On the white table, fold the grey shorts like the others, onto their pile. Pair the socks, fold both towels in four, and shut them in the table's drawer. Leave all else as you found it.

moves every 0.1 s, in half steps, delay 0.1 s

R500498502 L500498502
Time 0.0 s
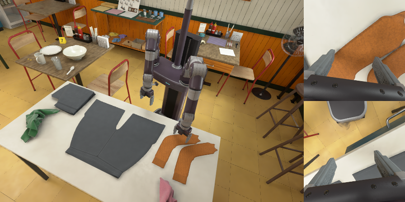C545 R508727476500600499575500433094e511610513 L571742405500600500574500433094e576624439

R500496502 L500496502
R500490502e500492500 L500488502e500492500
R499480504e500482500 L500478502e500482500
R499472504e500472498 L499470504e500472498
R501464504e500466498 L499464504e500466498
R502456502e500458500 L500456502e500458500
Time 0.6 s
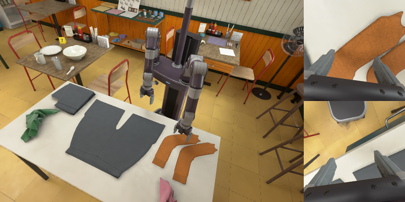C545 R508723476500600500575500433094e511607513 L571738405500600500574500433094e576620439

R500448502e499452504 L500446502e502452502
R500446502e499452504 L500444502e501450504
R500450502e500454502 L500448502e502454502
R500454502e500456500 L500454502e500458500
R500456502e500458500 L502456502e500458498
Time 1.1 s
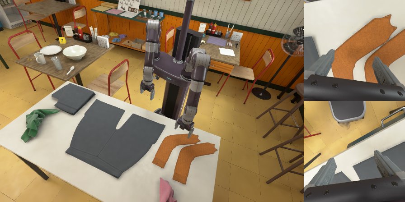C545 R508710476500600500575500433094e511595514 L571725405500600500574500433094e577608440

R499456504e500458500 L502456502e500458498
R499458504e500458498 L499458504e500460498
R500456502e500456498 L499454504e500458500
R500456502e500458498 L500456502e500458498
R501454504e500456500 L500454502e500458498
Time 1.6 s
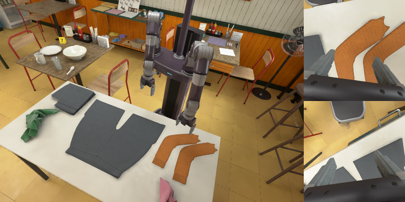C545 R508699476500600500575500433094e511584514 L571714406500600500574500433094e577597440

R501456504e500458498 L500456502e500458498
R500454502e500456498 L500452502e500456500
R500454502e500456500 L499452504e500456500
R499454504e500458500 L499454504e500456500
R499458504e500460498 L499458504e500460498
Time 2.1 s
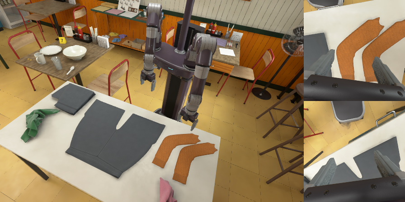C545 R508688476500600500575500433094e511572514 L571703405500600500574500433094e577585440

R500456502e500458498 L500456502e500460498
R500456502e500458500 L500454502e500458500
R500458502e500460500 L502456502e500460500
R499462504e500462498 L501460504e500462498
R499458504e500458498 L500456502e500460500
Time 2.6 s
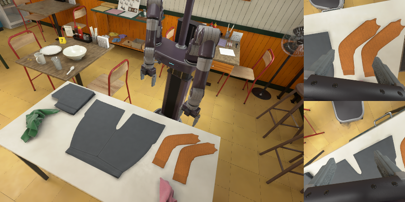C545 R508677476500600500575500433094e511561514 L571692405500600500574500433094e577574440

R499456504e500458498 L500456502e500460500
R502456502e500458500 L500456502e500460500
R502458502e500460500 L499458504e500460498
R500458502e500460498 L499458504e500460498
R499458504e500460498 L499456504e500460498
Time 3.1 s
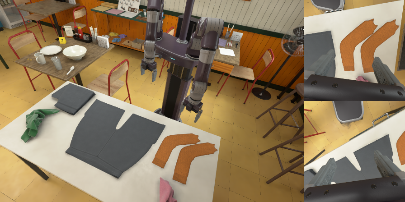C545 R508666476500600500575500433094e511550514 L571681405500600500574500433094e577564440

R499460504e500460498 L500458502e500460498
R499466504e499464494 L499464504e499466496
R499474504e499472492 L501474504e499474494
R499484504e499484496 L500484502
hold
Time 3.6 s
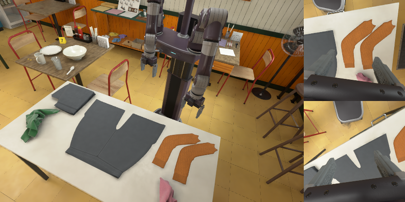C545 R508657476500600500575500433094e511541513 L571672405500600500574500433094e576554439

hold
hold
hold
R484492509 L496488501498498500500
R465488514498500502500 L490480498498496502500
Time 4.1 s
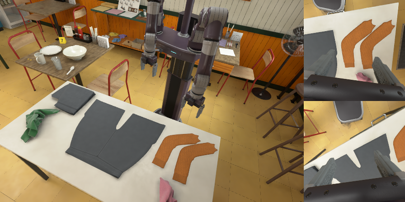C545 R508657476500600500575500434094e511540513 L571672405500600500574500433094e576554439

R442482520498502502500 L483470495498494502500
R424476525498502502500 L479464494498492502500
R416474527497502504500 L475460491498492502500
R415474529497504504500 L475460491498492502500
R416474527 L477462490498492502500
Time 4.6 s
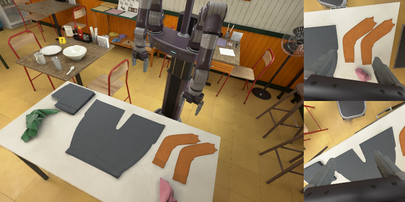C545 R491652481499600497574499432094e503537519 L566664403499600498578499438094e575549442

R416474527499502504500 L477462490495490503500
R416474527497502506500 L477462490495490503500
R416474527 L477462492498492502500
R416474527497502504500 L477460492498492502500
R414474527497504504500 L475460491498492502500
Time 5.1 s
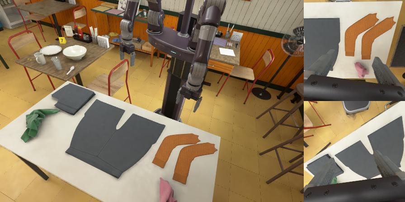C545 R469646487497600495572499431094e493533526 L560654400498600495583499444094e573545446

R414474527 L475462491498490502500
R416476527499502504500 L477462490497490504500
R416476527499502506500 L477460490495492503500
R416474527497502506500 L477460490496492501500
R416474527497502504500 L477462492498492502500
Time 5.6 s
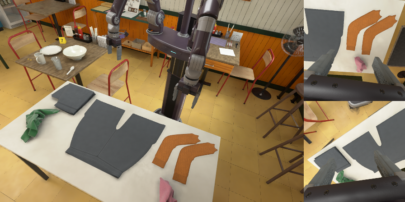C545 R447640494494600493571500429094e485533533 L554645397496600491587499451094e571541450

R416474527497504504500 L477462492498492502500
R416476527 L477462490497492504500
R416474527499502504500 L477462490497490504500
R416474527499502504500 L477462490498490502500
R418474526497504504500 L477462490496492501500
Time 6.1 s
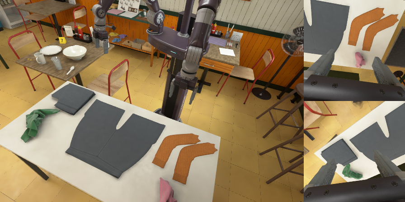C545 R425633500492599492569499428094e476535537 L548635394495599489591500459094e569538453

R433480520497502504500 L483468493498494502500
R452486516 L489476496498496502500
R476492510 L494488499
R493494505500502502500
hold
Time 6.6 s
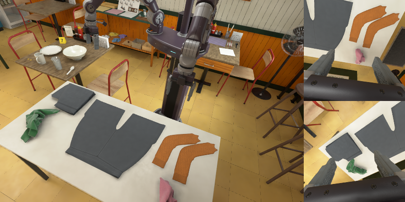C545 R412630504491599490569499427094e470538540 L544629392495599486593500462094e568536455

L504498501
hold
hold
R502498502 L501498504
L503496505
hold
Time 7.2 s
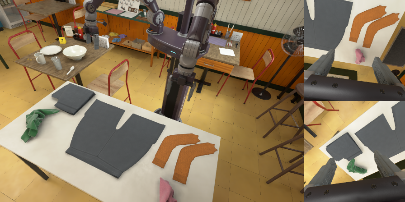C545 R412630504490599490568500427094e470538540 L544629392495599487593500462094e568536455

R504498503
hold
hold
B501503499
B506510494
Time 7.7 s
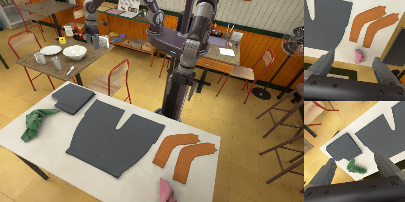C545 R413630504490599490568500427094e470537540 L545629392495599487593500462094e568536455

B512521487
B519532481
B524542476
B529549471
B532555468
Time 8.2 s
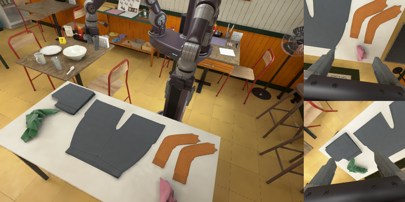C545 R415630499490599490564499423094e474537531 L541628381494599486590499457094e568536441

B534558466
B534558466
B533556467
B530552469
B526545473
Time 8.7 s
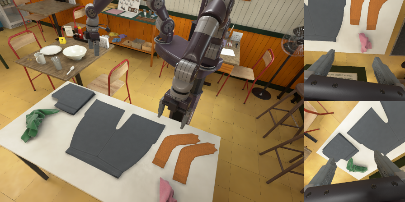C545 R420630483488599492555500416094e482538509 L531629351493599488585500447094e565536408

B522537478
B516527484
B509516490
hold
hold
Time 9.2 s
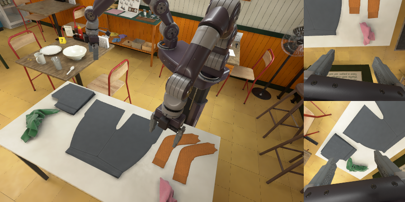C545 R421630473488599493548500413094e486537496 L523630333492599489581500441094e561535390

hold
hold
hold
hold
hold
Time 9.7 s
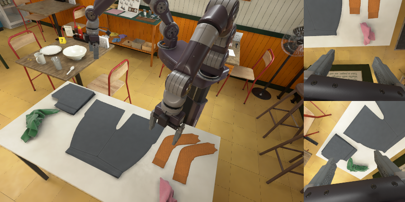C545 R421629475488599493548500412094e486537496 L523629335492599488581500441094e561536389

hold
hold
hold
hold
R502502500 L502502500
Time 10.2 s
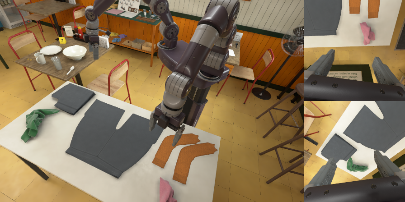C545 R421629475488599493548500413094e486537496 L523629335492599488581500441094e561536389

R502510498e498514500 L502512500e498514498
R502520500e498524500 L502522500e498524500
R502530502e500534500 L502530502e498534500
R502538502e498540500 L502536502e498540500
R502546502e496546499 L502546502e498546498
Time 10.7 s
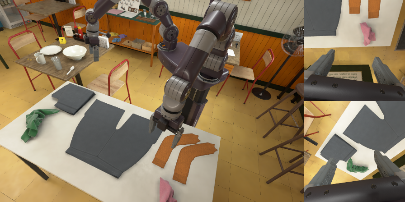C545 R421634475488599493548500413094e486541496 L523633334492599488581500441094e561540389

R502550502e494548497 L502550500e497548495
R502546500e496546499 L502546500e496546497
R502544500e498546500 L502544500e498544498
R504538501e500544500 L502538502e500544500
R504542503e498546500 L504542503e498546500
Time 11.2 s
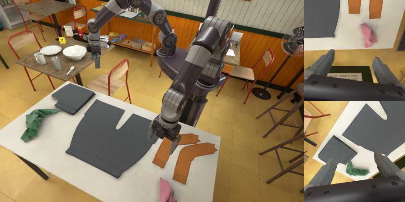C545 R421646475488599493548500413094e485553496 L522646334492599488581500441094e560551389

R504542503e498546500 L502540502e500546500
R502542502e498546500 L502542500e498546498
R500542500e498546500 L502542500e498546498
R502542500e498546500 L502542502e498546500
R502542500e498546500 L502542502e498546500
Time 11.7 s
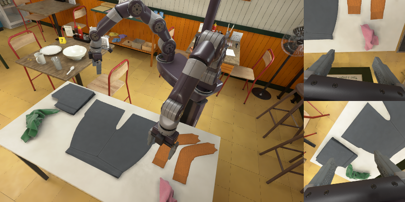C545 R421658475488599493548500412094e485565496 L523657334492599488581500441094e560563389

R502540502e500544500 L502540502e498544500
R502542502e498546500 L502542500e498544498
R502542502e498544500 L502542500e498546498
R502540500e498544500 L502540502e500544500
R502540500e500544500 L502540502e500544500
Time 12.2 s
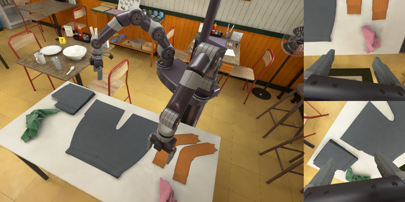C545 R421669475488599493548500413094e485576496 L523669334492599488581500441094e560574389

R502542502e498546500 L502542502e498546498
R504542503e498546500 L502542500e498546498
R502542502e498544500 L502540500e498544498
R502538500e498542500 L502540500e498542500
R502540500e498542500 L502540502e498542500
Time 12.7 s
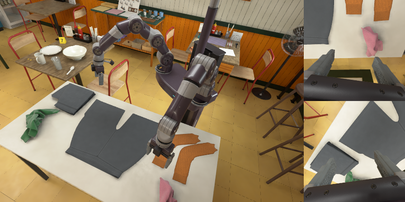C545 R421680475488599493548500413094e485587496 L523680334492599488581500441094e560586389

R502538500e498544500 L502540502e500542500
R502538502e500544500 L502536502e500542500
R502530502e502540500 L502530500e502540502
R502522502e502532500 L502522500e502532502
R502512500e500518500 L502512500e500520500
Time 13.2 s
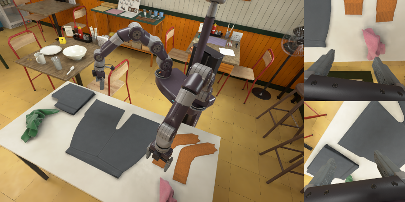C545 R421690475488599493548500413094e485598496 L522690335492599488581500441094e561596389

hold
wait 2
R502500502
hold
R511500498500502500500 L500502502500502500500
R526500491500506500500 L495506503500508502500
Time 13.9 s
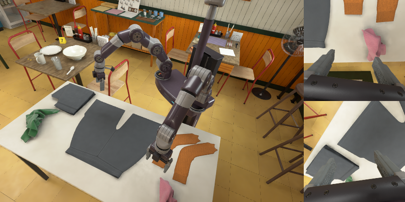C545 R421692475488599493548500413094e486600496 L523692334492599488581500441094e561598389

R546504480500510500496 L487512504499514504496
R567506469500514502500 L481518505499520508500
R580508464500516502494 L477524504497524508495
R584510460500518502500 L475526504497526508500
R584512462500520500497 L475524506498526510500
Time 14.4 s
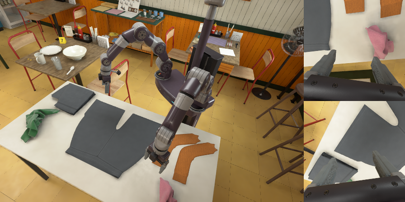C545 R434694469486599494540500408087e493595493 L518695335486598489572502430088e559600388

R584514462500518500500 L473522505498526510500
R582516462500518500497 L473524505496526509495
R582518462498518500500 L473524505497526508500
R582518464498518500497 L475524506499526508500
R584518464498520500500 L474524508499526508500
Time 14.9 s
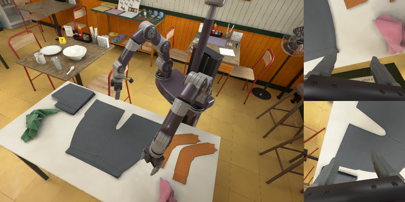C545 R455698459484599497524501403081e504591488 L511702336477597491553505415083e556605385

R584520464500520500497 L474522508496526509495
R582520464500518500500 L474522508496526509500
R581522466500518500497 L475522506498526510500
R581522466498518500500 L475524506499526508500
R581522466498518500500 L474524508499524508496
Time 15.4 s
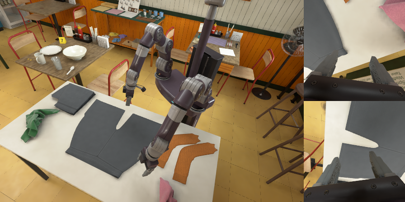C545 R476703449483599500507501400072e513591482 L504709337468595496531506405078e554610382

R579522466498518500500 L474522508498524510500
R579524466498518500496 L474522508496526509497
R579526466498518500500 L474524508497526508500
R581528466500518500500 L472522507499526508500
R581530466500516498500 L474524508498526510500
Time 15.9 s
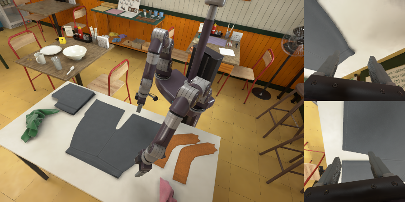C545 R497709440482598502490500400068e522594474 L497715338462592502508506400071e550617379

R579532466498516498497 L474524508496526509495
R579534468498516498500 L474522508496526509500
R579536470498516500500 L474522509499526508500
R579538470498516500500 L476522510499524508500
R579540468498518498496 L474522508499524508495
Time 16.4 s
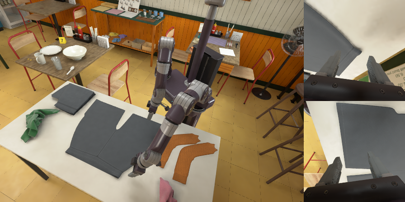C545 R518718431482598505476500403065e532601464 L490722340457590511484504401066e547626376

R577540467500518498500 L474524508496526509500
R570536470500514498500 L476522508497524508500
R557530478498512498500 L482516507499518506500
R539520487 L489508506499512504500
R517508495498504500500
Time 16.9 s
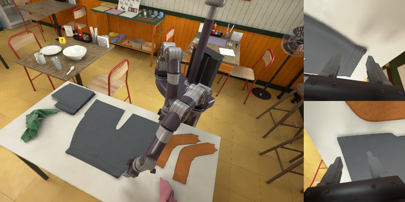C545 R536727424483598507463500407061e542611454 L484728341455587519463501407061e544636373

hold
hold
hold
R502500502
L500498502
R501508504 L493504505
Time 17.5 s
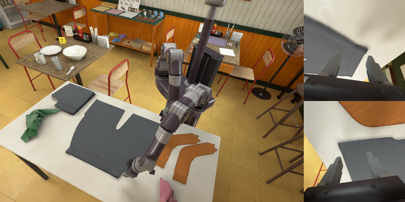C545 R538729423484598507461500408061e543612453 L483729341454587520461500408061e544637373

R501518504 L484514509
R501530504 L473524513
R501538504 L465534516
R503544507 L458536517498500502500
R503546507 L460536517
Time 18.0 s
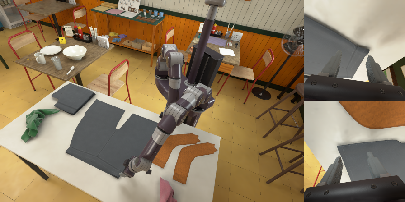C545 R538735423484598507461500408061e544616451 L478734343454587520461501408061e540643374

R503538505 L467530516
R503526507 L475522512
R501514504 L486510508
hold
hold
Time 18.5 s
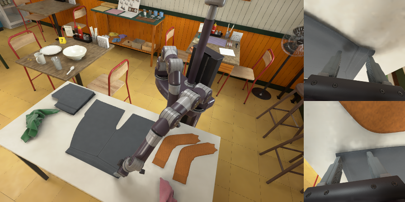C545 R539744424484598507461500408061e545623448 L470741346454587519461500408061e536651376

hold
hold
R500498502500500498500
hold
hold
hold
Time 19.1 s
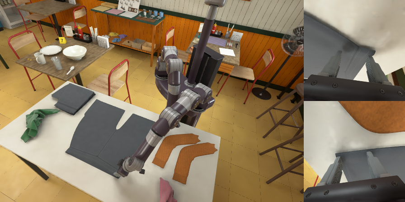C545 R539744424485599507461500408061e544623447 L470741346454587519461500408061e536651376

hold
R500500502 L499500504
R500502502 L497502504
R499504504 L497504504
R499504504 L497502504
R499504504 L499502504
R500504502 L499502504
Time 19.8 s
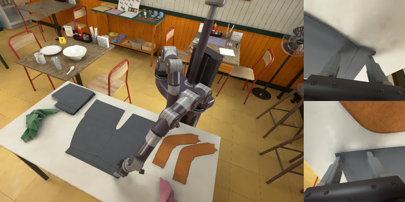C545 R538744424485599507461501408061e544624447 L470742346454587519461500408061e536652376

R500504502
R500504502
R500504502500500500497 L500500502
R500504502500500500509 L497502504
R500504502 L497502504
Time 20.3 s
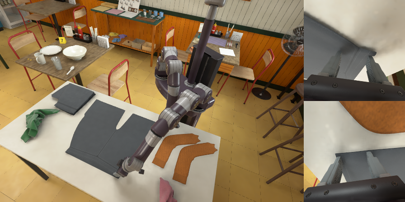C545 R538746424485599507461501408058e544625446 L469743346454587519461500408061e536653376

R499504504 L497500504
L500500502500500500497
hold
hold
hold
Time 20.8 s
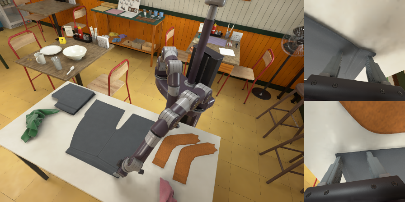C545 R538746424485599507461500408060e544625446 L469743346454587519461500408058e535654376

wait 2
L499498504500500500503
L499500504
L499502504
L500502502500500500497
hold
L499502504
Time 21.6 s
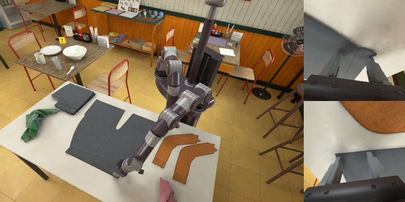C545 R538746424485599507461500408060e544625446 L469744347454586519461499408058e535654376

hold
L499502504
R500502502 L499504504
L499504504500500500503
R500504502500500500490 L499502504502500500494
R499504504500500500490 L499502504502502500490
R499502504500500500504
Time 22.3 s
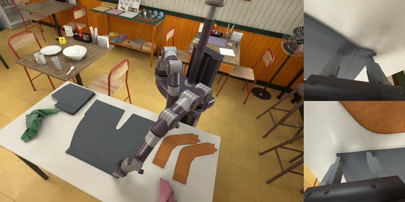C545 R538746424485599507461500408050e544625446 L468744347453586519461499408059e535655376

L501504504500500498504
R499504504500498502490 L501504504500500498497
R499504504500500502490
R500504502500500500500
R500502502500500500504
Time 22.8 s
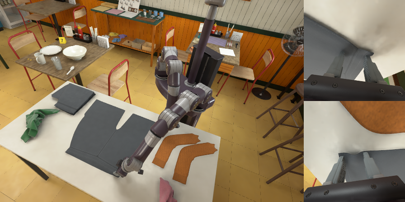C545 R538746424484598507461500408045e544625447 L468744346454586519461499408048e535655376

R500502502500500500496 L501504504500500500490
R499504504500500500490
L501504506502500498504
R499504504500500500503 L501504506502500498500
R500504502500500500496 L501504504500500500490
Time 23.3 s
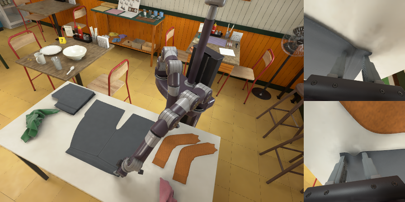C545 R538746424485599507461500408039e544625446 L468744347453586519461499408042e535655376

L501504504500500500490
L501504504502500498497
R501502504 L501504504502500498504
R499502504500500502492 L502504502500500500493
R500504502 L501504504500500500490
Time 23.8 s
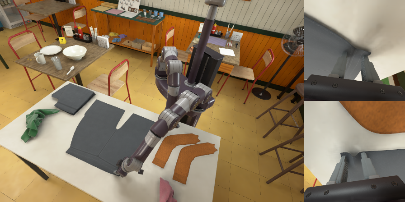C545 R538746424485599507461500408035e544625446 L468744347453586519461500408036e535655376

R500504502 L501504504500500498490
L501504504500500498503
R500502502500500500495 L501504504500500500496
hold
R500504502
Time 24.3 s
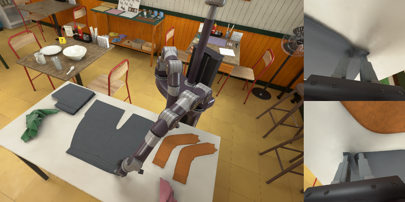C545 R538746424484598507461501408023e544625446 L468744347453586519461499408026e535655376

hold
R502504502498500500492 L500504502500500498490
L500504502500500498490
L502504502500500500503
R499502504
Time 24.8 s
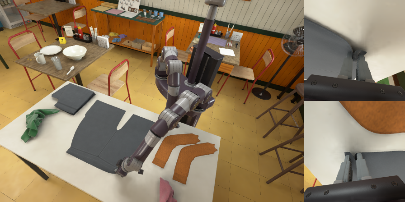C545 R538746424484599507461500408016e544625446 L468744347454587519461499408015e535655376

R501502504500500500494 L500504502500500500496
R501504504
hold
L502502502
hold
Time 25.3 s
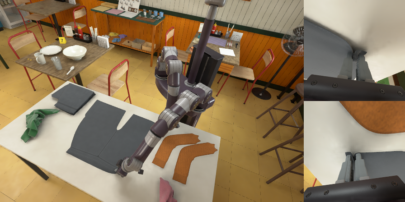C545 R538746424484599507461500408011e544625447 L468744347453586519461499408013e535655376

L500504502
R501504504500500500495 L500504502500500500494
hold
hold
hold
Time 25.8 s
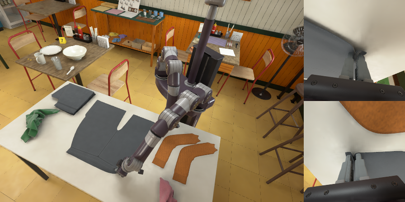C545 R538746424484599506461500408011e544625447 L468744347453586520461500408011e535655376

L500502502500500500496
hold
L500504502
hold
R499506504500500500490
hold
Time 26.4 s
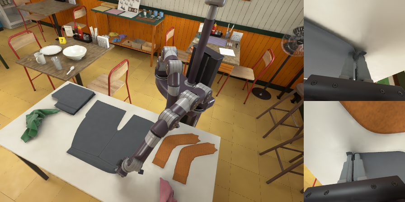C545 R538746424484599506461500408006e544625447 L468744347453586520461500408011e535655376

R501504504 L500502502
hold
L500504502
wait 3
R499492506500500498500 L500496502
R495478507501500496500 L500490502
R490460508499500496500 L498478502
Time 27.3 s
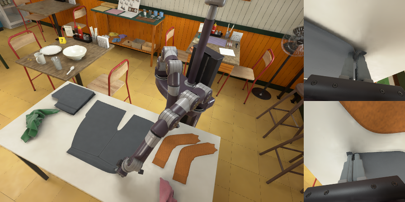C545 R538745424484599506461500408005e544625447 L468743347453586520461500408011e535655376

R488448510499500494500 L495468503500500502500
R485442514499500494500 L493464505
R481444513499500494500 L493466505500500502500
R479450513499500492500 L493468503499500504500
R477454512497500491500 L493470505
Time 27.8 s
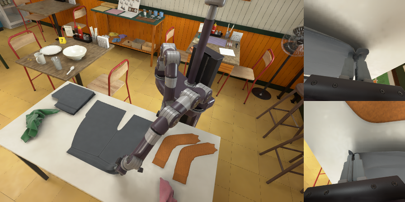C545 R534733426489599504461500408005e539613453 L467737347453586520461500408011e535650376

R475456514497500491500 L491472504502500502500
R473458515496500489500 L489472506502500502500
R470460517496500489500 L489472506
R468460519496500489500 L486472508499500504500
R464460518496500489500 L484474509501500504500
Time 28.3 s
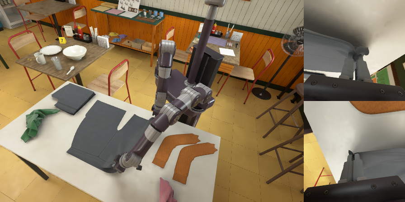C545 R527722429498600501461500408005e531603461 L465731348451585521461500408011e535645377

R462462519496500487500 L482476511
R458466521496500487500 L480478511502500502500
R455468522496500489500 L479478513
R453470524496500489500 L477478514501500504500
R453472524496500489500 L477480514
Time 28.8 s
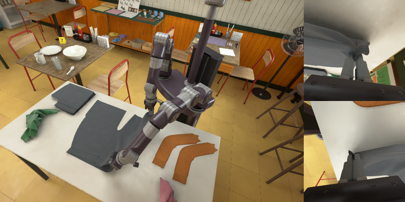C545 R516713433509599496461500408005e523597471 L460725350449583522461500408011e534643379

R460480519497500491500 L481484513
R471486515499500494500 L488488510500500502500
R486492510 L493492507
hold
hold
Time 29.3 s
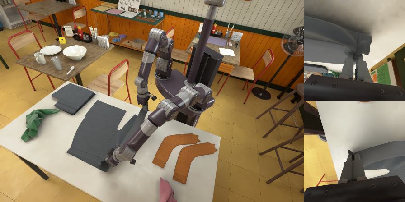C545 R507708437517598494461501408005e518595476 L456722353447582522461500408011e532643381

hold
hold
hold
hold
R502500502
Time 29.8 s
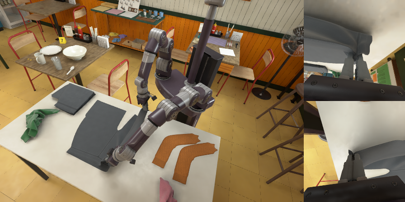C545 R507708437516598494461501408005e518595476 L456722353447582522461500408011e532643381

hold
hold
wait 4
B501499500
B504494500
B511483500
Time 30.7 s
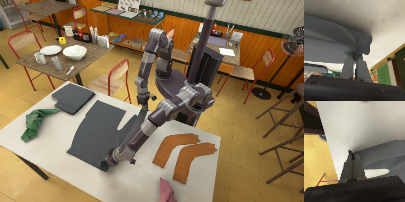C545 R507708437516599494461501408005e517595476 L455722353447582522461500408011e532643381

B520470500
B528460501
B532452501
B535448501
B535448500
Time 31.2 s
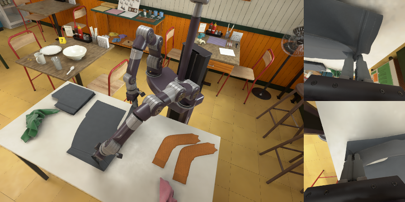C545 R486708445517598494461501408005e499595483 L434722361448582522461500408011e514643388

B533452500
B528459500
B522468501
B514479500
hold
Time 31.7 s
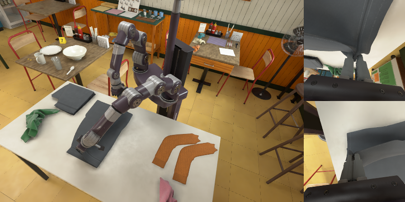C545 R461708455517598494461501408005e474595494 L410722371448582522462500408011e489642398

hold
hold
hold
hold
hold
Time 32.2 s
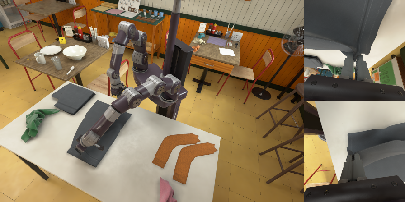C545 R462708455516599494461501408005e471595494 L410722371447582522461500408011e486643399

hold
hold
hold
hold
L504498501 B501499500
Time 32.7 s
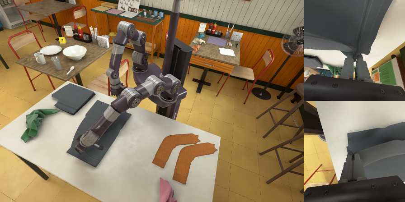C545 R461708455516598494461501408005e471595494 L410722371447582522461500408011e486643399

L506498501 B501498500
L508498499 B502497500
L510498500 B503496500
L513496496 B504494500
L515498497 B504493500
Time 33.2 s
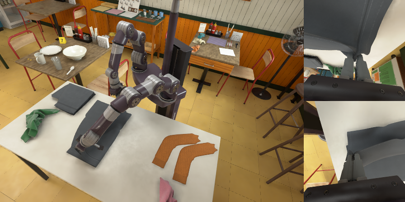C545 R460708456516598494461501408005e470595495 L410722371447582522461500408011e486642399

L517498497 B505493500
L519498495 B506492500
L522496492 B506491500
L524498492 B506490500
L525496494 B507489500
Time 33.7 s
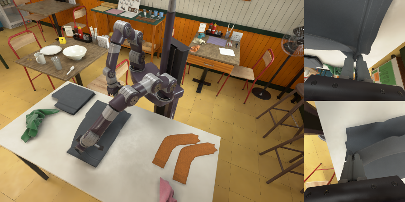C545 R455708458516598494461501408005e466595497 L410722371447582522461500408011e483640400

L526496492 B508488501
L526498492 B508488501
L528500491 B508488500
L532498490 B509487500
L532496490 B509486500
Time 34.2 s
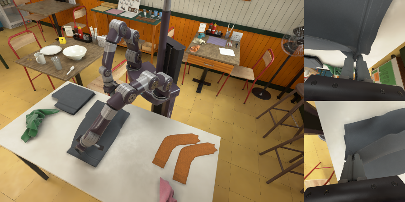C545 R448708461516598494461501408005e459595499 L410722371447582522462500408011e480637401

L532496492 B510485500
L532498492 B510485500
L532498490 B510486501
L533498488 B510486500
L535498488 B510485500
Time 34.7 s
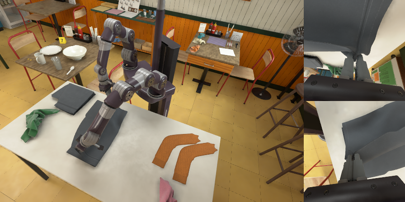C545 R440708464517598494461501408005e451595503 L410722371447582522462500408011e477635402

L532496490 B510485500
L532498490 B509485501
L532498490 B509485500
L533498488 B509486500
L530496489 B510486500
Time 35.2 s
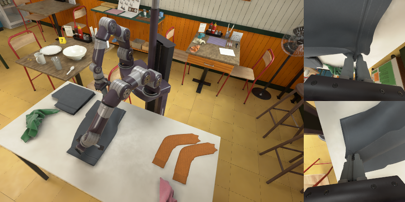C545 R431708467516598494461501408005e442595506 L410722371447582522462500408011e473633403

L530498489 B510487501
L530498489 B509487501
L528496491 B508487500
L528496491 B508488500
R501498506 L526496492 B507489500
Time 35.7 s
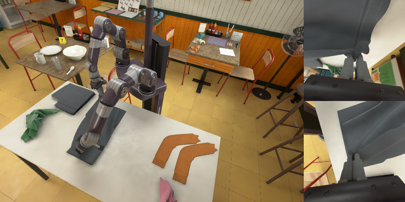C545 R424708470516598494461501408005e434595509 L410722371447582522462500408011e469632404

L524498490 B507490500
L522498490 B506490500
L520496491 B506491500
L518496493 B505492500
L516496493 B505493500
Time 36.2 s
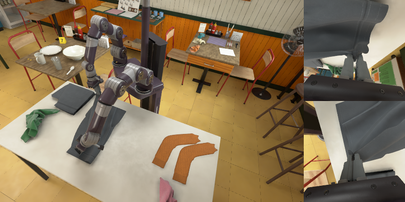C545 R418708472516598494461500408005e428595511 L410722371447582522462500408011e467631405

L514498492 B504494500
L511498494 B503495500
L509496496 B503496500
L507496497
B501498500
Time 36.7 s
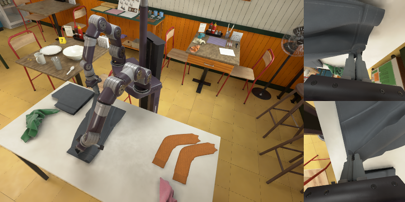C545 R415708473516598494461501408005e425595513 L410722371447582522462500408007e465631406

hold
hold
hold
hold
R500498502500500500500 L500498502500500500500
hold
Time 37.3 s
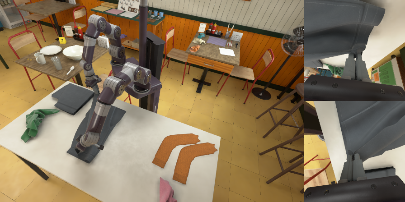C545 R415708474516598494461501408005e425595513 L410722371447582522462500408007e465631406

hold
hold
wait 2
R499504504498500498500 L499498504494500497500
R499510506497500493500 L497500506491500492500
R497518508496500489500 L492502511488500486500
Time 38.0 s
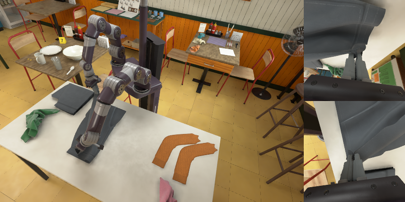C545 R414709473518598493461500408005e424596513 L410722372448583521462500408006e465630406

R495522505494500487500 L490506512487500481500
R493524505493502484500 L490508512486500479500
R495526505493502484500 L492508513484500479500
R495526505493500484500 L491508515484498479500
R495524505493500484500 L491508515484498479500
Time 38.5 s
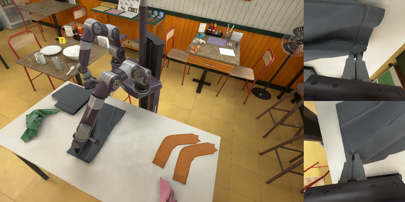C545 R413715474530595488461501408005e417601511 L408724374463592510462495408006e459627411

R493524507493500484500 L492508513486500479500
R493524507492500486500 L492508511486500479500
R495524507494500489500 L492510513485498481500
R495524505494500489500 L492510513483498481500
R493524507494502489500 L492510511483496481500
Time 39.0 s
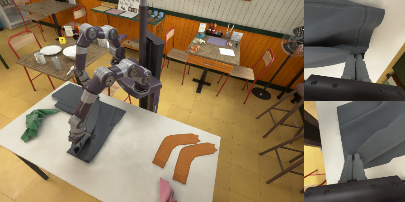C545 R411722475542589483461500408005e409608510 L405727377480598497462489408006e452625417

R493524507494502489500 L490512508483496481500
R493524507496500489500 L488514508483496483500
R493524507496500489500 L488514508483496483500
R492524509496500491500 L491514506483494483500
R492524509496500491500 L489514506481494482500
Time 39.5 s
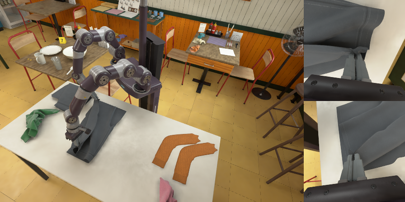C545 R409729476551583479461500408005e401617509 L402731379497598482463482409006e444628422

R494524509496500489500 L489514506481496480500
R493522507494500489500 L489514504483496481500
R493524507494500489500 L489516504483496483500
R492522509496500489500 L489518504483496483500
R495518507497500491500 L491514504486496485495
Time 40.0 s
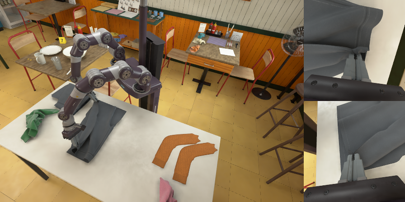C545 R407735478559577475461500408005e394626509 L399736379514593467463474411005e436637428

R497512506497500495500 L493510503490496490500
R499506504 L498504502493498495500
hold
hold
hold
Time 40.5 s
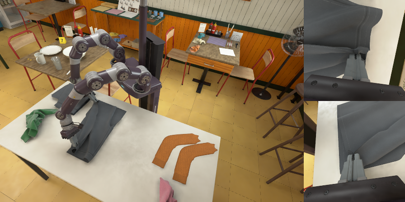C545 R406738479561574474461500408005e391631510 L397738380521590461463470412003e432644430

hold
hold
R502500502500500500516 L502498502500500500517
hold
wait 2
R502498500500500500520 L502498500500500500520
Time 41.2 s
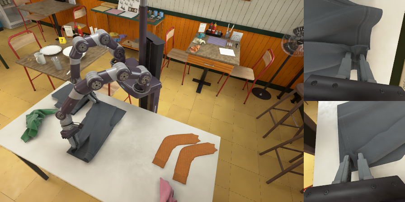C545 R406738479561574474461500408021e391631510 L397738380521590461463470412020e432644430

hold
hold
hold
R500498500500500500520 L502498500500500500520
hold
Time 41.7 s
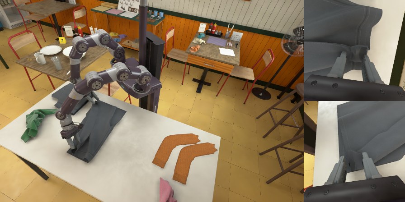C545 R406738479561574474461500408055e391631510 L397738380521590461463471412054e432644430

hold
hold
L502496502
hold
R497490506502500502500 L499492504502502502500
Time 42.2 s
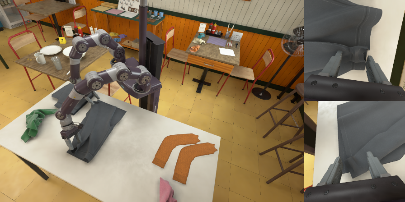C545 R406738479562574474461500408061e391631510 L397738380521590461463471412060e432644430

R486474512503500507500 L495482507503502505500
R475452516504500511500 L492466513507502507500
R470436521506498513500 L488452520508504510500
R474432520505494517503 L490446521510504512500
R485440514503484517500 L492448519510504514500
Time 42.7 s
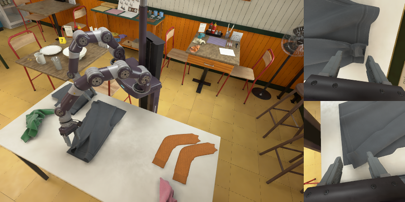C545 R400728482555580476461500408061e393622513 L395730383515593465462473412060e433637431

R495448507501476516505 L499452514510504512504
R497452504499472516500 L506456513511502508500
R501454504497470514503 L510456512511500504507
R501454504496470513500 L514456515509500504500
R501456504497470514503 L519458516509502504504
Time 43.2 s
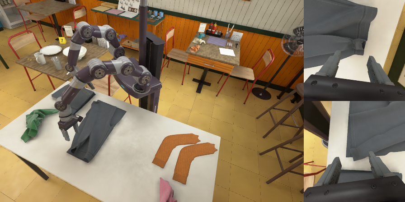C545 R399715484547587487483494402069e402608516 L395719386507596473462478410067e438624432

R501456504497472516500 L523460518509502504500
R503458505497472516503 L525460519509500504503
R503460505497472516500 L527460519509500504500
R503464505497470514503 L531460520509500504503
R506464503497470514500 L535462521509500504500
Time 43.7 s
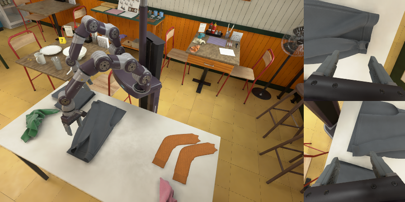C545 R399704484536593495509491401078e411600518 L401709391502598481462483409076e445613434

R506466503497472516503 L541462522509502504503
R508468503497472516500 L545464522509502504500
R509470504497470516503 L549466523509500504503
R511472504497470514500 L551468523511500504500
R511476504496472513503 L555468524511500504504
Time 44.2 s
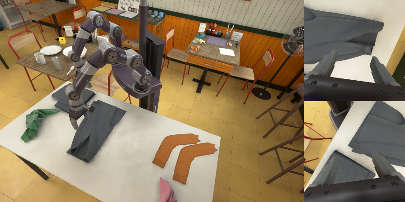C545 R400696485523597500536491407084e420593522 L412700396498599489462489408082e455602437

R513478504496472513500 L559470523509502504500
R516480503497472516503 L563472524509502504503
R518482503497472516500e526478511 L569474525509500504500e527484509
R520486502497472516503 L573476523510500502503
R520490502497472516500 L577478522509500504500
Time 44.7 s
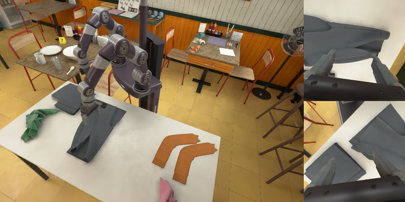C545 R404691485510599501560495420093e428588526 L428693402494600498461496408092e468593441

R520494502497474514500 L574482520509502504500
R518494501496480509500 L558486515
R512498502497488506500 L539492511504500499500
R506498503500494502500 L517496505
R502500502
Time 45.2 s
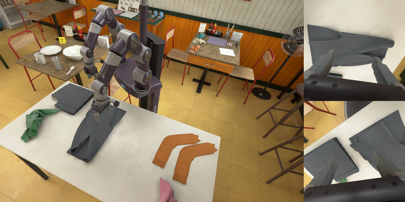C545 R408690486500600500573500432093e434586530 L443690406492600504461500408092e479588445

L500498500500500500500
hold
L502498502
R504498499500504500500 L497504504
R509500494500510500500 L491512506
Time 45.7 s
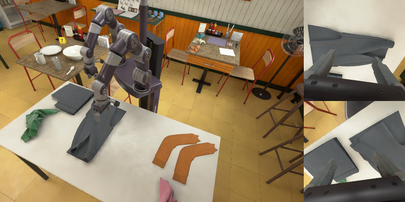C545 R408690485501600500573500432093e434586530 L443690406492600504461500408092e479588445

R515502484500518502495 L482522509500500498495
R520506477500528502500e498496477 L475534512498500498500e487510494
R523512474500532500493e495498473 L474540511498500498493e470522486
R523518476498534500500e495504473 L474542511498500498500e468522484
R523522476498534500495 L474542511498500498496e466522484
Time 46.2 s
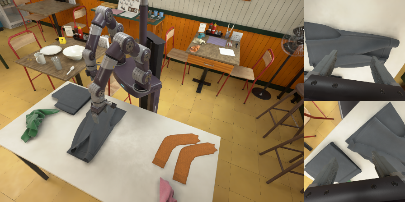C545 R413692480500600501557501418084e433586526 L437698408494600503461501408082e474591443

R522524478500534500500 L474542511498500498500e468524486
R522528478500534500496 L477544512498500498495e468526486
R522534480498534500500 L479544513e468526486
R520538479498532500496 L480544511498500498495e466524486
R520540481498532500500 L482544509498500498500
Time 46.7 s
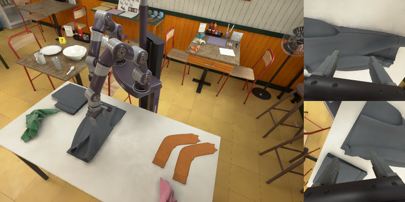C545 R418700474500600500529500404071e433590518 L431709410496600502461501408068e465598439

R518544481498534500496 L484544509498500498496
R518546481498534500500 L486544510
R519550483500534500495 L488546508498500500495
R517550485500534500500 L489546506496500497500
R515552484498534502496 L491546506496500497496
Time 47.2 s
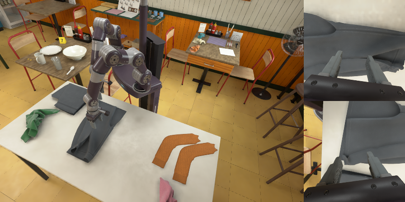C545 R423712468500600501499501400062e433597507 L427722412498600501461500408059e457606435

R515554484498532502500 L493546507
R515556486498530500497 L493546505
R514558488498528500500 L495546505500500500500
R512566488498522500500 L495548503
R512580488 L497548504
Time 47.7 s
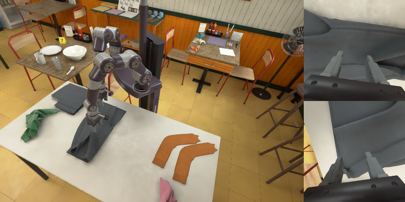C545 R427727464500600500472500404055e433607496 L424735412500600500461500408055e450615432

R510580492 L497542504
R507566495 L499534504
R504542499 L500520502
R502518500
R502502502
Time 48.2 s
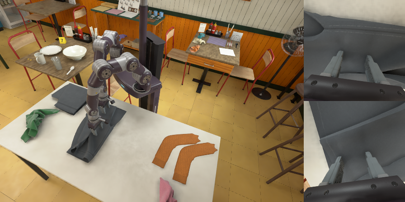C545 R428744462500600500469500405055e432621487 L424744413500600500461500408055e446623430

L502498502
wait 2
L500498502
R500498500 L497498504
hold
R500498502
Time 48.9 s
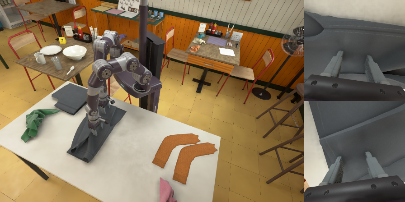C545 R428744462500600500469500405055e432621486 L424744413500600500461500408055e446623430

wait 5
R500500502
L502500502
hold
R502500502
L500500502
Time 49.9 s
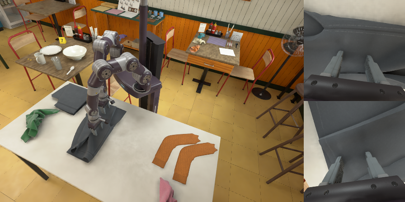C545 R428744462500600500469500405055e432622486 L424744413500600500461500408055e446624430

R500500502
R500500502 L500500502
L502500502
R502502502 L502502502
hold
hold
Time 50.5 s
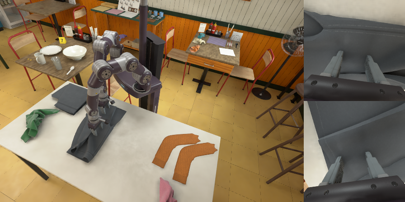C545 R428745462500600500469500405055e432622486 L424745413500600500461500408055e446624430

R500500502
L500500502
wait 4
R502500502
L502500502
R500502502
hold
hold
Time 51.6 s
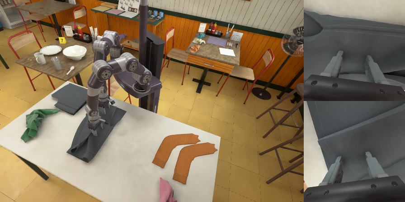C545 R428745462500600500469500405055e432623486 L424745413500600500461500408055e446624430

R502500502
hold
R504500501 L502500500
R509500497500502500500 L506500499
R513500496 L508500499
R515500495500502500500 L511500498
R515500495500502500500 L511500498
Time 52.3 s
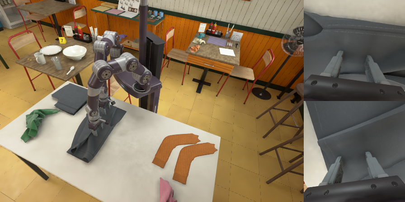C545 R429746461500600500468500405055e433623485 L424745412500600500461500408055e446624429

R515500495500502500500 L511500498
R515500495500502500500 L510500500
R515500497 L510500500
R515500497500502500500 L511500498
R515500495 L511500498
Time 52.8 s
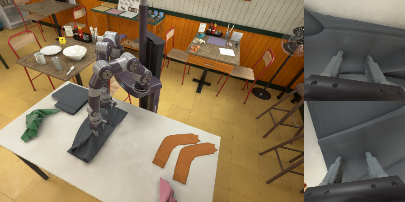C545 R433746460500600500467500406055e436623485 L426745412500600500461500408055e447624429

R515500495500502500500 L509500497
R515500495 L509500497
R513500498498502500500 L508500499
R506500499
hold
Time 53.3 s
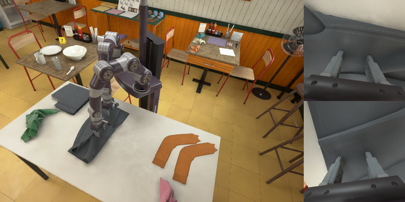C545 R437746458500600500465500406055e439624484 L428745411500600500461500408055e448624428

hold
hold
hold
R499480504500494500500 L500480502500496500500
R497458508500486500500 L500458502500490500500
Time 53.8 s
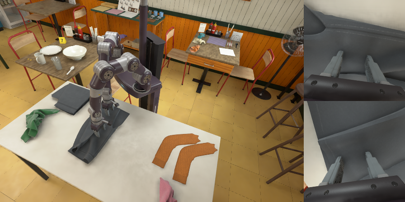C545 R437745458500600500465500406055e439624484 L429745411500600500461500408055e449624428

R494444509500478500500 L498440502498482500500
R491444515500474498500 L497436504498478500500
R489456514500472498500 L494442501500472502500
R489470514502470500500 L492452497501470504500
R489478514502470500500 L491460492501468506500
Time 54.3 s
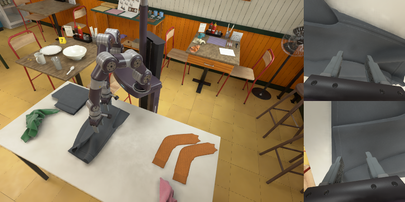C545 R435733461501600500486500401055e437614490 L428731410498600499479499402055e453613432

R489482514500470500500 L490464490499468506500
R489482516500470500500 L488468488499468506500
R487484518500470500500 L486468487499468506500
R487484518500470500500 L484472485499468504500
R489486518500470500503 L482476485499470504500
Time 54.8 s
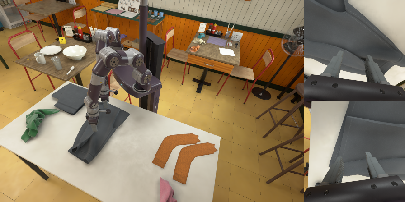C545 R431729464500600500513500401055e436609494 L425722407493600498508498400055e456607433

R489486518500470500500 L483480483499470506500
R487486518500470500500 L483482483499468506500
R489488518500470500500 L483484483499468506500
R489490518500470500500 L481490482499468506500
R486490520500470500500 L481494480499468506500
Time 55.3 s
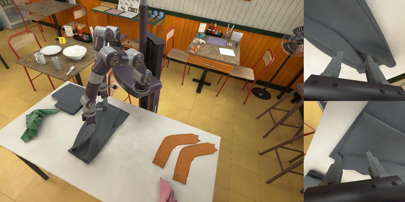C545 R428726468500600500540500408058e434606498 L420718402490599495536499407055e457606433

R486490520500470500500 L481496480497470506500
R486490520500470500500 L483496481495470505500
R486492522502470500500 L482498478495468505503
R486494522500470500500 L482498478495468503500
R486494522500470500500 L480498476495468503500
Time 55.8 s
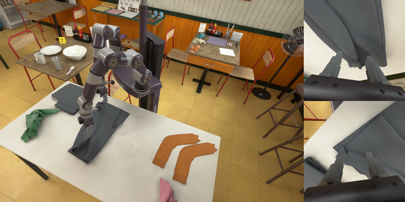C545 R424724473501600500563500423058e432603501 L415718396488599489561499421058e456607432

R486494522500470500500 L478498474495468505500
R486494522500470502500 L476500473495470505500
R486496524500470502500 L477498471495470503500
R486496524500470500503 L477498471495468503500
R486496524500472500500 L475498471493468505500
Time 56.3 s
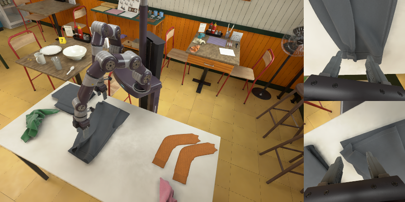C545 R420723479500600500582500443059e429601505 L409717388489598482581499441058e452611430

R486498524500472500500 L475498471493470505500
R488498520502476500500 L480498476495476503500
R491498517502482500500 L485498481497482504500
L492498490498490502500
hold
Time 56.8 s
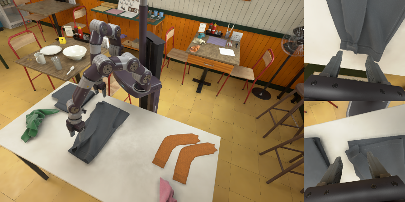C545 R417722483500600500592500461061e427600507 L404718382490597476592500460058e449616429

hold
hold
hold
B500501500
B496509499
B490523499
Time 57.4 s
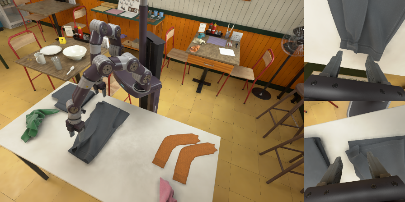C545 R417722483500600500592500461061e427600507 L404718382491597476592499461058e448616429

B483536498
L513498494 B481543498
B481541498
B486532498
B493516499
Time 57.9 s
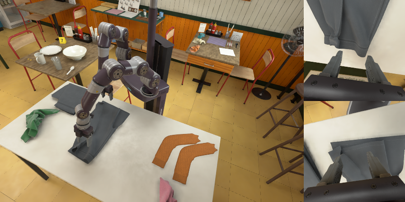C545 R434722473500600501592501460061e443600498 L420717372490597476592500460058e464616419

hold
hold
hold
hold
hold
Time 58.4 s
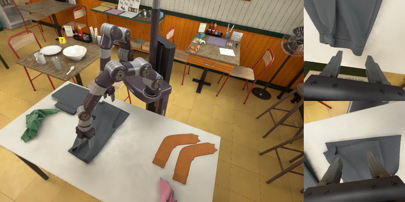C545 R435722472501600500592500460061e446600496 L421718371491597476592499460058e467616417

hold
hold
R497500504
hold
hold
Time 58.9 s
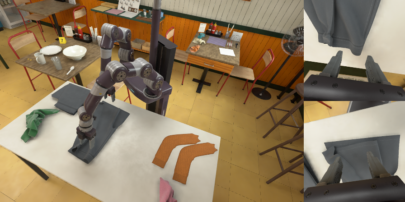C545 R436722472500600501592500460061e446600496 L422718370490597476592499460058e467616417

R502494502 L502494502
R502482502e500484500 L502482502e500486500
R502466502e500468500 L502464502e500468500
R502452500e500456502 L500450502e500456500
R500446500e501452504 L502446502e502452500
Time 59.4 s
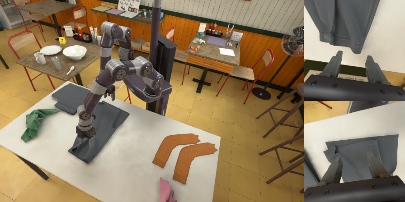C545 R436719472500600501592500460061e447597496 L422714370490597476592499460058e468613417

R500448502e500452502 L502448502e500454500
R500458502e497458495 L502456500e498458498
R502474502e496470489 L500472500e495470495
L500488502
hold
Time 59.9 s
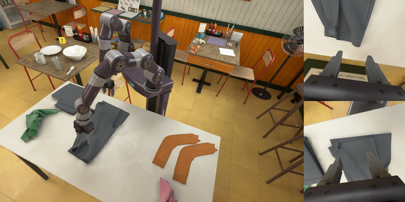C545 R436707472500600500592500460061e446586496 L422703370490597476592499460058e467601417

R502498502
hold
hold
R497508506503498507497 L495506503505500505500
R491518506506496513493 L487518504510502510496
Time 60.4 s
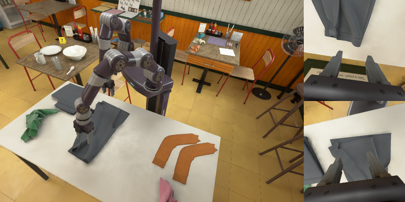C545 R436707472500600501592500460061e446585496 L422703370490597476592499460058e467601417

R488528508506494521500 L479530502515504517500
R484534507507492528496 L475538504520504524495
R484538509509492530500 L473540505524502527500
R482538511510492532496 L473540505524502527496
R482538511508492532500 L471542505522504526500
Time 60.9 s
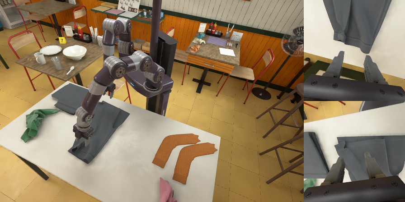C545 R433715473481598507592520466050e451594493 L417711371475596491589519459050e467608411

R480538509508492532496 L471542505522504526496
R482538509508492532500 L471540505524504527500
R482538509508492532496 L471538505524504527496
R482536509508492532500 L471538505524504527500
R484534509509492530500 L473536505524502527500
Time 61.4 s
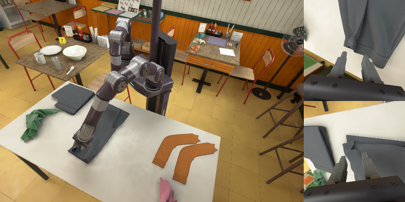C545 R428726475454588512584547475038e458610491 L409722372455588512581546463038e468624403

R488528508508492526500 L477530506518502524500
R492520509505494519500e514538476 L483522505513502517500
R495510507e507518483 L491510504508502510500
R499504504502498502497 L497500504503500505497
R500500502500500500497
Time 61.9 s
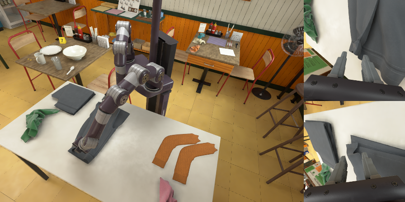C545 R425732476437577514575564482038e462621486 L403729372442577525571564470038e470639398

hold
L502498502
R502498502
hold
hold
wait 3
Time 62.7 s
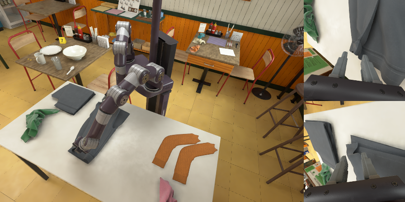C545 R425733477437577514575564483035e462621485 L403729372441577525570564470035e470639398

L501498504
R502500502
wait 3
R499506504502500502500 L499498504
R499514506503502507500 L499500506
R499522508502502511500 L499504508
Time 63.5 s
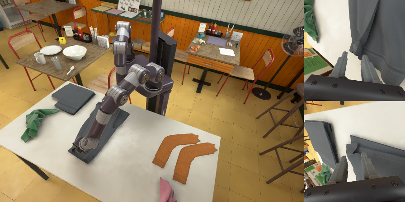C545 R425733477437576514574565483035e462622485 L403729372441577525570564470035e470639398

R496524509502504513500 L498506510
R494522509504504513500 L496508509
R492516509504504511500 L496508511
R486510510501502506500 L496506511
R480506511 L496506511
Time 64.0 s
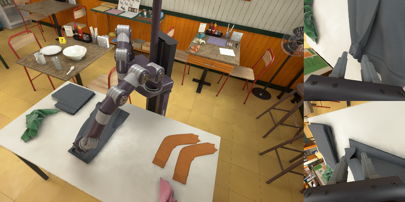C545 R424739478430569519567572483035e464632482 L403731374441577525570564470035e469640399

R474504511 L496506511
R472502511 L496508511
R474500511 L496508509
R475498512e480500496 L496506509
R480498511e483498495 L499504508
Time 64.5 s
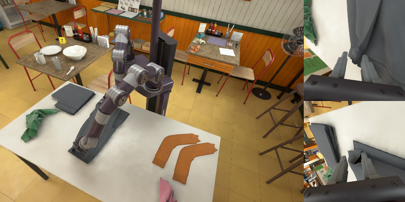C545 R417740480430568519566573482035e459633483 L401734376441577525570564470035e468642400

R486498508 L499504506
R493498505
R498498502
hold
hold
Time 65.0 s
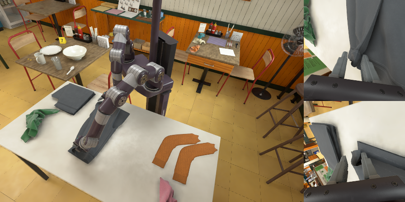C545 R414740482430568519566573482035e456633482 L401735377441577525570564470035e468643400

L497500504
L495502503
L492506501
L490508500
L490510500
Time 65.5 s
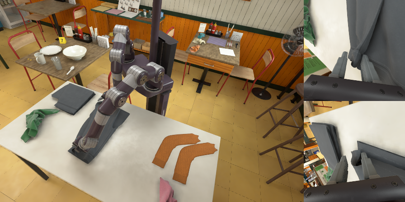C545 R414740481430568519566573482035e456633482 L399736377441577525570564470035e467644400

L492504501
hold
hold
R502498502500500500486 L502498502498500500486
hold
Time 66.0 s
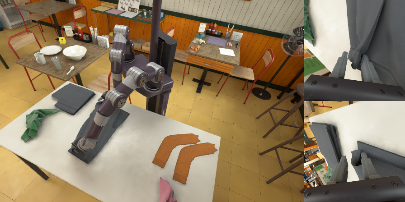C545 R414740481430568519566573482035e457633482 L398737377441577525570564470030e466647400

L500498502500500500500
hold
hold
hold
R499500504500500500490 L502498502500500500490
L502498502500500500490
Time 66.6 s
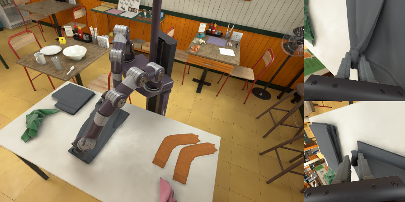C545 R414740481430568519566573482021e457633482 L398737377441577525571564470021e466647400

R500498502500500502497 L502498502500500500497
hold
R502498502500500500503
hold
R500500502500500500495 L499496504498500500495
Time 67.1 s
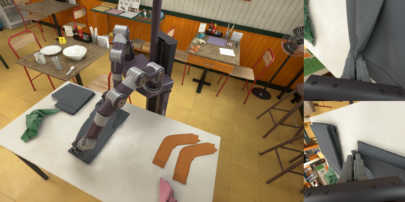C545 R414740481429568519566573483009e457633482 L398738377441577525571564470007e467647400

R500500502500500500495
L500498502500500500500
L502498502
hold
hold
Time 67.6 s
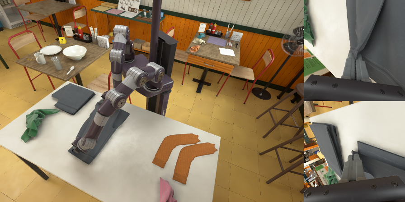C545 R414740481429568519566573483003e457633482 L398738377441577525571564470006e466647400

hold
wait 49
R502486502497500493500 L500492500498500498500
R504472501494502487500 L500486500495498495500
R508454501494504479500 L500476498492498490500
R512444500492504474500 L503472496490498488500
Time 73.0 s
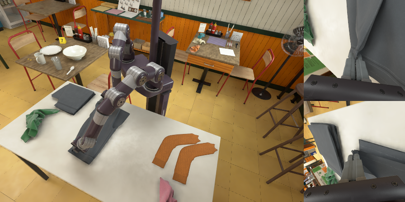C545 R414737481434573518570569481003e456628484 L398736376443579523572562469006e466645401

R517438497491504472500 L503468494488498486500
R519440495489506470500 L505470495488496486500
R521440496490506468500 L505468493488496486500
R521442494491506470500 L507470493490496486500
R524442492491506470500 L507470493490498486500
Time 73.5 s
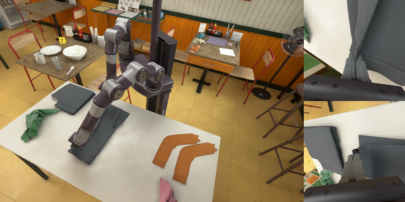C545 R419721480456589513585546473003e451606492 L399729374452587513580549466006e464634403

R526442491491506470500 L507470493488498488500
R530444489491504472500 L511468494488498488500
R533444488492504474500 L514468492488498490500
R537444484492504474500 L518468489488498490500
R542446481491506474500 L521468487488498490500
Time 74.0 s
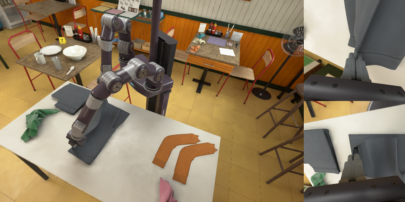C545 R426706476479598507592522467003e448587497 L402721372461592503585538463006e463625406

R546448480491506474500 L523470488488498488500
R549448478492504474500 L525470488486496487500
R551450477491504474500 L525470486486496489500
R553452475491504474500 L527470487488498490500
R553454477491504474500 L527474487488498490500
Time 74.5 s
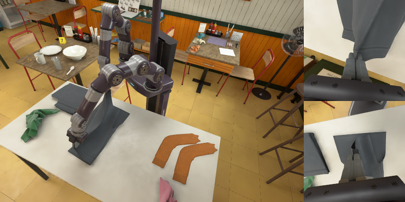C545 R438693470501600499592499462003e450575501 L408714368470595492589525462006e464615408

R553456475490504476500 L527474485486498489500
R554458473490506478500 L527476485486498489500
R556460474490506478500 L527476485488498490500
R558462472490506478500 L529478485487500492500
R560464472490506478500 L531478487487500492500
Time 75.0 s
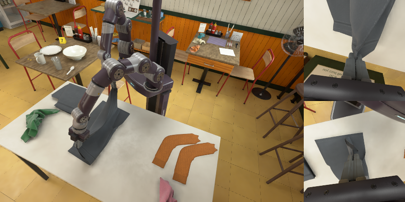C545 R451682464519598490589478459003e454571508 L414708363478596481591513461006e465609410

R551470477491504480500 L526482489487498492500
R538478482495502485500 L520488491491498494500
R522488490497502491500
L502496500
R502498502 L500496502
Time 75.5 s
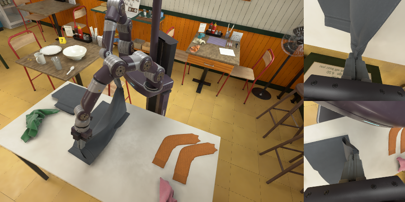C545 R461677459530594485584466457003e456570510 L419705361483595473592506461006e467605412

hold
R501498504498500500500
hold
hold
hold
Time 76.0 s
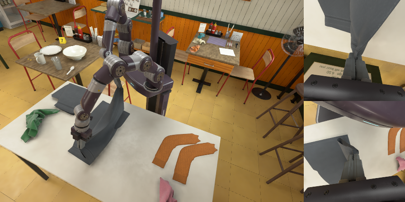C545 R461677459530594484584466458003e456570510 L419705361483595473592506461006e467605412

hold
hold
hold
hold
hold
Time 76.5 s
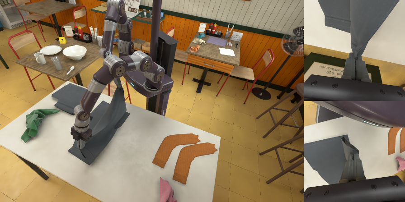C545 R461677459530594484584466458003e456570510 L419705361483595474592506461006e467605412

hold
hold
hold
hold
hold
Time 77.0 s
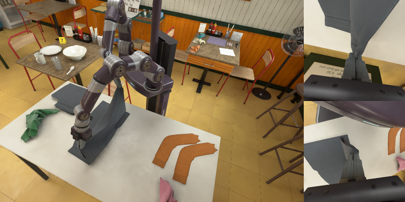C545 R461677459530594484584466458003e456570510 L419705361483595474592506461006e467605412

hold
hold
hold
hold
hold
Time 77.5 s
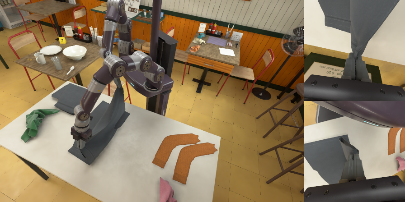C545 R461677459530594484584466458003e456570510 L419705361483595473592506461006e467605412

hold
hold
hold
hold
hold
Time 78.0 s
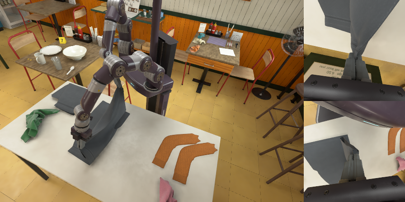C545 R461677459530594484584466458003e456570510 L419705361483595474592506461006e467605412

hold
hold
R513498496 L506498499
R524498490 L511498496500500502500
R538498482 L518496491499500504500
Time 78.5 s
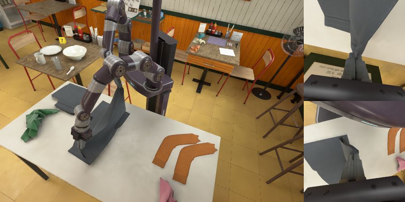C545 R462677458530594484584466458003e456570510 L420705360483595473592506461006e467605411

R546498480 L520496489499500506500
R546498480 L520498489499500506500
R540498481 L518498489499500506500
R533498484 L514496490499500506500
R529498487 L512498492499500506500
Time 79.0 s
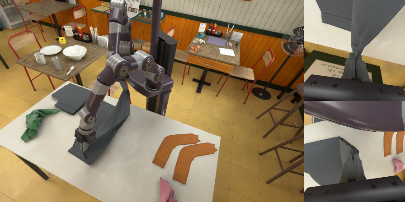C545 R473677453530594484584466457003e460570507 L424705357478594473592511461006e471604410

R524506492 L511502494499500504500
R519514495 L511506496
R513522498 L507510497
R508522499 L504510499
R504514501
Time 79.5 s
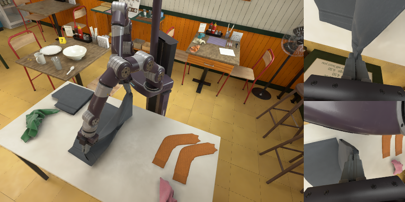C545 R478681450530594484584466458003e462572503 L427707355476593473591513461006e473604408

L502498502500500502500
hold
hold
hold
L500498502
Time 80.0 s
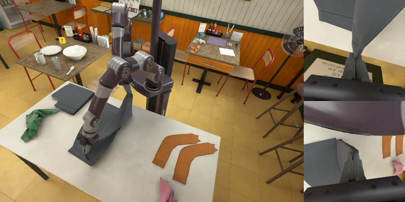C545 R478682450530594484584466458003e462573502 L427708355475593473591514461006e473605407

hold
L500498502
hold
hold
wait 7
R490498508498500498500 L493498505498500498500
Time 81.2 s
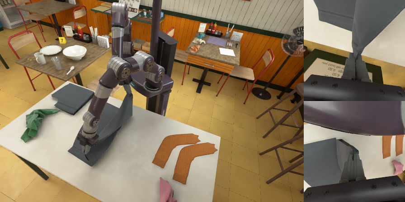C545 R478682450530594484584466458003e462573502 L427708355475593473591513461006e473605407

R477500516497500493500 L486498510
R461502523496500491500 L477498514497500495500
R450504528496500491500 L470498517495500493500
R448508529496500491500 L468498519494500491500
R448510529494500489500 L468500519493500493500
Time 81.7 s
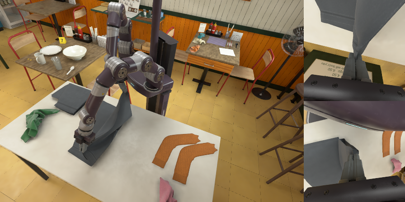C545 R469683454536591481581459459003e457574504 L421708358479593471592509461006e469606409

R450512530494500489500 L470502517493500493500
R450514530496500491500 L472502519493500493500
R452516528496500491500 L472502519493500493500
R452516528496500491500 L472502517495500493500
R452520528495500493500 L472506517495500493500
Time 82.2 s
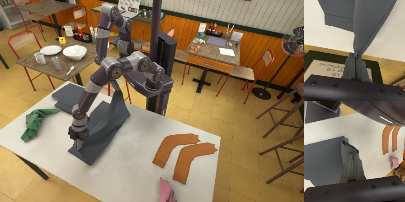C545 R456687461545586477577449461003e447577505 L414709362485593466592500461006e463610414

R452524528497500493500 L472510517495500495500
R452528528497500493500 L474514518495500495500
R452530528497500493500 L474516518495500495500
R452532528497500493500 L474518518495500493500
R455534526497500493500 L475520516495500493500
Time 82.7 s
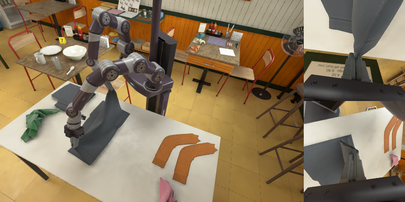C545 R443694468551582474573443463003e435583505 L406713366491592462592493461006e457616417

R457538525497500493500 L477522516495502495500
R459540525497500495500 L479524514495502495500
R463540524497502495500 L481524515495500495500
R468542521497502493500 L483522513495500495500
R472542519497500493500 L484522511495500495500
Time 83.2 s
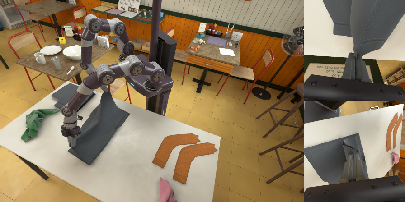C545 R432704474556577471569437465003e421594505 L400719369496591458591487462006e451625421

R474544518 L484524511497500495500
R474546518498500498500 L486528512497500495500
R475548516498500498500 L488528512497502495500
R477550516496500497500 L488528510497502495500
R479554514496500497500 L488530508497500495500
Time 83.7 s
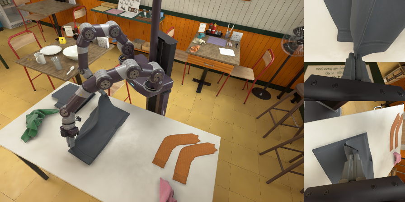C545 R425716478560574470566433466003e409607506 L396726372500589455590481462006e447635423

R481556515498500498500 L488532508497500495500
R483558513498500498500 L490532508497500495500
R486560512498502498500 L492534509497500495500
R488560510498502498500 L493534507497500495500
R490550508498500498500 L495528505496502497500
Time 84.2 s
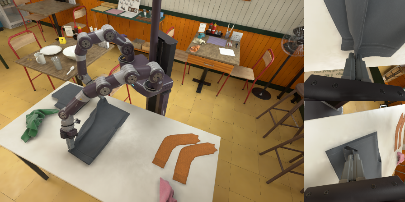C545 R420732481562571468563430468003e401623508 L392735374504588453590476462006e445648425

R495536505 L497520504498502498500
R500518502
L504502503
R502498500
hold
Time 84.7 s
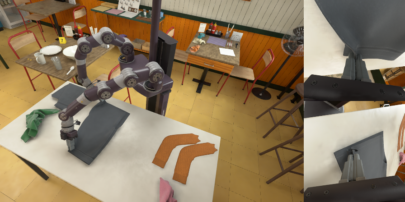C545 R418739482563570468563429468003e398631509 L391739375505588452589474462006e445657427

hold
hold
hold
R502498498 L506496499
hold
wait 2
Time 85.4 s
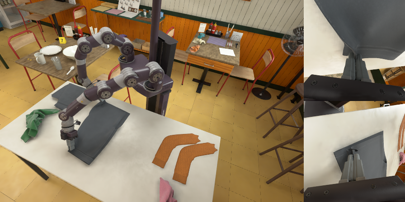C545 R418739482563571468563429468003e398631508 L392739374505588452589474462006e445656426

hold
R497498504
R492500509502500502500
R485500514503500505500
R481502515503500507500
R483502513503500505500
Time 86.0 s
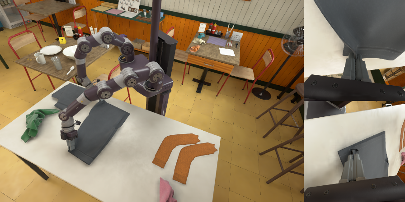C545 R416739484562572469564431467003e398631510 L392739374505588452589474462006e445656426

R488500510503500505500
hold
hold
hold
hold
R502500500500500500518 L504498501500500500514
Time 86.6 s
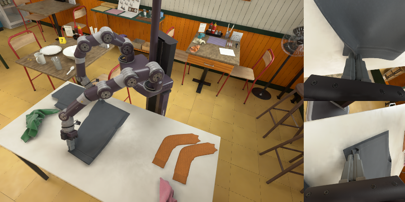C545 R413739485560574470566433466003e397630511 L392739374505588452589474462006e445656426

hold
R502498500
hold
R502496502500500500508 L504498503500500500511
R495494505 L495496507498500502500
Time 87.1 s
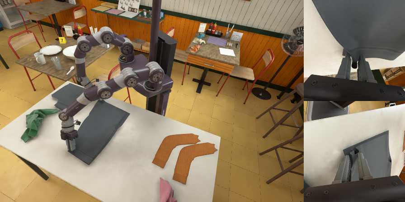C545 R413739485560574470566433466021e397630511 L392739374505588452589474462020e445656426

R484486507500500502503 L485490516499500504507
R467468514501500506500 L476472530503504509500
R458448519504496511506 L476448540506508513507
R467438512507488516500 L492424543512514512500
R484436499509482520507 L513410539519516509506
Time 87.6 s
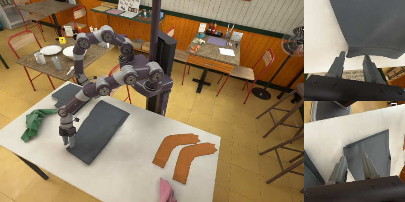C545 R407733488557577471569436466038e397624514 L387734380499588453589479459045e444649429

R492434490508478522500 L524414535519520506500
R494436487508478522506 L528428534518522503503
R494446487508478522500 L529448532514526499500
R495456485507476519504 L529460530509530494504
R493464484501472514500 L531468528506532491500
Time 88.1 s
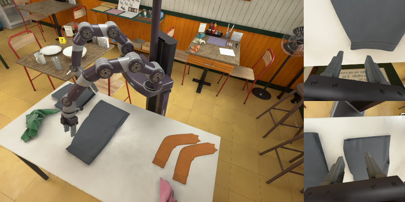C545 R404717486545588486585453476051e407605509 L392715389487594467580491441054e449619429

R493468482498470512504 L534468526506532491503
R493472481496470509500 L536470525506532491500
R496472479496470509503 L538472523504532491504
R496472479496470509500 L540474524504532491500
R494474479494470511504 L543474522505532493503
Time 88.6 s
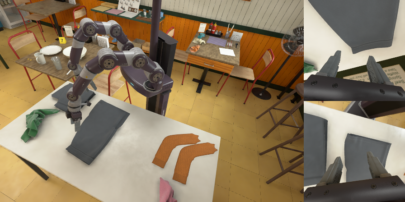C545 R401709481537593496593463500062e413598505 L400708396486596475559488420065e455606431

R494476477494470511500 L543474520505532493500
R494476475496470509504 L545476518506532491503
R494476475496470509500 L547478519504532491500
R495478473494470509504 L550480517504530491504
R495480473494472511500 L552480516504530491500
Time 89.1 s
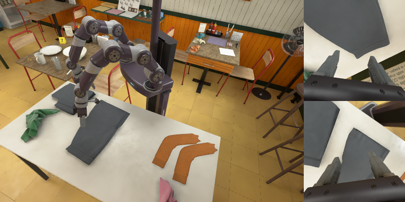C545 R400703475528596501592472527070e418595501 L411702401486598483533488406071e462596432

R495480471496470511504 L554482516506532491503
R495482471496470511500 L556484514505532493500
R496484469496470509503 L557484512505532493504
R496484467494470509500 L559486513504532491500
R496486467494470509504 L561488511504532491503
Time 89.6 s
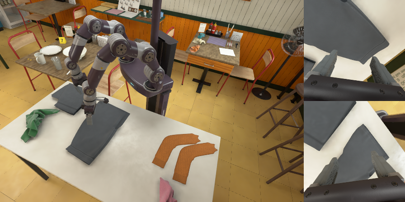C545 R398699467519598503584482552081e422592498 L424698405489599490505490401082e470588432

R494486466494470511500 L563488509504532491500
R494488466496470511504 L565488510506530491504
R497490463496470511500 L568492508506530491500
R497492461494472509504 L570494507503532492503
R495492460494472509500 L570494507503532492500
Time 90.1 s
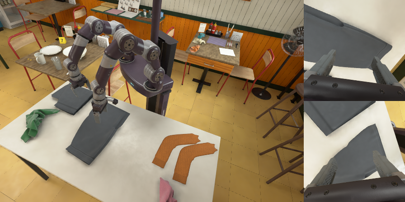C545 R396696458509600503568492573089e426592494 L441695407495600496476495403089e478583432

R495494462494470511500 L570494507503530492500
R496496469496476509500 L558496504503524492500
R498498477497482506500 L544498502503518494500
R498498487 L524498502501510496500
L510498502500504498500
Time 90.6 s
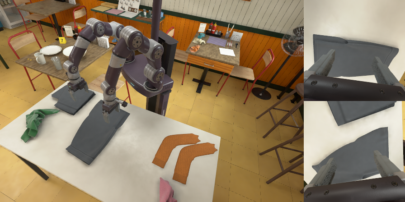C545 R395695448501600501550499587093e428593490 L456695408499600500453499412092e486579432

hold
L500498502
hold
hold
L500498502
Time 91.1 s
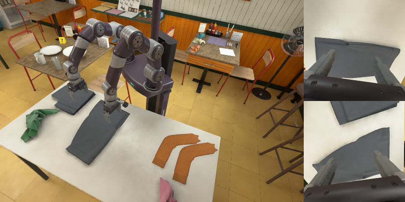C545 R395695448501600500549500587093e428594490 L457695408500600500452500412092e486579432

R501500504
hold
L500498502
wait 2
R510512492501500504500 L497516504502500502500
R520528479503500507494 L493534505503500507494
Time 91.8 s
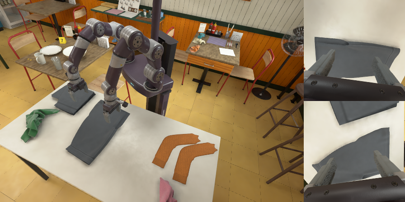C545 R395695448500600500549500587093e428594490 L457695408500600500452500412092e486579432

R530550467506498511500 L487554506504500509500
R533562461508500514494 L483566505506500513495
R531570463507500516500 L481574507507500516500
R526572468505500515495 L481574507507500516495
R520574477505498515500 L482574511507500516500
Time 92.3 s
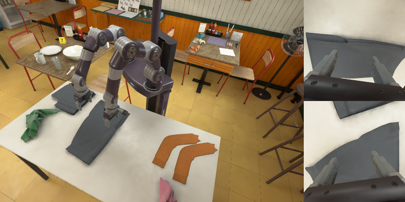C545 R402710439490599507549499587077e432603480 L452711409490599506452500413076e479589425

R513574484505498515496 L480574511507500516496
R508576489507500516500 L479574513507500516500
R501576492506500513500 L477574512506500513500
R494578499503500509500 L479574513503500509500
R491578504 L481570513501500504500
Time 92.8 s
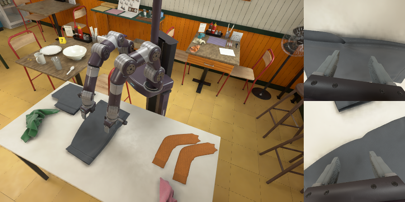C545 R405730435478597513548500588072e435620470 L447731412479597512451500413072e478609422

R488564510 L484558511
R488546510 L488542510
R493524507 L493520507
L499506504
hold
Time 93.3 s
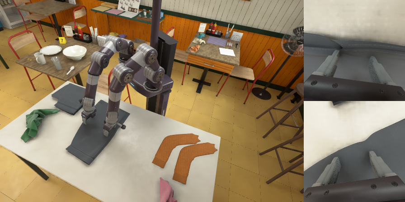C545 R402743436477597512548500588072e433633468 L444743413478597513451500413072e475622422

hold
hold
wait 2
R500498500
hold
R500498502
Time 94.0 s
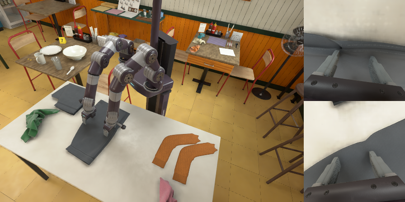C545 R402743436477597512548501588072e433633468 L444743413478597512451500413072e475622422

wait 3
R500502502 L500500502
R500504502 L500502502
R499506504 L499504504
R499506504 L499504504
R499506504 L499504504
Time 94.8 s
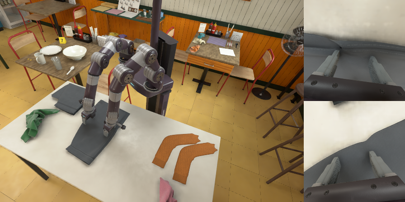C545 R402744436477597512548501588072e433634468 L443743413478597513451500413072e475623422

R499504504
R499504504 L500502502
R499506504 L500502502
L499502504
L499502504
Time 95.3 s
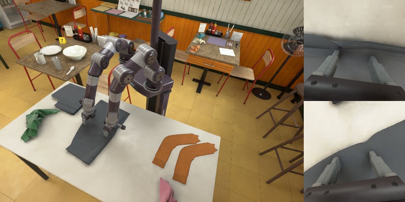C545 R402745436477597512548501588072e432635468 L443744413478597512451500413072e475624422

hold
L500502502
hold
R499506504500500500490 L500504502500500500490
R499504504500500500490 L500504502500500500490
R499504504 L501502504
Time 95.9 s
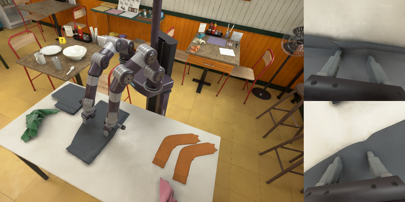C545 R402745436477597512548501588063e432635468 L443745413478597512452499413063e475624422

hold
R499504504502500500492 L501504504502500500492
hold
hold
hold
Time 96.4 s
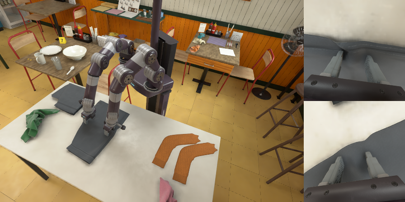C545 R401745436477597512548500588055e432635468 L443745414477597512452500413055e475624422

R501504504500500500492 L501502504500500500493
hold
hold
R501506504500500500503 L502504502
R501506504500500500493 L502504502500500500492
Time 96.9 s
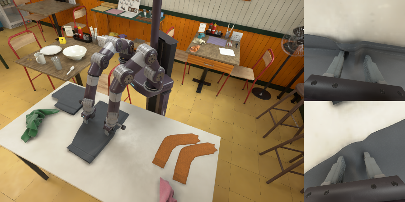C545 R401745436477597512548500588048e432635468 L443745414477597512451499413048e475624422

R501504504
R501504504502500500490
hold
R500506502 L500504502502498498492
R500506502500500500500
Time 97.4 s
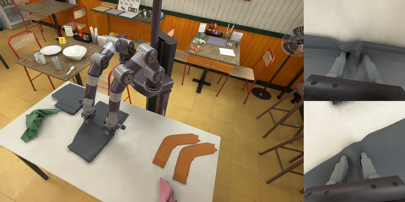C545 R401745436477597512548500588035e432635468 L443745414477597512451499413034e475625422

L502504502500500500500
R501504504
R501504504500500500490 L501504504500500500492
hold
R502504502500500500503
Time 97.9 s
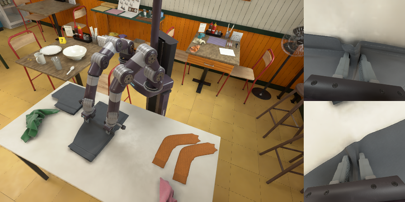C545 R401745436477597512548500588026e432635468 L443745414477597512452500412026e475624422

L502504502
R499506504500500500492 L502504502500500500492
R499504504500500500490
hold
R501506504 L500502502
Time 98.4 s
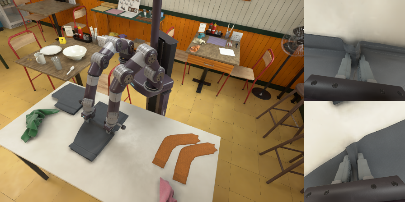C545 R401745436477597512548501588020e432635468 L443744414477597512452500412020e475624422

R501506504502500500490 L500502502500500500492
R501504504502500500490 L500504502
L502504502
R501506504
R501506504500500500493 L502504502500500500493
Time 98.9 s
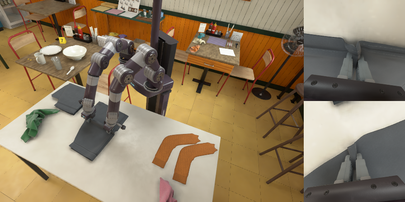C545 R401745436477597512548501588014e432635468 L443744414477597512452500412014e475624422

R501506504500500500493
hold
R501504504
L502504502500500500494
R501506504
L502504502
hold
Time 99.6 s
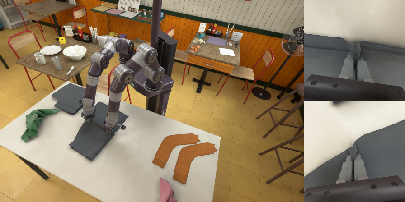C545 R401745436477597512548501588009e432635468 L443744414477597512452499413011e475624423

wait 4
R501504504
hold
hold
R499506504
hold
hold
R501504504
hold
R499506504
hold
hold
R501504504
hold
R499506504
hold
hold
R501504504
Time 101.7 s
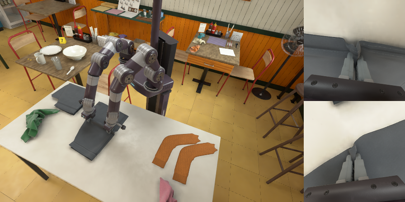C545 R402745436477597512548501588009e432635468 L443744414477597512452499413011e475624423

L502506502
R499506504
L502504502
hold
hold
R501504504
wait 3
R499506504
hold
hold
R501504504
hold
R499506504
hold
hold
R501504504
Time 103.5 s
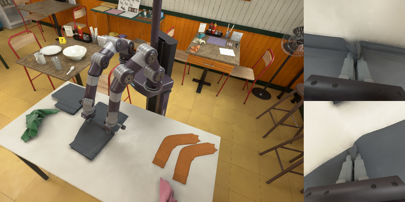C545 R401745436477597512548501588009e432635468 L443744414477597512452499413011e475624423

hold
R499506504
hold
hold
R501504504 L502504502
hold
R499506504
hold
hold
R501504504
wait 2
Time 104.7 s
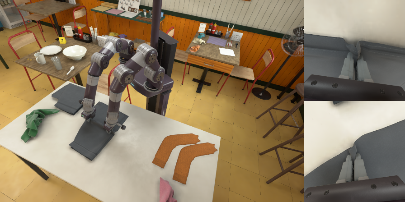C545 R401745436477597512548501588009e432635468 L443744414477597512452499413011e475624423

hold
R501492504 L502490502
R501474504 L502474502
R499452504502502500500 L500454502502500498500
R500436502 L500438502
R502428502 L500430502500500500500
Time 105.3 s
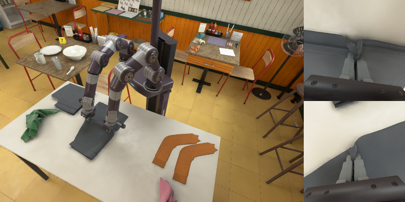C545 R401740436477596512548500588008e433630469 L443740414477597512452500412010e476620423

R500428500498500502500 L500428502498500502500
R498428500495500503500 L498428502495500503500
R496428501495500503500 L496428501495500503500
R495426503495500505500 L493428503495500505500
R493428503493500505500 L493428503493500505500
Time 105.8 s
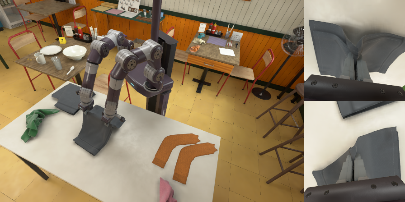C545 R401722436475596510549503587008e434615473 L442721413475596510452497412010e480603427

R493428503493500505500 L491430503493502505500
R491430504493502505500 L489430502493502505500
R489430504495502505500 L489432504493500505500
R489432504495500505500 L489432506493500505500
R485430505491500506500 L485432505493500507500
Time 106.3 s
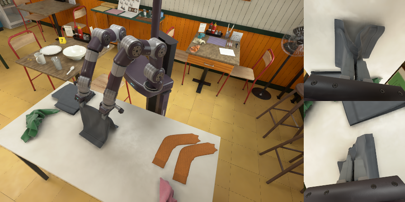C545 R399704437471596504549511587008e437601480 L440703414471596504452489413009e486589434

R481428507488500510500 L479428506490500508500
R474426509488500510500 L472426509486500508500
R469426513486498510500e502478523 L467426512486500510500e511452528
R463432514486498510500 L463434514486500510500
R459440515486500510500 L459442515488500510500
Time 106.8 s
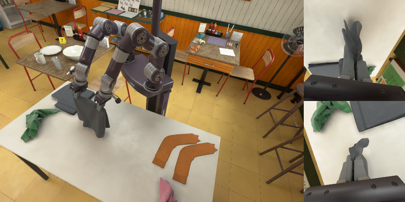C545 R393685438464593495547523585008e439589490 L434685415465593494453477415009e491577441

R458454517488500508500 L456456516488500508500
R456468516491500506500 L454468518491500506500
R454480518495500505500 L454480520495500505500
R452486520497500506500 L452484520497500506500
R452488520 L451488522
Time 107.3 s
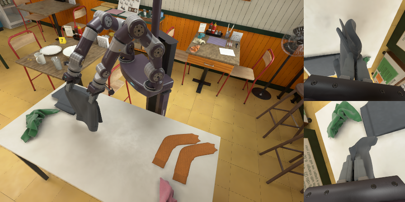C545 R382675442458590486545534583008e438584497 L423675419459590486455467417009e488571445

R449486521 L449488523497500504500
R445488523497502504500 L445490525
R443490524 L441490524499500504500
R439490523499500504500 L439490523499500504500
R437490523499500504500 L437490523499500506500
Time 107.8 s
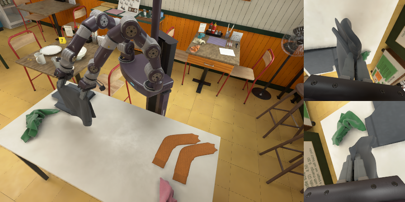C545 R367672447456589485545536582008e432585500 L409673424457589484456464418009e481573447

R435492523 L435492523
R433492524497500504500 L433494524499502504500
R428494526497500506500 L428494526497502504500
R426494527 L426494525497502506500
R424494527499502504500 L424496525
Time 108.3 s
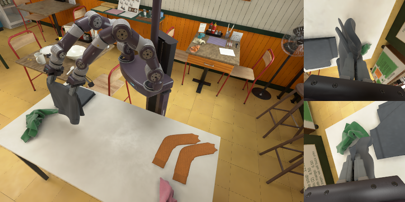C545 R349671453454587484543538582008e423588502 L391671430455588484456462419009e471579449

R424494527499502504500 L424496525499500504500
R435496523 L435496521499500504500
R452496516497500504500 L454496516
R478496508 L478496510
R495494503
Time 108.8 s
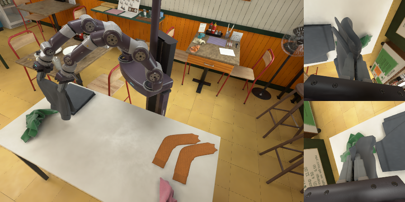C545 R331671458453586483543540581008e413594503 L373671436453587483457461419009e460587452

L504496499
L505496497500500502500
hold
hold
hold
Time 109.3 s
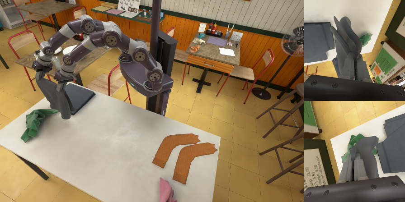C545 R330670459452586483543540581008e412594503 L372671436453586483457460419009e459588452

hold
R506496499 L506496499
R509496497
L506496499
hold
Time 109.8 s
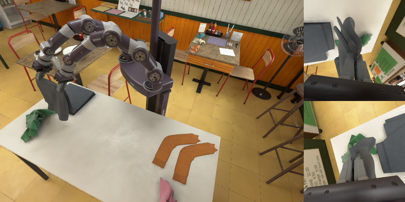C545 R331670459452586483543540581008e412594503 L372671436453586483457460419009e460588452

hold
hold
hold
hold
hold
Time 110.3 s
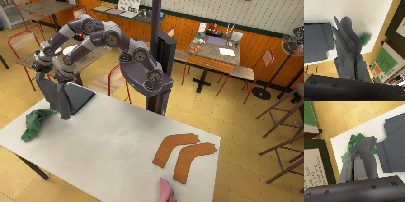C545 R331670458452586483543540581008e413594503 L372671436453586483457460419009e460587452

hold
hold
hold
hold
hold
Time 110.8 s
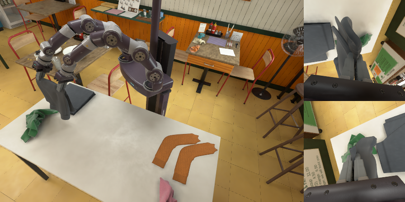C545 R331670458452586483543540581008e413594503 L372671436453586483457460419009e460587452

hold
hold
hold
hold
hold
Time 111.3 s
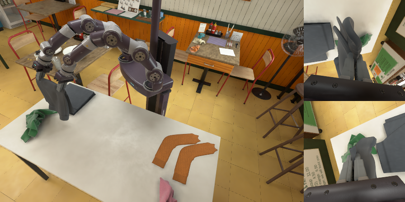C545 R331670458452586483543540581008e413594503 L372671436453586483457460419009e460587452

hold
hold
hold
hold
hold
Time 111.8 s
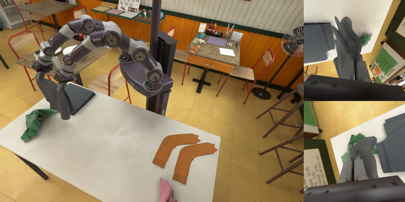C545 R331670458452586483543540581008e413594503 L372671436453586483457460419009e460587452

hold
hold
hold
hold
hold
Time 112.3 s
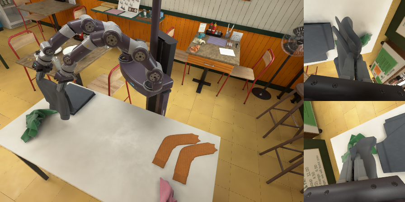C545 R331670458452586483543540581008e413594503 L372671436453586483457460419009e460587452

hold
B500498501
B500489504
B501474510
B501459516
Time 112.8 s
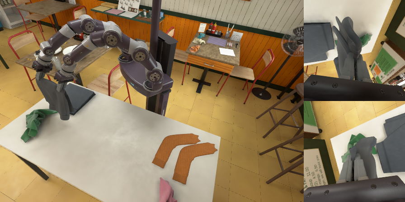C545 R331670458452586483543540581008e412594504 L372671436453586483457460419009e459587453

B502448520
B502445521
B502449520
B501459516
B500474510
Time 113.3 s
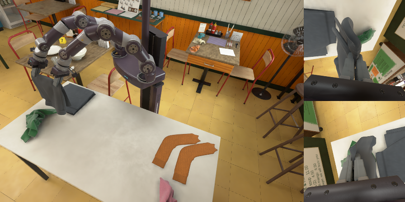C545 R318671468453586479537541583008e397594518 L361671449454586479463460416009e448587470

B500490504
hold
hold
hold
hold
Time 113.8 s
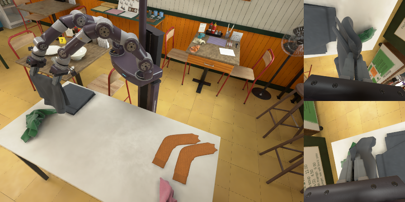C545 R316670468453586479536540584008e393594521 L360671450454586479464460415009e445587474

hold
hold
hold
hold
hold
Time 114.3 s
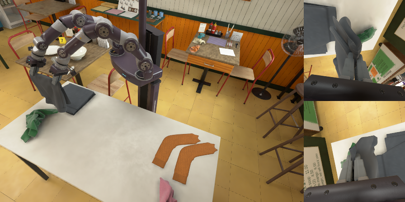C545 R315670470454586478536540584008e393594521 L359671451454586478464460416009e445587474

hold
hold
hold
hold
hold
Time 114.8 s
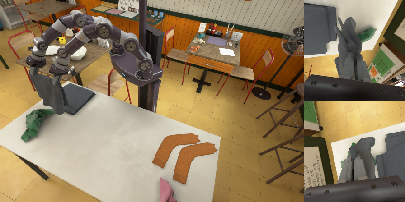C545 R315670469454586479536540584008e393594521 L359671451454586478464460416009e445587474

hold
hold
hold
hold
hold
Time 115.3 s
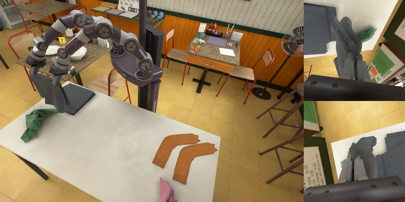C545 R316670469454586479536540584008e393594521 L359671451454586478464460416009e445587474

hold
hold
hold
hold
hold
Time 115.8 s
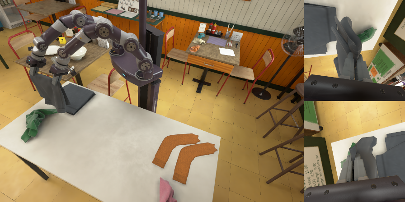C545 R316670469454586479536540584008e393594521 L359671451454586478464460416009e445587474

hold
hold
hold
hold
hold
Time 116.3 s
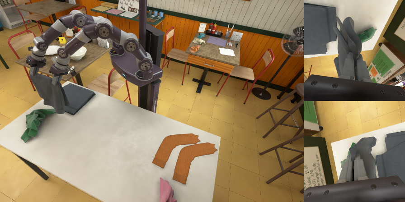C545 R316670469454586479536540584008e393594521 L359671451454586478464460416009e445587474

hold
hold
hold
hold
hold
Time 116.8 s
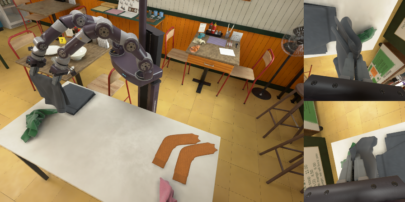C545 R316670469454586479536540584008e393594521 L359671451454586478464460416009e445587474

hold
hold
hold
hold
hold
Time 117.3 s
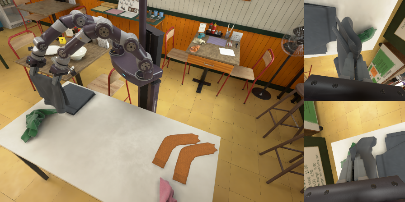C545 R316670469454586479536540584008e393594521 L359671451454586478464460416009e445587474

hold
R504508503 L504508503
R503520507 L505520507
R504534511 L506534511500500502500
R505542515 L505540515
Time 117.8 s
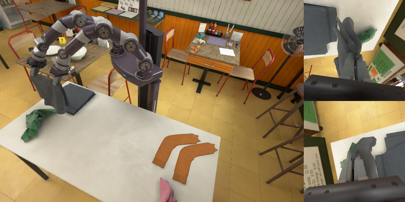C545 R316673470454586479536540584008e393594521 L359673451455586478464460416009e444588475

R507546518 L509544520
R509544520 L510544522
R512542525 L512542525
R515540529 L515540527
R517538531 L517538531
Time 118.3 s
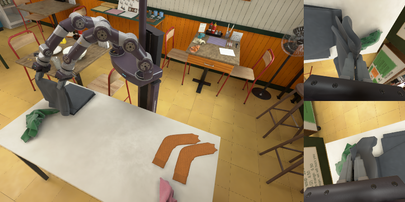C545 R317685474454586479536540584008e391598522 L360685456454586478465460416009e441593476

R517534531 L518536534
R518532534498500502500 L520532534498500502500
R520530536 L520530536
R519526538496500501500 L519526538495500503500
R521526540496500501500 L521524540
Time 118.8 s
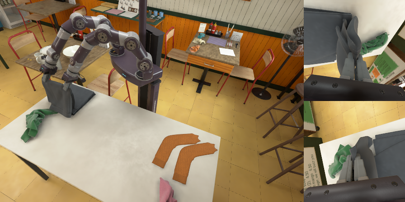C545 R320694483453585477536542584008e391599525 L364694465453585477465458416009e441598481

R521524542496500501500 L521524542496500501500
R521522540 L521524540496500501500
R521524540497500504500 L521526540
R521526540495500503500 L521526538497502504500
R519526540495500503500 L521526538495500503500
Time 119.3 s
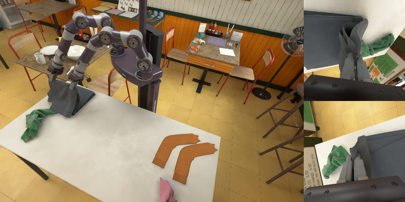C545 R325701494452584475535545582008e393601531 L368702475452584474465455418009e444604488

R518526536496500501500 L519526538495500503500
R518528536495500503500 L518528538496500501500
R520530536495500503500 L518530536496500501500
R518530536495500503500 L518530536493500503500
R518530536495500503500 L520530536
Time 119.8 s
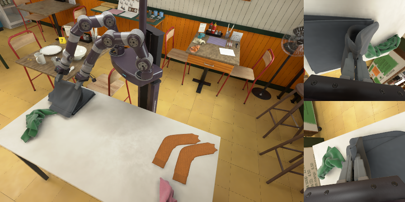C545 R329709504450582471534549580008e396606538 L372709485451582471466451420009e447611494

R518530536493500503500 L520532536495502503500
R518530536 L518532534495500503500
R518532536496500501500 L518532534495500503500
R518532534495500503500 L518532534495500503495
R518532534495500503500 L518532534495500503500
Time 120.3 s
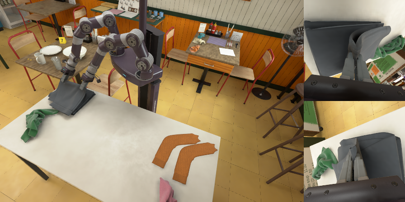C545 R333718513449579467533553578008e395612543 L376718494449579467467446422009e448619501

R518532534495500503500 L518532534496502501500
R518534534496500501500 L516532533496502501500
R517534531496502501500 L516532533495500503500
R513528527496502501500 L514528525495500503500
R511518520495500503500 L511520518
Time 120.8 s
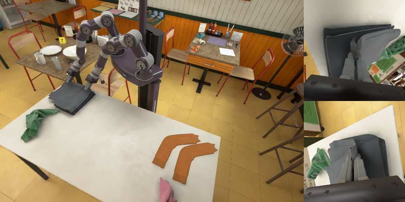C545 R337727522448577464532557575008e393619548 L380727503447577463468442425009e449628508

R508508510 L508510510
L506502503500500500500
hold
hold
hold
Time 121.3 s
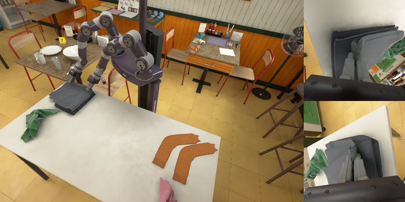C545 R338730524447576462531559574008e392621550 L381730506447576463469441425009e449631510

hold
R500498500 L502498502
L500498502
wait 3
R504498503 L504498503
R505500505 L505500505
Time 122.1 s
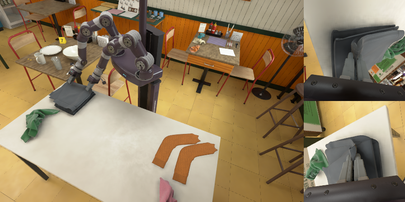C545 R338730524447576462531559574008e392621550 L381730506447576463469441425009e449631510

R506502509 L509502508
R508502510 L508502510
R506500509 L508502510
R505500507 L507500507
hold
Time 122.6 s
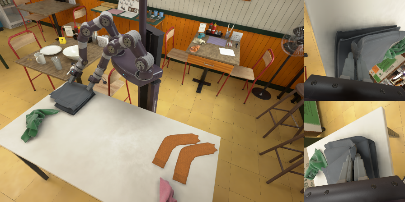C545 R339731526447576462531559574008e392622552 L382731508447576463469441425009e449632511

R504498501 L504498501
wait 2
R504498501500500498514 L502498500498500500513
hold
R502498500
hold
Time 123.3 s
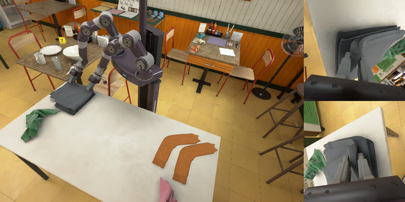C545 R339731527447576462532559574022e392622552 L382731508447576462468441426022e449632512

R502498498500500502510 L502498498500500500510
hold
hold
R502496500
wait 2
Le497498504
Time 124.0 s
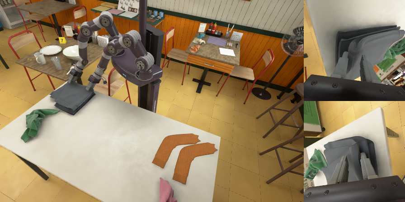C545 R339731527447576462532559574032e392622552 L382731508447576462468441426032e449632512

hold
hold
R505492505504500501500 L505494505502500500500
R511480516506502499500 L510486512502500498500
R513464519508506499500 L513474519505498495500
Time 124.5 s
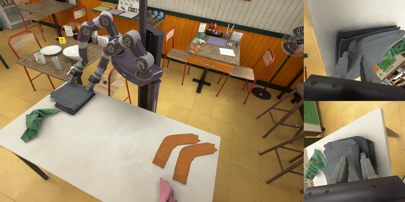C545 R339731527447576463532558575032e392621552 L382731509447576462468441426032e449631512

R512450514511512498500 L513464519508496491500
R506438503509520496500 L512456512512496490500
R503432492507528495500 L510454502514498488500
R503436484503530492500 L509450494517498487500
R505444483500530490500 L508450487519498487503
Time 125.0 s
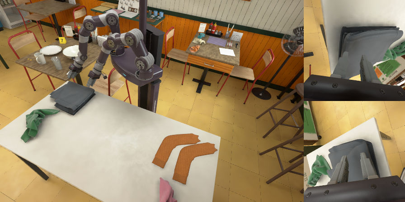C545 R341718530445580476543552574032e401609550 L385722512454583468466450421032e450621511

R505454485497528485500 L509452483519498487500
R507462485495524483500 L509458481516496489508
R506466487493524481500 L510464479514498490500
R508470487492524478500 L511468475511498494507
R508472487492524478500 L511470474509500496500
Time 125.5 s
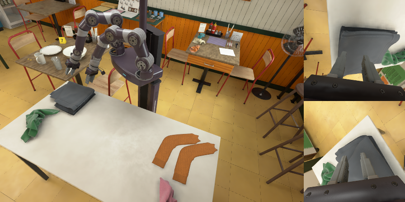C545 R342707526451586487566547559032e405599546 L387711508463591480463466414040e449606504

R508474487491522480500 L511470474509500496506
R508476487491522480500 L511470472509500496500
R506476489493522482500 L511472472509500496500
R506482491495518485500 L511478475507500497500
Re483484493 Le485476493
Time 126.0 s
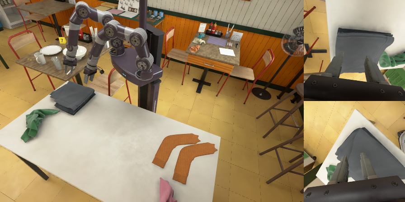C545 R344701523466593489584536540032e394586541 L390704501467594488462475411053e451596497

R500494498
L504498501
hold
hold
hold
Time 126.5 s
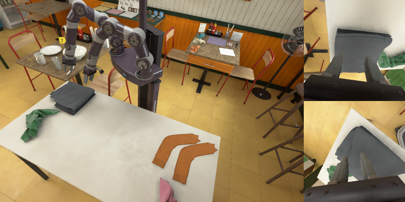C545 R344700523468594489587534537032e392584540 L390702499467594489462476411053e449593496

hold
Re491494496
R504494499498504498509 L505496497500500500506
R505490495497510495500 L506490489502500498500
R505486497499514494500 L508486481504500499500
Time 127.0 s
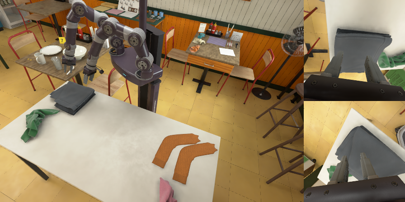C545 R344700523469594489587533536037e391583540 L390702499467594489462476411059e449593496

R505486497501518494510e505494495 L511484475507500497507e502480480
R505482493502522490500 L512482470507500497500
R510478490501530486510 L515480462509500497506
R510472488499532482500 L514474456509498497500
R506478489500530480509 L515480452509498496506
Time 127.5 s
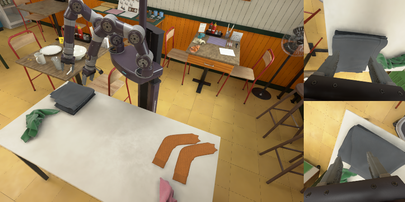C545 R345696521471595492593530520061e388578537 L392698492470595495461482410072e448586491

R504478491500530478500 L515482450509500496500
R504476491500530476510e561534521 L518484448509500496507e550512458
R506476489501528474500 L518486446509500496500
R510476490501528470509 L526486444513502496506
R506472489500528467500 L527484442513502498500
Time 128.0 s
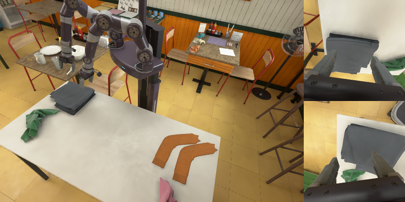C545 R347692519476597495597524492080e386572533 L395694479474597501462490408085e448581481

R502478488500528465505 L521494441509500496503
R497484491499522463500 L513498450507500497500
R495486493498516465500 L511500463505500497500
R496486497500508467500e482506511 L509500481e522518492
Re491512515 L507498493500500500500
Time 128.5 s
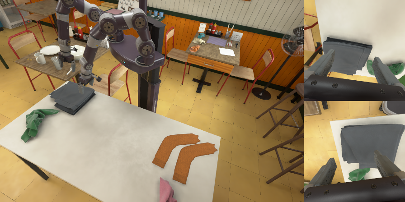C545 R349688517482598498594517470094e381567529 L399692466476597510461500408094e451580471

Re497516518
Re497514518 L504494501
Re495516517
Re495516517
Re495514517
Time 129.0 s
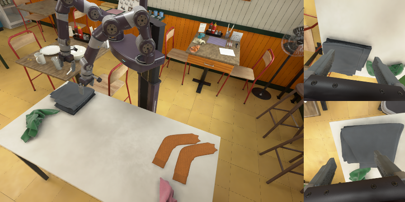C545 R349688517482598498594517469094e381566529 L400692465476597510461500408094e454582471

Re495514517
Re495514517
Re495514517 L504498501
Re495516517 L506498501
Re495516517
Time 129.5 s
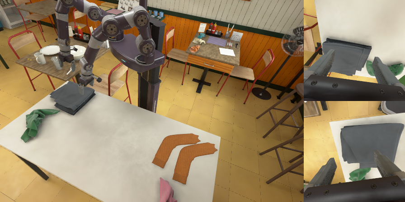C545 R349688517482598498594517469094e381566529 L400692465476597510461500408094e454582471

Re495516517
Re495516517
Re495516517
Re495516517
Re495516517
Re495516517
Re502502521
Re502502521
R502498500500500500500
R499496496498498502500
R494494487495494503500
R489490474493490507500
R486486463488486508500
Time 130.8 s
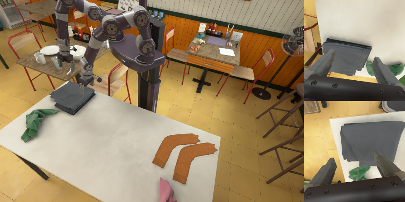C545 R348688515480598495594517471094e381566529 L400692465476597510461500408094e455582471

R486482453484482507500
R492478446482478507500
R501478441483474503500
R512478443484472497500
R525480450487470492500e512498500
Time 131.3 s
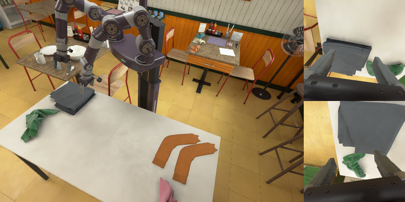C545 R345683502478595478597520487094e382565528 L400692465476597510461500408094e455582471

R535482462492470488500e516500503
R543488477499470486500e516500501 Le498500500
R544490492503472486500e512498500
R542494506508476487500e510500500
R536496515512480488500e510500500
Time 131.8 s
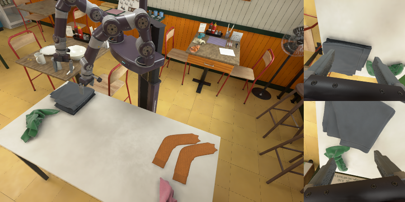C545 R354680495495596472599509511094e386564528 L400692465476597510461499408094e455582471

R529496520514482490500e510502500
R520498522514486492500e508504499 Le494498497
R513498519511492496500
R508498512509496497500
R505498505
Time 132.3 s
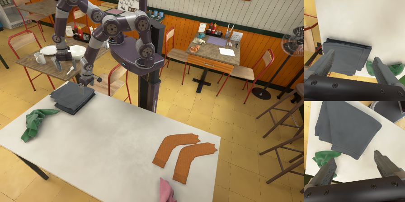C545 R359679499504598482597501524094e389564528 L400692465476597510461500408094e455582471

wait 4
R504500501
hold
hold
hold
B500501502
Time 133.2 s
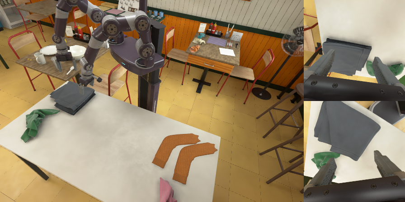C545 R360680500505598483597500524094e389564528 L400692465476597510461500408094e455582471

B500506508
B500513518
B500521529
B501529540
B500536549
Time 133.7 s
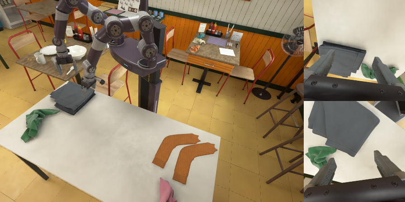C545 R365680488506598483595500530094e392564520 L407692456476597508467499406094e461582466

B500541558
B499546565
B499551572
B498555577
B498558581
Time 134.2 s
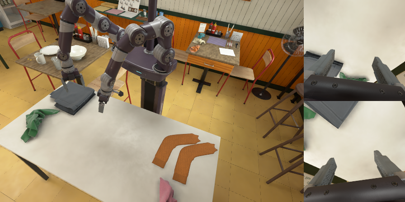C545 R394680445509598485586499551094e411564485 L442692424475597502489500401094e490582447

B498559583
B498560584
B498560584
B498559582
B499556579
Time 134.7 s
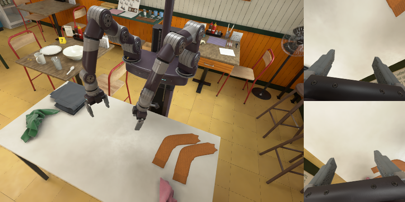C545 R446680401513599489567499574094e449564444 L498692395475597495519500402094e536582431

B499553574
B499548569
B499543561
B500537553
B500532544
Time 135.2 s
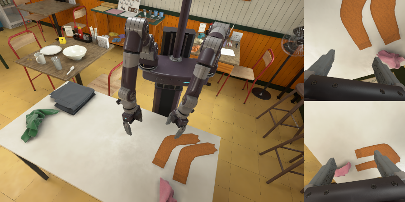C545 R497680377515599492547500588094e491564419 L549692384477597489542500409094e578582429

B500525534
B500517524
B500509513
hold
hold
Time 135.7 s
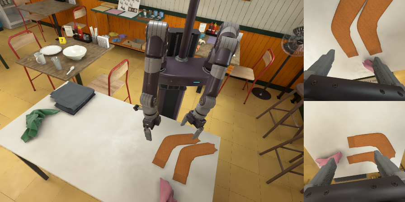C545 R518680372516599494538500592094e511564412 L569692384478597487551500414094e596582432

hold
hold
hold
hold
hold
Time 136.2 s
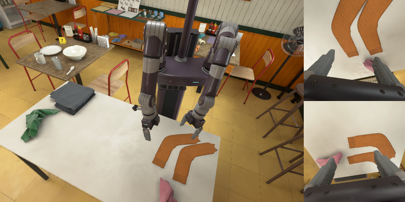C545 R517680372516598494538500592094e511564412 L568692384478597487551500414094e596582432

hold
hold
R500502502 L500502502
R502512502e500516498 L502512502e500514498
R502526502e500530500 L502526502e500530500
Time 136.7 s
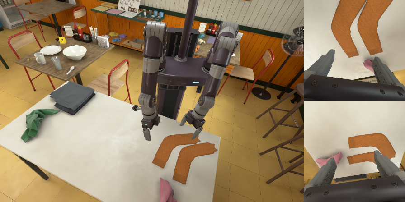C545 R517680372516598494538500592094e511564412 L568693384478597487551500414094e596582432

R502540502e500544500 L502542502e500544500
R502550502e499552496 L502552502e499552496
R502554502e499554494 L502554502e499554496
R502548502e501548496 L502546502e500548498
R502540502e500544498 L502540502e500544500
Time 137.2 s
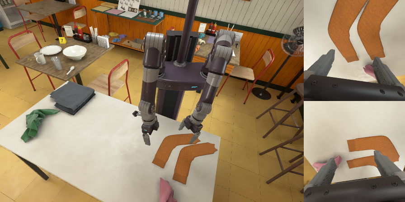C545 R517693372516599494538500592094e511575411 L568705384478597487551500414094e596593431

R502538502e500542500 L502538502e500542500
R502540502e500544500 L502542502e500544498
R502544502e500546498 L502544502e500546498
R500540502e500544500 L500540502e500544500
R500538502e500542502 L500538502e500542500
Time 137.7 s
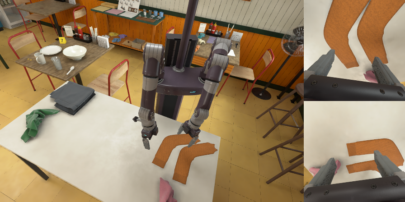C545 R517704372516599494538500592094e511586411 L568716384478597487551500414094e596604431

R502532502e501538504 L502532502e502538502
R502520502e501528504 L502522502e502526502
R502506502
hold
hold
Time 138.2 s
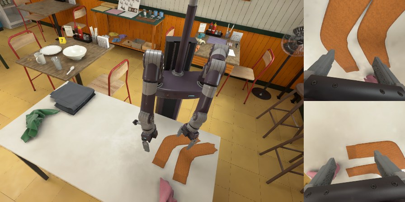C545 R517710372516598494538500592094e511594413 L568722384478597487551500414094e596612432

hold
hold
R504502501 L507498507502494500500
R506506499500500500493 L512496514502486498494
R509512497 L516494521504476499500
R511514496498500500495 L522492526507470497495
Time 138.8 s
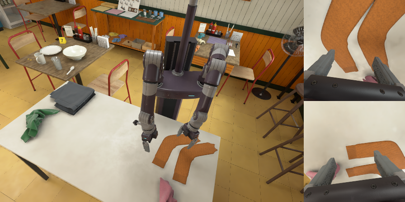C545 R517710372516598494538500592087e511594412 L569722385479597487555500416088e596611432

R513516496 L525492529507466497500
R513516496500500498495 L525492529507466497496
R511516496 L525494529507468497500
R511516496498500500495 L523492529507468497496
R513516496 L523494531507466497500
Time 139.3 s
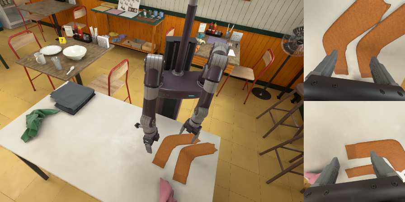C545 R520715370517598494538499592077e513598409 L575720392485598487576503435079e597606435

R513516496498502500495 L523492529507466497496
R513516496 L525492529507468497500
R511516496500500498495 L525492529507468497496
R511516496 L525494531507466497500
R511516496498500500495 L523494531509466497496
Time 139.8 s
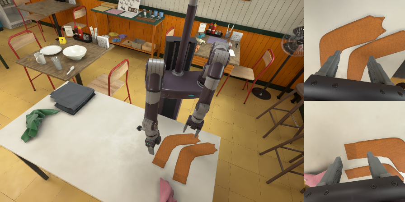C545 R523719369517598493539500592062e514602406 L581718399491599489592504461067e598600436

R511514494 L523492531509468497500
R513514494498500500495 L525492531507468497496
R513516496 L525494531507466497500
R511516496500500498495 L523494531507466497496
R511514496 L523492531507466497500
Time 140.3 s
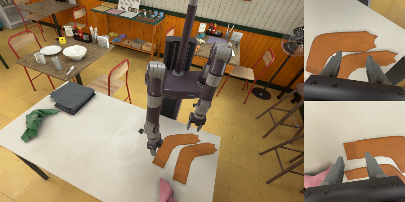C545 R526724367518598492539500592052e516606403 L587717407495600493599504491059e599597438

R511516496498500500496 L523492529507468497496
R513516496498500500500 L523492529507468497500
R511514496498500500497 L523492531507468497500
R509512496 L518494526507474497500
R507508497 L513496519504480499500
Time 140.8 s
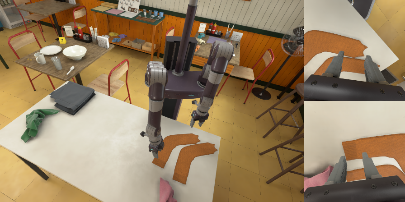C545 R529729366519598492539500592040e518610401 L593715414499600498598501521051e602594441

hold
R502500502 L503498505
hold
hold
hold
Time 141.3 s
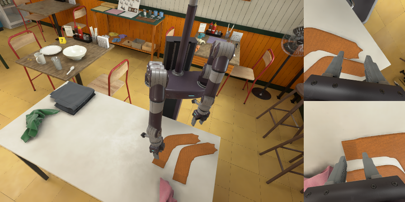C545 R530730365519598492539500592040e518611400 L595715416500600500596500529051e602593441

hold
L500500500
L498500498
hold
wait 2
R502504500 L501510494500502500497
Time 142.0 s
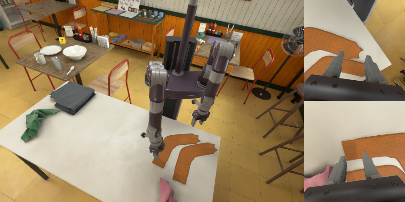C545 R530730365519598492539500592040e518611400 L595715416500600500596500529051e602593441

R504510499500502500500 L499522484500504500496
R509518497 L499536473500508500500
R511522498502502500503 L499546469500512500500
R511526498502502502500 L501552472500512500500
R511526498 L500554478500512500496
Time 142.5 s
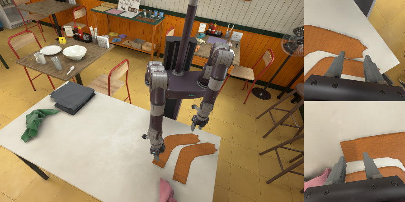C545 R531734364518598493540499592043e519614399 L594723410500600501597500523047e601600434

R511524498500502502500 L500554488500510500500
R509524497 L501556494498508500500
R509524496500502500500 L502558498
R511526498500502500500 L502558500
R509520497500502502500 L502546500
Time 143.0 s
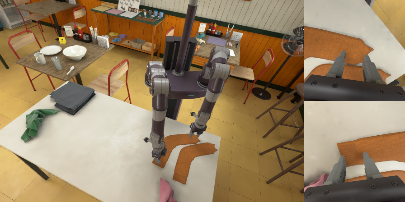C545 R534741363517598493542500591043e522621396 L595739407500600501599500516043e599613424

R506514499 L500532500
L500516502
L499506504
R500498502
hold
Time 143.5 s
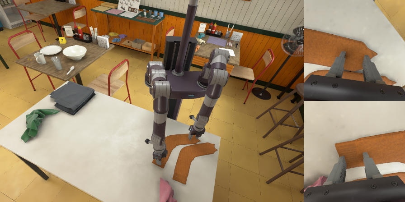C545 R535744362516598493542500591043e523624395 L595745406500600500599500516043e598620421

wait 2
R502500502
R502502502 L502500502
L502502502
R500502502 L500504502
R500504502 L500504500
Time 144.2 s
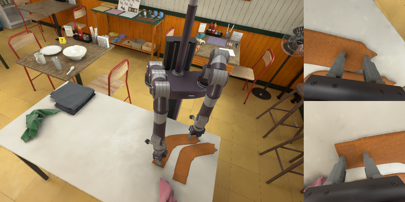C545 R535745362516598493542500591043e523625395 L595745406500600500599500516043e599620421

R502504502 L500502500
R502502500 L500502502
R502502500 L500504502
R502504502
L502502502
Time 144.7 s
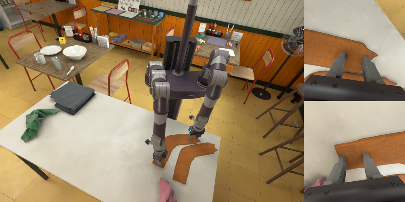C545 R535746362516598492542500591043e523626395 L595746406500600500599500516043e598621421

hold
hold
R501502504502500500492 L500502502500500500490
R503502507 L498502502500500500490
R503502507500500498493 L494502501500500500490
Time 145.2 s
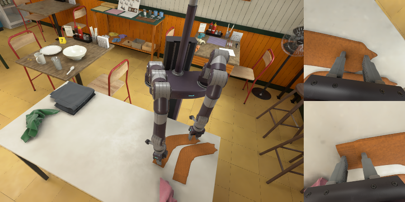C545 R535746363516598493542500591035e523626395 L595746406500600500599500516034e598621421

R504504509 L494502501502500500497
R504502509500500500494 L494502501500500500490
R504502511502500500500 L494504501
R504504509502500500494 L493502503500500498495
R504504511 L493502503
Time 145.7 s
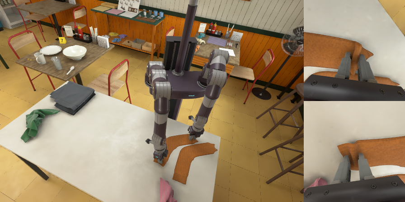C545 R536746364516598493542500591018e524625395 L593746406500600500599500516017e597621421

R504502511500500498493 L494502501500500500493
R504502511 L494502501
R504504509500500500496 L494502501500500500497
R504504509 L494502501
R504504509 L494504501500502500495
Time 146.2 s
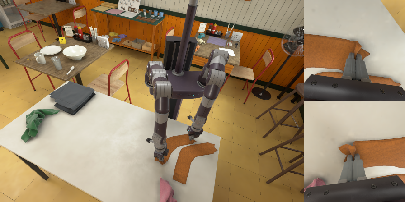C545 R537746365516598492542500591005e525625395 L591746406500600500599500516005e596621421

R504502511 L494502501
L496502501
R501504506
hold
hold
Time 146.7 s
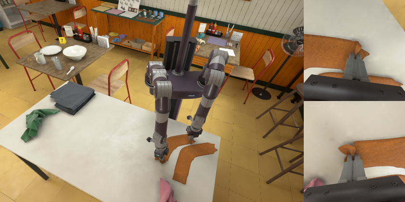C545 R537746366516598492542501591005e525624396 L590746406500600500599500516003e595621421

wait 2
R501490504 L500490502
R501476504502500498500 L500478502
R504458503 L500462500
R504448503 L502450498
R506448501 L504450501
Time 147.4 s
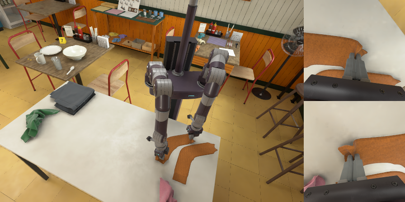C545 R537742366516598493542499591005e525620397 L590742405500600500599500516003e595618423

R507458497 L506458499502498500500
R512468492500498498500 L509468496
R519476485500496498500 L512474490500496500500
R529480477498496498500 L523478484
R538482472499496496500 L533480475500496500500
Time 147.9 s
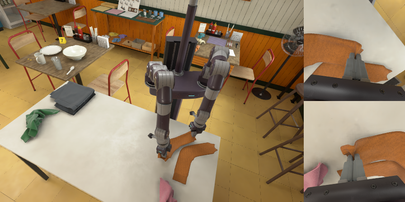C545 R540731364517598493541499591005e526613400 L592732404500600500599500517003e598609426

R543484465499496496500 L540484473500496500500
R545490464499496496500 L542490471500494500500
R543496467497496495500 L542494471
R538500468497496495500 L538500472500496498500
R538506470 L535508478500496498500
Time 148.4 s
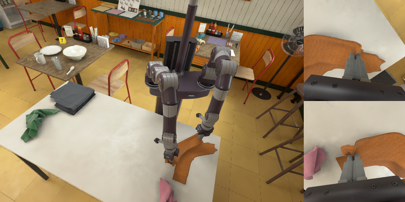C545 R551729356521598493538499592005e531616399 L602728397499600501598501521003e606608424

R536514472498496498500 L535516478
R535522474499496496500 L535524478498498500500
R535526474 L532528479498496500500
R533528475498498498500 L528530483
R530530479496498497500 L525532486
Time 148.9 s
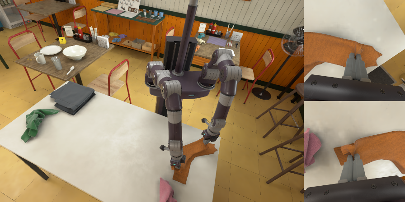C545 R560733348524597493535498594005e536625397 L611733390499600501597500523003e612613419

R525534484 L522536490
R521536487 L518536491
R516532491 L513532494
R511524494 L509524496
R504512499
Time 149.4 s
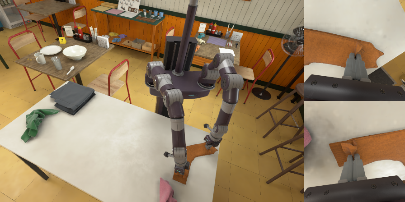C545 R567742343525597492534499594005e539637395 L616743387499600501597500524003e615622414

R502504502 L500502502
L499498504500498500500
hold
hold
hold
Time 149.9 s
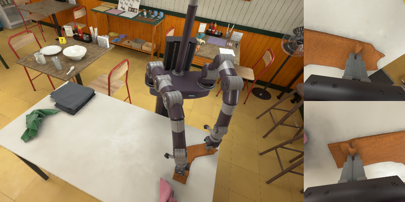C545 R568744343525597492534499594005e539639395 L617744387499600500597500525003e616623414

hold
R498498502
R496498501
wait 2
R500498502
hold
R498498500500500500508 L500498502500500500510
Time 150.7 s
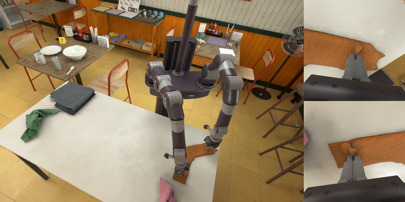C545 R567744343525597492534499594005e539639395 L617744387499600501597500525003e616623414

R497498495 L504498503500500500509
R497498493500500500509 L508500503500500498515
R497498493 L509500504
R495498493500500500508 L509498504500500500512
R495498493 L509498504
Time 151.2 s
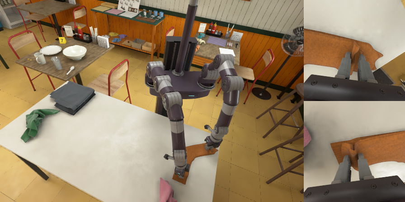C545 R567744341525597492534499594029e539641395 L618745387500600501597500525029e616623414

R495498493500500500508 L508498503498500500509
R495500493 L508500503
R496498491498500500508 L509498504500500500508
R495498493 L509500504
R497498495 L506498503
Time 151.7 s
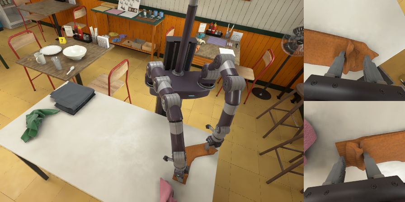C545 R566744339525597492534499594046e538643395 L621745388500600500597500525046e618623414

hold
L502498502
hold
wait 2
R500478502500502500500 L498484502
R497456504500504500500 L498468502
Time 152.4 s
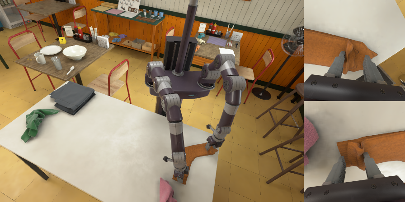C545 R566744338525597492534499594046e538644394 L622745388500600501597500525046e619623414

R495432503500506500500 L500450502
R493422507500510500507 L500440502498500500503
R491426506500518502500 L500436500498504500500
R486438508502526502506 L498440502498506500506
R484446507504530503500 L498442500498512500500
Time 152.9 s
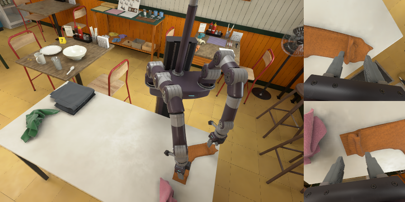C545 R564729339524597489542500591053e537628396 L622733388500600499597500524049e619613419

R482450507506532503507 L496444499498520500507
R480452509505532505500 L494446501498524500500
R476454510505532505506 L494448501498522500507
R474458509503532505500 L492448501498522500500
R472462511504532503506 L490448500496522501507
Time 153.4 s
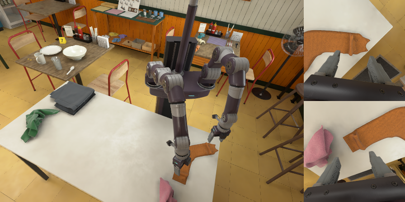C545 R560716341517598487566498575072e536616400 L621718388500600497600500508069e617602426

R469466513504532503500 L487452502496522501500
R467468512503532505507 L487452502496522499507
R465472512503532505500 L486454501498524500500
R463476514504532503506 L484456501498524500507
R459482515506532503500 L484460501498522502500
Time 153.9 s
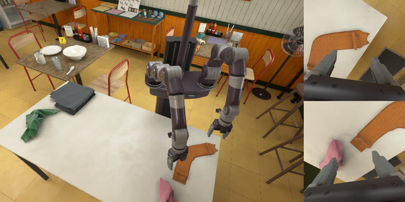C545 R552708343510598485585499553085e533607404 L618706388499600494599500487083e616593433

R459486515505530505503 L484462501496522501504
R465492514504526503500 L486470501498518500500
R474494511502518502500 L487478502498512500500
R484498507502510502500 L493488503500506500500
hold
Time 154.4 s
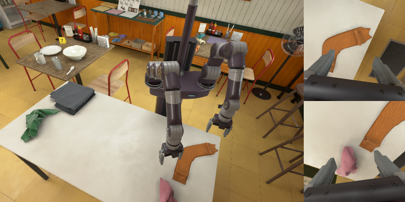C545 R543705346505599487595499531094e530603406 L614698388498600492596500470094e614588438

hold
hold
R494510499496500499493
R488526498491500496479
R481544494485500495500
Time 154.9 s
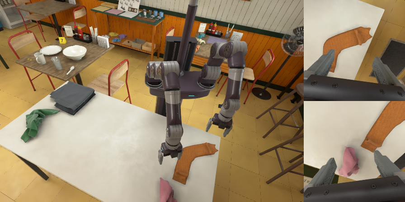C545 R542706346504599486596500529094e530603406 L614697388498600492595500469094e614588439

R475554491483500495485
R472560489481498494500
R474560489479498492486
R475552491481500494500
R477546492483500495500
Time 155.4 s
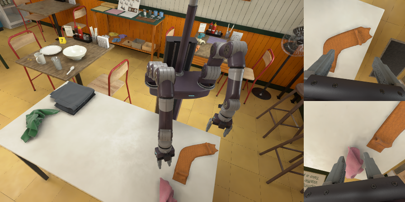C545 R536720343510595472595499530044e525610402 L614697388498600492595500469094e614588439

R479540492484500497492
R481536494486500497500
R484528497488500498500
R492514499 L500498502
hold
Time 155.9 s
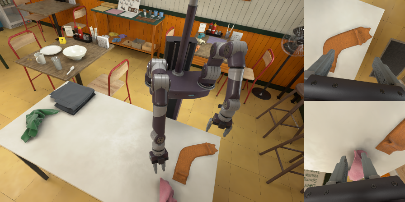C545 R531730341512591460595500530036e521620402 L614697388498600492595500469094e614588439

hold
hold
hold
hold
R501498504
hold
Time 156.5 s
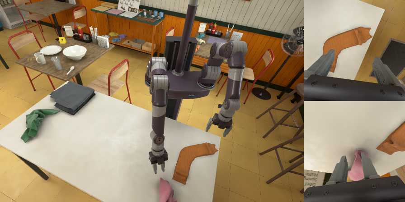C545 R530731341512591459595500530036e521621402 L614697388498600492595500469094e614588438

hold
hold
R500504500
R503510496
R504516489
R507520485500500500497
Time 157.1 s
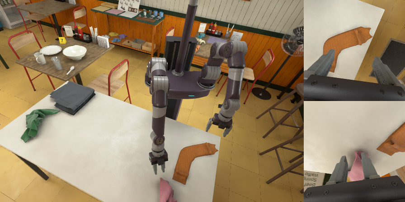C545 R531732340512591459595500530036e521622402 L614697388498600492595500469094e614588438

R507522483
R507522483
R507522483
R505520483
R504518487500502500500
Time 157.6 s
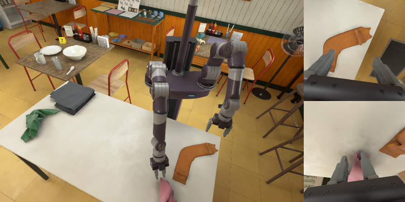C545 R533739335512591460595500530033e522628397 L614697388498600492595500469094e614588439

R504512491
hold
R500500500
hold
hold
R500498502498500500486
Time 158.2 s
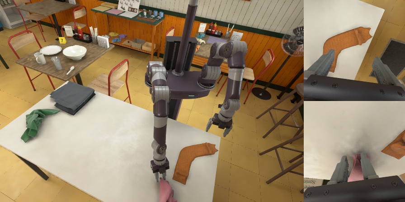C545 R534741333512591460596500529033e523631395 L614697388498600492595500469094e614588439

hold
hold
hold
R500498502500500500491
hold
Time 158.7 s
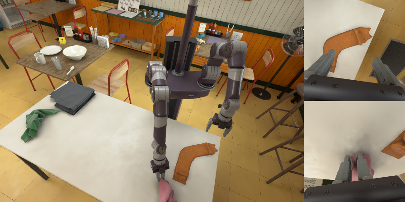C545 R534741333512591459596500529019e523632395 L614697388498600492595500469094e614588438

R499498504500500500497
hold
R499498504500500500504
R500498502
R500498502500500500495
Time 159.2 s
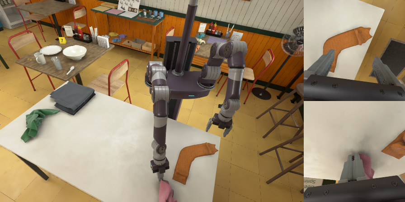C545 R533741333512591459596500529007e523632395 L614697388498600492595500469094e614588438

hold
hold
hold
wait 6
R499480506
R499460508
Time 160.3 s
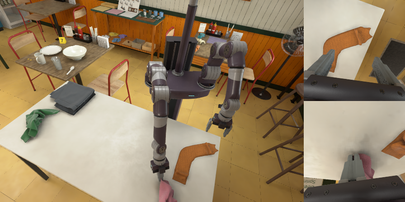C545 R533741333512591460596500529003e523632395 L614697388498600492595500469094e614588438

R496434513
R494420521502498500500
R493410527506488501500
R494408535509478504500
R490408543513474506500
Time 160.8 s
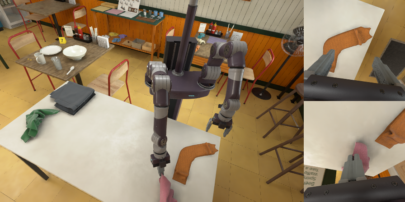C545 R533725336513591461595500532003e522616399 L614697388498600492595500469094e614588438

R490408545513472506500
R489414547515472507500
R491420547515472507500
R494434546513472508500
R496448542508472510500
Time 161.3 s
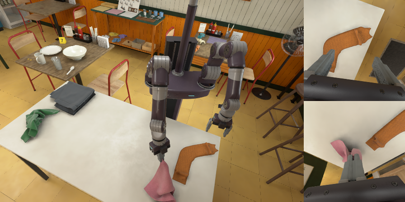C545 R530702346516595474585501553003e520597409 L614697388498600492595500469094e614588438

R497458538506470511500
R499462538504470513500
R499466538501470514500
R499468536499470514500
R501468537499470514500
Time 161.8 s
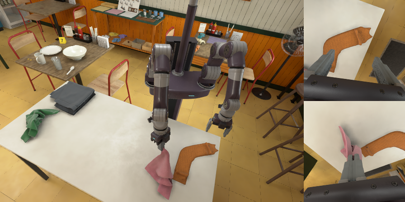C545 R530691356511598481568506573003e520588418 L614697388498600492595500469094e614588438

R503470537499470514500
R503472537499470514500
R503474537499470514500
R503478537499470514500
R506480536499470514500
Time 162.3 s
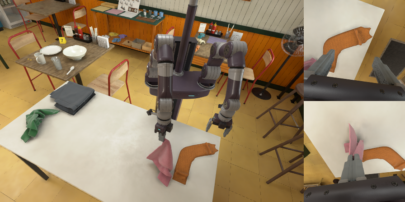C545 R530684365504598482545514588003e523581427 L614697388498600492595500469094e614588438

R508482536501470514500
R508484536501470514500
R510488534499470514500
R510492534500472512500
R509494528500478510500
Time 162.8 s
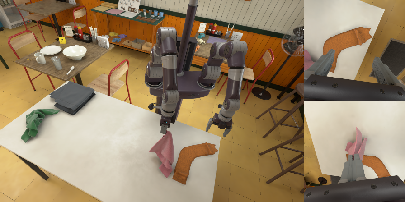C545 R532680374496598482518519597003e525576434 L614697388498600492595500469094e614588438

R506496521501484508500
R504498513499490504500
hold
hold
hold
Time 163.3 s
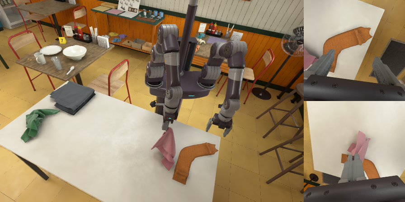C545 R534680378492598481504520598003e526575438 L614697388498600492595500469094e614588438

hold
hold
hold
hold
hold
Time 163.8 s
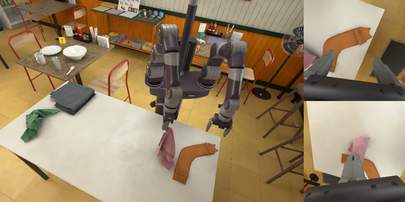C545 R534680378492598481504520598003e526575438 L614697388498600492595500469094e614588438

hold
hold
hold
hold
hold
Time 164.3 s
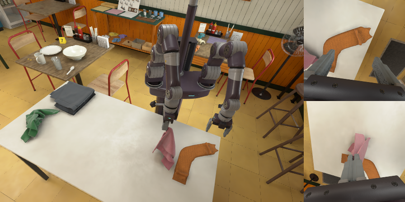C545 R534680378492598481504520598003e526575438 L614697388498600492595500469094e614588438

hold
hold
hold
hold
hold
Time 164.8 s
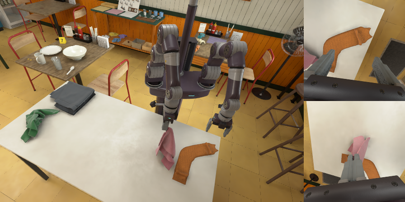C545 R534680378492598481504520598003e526575438 L614697388498600492595500469094e614588438

R500494502 L500494502
R500486502e500488498 L500486502e499490504
R500472502e501474496 L500472502e500476502
R500458502e501460496 L500458502e500462500
R500448502e500454500 L500448502e500452502
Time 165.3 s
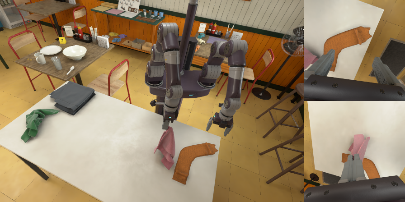C545 R534677378492598481504520598003e526572438 L614694388498600492595500470094e614586439

R500440502e499450506 L500440502e501446506
R500444502e499452504 L500446502e499450504
R499452504e500456498 L500452502e500454500
R500454502e500456498 L500454502e500454498
R500454502e500456498 L500454502e500454500
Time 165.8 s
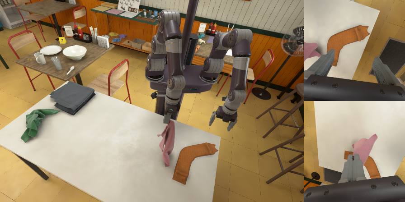C545 R534663378492598480504520598003e526560439 L614681388498600492595500470094e614574440

R500454502e500456498 L500456502e500456500
R500454502e500456498 L500454502e500454500
R500454502e500456498 L500452502e500454500
R499454504e500456498 L500452502e500454500
R499454504e500456498 L500454502e500454500
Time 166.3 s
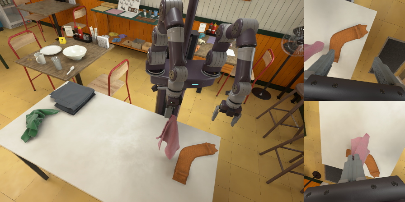C545 R534652378492598481504520598003e526548439 L614669388498600492595500469094e614562440

R500456502e501456496 L500458502e500456498
R500464502e502458490 L499466504e501460492
R500478502e502474490 L500478502e501474494
Le500490498
hold
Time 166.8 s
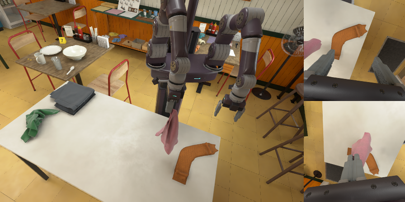C545 R534642378492598481504520598003e527537437 L614660388498600492595500469094e614551439

hold
hold
hold
hold
hold
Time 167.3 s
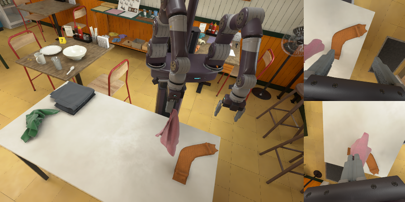C545 R534642378492598481504520598003e526537438 L614660388498600492595500469094e614552439

hold
hold
B499500497
B497500487
L499498504 B494500471
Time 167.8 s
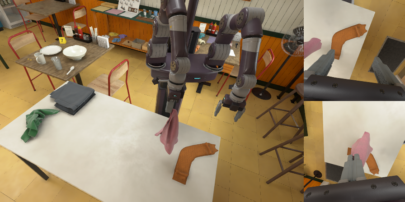C545 R533642378492598481505520598003e526537438 L614660388498600492595500469094e614551439

B491500455
B488501443
B485501434
B484501428
B484501426
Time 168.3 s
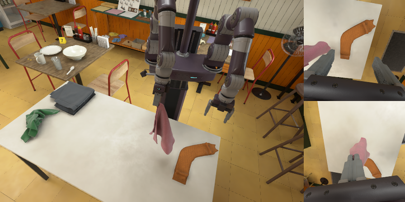C545 R516642390489598482520520596003e519537450 L596660386496600492589500454094e605551437

B485501429
B487501437
B489501448
B492501462
B495500477
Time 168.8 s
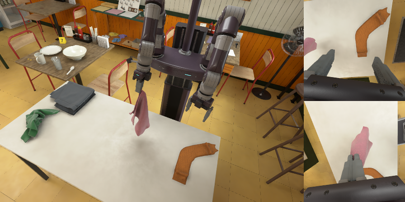C545 R494642412486598485542520588003e511537469 L572660389495600493576500434094e592552436

hold
hold
hold
B500500499
hold
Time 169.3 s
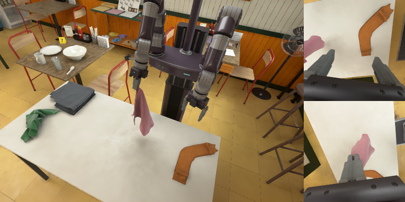C545 R491642416485598486546520587003e510537473 L568660390494600494573500431094e590552436

hold
hold
hold
hold
hold
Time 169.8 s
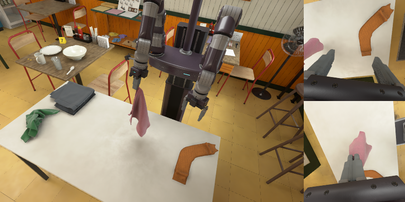C545 R491642416485598486546520587003e510537473 L567660390494600494573500431094e590551436

hold
hold
hold
hold
hold
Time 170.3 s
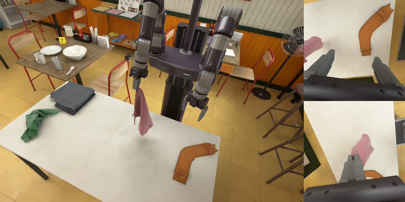C545 R491642416485598486546520587003e510537473 L567660390494600494573500431094e590551436

hold
hold
hold
hold
hold
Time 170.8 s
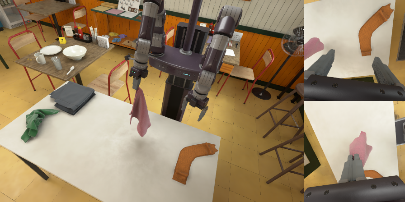C545 R491642416485598486546520587003e510537473 L567660390494600494573500431094e590551436

hold
L496504501499506504500
L490508498499512508500
L484514497498518512500
L480520496495524515500
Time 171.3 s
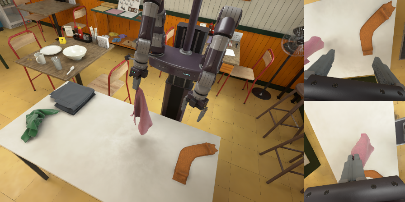C545 R491642416485598486546520587003e510537473 L566661390492599494570501428094e590552436

L480522498495526517500
L478522498496526520500
L478520498496528520500
L478520498496528520500
L478520498496528520500
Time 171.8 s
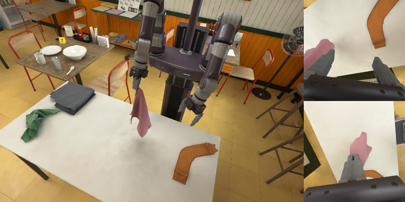C545 R491642416485598486546520587003e510537473 L561667388475597495551508414094e591557432

L478520498496528520500
L478520498494528519500
L478520498494526519500
L478520500497526518500
L480520500497528518500
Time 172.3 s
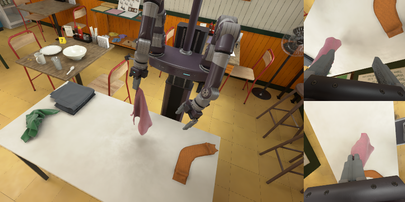C545 R491642416485598486546520587003e510537473 L555672387459591500526512404094e592566429

L480520500496528520500
L480520500494526519500
L480520500494526519500
L480518500497526518500
L480520500497528518500
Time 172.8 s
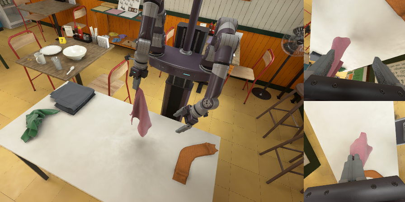C545 R491642416485598486546520587003e510537473 L549678387445583509500511401094e592576423

L480520500496528520500
L480520500496526520500
L480520500496526520500
Re500500500 L482518501495526517500e489526449
Re500500500 L482518501495524515500e482502421
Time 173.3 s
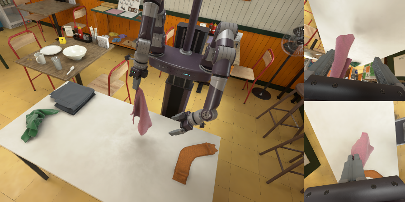C545 R491642416485598486546520587003e510537473 L543684386436574522474506404094e592588416

Re500500500 L484514499497520514500e479494417
Re498502498 L489512502498516512500e484498432
L496506501e493500462
Re499498494 Le497500485
L500496502
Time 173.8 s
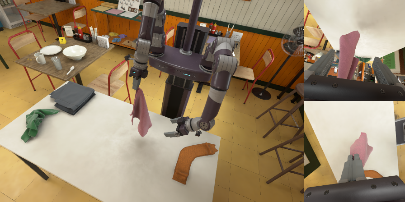C545 R491642416485598486546520587003e510537473 L540688386433567532458501409094e587589400

hold
hold
hold
hold
L500496500
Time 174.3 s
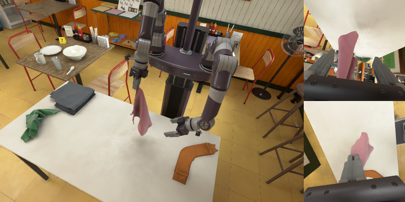C545 R491642416485598486546520587003e510537473 L540688386433567531458500409094e587588399

hold
hold
hold
hold
hold
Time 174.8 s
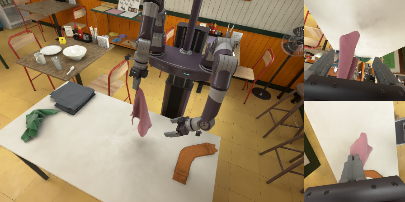C545 R491642416485598486546520587003e510537473 L540687386433567531458500409094e587588399

hold
hold
hold
hold
R499498504500496500500 L497498506500500502500
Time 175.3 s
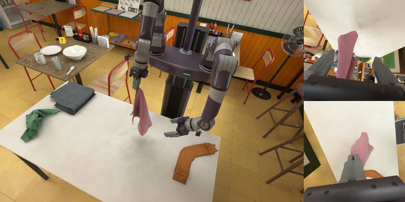C545 R491642416485598486546520587003e510537473 L540687386433567531458500409094e587588399

R497498504500490500500 L494498509500498502496
R497498506500484500500 L492498513500496502500
R495498505500478500500 L489498516500496502500
R495498507498476500500 L489498518502496502500
R495498505498476500500 L489498518502494502495
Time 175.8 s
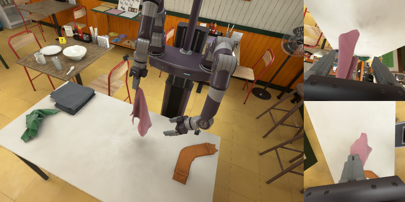C545 R490642417486598484536520591003e510537473 L538687388431566530460499408090e586588400

R495498505500476500500 L487498516500494502500
R495498505500476500500 L487500516500494502497
R497498506500476500500 L489500516502494502500
R497500506500476500500 L489498516502494502500
R495500507500474500500 L489498518
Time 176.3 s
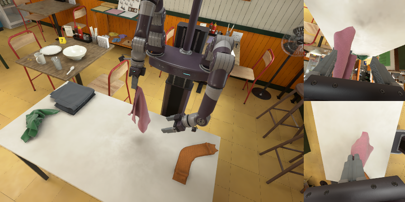C545 R489642417490598481516520597003e508536475 L535687392428565527465500406082e585587402

R495498507500474500500 L489498518500496502495
R497498506500476500500 L487498518500494502500
R497498506500476500500 L487498516502494502497
R495498505500476500500 L489498516502494502500
R495498505500476500500 L489498516500494502500
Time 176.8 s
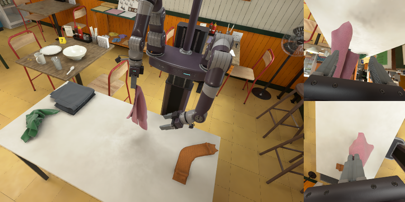C545 R488642418494598480494520598003e507536476 L531687396426563524469500405074e582586404

R497498508500476500500 L489498518500494502500
R497498508500476500500 L489498516500494502495
R497498506500476500500 L489498518502496502500
R495498505500476500500 L489498516501496504500
R495498505500476500500 L489498516499494504500
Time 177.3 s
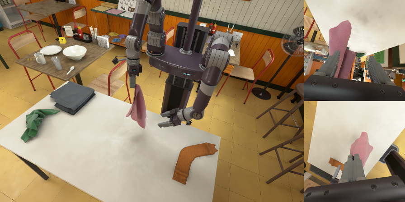C545 R486642419499598479473520594003e505536476 L528687400424562520474500403069e580586406

R497498506500476500500 L489498516500494502495
R497498508500476500500 L487498516502494502500
R497498508498474500500 L489498518502496502497
R497498508498476500500e496504499 L489498518500494502500e494504519
R497498506500476500500e494506501 L489498516500494502500e498504524
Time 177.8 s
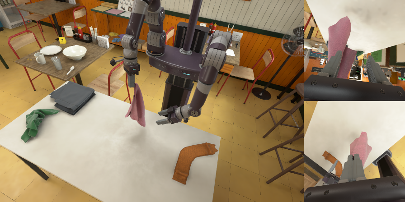C545 R485642420503598479453520586003e503536477 L525687403422560517479500402061e577586408

R497498506500480500500 L491498515502496502500e497506518
R499498504500486500500e498504502 L494498511502498502500e498504512
hold
R502498502500498500500
hold
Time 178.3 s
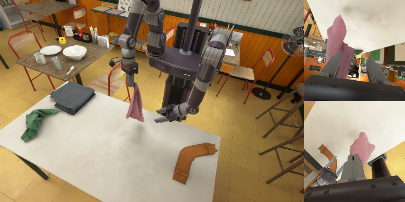C545 R484642421506598480441520579003e503537477 L522687406420558515482500402061e577587412

hold
hold
hold
L502498502
hold
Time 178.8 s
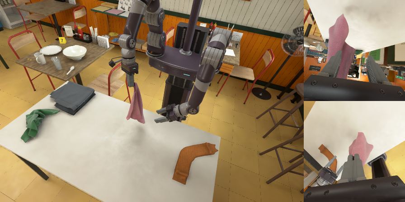C545 R484642421506598480441520578003e502537477 L523687406420558515482500402061e577587412

hold
hold
hold
L501498504
hold
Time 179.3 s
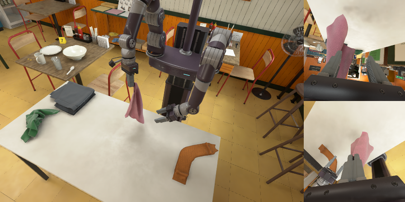C545 R484642421506598480441520578003e502537477 L523687406420558515482500402061e577587412

hold
hold
hold
hold
hold
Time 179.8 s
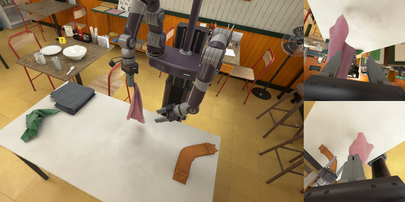C545 R484642421506598480441520578003e502537477 L523687406420558515482500402061e577587412

hold
hold
hold
hold
hold
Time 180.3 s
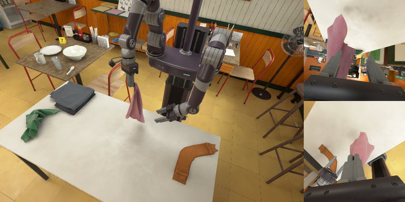C545 R484642421506598480441520578003e502537477 L523687406420558515482500402061e577587412

hold
hold
hold
hold
hold
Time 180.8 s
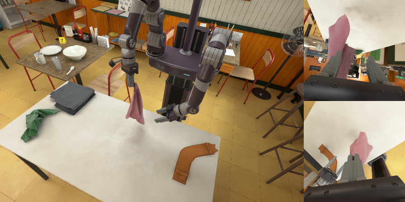C545 R484642421506598480441520578003e502537477 L523687406420558515482500402061e577587412

hold
hold
hold
hold
hold
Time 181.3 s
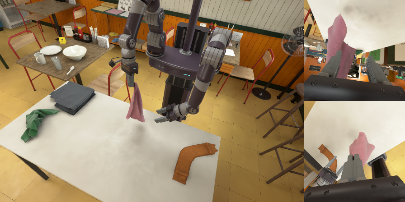C545 R484642421506598480441520578003e502537477 L523687406420558515482500402061e577587412

hold
hold
hold
hold
hold
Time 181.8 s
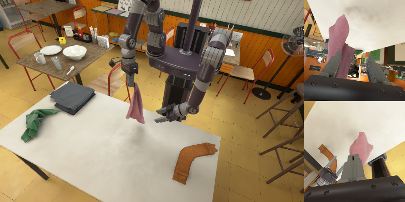C545 R484642421506598480441520578003e502537477 L523687406420558515482500402061e577587412

hold
hold
hold
hold
hold
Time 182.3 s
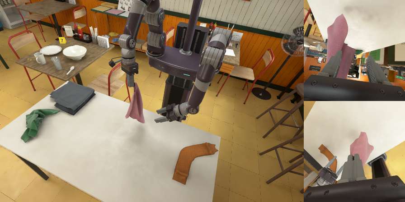C545 R484642421506598480441520578003e502537477 L523687406420558515482500402061e577587412

hold
hold
hold
hold
hold
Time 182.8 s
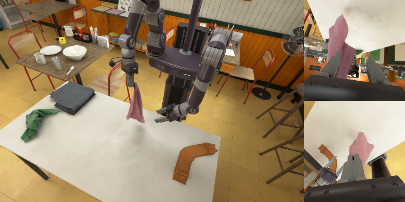C545 R484642421506598480441520578003e502537477 L523687406420558515482500402061e577587412

hold
hold
hold
hold
hold
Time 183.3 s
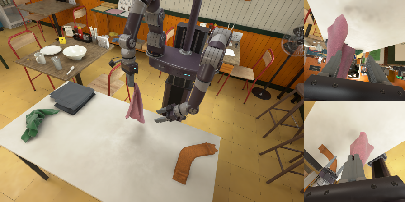C545 R484642421506598480441520578003e502537477 L523687406420558515482500402061e577587412

hold
hold
hold
hold
hold
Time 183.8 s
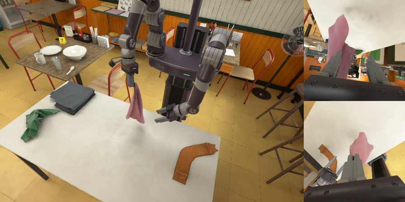C545 R484642421506598480441520578003e502537477 L523687406420558515482500402061e577587412

hold
hold
hold
hold
hold
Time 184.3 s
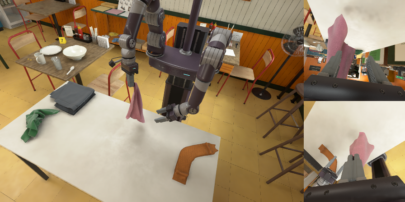C545 R484642421506598480441520578003e502537477 L523687406420558515482500402061e577587412

hold
hold
hold
hold
hold
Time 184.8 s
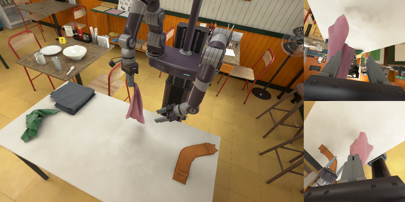C545 R484642421506598480441520578003e502537477 L523687406420558515482500402061e577587412

L493502503498500500497
L485506505
Re500498498 L472510507e485516516
Re498498498 L464512506500502500496e482522521
Re498498498 L460512507e480522521
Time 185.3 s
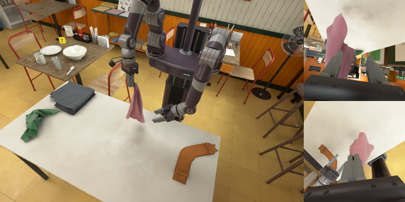C545 R484642421506598480441520578003e502537477 L518689407420558515482500402054e574589414

Re498500498 L462514507500502500500e478522518
Re500500498 L462514507e480524519
Re502500498 L462512507500502500496e480524519
L460512507
L462514507500502500497
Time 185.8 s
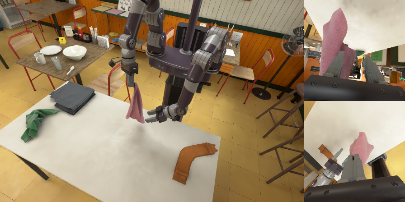C545 R484642421506598480441520578003e502537477 L508693408421559517479500402050e569595419

L460514507
L462512505498502500500
L471508505
L479506504
L491504504500500500500
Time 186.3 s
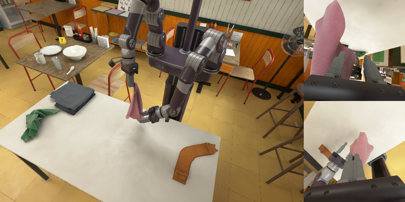C545 R484642421506598480441520578003e502537477 L498696410421559518478500402047e563600421

L498500502
hold
hold
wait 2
L502498502500500500481
hold
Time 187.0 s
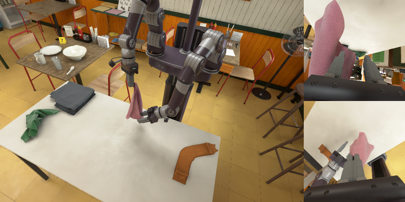C545 R484642421506598480441520578003e502537477 L497697410421559518478500402047e562601421

hold
hold
L502498500500500500482
hold
hold
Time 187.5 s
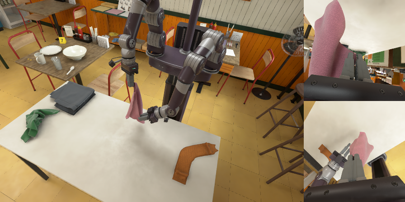C545 R484642421506598480441520578003e502537477 L497697410421559518478500402010e562601421

L502498502500500500497
hold
L502498502500500500505
hold
hold
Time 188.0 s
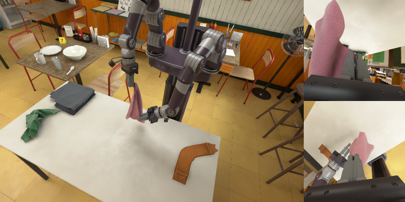C545 R484642421506598480441520578003e502537477 L497697410421559518478500402009e562601421

L502498502500500502495
hold
hold
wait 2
L504498501500500500490
hold
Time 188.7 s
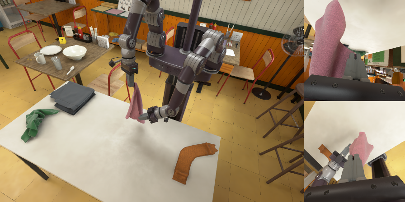C545 R484642421506598480441520578003e502537477 L497697410421559518478500402003e562601421

hold
hold
hold
hold
hold
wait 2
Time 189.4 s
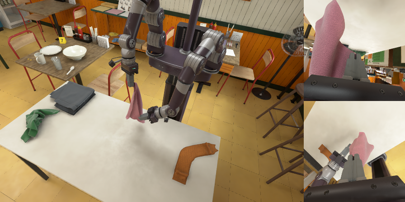C545 R484642421506598480441520578003e502537477 L497697410421559518478500402003e562601421

hold
hold
R499498504502504502500 L514492503499502496500
R499498506502510502500 L530484503498502489500
R498500510501520504500 L548476507495504485500
R499500514503526507500 L561472509495506481500
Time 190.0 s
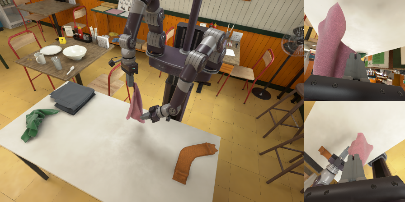C545 R483642422504598480445519581003e503537477 L501695410424562518477500403003e563598421

R499502518503528507500 L567468510496506479500
R500504520505528507500 L565468512494506477500
R500506520503528505500 L561470513494506475500
R502506523503528505500 L558470515494506475500
R505510527502530500500 L558470515492506474500
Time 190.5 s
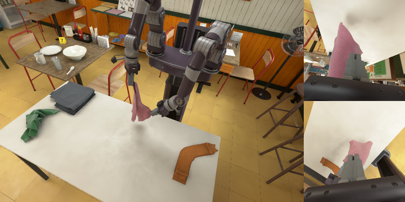C545 R483644426495598483466514593003e505536478 L517688412438577517473500404003e569582424

R511516530500530498500 L560470515491506472500
R514522535499530496500 L560470517491508472500
R518526538499528496500 L556470518491508472500
R518530538499528496500 L549472519493506470500
R519532538499528496500 L545474522491506472500
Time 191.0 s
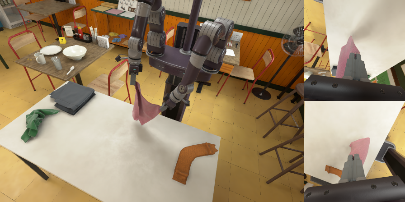C545 R486650434493599484492515599003e505536479 L531680416459590513468499405003e573566430

R520534536499530496500 L540474526486506475500
R520534534499530496500e499514494 L538476525482504476500
R520538534499528494500 L536476527482502476500
R521538532501528494500 L534476525482502478500
R517534528501524496500 L527480519483502481500
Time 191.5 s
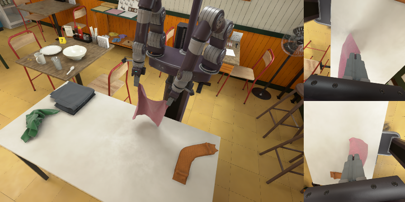C545 R490659443494599485518516597003e505538477 L541674422479598501465494407003e571554438

R515528519501518496500 L518486513486502485500
R513524517500514498500e501518496 L512488512490502490500e467476504
R513524517500514498500e506522503 L516490513490502490500e478482508
R515524519500514498500 L518490513490502490500
R515522519502514498500e507522505 L518490513490502490500e496492524
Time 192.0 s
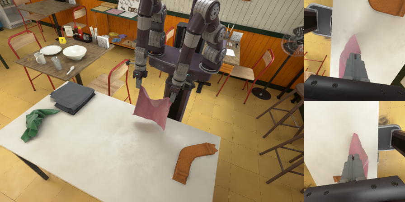C545 R493667447495599487534514593003e504543474 L546671425491599490462487408003e565547441

R510514510 L511494508493500493500e506500521
L509500506e513504517
R504496503e502498500 Le509500508
Re496496491
hold
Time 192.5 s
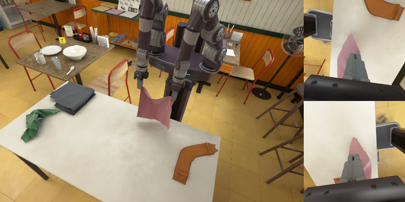C545 R495670449495599488538513592003e505546475 L548670427494599486462485409003e564546443

hold
hold
hold
hold
R504498503
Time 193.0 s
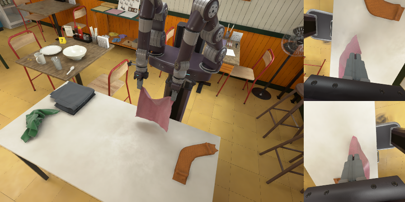C545 R495670449495599488538513592003e505546475 L548670427495599487462486409003e564546443

hold
R502498500498502500500
hold
hold
hold
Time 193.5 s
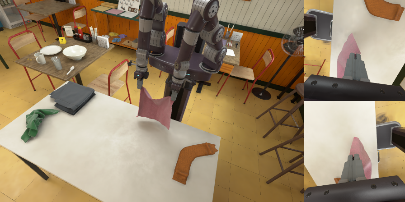C545 R495670449495599487539514591003e505546475 L547670427495599487462486409003e564546443

hold
hold
hold
hold
hold
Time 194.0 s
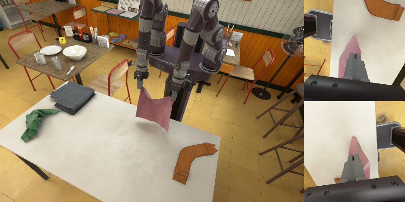C545 R495670449495599487539514591003e505546475 L547670427495599487462486409003e564546443

hold
hold
hold
hold
hold
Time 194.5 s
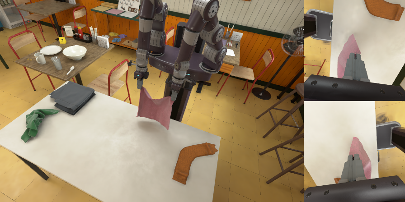C545 R495670449495599487539514591003e505546475 L547670427495599487462486409003e564546443

hold
hold
hold
hold
hold
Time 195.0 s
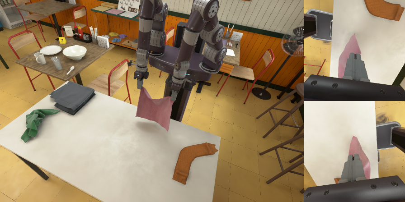C545 R495670449495599487539514591003e505546475 L547670427495599487462486409003e564546443

hold
hold
hold
hold
hold
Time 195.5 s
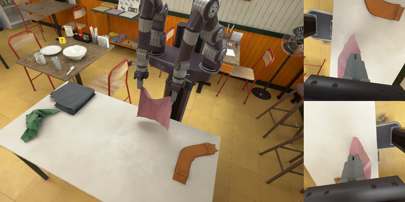C545 R495670449495599487539514591003e505546475 L547670427495599487462486409003e564546443

hold
hold
hold
hold
hold
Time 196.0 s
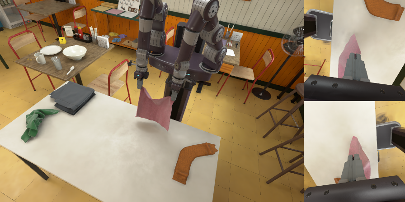C545 R495670449495599487539514591003e505546475 L547670427495599487462486409003e564546443

hold
hold
hold
R507504518502500500500 L510504512502502498500
R510512532504500499500 L518512526
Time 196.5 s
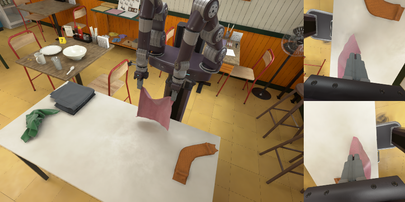C545 R495670449495599487539514591003e505546475 L548670427495599487462486409003e564546443

R511520541504500499500 L522520535504500499500e491514504
R511528543507500497500 L526528537506500499500
R506534525509500497500 L518536522509500497500
R499538504509500497500 L508540501509500497500
R493540482507500497500 L497544483509500496500
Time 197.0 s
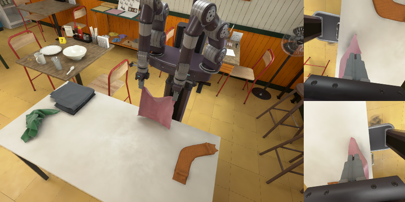C545 R497677457497600493538508592003e504551476 L552677434497600492461492408003e563550444

R487542469507502497500 L487544469509500497500
R483544460507502497500 L483544460509500497500
R483544458507500497500 L483542458507500497500
R485542461505500497500 L485540461504500499500
R486538465502500498500 L486538463
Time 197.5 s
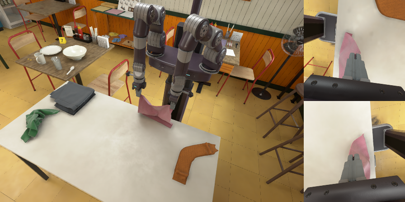C545 R493689449499600500539500592003e498561461 L549689425500600500461500408003e556562432

R489532472 L487532469
R490524476 L490526478
R492522478 L489522480
R489526472e487530471 L487524473e498514489
R486532465 L486532465
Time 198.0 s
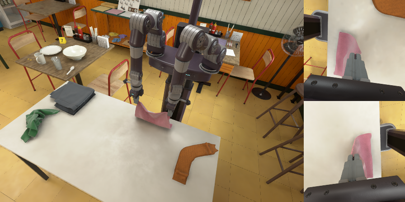C545 R490697441500600500539500592003e494570452 L545697417499600500461500408003e553570424

R485536461 L483536458
R485538461 L482538456
R485538461 L481536458
R484536463 L483534460
R484534463 L481534458
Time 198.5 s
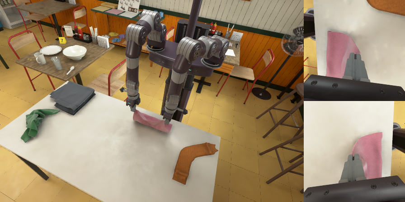C545 R485707430500600501539499592003e490579442 L541707407498600500461499408003e550580416

R485534461e500548500 L481536458e514552501
R485536461 L481536458e512556502
R484536463 L486538455e512556500
R481530458e493542484 L484532454e510550492
R483532460 L483532460
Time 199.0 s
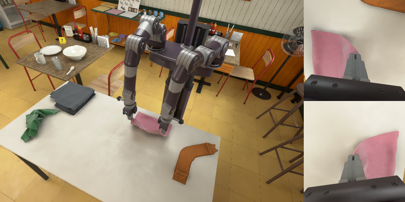C545 R481716420500600500539500592003e489592441 L536716396500600500461500408003e551592413

R483532460 L483532460
R483532458 L483532460
R483530458496500501500 L483530458498500502500
R484528456493500505500 L484530456493500503500e504548489
R482528454491500504500 L482528454491500504500e504546491
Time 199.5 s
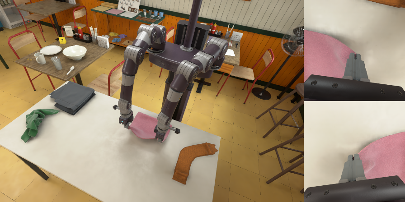C545 R476725409500600499539501592003e488604438 L531725385500600499461500408003e553605411

R482526454491500504500 L482526456491500504500
R483518460491500503500 L483518460491502504500
R487514471493500503500 L487514471493502503500
R495508485 L495508485495500503500
hold
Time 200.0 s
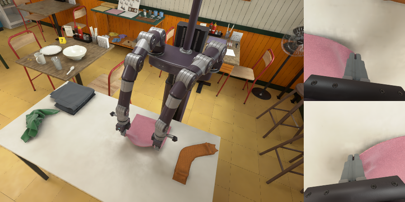C545 R472731398497600493539508592003e488614437 L527731375497600493460493408003e554616409

R502498500 L502498500
hold
hold
R492502486496500501500 L497502485496500501500
R485506471491500504500 L490506468491500503500
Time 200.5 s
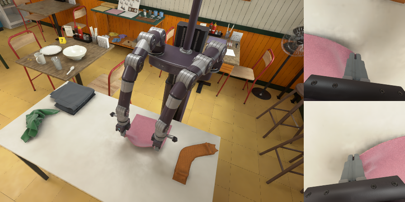C545 R472731398497600493539508592003e488615437 L527731374497600492461491408003e554617409

R477508457487500506500 L486510455489500504500
R474508451484500507500 L483508448484500507500
R476504455482502507500 L486506453482500509500
R482500466482502507500 L488502463482500509500
R491496482482500507500 L495496481482500507500
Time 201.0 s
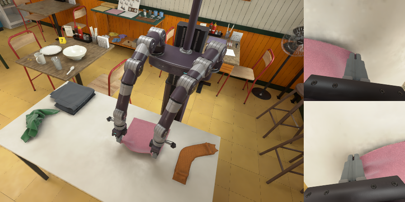C545 R465733386492598481538521590003e487622438 L523734362492598481462479410003e556625409

R499490496485500505500 L501488496485500505500
R504476511489500504500 L506474511489500504500
R510466522491500504500 L510466522491500503500
R514466525493500503500 L511466526493500503500
R512472525495500503500 L513472529496500501500
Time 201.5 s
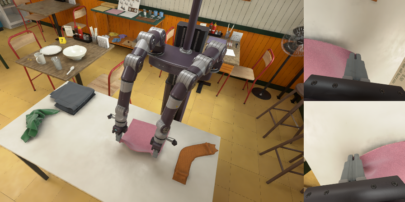C545 R466729388487595470537532587003e487616438 L523729363488595471463468413003e555617409

R510476522 L513476527496500501500
R508478522496500501500 L513478527496500501500
R510480522496500501500 L513482527
R512486525494500501500 L515486529493500503500
R513484529493500503500e507484518 L517484531491500504500e491474504
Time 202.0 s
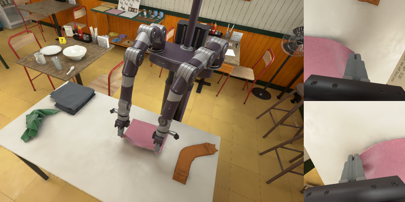C545 R468724393486593467537536586003e487607439 L526724368487594468463466414003e553608410

R516478533493500503500 L519476538491500504500
R519478540493500503500 L524480549495500503500
R519478540493500503500 L520478544493500503500
R519484542493500503500 L522488545493500503500
R517486540493500503500 L519486542493500503500
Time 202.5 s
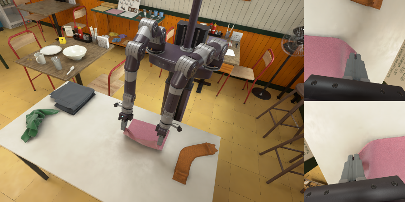C545 R472719402484591462536542584003e489600443 L530719378484591462464459416003e551600412

R517490540493500503500 L519490540493500503500
R519494540493500503500 L519494538493500503500
R519498538493500503500 L519498538493500503500
R518502536493500503500 L518500538493500503500
R518506538493500503500 L517506540494500501500
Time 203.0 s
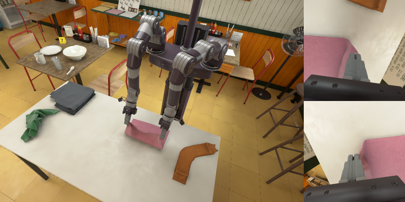C545 R476717412481588456535547581003e490598445 L534717388481588457465453419003e548598416

R518510538493500503500 L518510538493500503500
R518514538493500503500 L518514538493500503500
R518516538493500503500 L519518538493500503500
R518520538493500503500 L520520536491500503500e477538514
R518524538493500503500 L518524536491500503500
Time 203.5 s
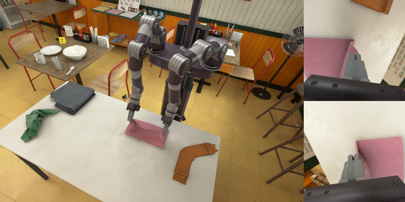C545 R480721422479585452534552578003e491602447 L538721397480585452467448421003e544603420

R514522533493500503500 L516524533493500503500
R511518526493500503500 L512518525495500503500
R509512518 L507510516
L505504507
hold
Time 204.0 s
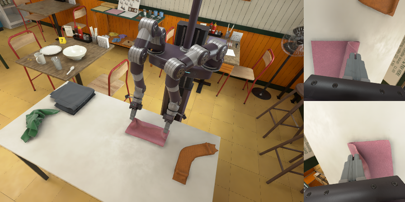C545 R483726428478582448533557576003e491610449 L541726404478583449467444424003e540611424

hold
hold
hold
hold
R500500500
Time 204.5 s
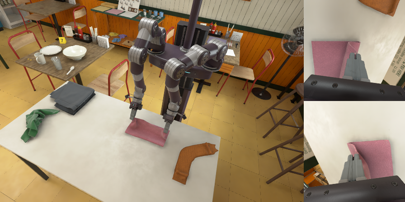C545 R483726428478583448533556576003e491610449 L541726404478583449467444424003e540612424

R500500498
hold
hold
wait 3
R503502507 L505502507498500500500
R506506513 L506508513
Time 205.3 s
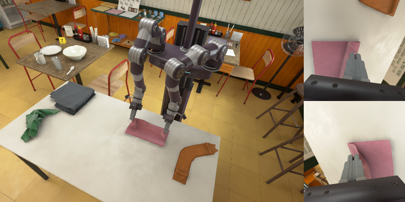C545 R483726428478583448533556576003e491610449 L541726404478583449467444424003e540612424

R508512522498500502500 L509514520496500501500
R511518526 L512518525
R511522526496498501500 L513520527496500501500
R510522524496498501500 L513520527
R510522524495500503500 L514522525498500502500
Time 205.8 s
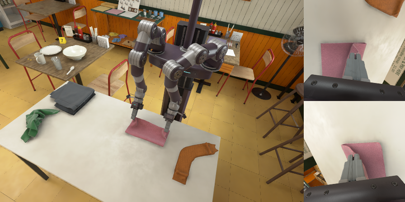C545 R485731433478582446532558575003e491616451 L543731409478581446468442425003e539617430

R510522522495500503500 L512524523498500502500
R509524520495500503500 L513526521498500502500
R507526518495500503500 L513526521498500502500
R507528518493500503500 L511528520
R507526516493500503500 L509528518
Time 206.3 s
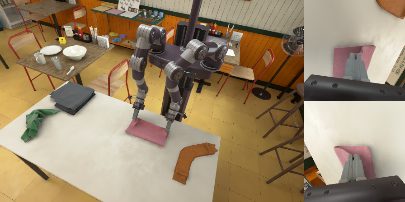C545 R486738438476579443530562573003e492625454 L546738414477580445469440426003e543625438

R506522513 L508524514
R506516509496500501500 L506516509498500502500
R505508505 L505508505
hold
hold
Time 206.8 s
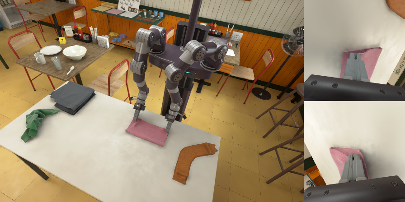C545 R487742441475576440530565570003e493633457 L547742417476579444469439427003e544631442

R502496500500500500513 L502496502500500500513
R500494500500500500519 L502494502500500500519
R500492502 L502492500
R502492502 L502494500
Le513490504
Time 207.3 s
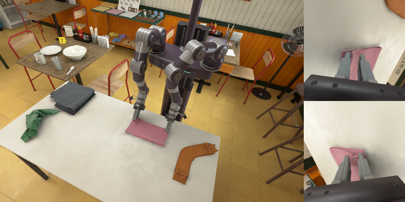C545 R487742441475577441530564571022e492632457 L547742417477579444469439427022e544630442

Le513492504
hold
hold
hold
R497490518504500499500 L513492508504500499500
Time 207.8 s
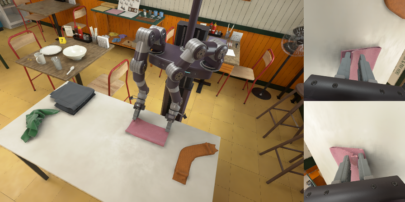C545 R487741441475576441530564571022e492632457 L547741417477579444469439427022e546629443

R494482533507500497500 L524486514509500497500
R487470540512504492500 L532476514511500496500
R483458540516508489500 L535466508515500495500
R480446531519512485500 L531456499518500493500
R484442523522516482500 L525450494518500491500
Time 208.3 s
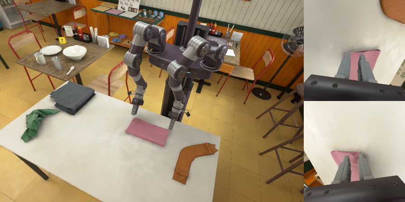C545 R484734449478583449536555575022e484623460 L553736419479585452467448421022e547623438

R487440516522516482500 L520444489518500493500
R492440513522518482511 L518442489518500493507
R495442507517522483500 L518444489518498493500
R496446501513526484512 L516446489519494495517e621408548
R494448497511528486500 L513448486518492499500
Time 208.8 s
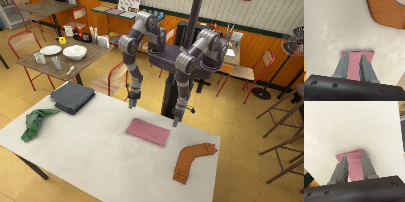C545 R481719452486593467556535575043e478601458 L558722416486593466464463414039e553603426

R495448495511530486511 L515440486520490500512
R493448493510530488500 L510440479520488500500e576438530
R490452490510528488512 L501452474518488499512
R486454485509528485500 L494452468518488499500
R483454483509528485511 L492450466519488497512
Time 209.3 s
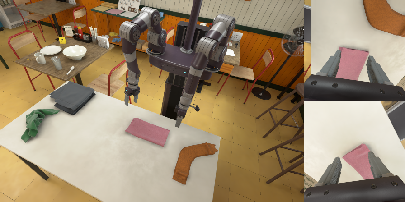C545 R479707450490597479577521560067e480583458 L560709411489597480473478406064e576587435

R483456483509530485500 L490452464519488497500
R483458483510530488511 L489454461518488499512
R481460480510528488500 L487456461518490499500
R482460478508526487505 L485456461518490499506
R483468481506522489500 L486464465514492499500
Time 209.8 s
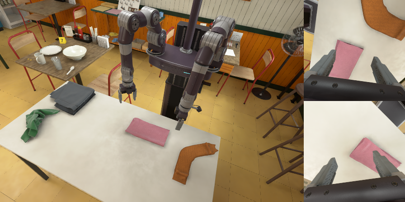C545 R474696445498599489592506539094e480571458 L557697401491600496482494402094e576576426

R488480488505518493500 L491474474510492500500
R496492497503510496500 L496486487
R502496502500504498500
hold
hold
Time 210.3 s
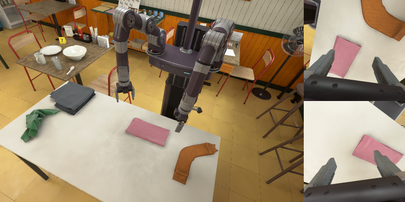C545 R472692443502600492596500529094e475566455 L555692396492600502486500401094e576573422

hold
L500500500
hold
hold
L500500502
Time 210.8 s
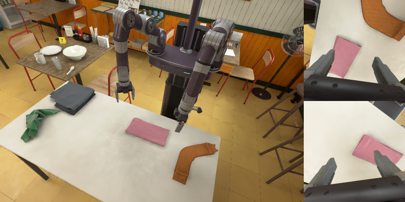C545 R472692442502600492596500529094e475566454 L555692396492600501486500401094e576573422

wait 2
L502498500
hold
Le494496489 B501498499
B504492495
B508482490
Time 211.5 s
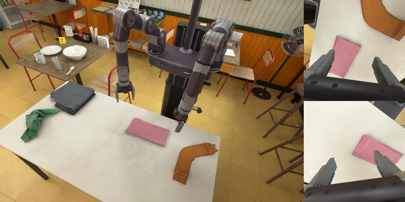C545 R472692443502600492596500529094e475566455 L555692396491600501486500401094e575573421

B512471484
B516462478
B519454473
B522448469
B524442466
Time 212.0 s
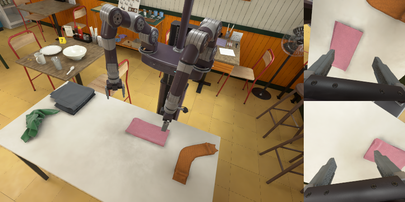C545 R451692449502600491597500523094e455566461 L531692397491600502480500402094e552573420

B526438463
B527435462
B527435462
B527435462
B526437463
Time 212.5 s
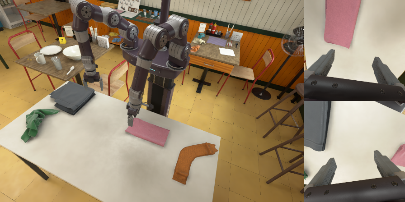C545 R410692466501600491599500510094e416566477 L483692404492600503467500406094e507573424

B525441465
B523446468
B520453472
B516461477
B513470482
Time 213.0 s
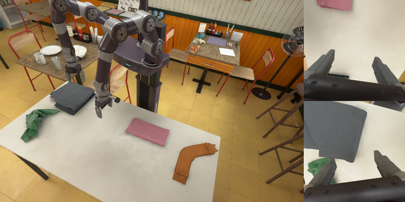C545 R374692487500600491600500498094e382566497 L439692417493600504456500410094e466572433

B509479487
B505489493
hold
hold
hold
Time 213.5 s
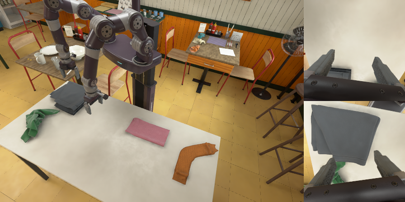C545 R363692494500600491600500494094e372565504 L425692422493600504452500412094e453572437

hold
hold
hold
hold
hold
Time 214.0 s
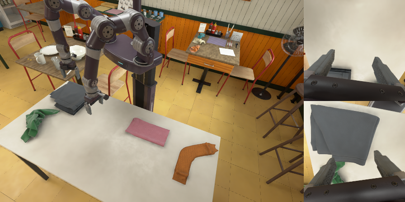C545 R364692494499600491600500494094e371566504 L426692421493600504452500412094e453573437

hold
R500500500500502500500
R489506494502510502500
R470516486503524505500
R450524473505540507500
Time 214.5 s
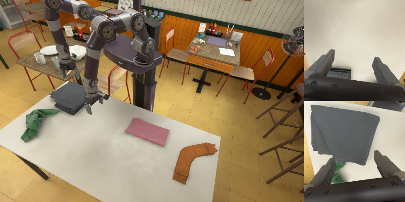C545 R363693494499600492600501491094e371566504 L426692421492600504452500412094e453573437

R436532460506554509500
R426536446506568511500
R424538435504578513500
R430540424497586514500
R442540416494590513500
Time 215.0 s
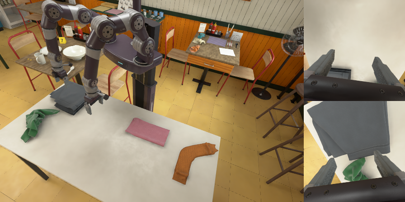C545 R346702482489599500582509443094e370578495 L426692421492600504452500412094e453573437

R457536413492592511500
R473534412489588506500
R489530417487580504500
R501524427487568502500
R507518440488554500500
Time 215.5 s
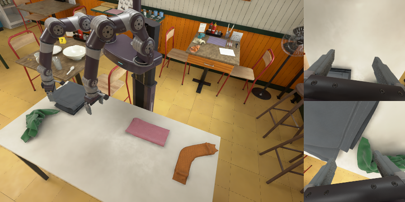C545 R337712460485599504518507402094e373596485 L426692421492600504452500412094e453572437

R510512457490540500500
R507506475494524501500
R504500489496510499500
hold
hold
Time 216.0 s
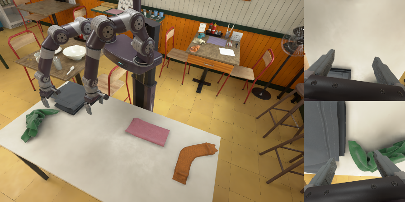C545 R338715450486599502486501401094e375603481 L426692421492600504452500412094e453572437

hold
hold
hold
R502498502
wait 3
R501498504500494500497
R499498506500486500491
R497498508500478500500
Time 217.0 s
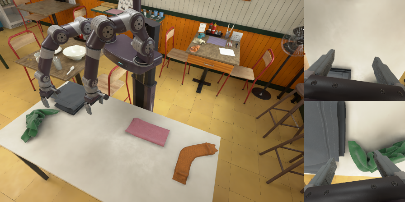C545 R338715451487599502488500401092e375603481 L426692421492600504452500412094e453572437

R497500508500472500494
R496502509500468500500
R494504509500466498494
R495506507500468498500
R497508508500468500494
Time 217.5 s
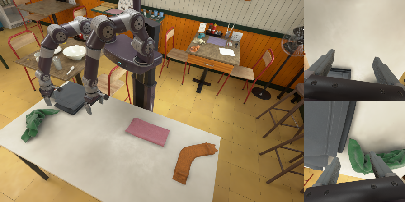C545 R336716452487599499513500401073e373603483 L426692421492600504452500412094e453572437

R497508508500468500500
R497508508500468498494
R497510506500468498500
R499512506500468500494
R497512506500468500500
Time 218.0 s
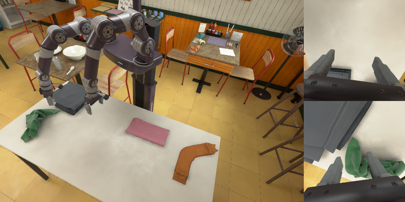C545 R335718454489599496541500409061e371605485 L426692421492600504452500412094e453572437

R497514506500468500494
R499516506500466498500
R499516504500466498494
R499516504500468500500
R499518504500468500497
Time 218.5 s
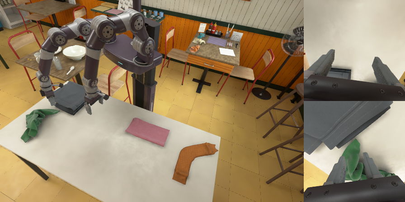C545 R334723455492599493566500425043e370610487 L426692421492600504452500412094e453572437

R499522504500470500500
R499526504500472500500
R501536504500476500500
R500546502500478500500
R500558502500478500500
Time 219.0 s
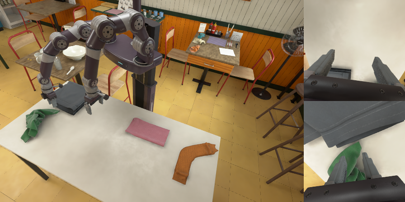C545 R333730455494599492583500445040e369618489 L426692421492600504452500412094e453572437

R500560502498478502500
R502552502498482502500
R500538500500486502500
R502520500
hold
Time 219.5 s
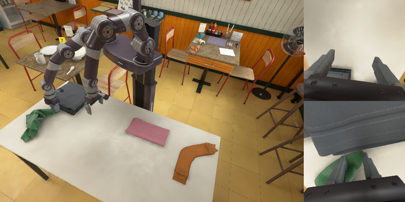C545 R333744455496599491592500460040e373637492 L426692421492600504452500412094e453572437

hold
hold
R499498504
R495498505
R493496505
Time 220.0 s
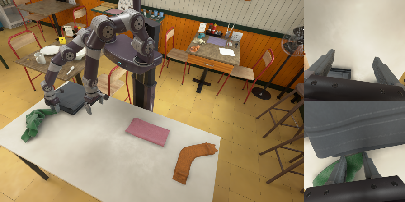C545 R332745456495599491592501461040e373639493 L426692421492600504452500412094e453572437

R493496505500500500497
R495496503500500500508
R501498504500500500490
R504498503
R504498503500500500508
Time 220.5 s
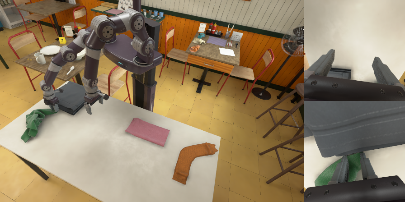C545 R331745456496599491592500461029e373641494 L426692421492600504452500412094e453572437

hold
hold
R502496500
hold
hold
hold
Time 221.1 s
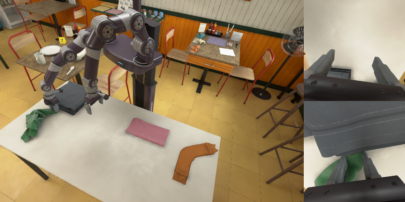C545 R331745456496599491592500461039e373641494 L426692421492600504452500412094e453572437

R502498502
R502502502
hold
R504502501
R504502501
R502504500
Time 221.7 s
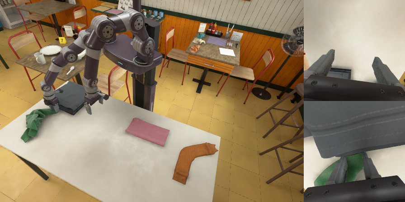C545 R331745456496599491592500461039e374643495 L426692421492600504452500412094e453572437

hold
R504502503
hold
R504502503500500500490
R504502503500500500490
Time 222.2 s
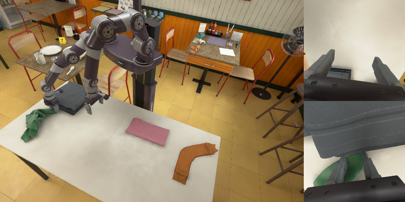C545 R331746456496599491592500461039e376646496 L426692421492600504452500412094e453573437

R503502505e505512505
R502498502500500500504
hold
hold
R504498503
hold
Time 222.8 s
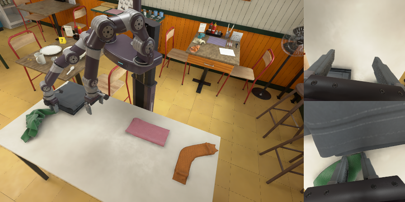C545 R330746456496599491592500461033e376646496 L426692421492600504452500412094e453573437

R504496503
Re495490495 L502502500
Re489484492 L502508500e498510498
Re486480489 L502514500e498516500
R502496500e484478487 L502518500e500522500
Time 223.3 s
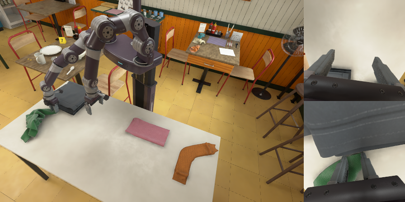C545 R330746456496599491592500461033e374644495 L426693421493600504452500412094e453573437

Re484478487 L502524502e500526500
Re486480487 L502528502e500532500
Re488484490 L502534500e500536500
Re489488492 L502536500e498540498
Re491492492 L504540501e496542497
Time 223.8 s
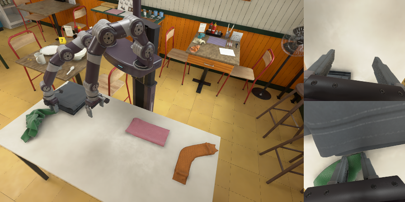C545 R330745456496599491592500461033e370638492 L426700421492600504452500412094e453581437

Re493494495 L502540500e496542497
Re495496495 L502536500e498538500
Re496498497 L502532502e498534500
Re498500498 L502524502e498526500
Re498502498 L502516500e498520500
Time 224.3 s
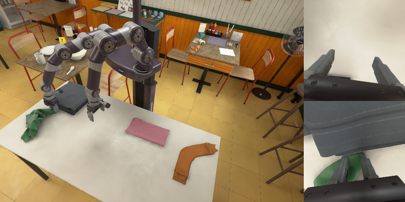C545 R330745456496599491592500461033e368635490 L426711421493600504452500412094e453590437

Re498502500 L502516500e500520500
L502514500e502520502
L502514500e502518500
L502512502e500516500
L502510502
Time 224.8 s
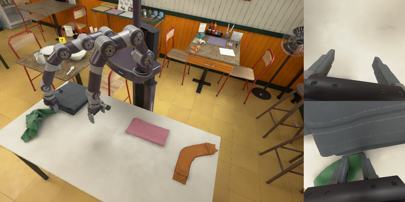C545 R330745456496599491592500461033e368635490 L426715421493600504452500412094e453595437

Re500504500 Le496506497
hold
L502500500
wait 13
R502500500
R502502500
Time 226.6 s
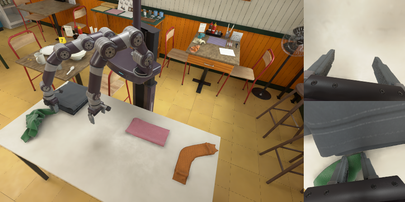C545 R330745456496599491592500461033e368635490 L426717421492600504452500412094e453597437

R502504500
R502504500
hold
hold
hold
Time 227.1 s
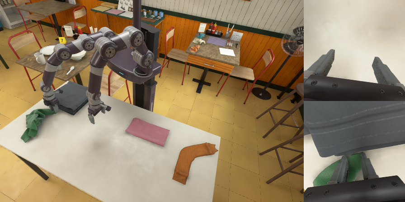C545 R330746455496599491592500461033e368636490 L426717421492600504452500412094e453597437

R502504502500500500490
R502504502500500500490
R501504504500500500497
R499504504
R499504504500500500492
R499504504
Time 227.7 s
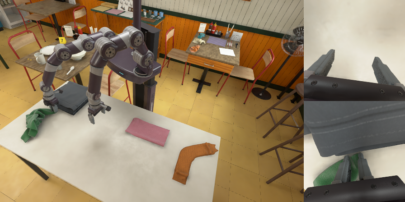C545 R330746455496599491592500461021e368636490 L426717421492600504452500412094e453597437

R499504504500500500496
R499504504
R499504504500500500496
R499504504
R499504504
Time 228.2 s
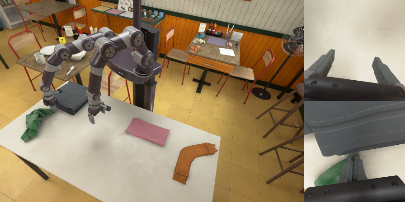C545 R329746456496599491592500461006e367637490 L426717421492600504452500412094e453597437

R499504506
hold
R501504504500500500490
hold
hold
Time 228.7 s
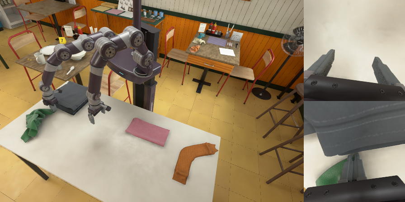C545 R329746456496599490592500461005e367637491 L426717421492600504452500412094e453597437

hold
hold
R500482500
R500462498500500502500
R497436491497500504500
R498420489
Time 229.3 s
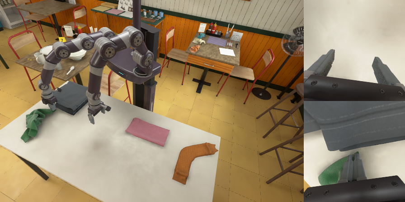C545 R328741456495599490592500461005e367633490 L425717421493600504452500412094e453597437

R499408486495500503500
R497408481491498503500
R496408477489498504500
R493408472487500504500
R494410468487500506500
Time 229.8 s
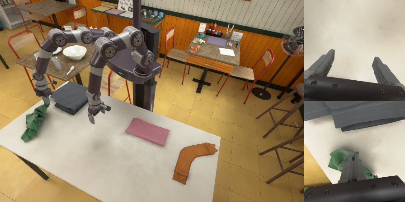C545 R327718451492598483592501461005e368612490 L426717421493600504452500412094e453597437

R494410466487500506500
R498410465487500506500
R500410465487500506500
R503412470487500506500
R507412473487500506500
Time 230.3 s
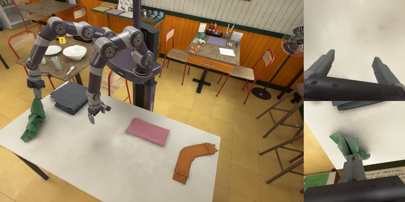C545 R326695442487595471592501461005e373596492 L426717421493600504452500412094e453597437

R512410478485500505500
R516410481483500505500
R518410481483500505500
R518410479484500507500
R520410479484498507500
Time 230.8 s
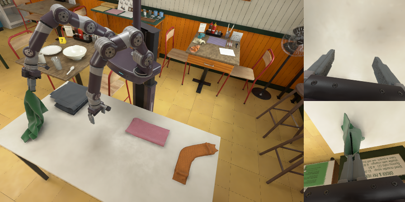C545 R329672436482589458592501461005e380580496 L426717421493600504452500412094e453597437

R522410478484498507500
R522410478482500507500
R522410478482500507500
R523410476483500505500
R523412476485500505500
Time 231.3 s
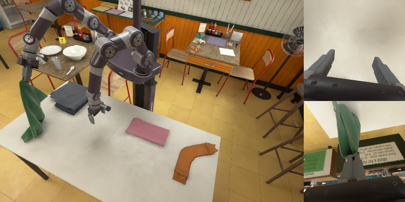C545 R334649430476581446592501461005e390568502 L426717421493600504452500412094e453597437

R520426479487500506500
R515446484489500504500
R509470494
R504488499
hold
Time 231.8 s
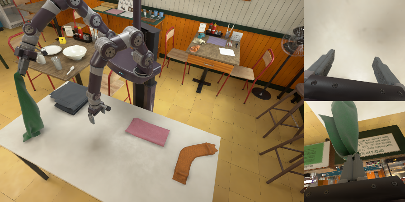C545 R338636426474575439592500461005e396562506 L426717421492600504452500412094e453597437

hold
R502498502500500502500
hold
R502492502 L502492502
R502480500e498484498 L502480500e500484500
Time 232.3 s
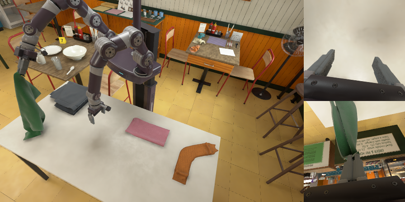C545 R338636426474575439592501461005e397561506 L426717421492600504452500412094e453597437

R502466502e496468497 L502466500e498470498
R504452503e498456498 L502454500e498456498
R504444503e500454500 L502446502e500450500
R502440500e500454500 L502442502e502446502
R502448500e498456500 L502448502e500452500
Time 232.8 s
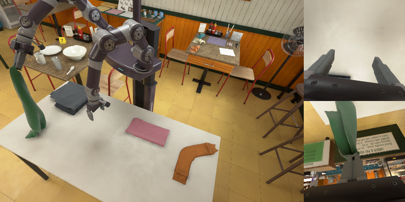C545 R338625426474575439592501461005e397553506 L426706421492600504453500412094e453588437

R502456502e496458497 L502456500e498458498
R502456502e498458498 L502456500e498458498
R502456502e498458498 L502456500e500458500
R504454501e498458498 L502456502e500458500
R504454503e498458498 L502456502e498458500
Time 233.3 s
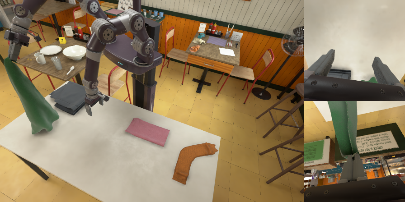C545 R337613426474575439592501461005e397541506 L426694421492600504452500412094e453575437

R504454503e498458498 L502454502e498458498
R502458502e496460497 L502458500e498460498
R502468500e495462495 L502468500e497470495
R502482500e495478495 L502484502
hold
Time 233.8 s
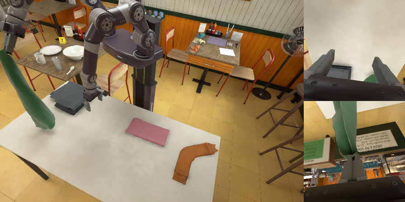C545 R338604426474575439592501461005e397530506 L426684421493600504452500412094e453565437

hold
L502496500
hold
hold
hold
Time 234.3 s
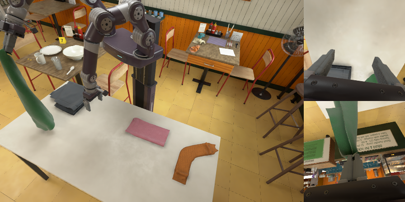C545 R338603426474575439592501461005e397529506 L426684421492600504452500412094e453564437

hold
hold
hold
hold
hold
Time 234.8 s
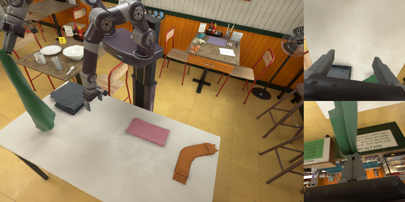C545 R338603426474575439592501461005e397529506 L426684421492600504452500412094e453564437

hold
hold
hold
hold
hold
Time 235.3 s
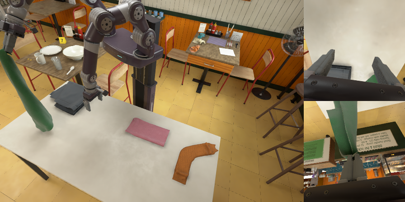C545 R338603426474575439592501461005e397529506 L426684421492600504452500412094e453564437

hold
hold
hold
hold
hold
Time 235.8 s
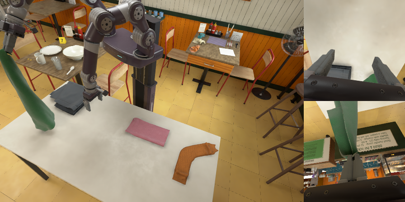C545 R338603426474575439592501461005e397529506 L426684421492600504452500412094e453564437

hold
hold
hold
hold
hold
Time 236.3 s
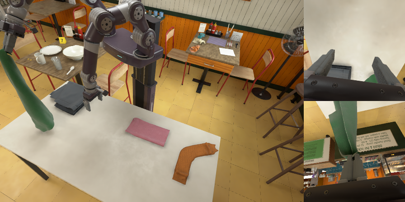C545 R338603426474575439592501461005e397529506 L426684421492600504452500412094e453564437

hold
hold
hold
hold
hold
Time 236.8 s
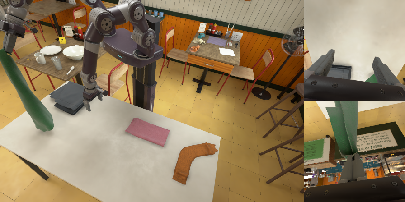C545 R338603426474575439592501461005e397529506 L426684421492600504452500412094e453564437

hold
hold
hold
hold
hold
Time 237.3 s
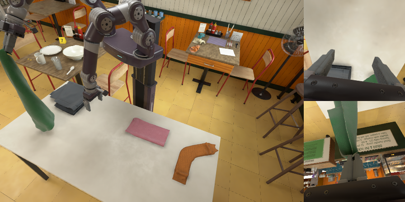C545 R338603426474575439592501461005e397529506 L426684421492600504452500412094e453564437

hold
hold
hold
hold
hold
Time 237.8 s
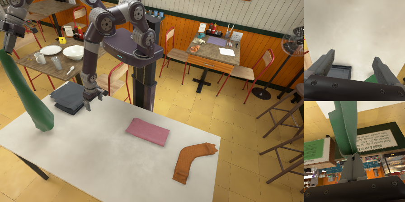C545 R338603426474575439592501461005e397529506 L426684421492600504452500412094e453564437

hold
hold
hold
hold
hold
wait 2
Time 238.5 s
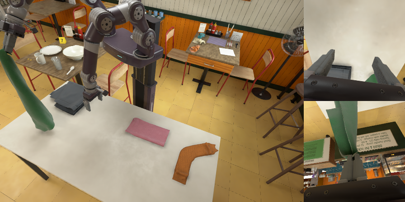C545 R338603426474575439592501461005e397529506 L426684421492600504452500412094e453564437

hold
hold
hold
hold
hold
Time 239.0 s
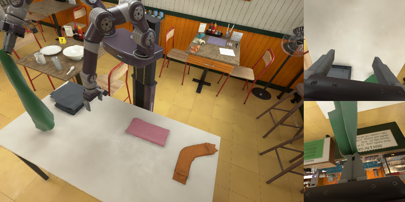C545 R338603426474575439592501461005e397529506 L426684421492600504452500412094e453564437

hold
hold
hold
hold
hold
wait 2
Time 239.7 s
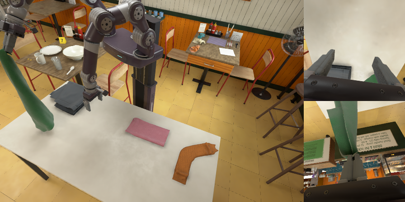C545 R338603426474575439592501461005e397529506 L426684421492600504452500412094e453564437

B498500503
B492501513
B481502529
B470502546
B462502559
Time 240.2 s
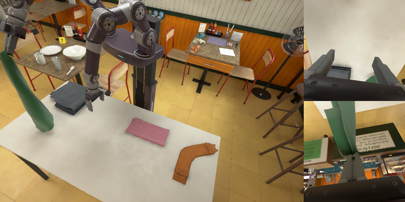C545 R342604422476575438594500465005e400529505 L431685421493600504456501410094e459564439

B458502567
B456502569
B458502566
B464502557
B474501544
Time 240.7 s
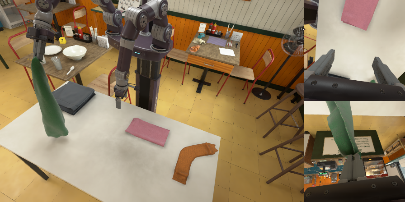C545 R385603411490575434599501486005e419529504 L470684430491600502478500403094e491564452

B484501526
hold
hold
hold
hold
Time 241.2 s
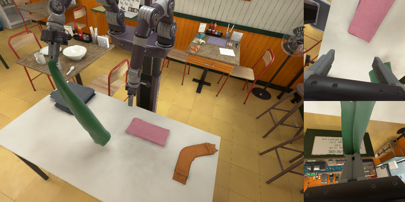C545 R399603409496575434600501495005e426529504 L483684435491600501486500401094e502564459

hold
hold
R505496507
hold
hold
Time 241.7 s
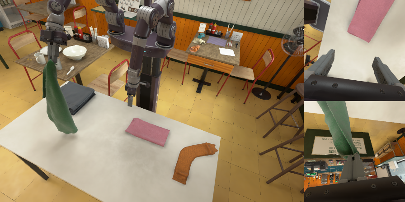C545 R398603409496575433600501495005e426529504 L482684435491600501486500401094e502564459

R500492502498500500500
R503480509494504501500
R505464517487508502500
R506452521481510503500
R504444525479510502500
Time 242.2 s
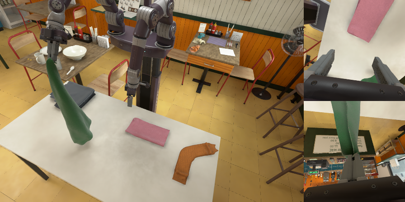C545 R398600410494572431600501492005e427527507 L482684435492600502486500401094e502564459

R502446525481512503500
R502446523481512503500
R502448521479512502500
R503454519481510503500
R503462517487508502500
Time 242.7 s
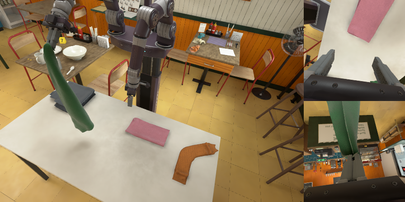C545 R399587415485558420598501482005e433521518 L482684435491600501486500401094e502564459

R504476513494506501500
R501490506
R500498502498502500500
hold
hold
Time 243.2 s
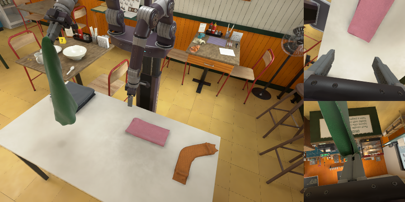C545 R399582418481553417597500477005e435520522 L482684435491600501486500401094e502564459

hold
L502498502
hold
L501498506502498500500
L499494516506498503500
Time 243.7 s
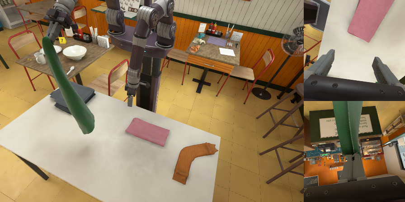C545 R399582418481553417597500477005e435520522 L482684435491600501486500401094e502564459

L495490530509496506500
L491486541513492508500
L487484550516490513500
L479478557517488519500e510486512
L469472557518486524500e512484514
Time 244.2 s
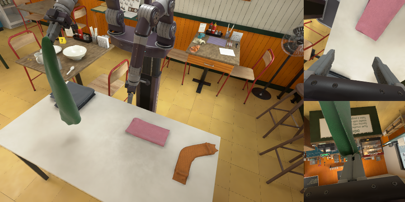C545 R399582418481553417597500477005e435520522 L480682443485598510491508401094e504563462

L460466554517484528500e513484517
L453460548514482533500e516484521
L447454535509480538500e518484522
L445452521503476541500e518486524
L448450505496474542500e518488524
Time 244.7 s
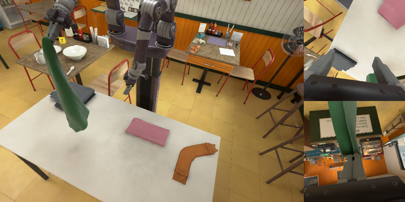C545 R399582417481553417597500477005e435520522 L470674455459590517502520402094e507558467

L455448488489472539500e518490524
L465450471483472536500e516490523
L478456464480472531500e516494521
L491462460477472524500e515496519
L500466457479474516500e511494518
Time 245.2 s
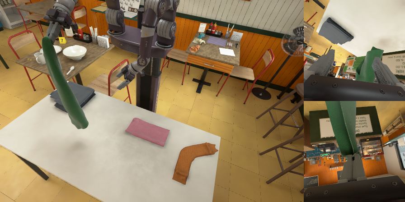C545 R399582418481553417597500477005e435520522 L459661451431572496519513403094e511555473

L507472463480478511500e509496516
L510478469484482509500e508498512
L510486479489486506500e504500509
L506492489493492503500e501500504
hold
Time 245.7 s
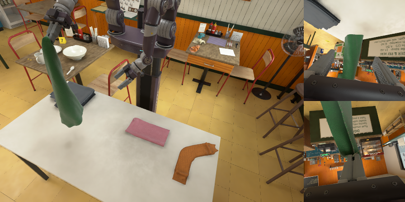C545 R399582418481553417597500477005e435520522 L460655442427562472536501407094e514554477

hold
hold
hold
hold
hold
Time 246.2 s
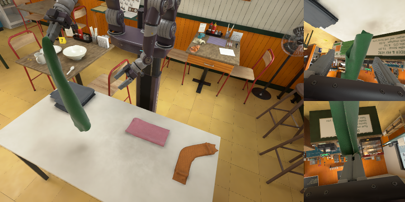C545 R399582417481553417597500477005e435520522 L460655442427562471537500407094e514554477

L501496504
hold
hold
hold
hold
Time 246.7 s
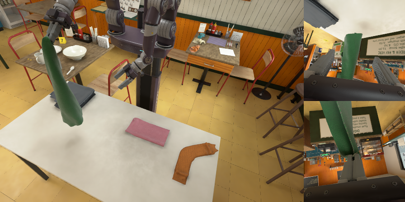C545 R399582418481553417597500477005e435520522 L460655442427562471537500407094e514554477

hold
hold
hold
hold
hold
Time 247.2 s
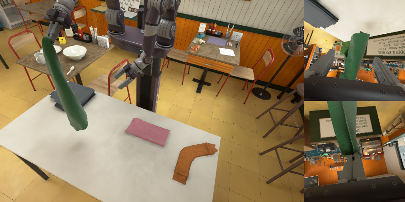C545 R399582418481553417597500477005e435520522 L460655442427562471537500407094e514554477

hold
hold
hold
hold
hold
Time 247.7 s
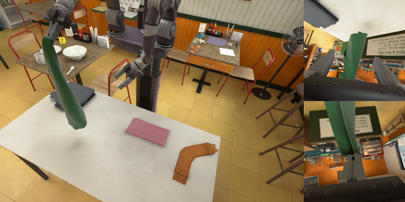C545 R399582418481553417597500477005e435520522 L460655442427562471537500407094e514554477

hold
hold
hold
hold
hold
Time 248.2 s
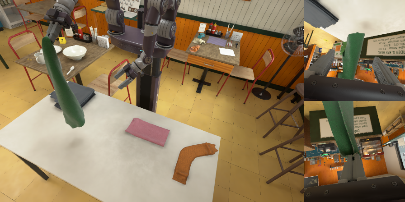C545 R399582418481553417597500477005e435520522 L460655442427562471537500407094e514554477

hold
hold
hold
hold
hold
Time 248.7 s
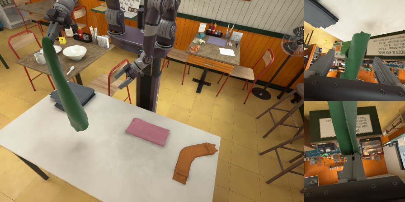C545 R399582418481553417597500477005e435520522 L460655442427562471537500407094e514554477

hold
hold
hold
hold
hold
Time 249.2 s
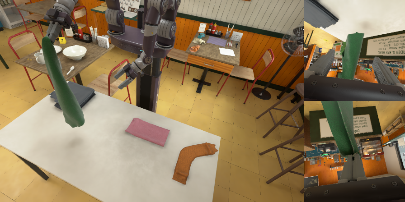C545 R399582418481553417597500477005e435520522 L460655442427562471537500407094e514554477

hold
hold
hold
hold
hold
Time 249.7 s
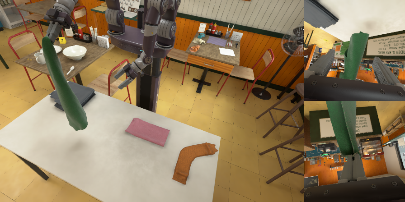C545 R399582418481553417597500477005e435520522 L460655442427562471537500407094e514554477

hold
hold
hold
hold
hold
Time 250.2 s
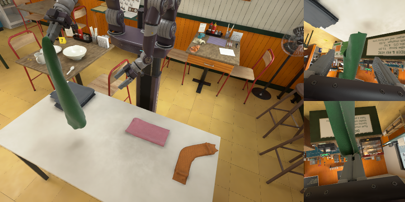C545 R399582418481553417597500477005e435520522 L460655442427562471537500407094e514554477

hold
hold
hold
hold
hold
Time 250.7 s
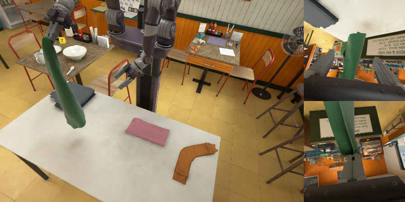C545 R399582418481553417597500477005e435520522 L460655442427562471537500407094e514554477

hold
hold
hold
hold
hold
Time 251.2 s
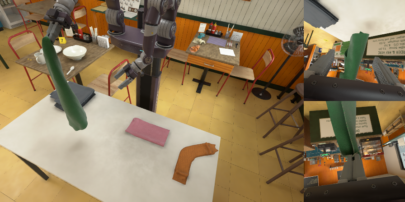C545 R399582418481553417597500477005e435520522 L460655442427562471537500407094e514554477

hold
hold
hold
hold
hold
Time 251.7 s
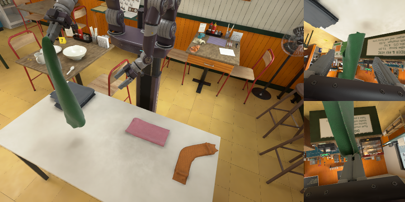C545 R399582418481553417597500477005e435520522 L460655442427562471537500407094e514554477

hold
hold
hold
hold
hold
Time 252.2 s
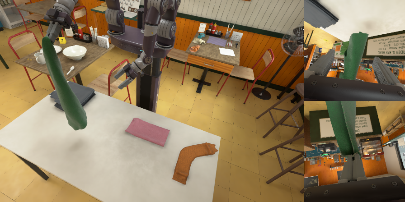C545 R399582418481553417597500477005e435520522 L460655442427562471537500407094e514554477

hold
hold
hold
hold
hold
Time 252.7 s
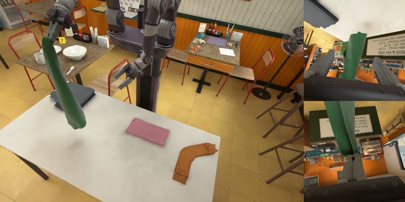C545 R399582418481553417597500477005e435520522 L460655442427562471537500407094e514554477

hold
hold
hold
hold
hold
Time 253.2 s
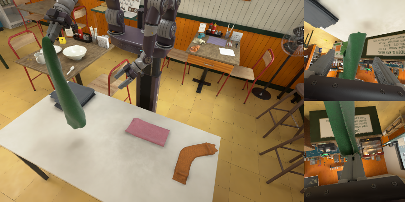C545 R399582418481553417597500477005e435520522 L460655442427562471537500407094e514554477

hold
hold
hold
hold
hold
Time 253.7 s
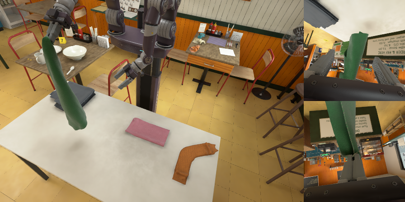C545 R399582418481553417597500477005e435520522 L460655442427562471537500407094e514554477

hold
hold
hold
hold
hold
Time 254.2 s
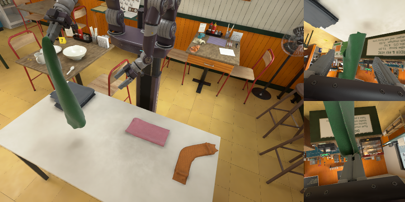C545 R399582418481553417597500477005e435520522 L460655442427562471537500407094e514554477

hold
hold
hold
hold
hold
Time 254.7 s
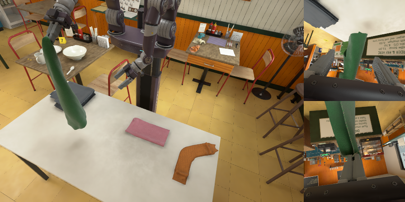C545 R399582418481553417597500477005e435520522 L460655442427562471537500407094e514554477

hold
hold
hold
hold
hold
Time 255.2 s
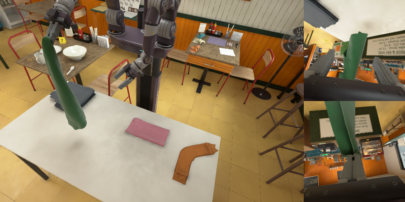C545 R399582418481553417597500477005e435520522 L460655442427562471537500407094e514554477

hold
hold
hold
hold
hold
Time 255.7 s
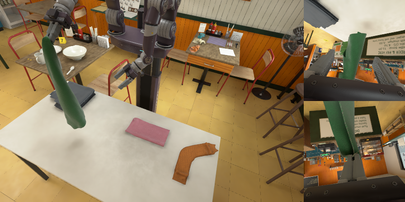C545 R399582418481553417597500477005e435520522 L460655442427562471537500407094e514554477

hold
hold
hold
hold
hold
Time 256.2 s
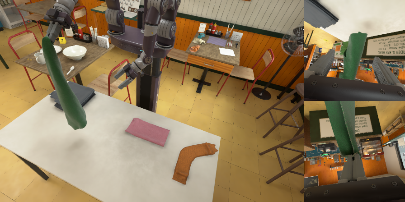C545 R399582418481553417597500477005e435520522 L460655442427562471537500407094e514554477

hold
hold
hold
hold
hold
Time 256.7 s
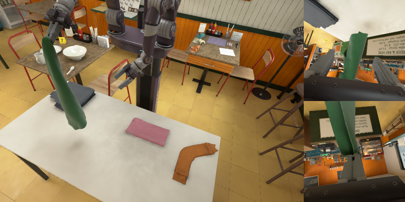C545 R399582418481553417597500477005e435520522 L460655442427562471537500407094e514554477

hold
hold
R502496502500504500500 L499504504498498500500
R502496500500510500500 L495508503498496502497
R500496500498514502500e506502499 L491514504498496502500e485514493
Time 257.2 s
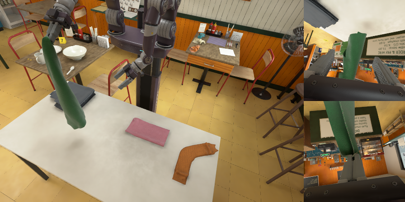C545 R399582418480553418597500477005e435520522 L460655442427562470538500407094e514554478

R500498502500518502500 L487518506500494502496
R500498502500520500500 L486522508500494502500
R502498502500520500500e513526504 L486520508497492504500
R501496504498522500500e506510501 L488520508497492504500e474522495
R500496502498522500500 L487520506497492504496e471522491
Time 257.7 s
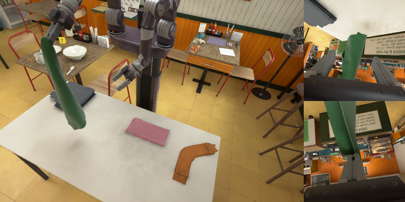C545 R399582417468553421593500462005e438524523 L457660443427560466543500409089e509559477

R500496500500522500500 L485520503498494502500
R500500500500520500500 L487522506498494502500
R502496502500520500500 L486520508497494504500
R503498505500520502500e505500493 L486520508497492504496e474524499
R503498505500522502500 L486520508498492502500e470524499
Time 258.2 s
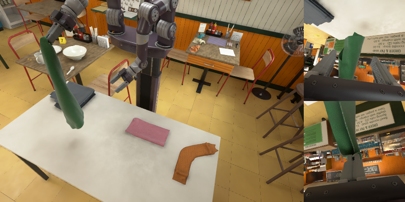C545 R398582417454553429584500446005e440525521 L453666444428557460548499412085e503565477

R502498502500522500500 L487520506498494502500e472524499
R500498500500520500500 L487520506499494504500
R500498502500520500500 L487520506499494504496
R502498502500520500500 L486520508498492502500
R503498505500520500500 L486520508498492502500
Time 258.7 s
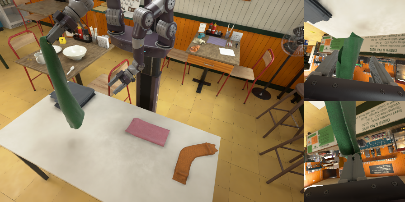C545 R398582417442553438573500431005e441525516 L449672445429555455553500415077e496572477

R503498505498520502500 L488520508497494504500
R501498504498522502500 L488520508497494504496
R502498502500522500500 L487520506498494502500
R504498503500520500500 L487520506500494502500
R502498502500520502500 L487520506499494504500
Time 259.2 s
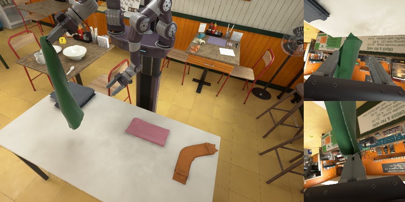C545 R398582417431553450559500419005e443527511 L445677446431552450559499419073e491579480

R501496504500520502500 L487518506497492504497
R503498505500516500500 L491516506498494502500
R503498505500512500500 L493510505498496502500
L497504506
hold
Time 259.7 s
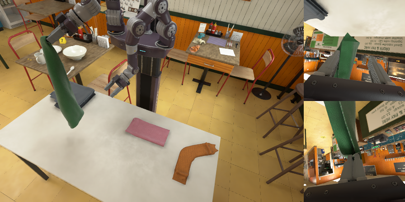C545 R399582418425553461546500411004e445530506 L441682447433550445563500422070e487585483

hold
hold
L502500500
hold
R502498502500502500500
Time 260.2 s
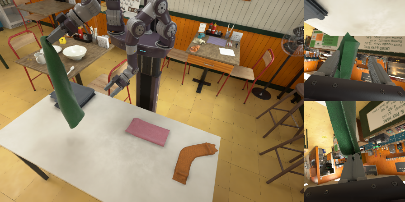C545 R399582418424553461546500411004e445530506 L441682447433550445563500422070e487586483

hold
hold
hold
hold
hold
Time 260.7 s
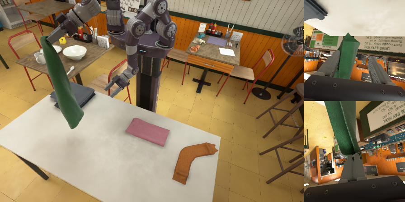C545 R399582418424553462545500411004e445530505 L441682447433550445563500422070e487586483

hold
hold
L502498502
hold
hold
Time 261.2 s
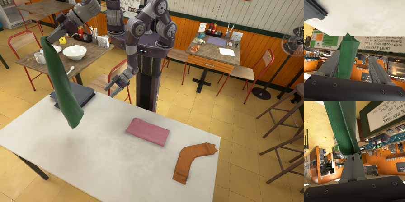C545 R399582418424553462545500411004e445530505 L441682447433550445563500422070e487586483

hold
hold
hold
hold
hold
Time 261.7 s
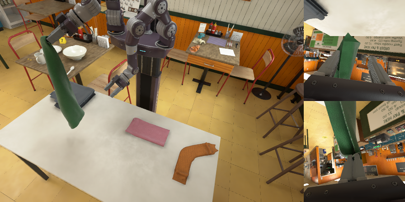C545 R399582418424553462545500411004e445530505 L441682447433550445563500422070e487586483

hold
hold
hold
hold
hold
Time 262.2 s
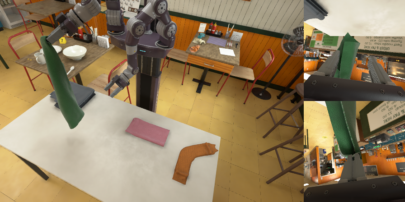C545 R399582418424553462545500411004e445530505 L441682447433550445563500422070e487586483

hold
hold
hold
hold
hold
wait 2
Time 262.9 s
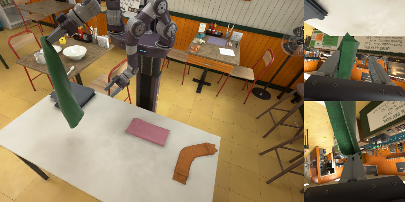C545 R399582418424553462545500411004e445530505 L441682447433550445563500422070e487586483

hold
hold
hold
hold
hold
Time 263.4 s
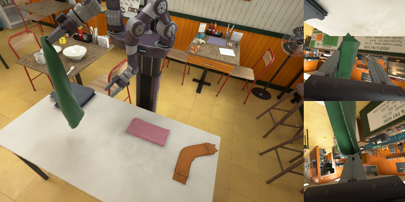C545 R399582418424553462545500411004e445530505 L441682447433550445563500422070e487586483

R501498504500504500500
R501500506501508496500 L500500502
R501502508501514494500 L498504502500498500500
R500504510501520492500 L498506502
R500504510501522492500 L500506502500498500500
R500504510501522492500 L500506502
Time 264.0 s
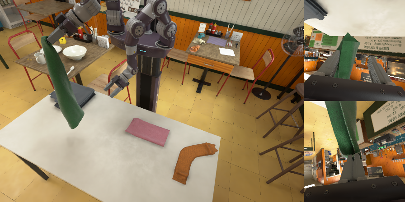C545 R398583419423556469537499407004e445531503 L441683447433550445564500423070e486587484

R500504510501520492500 L500506502500498500500
R500502510500520490500 L498506502500498500500
R500502512500520490500 L498506502500498500500
R502502513501522492500 L500506502500498500500
R502504511501522492500 L500506502500498500500
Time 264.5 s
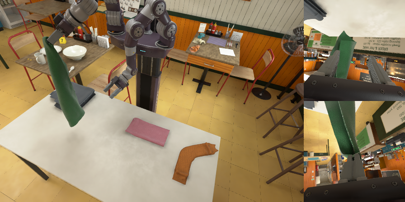C545 R398584421424563483520497402004e444534498 L440685447434550444565500424070e485589484

R503504509501520492500 L498506502500498500500
R502506511502520490500 L498506502500498500500
R502504511502520490500 L500506502500498500500
R502504511501522492500 L500504502500498500500
R502502511501522492500 L500506502500498500500
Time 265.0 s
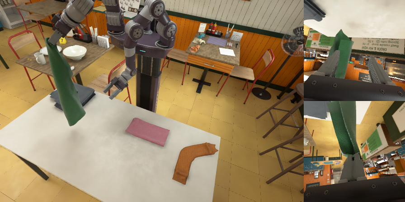C545 R398586423428570498501499400004e443538492 L439687447435550442566500425070e484591485

R504504511501520492500 L500506502500498500500
R504504509499520492500 L500506502500498500500
R504504509496520491500 L498506502500498500500
R505504507491520492500 L498506502500498500500
R505504507489518492500 L498506502500498500500
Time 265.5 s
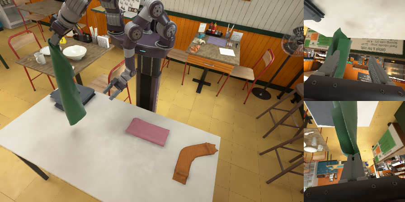C545 R399587424435575510483499401004e442543487 L439689447436550441568500426070e483592485

R505504507489518492500 L498504502500498500500
R504504509489518492500 L500506502500498500500
R505504507489520492500 L500506502500498500500
R505504507489520492500 L500506502500498500500
R505504507491518492500 L498506502500498500500
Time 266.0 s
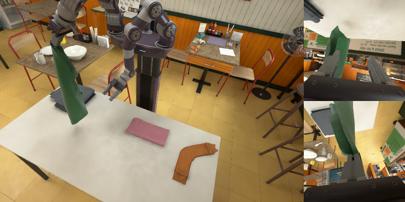C545 R400589426443581513467492406004e440544486 L438691447438550440569500428070e482594486

R505506507491518494500 L500506502500498500500
R505506505489518494500 L500506502500498500500
R507504505489518492500 L498504502
R507504507489518492500 L498506502500498500500
R507504507489520492500 L500506502
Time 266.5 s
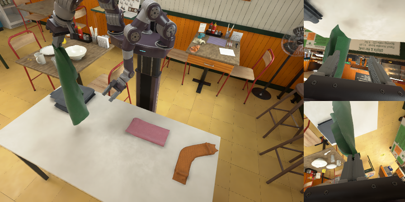C545 R401591426451586514451486414004e438544486 L437693447439550439570500429070e481596487

R505506507489520492500 L500506502500498500500
R505504505489518492500 L500506502500498500500
R507504505491518492500 L500506502500498500500
R507504505489518492500 L500506502500498500500
R507504505489518492500 L498504502
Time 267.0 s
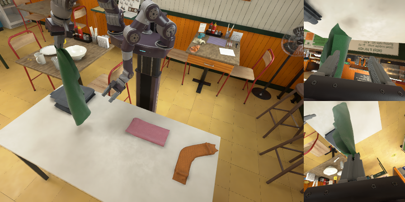C545 R402593427459590514437483425004e436544487 L436695447440550438572500430070e481599487

R507504505489518492500 L498506502500498500500
R507504505491518492500 L500506502
R507504505493516495500 L500504502500498500500
R506502503494512497500 L500502502
R506500503496506497500
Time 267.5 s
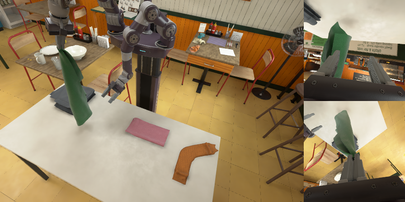C545 R403594428468594512425482437004e434542488 L436697447441551437573500431070e480600488

R504498503
hold
hold
hold
hold
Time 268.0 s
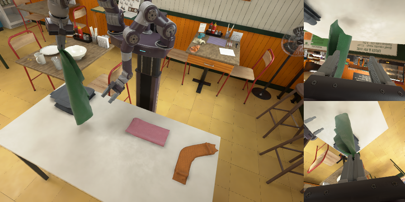C545 R403595428469594511423482439004e434542489 L435697447441551437573500431070e480601488

hold
hold
hold
hold
hold
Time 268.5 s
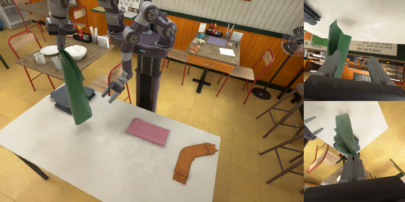C545 R403595428469594511423482439004e434542489 L435697447441551437573500431070e480601488

hold
hold
hold
hold
hold
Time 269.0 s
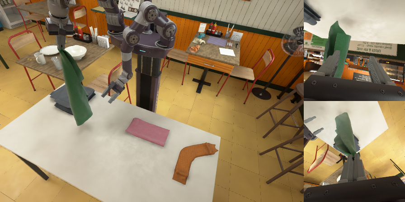C545 R403595428469594511423482439004e434542489 L435697447441551437573500431070e480601488

hold
hold
hold
hold
hold
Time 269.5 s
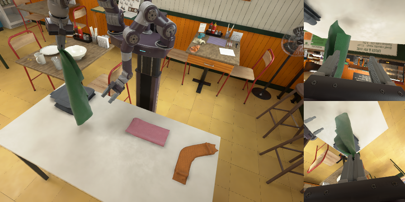C545 R403595428469594511423482439004e434542489 L435697447441551437573500431070e480601488

hold
hold
hold
hold
hold
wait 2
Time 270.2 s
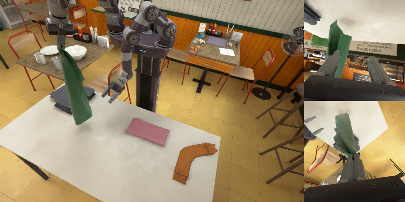C545 R403595428469594511423482439004e434542489 L435697447441551437573500431070e480601488

hold
hold
hold
hold
hold
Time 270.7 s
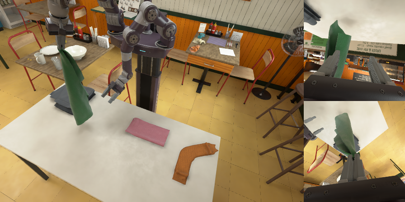C545 R403595428469594511423482439004e434542489 L435697447441551437573500431070e480601488

hold
hold
hold
hold
hold
hold
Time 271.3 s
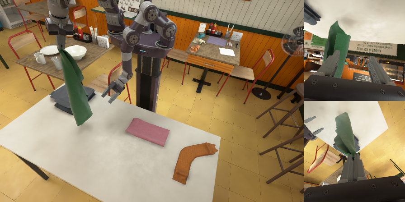C545 R403595428469594511423482439004e434542489 L435697447441551437573500431070e480601488

hold
hold
hold
hold
hold
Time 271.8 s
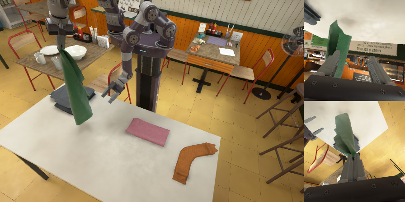C545 R403595428469594511423482439004e434542489 L435697447441551437573500431070e480601488

hold
hold
hold
hold
hold
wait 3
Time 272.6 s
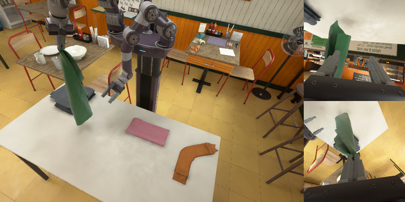C545 R403595428469594511423482439004e434542489 L435697447441551437573500431070e480601488

hold
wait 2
L502502502
Re500514498 L502510502e500512500
R502496502e501524496 L502518500e502522500
Re499532496 L502524500e502528500
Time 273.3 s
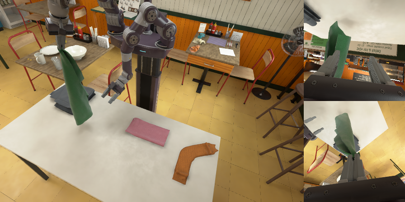C545 R403595428469594511423482439004e434543489 L435699447441551437573500431070e480602488

Re499536494 L502528500e500532500
Re499542492 L504536503e498538500
Re500546490 L502538502e498540500
Re498548487 L502538502e500542500
Re498548487 L502538500e500542500
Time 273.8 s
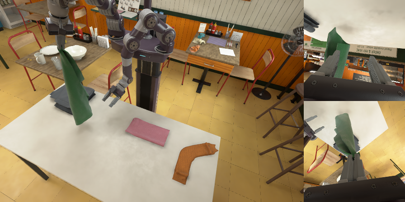C545 R403594428469594511423482439004e434552488 L435708447441551437573500431070e480610488

Re497550485 L502538500e500540500
R504498503e497552481 L502532502e500536500
R504500503e496558479 L502526502e500530500
Re497568473 L502520502e500524500
Re495566471 L502514500e500518500
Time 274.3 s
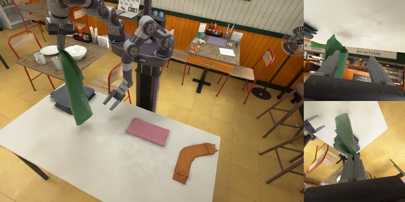C545 R403594428469594511423482439004e433564484 L435717447441551437573500431070e480620488

L502506500
Re497516493 Le500504500
R503500505e500506500 Le500504500
hold
hold
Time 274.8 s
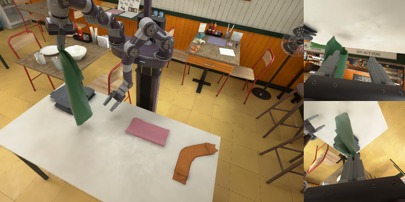C545 R403595428469594511423482439004e432572480 L436719447441551437573500431070e480622488

hold
hold
L500498502500498502496
L491496504497496504500
L482492507495494503491
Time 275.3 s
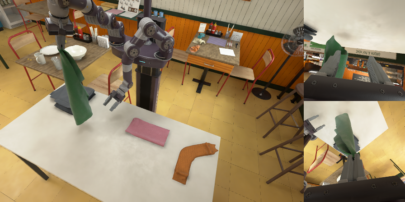C545 R403595428469594511423482439004e432573480 L435719447441550436574500432066e480622488

L472490511491492504500
L463488514488490508492
L459486515488488510500
L461486515488488508500
L475492512493492505500e476512518
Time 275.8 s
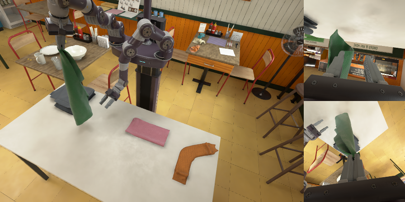C545 R403595428469594511423482439004e432573480 L426716450444541428579500439049e476626495

L491496504e473502501
Le473494493
L502498500500500502491e473496493
L487492506495496505500e472504507
L472490511491492506500e476514520
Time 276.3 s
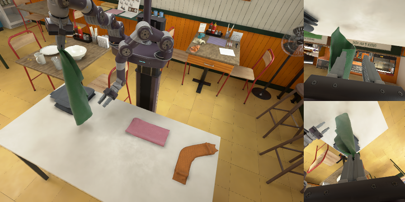C545 R403595428469594511423482439004e432573480 L424715451445538425581500441040e469626497

L475490512e478512518
Le479502506
Le478498498
L502500500500500502496e478500496
L496496501498498502500e483504503
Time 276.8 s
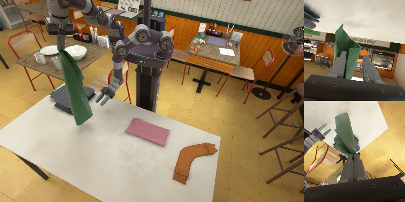C545 R403595428469594511423482439004e432573480 L419714452447534422583500444040e463628500

L487494506495496503500
L489494506495496503500
L497496504
hold
hold
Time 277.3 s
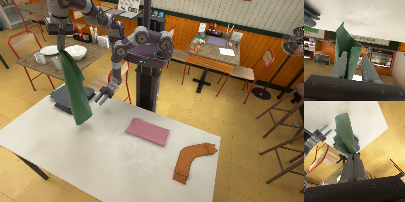C545 R403595428469594511423482439004e432573480 L417713453448531420584500446036e461629502

hold
hold
hold
hold
hold
hold
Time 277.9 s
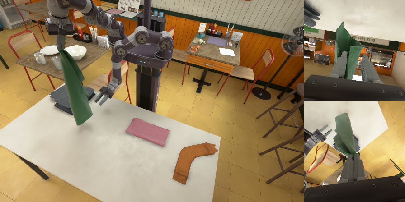C545 R403595428469594511423482439004e432573480 L417713453448531420584500446036e461629502

hold
hold
hold
L502498500
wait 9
Le490498498
Le480496496
hold
Le482498497
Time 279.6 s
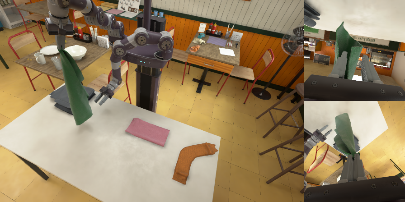C545 R403595428469594511423482439004e432573480 L417713453448531420584500446036e459628501

Re501492504
Le482498497
L500498498
L497502495498496502500
L488502488498494502500
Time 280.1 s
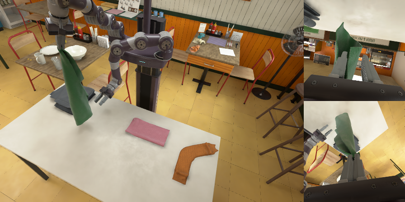C545 R403595428469594511423482439004e432573480 L417714452449531420584500446036e455628501

L485506483498490502500
L482504478495490503500
L480504476495490503500
L482502476496490501500
L482498474498492502500
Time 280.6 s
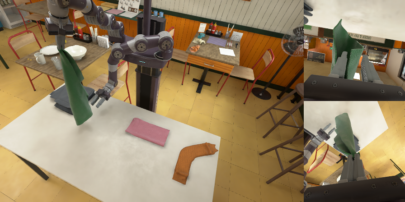C545 R403595428469594511423482439004e432573480 L412715447455527415589500454036e456633500

L484498475
L485498473500498502500
L489498474
L494498479500500500500
L497498485
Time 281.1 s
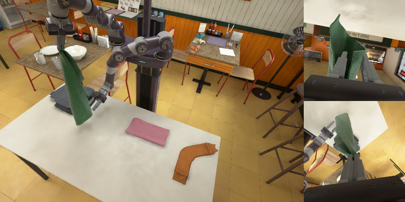C545 R403595428469594511423482439004e432573480 L407715440458526413590500457036e457637496

hold
hold
hold
L502496502500500500491
hold
L502498500
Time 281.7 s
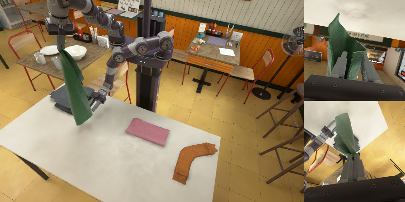C545 R403595428469594511423482439004e432573480 L407715438458526413590500456031e457637495

hold
L504498501500500500491
hold
hold
hold
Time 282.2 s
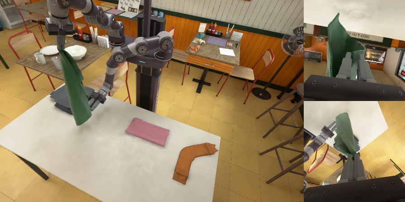C545 R403595428469594511423482439004e432573480 L407715438458526413590500456018e457637495

hold
hold
hold
hold
hold
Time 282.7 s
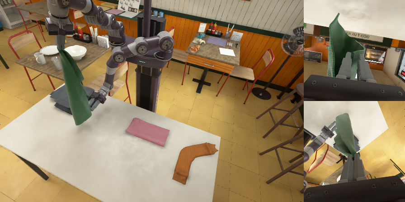C545 R403595428469594511423482439004e432573480 L407715438458526413590500456018e457637495

hold
hold
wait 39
L502498500500500500491
hold
hold
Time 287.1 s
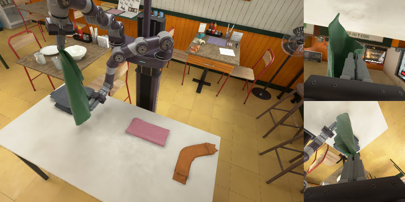C545 R403595428469594511423482439004e432573480 L407715438458526413590500456008e457637495

hold
L502498502500500502495
hold
hold
hold
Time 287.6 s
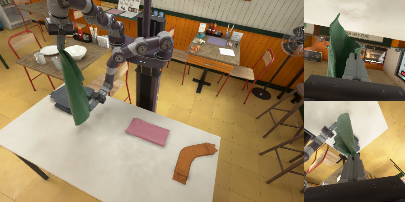C545 R403595428469594511423482439004e432573480 L407715438458526413590500456003e457637495

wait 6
R504498503503496505500 L508490499500502498500
R502498502507490507500 L513484496502506498500
R502498500511482508500e510496502 L519476493505510497500
R502498500514476511500 L526470491505512497500
R500498500516472513500 L528464489505512497500
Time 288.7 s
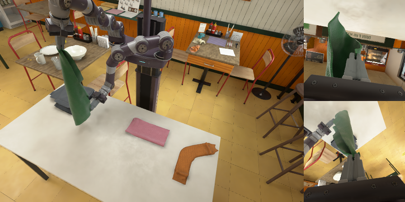C545 R402595428465593513428482433004e434573479 L409713437455528415588500453003e457632492

R500498500516470513500 L528466489505512497500
R500498498514472513500 L528466489507512497500
R498496498514472513500 L529466487507512495500
R498498500516472511500 L529466487505514495500
R498498500516472511500 L531466485505514497500
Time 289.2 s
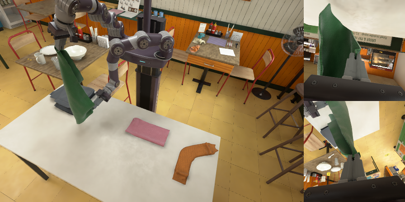C545 R401595427451586515449486415004e438569481 L416704434447534423582500443003e458617484

R496498497514472513500 L533466486505512497500
R496498497514470513500 L531466485505512497500
R496498497516470513500 L531468487505514497500
R496498497516472513500 L533468486507514495500
R496500497512472512500 L535468484503512492500
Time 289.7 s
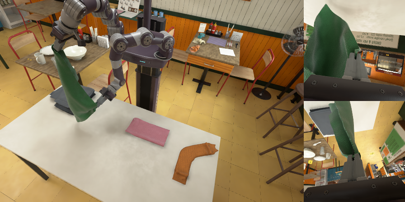C545 R400595425439578512473494404004e441564485 L424696431439539431575499434003e463605473

R497500495506472511500 L536468482500512488500
R495502495502472513500 L538466482497512483500
R492504497498472512500 L540464481493512481500
R492510497498472512500 L542462479491510480500
R491512496496474511500 L545462478492510478500
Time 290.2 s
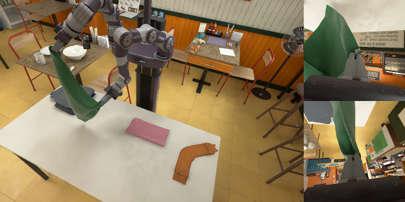C545 R398596424429570500498498400004e443558492 L433688426437547438566490426003e472593464

R491516496496474511500 L545464476492510478500
R488518498496472511500 L547464474490510478500
R488520498498472512500 L547462474492510478500
R488520498497472514500 L547462476492512476500
R490522500497472514500 L547466476492512476500
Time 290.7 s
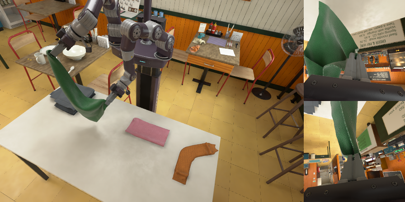C545 R394601422424562481522497403004e443552501 L445679419441554439556472422003e483579459

R490524500496472511500 L547468476492510478500
R488526500496472511500 L543468475492510478500
R488526500498474512500 L541470475492510478500
R490524500498474512500 L539474477492510478500
R490524500498472512500 L535478478492510478500
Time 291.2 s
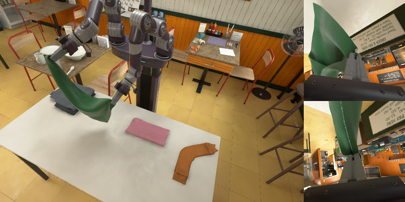C545 R391608421425552461545498411004e442550507 L457670413447561441540457419003e495568458

R492524501498472512500 L531480477491510480500
R492524501500474510500 L528484481491508482500
R492524501504476511500e486492497 L526486480493506484500e510494502
R491524503506478511500 L524486482495504485500
R489526502506478511500 L524486480496504487500
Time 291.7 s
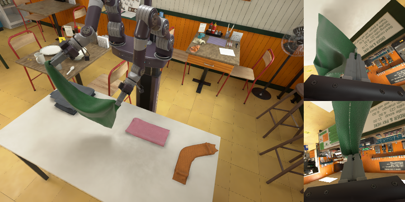C545 R388614421431545444564504424004e439551510 L465666407453565440526445420003e502563458

R489528502506478511500 L524488482496504487500
R489528502506478509500 L523486484494504487500
R491528504506478509500 L523486484494504487500
R491530504506476511500 L521488486494504487500
R491530503506476511500 L519490485494502487500
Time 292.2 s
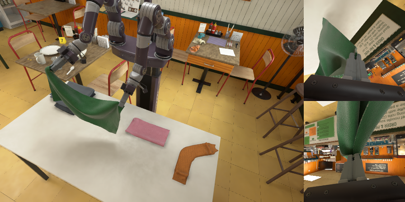C545 R385622421439543434577514438004e435553511 L471663401459568439516440422003e506560458

R489530502506478511500 L519490485494502487500
R491530504506478511500 L519490485496504487500
R493530505506478511500 L519490485496504487500
R493528505506478511500 L519492487494504487500
R495526503506478511500 L519492487494504487500
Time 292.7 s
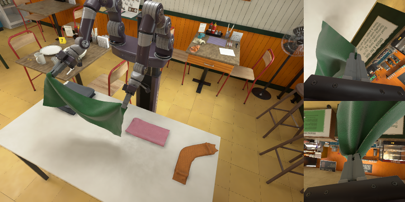C545 R383631421448541425586525455004e431559511 L475661397465570438506435424003e508558459

R495526503506476511500 L516492489494504487500
R497524506506476509500 L516494489494504487500
R497524506506478509500 L516494489494504487500
R499522506510480514500 L514494490496504489500
R499520504511480516500 L514494490496504491500
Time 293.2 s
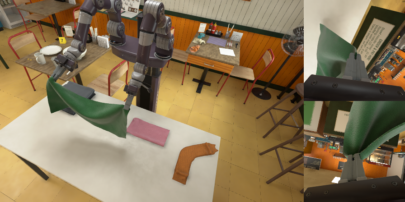C545 R381638421460542418590535475004e426563511 L480660393471571436495432427003e509557459

R499518506513480519500 L514494490495504493500
R499518508515480519500 L514494492497504495500
R501518508516482521500 L514494492496504497500
R501516508518484522500 L514494492496504497500
R502518511518484522500 L514496492496504497500
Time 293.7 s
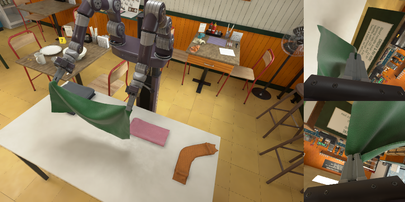C545 R381644422467546417585552495004e423565510 L483659391473570434489430430003e511557458

R502518511518482522500 L514496492496504497500
R502518511516482521500 L513494494496504497500
R502516511516482521500 L511494494496504497500
R504516513516482521500 L511494496497504495500
R504514513516482521500 L511496496497504495500
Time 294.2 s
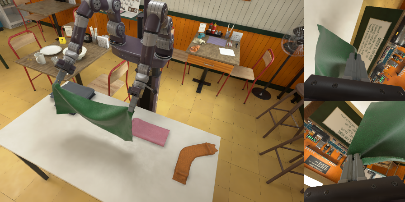C545 R381649424470553420573566517004e422566509 L486658388472569433484428432003e513557457

R504514513518484522500 L511496496496504497500
R504514511518484522500 L513496494496504497500
R506514511516482521500 L513496496496504497500
R508512514516482521500 L511496498496504497500
R507512516516482521500 L509496497496504497500
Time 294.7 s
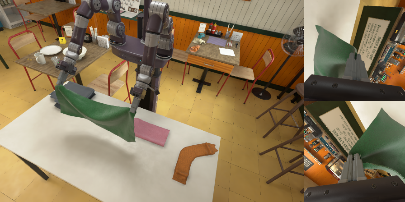C545 R382653427472559425555575538004e422567509 L488658387472568433480427435003e515557456

R508510514518482522500 L509496497497504495500
R508510514518482522500 L509496497497504495500
R508508514517484519500 L508496499496504497500
R506506511513486517500 L508496501
R504504509510490512500 L506498501498502498500
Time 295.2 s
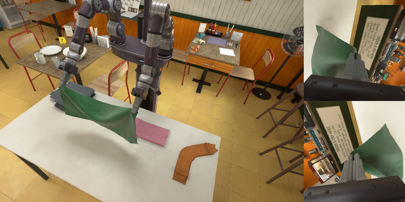C545 R383656430471565430533576557004e424567510 L490657386471567432475426438003e516557456

R503500507
R503500505502498502500
hold
hold
hold
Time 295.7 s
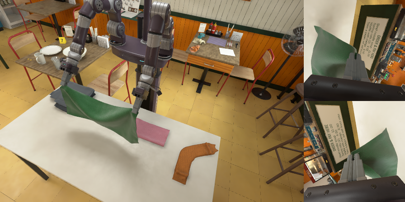C545 R384657431471567431526574561004e424567511 L491657385472567432474426438003e517557456

hold
hold
hold
hold
hold
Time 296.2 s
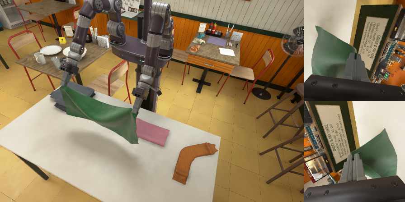C545 R384657431471567431526575561004e424567511 L491657385472567432474426438003e517557456

hold
hold
hold
hold
hold
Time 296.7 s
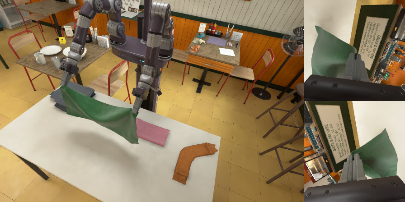C545 R384657431471567431526575561004e424567511 L491657385472567432474426438003e517557456

hold
hold
R499500504 L504500503
R497504506502500500500 L508504503
R496508509 L509510504502500500500
R496512511504500499500 L511512504504500499500
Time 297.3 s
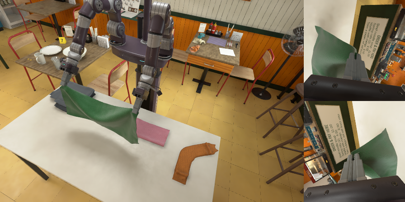C545 R384658431471567432526574562004e424568511 L492658385472567432474426438003e517558456

R496514511 L513512504
R496512511504500499500 L513512504502502498500
R496512511 L511514504502502498500
R496512511504500499500 L512512502504500499500
R496510509 L511510504
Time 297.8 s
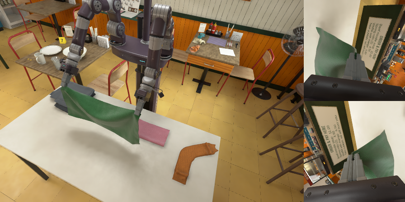C545 R382662433471569434527572564004e422568510 L495661386472569434473428436003e518560454

R497506508502500498500 L509506504
hold
hold
R502498502
hold
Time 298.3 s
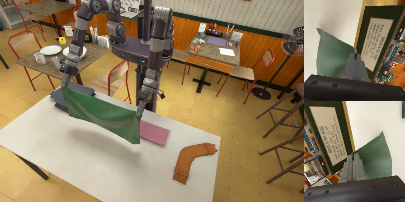C545 R381663435472571435528571565004e421569509 L496663386472570435473429435003e519560453

hold
hold
R501498504 L501498504 B501500500
R503498509 L503498507 B503500500
R504498511 L504498511 B505500500
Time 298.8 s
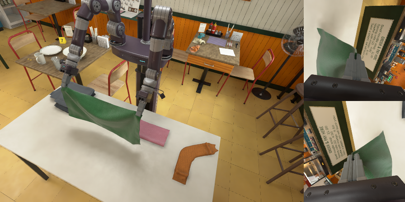C545 R382663435472571435528571565004e421569509 L496663386472570435473429435003e519560452

R506500513 L506498513 B507500500
R507498518 L507500516 B508500500
R511498520 L509500520 B510500500
R512498525 L510498524 B512500501
R511498526 L511498526 B513500501
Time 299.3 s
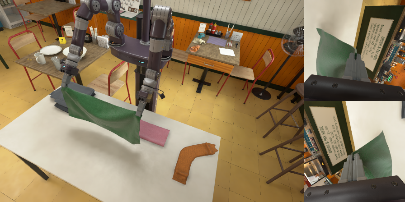C545 R382663435472571435528571565004e421568508 L496663386472570435473429435003e518559450

R511498528 L511498526 B514500500
R513500529 L513498529 B515499500
R513498531 L513498531 B516499500
R514498533 L512500533 B517500501
R514498535 L512498533 B517500500
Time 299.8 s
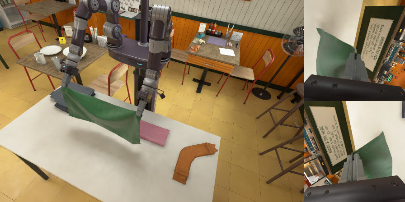C545 R382663435472571435528571565004e420566506 L496663386472570435473429435003e517558445

R514498533 L514498533 B517500500
R514500533 L516498533 B517500500
R514498533 L514496533 B517500501
R515498531 L513498531 B516500501
R513498529 L511500528 B515500500
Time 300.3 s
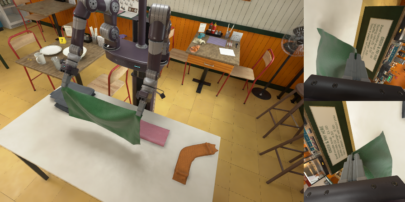C545 R382663435472570435527571565004e419564503 L496663386472570435473429435003e515556439

R511498528 L511498526500502500500 B514500500
R509498526 L511498526 B513499500
R510500522 L510498524 B511499500
R509500520 L507498519 B510500500
R507498518 L505498517 B508500500
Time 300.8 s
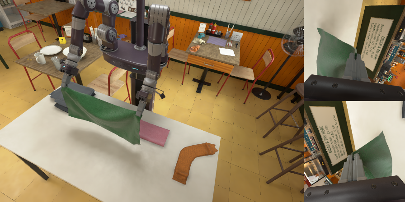C545 R381663435472571435528571565004e418562500 L496663386472570435473429435003e514555434

R506496513 L508498514 B506500501
R504498511 L506498509 B504500501
L503498507 B503500500
R501498504
hold
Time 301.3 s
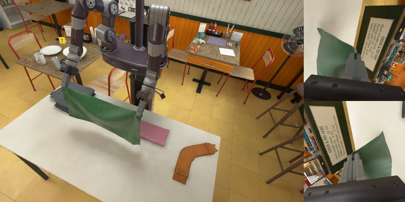C545 R382663435472571435528571565004e418562499 L496663386472570435473429435003e514555432

hold
hold
hold
hold
hold
hold
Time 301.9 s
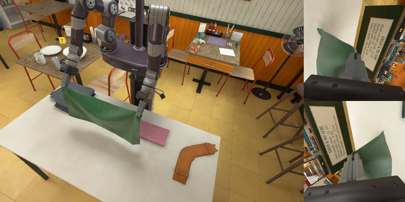C545 R381663434472571435528571565004e417562499 L496663386472570435473429435003e514555432

hold
hold
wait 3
R501498504 Le502502513
R503502509 L504502509
R505506515502500498500e496498497 L508504514502500498500e503504507
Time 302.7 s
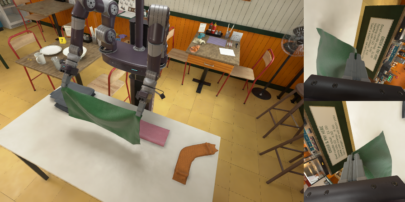C545 R381664435472571435528571565004e418562499 L496664386472570435473429435003e514555433

R507508519e489494492 L513508519e506504501
R506514521504500499500e489496492 L513514521504500499500e506508499
R507518519504500499500e491502492 L511518518505500497500e505510497
R505518517506500499500e490502490 L510516514505500497500e501508494
R504518513505500497500e488504488 L508518512505500497500e501512494
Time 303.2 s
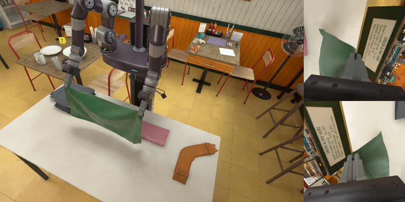C545 R383667439473573437529568567004e416562498 L499667390473573437471431433003e515556433

R502518511505500497500e486504485 L504518509504500499500
R501518506504500499500e485506481 L503518507504500499500
R501518504504500499500 L503518505505500497500
R502520502504500499500 L502520502505500497500
R500520500e485514481 L498520498e494518491
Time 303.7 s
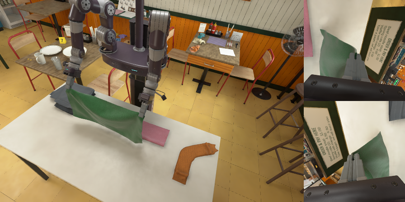C545 R383672440474576440530565570004e413563494 L500672391475576440470435430003e515560430

R496520489 L494520489
R490522478498500500500 L489520480498500502500
R486522467 L485522469
R482522462498500502500 L485524461
R481522458498500502500 L484522456498500500500
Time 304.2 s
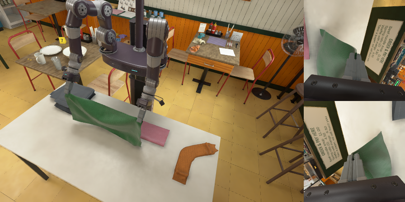C545 R381678435475576440530565570004e409568488 L497678386474576440470435430003e513566425

R481522458498500502500 L481522458496500501500
R483522460498500502500 L482522462
R484524465496500501500 L486524465498500502500
R486524467 L486524467498500502500
R486524467498500502500 L486524467496500501500
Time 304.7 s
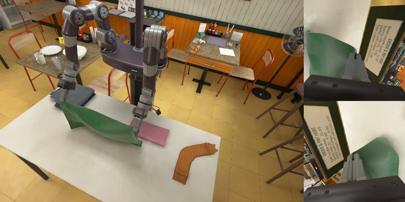C545 R376685424474574438529567568004e405576480 L493685375474574438471433432003e510573420

R486526467497500504500 L486524467
R485526469 L488526467
R487526469496500501500 L487528469498500502500
R485526469 L487528469496500501500
R486528467498500502500 L485528469496500501500
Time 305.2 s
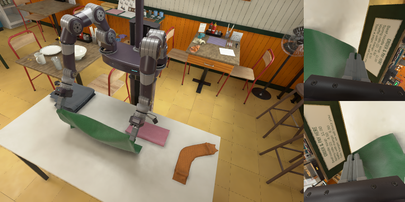C545 R372692415473572436529569566004e402585474 L489693365473573437472431433003e507582415

R486526467498500502500 L486526467
R486526467496500501500 L486526467496500501500
R486526467 L486526467
R486526467498500502500 L486526467496500501500
R486526467497500504500 L486526467
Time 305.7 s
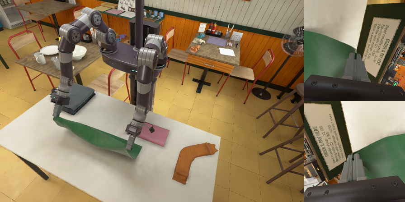C545 R368700405473571435528571565004e399595468 L484700356472570435472429435003e505592411

R486526467 L486526467498500502500
R486526467496500501500 L486526465496500501500
R484526467496500501500 L486526465
R484526465 L486526465496500501500
R484524465498500502500 L484524465
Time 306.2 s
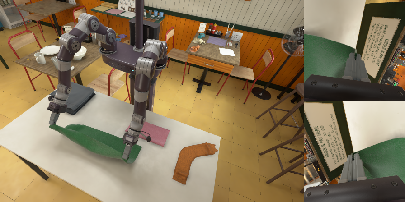C545 R364708396472569433527573563004e398606463 L481708346472569433473427437003e503602408

R486524467496500501500 L486524467498500502500
R489520474 L489520474498500502500
R493514481498500502500 L493514482
R497504491 L497506491
hold
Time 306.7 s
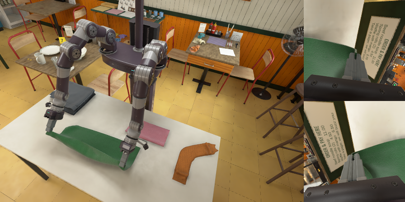C545 R361714388471567432527574562004e397616460 L477714339471567432474426438003e501612406

L502496502498500500500
R500498502
hold
hold
hold
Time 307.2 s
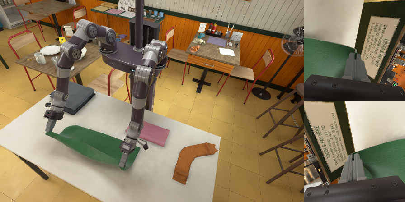C545 R361713388471567432526574562004e397616460 L477714339471567432473426438003e501612406

hold
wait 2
R504498509 L503498509
R507500518 L507500518
R511502528500500500500 L511502526502500500500
R514504535502500500500 L516504535
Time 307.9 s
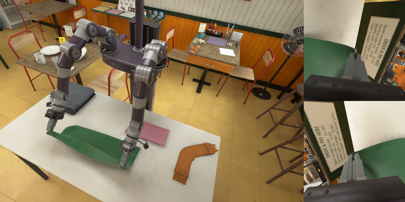C545 R362714390471567432526574562004e397616460 L478714341471567432474426438003e501612407

R517506540502500498500 L516506537502500498500
R516508537502500498500 L516508535502500498500
R516510537504500499500 L516512537504500499500
R516512537 L516510535504500499500
R516512535502500498500 L516512535
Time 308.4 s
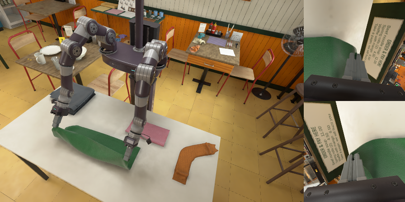C545 R366716399472570434527572564004e397614463 L482716350472569434473428436003e503610407

R516514537502500498500 L516514537502500498500
R516518537504498499500 L516516537502500498500
R516518537 L516518537504500499500
R516522537502500498500 L516522537504500499500
R516524535502500498500 L516524537
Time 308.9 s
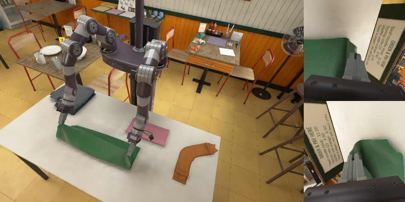C545 R369721409473571435528570566004e397614465 L486721359473572436472430434003e504611407

R516526535504500499500 L514526535502500498500
R514524533504500499500 L514526533504500499500
R513524529504500499500 L513524531504500499500
R511524526 L511522526502500498500
R510522524 L510522524502500498500
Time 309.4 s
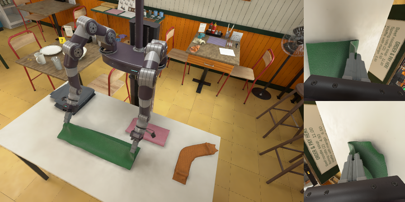C545 R373728416474574438529567568004e397618467 L489728367473574438472433432003e506616408

R508522524502500498500 L510522524
R508522522 L508522522
R509522518 L509522520500500498500
R508518514502500500500 L508518514
R504512509 L504512509
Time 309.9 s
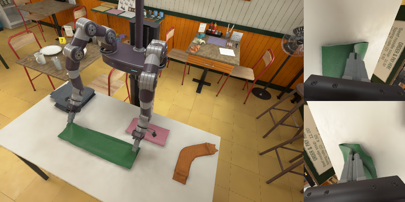C545 R375734422474575439529566569004e397623468 L491734372474575439471434431003e507622408

R503506507 L503506507502500500500
hold
hold
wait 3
R500498500
hold
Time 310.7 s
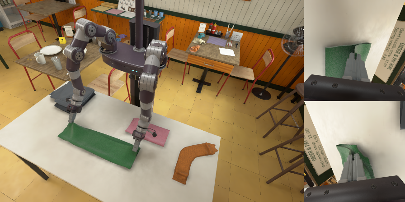C545 R375735422474575439529566569004e397624468 L492735373474575440471434430003e507623408

hold
hold
R502502502 L501502504
R501506504 L504506509
R503510507 L507512516498500500500
R503512509 L509516520
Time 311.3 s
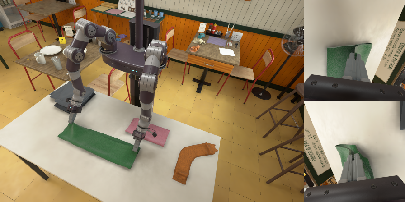C545 R375737422474575439529566569004e397625468 L492736374474575439471434431003e507624408

R503516509 L508518522
R503516509 L508518522
R503516509 L508518522
R503514507498500500500 L509518520498500500500
R503512507 L507514516
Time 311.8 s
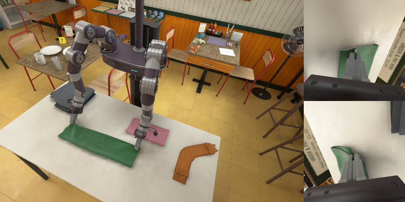C545 R376741424474575439529566569004e397629469 L494742379474575439471434431003e508630409

R501508506 L506510513
R501504504 L503504509
hold
hold
L502502502
R500498500500500500510 L502500502502500500510
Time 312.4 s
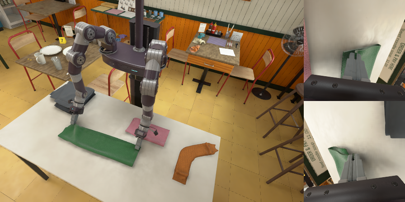C545 R376743425474574438529567568004e397631469 L495743380474574438471433432003e509633410

R500496500500500500505 L500498500502500500506
R498494498 L500500502
R499492496500500500505 L499496496500500500505
R499492496500500500509 L499494494500500500509
R499494496 L499494494
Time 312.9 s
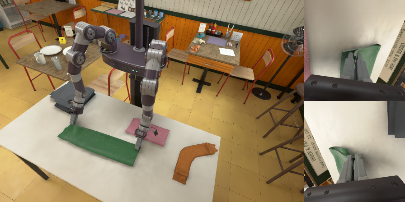C545 R376742424474574438529567568008e396631469 L495743380474574438471433432010e509632410

R499494496500500500514 L499496496500500500505
R499494496 L497494495
R498494498 L499496496
hold
R500494502 L502496502
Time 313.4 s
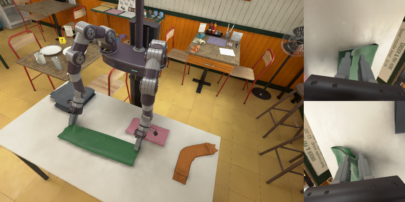C545 R375741423474575438529567569022e396630469 L494742379474574438471433432022e509631410

R504486509 L504486511
R509476518 L507476518
R512472525 L510472522
R510474522 L510474522
R506484513 L505482515
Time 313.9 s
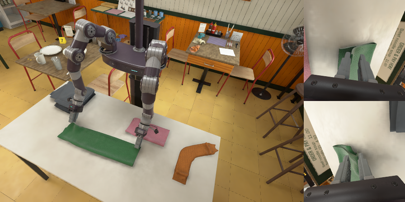C545 R376737426474575439529567569022e396625469 L495738381474574438471433432022e509627409

hold
hold
R500498502 L500500500
hold
hold
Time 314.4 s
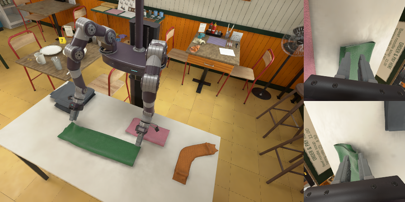C545 R377735427474575439529567569022e396623470 L496736383474574438471433432022e510625409

hold
R502498502
hold
hold
R504490501500502500503 L505480507500500500503
R506482499500504498507 L508460512500502500506
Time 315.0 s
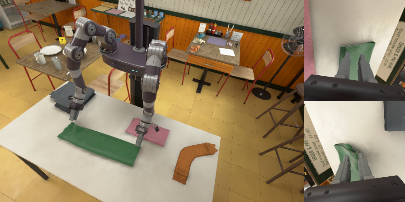C545 R377735427474575439529567569022e396623470 L496736383474574438471433432022e510626409

R509472497501506494500 L512436514
R511466496501508492504 L515422517500500500503
R513462496501510492500 L517414517
R515462497501510492505 L517412517500500502503
R513462494502510490500 L520412514
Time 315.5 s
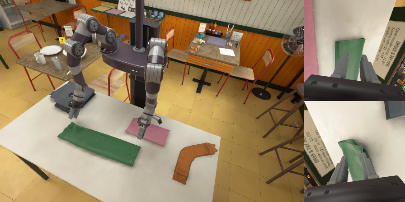C545 R380727426474577441538564567038e399615468 L500718387474574438471433432034e513610410

R513464494502508490505 L523412510
R511462494501510492500 L526412505
R513462496501510492504 L528412501500500500505
R513462494499508492500 L531412499
R513464496499508492503 L531416497
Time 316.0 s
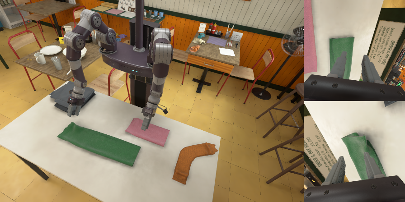C545 R383718425475579444548560564047e402605467 L506696389474574439471433432039e521587415

R509470496501508492500e508480501 L525430494e527428529
R507478497501506494500 L519448495
R504488499 L511472498
hold
R500498502
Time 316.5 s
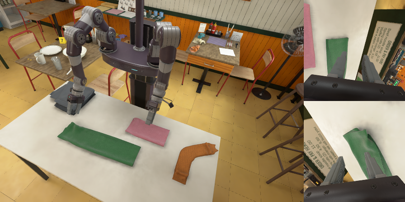C545 R385712424477581446554557562050e405598468 L511682388474574439471433432039e527571422

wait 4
L500498502
hold
hold
R502498500500500498500
R503500492501506494500
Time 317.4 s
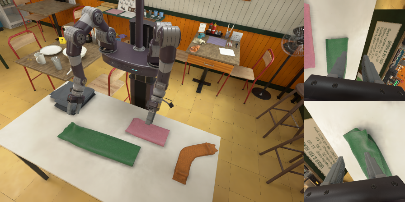C545 R385712424477581446554557562050e405598468 L511682388474574439471433432039e527571422

R510502477503514484500
R519502461507524475500 L500498502
R532500445510536467500
R544496435513546462500
R560492430516556458500
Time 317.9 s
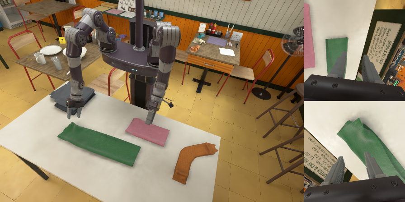C545 R390713414483588455576541551050e408597463 L511682388474574438471433432039e527571422

R574484430522562459500
R589476435525566462500
R600470443526568468500
R604464456527568474500
R599462471526564480500
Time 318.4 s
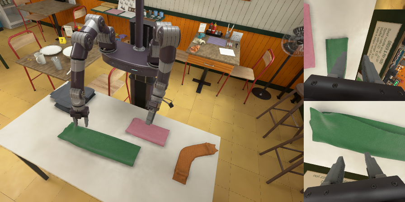C545 R411708397495598480600506502050e420597451 L511682388474574438471433432039e527571422

R591462482523556486500
R575466491520544491500
R553474498515532495500
R530484501509518496500
hold
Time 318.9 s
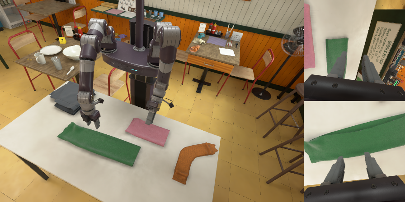C545 R431700393499600499593501463050e431597446 L511682388474574439471433432039e527571422

R502496502500502498500
hold
hold
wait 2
R497500504
hold
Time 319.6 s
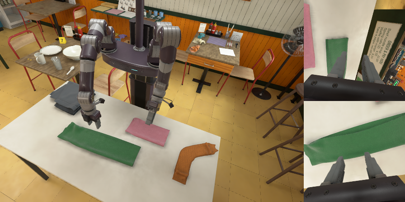C545 R432700393500600500592500461050e432597446 L511682388474574439471433432039e527571422

hold
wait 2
R498506502e500510498 L499506504e500510500
R498522502e500526498 L499522504e500524500
R499538504e500542500 L500538502e500540498
R500548502e500552500 L498548502e499550496
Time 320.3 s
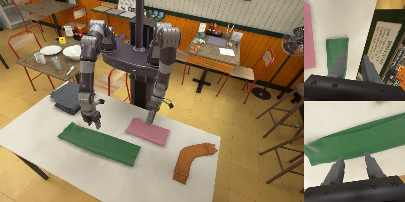C545 R432702393500600500592500461050e432600446 L511685388474574439471433432039e527573422

R500554502e500556498 L498554502e499556494
R500552502e500552498 L500550502e500552498
R499548504e500550498 L499546504e500550498
R499542504e500546500 L499542504e500546500
R497542504e500548500 L499542504e498546500
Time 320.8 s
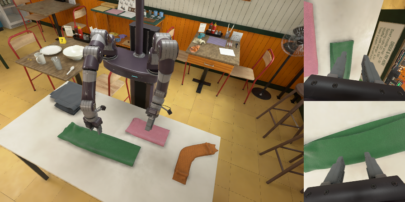C545 R432716393500600500592500461050e432613446 L511698388474574439471433432039e527587421

R498542502e500546500 L500540502e500542502
R500532502e500538500 L498532502e499534506
R500516502e502522502 L498516502e499518508
hold
hold
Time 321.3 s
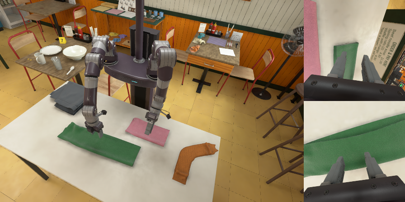C545 R432725393500600500592500461050e432622446 L511707388473574439471433432039e527596422

hold
L500500502
R500500502
R498508502
R496520499500498500503
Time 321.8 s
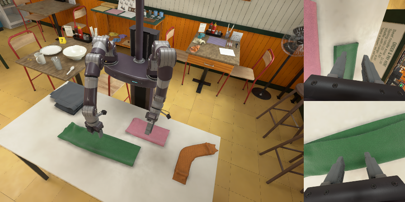C545 R432725393500600500592500461050e432622446 L511707388474574439471433432039e527596422

R495536495500496500500
R494550491500496500504
R492556486498496502500
R492558486498496502500
R494550491498496500500
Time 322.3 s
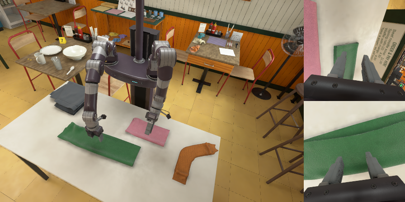C545 R430735391500600501593500463055e431633444 L511707388474574439471433432039e527596422

R495538495498496500500
R497520495
R498508500
hold
R499498504500500500500
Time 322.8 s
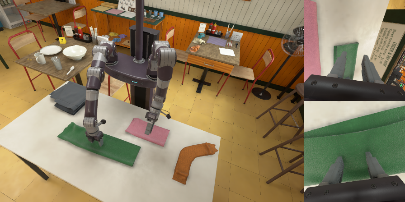C545 R430743388500600500594500466055e431642443 L511707388474574439471433432039e527596422

hold
hold
R498500502
R498504502
R499506504
R499506504
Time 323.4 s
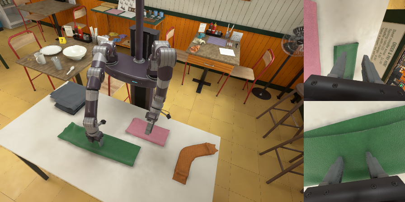C545 R429744388500600500594500466055e431643442 L511707388474574439471433432039e527596422

R500504502
R500504502
R499504504
R499504504500500500493
hold
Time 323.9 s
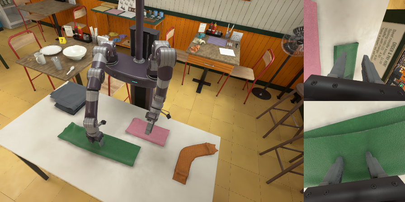C545 R429745388500600500594500466055e431644442 L511707388474574439471433432039e527596422

hold
hold
R499504504500500500494
hold
R499504504500500500494
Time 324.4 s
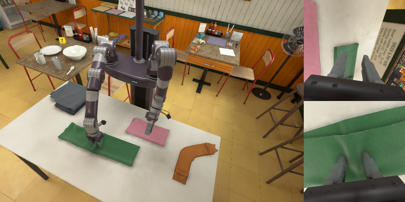C545 R430745388500600500594500466043e431644442 L511707388474574439471433432039e527596422

hold
R499504504500500500494
hold
R499504504500500500494
hold
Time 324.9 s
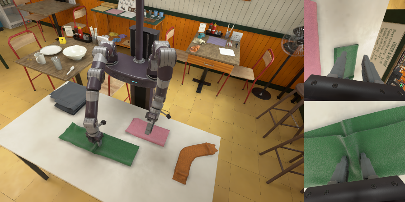C545 R430745388500600500594500466027e431644442 L511707388474574439471433432039e527596422

R497506504500500500494
R497504504
R499504504500500500493
hold
R499504504500500500493
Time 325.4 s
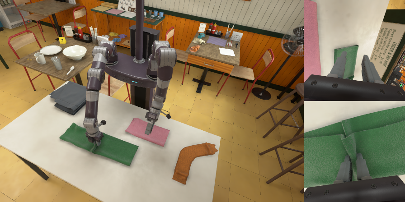C545 R430745388500600499594500466016e431644442 L511707388474574439471433432039e527596422

hold
hold
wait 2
R497504506502500500490
hold
R499506504500500500494
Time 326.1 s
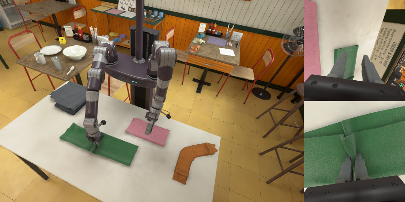C545 R430745388499600500594500466012e431644442 L511707388474574439471433432039e527596422

R499504504500500500494
R499504506500500500494
hold
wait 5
R499492504
R497484504
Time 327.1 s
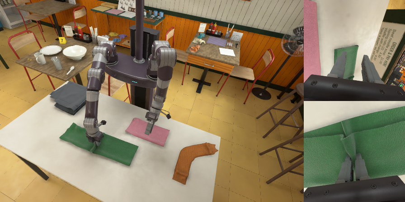C545 R430745388499600500594500466012e431644442 L511707388474574439471433432039e527596422

R497472504
R499458504
R500450502
R499450504
R499452504
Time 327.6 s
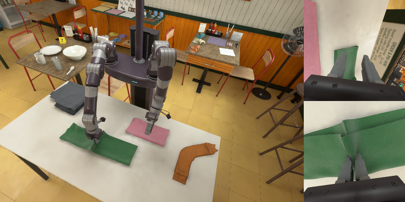C545 R429736388499600500594500466012e431637443 L511707388474574439471433432039e527596422

R500452502
R500452502
R498452502500500498500
R498452502
R499452504
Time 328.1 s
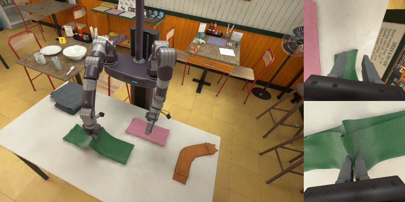C545 R429724388500600500594500466012e431626444 L511707388474574439471433432039e527596422

R499452504
R500452502
R498452502
R498452502
R499454504
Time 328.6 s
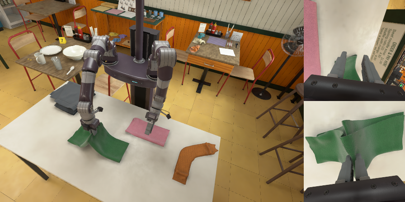C545 R429712388500600500594500466012e431617446 L511707388474574439471433432039e527596422

R499452504
R500450502
R500452502502500500500e500470502 Le498500502
R500452502e500470500 Le497500504
R497454504
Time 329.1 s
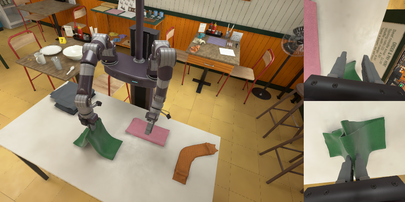C545 R429700388500600500594500466012e431609448 L511707388474574439471433432039e527596422

R498462502
R499472504
R499484504
hold
hold
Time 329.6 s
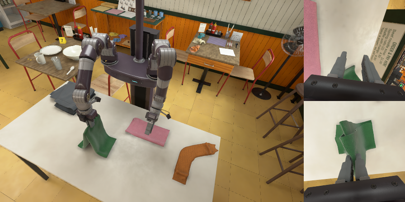C545 R429693388500600501594500466012e431603449 L511707388474574439471433432039e527596423

hold
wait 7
R500494502 L499494504
R500484502e499478494 L500484502e500486500
R500468502e499464494 L500468502e500472498
R499452504e499452496 L500452502e499456496
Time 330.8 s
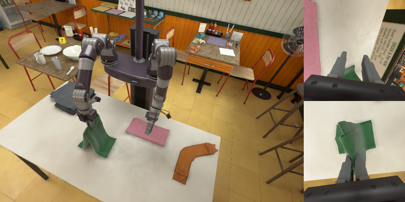C545 R429692388500600501594500466012e431601449 L511706388474574439471433432039e527595423

R499444504e498450500 L499444504e498446500
R499436504e498446502 L497436504e497440506
R497440504e498450502 L497440504e499444506
R497448504e498454500 L500450502e500452502
R500452502e498458498 L500454502e500456498
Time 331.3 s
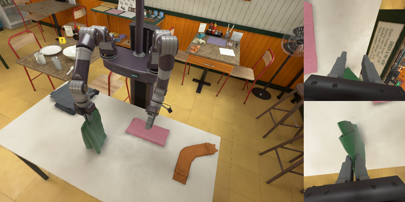C545 R429678388500600501594500466012e431588449 L511692388474574438471433432039e526580424

R500458502e498460498 L500456502e499460496
R500468502e499464496 L500466502e500470490
R499484504
hold
hold
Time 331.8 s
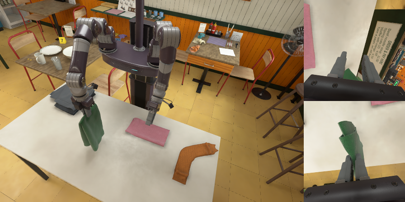C545 R429669388500600501594500466012e431578449 L511683388474574438471433432039e527572422

hold
hold
hold
hold
hold
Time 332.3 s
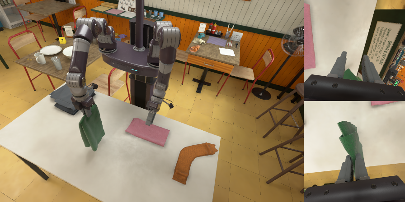C545 R429669388500600501594500466012e431578449 L511684388474574439471433432039e527572423

hold
hold
hold
hold
hold
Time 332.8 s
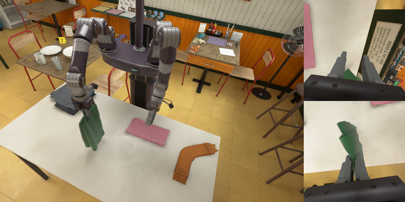C545 R429669388500600501594500466012e431578449 L511684388474574439471433432039e527572423

hold
hold
hold
hold
hold
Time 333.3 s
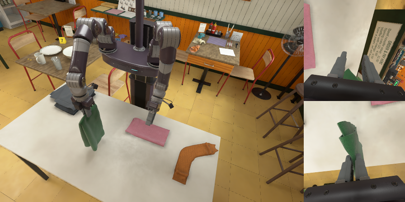C545 R429669388500600501594500466012e431578449 L511684388474574439471433432039e527572423

hold
hold
hold
hold
hold
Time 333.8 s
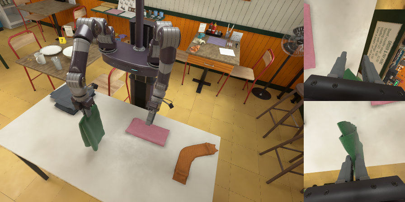C545 R429669388500600501594500466012e431578449 L511684388474574439471433432039e527572423

hold
hold
hold
hold
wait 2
B498501500
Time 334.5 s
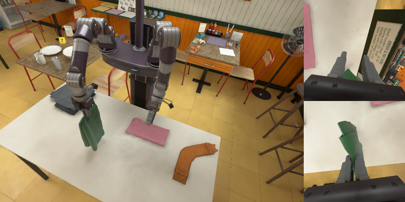C545 R429669388500600501594500466012e431578449 L511684388474574439471433432039e527572423

B493503500
B485507500
B476512500
B467516500
B460519499
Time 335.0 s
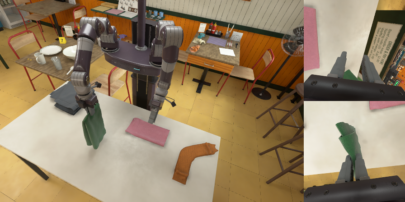C545 R435670393500600501594500466012e435578453 L516684393474574439471433432039e532572427

L503498505 B454522499
B448525500
B443527500
B439529499
B436530499
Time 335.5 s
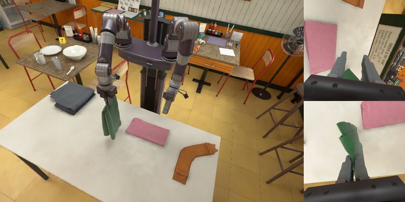C545 R457669413500600501594500466012e456578471 L538684412474574439471433432039e552572445

B434531500
R499498504 B434531500
B435531499
B436531499
B438530500
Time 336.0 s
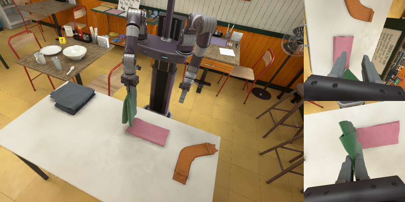C545 R485669438500600501594500466012e483578496 L566684437473574439471433432039e579572469

B442527500
B448525499
B453522499
B460519500
B467515500
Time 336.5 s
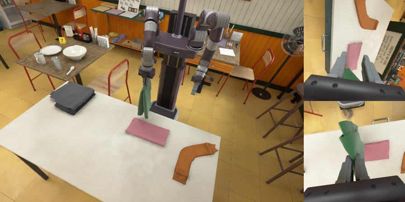C545 R508669459500600500594500465012e507578517 L589684458473574439471433432039e603572490

B475512500
B483508500
B492504500
hold
hold
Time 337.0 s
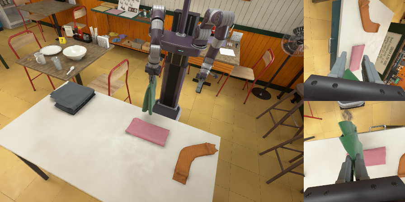C545 R516669466500600500594500465012e517578526 L598683465473574439471433432039e613572499

hold
hold
hold
hold
hold
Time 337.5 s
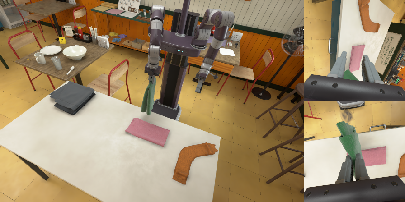C545 R515669465500600501594500465012e517578526 L597684464473574439470433432039e613572499

hold
L498498502
hold
hold
hold
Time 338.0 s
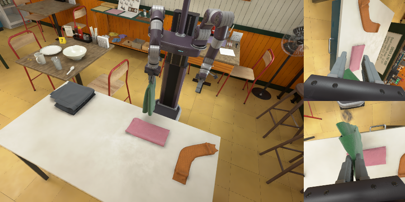C545 R515669465500600501594500465012e517578526 L597684464473574439470433432039e613572499

hold
hold
hold
hold
hold
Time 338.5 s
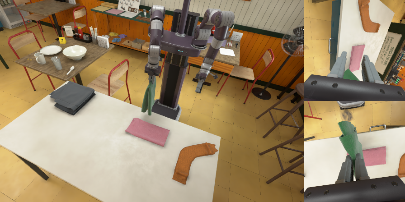C545 R515669465500600501594500465012e517578526 L597684464473574439470433432039e613572499

hold
hold
hold
hold
hold
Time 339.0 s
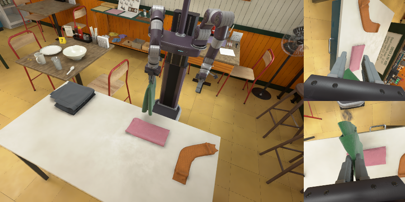C545 R515669465500600501594500465012e517578526 L597684464473574439470433432039e613572499

hold
hold
hold
hold
hold
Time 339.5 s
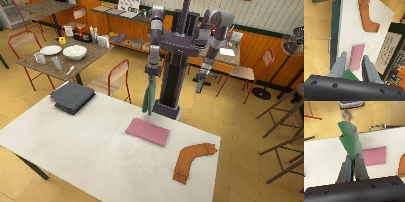C545 R515669465500600501594500465012e517578526 L597684464473574439470433432039e613572499

hold
hold
hold
hold
hold
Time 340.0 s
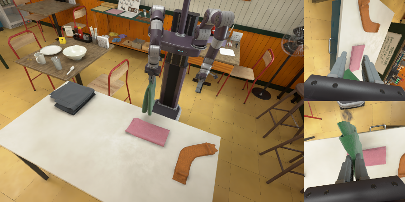C545 R515669465500600501594500465012e517578526 L597684464473574439470433432039e613572499

hold
hold
hold
hold
hold
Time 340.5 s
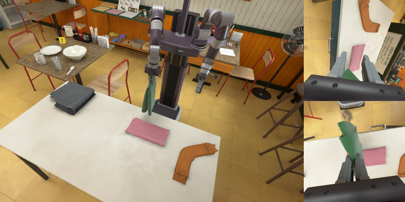C545 R515669465500600501594500465012e517578526 L597684464473574439470433432039e613572499

hold
hold
hold
hold
hold
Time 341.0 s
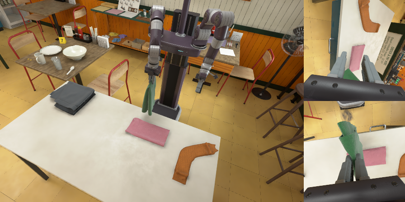C545 R515669465500600501594500465012e517578526 L597684464473574439470433432039e613572499

hold
hold
hold
hold
hold
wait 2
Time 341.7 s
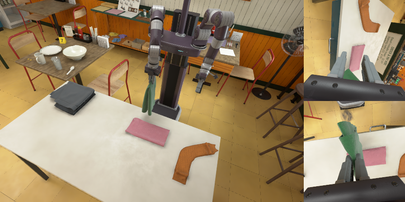C545 R515669465500600501594500465012e517578526 L597684464473574439470433432039e613572499

hold
hold
R500498512 L493506505
R498500522 L487514506498500502500
R496500532 L481524507496500501500
R495502538 L476530508494500501500
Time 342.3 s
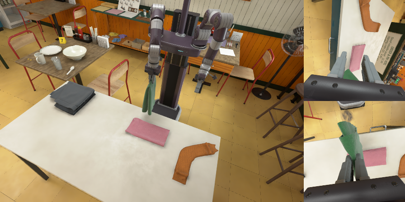C545 R515670468500600500594500465012e517577527 L595686465473574438471432432039e612574498

R496502542500502500500 L472534509493500503500
R496504544 L472534511493500503500
R496502542 L472534509493500503500
R496502542 L472534509494500501497
R496502542 L472534509494500501500
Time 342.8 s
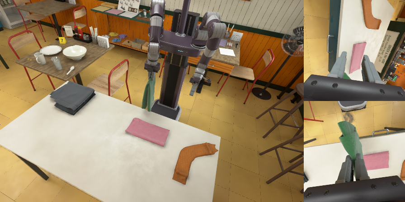C545 R514671478500600500594500465012e517570531 L588695466471570434472428436039e606586493

R496502542 L472534509493500503500
R496504544500502500500 L472534509493500503500
R498504544 L474534509493498503500
R498502542 L474534509
R496502542 L472534509494500501497
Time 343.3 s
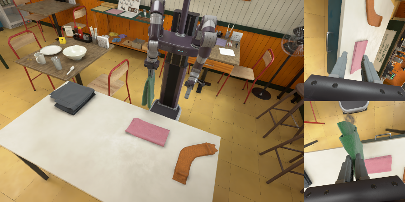C545 R514673488500600500593500464012e516565536 L581705468470565430474424440036e597600491

R496502542 L472534509494500501497
R496504542 L472534509493500503500
R496502542500502500500 L474532509493500503500
R496504542 L474534509493500503500
R496502542 L474534509
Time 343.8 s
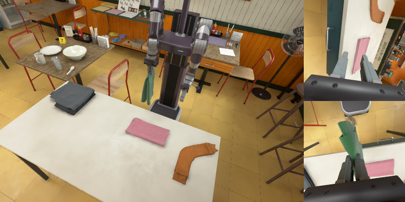C545 R513674498500600500593500463012e516561540 L574714469469561427476421444033e587613492

R498502542 L474534508496500501500
R498502534 L479526506496500501500
R499502526 L484518507496500501500
R499500514500502498500 L493508505
L497502504
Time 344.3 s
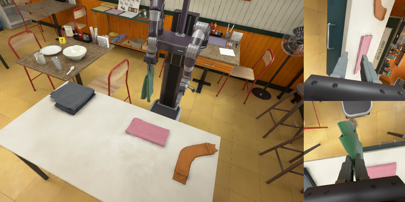C545 R512675507500600500593500463012e515559544 L568721470468558425477418447033e579623496

hold
hold
hold
hold
R502498502
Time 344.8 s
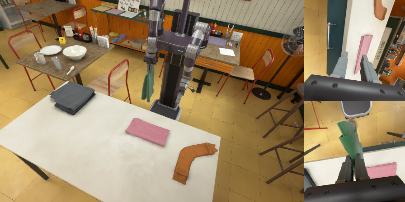C545 R512675507501600500593499462012e515559544 L568722470468558425477418447033e578623496

hold
hold
hold
hold
L500500502
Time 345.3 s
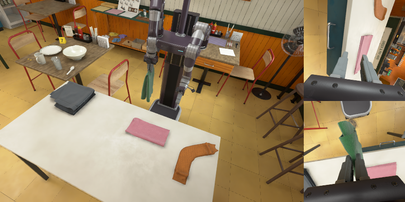C545 R512675507501600500593499462012e515559544 L568722470468558425477418447033e578623496

R502496502 L500504502
Re501504504 L502508502e501512496
Re502508511 L502514500e501518496
R500498502e502510513 L500520502e500522498
Re501512514 L500524502e500526500
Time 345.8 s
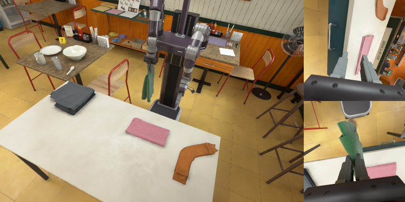C545 R512675507501600500593499462012e515559545 L568724470468558425477418447033e578625496

Re503514517 L500528502e500530500
Re502516521 L502532502e502536500
R500496502e502516521 L502536502e502538500
Re503518519 L500540502e500542500
Re503518519 L500542502e500544500
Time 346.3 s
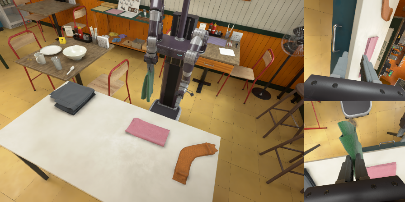C545 R512675507501600499593499462012e516563550 L568733470468558425477418447033e579634496

Re503520519 L500538502e500542500
Re503520519 L500534502e502538500
Re503520517 L500532502e500534500
Re503520517 L500530502e500534500
Re503522517 L502530502e500532498
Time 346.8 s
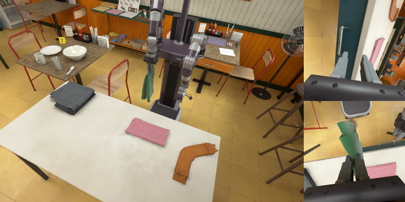C545 R512675507501600500593499462012e516568555 L568743470468558425477418447033e578644496

Re503522517 L502530502e502532500
Re501522514 L500530502e502532500
Re503522515 L500530502e500534498
Re501522514 L500530502e500534498
Re503524515 L500530502e500532500
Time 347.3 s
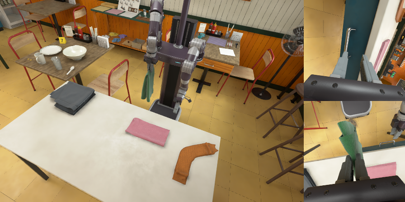C545 R512675507501600500593499462012e517573560 L568752470468558425477418447033e578652496

R502500502e502524513 L500526500e500530500
Re502524513 L500524500e502526500
Re502524513 L500518500e500522498
R500500502e503518509 L500514502e500518498
Re501510504 L500508502e500512498
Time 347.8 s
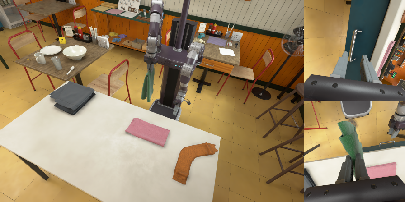C545 R512675507501600500593499462012e517579564 L568758470468558425477418447033e578660496

R500498502 Le500504500
hold
Re500502498 Le502502500
L502500502
hold
hold
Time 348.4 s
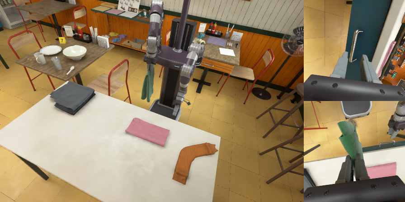C545 R512675507501600500593499462012e517580565 L568759470468558425477418447033e578661496

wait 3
L497506495
L493512484
L489522474
L486528465
L484530465
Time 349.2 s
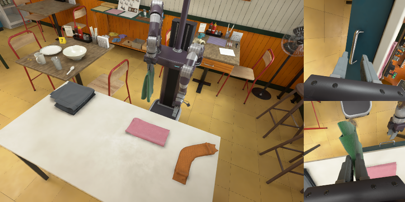C545 R512675507501600500593499462012e517580565 L567762467468557425477418447033e578663495

L482530462500500502500
L482530462
L484530465
L487522471
L491516480
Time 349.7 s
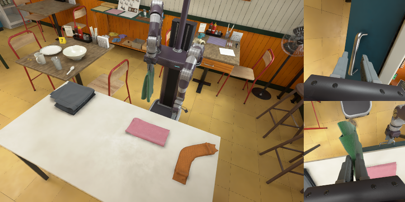C545 R512675507501600500593499462012e517580565 L562770457468557424478418447033e579670495

L496506491
hold
L500498500
hold
L500498502500500500488
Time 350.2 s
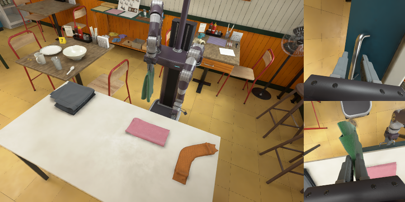C545 R512675507501600500593499462012e517580565 L561773454468557425478418447033e579671495

hold
L502498502
hold
hold
L500498500500500500490
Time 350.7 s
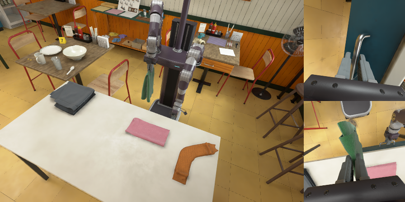C545 R512675507501600500593499462012e517580565 L561773454468557425478418447021e579671495

hold
L500500502500500500497
L500500502500500500494
L500500502500500500494
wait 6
L501500504
L503498509
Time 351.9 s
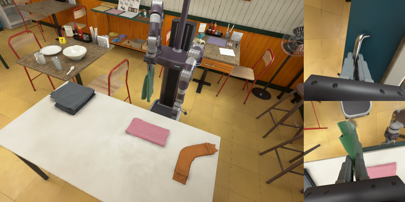C545 R512675507501600500593499462012e517580565 L561773454468557425478418447012e579671495

L507498518
L511498528
R501496506500500502500 L516498537
L517498542
L517498542
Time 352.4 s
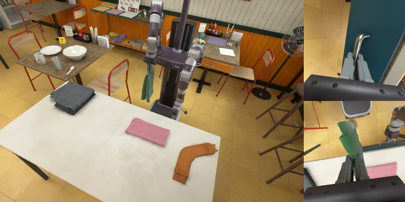C545 R512675506500600500593500462012e517580565 L562773457468557424478418448012e579672495

L517498540
L515498539
L515498539
L517498540
R501498504 L517498542
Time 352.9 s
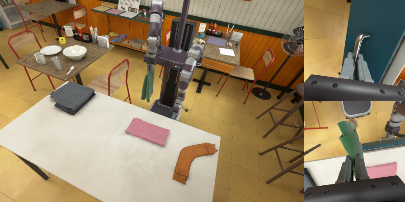C545 R512675506500600500593500462012e517580565 L565773463468556424478417448012e579673496

L517498540
L515498539
L517498540
L517498542
L517498540
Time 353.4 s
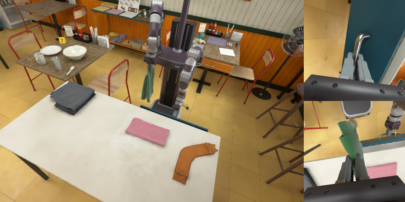C545 R512675506500600500593500462012e517580565 L568773470467556424478417448012e580674498

L517498540
L517498540
L517498540
L517496542
L517496542
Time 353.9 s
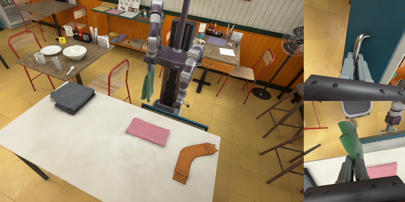C545 R512675506500600500593500462012e517580565 L571773477467556424478417448012e580676500

L517496540
L517496540
L517496542
L517496540
L517496540
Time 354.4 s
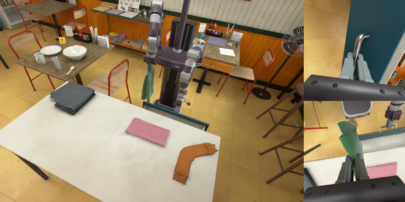C545 R512675506500600500593500462012e517580565 L574773483467557424478418448012e581678502

L517496540
L517496540
L517496542
L517496542
L517496542
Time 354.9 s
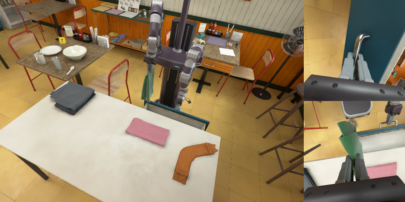C545 R512675506500600500593500462012e517580565 L577773490467557424478417448012e581681504

L517496540
L517496540
L517496540
L519496542
L519496542
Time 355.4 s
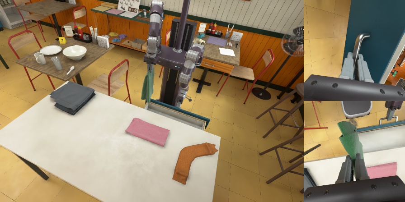C545 R512675506500600500593500462012e517580565 L579773497467556424479417448012e581684507

L517494540
L516494535
L515494531
L511494526
hold
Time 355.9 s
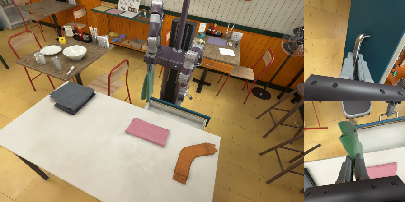C545 R512675506500600500593500462012e517580565 L582773502467557424478418447012e581686510

hold
hold
hold
L506494513500500498500
hold
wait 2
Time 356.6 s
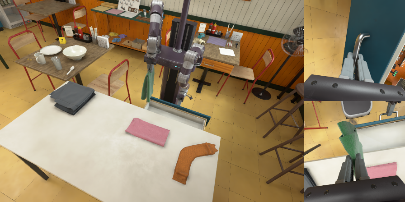C545 R512675506500600500593500462012e517580565 L582773503468557424478418447012e580687511

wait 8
L507494516
L511494520
L512494525
L512494525
L512494525
L511494526
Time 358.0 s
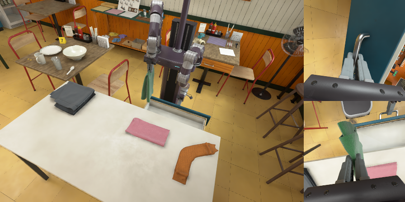C545 R512675506500600500593500462012e517580565 L583773504468557424478418447012e580687512

L513494527
L511494526
L512494525
L512494525
L512494525
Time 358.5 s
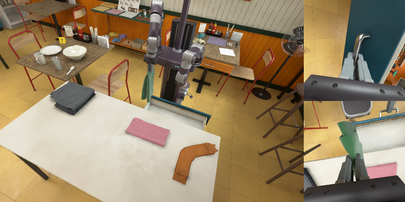C545 R512675506500600500593500462012e517580565 L584773507468557424479418447012e577689516

L512494525
L514494525e476508530
L514494525e469508537
L514494525e460506552
L513494521e456504563
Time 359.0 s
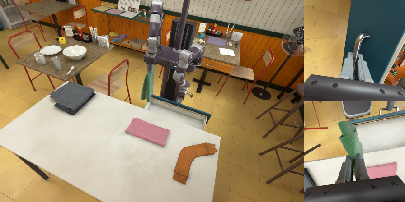C545 R512675506500600500593500462012e517580565 L585773510468557424479418447012e572690522

L511492516e469502547
hold
hold
hold
hold
hold
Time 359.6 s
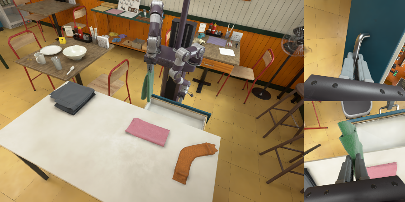C545 R512675506500600500593500462012e517581565 L585773512468557425479418447012e565691530

hold
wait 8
L500498502500500500500
hold
hold
hold
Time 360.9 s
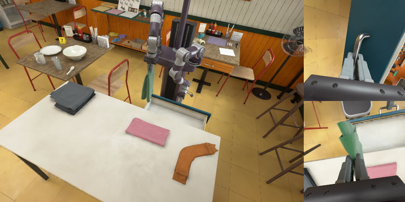C545 R513675507500600500593500463012e517580565 L585773512468557425479418447012e566691530

L500498502
hold
hold
hold
L500498502500500500522
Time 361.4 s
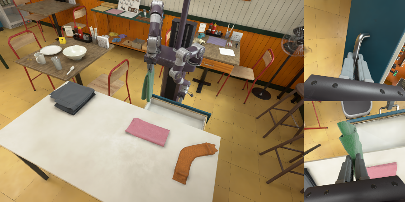C545 R512675507500600500593500462012e517581565 L585773512468557425479418447012e566691529

hold
hold
hold
hold
hold
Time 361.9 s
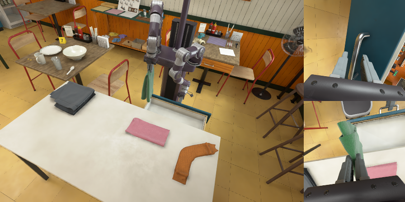C545 R512675507500600500593500462012e517581565 L585773512468557425478418447034e566691529

hold
L505498507505500497500e520496467
L508496512511502494500e543486433
Re500500498 L508496512518502491500e560472415
L504496509522500492500e553464422
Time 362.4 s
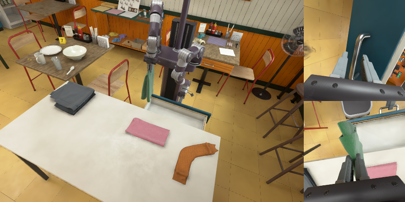C545 R512675507500600500593500462012e517580565 L587773513470562428476422443034e570690523

Re500500500 L501496508524500490500e536458437
L499494508524502490500
L499494508525502488500
L501492508525500488500
L503488509526500491500
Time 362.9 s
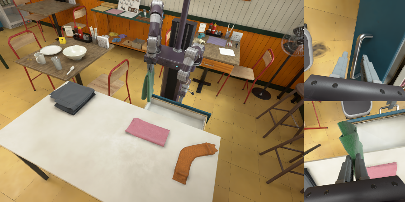C545 R512675507500600500593500462012e517580565 L587772515476579443468438428034e577679508

L503486509526500491500
L503484507524500490500
L503482507524500490500
L503482509525500488500
L505484507524500490500
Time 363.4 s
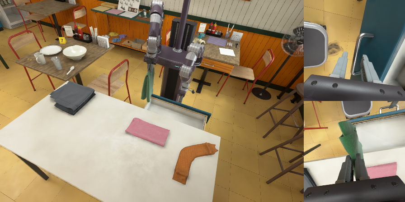C545 R512675507500600500593500462012e517580565 L588768516484591462464459416034e578665500

L512484500524502500500
L522484490525504511500
L539486477521506516500
L552486469521506518500
L559484466521504518500
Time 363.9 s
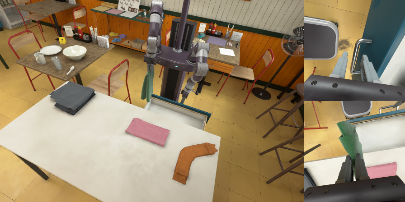C545 R512675507500600500593500462012e517580565 L594764514479596482462475411034e601652489

L561480466519504516500
L558474472516504513500
L553466477512504510500
L549458478508502510500
L546454480508502510500
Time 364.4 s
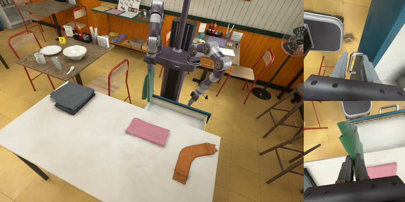C545 R512675507500600500593500462012e517580565 L609758506467594497461483409034e635638491

L544450480508502510500
L538450481507502507503
L531450477503502507500
L523452474501502506500
L516452468501500506500
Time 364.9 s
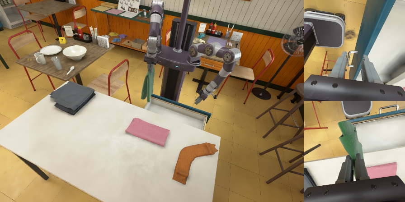C545 R513675507500600500593500462012e517580565 L621745500461592502460485409037e646625494

L508452465501500506504
L503452460499500506500
L500454455499502506503
L494454452499502506500
L491452448
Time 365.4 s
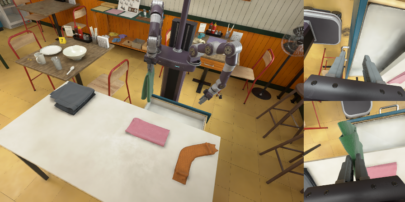C545 R512675507500600500593500462012e517580565 L623733489457590502461483410044e643614497

L486450445497500504500
L480452442497500506505
L474452440
L472452440497500504500
L473460448497500504500
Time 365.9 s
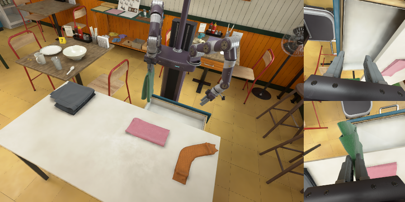C545 R512675507500600500593500462012e517580565 L619721474455589501461481410049e635607498

L478472464
L487484481499500504500
hold
hold
hold
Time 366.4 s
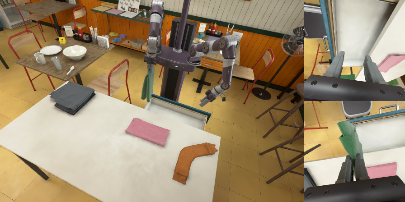C545 R512675507500600500593500462012e517580565 L615716467453588500461479410049e631605497

hold
hold
hold
hold
hold
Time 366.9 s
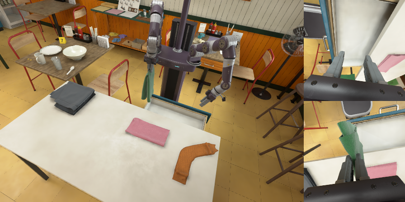C545 R512675507500600500593500462012e517580565 L615716467453588500461479410049e631605497

hold
hold
hold
hold
hold
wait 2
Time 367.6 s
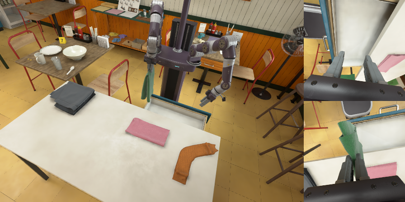C545 R512675507500600500593500462012e517580565 L615716467453588500461479410049e631605497

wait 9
R497498504
R495498505 B500501500
R495498505 B500502500
R495498505 B500503500
R493498507 B501504500
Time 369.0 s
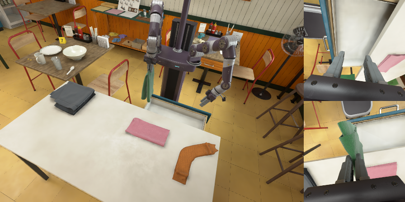C545 R512675507500600500593500462012e518580565 L615716467453588500461479410049e631605497

R490498508 B501505500
R490498508 B501506500
R488498508 B501506500
R488498510 B501506500
R486498512 B501507500
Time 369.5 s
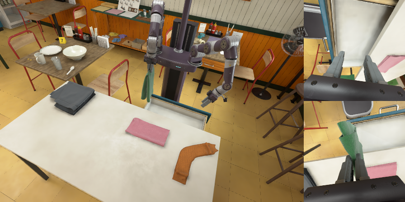C545 R512675506500600500593500462012e519580564 L618716465452588500461479410049e634605496

R483498513 B501508500
R483498513 B501509500
R484498511 B501510501
R481498513 B501511501
R481498515 B501511500
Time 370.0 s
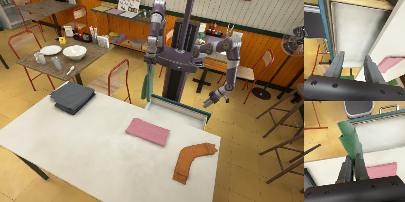C545 R512675507500600500593500463012e522579564 L621716463453588500461479410049e637605494

R479498516 B502511500
R477498516 B502512500
R475498516 B502513500
R477498516 B501513500
R476498518 B502514500
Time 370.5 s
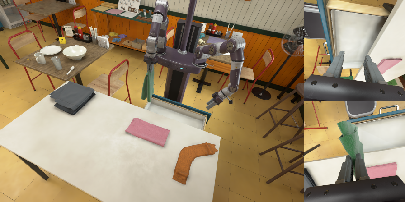C545 R512675507500600500593500463012e525579563 L626716460453588500461479410049e643605491

R474498520 B502515500
R472498517 B502515500
R472498517 B502515500
R472498519 B502515500
R470498521 B502516500
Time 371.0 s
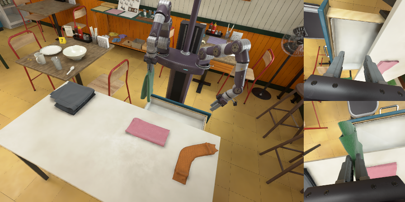C545 R512675507500600500593500463012e530578561 L633716456452588500461479410049e649605487

R470498521 B502517500
R472498521 B502517500
R472498521 B502517501
R470498521 B502517501
R467498523 B503518500
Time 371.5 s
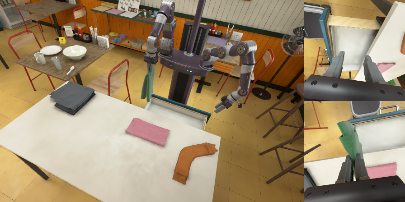C545 R512675507500600500593500463012e536578559 L641716452452588500462479410049e657605482

R467500523 B503518500
R468500521 B503518500
R468498521 B502518500
R467498523 B502518500
R467498523 B502518500
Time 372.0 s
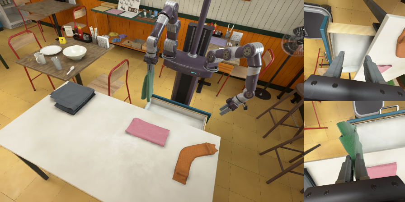C545 R512675507500600500593500463012e541578556 L649716447453588500462479410049e665605477

R467498523 B502518500
R467498523 B502518500
R467498523 B503518501
R468498521 B503518501
R468498521 B503519500
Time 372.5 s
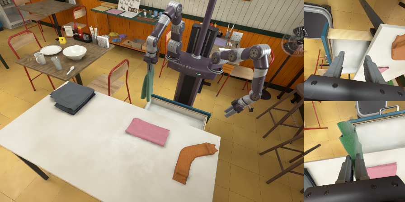C545 R512675507500600500593500463012e547578552 L657716442452588500462479410049e673605473

R470498521 B502518500
R469498523 B502518500
R469500523 B502517500
R469500523500502500500 B502517500
R470498519 B502517500
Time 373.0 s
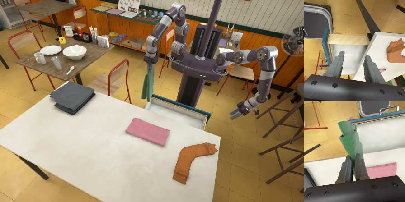C545 R512675507500600500593500463012e552578548 L665716438452588500462479410049e681605468

R470498519 B502517500
R472498519 B502516500
R472498519 B502516500
R472498519500500500500 B502515500
R474498520 B502515500
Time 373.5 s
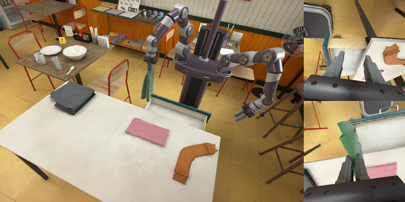C545 R512675507500600500593500462012e556579544 L673716433452588500462479410049e689605464

R474498518 B502514501
R474500518 B502514501
R477498516 B502514500
R477498516 B502513500
R479498514 B502512500
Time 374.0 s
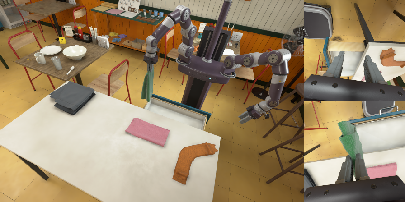C545 R511675507500600500593500462012e559580541 L679716429453588500462479410049e695605460

R479500514 B502511500
R481500515 B501511500
R483498515 B501511500
R483498513 B501510500
R486498512 B502509500
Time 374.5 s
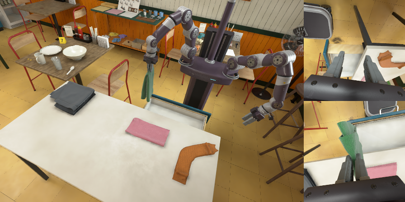C545 R511675507500600500593500462012e561581538 L684716426453588500462479410049e700605457

R486498510 B501508500
R486500510 B501508500
R488498510 B501507500
R490498510 B501506500
R490498508 B501505500
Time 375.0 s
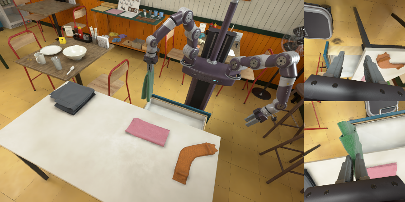C545 R511675507500600500593500462012e563582536 L688716424453588500462479410049e704605455

R491498506 B500505500
R493498507 B500504500
R495498505 B500503500
R497498506
B500501500
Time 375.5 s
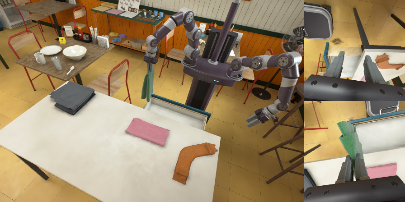C545 R512675508500600500593500462012e564582535 L690716423453588500462479410049e706605454

hold
hold
R500498502
hold
hold
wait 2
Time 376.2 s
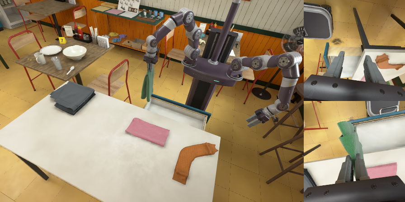C545 R511675508500600500593500462012e564582535 L690716423453588500462479410049e706605453

hold
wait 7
R489500502
R476504500
R462508499
R452512497
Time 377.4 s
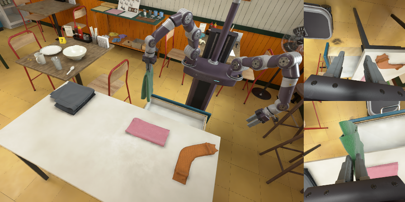C545 R508675507500600500593500463012e562583535 L690716423453588500462479410049e706605453

R450516497500502500500
R454518498
R460518499
R465520500
R476522500500502502500
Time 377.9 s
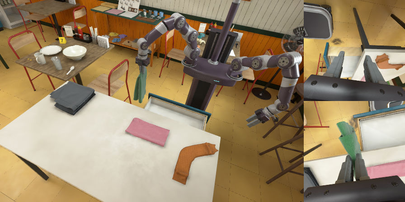C545 R496680506501600500592499462012e552590532 L690716423453588500462479410049e706605453

R484524499
R492526501
R496528501499500504500
R500534502
R502540500501500504500
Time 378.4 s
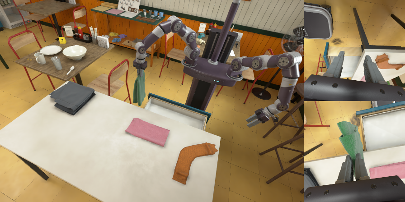C545 R493688506499600500592501461012e547594530 L690716423453588500462479410049e706605453

R504546501
R504548501501500504500
R504548503501500504500
R504544501501500504500
R504540501501500504500
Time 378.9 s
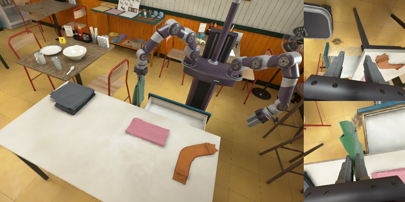C545 R493700505496600502592504461012e544599528 L690716423453588500462479410049e706605453

R506536501501500504500
R506528499501500504500
R509522497501500506500
R513516496503500507500
R519514493503500507500
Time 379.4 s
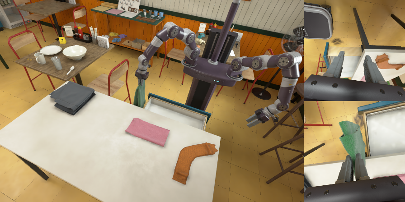C545 R495709505492600503592509461012e543602526 L690716423453588500462479410049e706605453

R528512491503500507500
R533512488503500507500
R537510486503500507500
R539508485503500507500
R544508484503500507500
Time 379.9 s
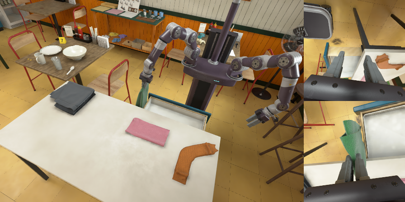C545 R502712501486599506591515462012e546602522 L690716423453588500462479410049e706605453

R546508484503500507500
R546508484501500506500
R546510484501500506500
R544510484503500507500
R542510483503500507500
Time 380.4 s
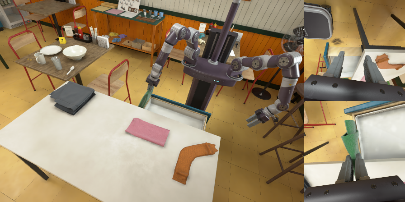C545 R514715497480598508590522462012e554601518 L690716423453588500462479410049e706605453

R539512485503500507500
R537514486503500507500
R535516488503500507500
R533516488503500507500
R533516488503500507500
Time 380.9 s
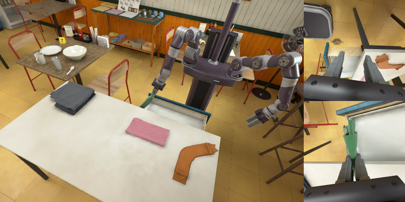C545 R524719492474596511588529463012e561603513 L690716423453588500462479410049e706605453

R533516488501500506500
R532518490501500506500
R532518490503500507500
R531518487503500507500
R531520487503500507500
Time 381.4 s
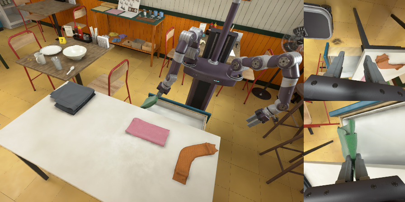C545 R532724489468594514586535463012e567608509 L690716423453588500462479410049e706605453

R530522489503500507500e523520476
R530522489503500507500e521520473
R531522487501500506500
R530520489501500506500
R526516492501498504500
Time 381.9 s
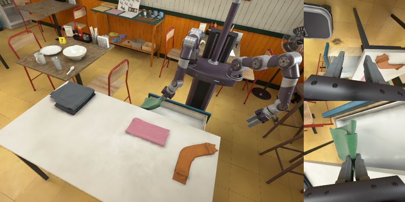C545 R540730485462591516584541464012e573613503 L690716423453588500462479410049e706605454

R517512495502498502500
R509506497
hold
hold
hold
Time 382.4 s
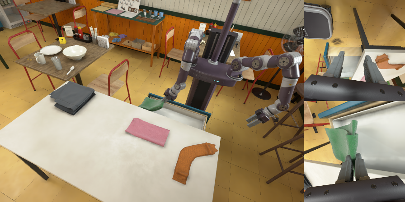C545 R544732484460590517583543465012e576617500 L690716423453588500462479410049e706605454

R500498502500500502500
hold
hold
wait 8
R504504501502500500500
R511512498502502502500
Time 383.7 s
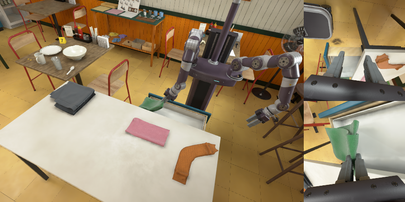C545 R544732484459590517583544465012e576617500 L690716423453588500462479410049e706605454

R517520495501500504500
R522524492501500506500
R524526492503500507500
R524526492503500507500
R522526492501500506500
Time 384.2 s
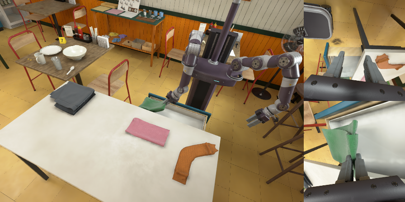C545 R548737482456588519581548466012e580623496 L690716423453588500462479410049e706605454

R524528490501500506500
R524528492501500506500
R524528492503500507500
R522526492503500505500
R522528492501500504500
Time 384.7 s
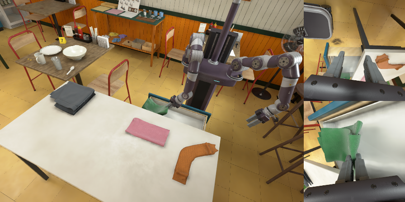C545 R554745480450584521577554467011e586632491 L691716423453588500462479410049e706605454

R522528492501500506500
R524528492501500506500
R524528490501500504500
R522528492501500504500
R519530493501500504500
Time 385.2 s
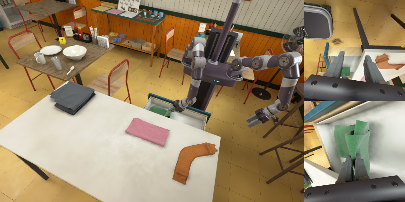C545 R561753477446581523574559468011e593641487 L691716423453588500462479410049e706605454

R521530494501500504500
R522530492501498504500
R522530492501498504500
R522530492501500504500
R522528492
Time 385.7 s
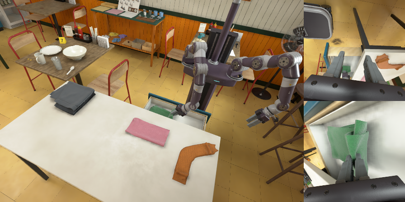C545 R566761474442578525572563469011e598651485 L691716423453588500462479410049e706605454

R524528492502500502500
R524526490501500504500
R526526491501500504500
R526522491501500504500
R522518492
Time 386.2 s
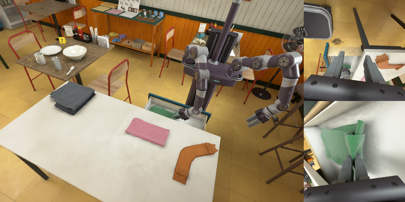C545 R573768471439575526569566470011e604662484 L691716423453588500462479410049e706605454

R515512495500500502500
R508506499
hold
hold
hold
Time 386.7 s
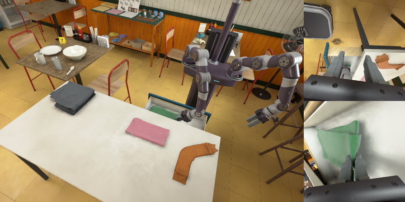C545 R577771470438574526568567470011e607666484 L691716423453588500462479410049e706605454

hold
hold
R498498502
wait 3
R500502502e501502494
R500506500e502504490 Le500502500
R502508500e503506492
R502506500e503506494 Le500502498
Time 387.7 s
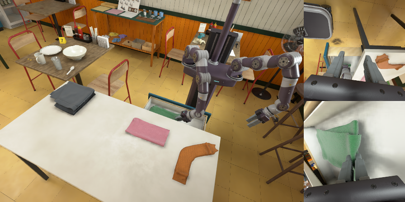C545 R576772470438574527568567470011e607667483 L691716423452588500462479410049e706605454

R502508502e503508496
R502508500
R502508500
R502508498
R502508500
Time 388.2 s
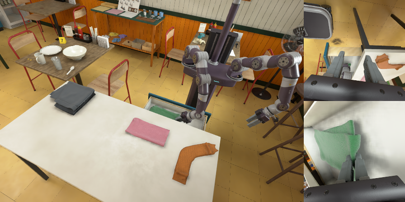C545 R577774469438574527568567470011e608669482 L691716423453588500462479410049e706605454

R502508502
R502508500
R502508500
R502508500
R502510500
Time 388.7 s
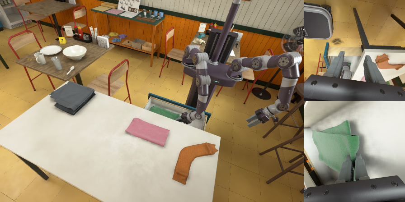C545 R578777469438574527567568470011e608671482 L691716423453588500462479410049e706605454

R502510500
R500498502
hold
hold
hold
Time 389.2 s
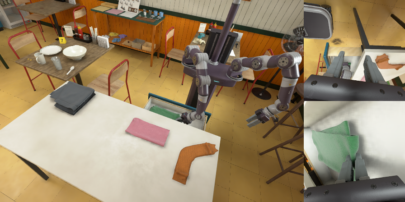C545 R578777469438574527568568471011e608672482 L690716423453588500462479410049e706605454

hold
hold
R495498503500500498510
R495496503
R493496505
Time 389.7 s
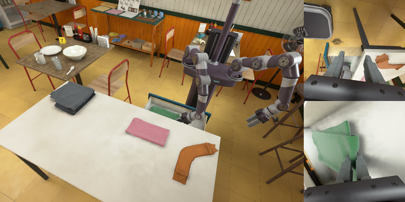C545 R578777469438574527568568471020e608672482 L691716423453588500462479410049e706605454

R495496503500500500506
R493496505
R493496505500500500506
R493496505
R493496505
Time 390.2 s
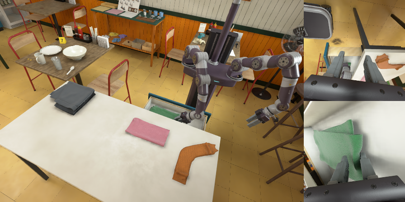C545 R577775470438574527568567471032e607670482 L691716423452588500462479410049e706605454

hold
R500496502
R509488497
R517478495
R521472494
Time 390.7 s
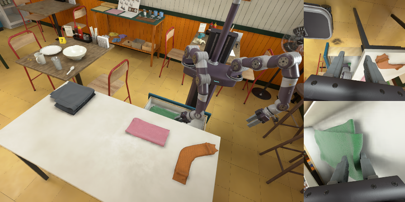C545 R577774469438574527568567471032e607669482 L690716423453588500462479410049e706605454

R519474493e516476491
R513482494e510482492
R504492499500500500500e505494497
Re500500500
hold
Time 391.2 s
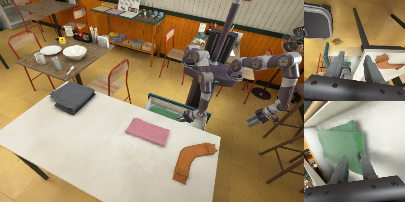C545 R581770468438574527568567471032e610664481 L690716423453588500462479410049e706605454

R497498504498500500503
R497486504497500495500
R497470504496500489500
R497452506493500482500
R494442509492500478505
R489436514490500476500
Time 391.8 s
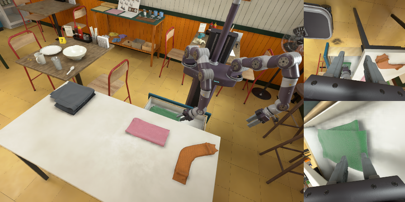C545 R580764468443579524572562469035e608655481 L691716423452588500462479410049e706605454

R487436516490500476500
R485438518490500476500
R480440519490500476504
R474442522490500476500
R467442523492502478500
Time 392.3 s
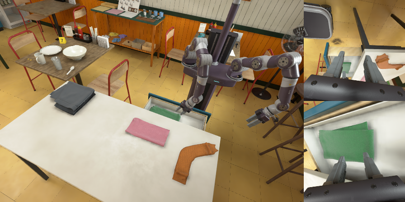C545 R577748472462591515584541465044e598631486 L691716423452588500462479410049e706605454

R461444523492502478500
R455444524492500476504
R448446527490500476500
R444448530490500478500
R439448534492500478500
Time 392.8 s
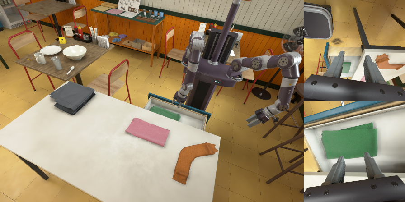C545 R567734477482598507590519462048e582612496 L691716423452588500462479410049e706605454

R437450531492500478500
R446462527493500482500
R460474521494500487503
R477486512
R493494505
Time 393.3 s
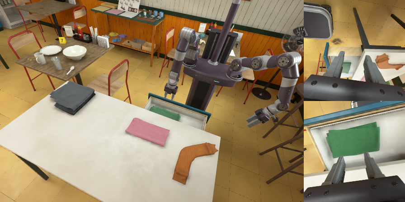C545 R553723484499600500592501461051e565600504 L690716423453588500462479410049e706605454

hold
hold
hold
R500500502500500498500
hold
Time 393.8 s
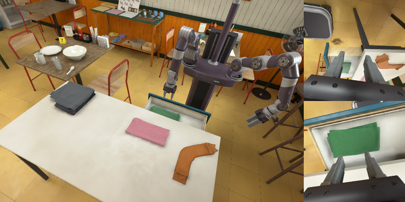C545 R552722485500600499592500461051e564600505 L690716423453588500462479410049e706605454

R500498502
hold
hold
R500488502e497488493 L500488502e500490498
R500472502e497472493 L500472502e500474498
R500458502e498458498 L500454502e500458500
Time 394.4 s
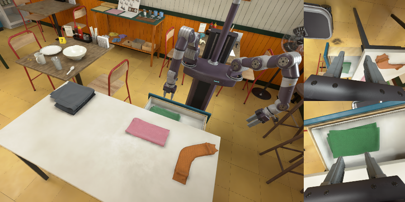C545 R552722485500600500592499461051e564599505 L690716423452588500462479410049e706605454

R499450504e502452502 L499446504e498452502
R499446504e502450502 L499446504e497450504
R500452502e502454500 L500452502e500456500
R500466502e497464493 L500466502e501466494
R500484502 L500482502e501482494
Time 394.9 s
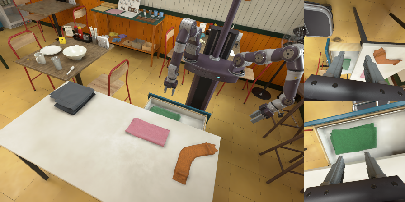C545 R552709485500600500592499461051e564587505 L690703423453588500462479410049e706593455

hold
hold
R500496502
hold
L500498502 B501500500
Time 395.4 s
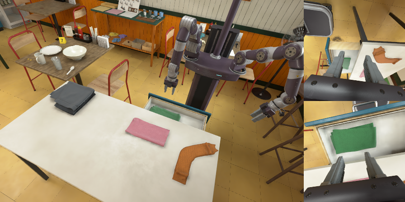C545 R552708485500600500592499461051e563584504 L690701423453588500462479410049e706590454

B508498500
B521495500
B536491501
B547489501
B554487500
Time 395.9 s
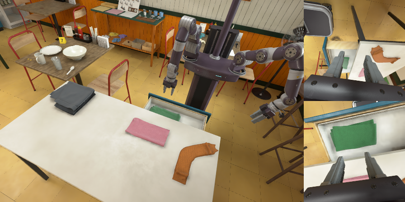C545 R548707480500600499592500461051e559584498 L687701418452588499462478410049e702590448

B555487500
B551488501
B541491501
B528493500
B513497500
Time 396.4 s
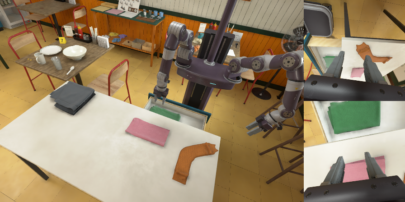C545 R531708456501600500592499461051e543584476 L670701394453588500462480410049e686590426

hold
hold
hold
hold
hold
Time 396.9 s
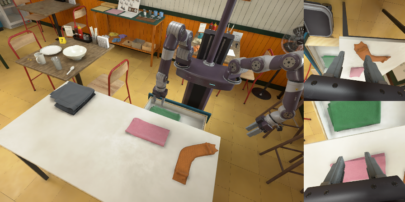C545 R530707454500600499592500461051e541584474 L669701393452588499462479410049e684590424

hold
hold
hold
R496502491
R486506475
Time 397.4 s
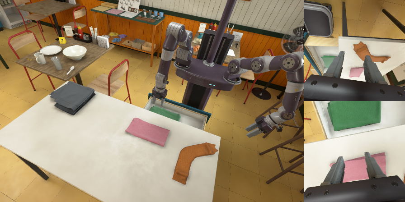C545 R529707454500600500592499461051e541584473 L668701392453588500462479410049e684590423

R477510457
R473512448
R470512442
R470512442
R470512442
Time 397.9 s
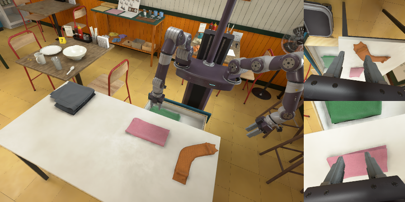C545 R524710442501600500592499461051e539590468 L668701392453588500462479410049e684590423

R472512442
R472512442
R472512444500500502500
R476508455
R481506468
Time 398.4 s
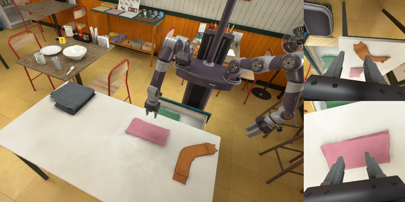C545 R517714427500600500592500461051e537600461 L668701392453588500462479410049e684590423

R491502484
hold
R500498502
hold
hold
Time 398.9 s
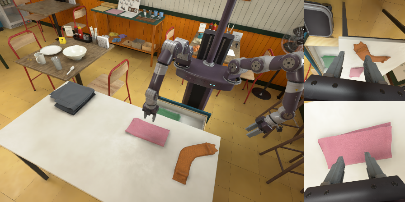C545 R515715422500600500592500461051e536603460 L668701392453588500462479410049e684590424

L496498497500498500500
L490498488500490500500
L482498474498482500500
L473498458498470500500
L465498445498460502500
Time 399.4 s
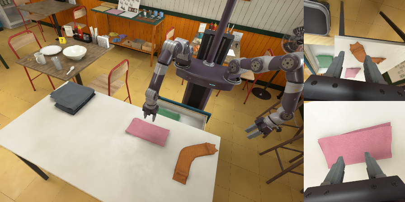C545 R515715422500600500592500461051e536603460 L666701388453588495470479407049e683590423

L465500435498448502500
L481508425501428494500
L521520431505408485500
L567528447507396475500
L601530472508386467500
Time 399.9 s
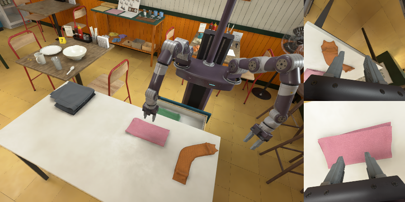C545 R514715422500600500592500461051e536603460 L664704371469591471529480406049e675591420

L621522496507378463500
L630510524503372460500
L645486553498368455500
L655446573487364449500
L601422559476368453500
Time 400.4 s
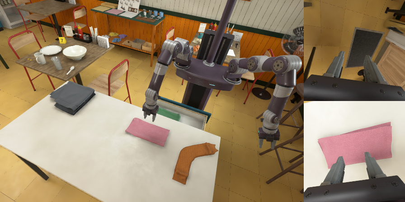C545 R514715422500600500592500461051e536603460 L697706374535591476590460480049e671592418

L474440495470398476500
L346482441473436505500
L273512428477460524500
L245520448484470534500
L238520475489476539500
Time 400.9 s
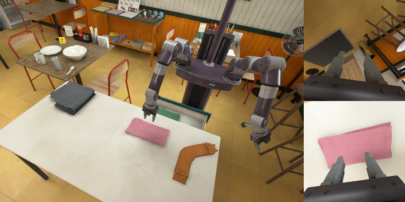C545 R514715422500600500592500461051e536603460 L673699368550586490578461550049e653594417

L240518501494480542500
L250514522498484542500
L266508537503488541500
L292502550507492540500
L321498555508494536500
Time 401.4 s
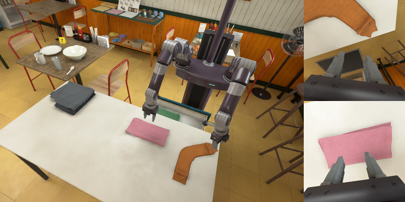C545 R514715422500600500592500461051e536603460 L609703371520598493577488563049e626602420

L357496551509496530500
L392494543508498522500
L431494530505500515500
L467496516
L491498506501500504500
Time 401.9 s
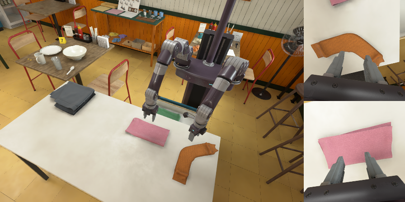C545 R514715422500600500592500461051e536603460 L579702382501600500577499564049e614605426

hold
hold
hold
hold
L504498501
hold
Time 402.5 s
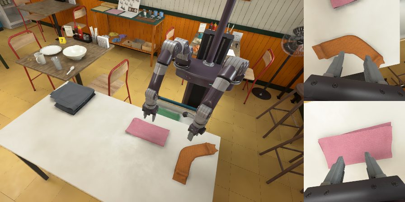C545 R514715422500600500592500461051e536603460 L579702382500600500577500564049e614605426

hold
hold
R500506498 L505510497500500502503
R499518494 L507524493500500502504
R498530487 L510544490
R497538485500500500503 L512556488500502500503
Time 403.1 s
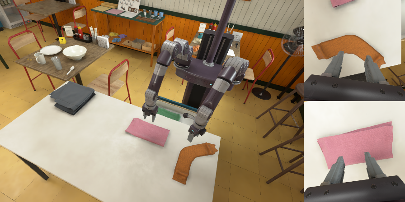C545 R514716421500600500592500461051e536605459 L579705381500600500577500564053e614607425

R497544485 L512562488
R498544487 L510562490
R499544492498498502500 L509562494
R499544494 L507562495498502502504
R501544496 L507562497
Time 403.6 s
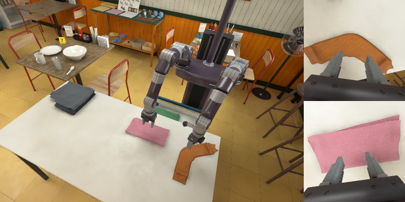C545 R513728418500600500592500462054e534615455 L582721378500600501577500564056e613619421

R500544498 L504562499
R502544500 L504562499
R502544500 L502560500
R502536500 L502550502
R502524502 L502536502
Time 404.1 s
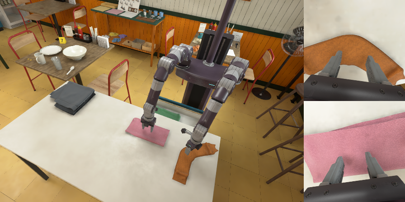C545 R513740417500600500593500462054e533626453 L582737377500600500578500563060e613634419

R502512502 L502518502
hold
hold
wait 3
R504496501
hold
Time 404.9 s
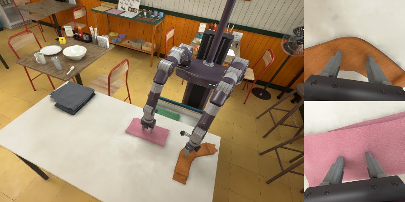C545 R513744417500600500593500462054e533630453 L582742377499600500578501563060e613638419

hold
hold
R502500502
R502502502 L504502503
R502504502 L504504503
R502504500 L502506500
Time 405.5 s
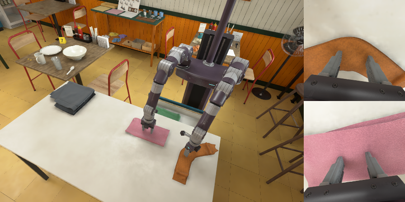C545 R513744417500600500593500462054e533630453 L582743377499600500578501563060e613639419

R502504500 L502504500
R502504500 L502504502
L502504502
R502502502 L502506500
R502502502500500500492 L502506500500500500490
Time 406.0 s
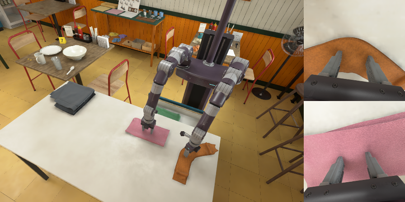C545 R513745417500600500593500462054e533631452 L582745377499600500578501563060e613640419

L502506502500500500490
R502504500 L502506502500500500493
R502504500500500500503 L502506502500500500504
R502502502500500500496 L502504502500500500496
hold
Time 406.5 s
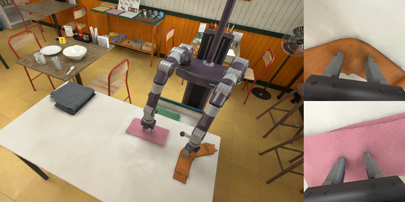C545 R513745417500600500593500462047e533631452 L582745377499600500578501563053e613642419

R502504502
hold
R502504502500500500493 L502504502500500500492
hold
hold
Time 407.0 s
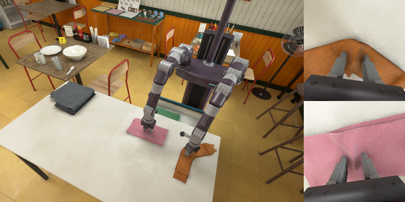C545 R513745417500600499593500462036e533631452 L582745377499600499578501563040e613642419

hold
R502502500500500500495 L504504503500500500494
hold
R502504502
hold
R502504502500500500493 L502506502500500500494
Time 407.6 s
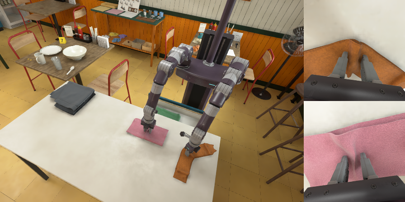C545 R513745417500600499593500462032e533631452 L582745377499600499578501563034e613641419

L502504502
R502502502
hold
R502504502500500500494 L502504502500500500493
hold
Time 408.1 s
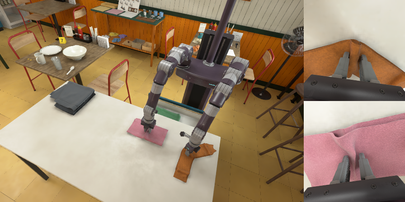C545 R513745417500600499593500462021e533631453 L582745377499600499578501563022e613641419

hold
hold
R502504502500500500492 L504504503502500500494
hold
hold
hold
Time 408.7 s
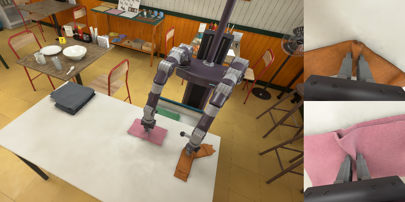C545 R513745417500600499593500462016e533631453 L582745377499600500578501563017e613642419

R502504502502500498493 L502504502500500500493
hold
R502504502500500500500
hold
L502506502500500498496
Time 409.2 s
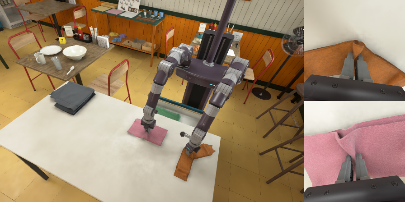C545 R513745417500600500593500462013e533631453 L582745377499600500578501563011e613642419

R504504503500500500490
L503504505500500500500
R502504500500500500496
R502504502500500498495
R502504502500500498495 L502504502
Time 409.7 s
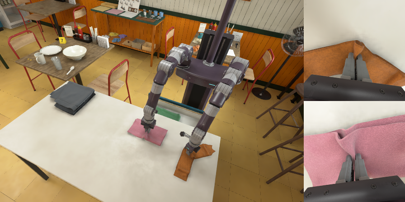C545 R513745417500600499593500462010e533631452 L582745377499600499578501563008e613642419

hold
hold
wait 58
R502496502 L502496502
R502488502 L502486502
R502478502 L502472502
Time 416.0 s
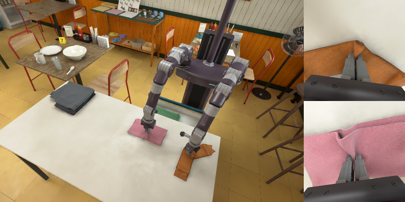C545 R513745417500600499593499462010e533631453 L582745377500600500578501563008e613641419

R502470502 L502460502
R502464502 L502454502
R504464503502500502500 L502454502
R502464500 L502456502
R502464500 L502458502
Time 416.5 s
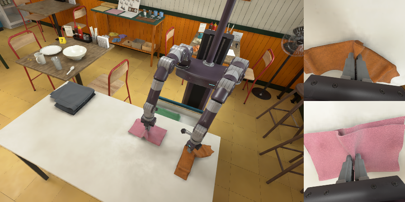C545 R513738417500600500593500462010e533624453 L582736377499600500578501563007e613632419

R502464500 L502458502
R502464502 L502456502
R502466502 L504456503
R502466502 L502456502500500498500
R502464500 L502458502
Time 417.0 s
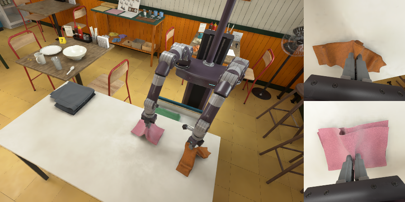C545 R513729417499600500593501462010e534617455 L582725377499600500578501563007e613622420

R502464500 L502458502
R500464500 L504458503
R502464502 L504456503
R502464502 L504456503
R502464502 L503454505
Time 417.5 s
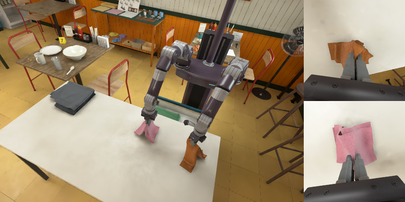C545 R513720417499600500593500462010e535610456 L582714378500600500578500563007e614614422

R504464503 L503454505
R502462502 L505456507
R502464502 L507456507
R502466502 L506458509
R503468505 L506460509
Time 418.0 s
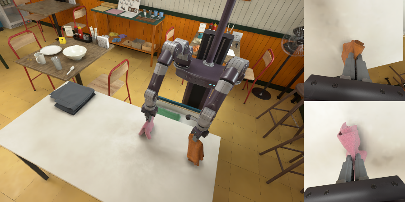C545 R513711417499600500593500462010e537603459 L583703379500600500578500563007e616605425

R503468505 L508464510
R506472509 L512464512
R508474514 L518466515
R511474518 L521468520
R512474525500502500500 L524472523
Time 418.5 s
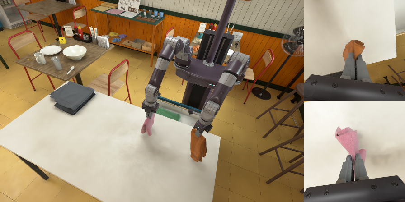C545 R514704418499600500593500462010e538597462 L585694381500600500578500563007e619597428

R513476529 L526474527
R513478531 L528474527
R512482525 L526478525
R511488520 L519486518
R506492511502502498500 L510494510
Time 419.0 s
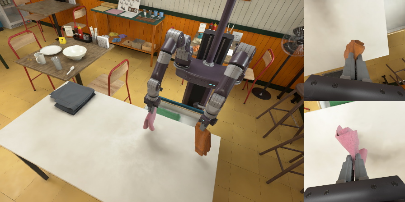C545 R516698425499600500592500462010e540590466 L591687388500600499578500563007e623588433

hold
L502498502
hold
R502498502
hold
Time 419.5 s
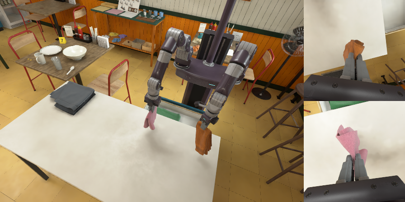C545 R517698426500600501592500461010e541589467 L592687389500600500578500563007e624587433

hold
hold
hold
hold
hold
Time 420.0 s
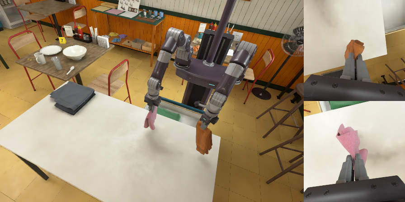C545 R517698426500600501592500461010e541589467 L592687389500600500578500563007e624587433

hold
hold
hold
hold
hold
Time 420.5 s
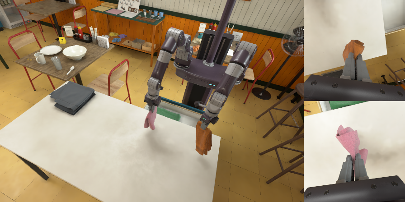C545 R517698426500600501592500461010e541589467 L593687389500600500578500563007e624587433

hold
hold
hold
hold
hold
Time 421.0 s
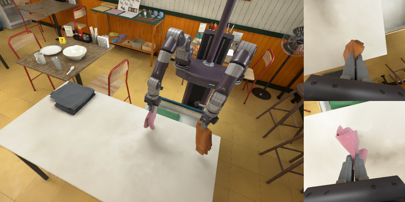C545 R517698426500600501592500461010e541589467 L593687389500600500578500563007e624587433

hold
hold
hold
hold
hold
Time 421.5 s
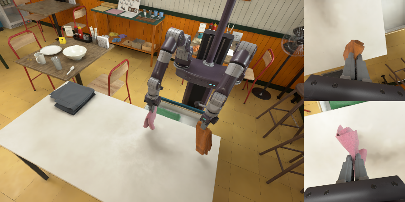C545 R517698426500600501592500461010e541589467 L592687389500600500578500563007e624587433

hold
hold
B493502500
B479505500
B463509500
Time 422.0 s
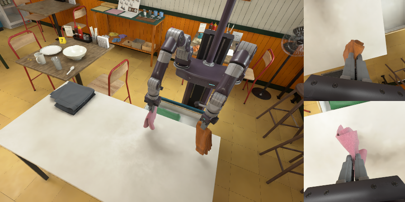C545 R517698427500600501592500461010e541589467 L593687389501600500578499563007e624587434

R510490512498500502500 B452512499
B445515499
B445515499
B451513500
B462509500
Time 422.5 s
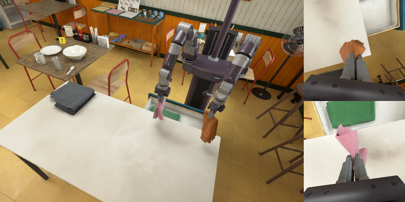C545 R535697450500600500592500461010e556589488 L610686412500600499578500563007e639586454

B476506500
hold
hold
hold
hold
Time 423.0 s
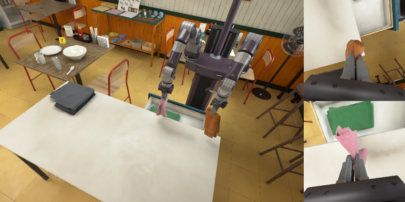C545 R539698455500600500592500461010e563589496 L614687418500600500578500563007e646587462

hold
hold
hold
L502500500
hold
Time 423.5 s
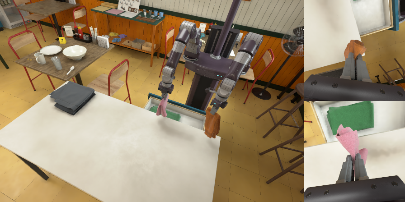C545 R539698456500600500592500461010e563589496 L615686418500600500578500563007e646587463

hold
hold
hold
R504498503 L504498503
R514498503 L514498499500502500500
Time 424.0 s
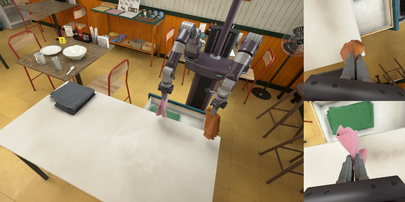C545 R539698456500600500592500461010e563589496 L615687418500600500578500563007e646587462

R530498503 L529498497500504500500
R548498505 L548496494500508500500
R560498505 L560496493500510500500
R566498504 L566496494500510500500
R566498504 L564496493500510500500
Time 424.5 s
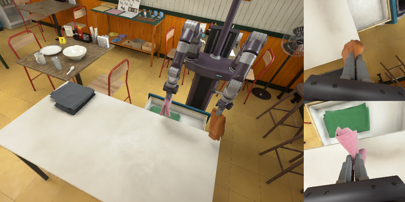C545 R549698456499600500592501461010e567587496 L625687416500600500581500558007e651585462

R564500504 L563496491500510500500
R563500501 L562498493500510500500
R563500501 L560498495500510500500
R563500501 L560498497500510500500
R563500501 L560496497498510498500
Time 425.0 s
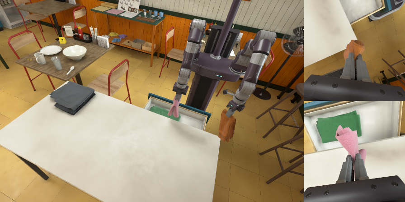C545 R566698456499600500592501461010e577584495 L640686414499600500586500551007e659582461

R561500499 L557496498498510498500
R562502497 L555496498500510500500
R562502497 L553498499500510500500
R560502497 L553498499500510498500
R560502497 L553498501500510498500
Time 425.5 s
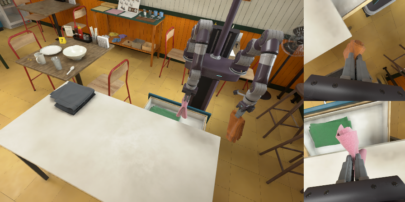C545 R582699456499600500592501461010e586584494 L655686413500600500590501543007e667579460

R560502495 L550498503500510500500
R560502493 L550498503500510500500
R563502491 L552498503500510500500
R567504490 L552498505500512498500
R569504488 L553498508498512498500
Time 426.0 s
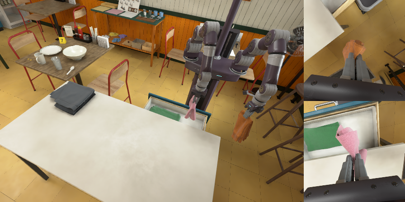C545 R598700453500600501592501461010e595585492 L669686413499600500594501534007e674578460

R572504487 L555498508498510500500
R572506485 L555498510500510500500
R572506485498500500500 L555500510500510498500
R572508483 L555500510500510498500
R572508483 L553500510500512500500
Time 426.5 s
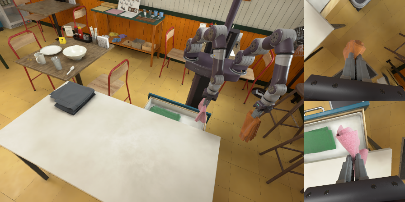C545 R617702449499600500592501461010e607589490 L683687415500600500597500525007e682577461

R570508484 L551498509500512500500
R566510484 L547498509500510498500
R560510484 L543498510500510498500
R555510486 L539500509498510500500
R549510487 L535500508498510500500
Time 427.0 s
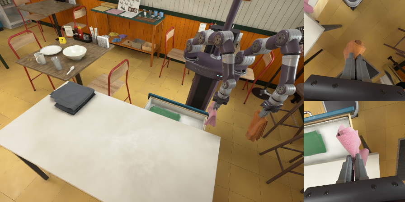C545 R634705444499600500592501461010e617595487 L696687417500600500599500515007e689577461

R545514490 L531500508500512498500
R536514490 L523498506500512498500
R528514493 L517498505500510500500
R517514495 L509498506500508500500
R510516500498500498500 L503498505500506500500
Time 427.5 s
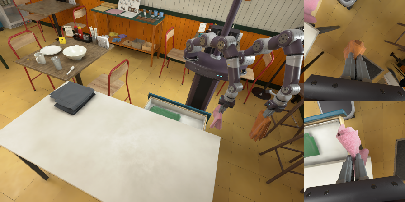C545 R645709441500600500592500461010e624602486 L703687418500600500600500506007e693577462

R504520499
R504524501498500498500
R504528501499500496500
R504532501
R502536500499500496500 L500498502
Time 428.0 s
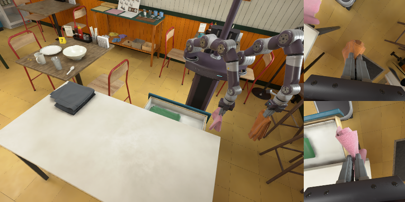C545 R646716441502600500592498461010e625606484 L703687418500600500600500504007e693577462

R502538500497500495500
R502542500
R502544502496500497500
R502546502
R502546502499500496500
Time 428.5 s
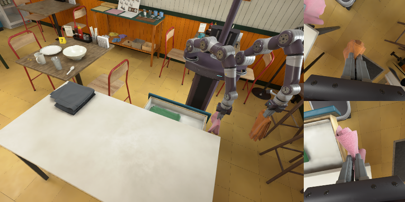C545 R647727440504600498592495461010e626615481 L703687418500600500600500504007e693578462

R502538502499500496500 L500496502
R500526500
R500512502
L499498504
hold
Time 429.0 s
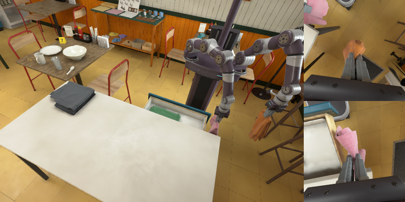C545 R647735440506600498592494461010e626622479 L703687418500600500600500504007e693577462

hold
hold
hold
R497498504 L497498504
L495496505
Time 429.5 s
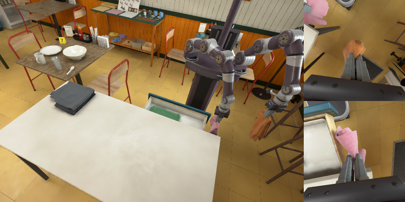C545 R647735440506600498592494461010e626622480 L703687418500600500600500504007e693578462

hold
R498498502
hold
hold
hold
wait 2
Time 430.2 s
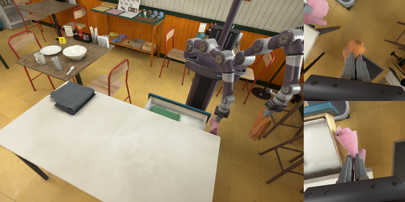C545 R647735440506600498592494461010e626622479 L703687418500600500600500504007e693577462

hold
hold
R493500507498500498500
R484500509497500495500
R475502514496500491500 L498498502
R469502515496500489500
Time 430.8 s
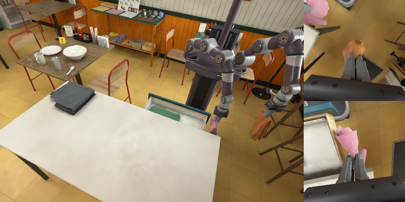C545 R646735441507600497592492461010e625621479 L703687418500600500600500504007e693577462

R467506516496500489500
R469506515496500489500
R469508517496500489500
R467508516496500491500
R469508517496500491500
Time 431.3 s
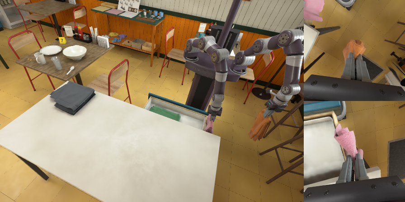C545 R638737444517598493590482461010e617619479 L703687418500600500600500504007e693577462

R469508515496500489500
R469508515494500489500
R471510515494498489500
R471510515496498489500
R471510515496500489500
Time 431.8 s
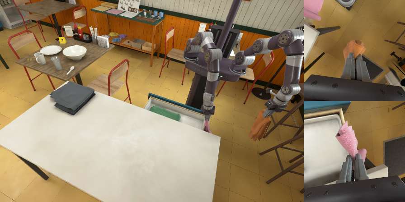C545 R630740448525596489589472463009e608622483 L703687418500600500600500504007e693577462

R471510515496500491500
R471512515496500491500
R471514515496500489500
R471514513494500489500
R471514513496500491500
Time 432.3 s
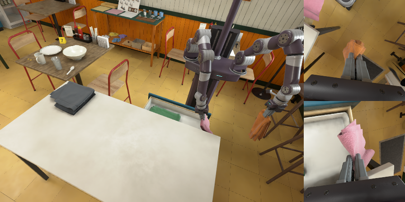C545 R622743451534593486586464464009e600627487 L703687418500600500600500504007e693577462

R471516513496500491500
R471518515496500491500
R473518515496500491500
R473518513496500491500e469524503
R473522513496500491500
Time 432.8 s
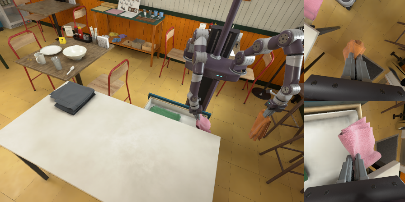C545 R615748454541589483583455466009e592633491 L703687418500600500600500504007e693577462

R473522513496502489500
R473520513496502489500
R473520513496500491500
R475522514496500491500
R477524512496500491500
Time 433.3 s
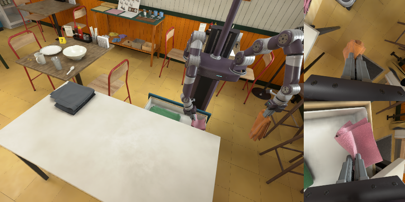C545 R608754457549585479578447467009e584640493 L703687418500600500600500504007e693578462

R477524512495500493500
R477524512497500493500
R477524512497500493500
R478526510497500493500
R478526510497500493500
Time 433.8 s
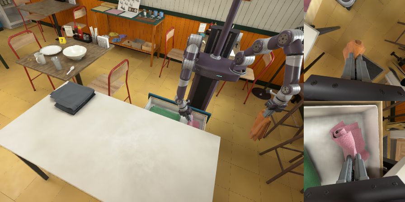C545 R602761459555581477574441469009e577649495 L703687418500600500600500504007e693578462

R478526510495502493500
R480526511495502493500
R480528511497500495500
R479526513499500496500
R482522509499500496500
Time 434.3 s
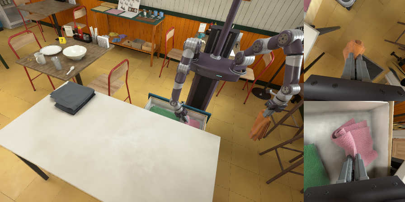C545 R597768461559576475571436471009e571659497 L703687418500600500600500504007e693578462

R486514508
R493506505
hold
hold
R500500502
R498502502
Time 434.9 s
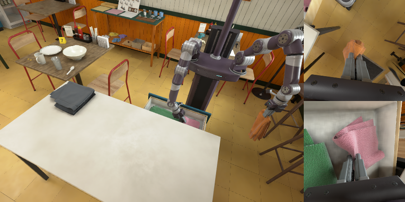C545 R594772463561575475570434471009e568663498 L703687418500600500600500504007e693578462

R496506501
R495508503
R495508503
R495506503
R497508504
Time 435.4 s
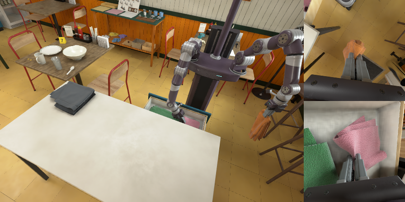C545 R593774463561575475569434471009e568665499 L703687418500600500600500504007e693578462

R497508504
R495508503
R495508505
R495508505
R495508503
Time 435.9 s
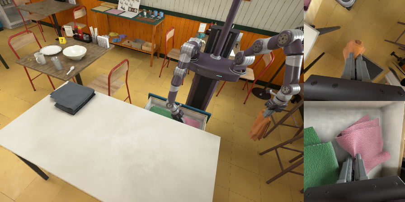C545 R592776463561575475569434471009e567668499 L703687418500600500600500504007e693578462

R495508503
R500496502
R502494500
R502498500
hold
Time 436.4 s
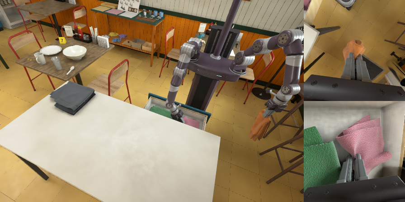C545 R592776463561575474569434471009e567668500 L703687418500600500600500504007e693578462

hold
hold
R504498501500500500510
R504496499
R506494499
R504494499500500500506
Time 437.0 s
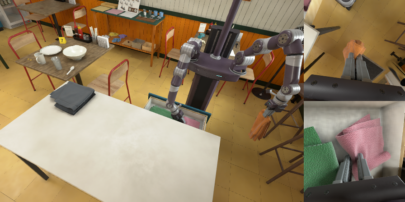C545 R592776463561575475569434471019e567668499 L703687418500600500600500504007e693578462

R504494501
R504494501500500500505
R506494499
R506494499
hold
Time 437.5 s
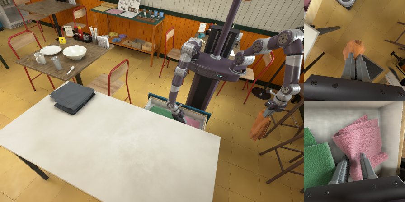C545 R594775463561575475569434471030e568667499 L703687418500600500600500504007e693578462

R500496502
R491486506
R482476509
R478472510
R480474511
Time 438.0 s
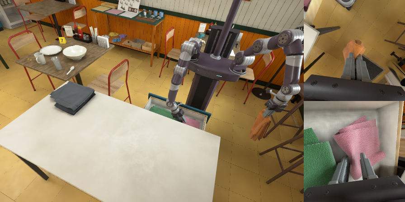C545 R592772464561575474569434471030e567664499 L703687418500600500600500504007e693578462

R486482508
hold
hold
hold
hold
R504490501501500504500
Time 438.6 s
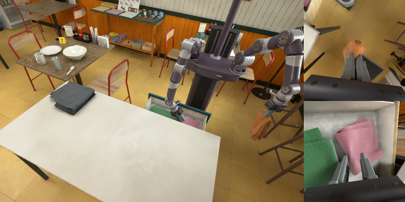C545 R589769465561575475569434471030e565660500 L703687418500600500600500504007e693578462

R510480500504500511505
R516468499507500518500
R520462500508500522504
R522456500510500524500
R522456502510500524503
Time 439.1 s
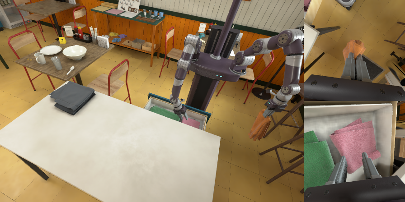C545 R593762464550584478577446468039e570650497 L703687418500600500600500504007e693578462

R524456504510500524500
R523456506510500524504
R523456506510500524500
R523458506512500523503
R523458508512500523500
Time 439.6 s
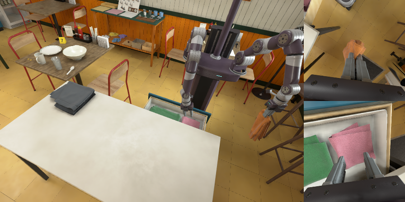C545 R599751465529595486587467463049e583632495 L703687418500600500600500504007e693578462

R523458508512500523500
R519464508509498520500
R513474508506498513500
R507486507503500507500
R501494504502500502500
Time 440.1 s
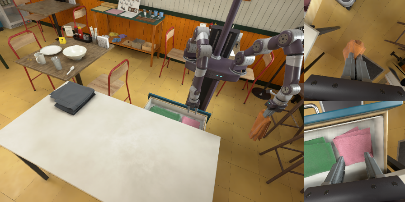C545 R604742466513599493591485462049e595619488 L703687418500600500600500504007e693578462

hold
hold
R512506500504500501496
R527512499508500501484
R542522495512500502500
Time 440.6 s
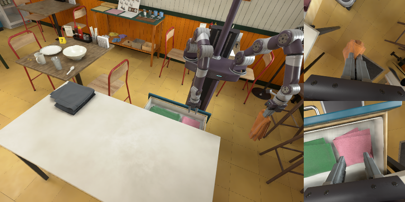C545 R606743466512599496591487461033e596618486 L703687418500600500600500504007e693578462

R550530493515498505489
R552536495517498505500
R548536494516500503488
R544538494516500503500
R540540495516500503500
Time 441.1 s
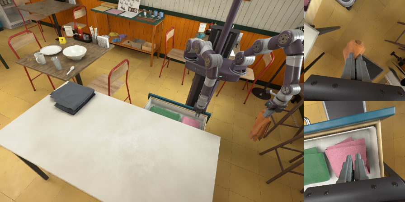C545 R618752465509599511592496461009e609626473 L703687418500600500600500504007e693578462

R535544496512500502500
R533548496509500497497
R529552497507500495500
R527554497507500495495
R520546500507500495500
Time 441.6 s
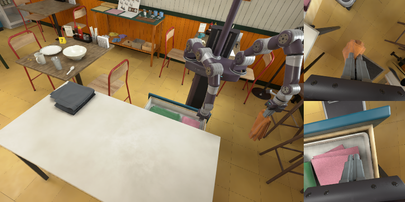C545 R627765464508597521592501461000e615641473 L703687418500600500600500504007e693578462

R514534501
R506518499
hold
hold
hold
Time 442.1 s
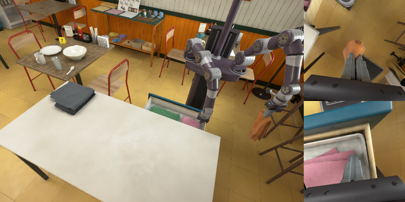C545 R630771464510597524592500461000e616651474 L703687418500600500600500504007e693578462

hold
R498506502
R497514504
R495520503
R496518501
hold
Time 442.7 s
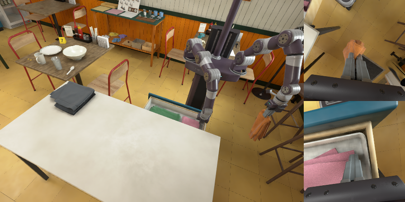C545 R629774464510597524592500461000e616654474 L703687418500600500600500504007e693578462

hold
hold
R500500502
hold
hold
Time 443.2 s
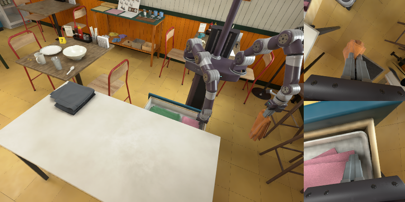C545 R629775464510597524592500461000e616655475 L703687418500600500600500504007e693578462

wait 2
R500500502
hold
R499502504
hold
R497500506
R493500507
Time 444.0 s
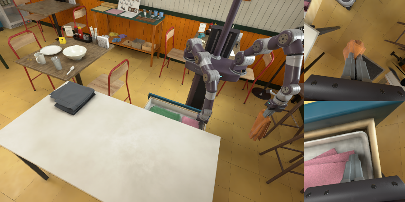C545 R629776464510597524592500461000e616656475 L703687418500600500600500504007e693578462

R492500509
R492498509
R492498509
R492500509
R492500509
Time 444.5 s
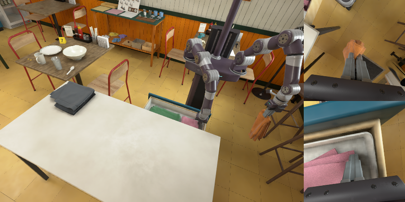C545 R628776466510597524592500461000e615655474 L703687418500600500600500504007e693578462

R492498509
R492498509
R492500509
R492500509
R492500509
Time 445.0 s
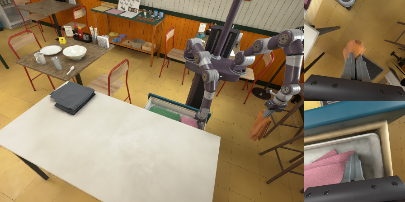C545 R626776467510597524592500461000e614655474 L703687418500600500600500504007e693578462

R492500509
R492498511
R492498509
R492500509
R492500509
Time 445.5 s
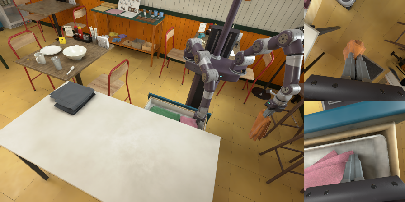C545 R624776469510597524592500461000e613654474 L703687418500600500600500504007e693578462

R492498509
hold
hold
R500500502
hold
hold
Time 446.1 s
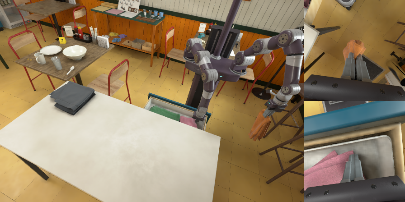C545 R623776470510597524592500461000e612654474 L703687418500600500600500504007e693578462

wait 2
R502500500
R503500496
R505500493
R505500493
R505502493
R505502493
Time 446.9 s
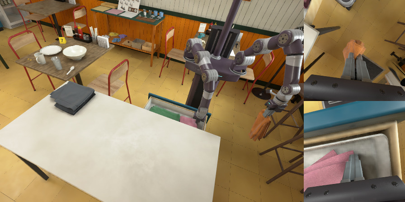C545 R624777469510597524592500461000e613654474 L703687418500600500600500504007e693578462

R505500493
R503500492
R503502492
R505502493
R505500493
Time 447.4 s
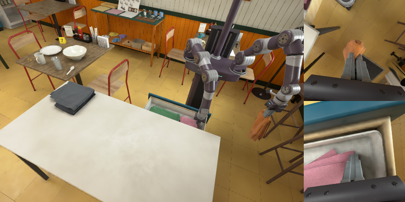C545 R625777466510597524592500461000e613656474 L703687418500600500600500504007e693578462

R505500493
R503502492
R503502494
R505502495
R505502493
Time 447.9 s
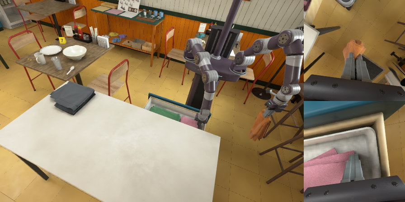C545 R626777464510597524592500461000e614657474 L703687418500600500600500504007e693578462

hold
R500500498
hold
hold
R498488502498506500510
R498476502496514501509
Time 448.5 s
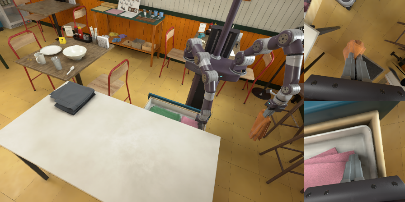C545 R627777463510597524592500461000e614657475 L703687418500600500600500504007e693578462

R496464499495522503500
R494456499493526503503
R492458499493530505500
R492468499497532506506
R494474497499532506500
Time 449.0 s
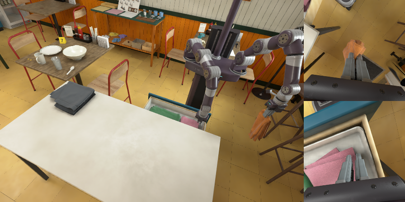C545 R626768462511598517583500444011e614646473 L703687418500600500600500504007e693578462

R494476497497530506503
R494478497497530506500
R494478499499532506504
R494478499499532506500
R494480497497530506504
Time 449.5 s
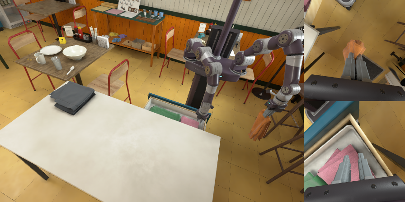C545 R625762461511599512563503423022e613639472 L703687418500600500600500504007e693578462

R494482497497530506500
R494482499497530506503
R494484497497532506500
R494484497499532506504
R492486497499530506500
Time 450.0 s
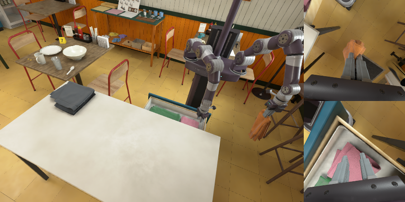C545 R624758460508599507539503408029e614633472 L703687418500600500600500504007e693578462

R492486497497530506503
R492488497497532506500
R494490499497532506504
R494492499497530506500
R492492497497530506503
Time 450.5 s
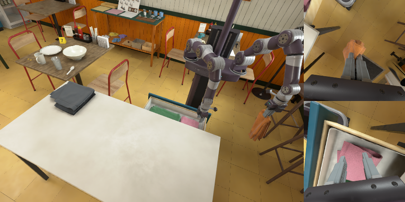C545 R622755458505600503511503401040e614630473 L703687418500600500600500504007e693578462

R492494497497532506500
R492496497499530506500
R494496499499524504500
R496498499497518504500
R498498502498510502500
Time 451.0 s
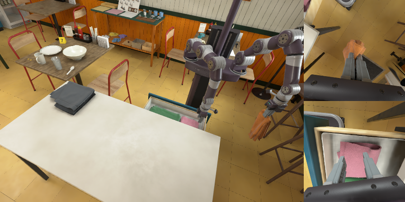C545 R621754457501600501486501401043e615629473 L703687418500600500600500504007e693578462

R500498502500504500503
hold
hold
hold
hold
R504508503500502500500
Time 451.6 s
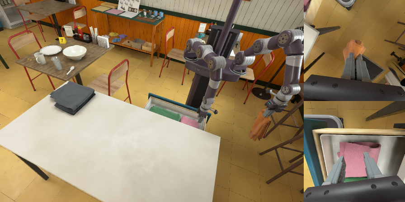C545 R620754457500600500481500402046e615629473 L703687418500600500600500504007e693578462

R508520503500504500497
R514534503500506502500
R516542501498506502500
R514548503498506500500
R509548504498506500500
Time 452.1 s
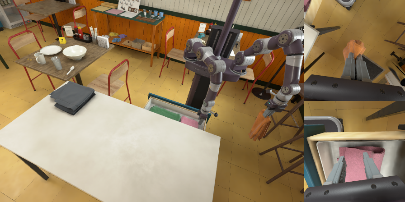C545 R623762457499600500477500403043e618636473 L703687418500600500600500504007e693578462

R504550503498506500500
R502548502
R500540502498500500497
R500528502498500500497
R500514502
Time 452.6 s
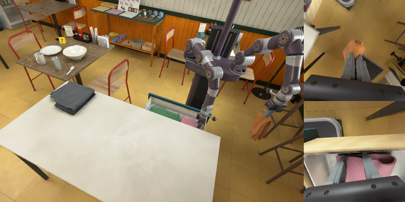C545 R624774457499600500474500403040e619648474 L703687418500600500600500504007e693578462

hold
hold
hold
R498498502
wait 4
R500500502
R500502502
R500504502
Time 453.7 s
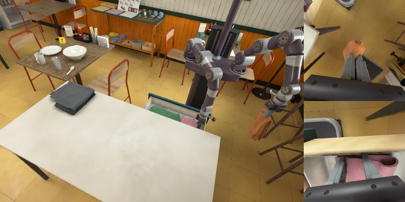C545 R624775457500600499474499403040e619651474 L703687418500600500600500504007e693578462

hold
R500502502
R500504502500500500494
R498504500
R498500498500500500494
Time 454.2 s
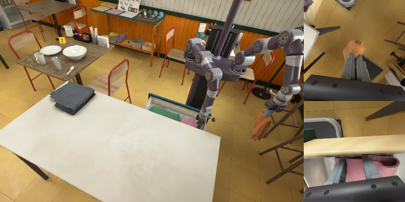C545 R624776457500600500474499403035e619652475 L703687418500600500600500504007e693578462

R498500498
R498502500500500500495
R498502500
R498502500500500498495
R498500498
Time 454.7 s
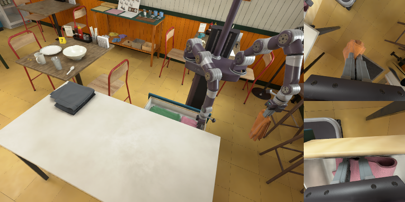C545 R624777456499600500474500403024e618652475 L703687418500600500600500504007e693578462

R498500498500500500494
R498502498
R498502498500500500495
R498500498
R498502498498500500497
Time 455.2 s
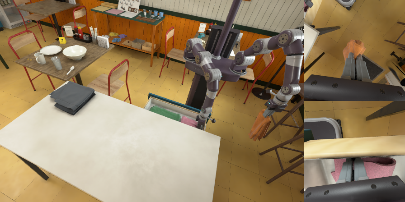C545 R624777455500600500474500403008e618653474 L703687418500600500600500504007e693578462

R498502498
R498500498
R498502498
R498502498
R498502500500500500490
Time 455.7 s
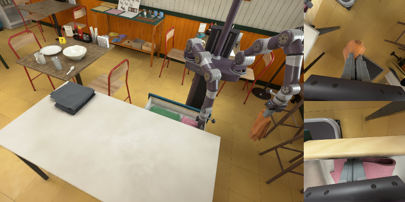C545 R624777454500600500474500403005e617653474 L703687418500600500600500504007e693578462

hold
hold
hold
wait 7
R497494504499500496500
R497486506499500494500
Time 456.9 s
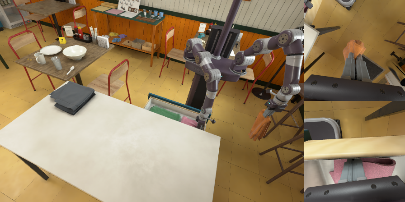C545 R624777454500600500474500403004e617654474 L703687418500600500600500504007e693578462

R495480507498498489500
R491474506498498487500
R489470506497500485500
R489470506497500485500
R488472508497498485500
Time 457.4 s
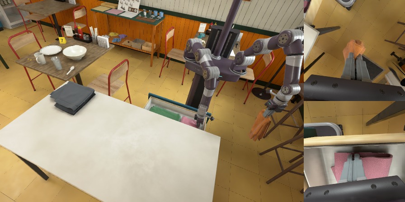C545 R622771455510600498474500403004e612648473 L703687418500600500600500504007e693578462

R486474510497498485500
R488480510496498487500
R492486509498498489500
hold
hold
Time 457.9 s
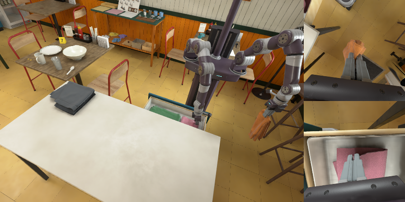C545 R619766456520598495476500403004e604643477 L703687418500600500600500504007e693578462

R499498504500500500500
hold
hold
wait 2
R499500504
hold
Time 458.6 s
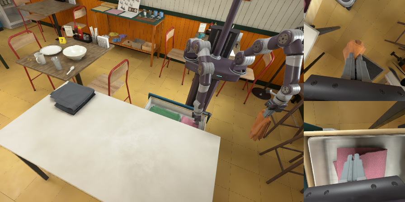C545 R619766456521598495476500403004e604643478 L703687418500600500600500504007e693578462

R499500504
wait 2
R500502502502500502500
R502506502506500503500
R506510503507502505500
R508514503509502508500
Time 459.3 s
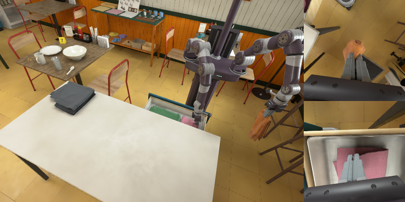C545 R619767456519598497476502403004e605644476 L703687418500600500600500504007e693578462

R508516501511502508500
R508516503511502508500
R508516503511500508500
R508516503511500508500
R506516501513500506500
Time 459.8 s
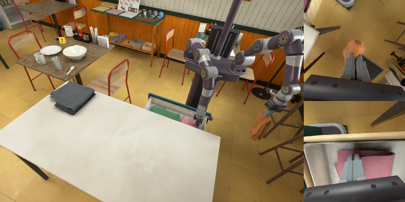C545 R622772456513599506475509404004e610648472 L703687418500600500600500504007e693578462

R504516501513500506500
R502514502509500506500
R502510502506500503500
R502504502504500501500
hold
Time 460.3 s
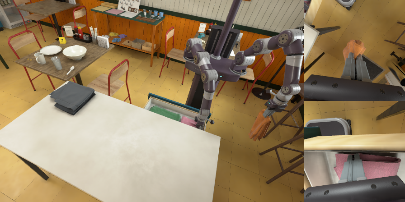C545 R623776456507599515474516405004e612655473 L703687418500600500600500504007e693578462

hold
R501498504500500500510
R501498508500500500513
R500498510
R500498510500500500506
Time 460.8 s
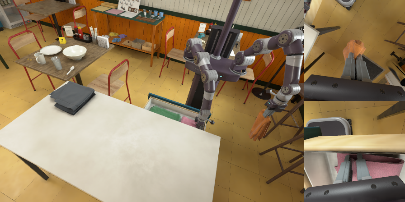C545 R623776457507598516474517405017e612655474 L703687418500600500600500504007e693578462

R502498511
R503498509500500500507
R503498509
R500498510500500500506
R500498510
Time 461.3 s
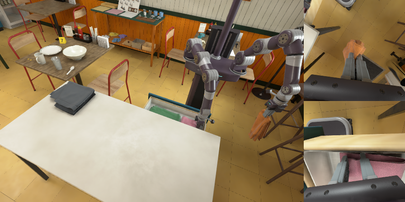C545 R624776459507599516474517405030e613654474 L703687418500600500600500504007e693578462

R501498508
R501498506
hold
hold
hold
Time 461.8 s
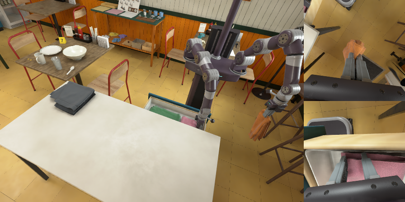C545 R624775460507599516474517405036e614653474 L703687418500600500600500504007e693578462

R500484502498494500503
R498468502496490499509
R498452502496484497500
R495444503494480497504
R493444503494476499500
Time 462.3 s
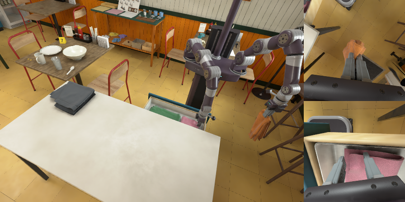C545 R624768460506599514483515403049e614647473 L703687418500600500600500504007e693578462

R493448503496474501504
R491452503496472501500
R489454504496470499504
R489458504494470499500
R487458506494470499504
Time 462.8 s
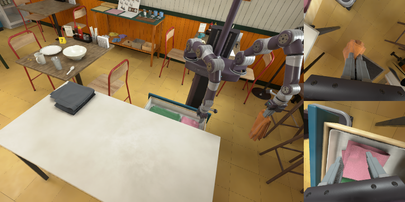C545 R622756460504599510507510401057e614633473 L703687418500600500600500504007e693578462

R484460507496472501500
R484462507496472501504
R482464507496472501500
R482466509496470499504
R480470509496470499500
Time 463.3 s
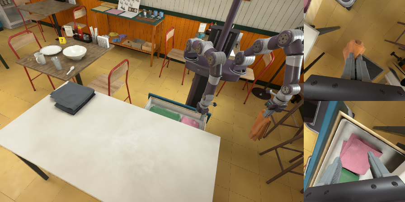C545 R618746461501600506533505406069e613622474 L703687418500600500600500504007e693578462

R478474510494472501504
R476480510494472501500
R478482510496472499500
R480488509496476499500
R484492507496484499500
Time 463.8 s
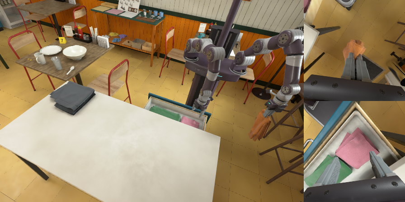C545 R612740463501600501556501417073e609615475 L703687418500600500600500504007e693578462

R491496504498492500500
R495498503500496500503
hold
hold
hold
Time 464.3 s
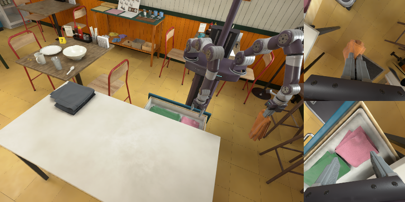C545 R611740464501600500561500421076e608614475 L703687418500600500600500504007e693578462

hold
B500498500
B498490500
B496479500
B493468501
B492458501
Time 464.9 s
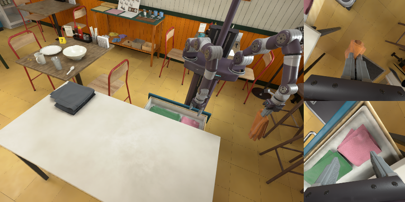C545 R607740466500600500561500421076e604614478 L699688420499600500600501504007e690577464

B490449501
B489442500
B487436501
B487433501
B487431501
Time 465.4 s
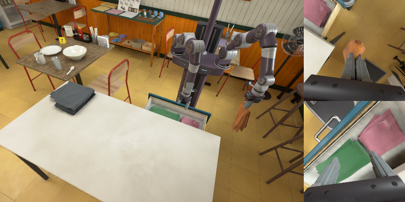C545 R582740483500600500561500421076e582614493 L674687437500600500600500505007e667577480

B487432501
B487434501
B488438501
B489444500
B490451500
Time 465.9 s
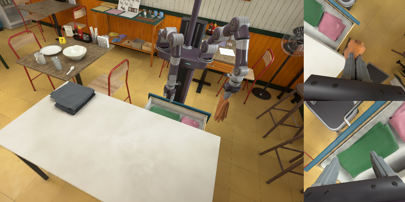C545 R553740502501600500561500421076e553614512 L646687457500600500600500505007e639578499

B492461500
B494471501
B497482501
hold
hold
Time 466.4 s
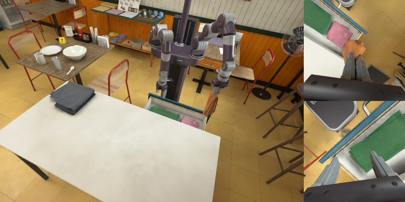C545 R539740511501600500561499421076e537614523 L632687467500600500600500505007e623578510

hold
hold
hold
hold
hold
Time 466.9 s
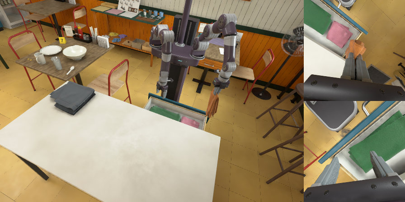C545 R540740511500600500561500421076e537614523 L633687466500600500600500505007e623578510

hold
hold
hold
hold
R489496504500496500500 L491498504500502500500
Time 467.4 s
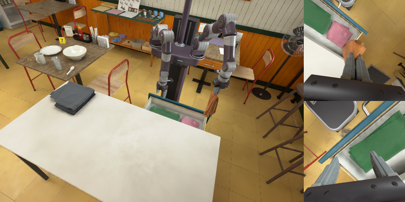C545 R540740511500600500562500421076e537614523 L633687466500600500600500505007e623578510

R479492506500490500500 L481498507500504500500
R466488508500484500500 L470500507500508500500
R458486509500478500497 L464500510500510500500
R453486510500476500500 L461502511500510500500
R453486512500476500500 L460502509498508500500
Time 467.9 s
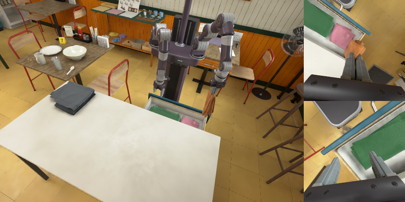C545 R533737512500600500571500430073e532612523 L626688467500600501600500499007e620577510

R455486510500478500500 L460504509498508500500
R455486510500478500500 L459504511500510500500
R455486510500476500500 L459504511500510500500
R455486510500476500500e461488513 L459504511500510502500e488500498
R455486510500476500500e461490513 L459504511500510502500
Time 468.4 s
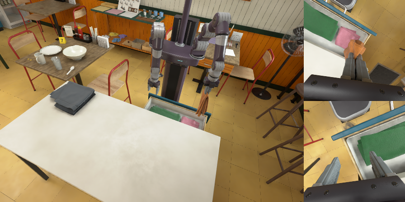C545 R521734514500600500585500447073e522608524 L616689469500600500600500491007e614577510

R457486511500476500500e461490513 L457504513500510500500
R457486511500478500500e461490511 L457504511500510500500
R457488511500478500497e461490511 L457504513500510500500
R459488511500476500500e463490512 L457504513500510500500
R461488511500476500500e465492514 L457506513500510500500
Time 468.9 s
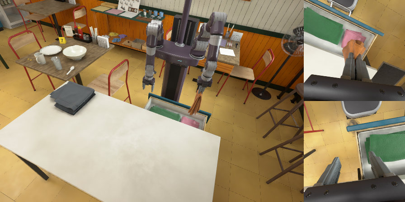C545 R510731517500600500594500465070e512605527 L605691471500600500598500482007e608577510

R461488513500478500500e465490514 L457506513500508502500
R461488513498480500500e465492516 L457506513500508502500
R459488513498480500500e467492525 L455506512500508500500e486502497
R459488513496480499500e469494537 L455508514502508498500e484504497
R459488515496480497500e473496550 L453508514502508498500e469506494
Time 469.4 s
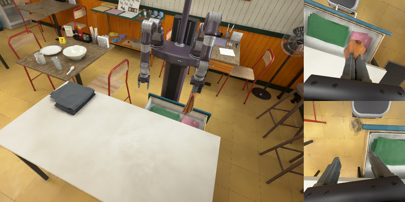C545 R500729520499600499599500485070e503603531 L594693474500600500597500475007e602578511

R460488517496480497500e471496548 L452508516502508500500e470506495
R460488517494480497500 L452508516502508500500
R461492523496480499500 L452510516502506500500
R460490521496480499500 L452510516502508500500
R460490521498482502500 L452510516502508500500
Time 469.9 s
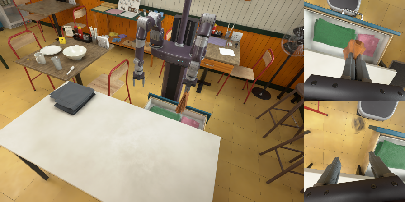C545 R489726524502600495600498502070e496602543 L581696478501600503595499469007e594579510

R462490519498482502500 L453510514502508500500
R462492519496480499500 L452510516502506500500
R464492520496480499500 L452510516502508500500
R464490520496482501500 L452510516502508500500
R466492518496482501500 L454512516502508500500
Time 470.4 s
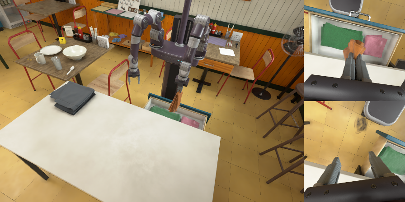C545 R478724528503600492598499519070e491601552 L569699481502600504593499462007e585582510

R469494517496480499500 L454512516502506500500
R472494517496480499500 L455512514502506500500
R475494516496482501500 L455512514502508500500
R475494514496482501500 L457512514502508500500
R477496514498480500500 L459512515502508500500
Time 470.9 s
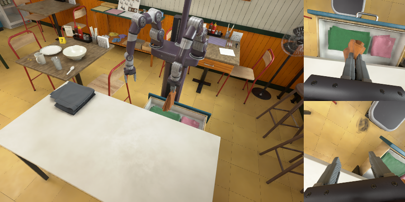C545 R470723532505599489593500536070e487602559 L556703485503600506590500457007e576587511

R481496515496482499500 L461512515502508500500
R485498514494482499500 L461512515502506500500
R486498512494484497500 L463512514502506500500
R488498512495484495500 L465512514502506500500
R490498510493486495500 L463512514502506500500
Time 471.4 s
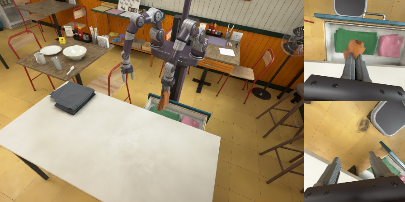C545 R465722535509599486586499551070e484603564 L546706488505600508587500451007e569591512

R488498510493486495500 L465512514502506498500
R488496510493486495500 L465512514502506500500
R490498510493486495500 L465514514500506500500
R492498511493486495500 L467514514500506500500
R492498509495484495500 L469514515502506500500
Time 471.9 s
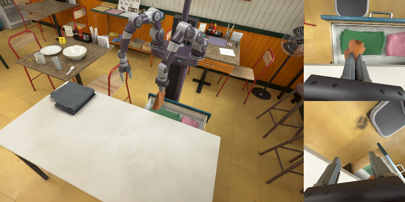C545 R462722538516597481579499561070e480606568 L536710491506599509585499447007e562596514

R492498509495484495500 L467512512502506500500
R493498507492486497500 L467514512502508500500
R495498507493486495500 L469514513502508500500
R497498508493486495500 L471514513500506500500
R497498508493486495500 L471512513500506500500
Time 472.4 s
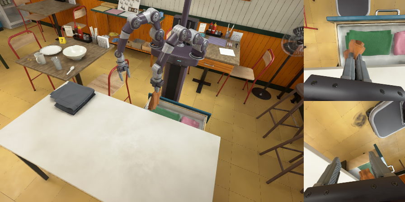C545 R459722539524595478570499572070e477608570 L527714495508599510581500442007e556602515

R499498506495486495500 L471512513502506500500
R499498504494488497500 L478512510502504500500
R502498502496492497500 L484508507500504500500
L493502505
R502498500500498500500
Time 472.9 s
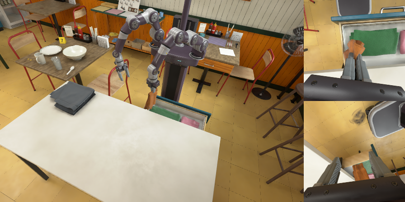C545 R458722540530593477562500578070e474610572 L520717497509599511579499438007e552608517

R502498500
hold
hold
hold
R504496501 L504500501
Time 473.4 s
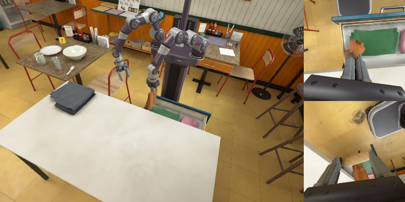C545 R458722540530593477562500579070e474610572 L520717497509599511579500438007e551608517

R506496499 L506500499
hold
hold
hold
hold
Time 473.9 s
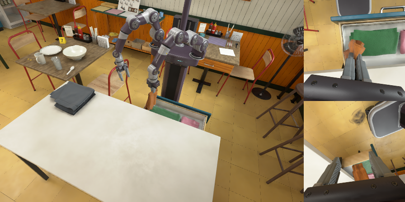C545 R459722540529593477562500579070e475610572 L521717497509599511579500438007e552608517

hold
hold
hold
hold
hold
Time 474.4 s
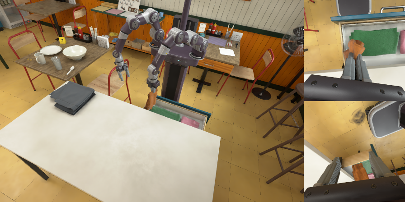C545 R459722540530593477562500579070e475610572 L521717497509599511579500438007e551608517

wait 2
L508504499502500502500
L514512499503500505500
L523520498503500507500
L527524497503500509500
L529526495503500509500
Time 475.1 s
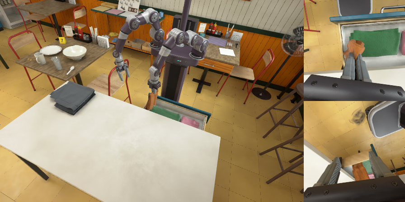C545 R459722540530593477562500579070e475610572 L523720496506599512579503438007e553608515

L531528496504500509500
L530526493504500511500
L530526491504500511500
L530526489504500511500
L530524489504500511500
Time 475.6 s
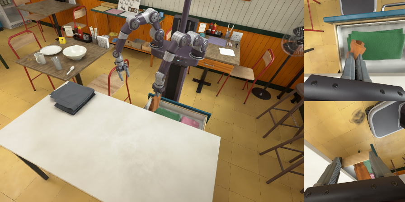C545 R459722540530593477562500579070e475610572 L530727494498599516578512439007e557611509

L532524490504500509500
L533524488503500509500
L530526489502500511500
L528524489504500511500
L530524489504500511500
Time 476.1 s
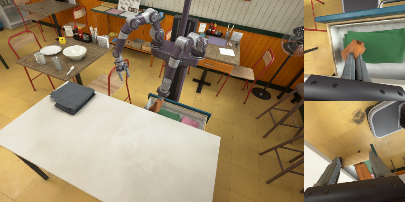C545 R459722540530593477562500579070e474610572 L538735491489598519577521439007e563616502

L530526489504500511500
L530526489504500511500
L528526489504500511500
L530526491504500509500
L528526491503500509500
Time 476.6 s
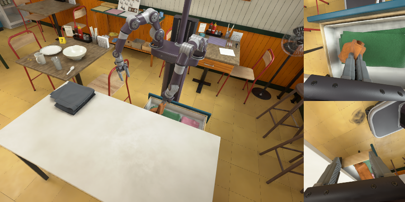C545 R459722540530593477562500579070e474610572 L545742488480595523574530441007e570623496

L528526491502500511500
L528528491504500511500
L528528491504500511500
L530526491504500511500
L528526489504500511500
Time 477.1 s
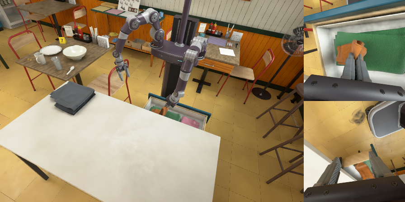C545 R459722540530593477562500579070e474610572 L552749485472592527571539442007e578631491

L528526489504498509500
L528526491504498509500
L528526491502500511500
L528526489502500511500
L528524489504500511500
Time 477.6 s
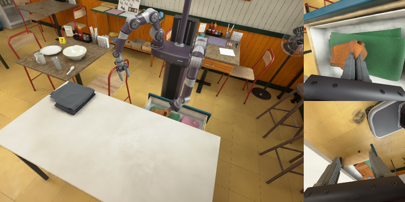C545 R459722540530593477562500579070e474610572 L559756482463588530568548444007e587641487

L528524491504500511500
L530526491504500511500
L530526491504500511500
L528526489504500511500
L528526489503500509500
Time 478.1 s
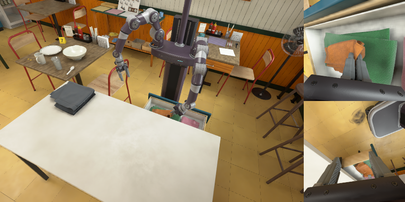C545 R459722540529593477562500579070e474610572 L566763479455583534562556446007e597652485

L528524491503498509500
L523520494503500509500
L517514495
L509506497500500502500
hold
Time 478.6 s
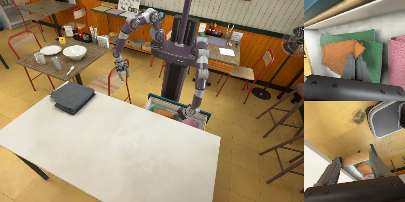C545 R459722540529593477562500579070e474610572 L572769477449578536558562447007e605663486

hold
hold
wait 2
L500498500
hold
hold
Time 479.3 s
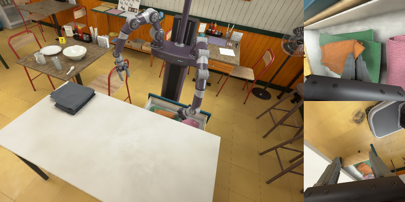C545 R459722540529593477562500579070e474610572 L572770477449578536558562447007e605663486

hold
L499498504500500500506
L497496504500500500511
L497494504
L497494504500500500506
L497496506
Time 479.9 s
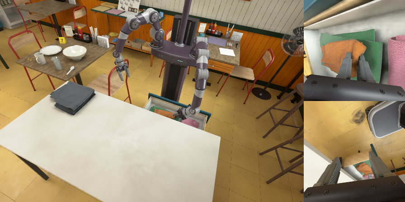C545 R459722540529593477562500579070e474610572 L572769477449578536558562447024e604662486

L497496506500500500506
L497494506
L497494504
hold
L502496500
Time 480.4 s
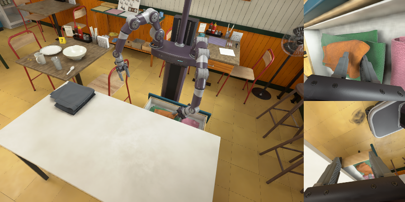C545 R459722540529593477562500579070e474610572 L571768478449578536558562447030e604661486

L509486496
L516474491
L521468487
L521468487
L514480492
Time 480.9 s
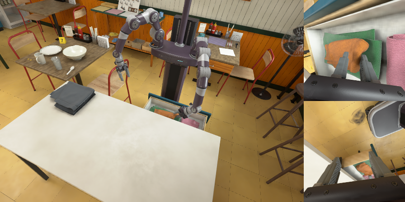C545 R459722540529593477562500579070e474610572 L574763476449578536558562447030e605657485

hold
hold
hold
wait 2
L502490500499498496504
L502478498496494491512
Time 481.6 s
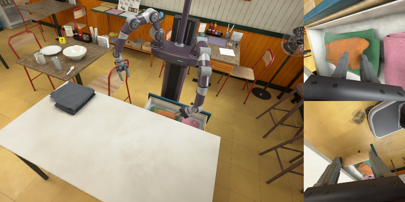C545 R459722540529593477562500579070e474610572 L575762475450578536558562447030e607655484

L504466499493492484500
L504458501489490480508
L504452501490488478500
L506450499490488478504
L506448501488492475500
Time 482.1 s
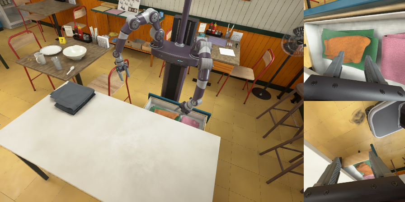C545 R459722540529593477562500579070e474610572 L576752474460588525572548449054e603639484

L503446505488494475505
L500444510488494475500
L497442514488494475504
L495442517486496475500
L492440519486496477505
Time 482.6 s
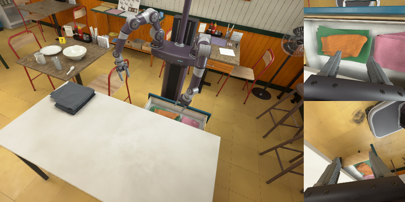C545 R459722540529593477562500579070e474610572 L576738476479597512583525450063e594618488

L492438523488494477500
L489440525490494478500
L489450525491496480500
L493462517492498486500
L496480509495498493500
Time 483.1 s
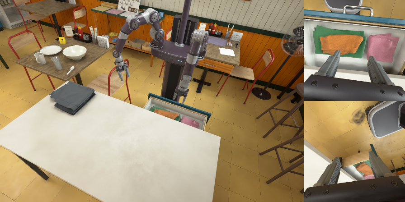C545 R459722540530593477562500579070e474610572 L573724482497600501588503453068e583601497

L499492504498498498503
hold
L504500501
hold
hold
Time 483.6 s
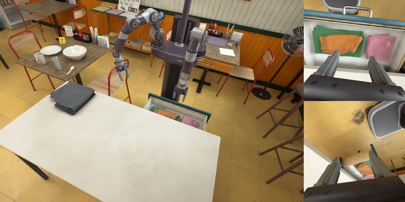C545 R459722540529593477562500579070e474610572 L573722482499600500588501453071e581598499

hold
hold
hold
L504498503
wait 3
B496500500
B484499499
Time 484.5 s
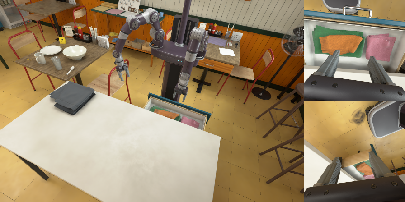C545 R459722540529593477562500579070e474610572 L573722483499600500588501453071e581598499

B467498498
L504496509500500500500 B455497498
B451496498
B456496498
B469498498
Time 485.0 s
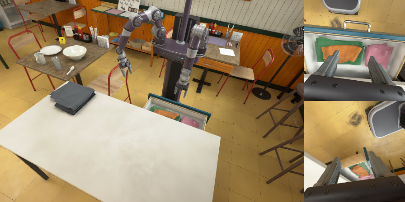C545 R464722557529593477562500578070e480610588 L578722499499600500588501453071e586598515

hold
hold
hold
L500500498
hold
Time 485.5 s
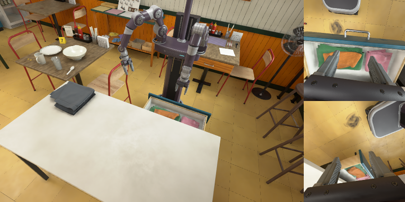C545 R466722563529593477562500578070e482610595 L580723505500600501588501453071e588599522

hold
hold
hold
hold
hold
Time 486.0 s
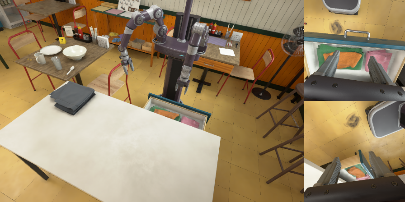C545 R466722564529593477562500578070e482610595 L580722506499600500588501453071e588598522

L504500503500500502495
L505504507493498503500
L509510508489496504493
L511510504487496506500
L513512504487496506500
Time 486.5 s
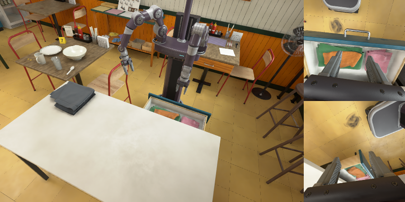C545 R466722564529593477562500578070e482610595 L580723506498600496589500454059e588599522

L512514510487496506500
L510514512489496506500
L512516510486496508493
L514524511480494511500
L518532515474492511492
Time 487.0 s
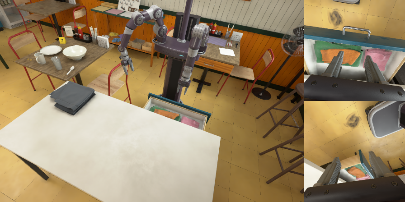C545 R466722564529593477562500578070e482610595 L583727508493599485590500457052e589602521

L519534518469494513500
L519534520469496513491
L516536523469498513500
L512538525469500513492
L510540524469500513500
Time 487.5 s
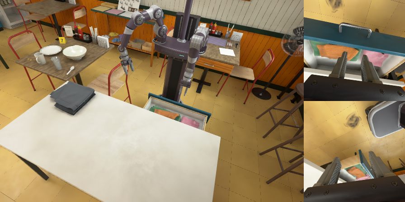C545 R466722564529593477562500578070e482610595 L587737512483590460592500461035e588619517

L507540519469500513491
L504542513469500513500
L503546505469500515493e519592552
L502550500467500514500e551562613
L500550498467502512496
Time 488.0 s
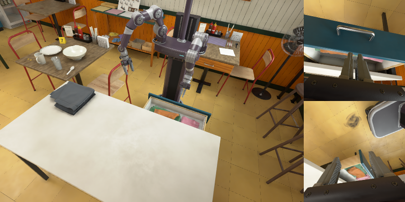C545 R466722564529593477562500578070e482610595 L588748516474574438592500461011e588646521

L498556498469502513500
L499558496474500511495
L499548492480500509500
L499532496487500506500
L500516500493500503500
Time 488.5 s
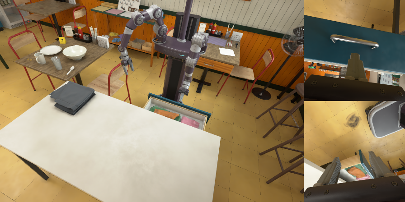C545 R466722564529593477562500578070e482610595 L587761513467552422592500461000e596667538

hold
hold
hold
hold
hold
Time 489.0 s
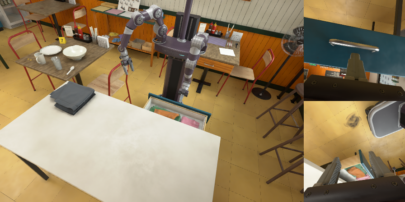C545 R466722564529593477562500578070e482610595 L586763513466550420592500461000e596671539

L502500500
hold
hold
L496500489
L492498478
L491498474
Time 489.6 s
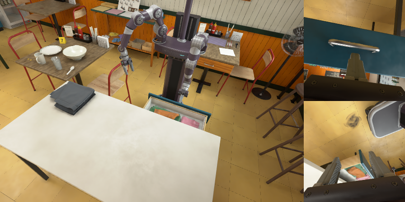C545 R466722564529593477562500578070e482610595 L586764511466550420592500461000e596671539

L491498474
L491500474
L489498474
L488498467
L483498458
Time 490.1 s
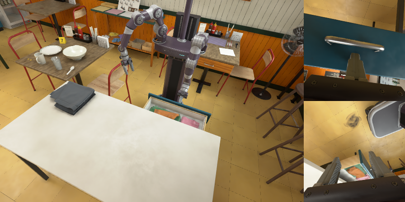C545 R467722565529593477562500578070e482610595 L584764506466551421592500461000e596669536

L483498458
L483498460
L483500460
L483498460
L483498460
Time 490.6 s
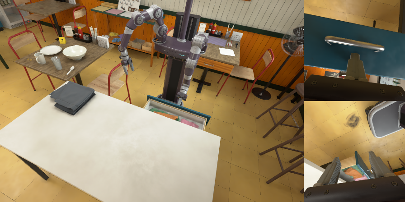C545 R467722564529593477562500578070e482610595 L581764499466550420592500461000e595668534

L483498460
L483498460
L485498461
L483498460
L483498460
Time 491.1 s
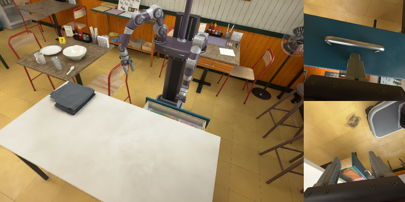C545 R466722564529593477562500578070e482610595 L578764492466550420592500461000e594667532

L485498461
L485498461
L484498463
L485498461
L485498461
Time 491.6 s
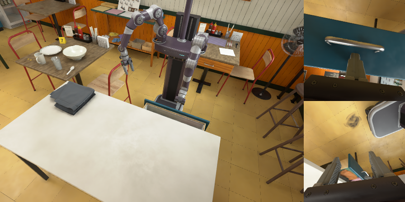C545 R466722564529593477562500578070e482610595 L575764485466550420592500461000e594666530

L483498460
L484498463
L484498463
L484498463
L485498461
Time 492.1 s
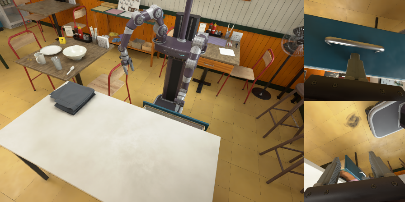C545 R466722564529593477562500578070e482610595 L572764478466550420592500461000e593667529

L485498461
L484498463
L484498463
L484498463
L484498463
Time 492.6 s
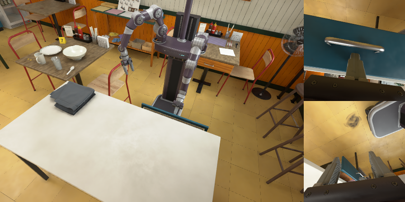C545 R466722564529593477562500578070e482610595 L569764471466550420592500461000e593667527

L484498463
L484496463
L484496463
L484496463
L484496463
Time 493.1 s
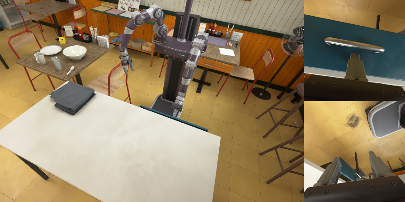C545 R466722564529593477562500578070e482610595 L566764464466551421592500461000e593668526

L484496463
L484496463
L484496463
L486496467
L490496476
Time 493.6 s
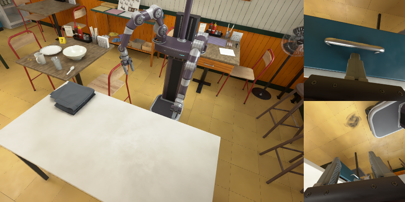C545 R466722564529593477562500578070e482610595 L563764457467551421592500461000e592671525

L493496484
hold
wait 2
L493496484
L493496482
L491496480
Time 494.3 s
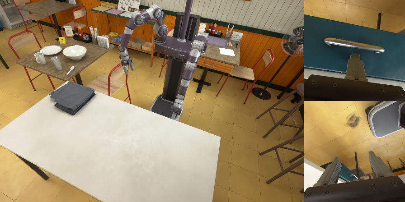C545 R466722564529593477562500578070e482610595 L562764455467550420592500461000e592671525

L493496482
L493496482
L493496482
L491496480
L491496480
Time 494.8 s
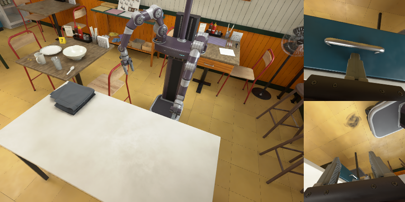C545 R466722564529593477562500578070e482610595 L561764453467550420592500461000e592672525

L493496482
L493496484
L493496482
L491496482
L491496482
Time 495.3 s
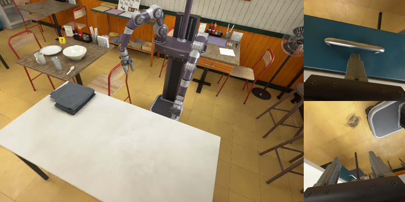C545 R466722564529593477562500578070e482610595 L560764451467550420592500461000e592673524

L493496482
L493496482
L493496482
L493496482
L491496480
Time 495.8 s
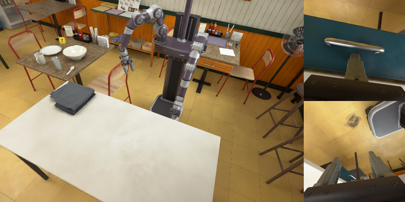C545 R466722564529593477562500578070e482610595 L560764449467550420592500461000e592674524

L490496478
L500500498500500500500
L500498498
hold
hold
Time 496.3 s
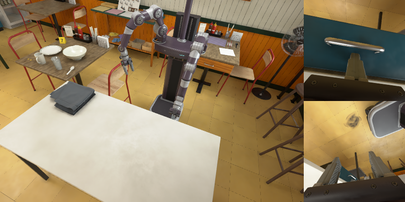C545 R466722564529593477562500578070e482610595 L560764449467551420592499461000e592673524

hold
hold
L507492518500500502510
L516488537500500502514
L527484564502500500500
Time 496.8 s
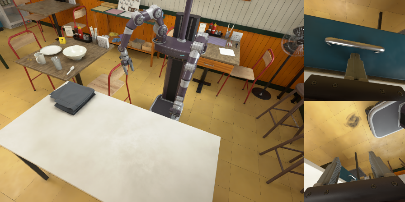C545 R466722564529593477562500578070e482610595 L560763450466550420592500461009e592673524

L533478577504500499512
L534470579507500497500
L531466575509500497515
L530460569513500494500
L529456566518500493515
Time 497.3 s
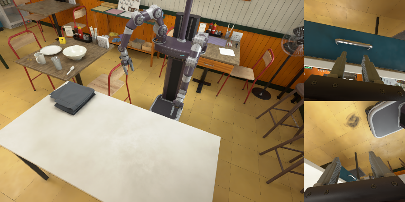C545 R466722564529593477562500578070e482610595 L567757468467554423592500461041e592659524

L527448564522500492500
L525440562522500492515
L526430558522500492500
L525422555522500492515
L523414551522500490500
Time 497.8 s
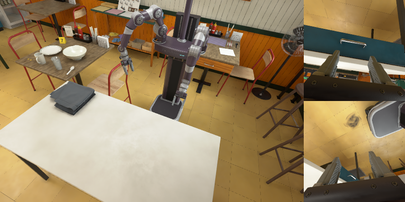C545 R466722564529593477562500578070e482610595 L574743484472569434592501461071e592635525

L520412546520500489508
L516424535516500493500
L512442525513500496500
L508468512509500497500
hold
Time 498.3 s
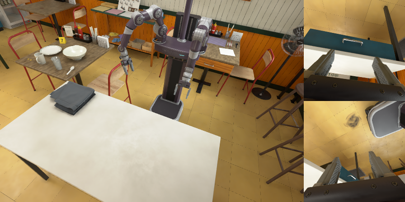C545 R466722564529593477562500578070e482610595 L579724494477580445592501461094e595609531

L502498502
hold
hold
hold
hold
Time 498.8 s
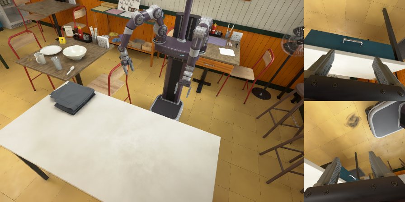C545 R466722564529593477562500578070e482610595 L579722495477582447592501461094e595607532

hold
hold
hold
hold
hold
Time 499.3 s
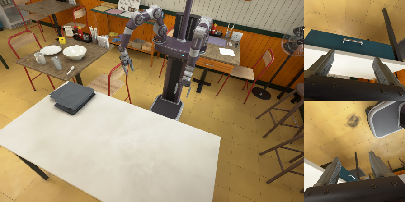C545 R466722564529593477562500578070e482610595 L579722495477582447592501461094e595607532

done
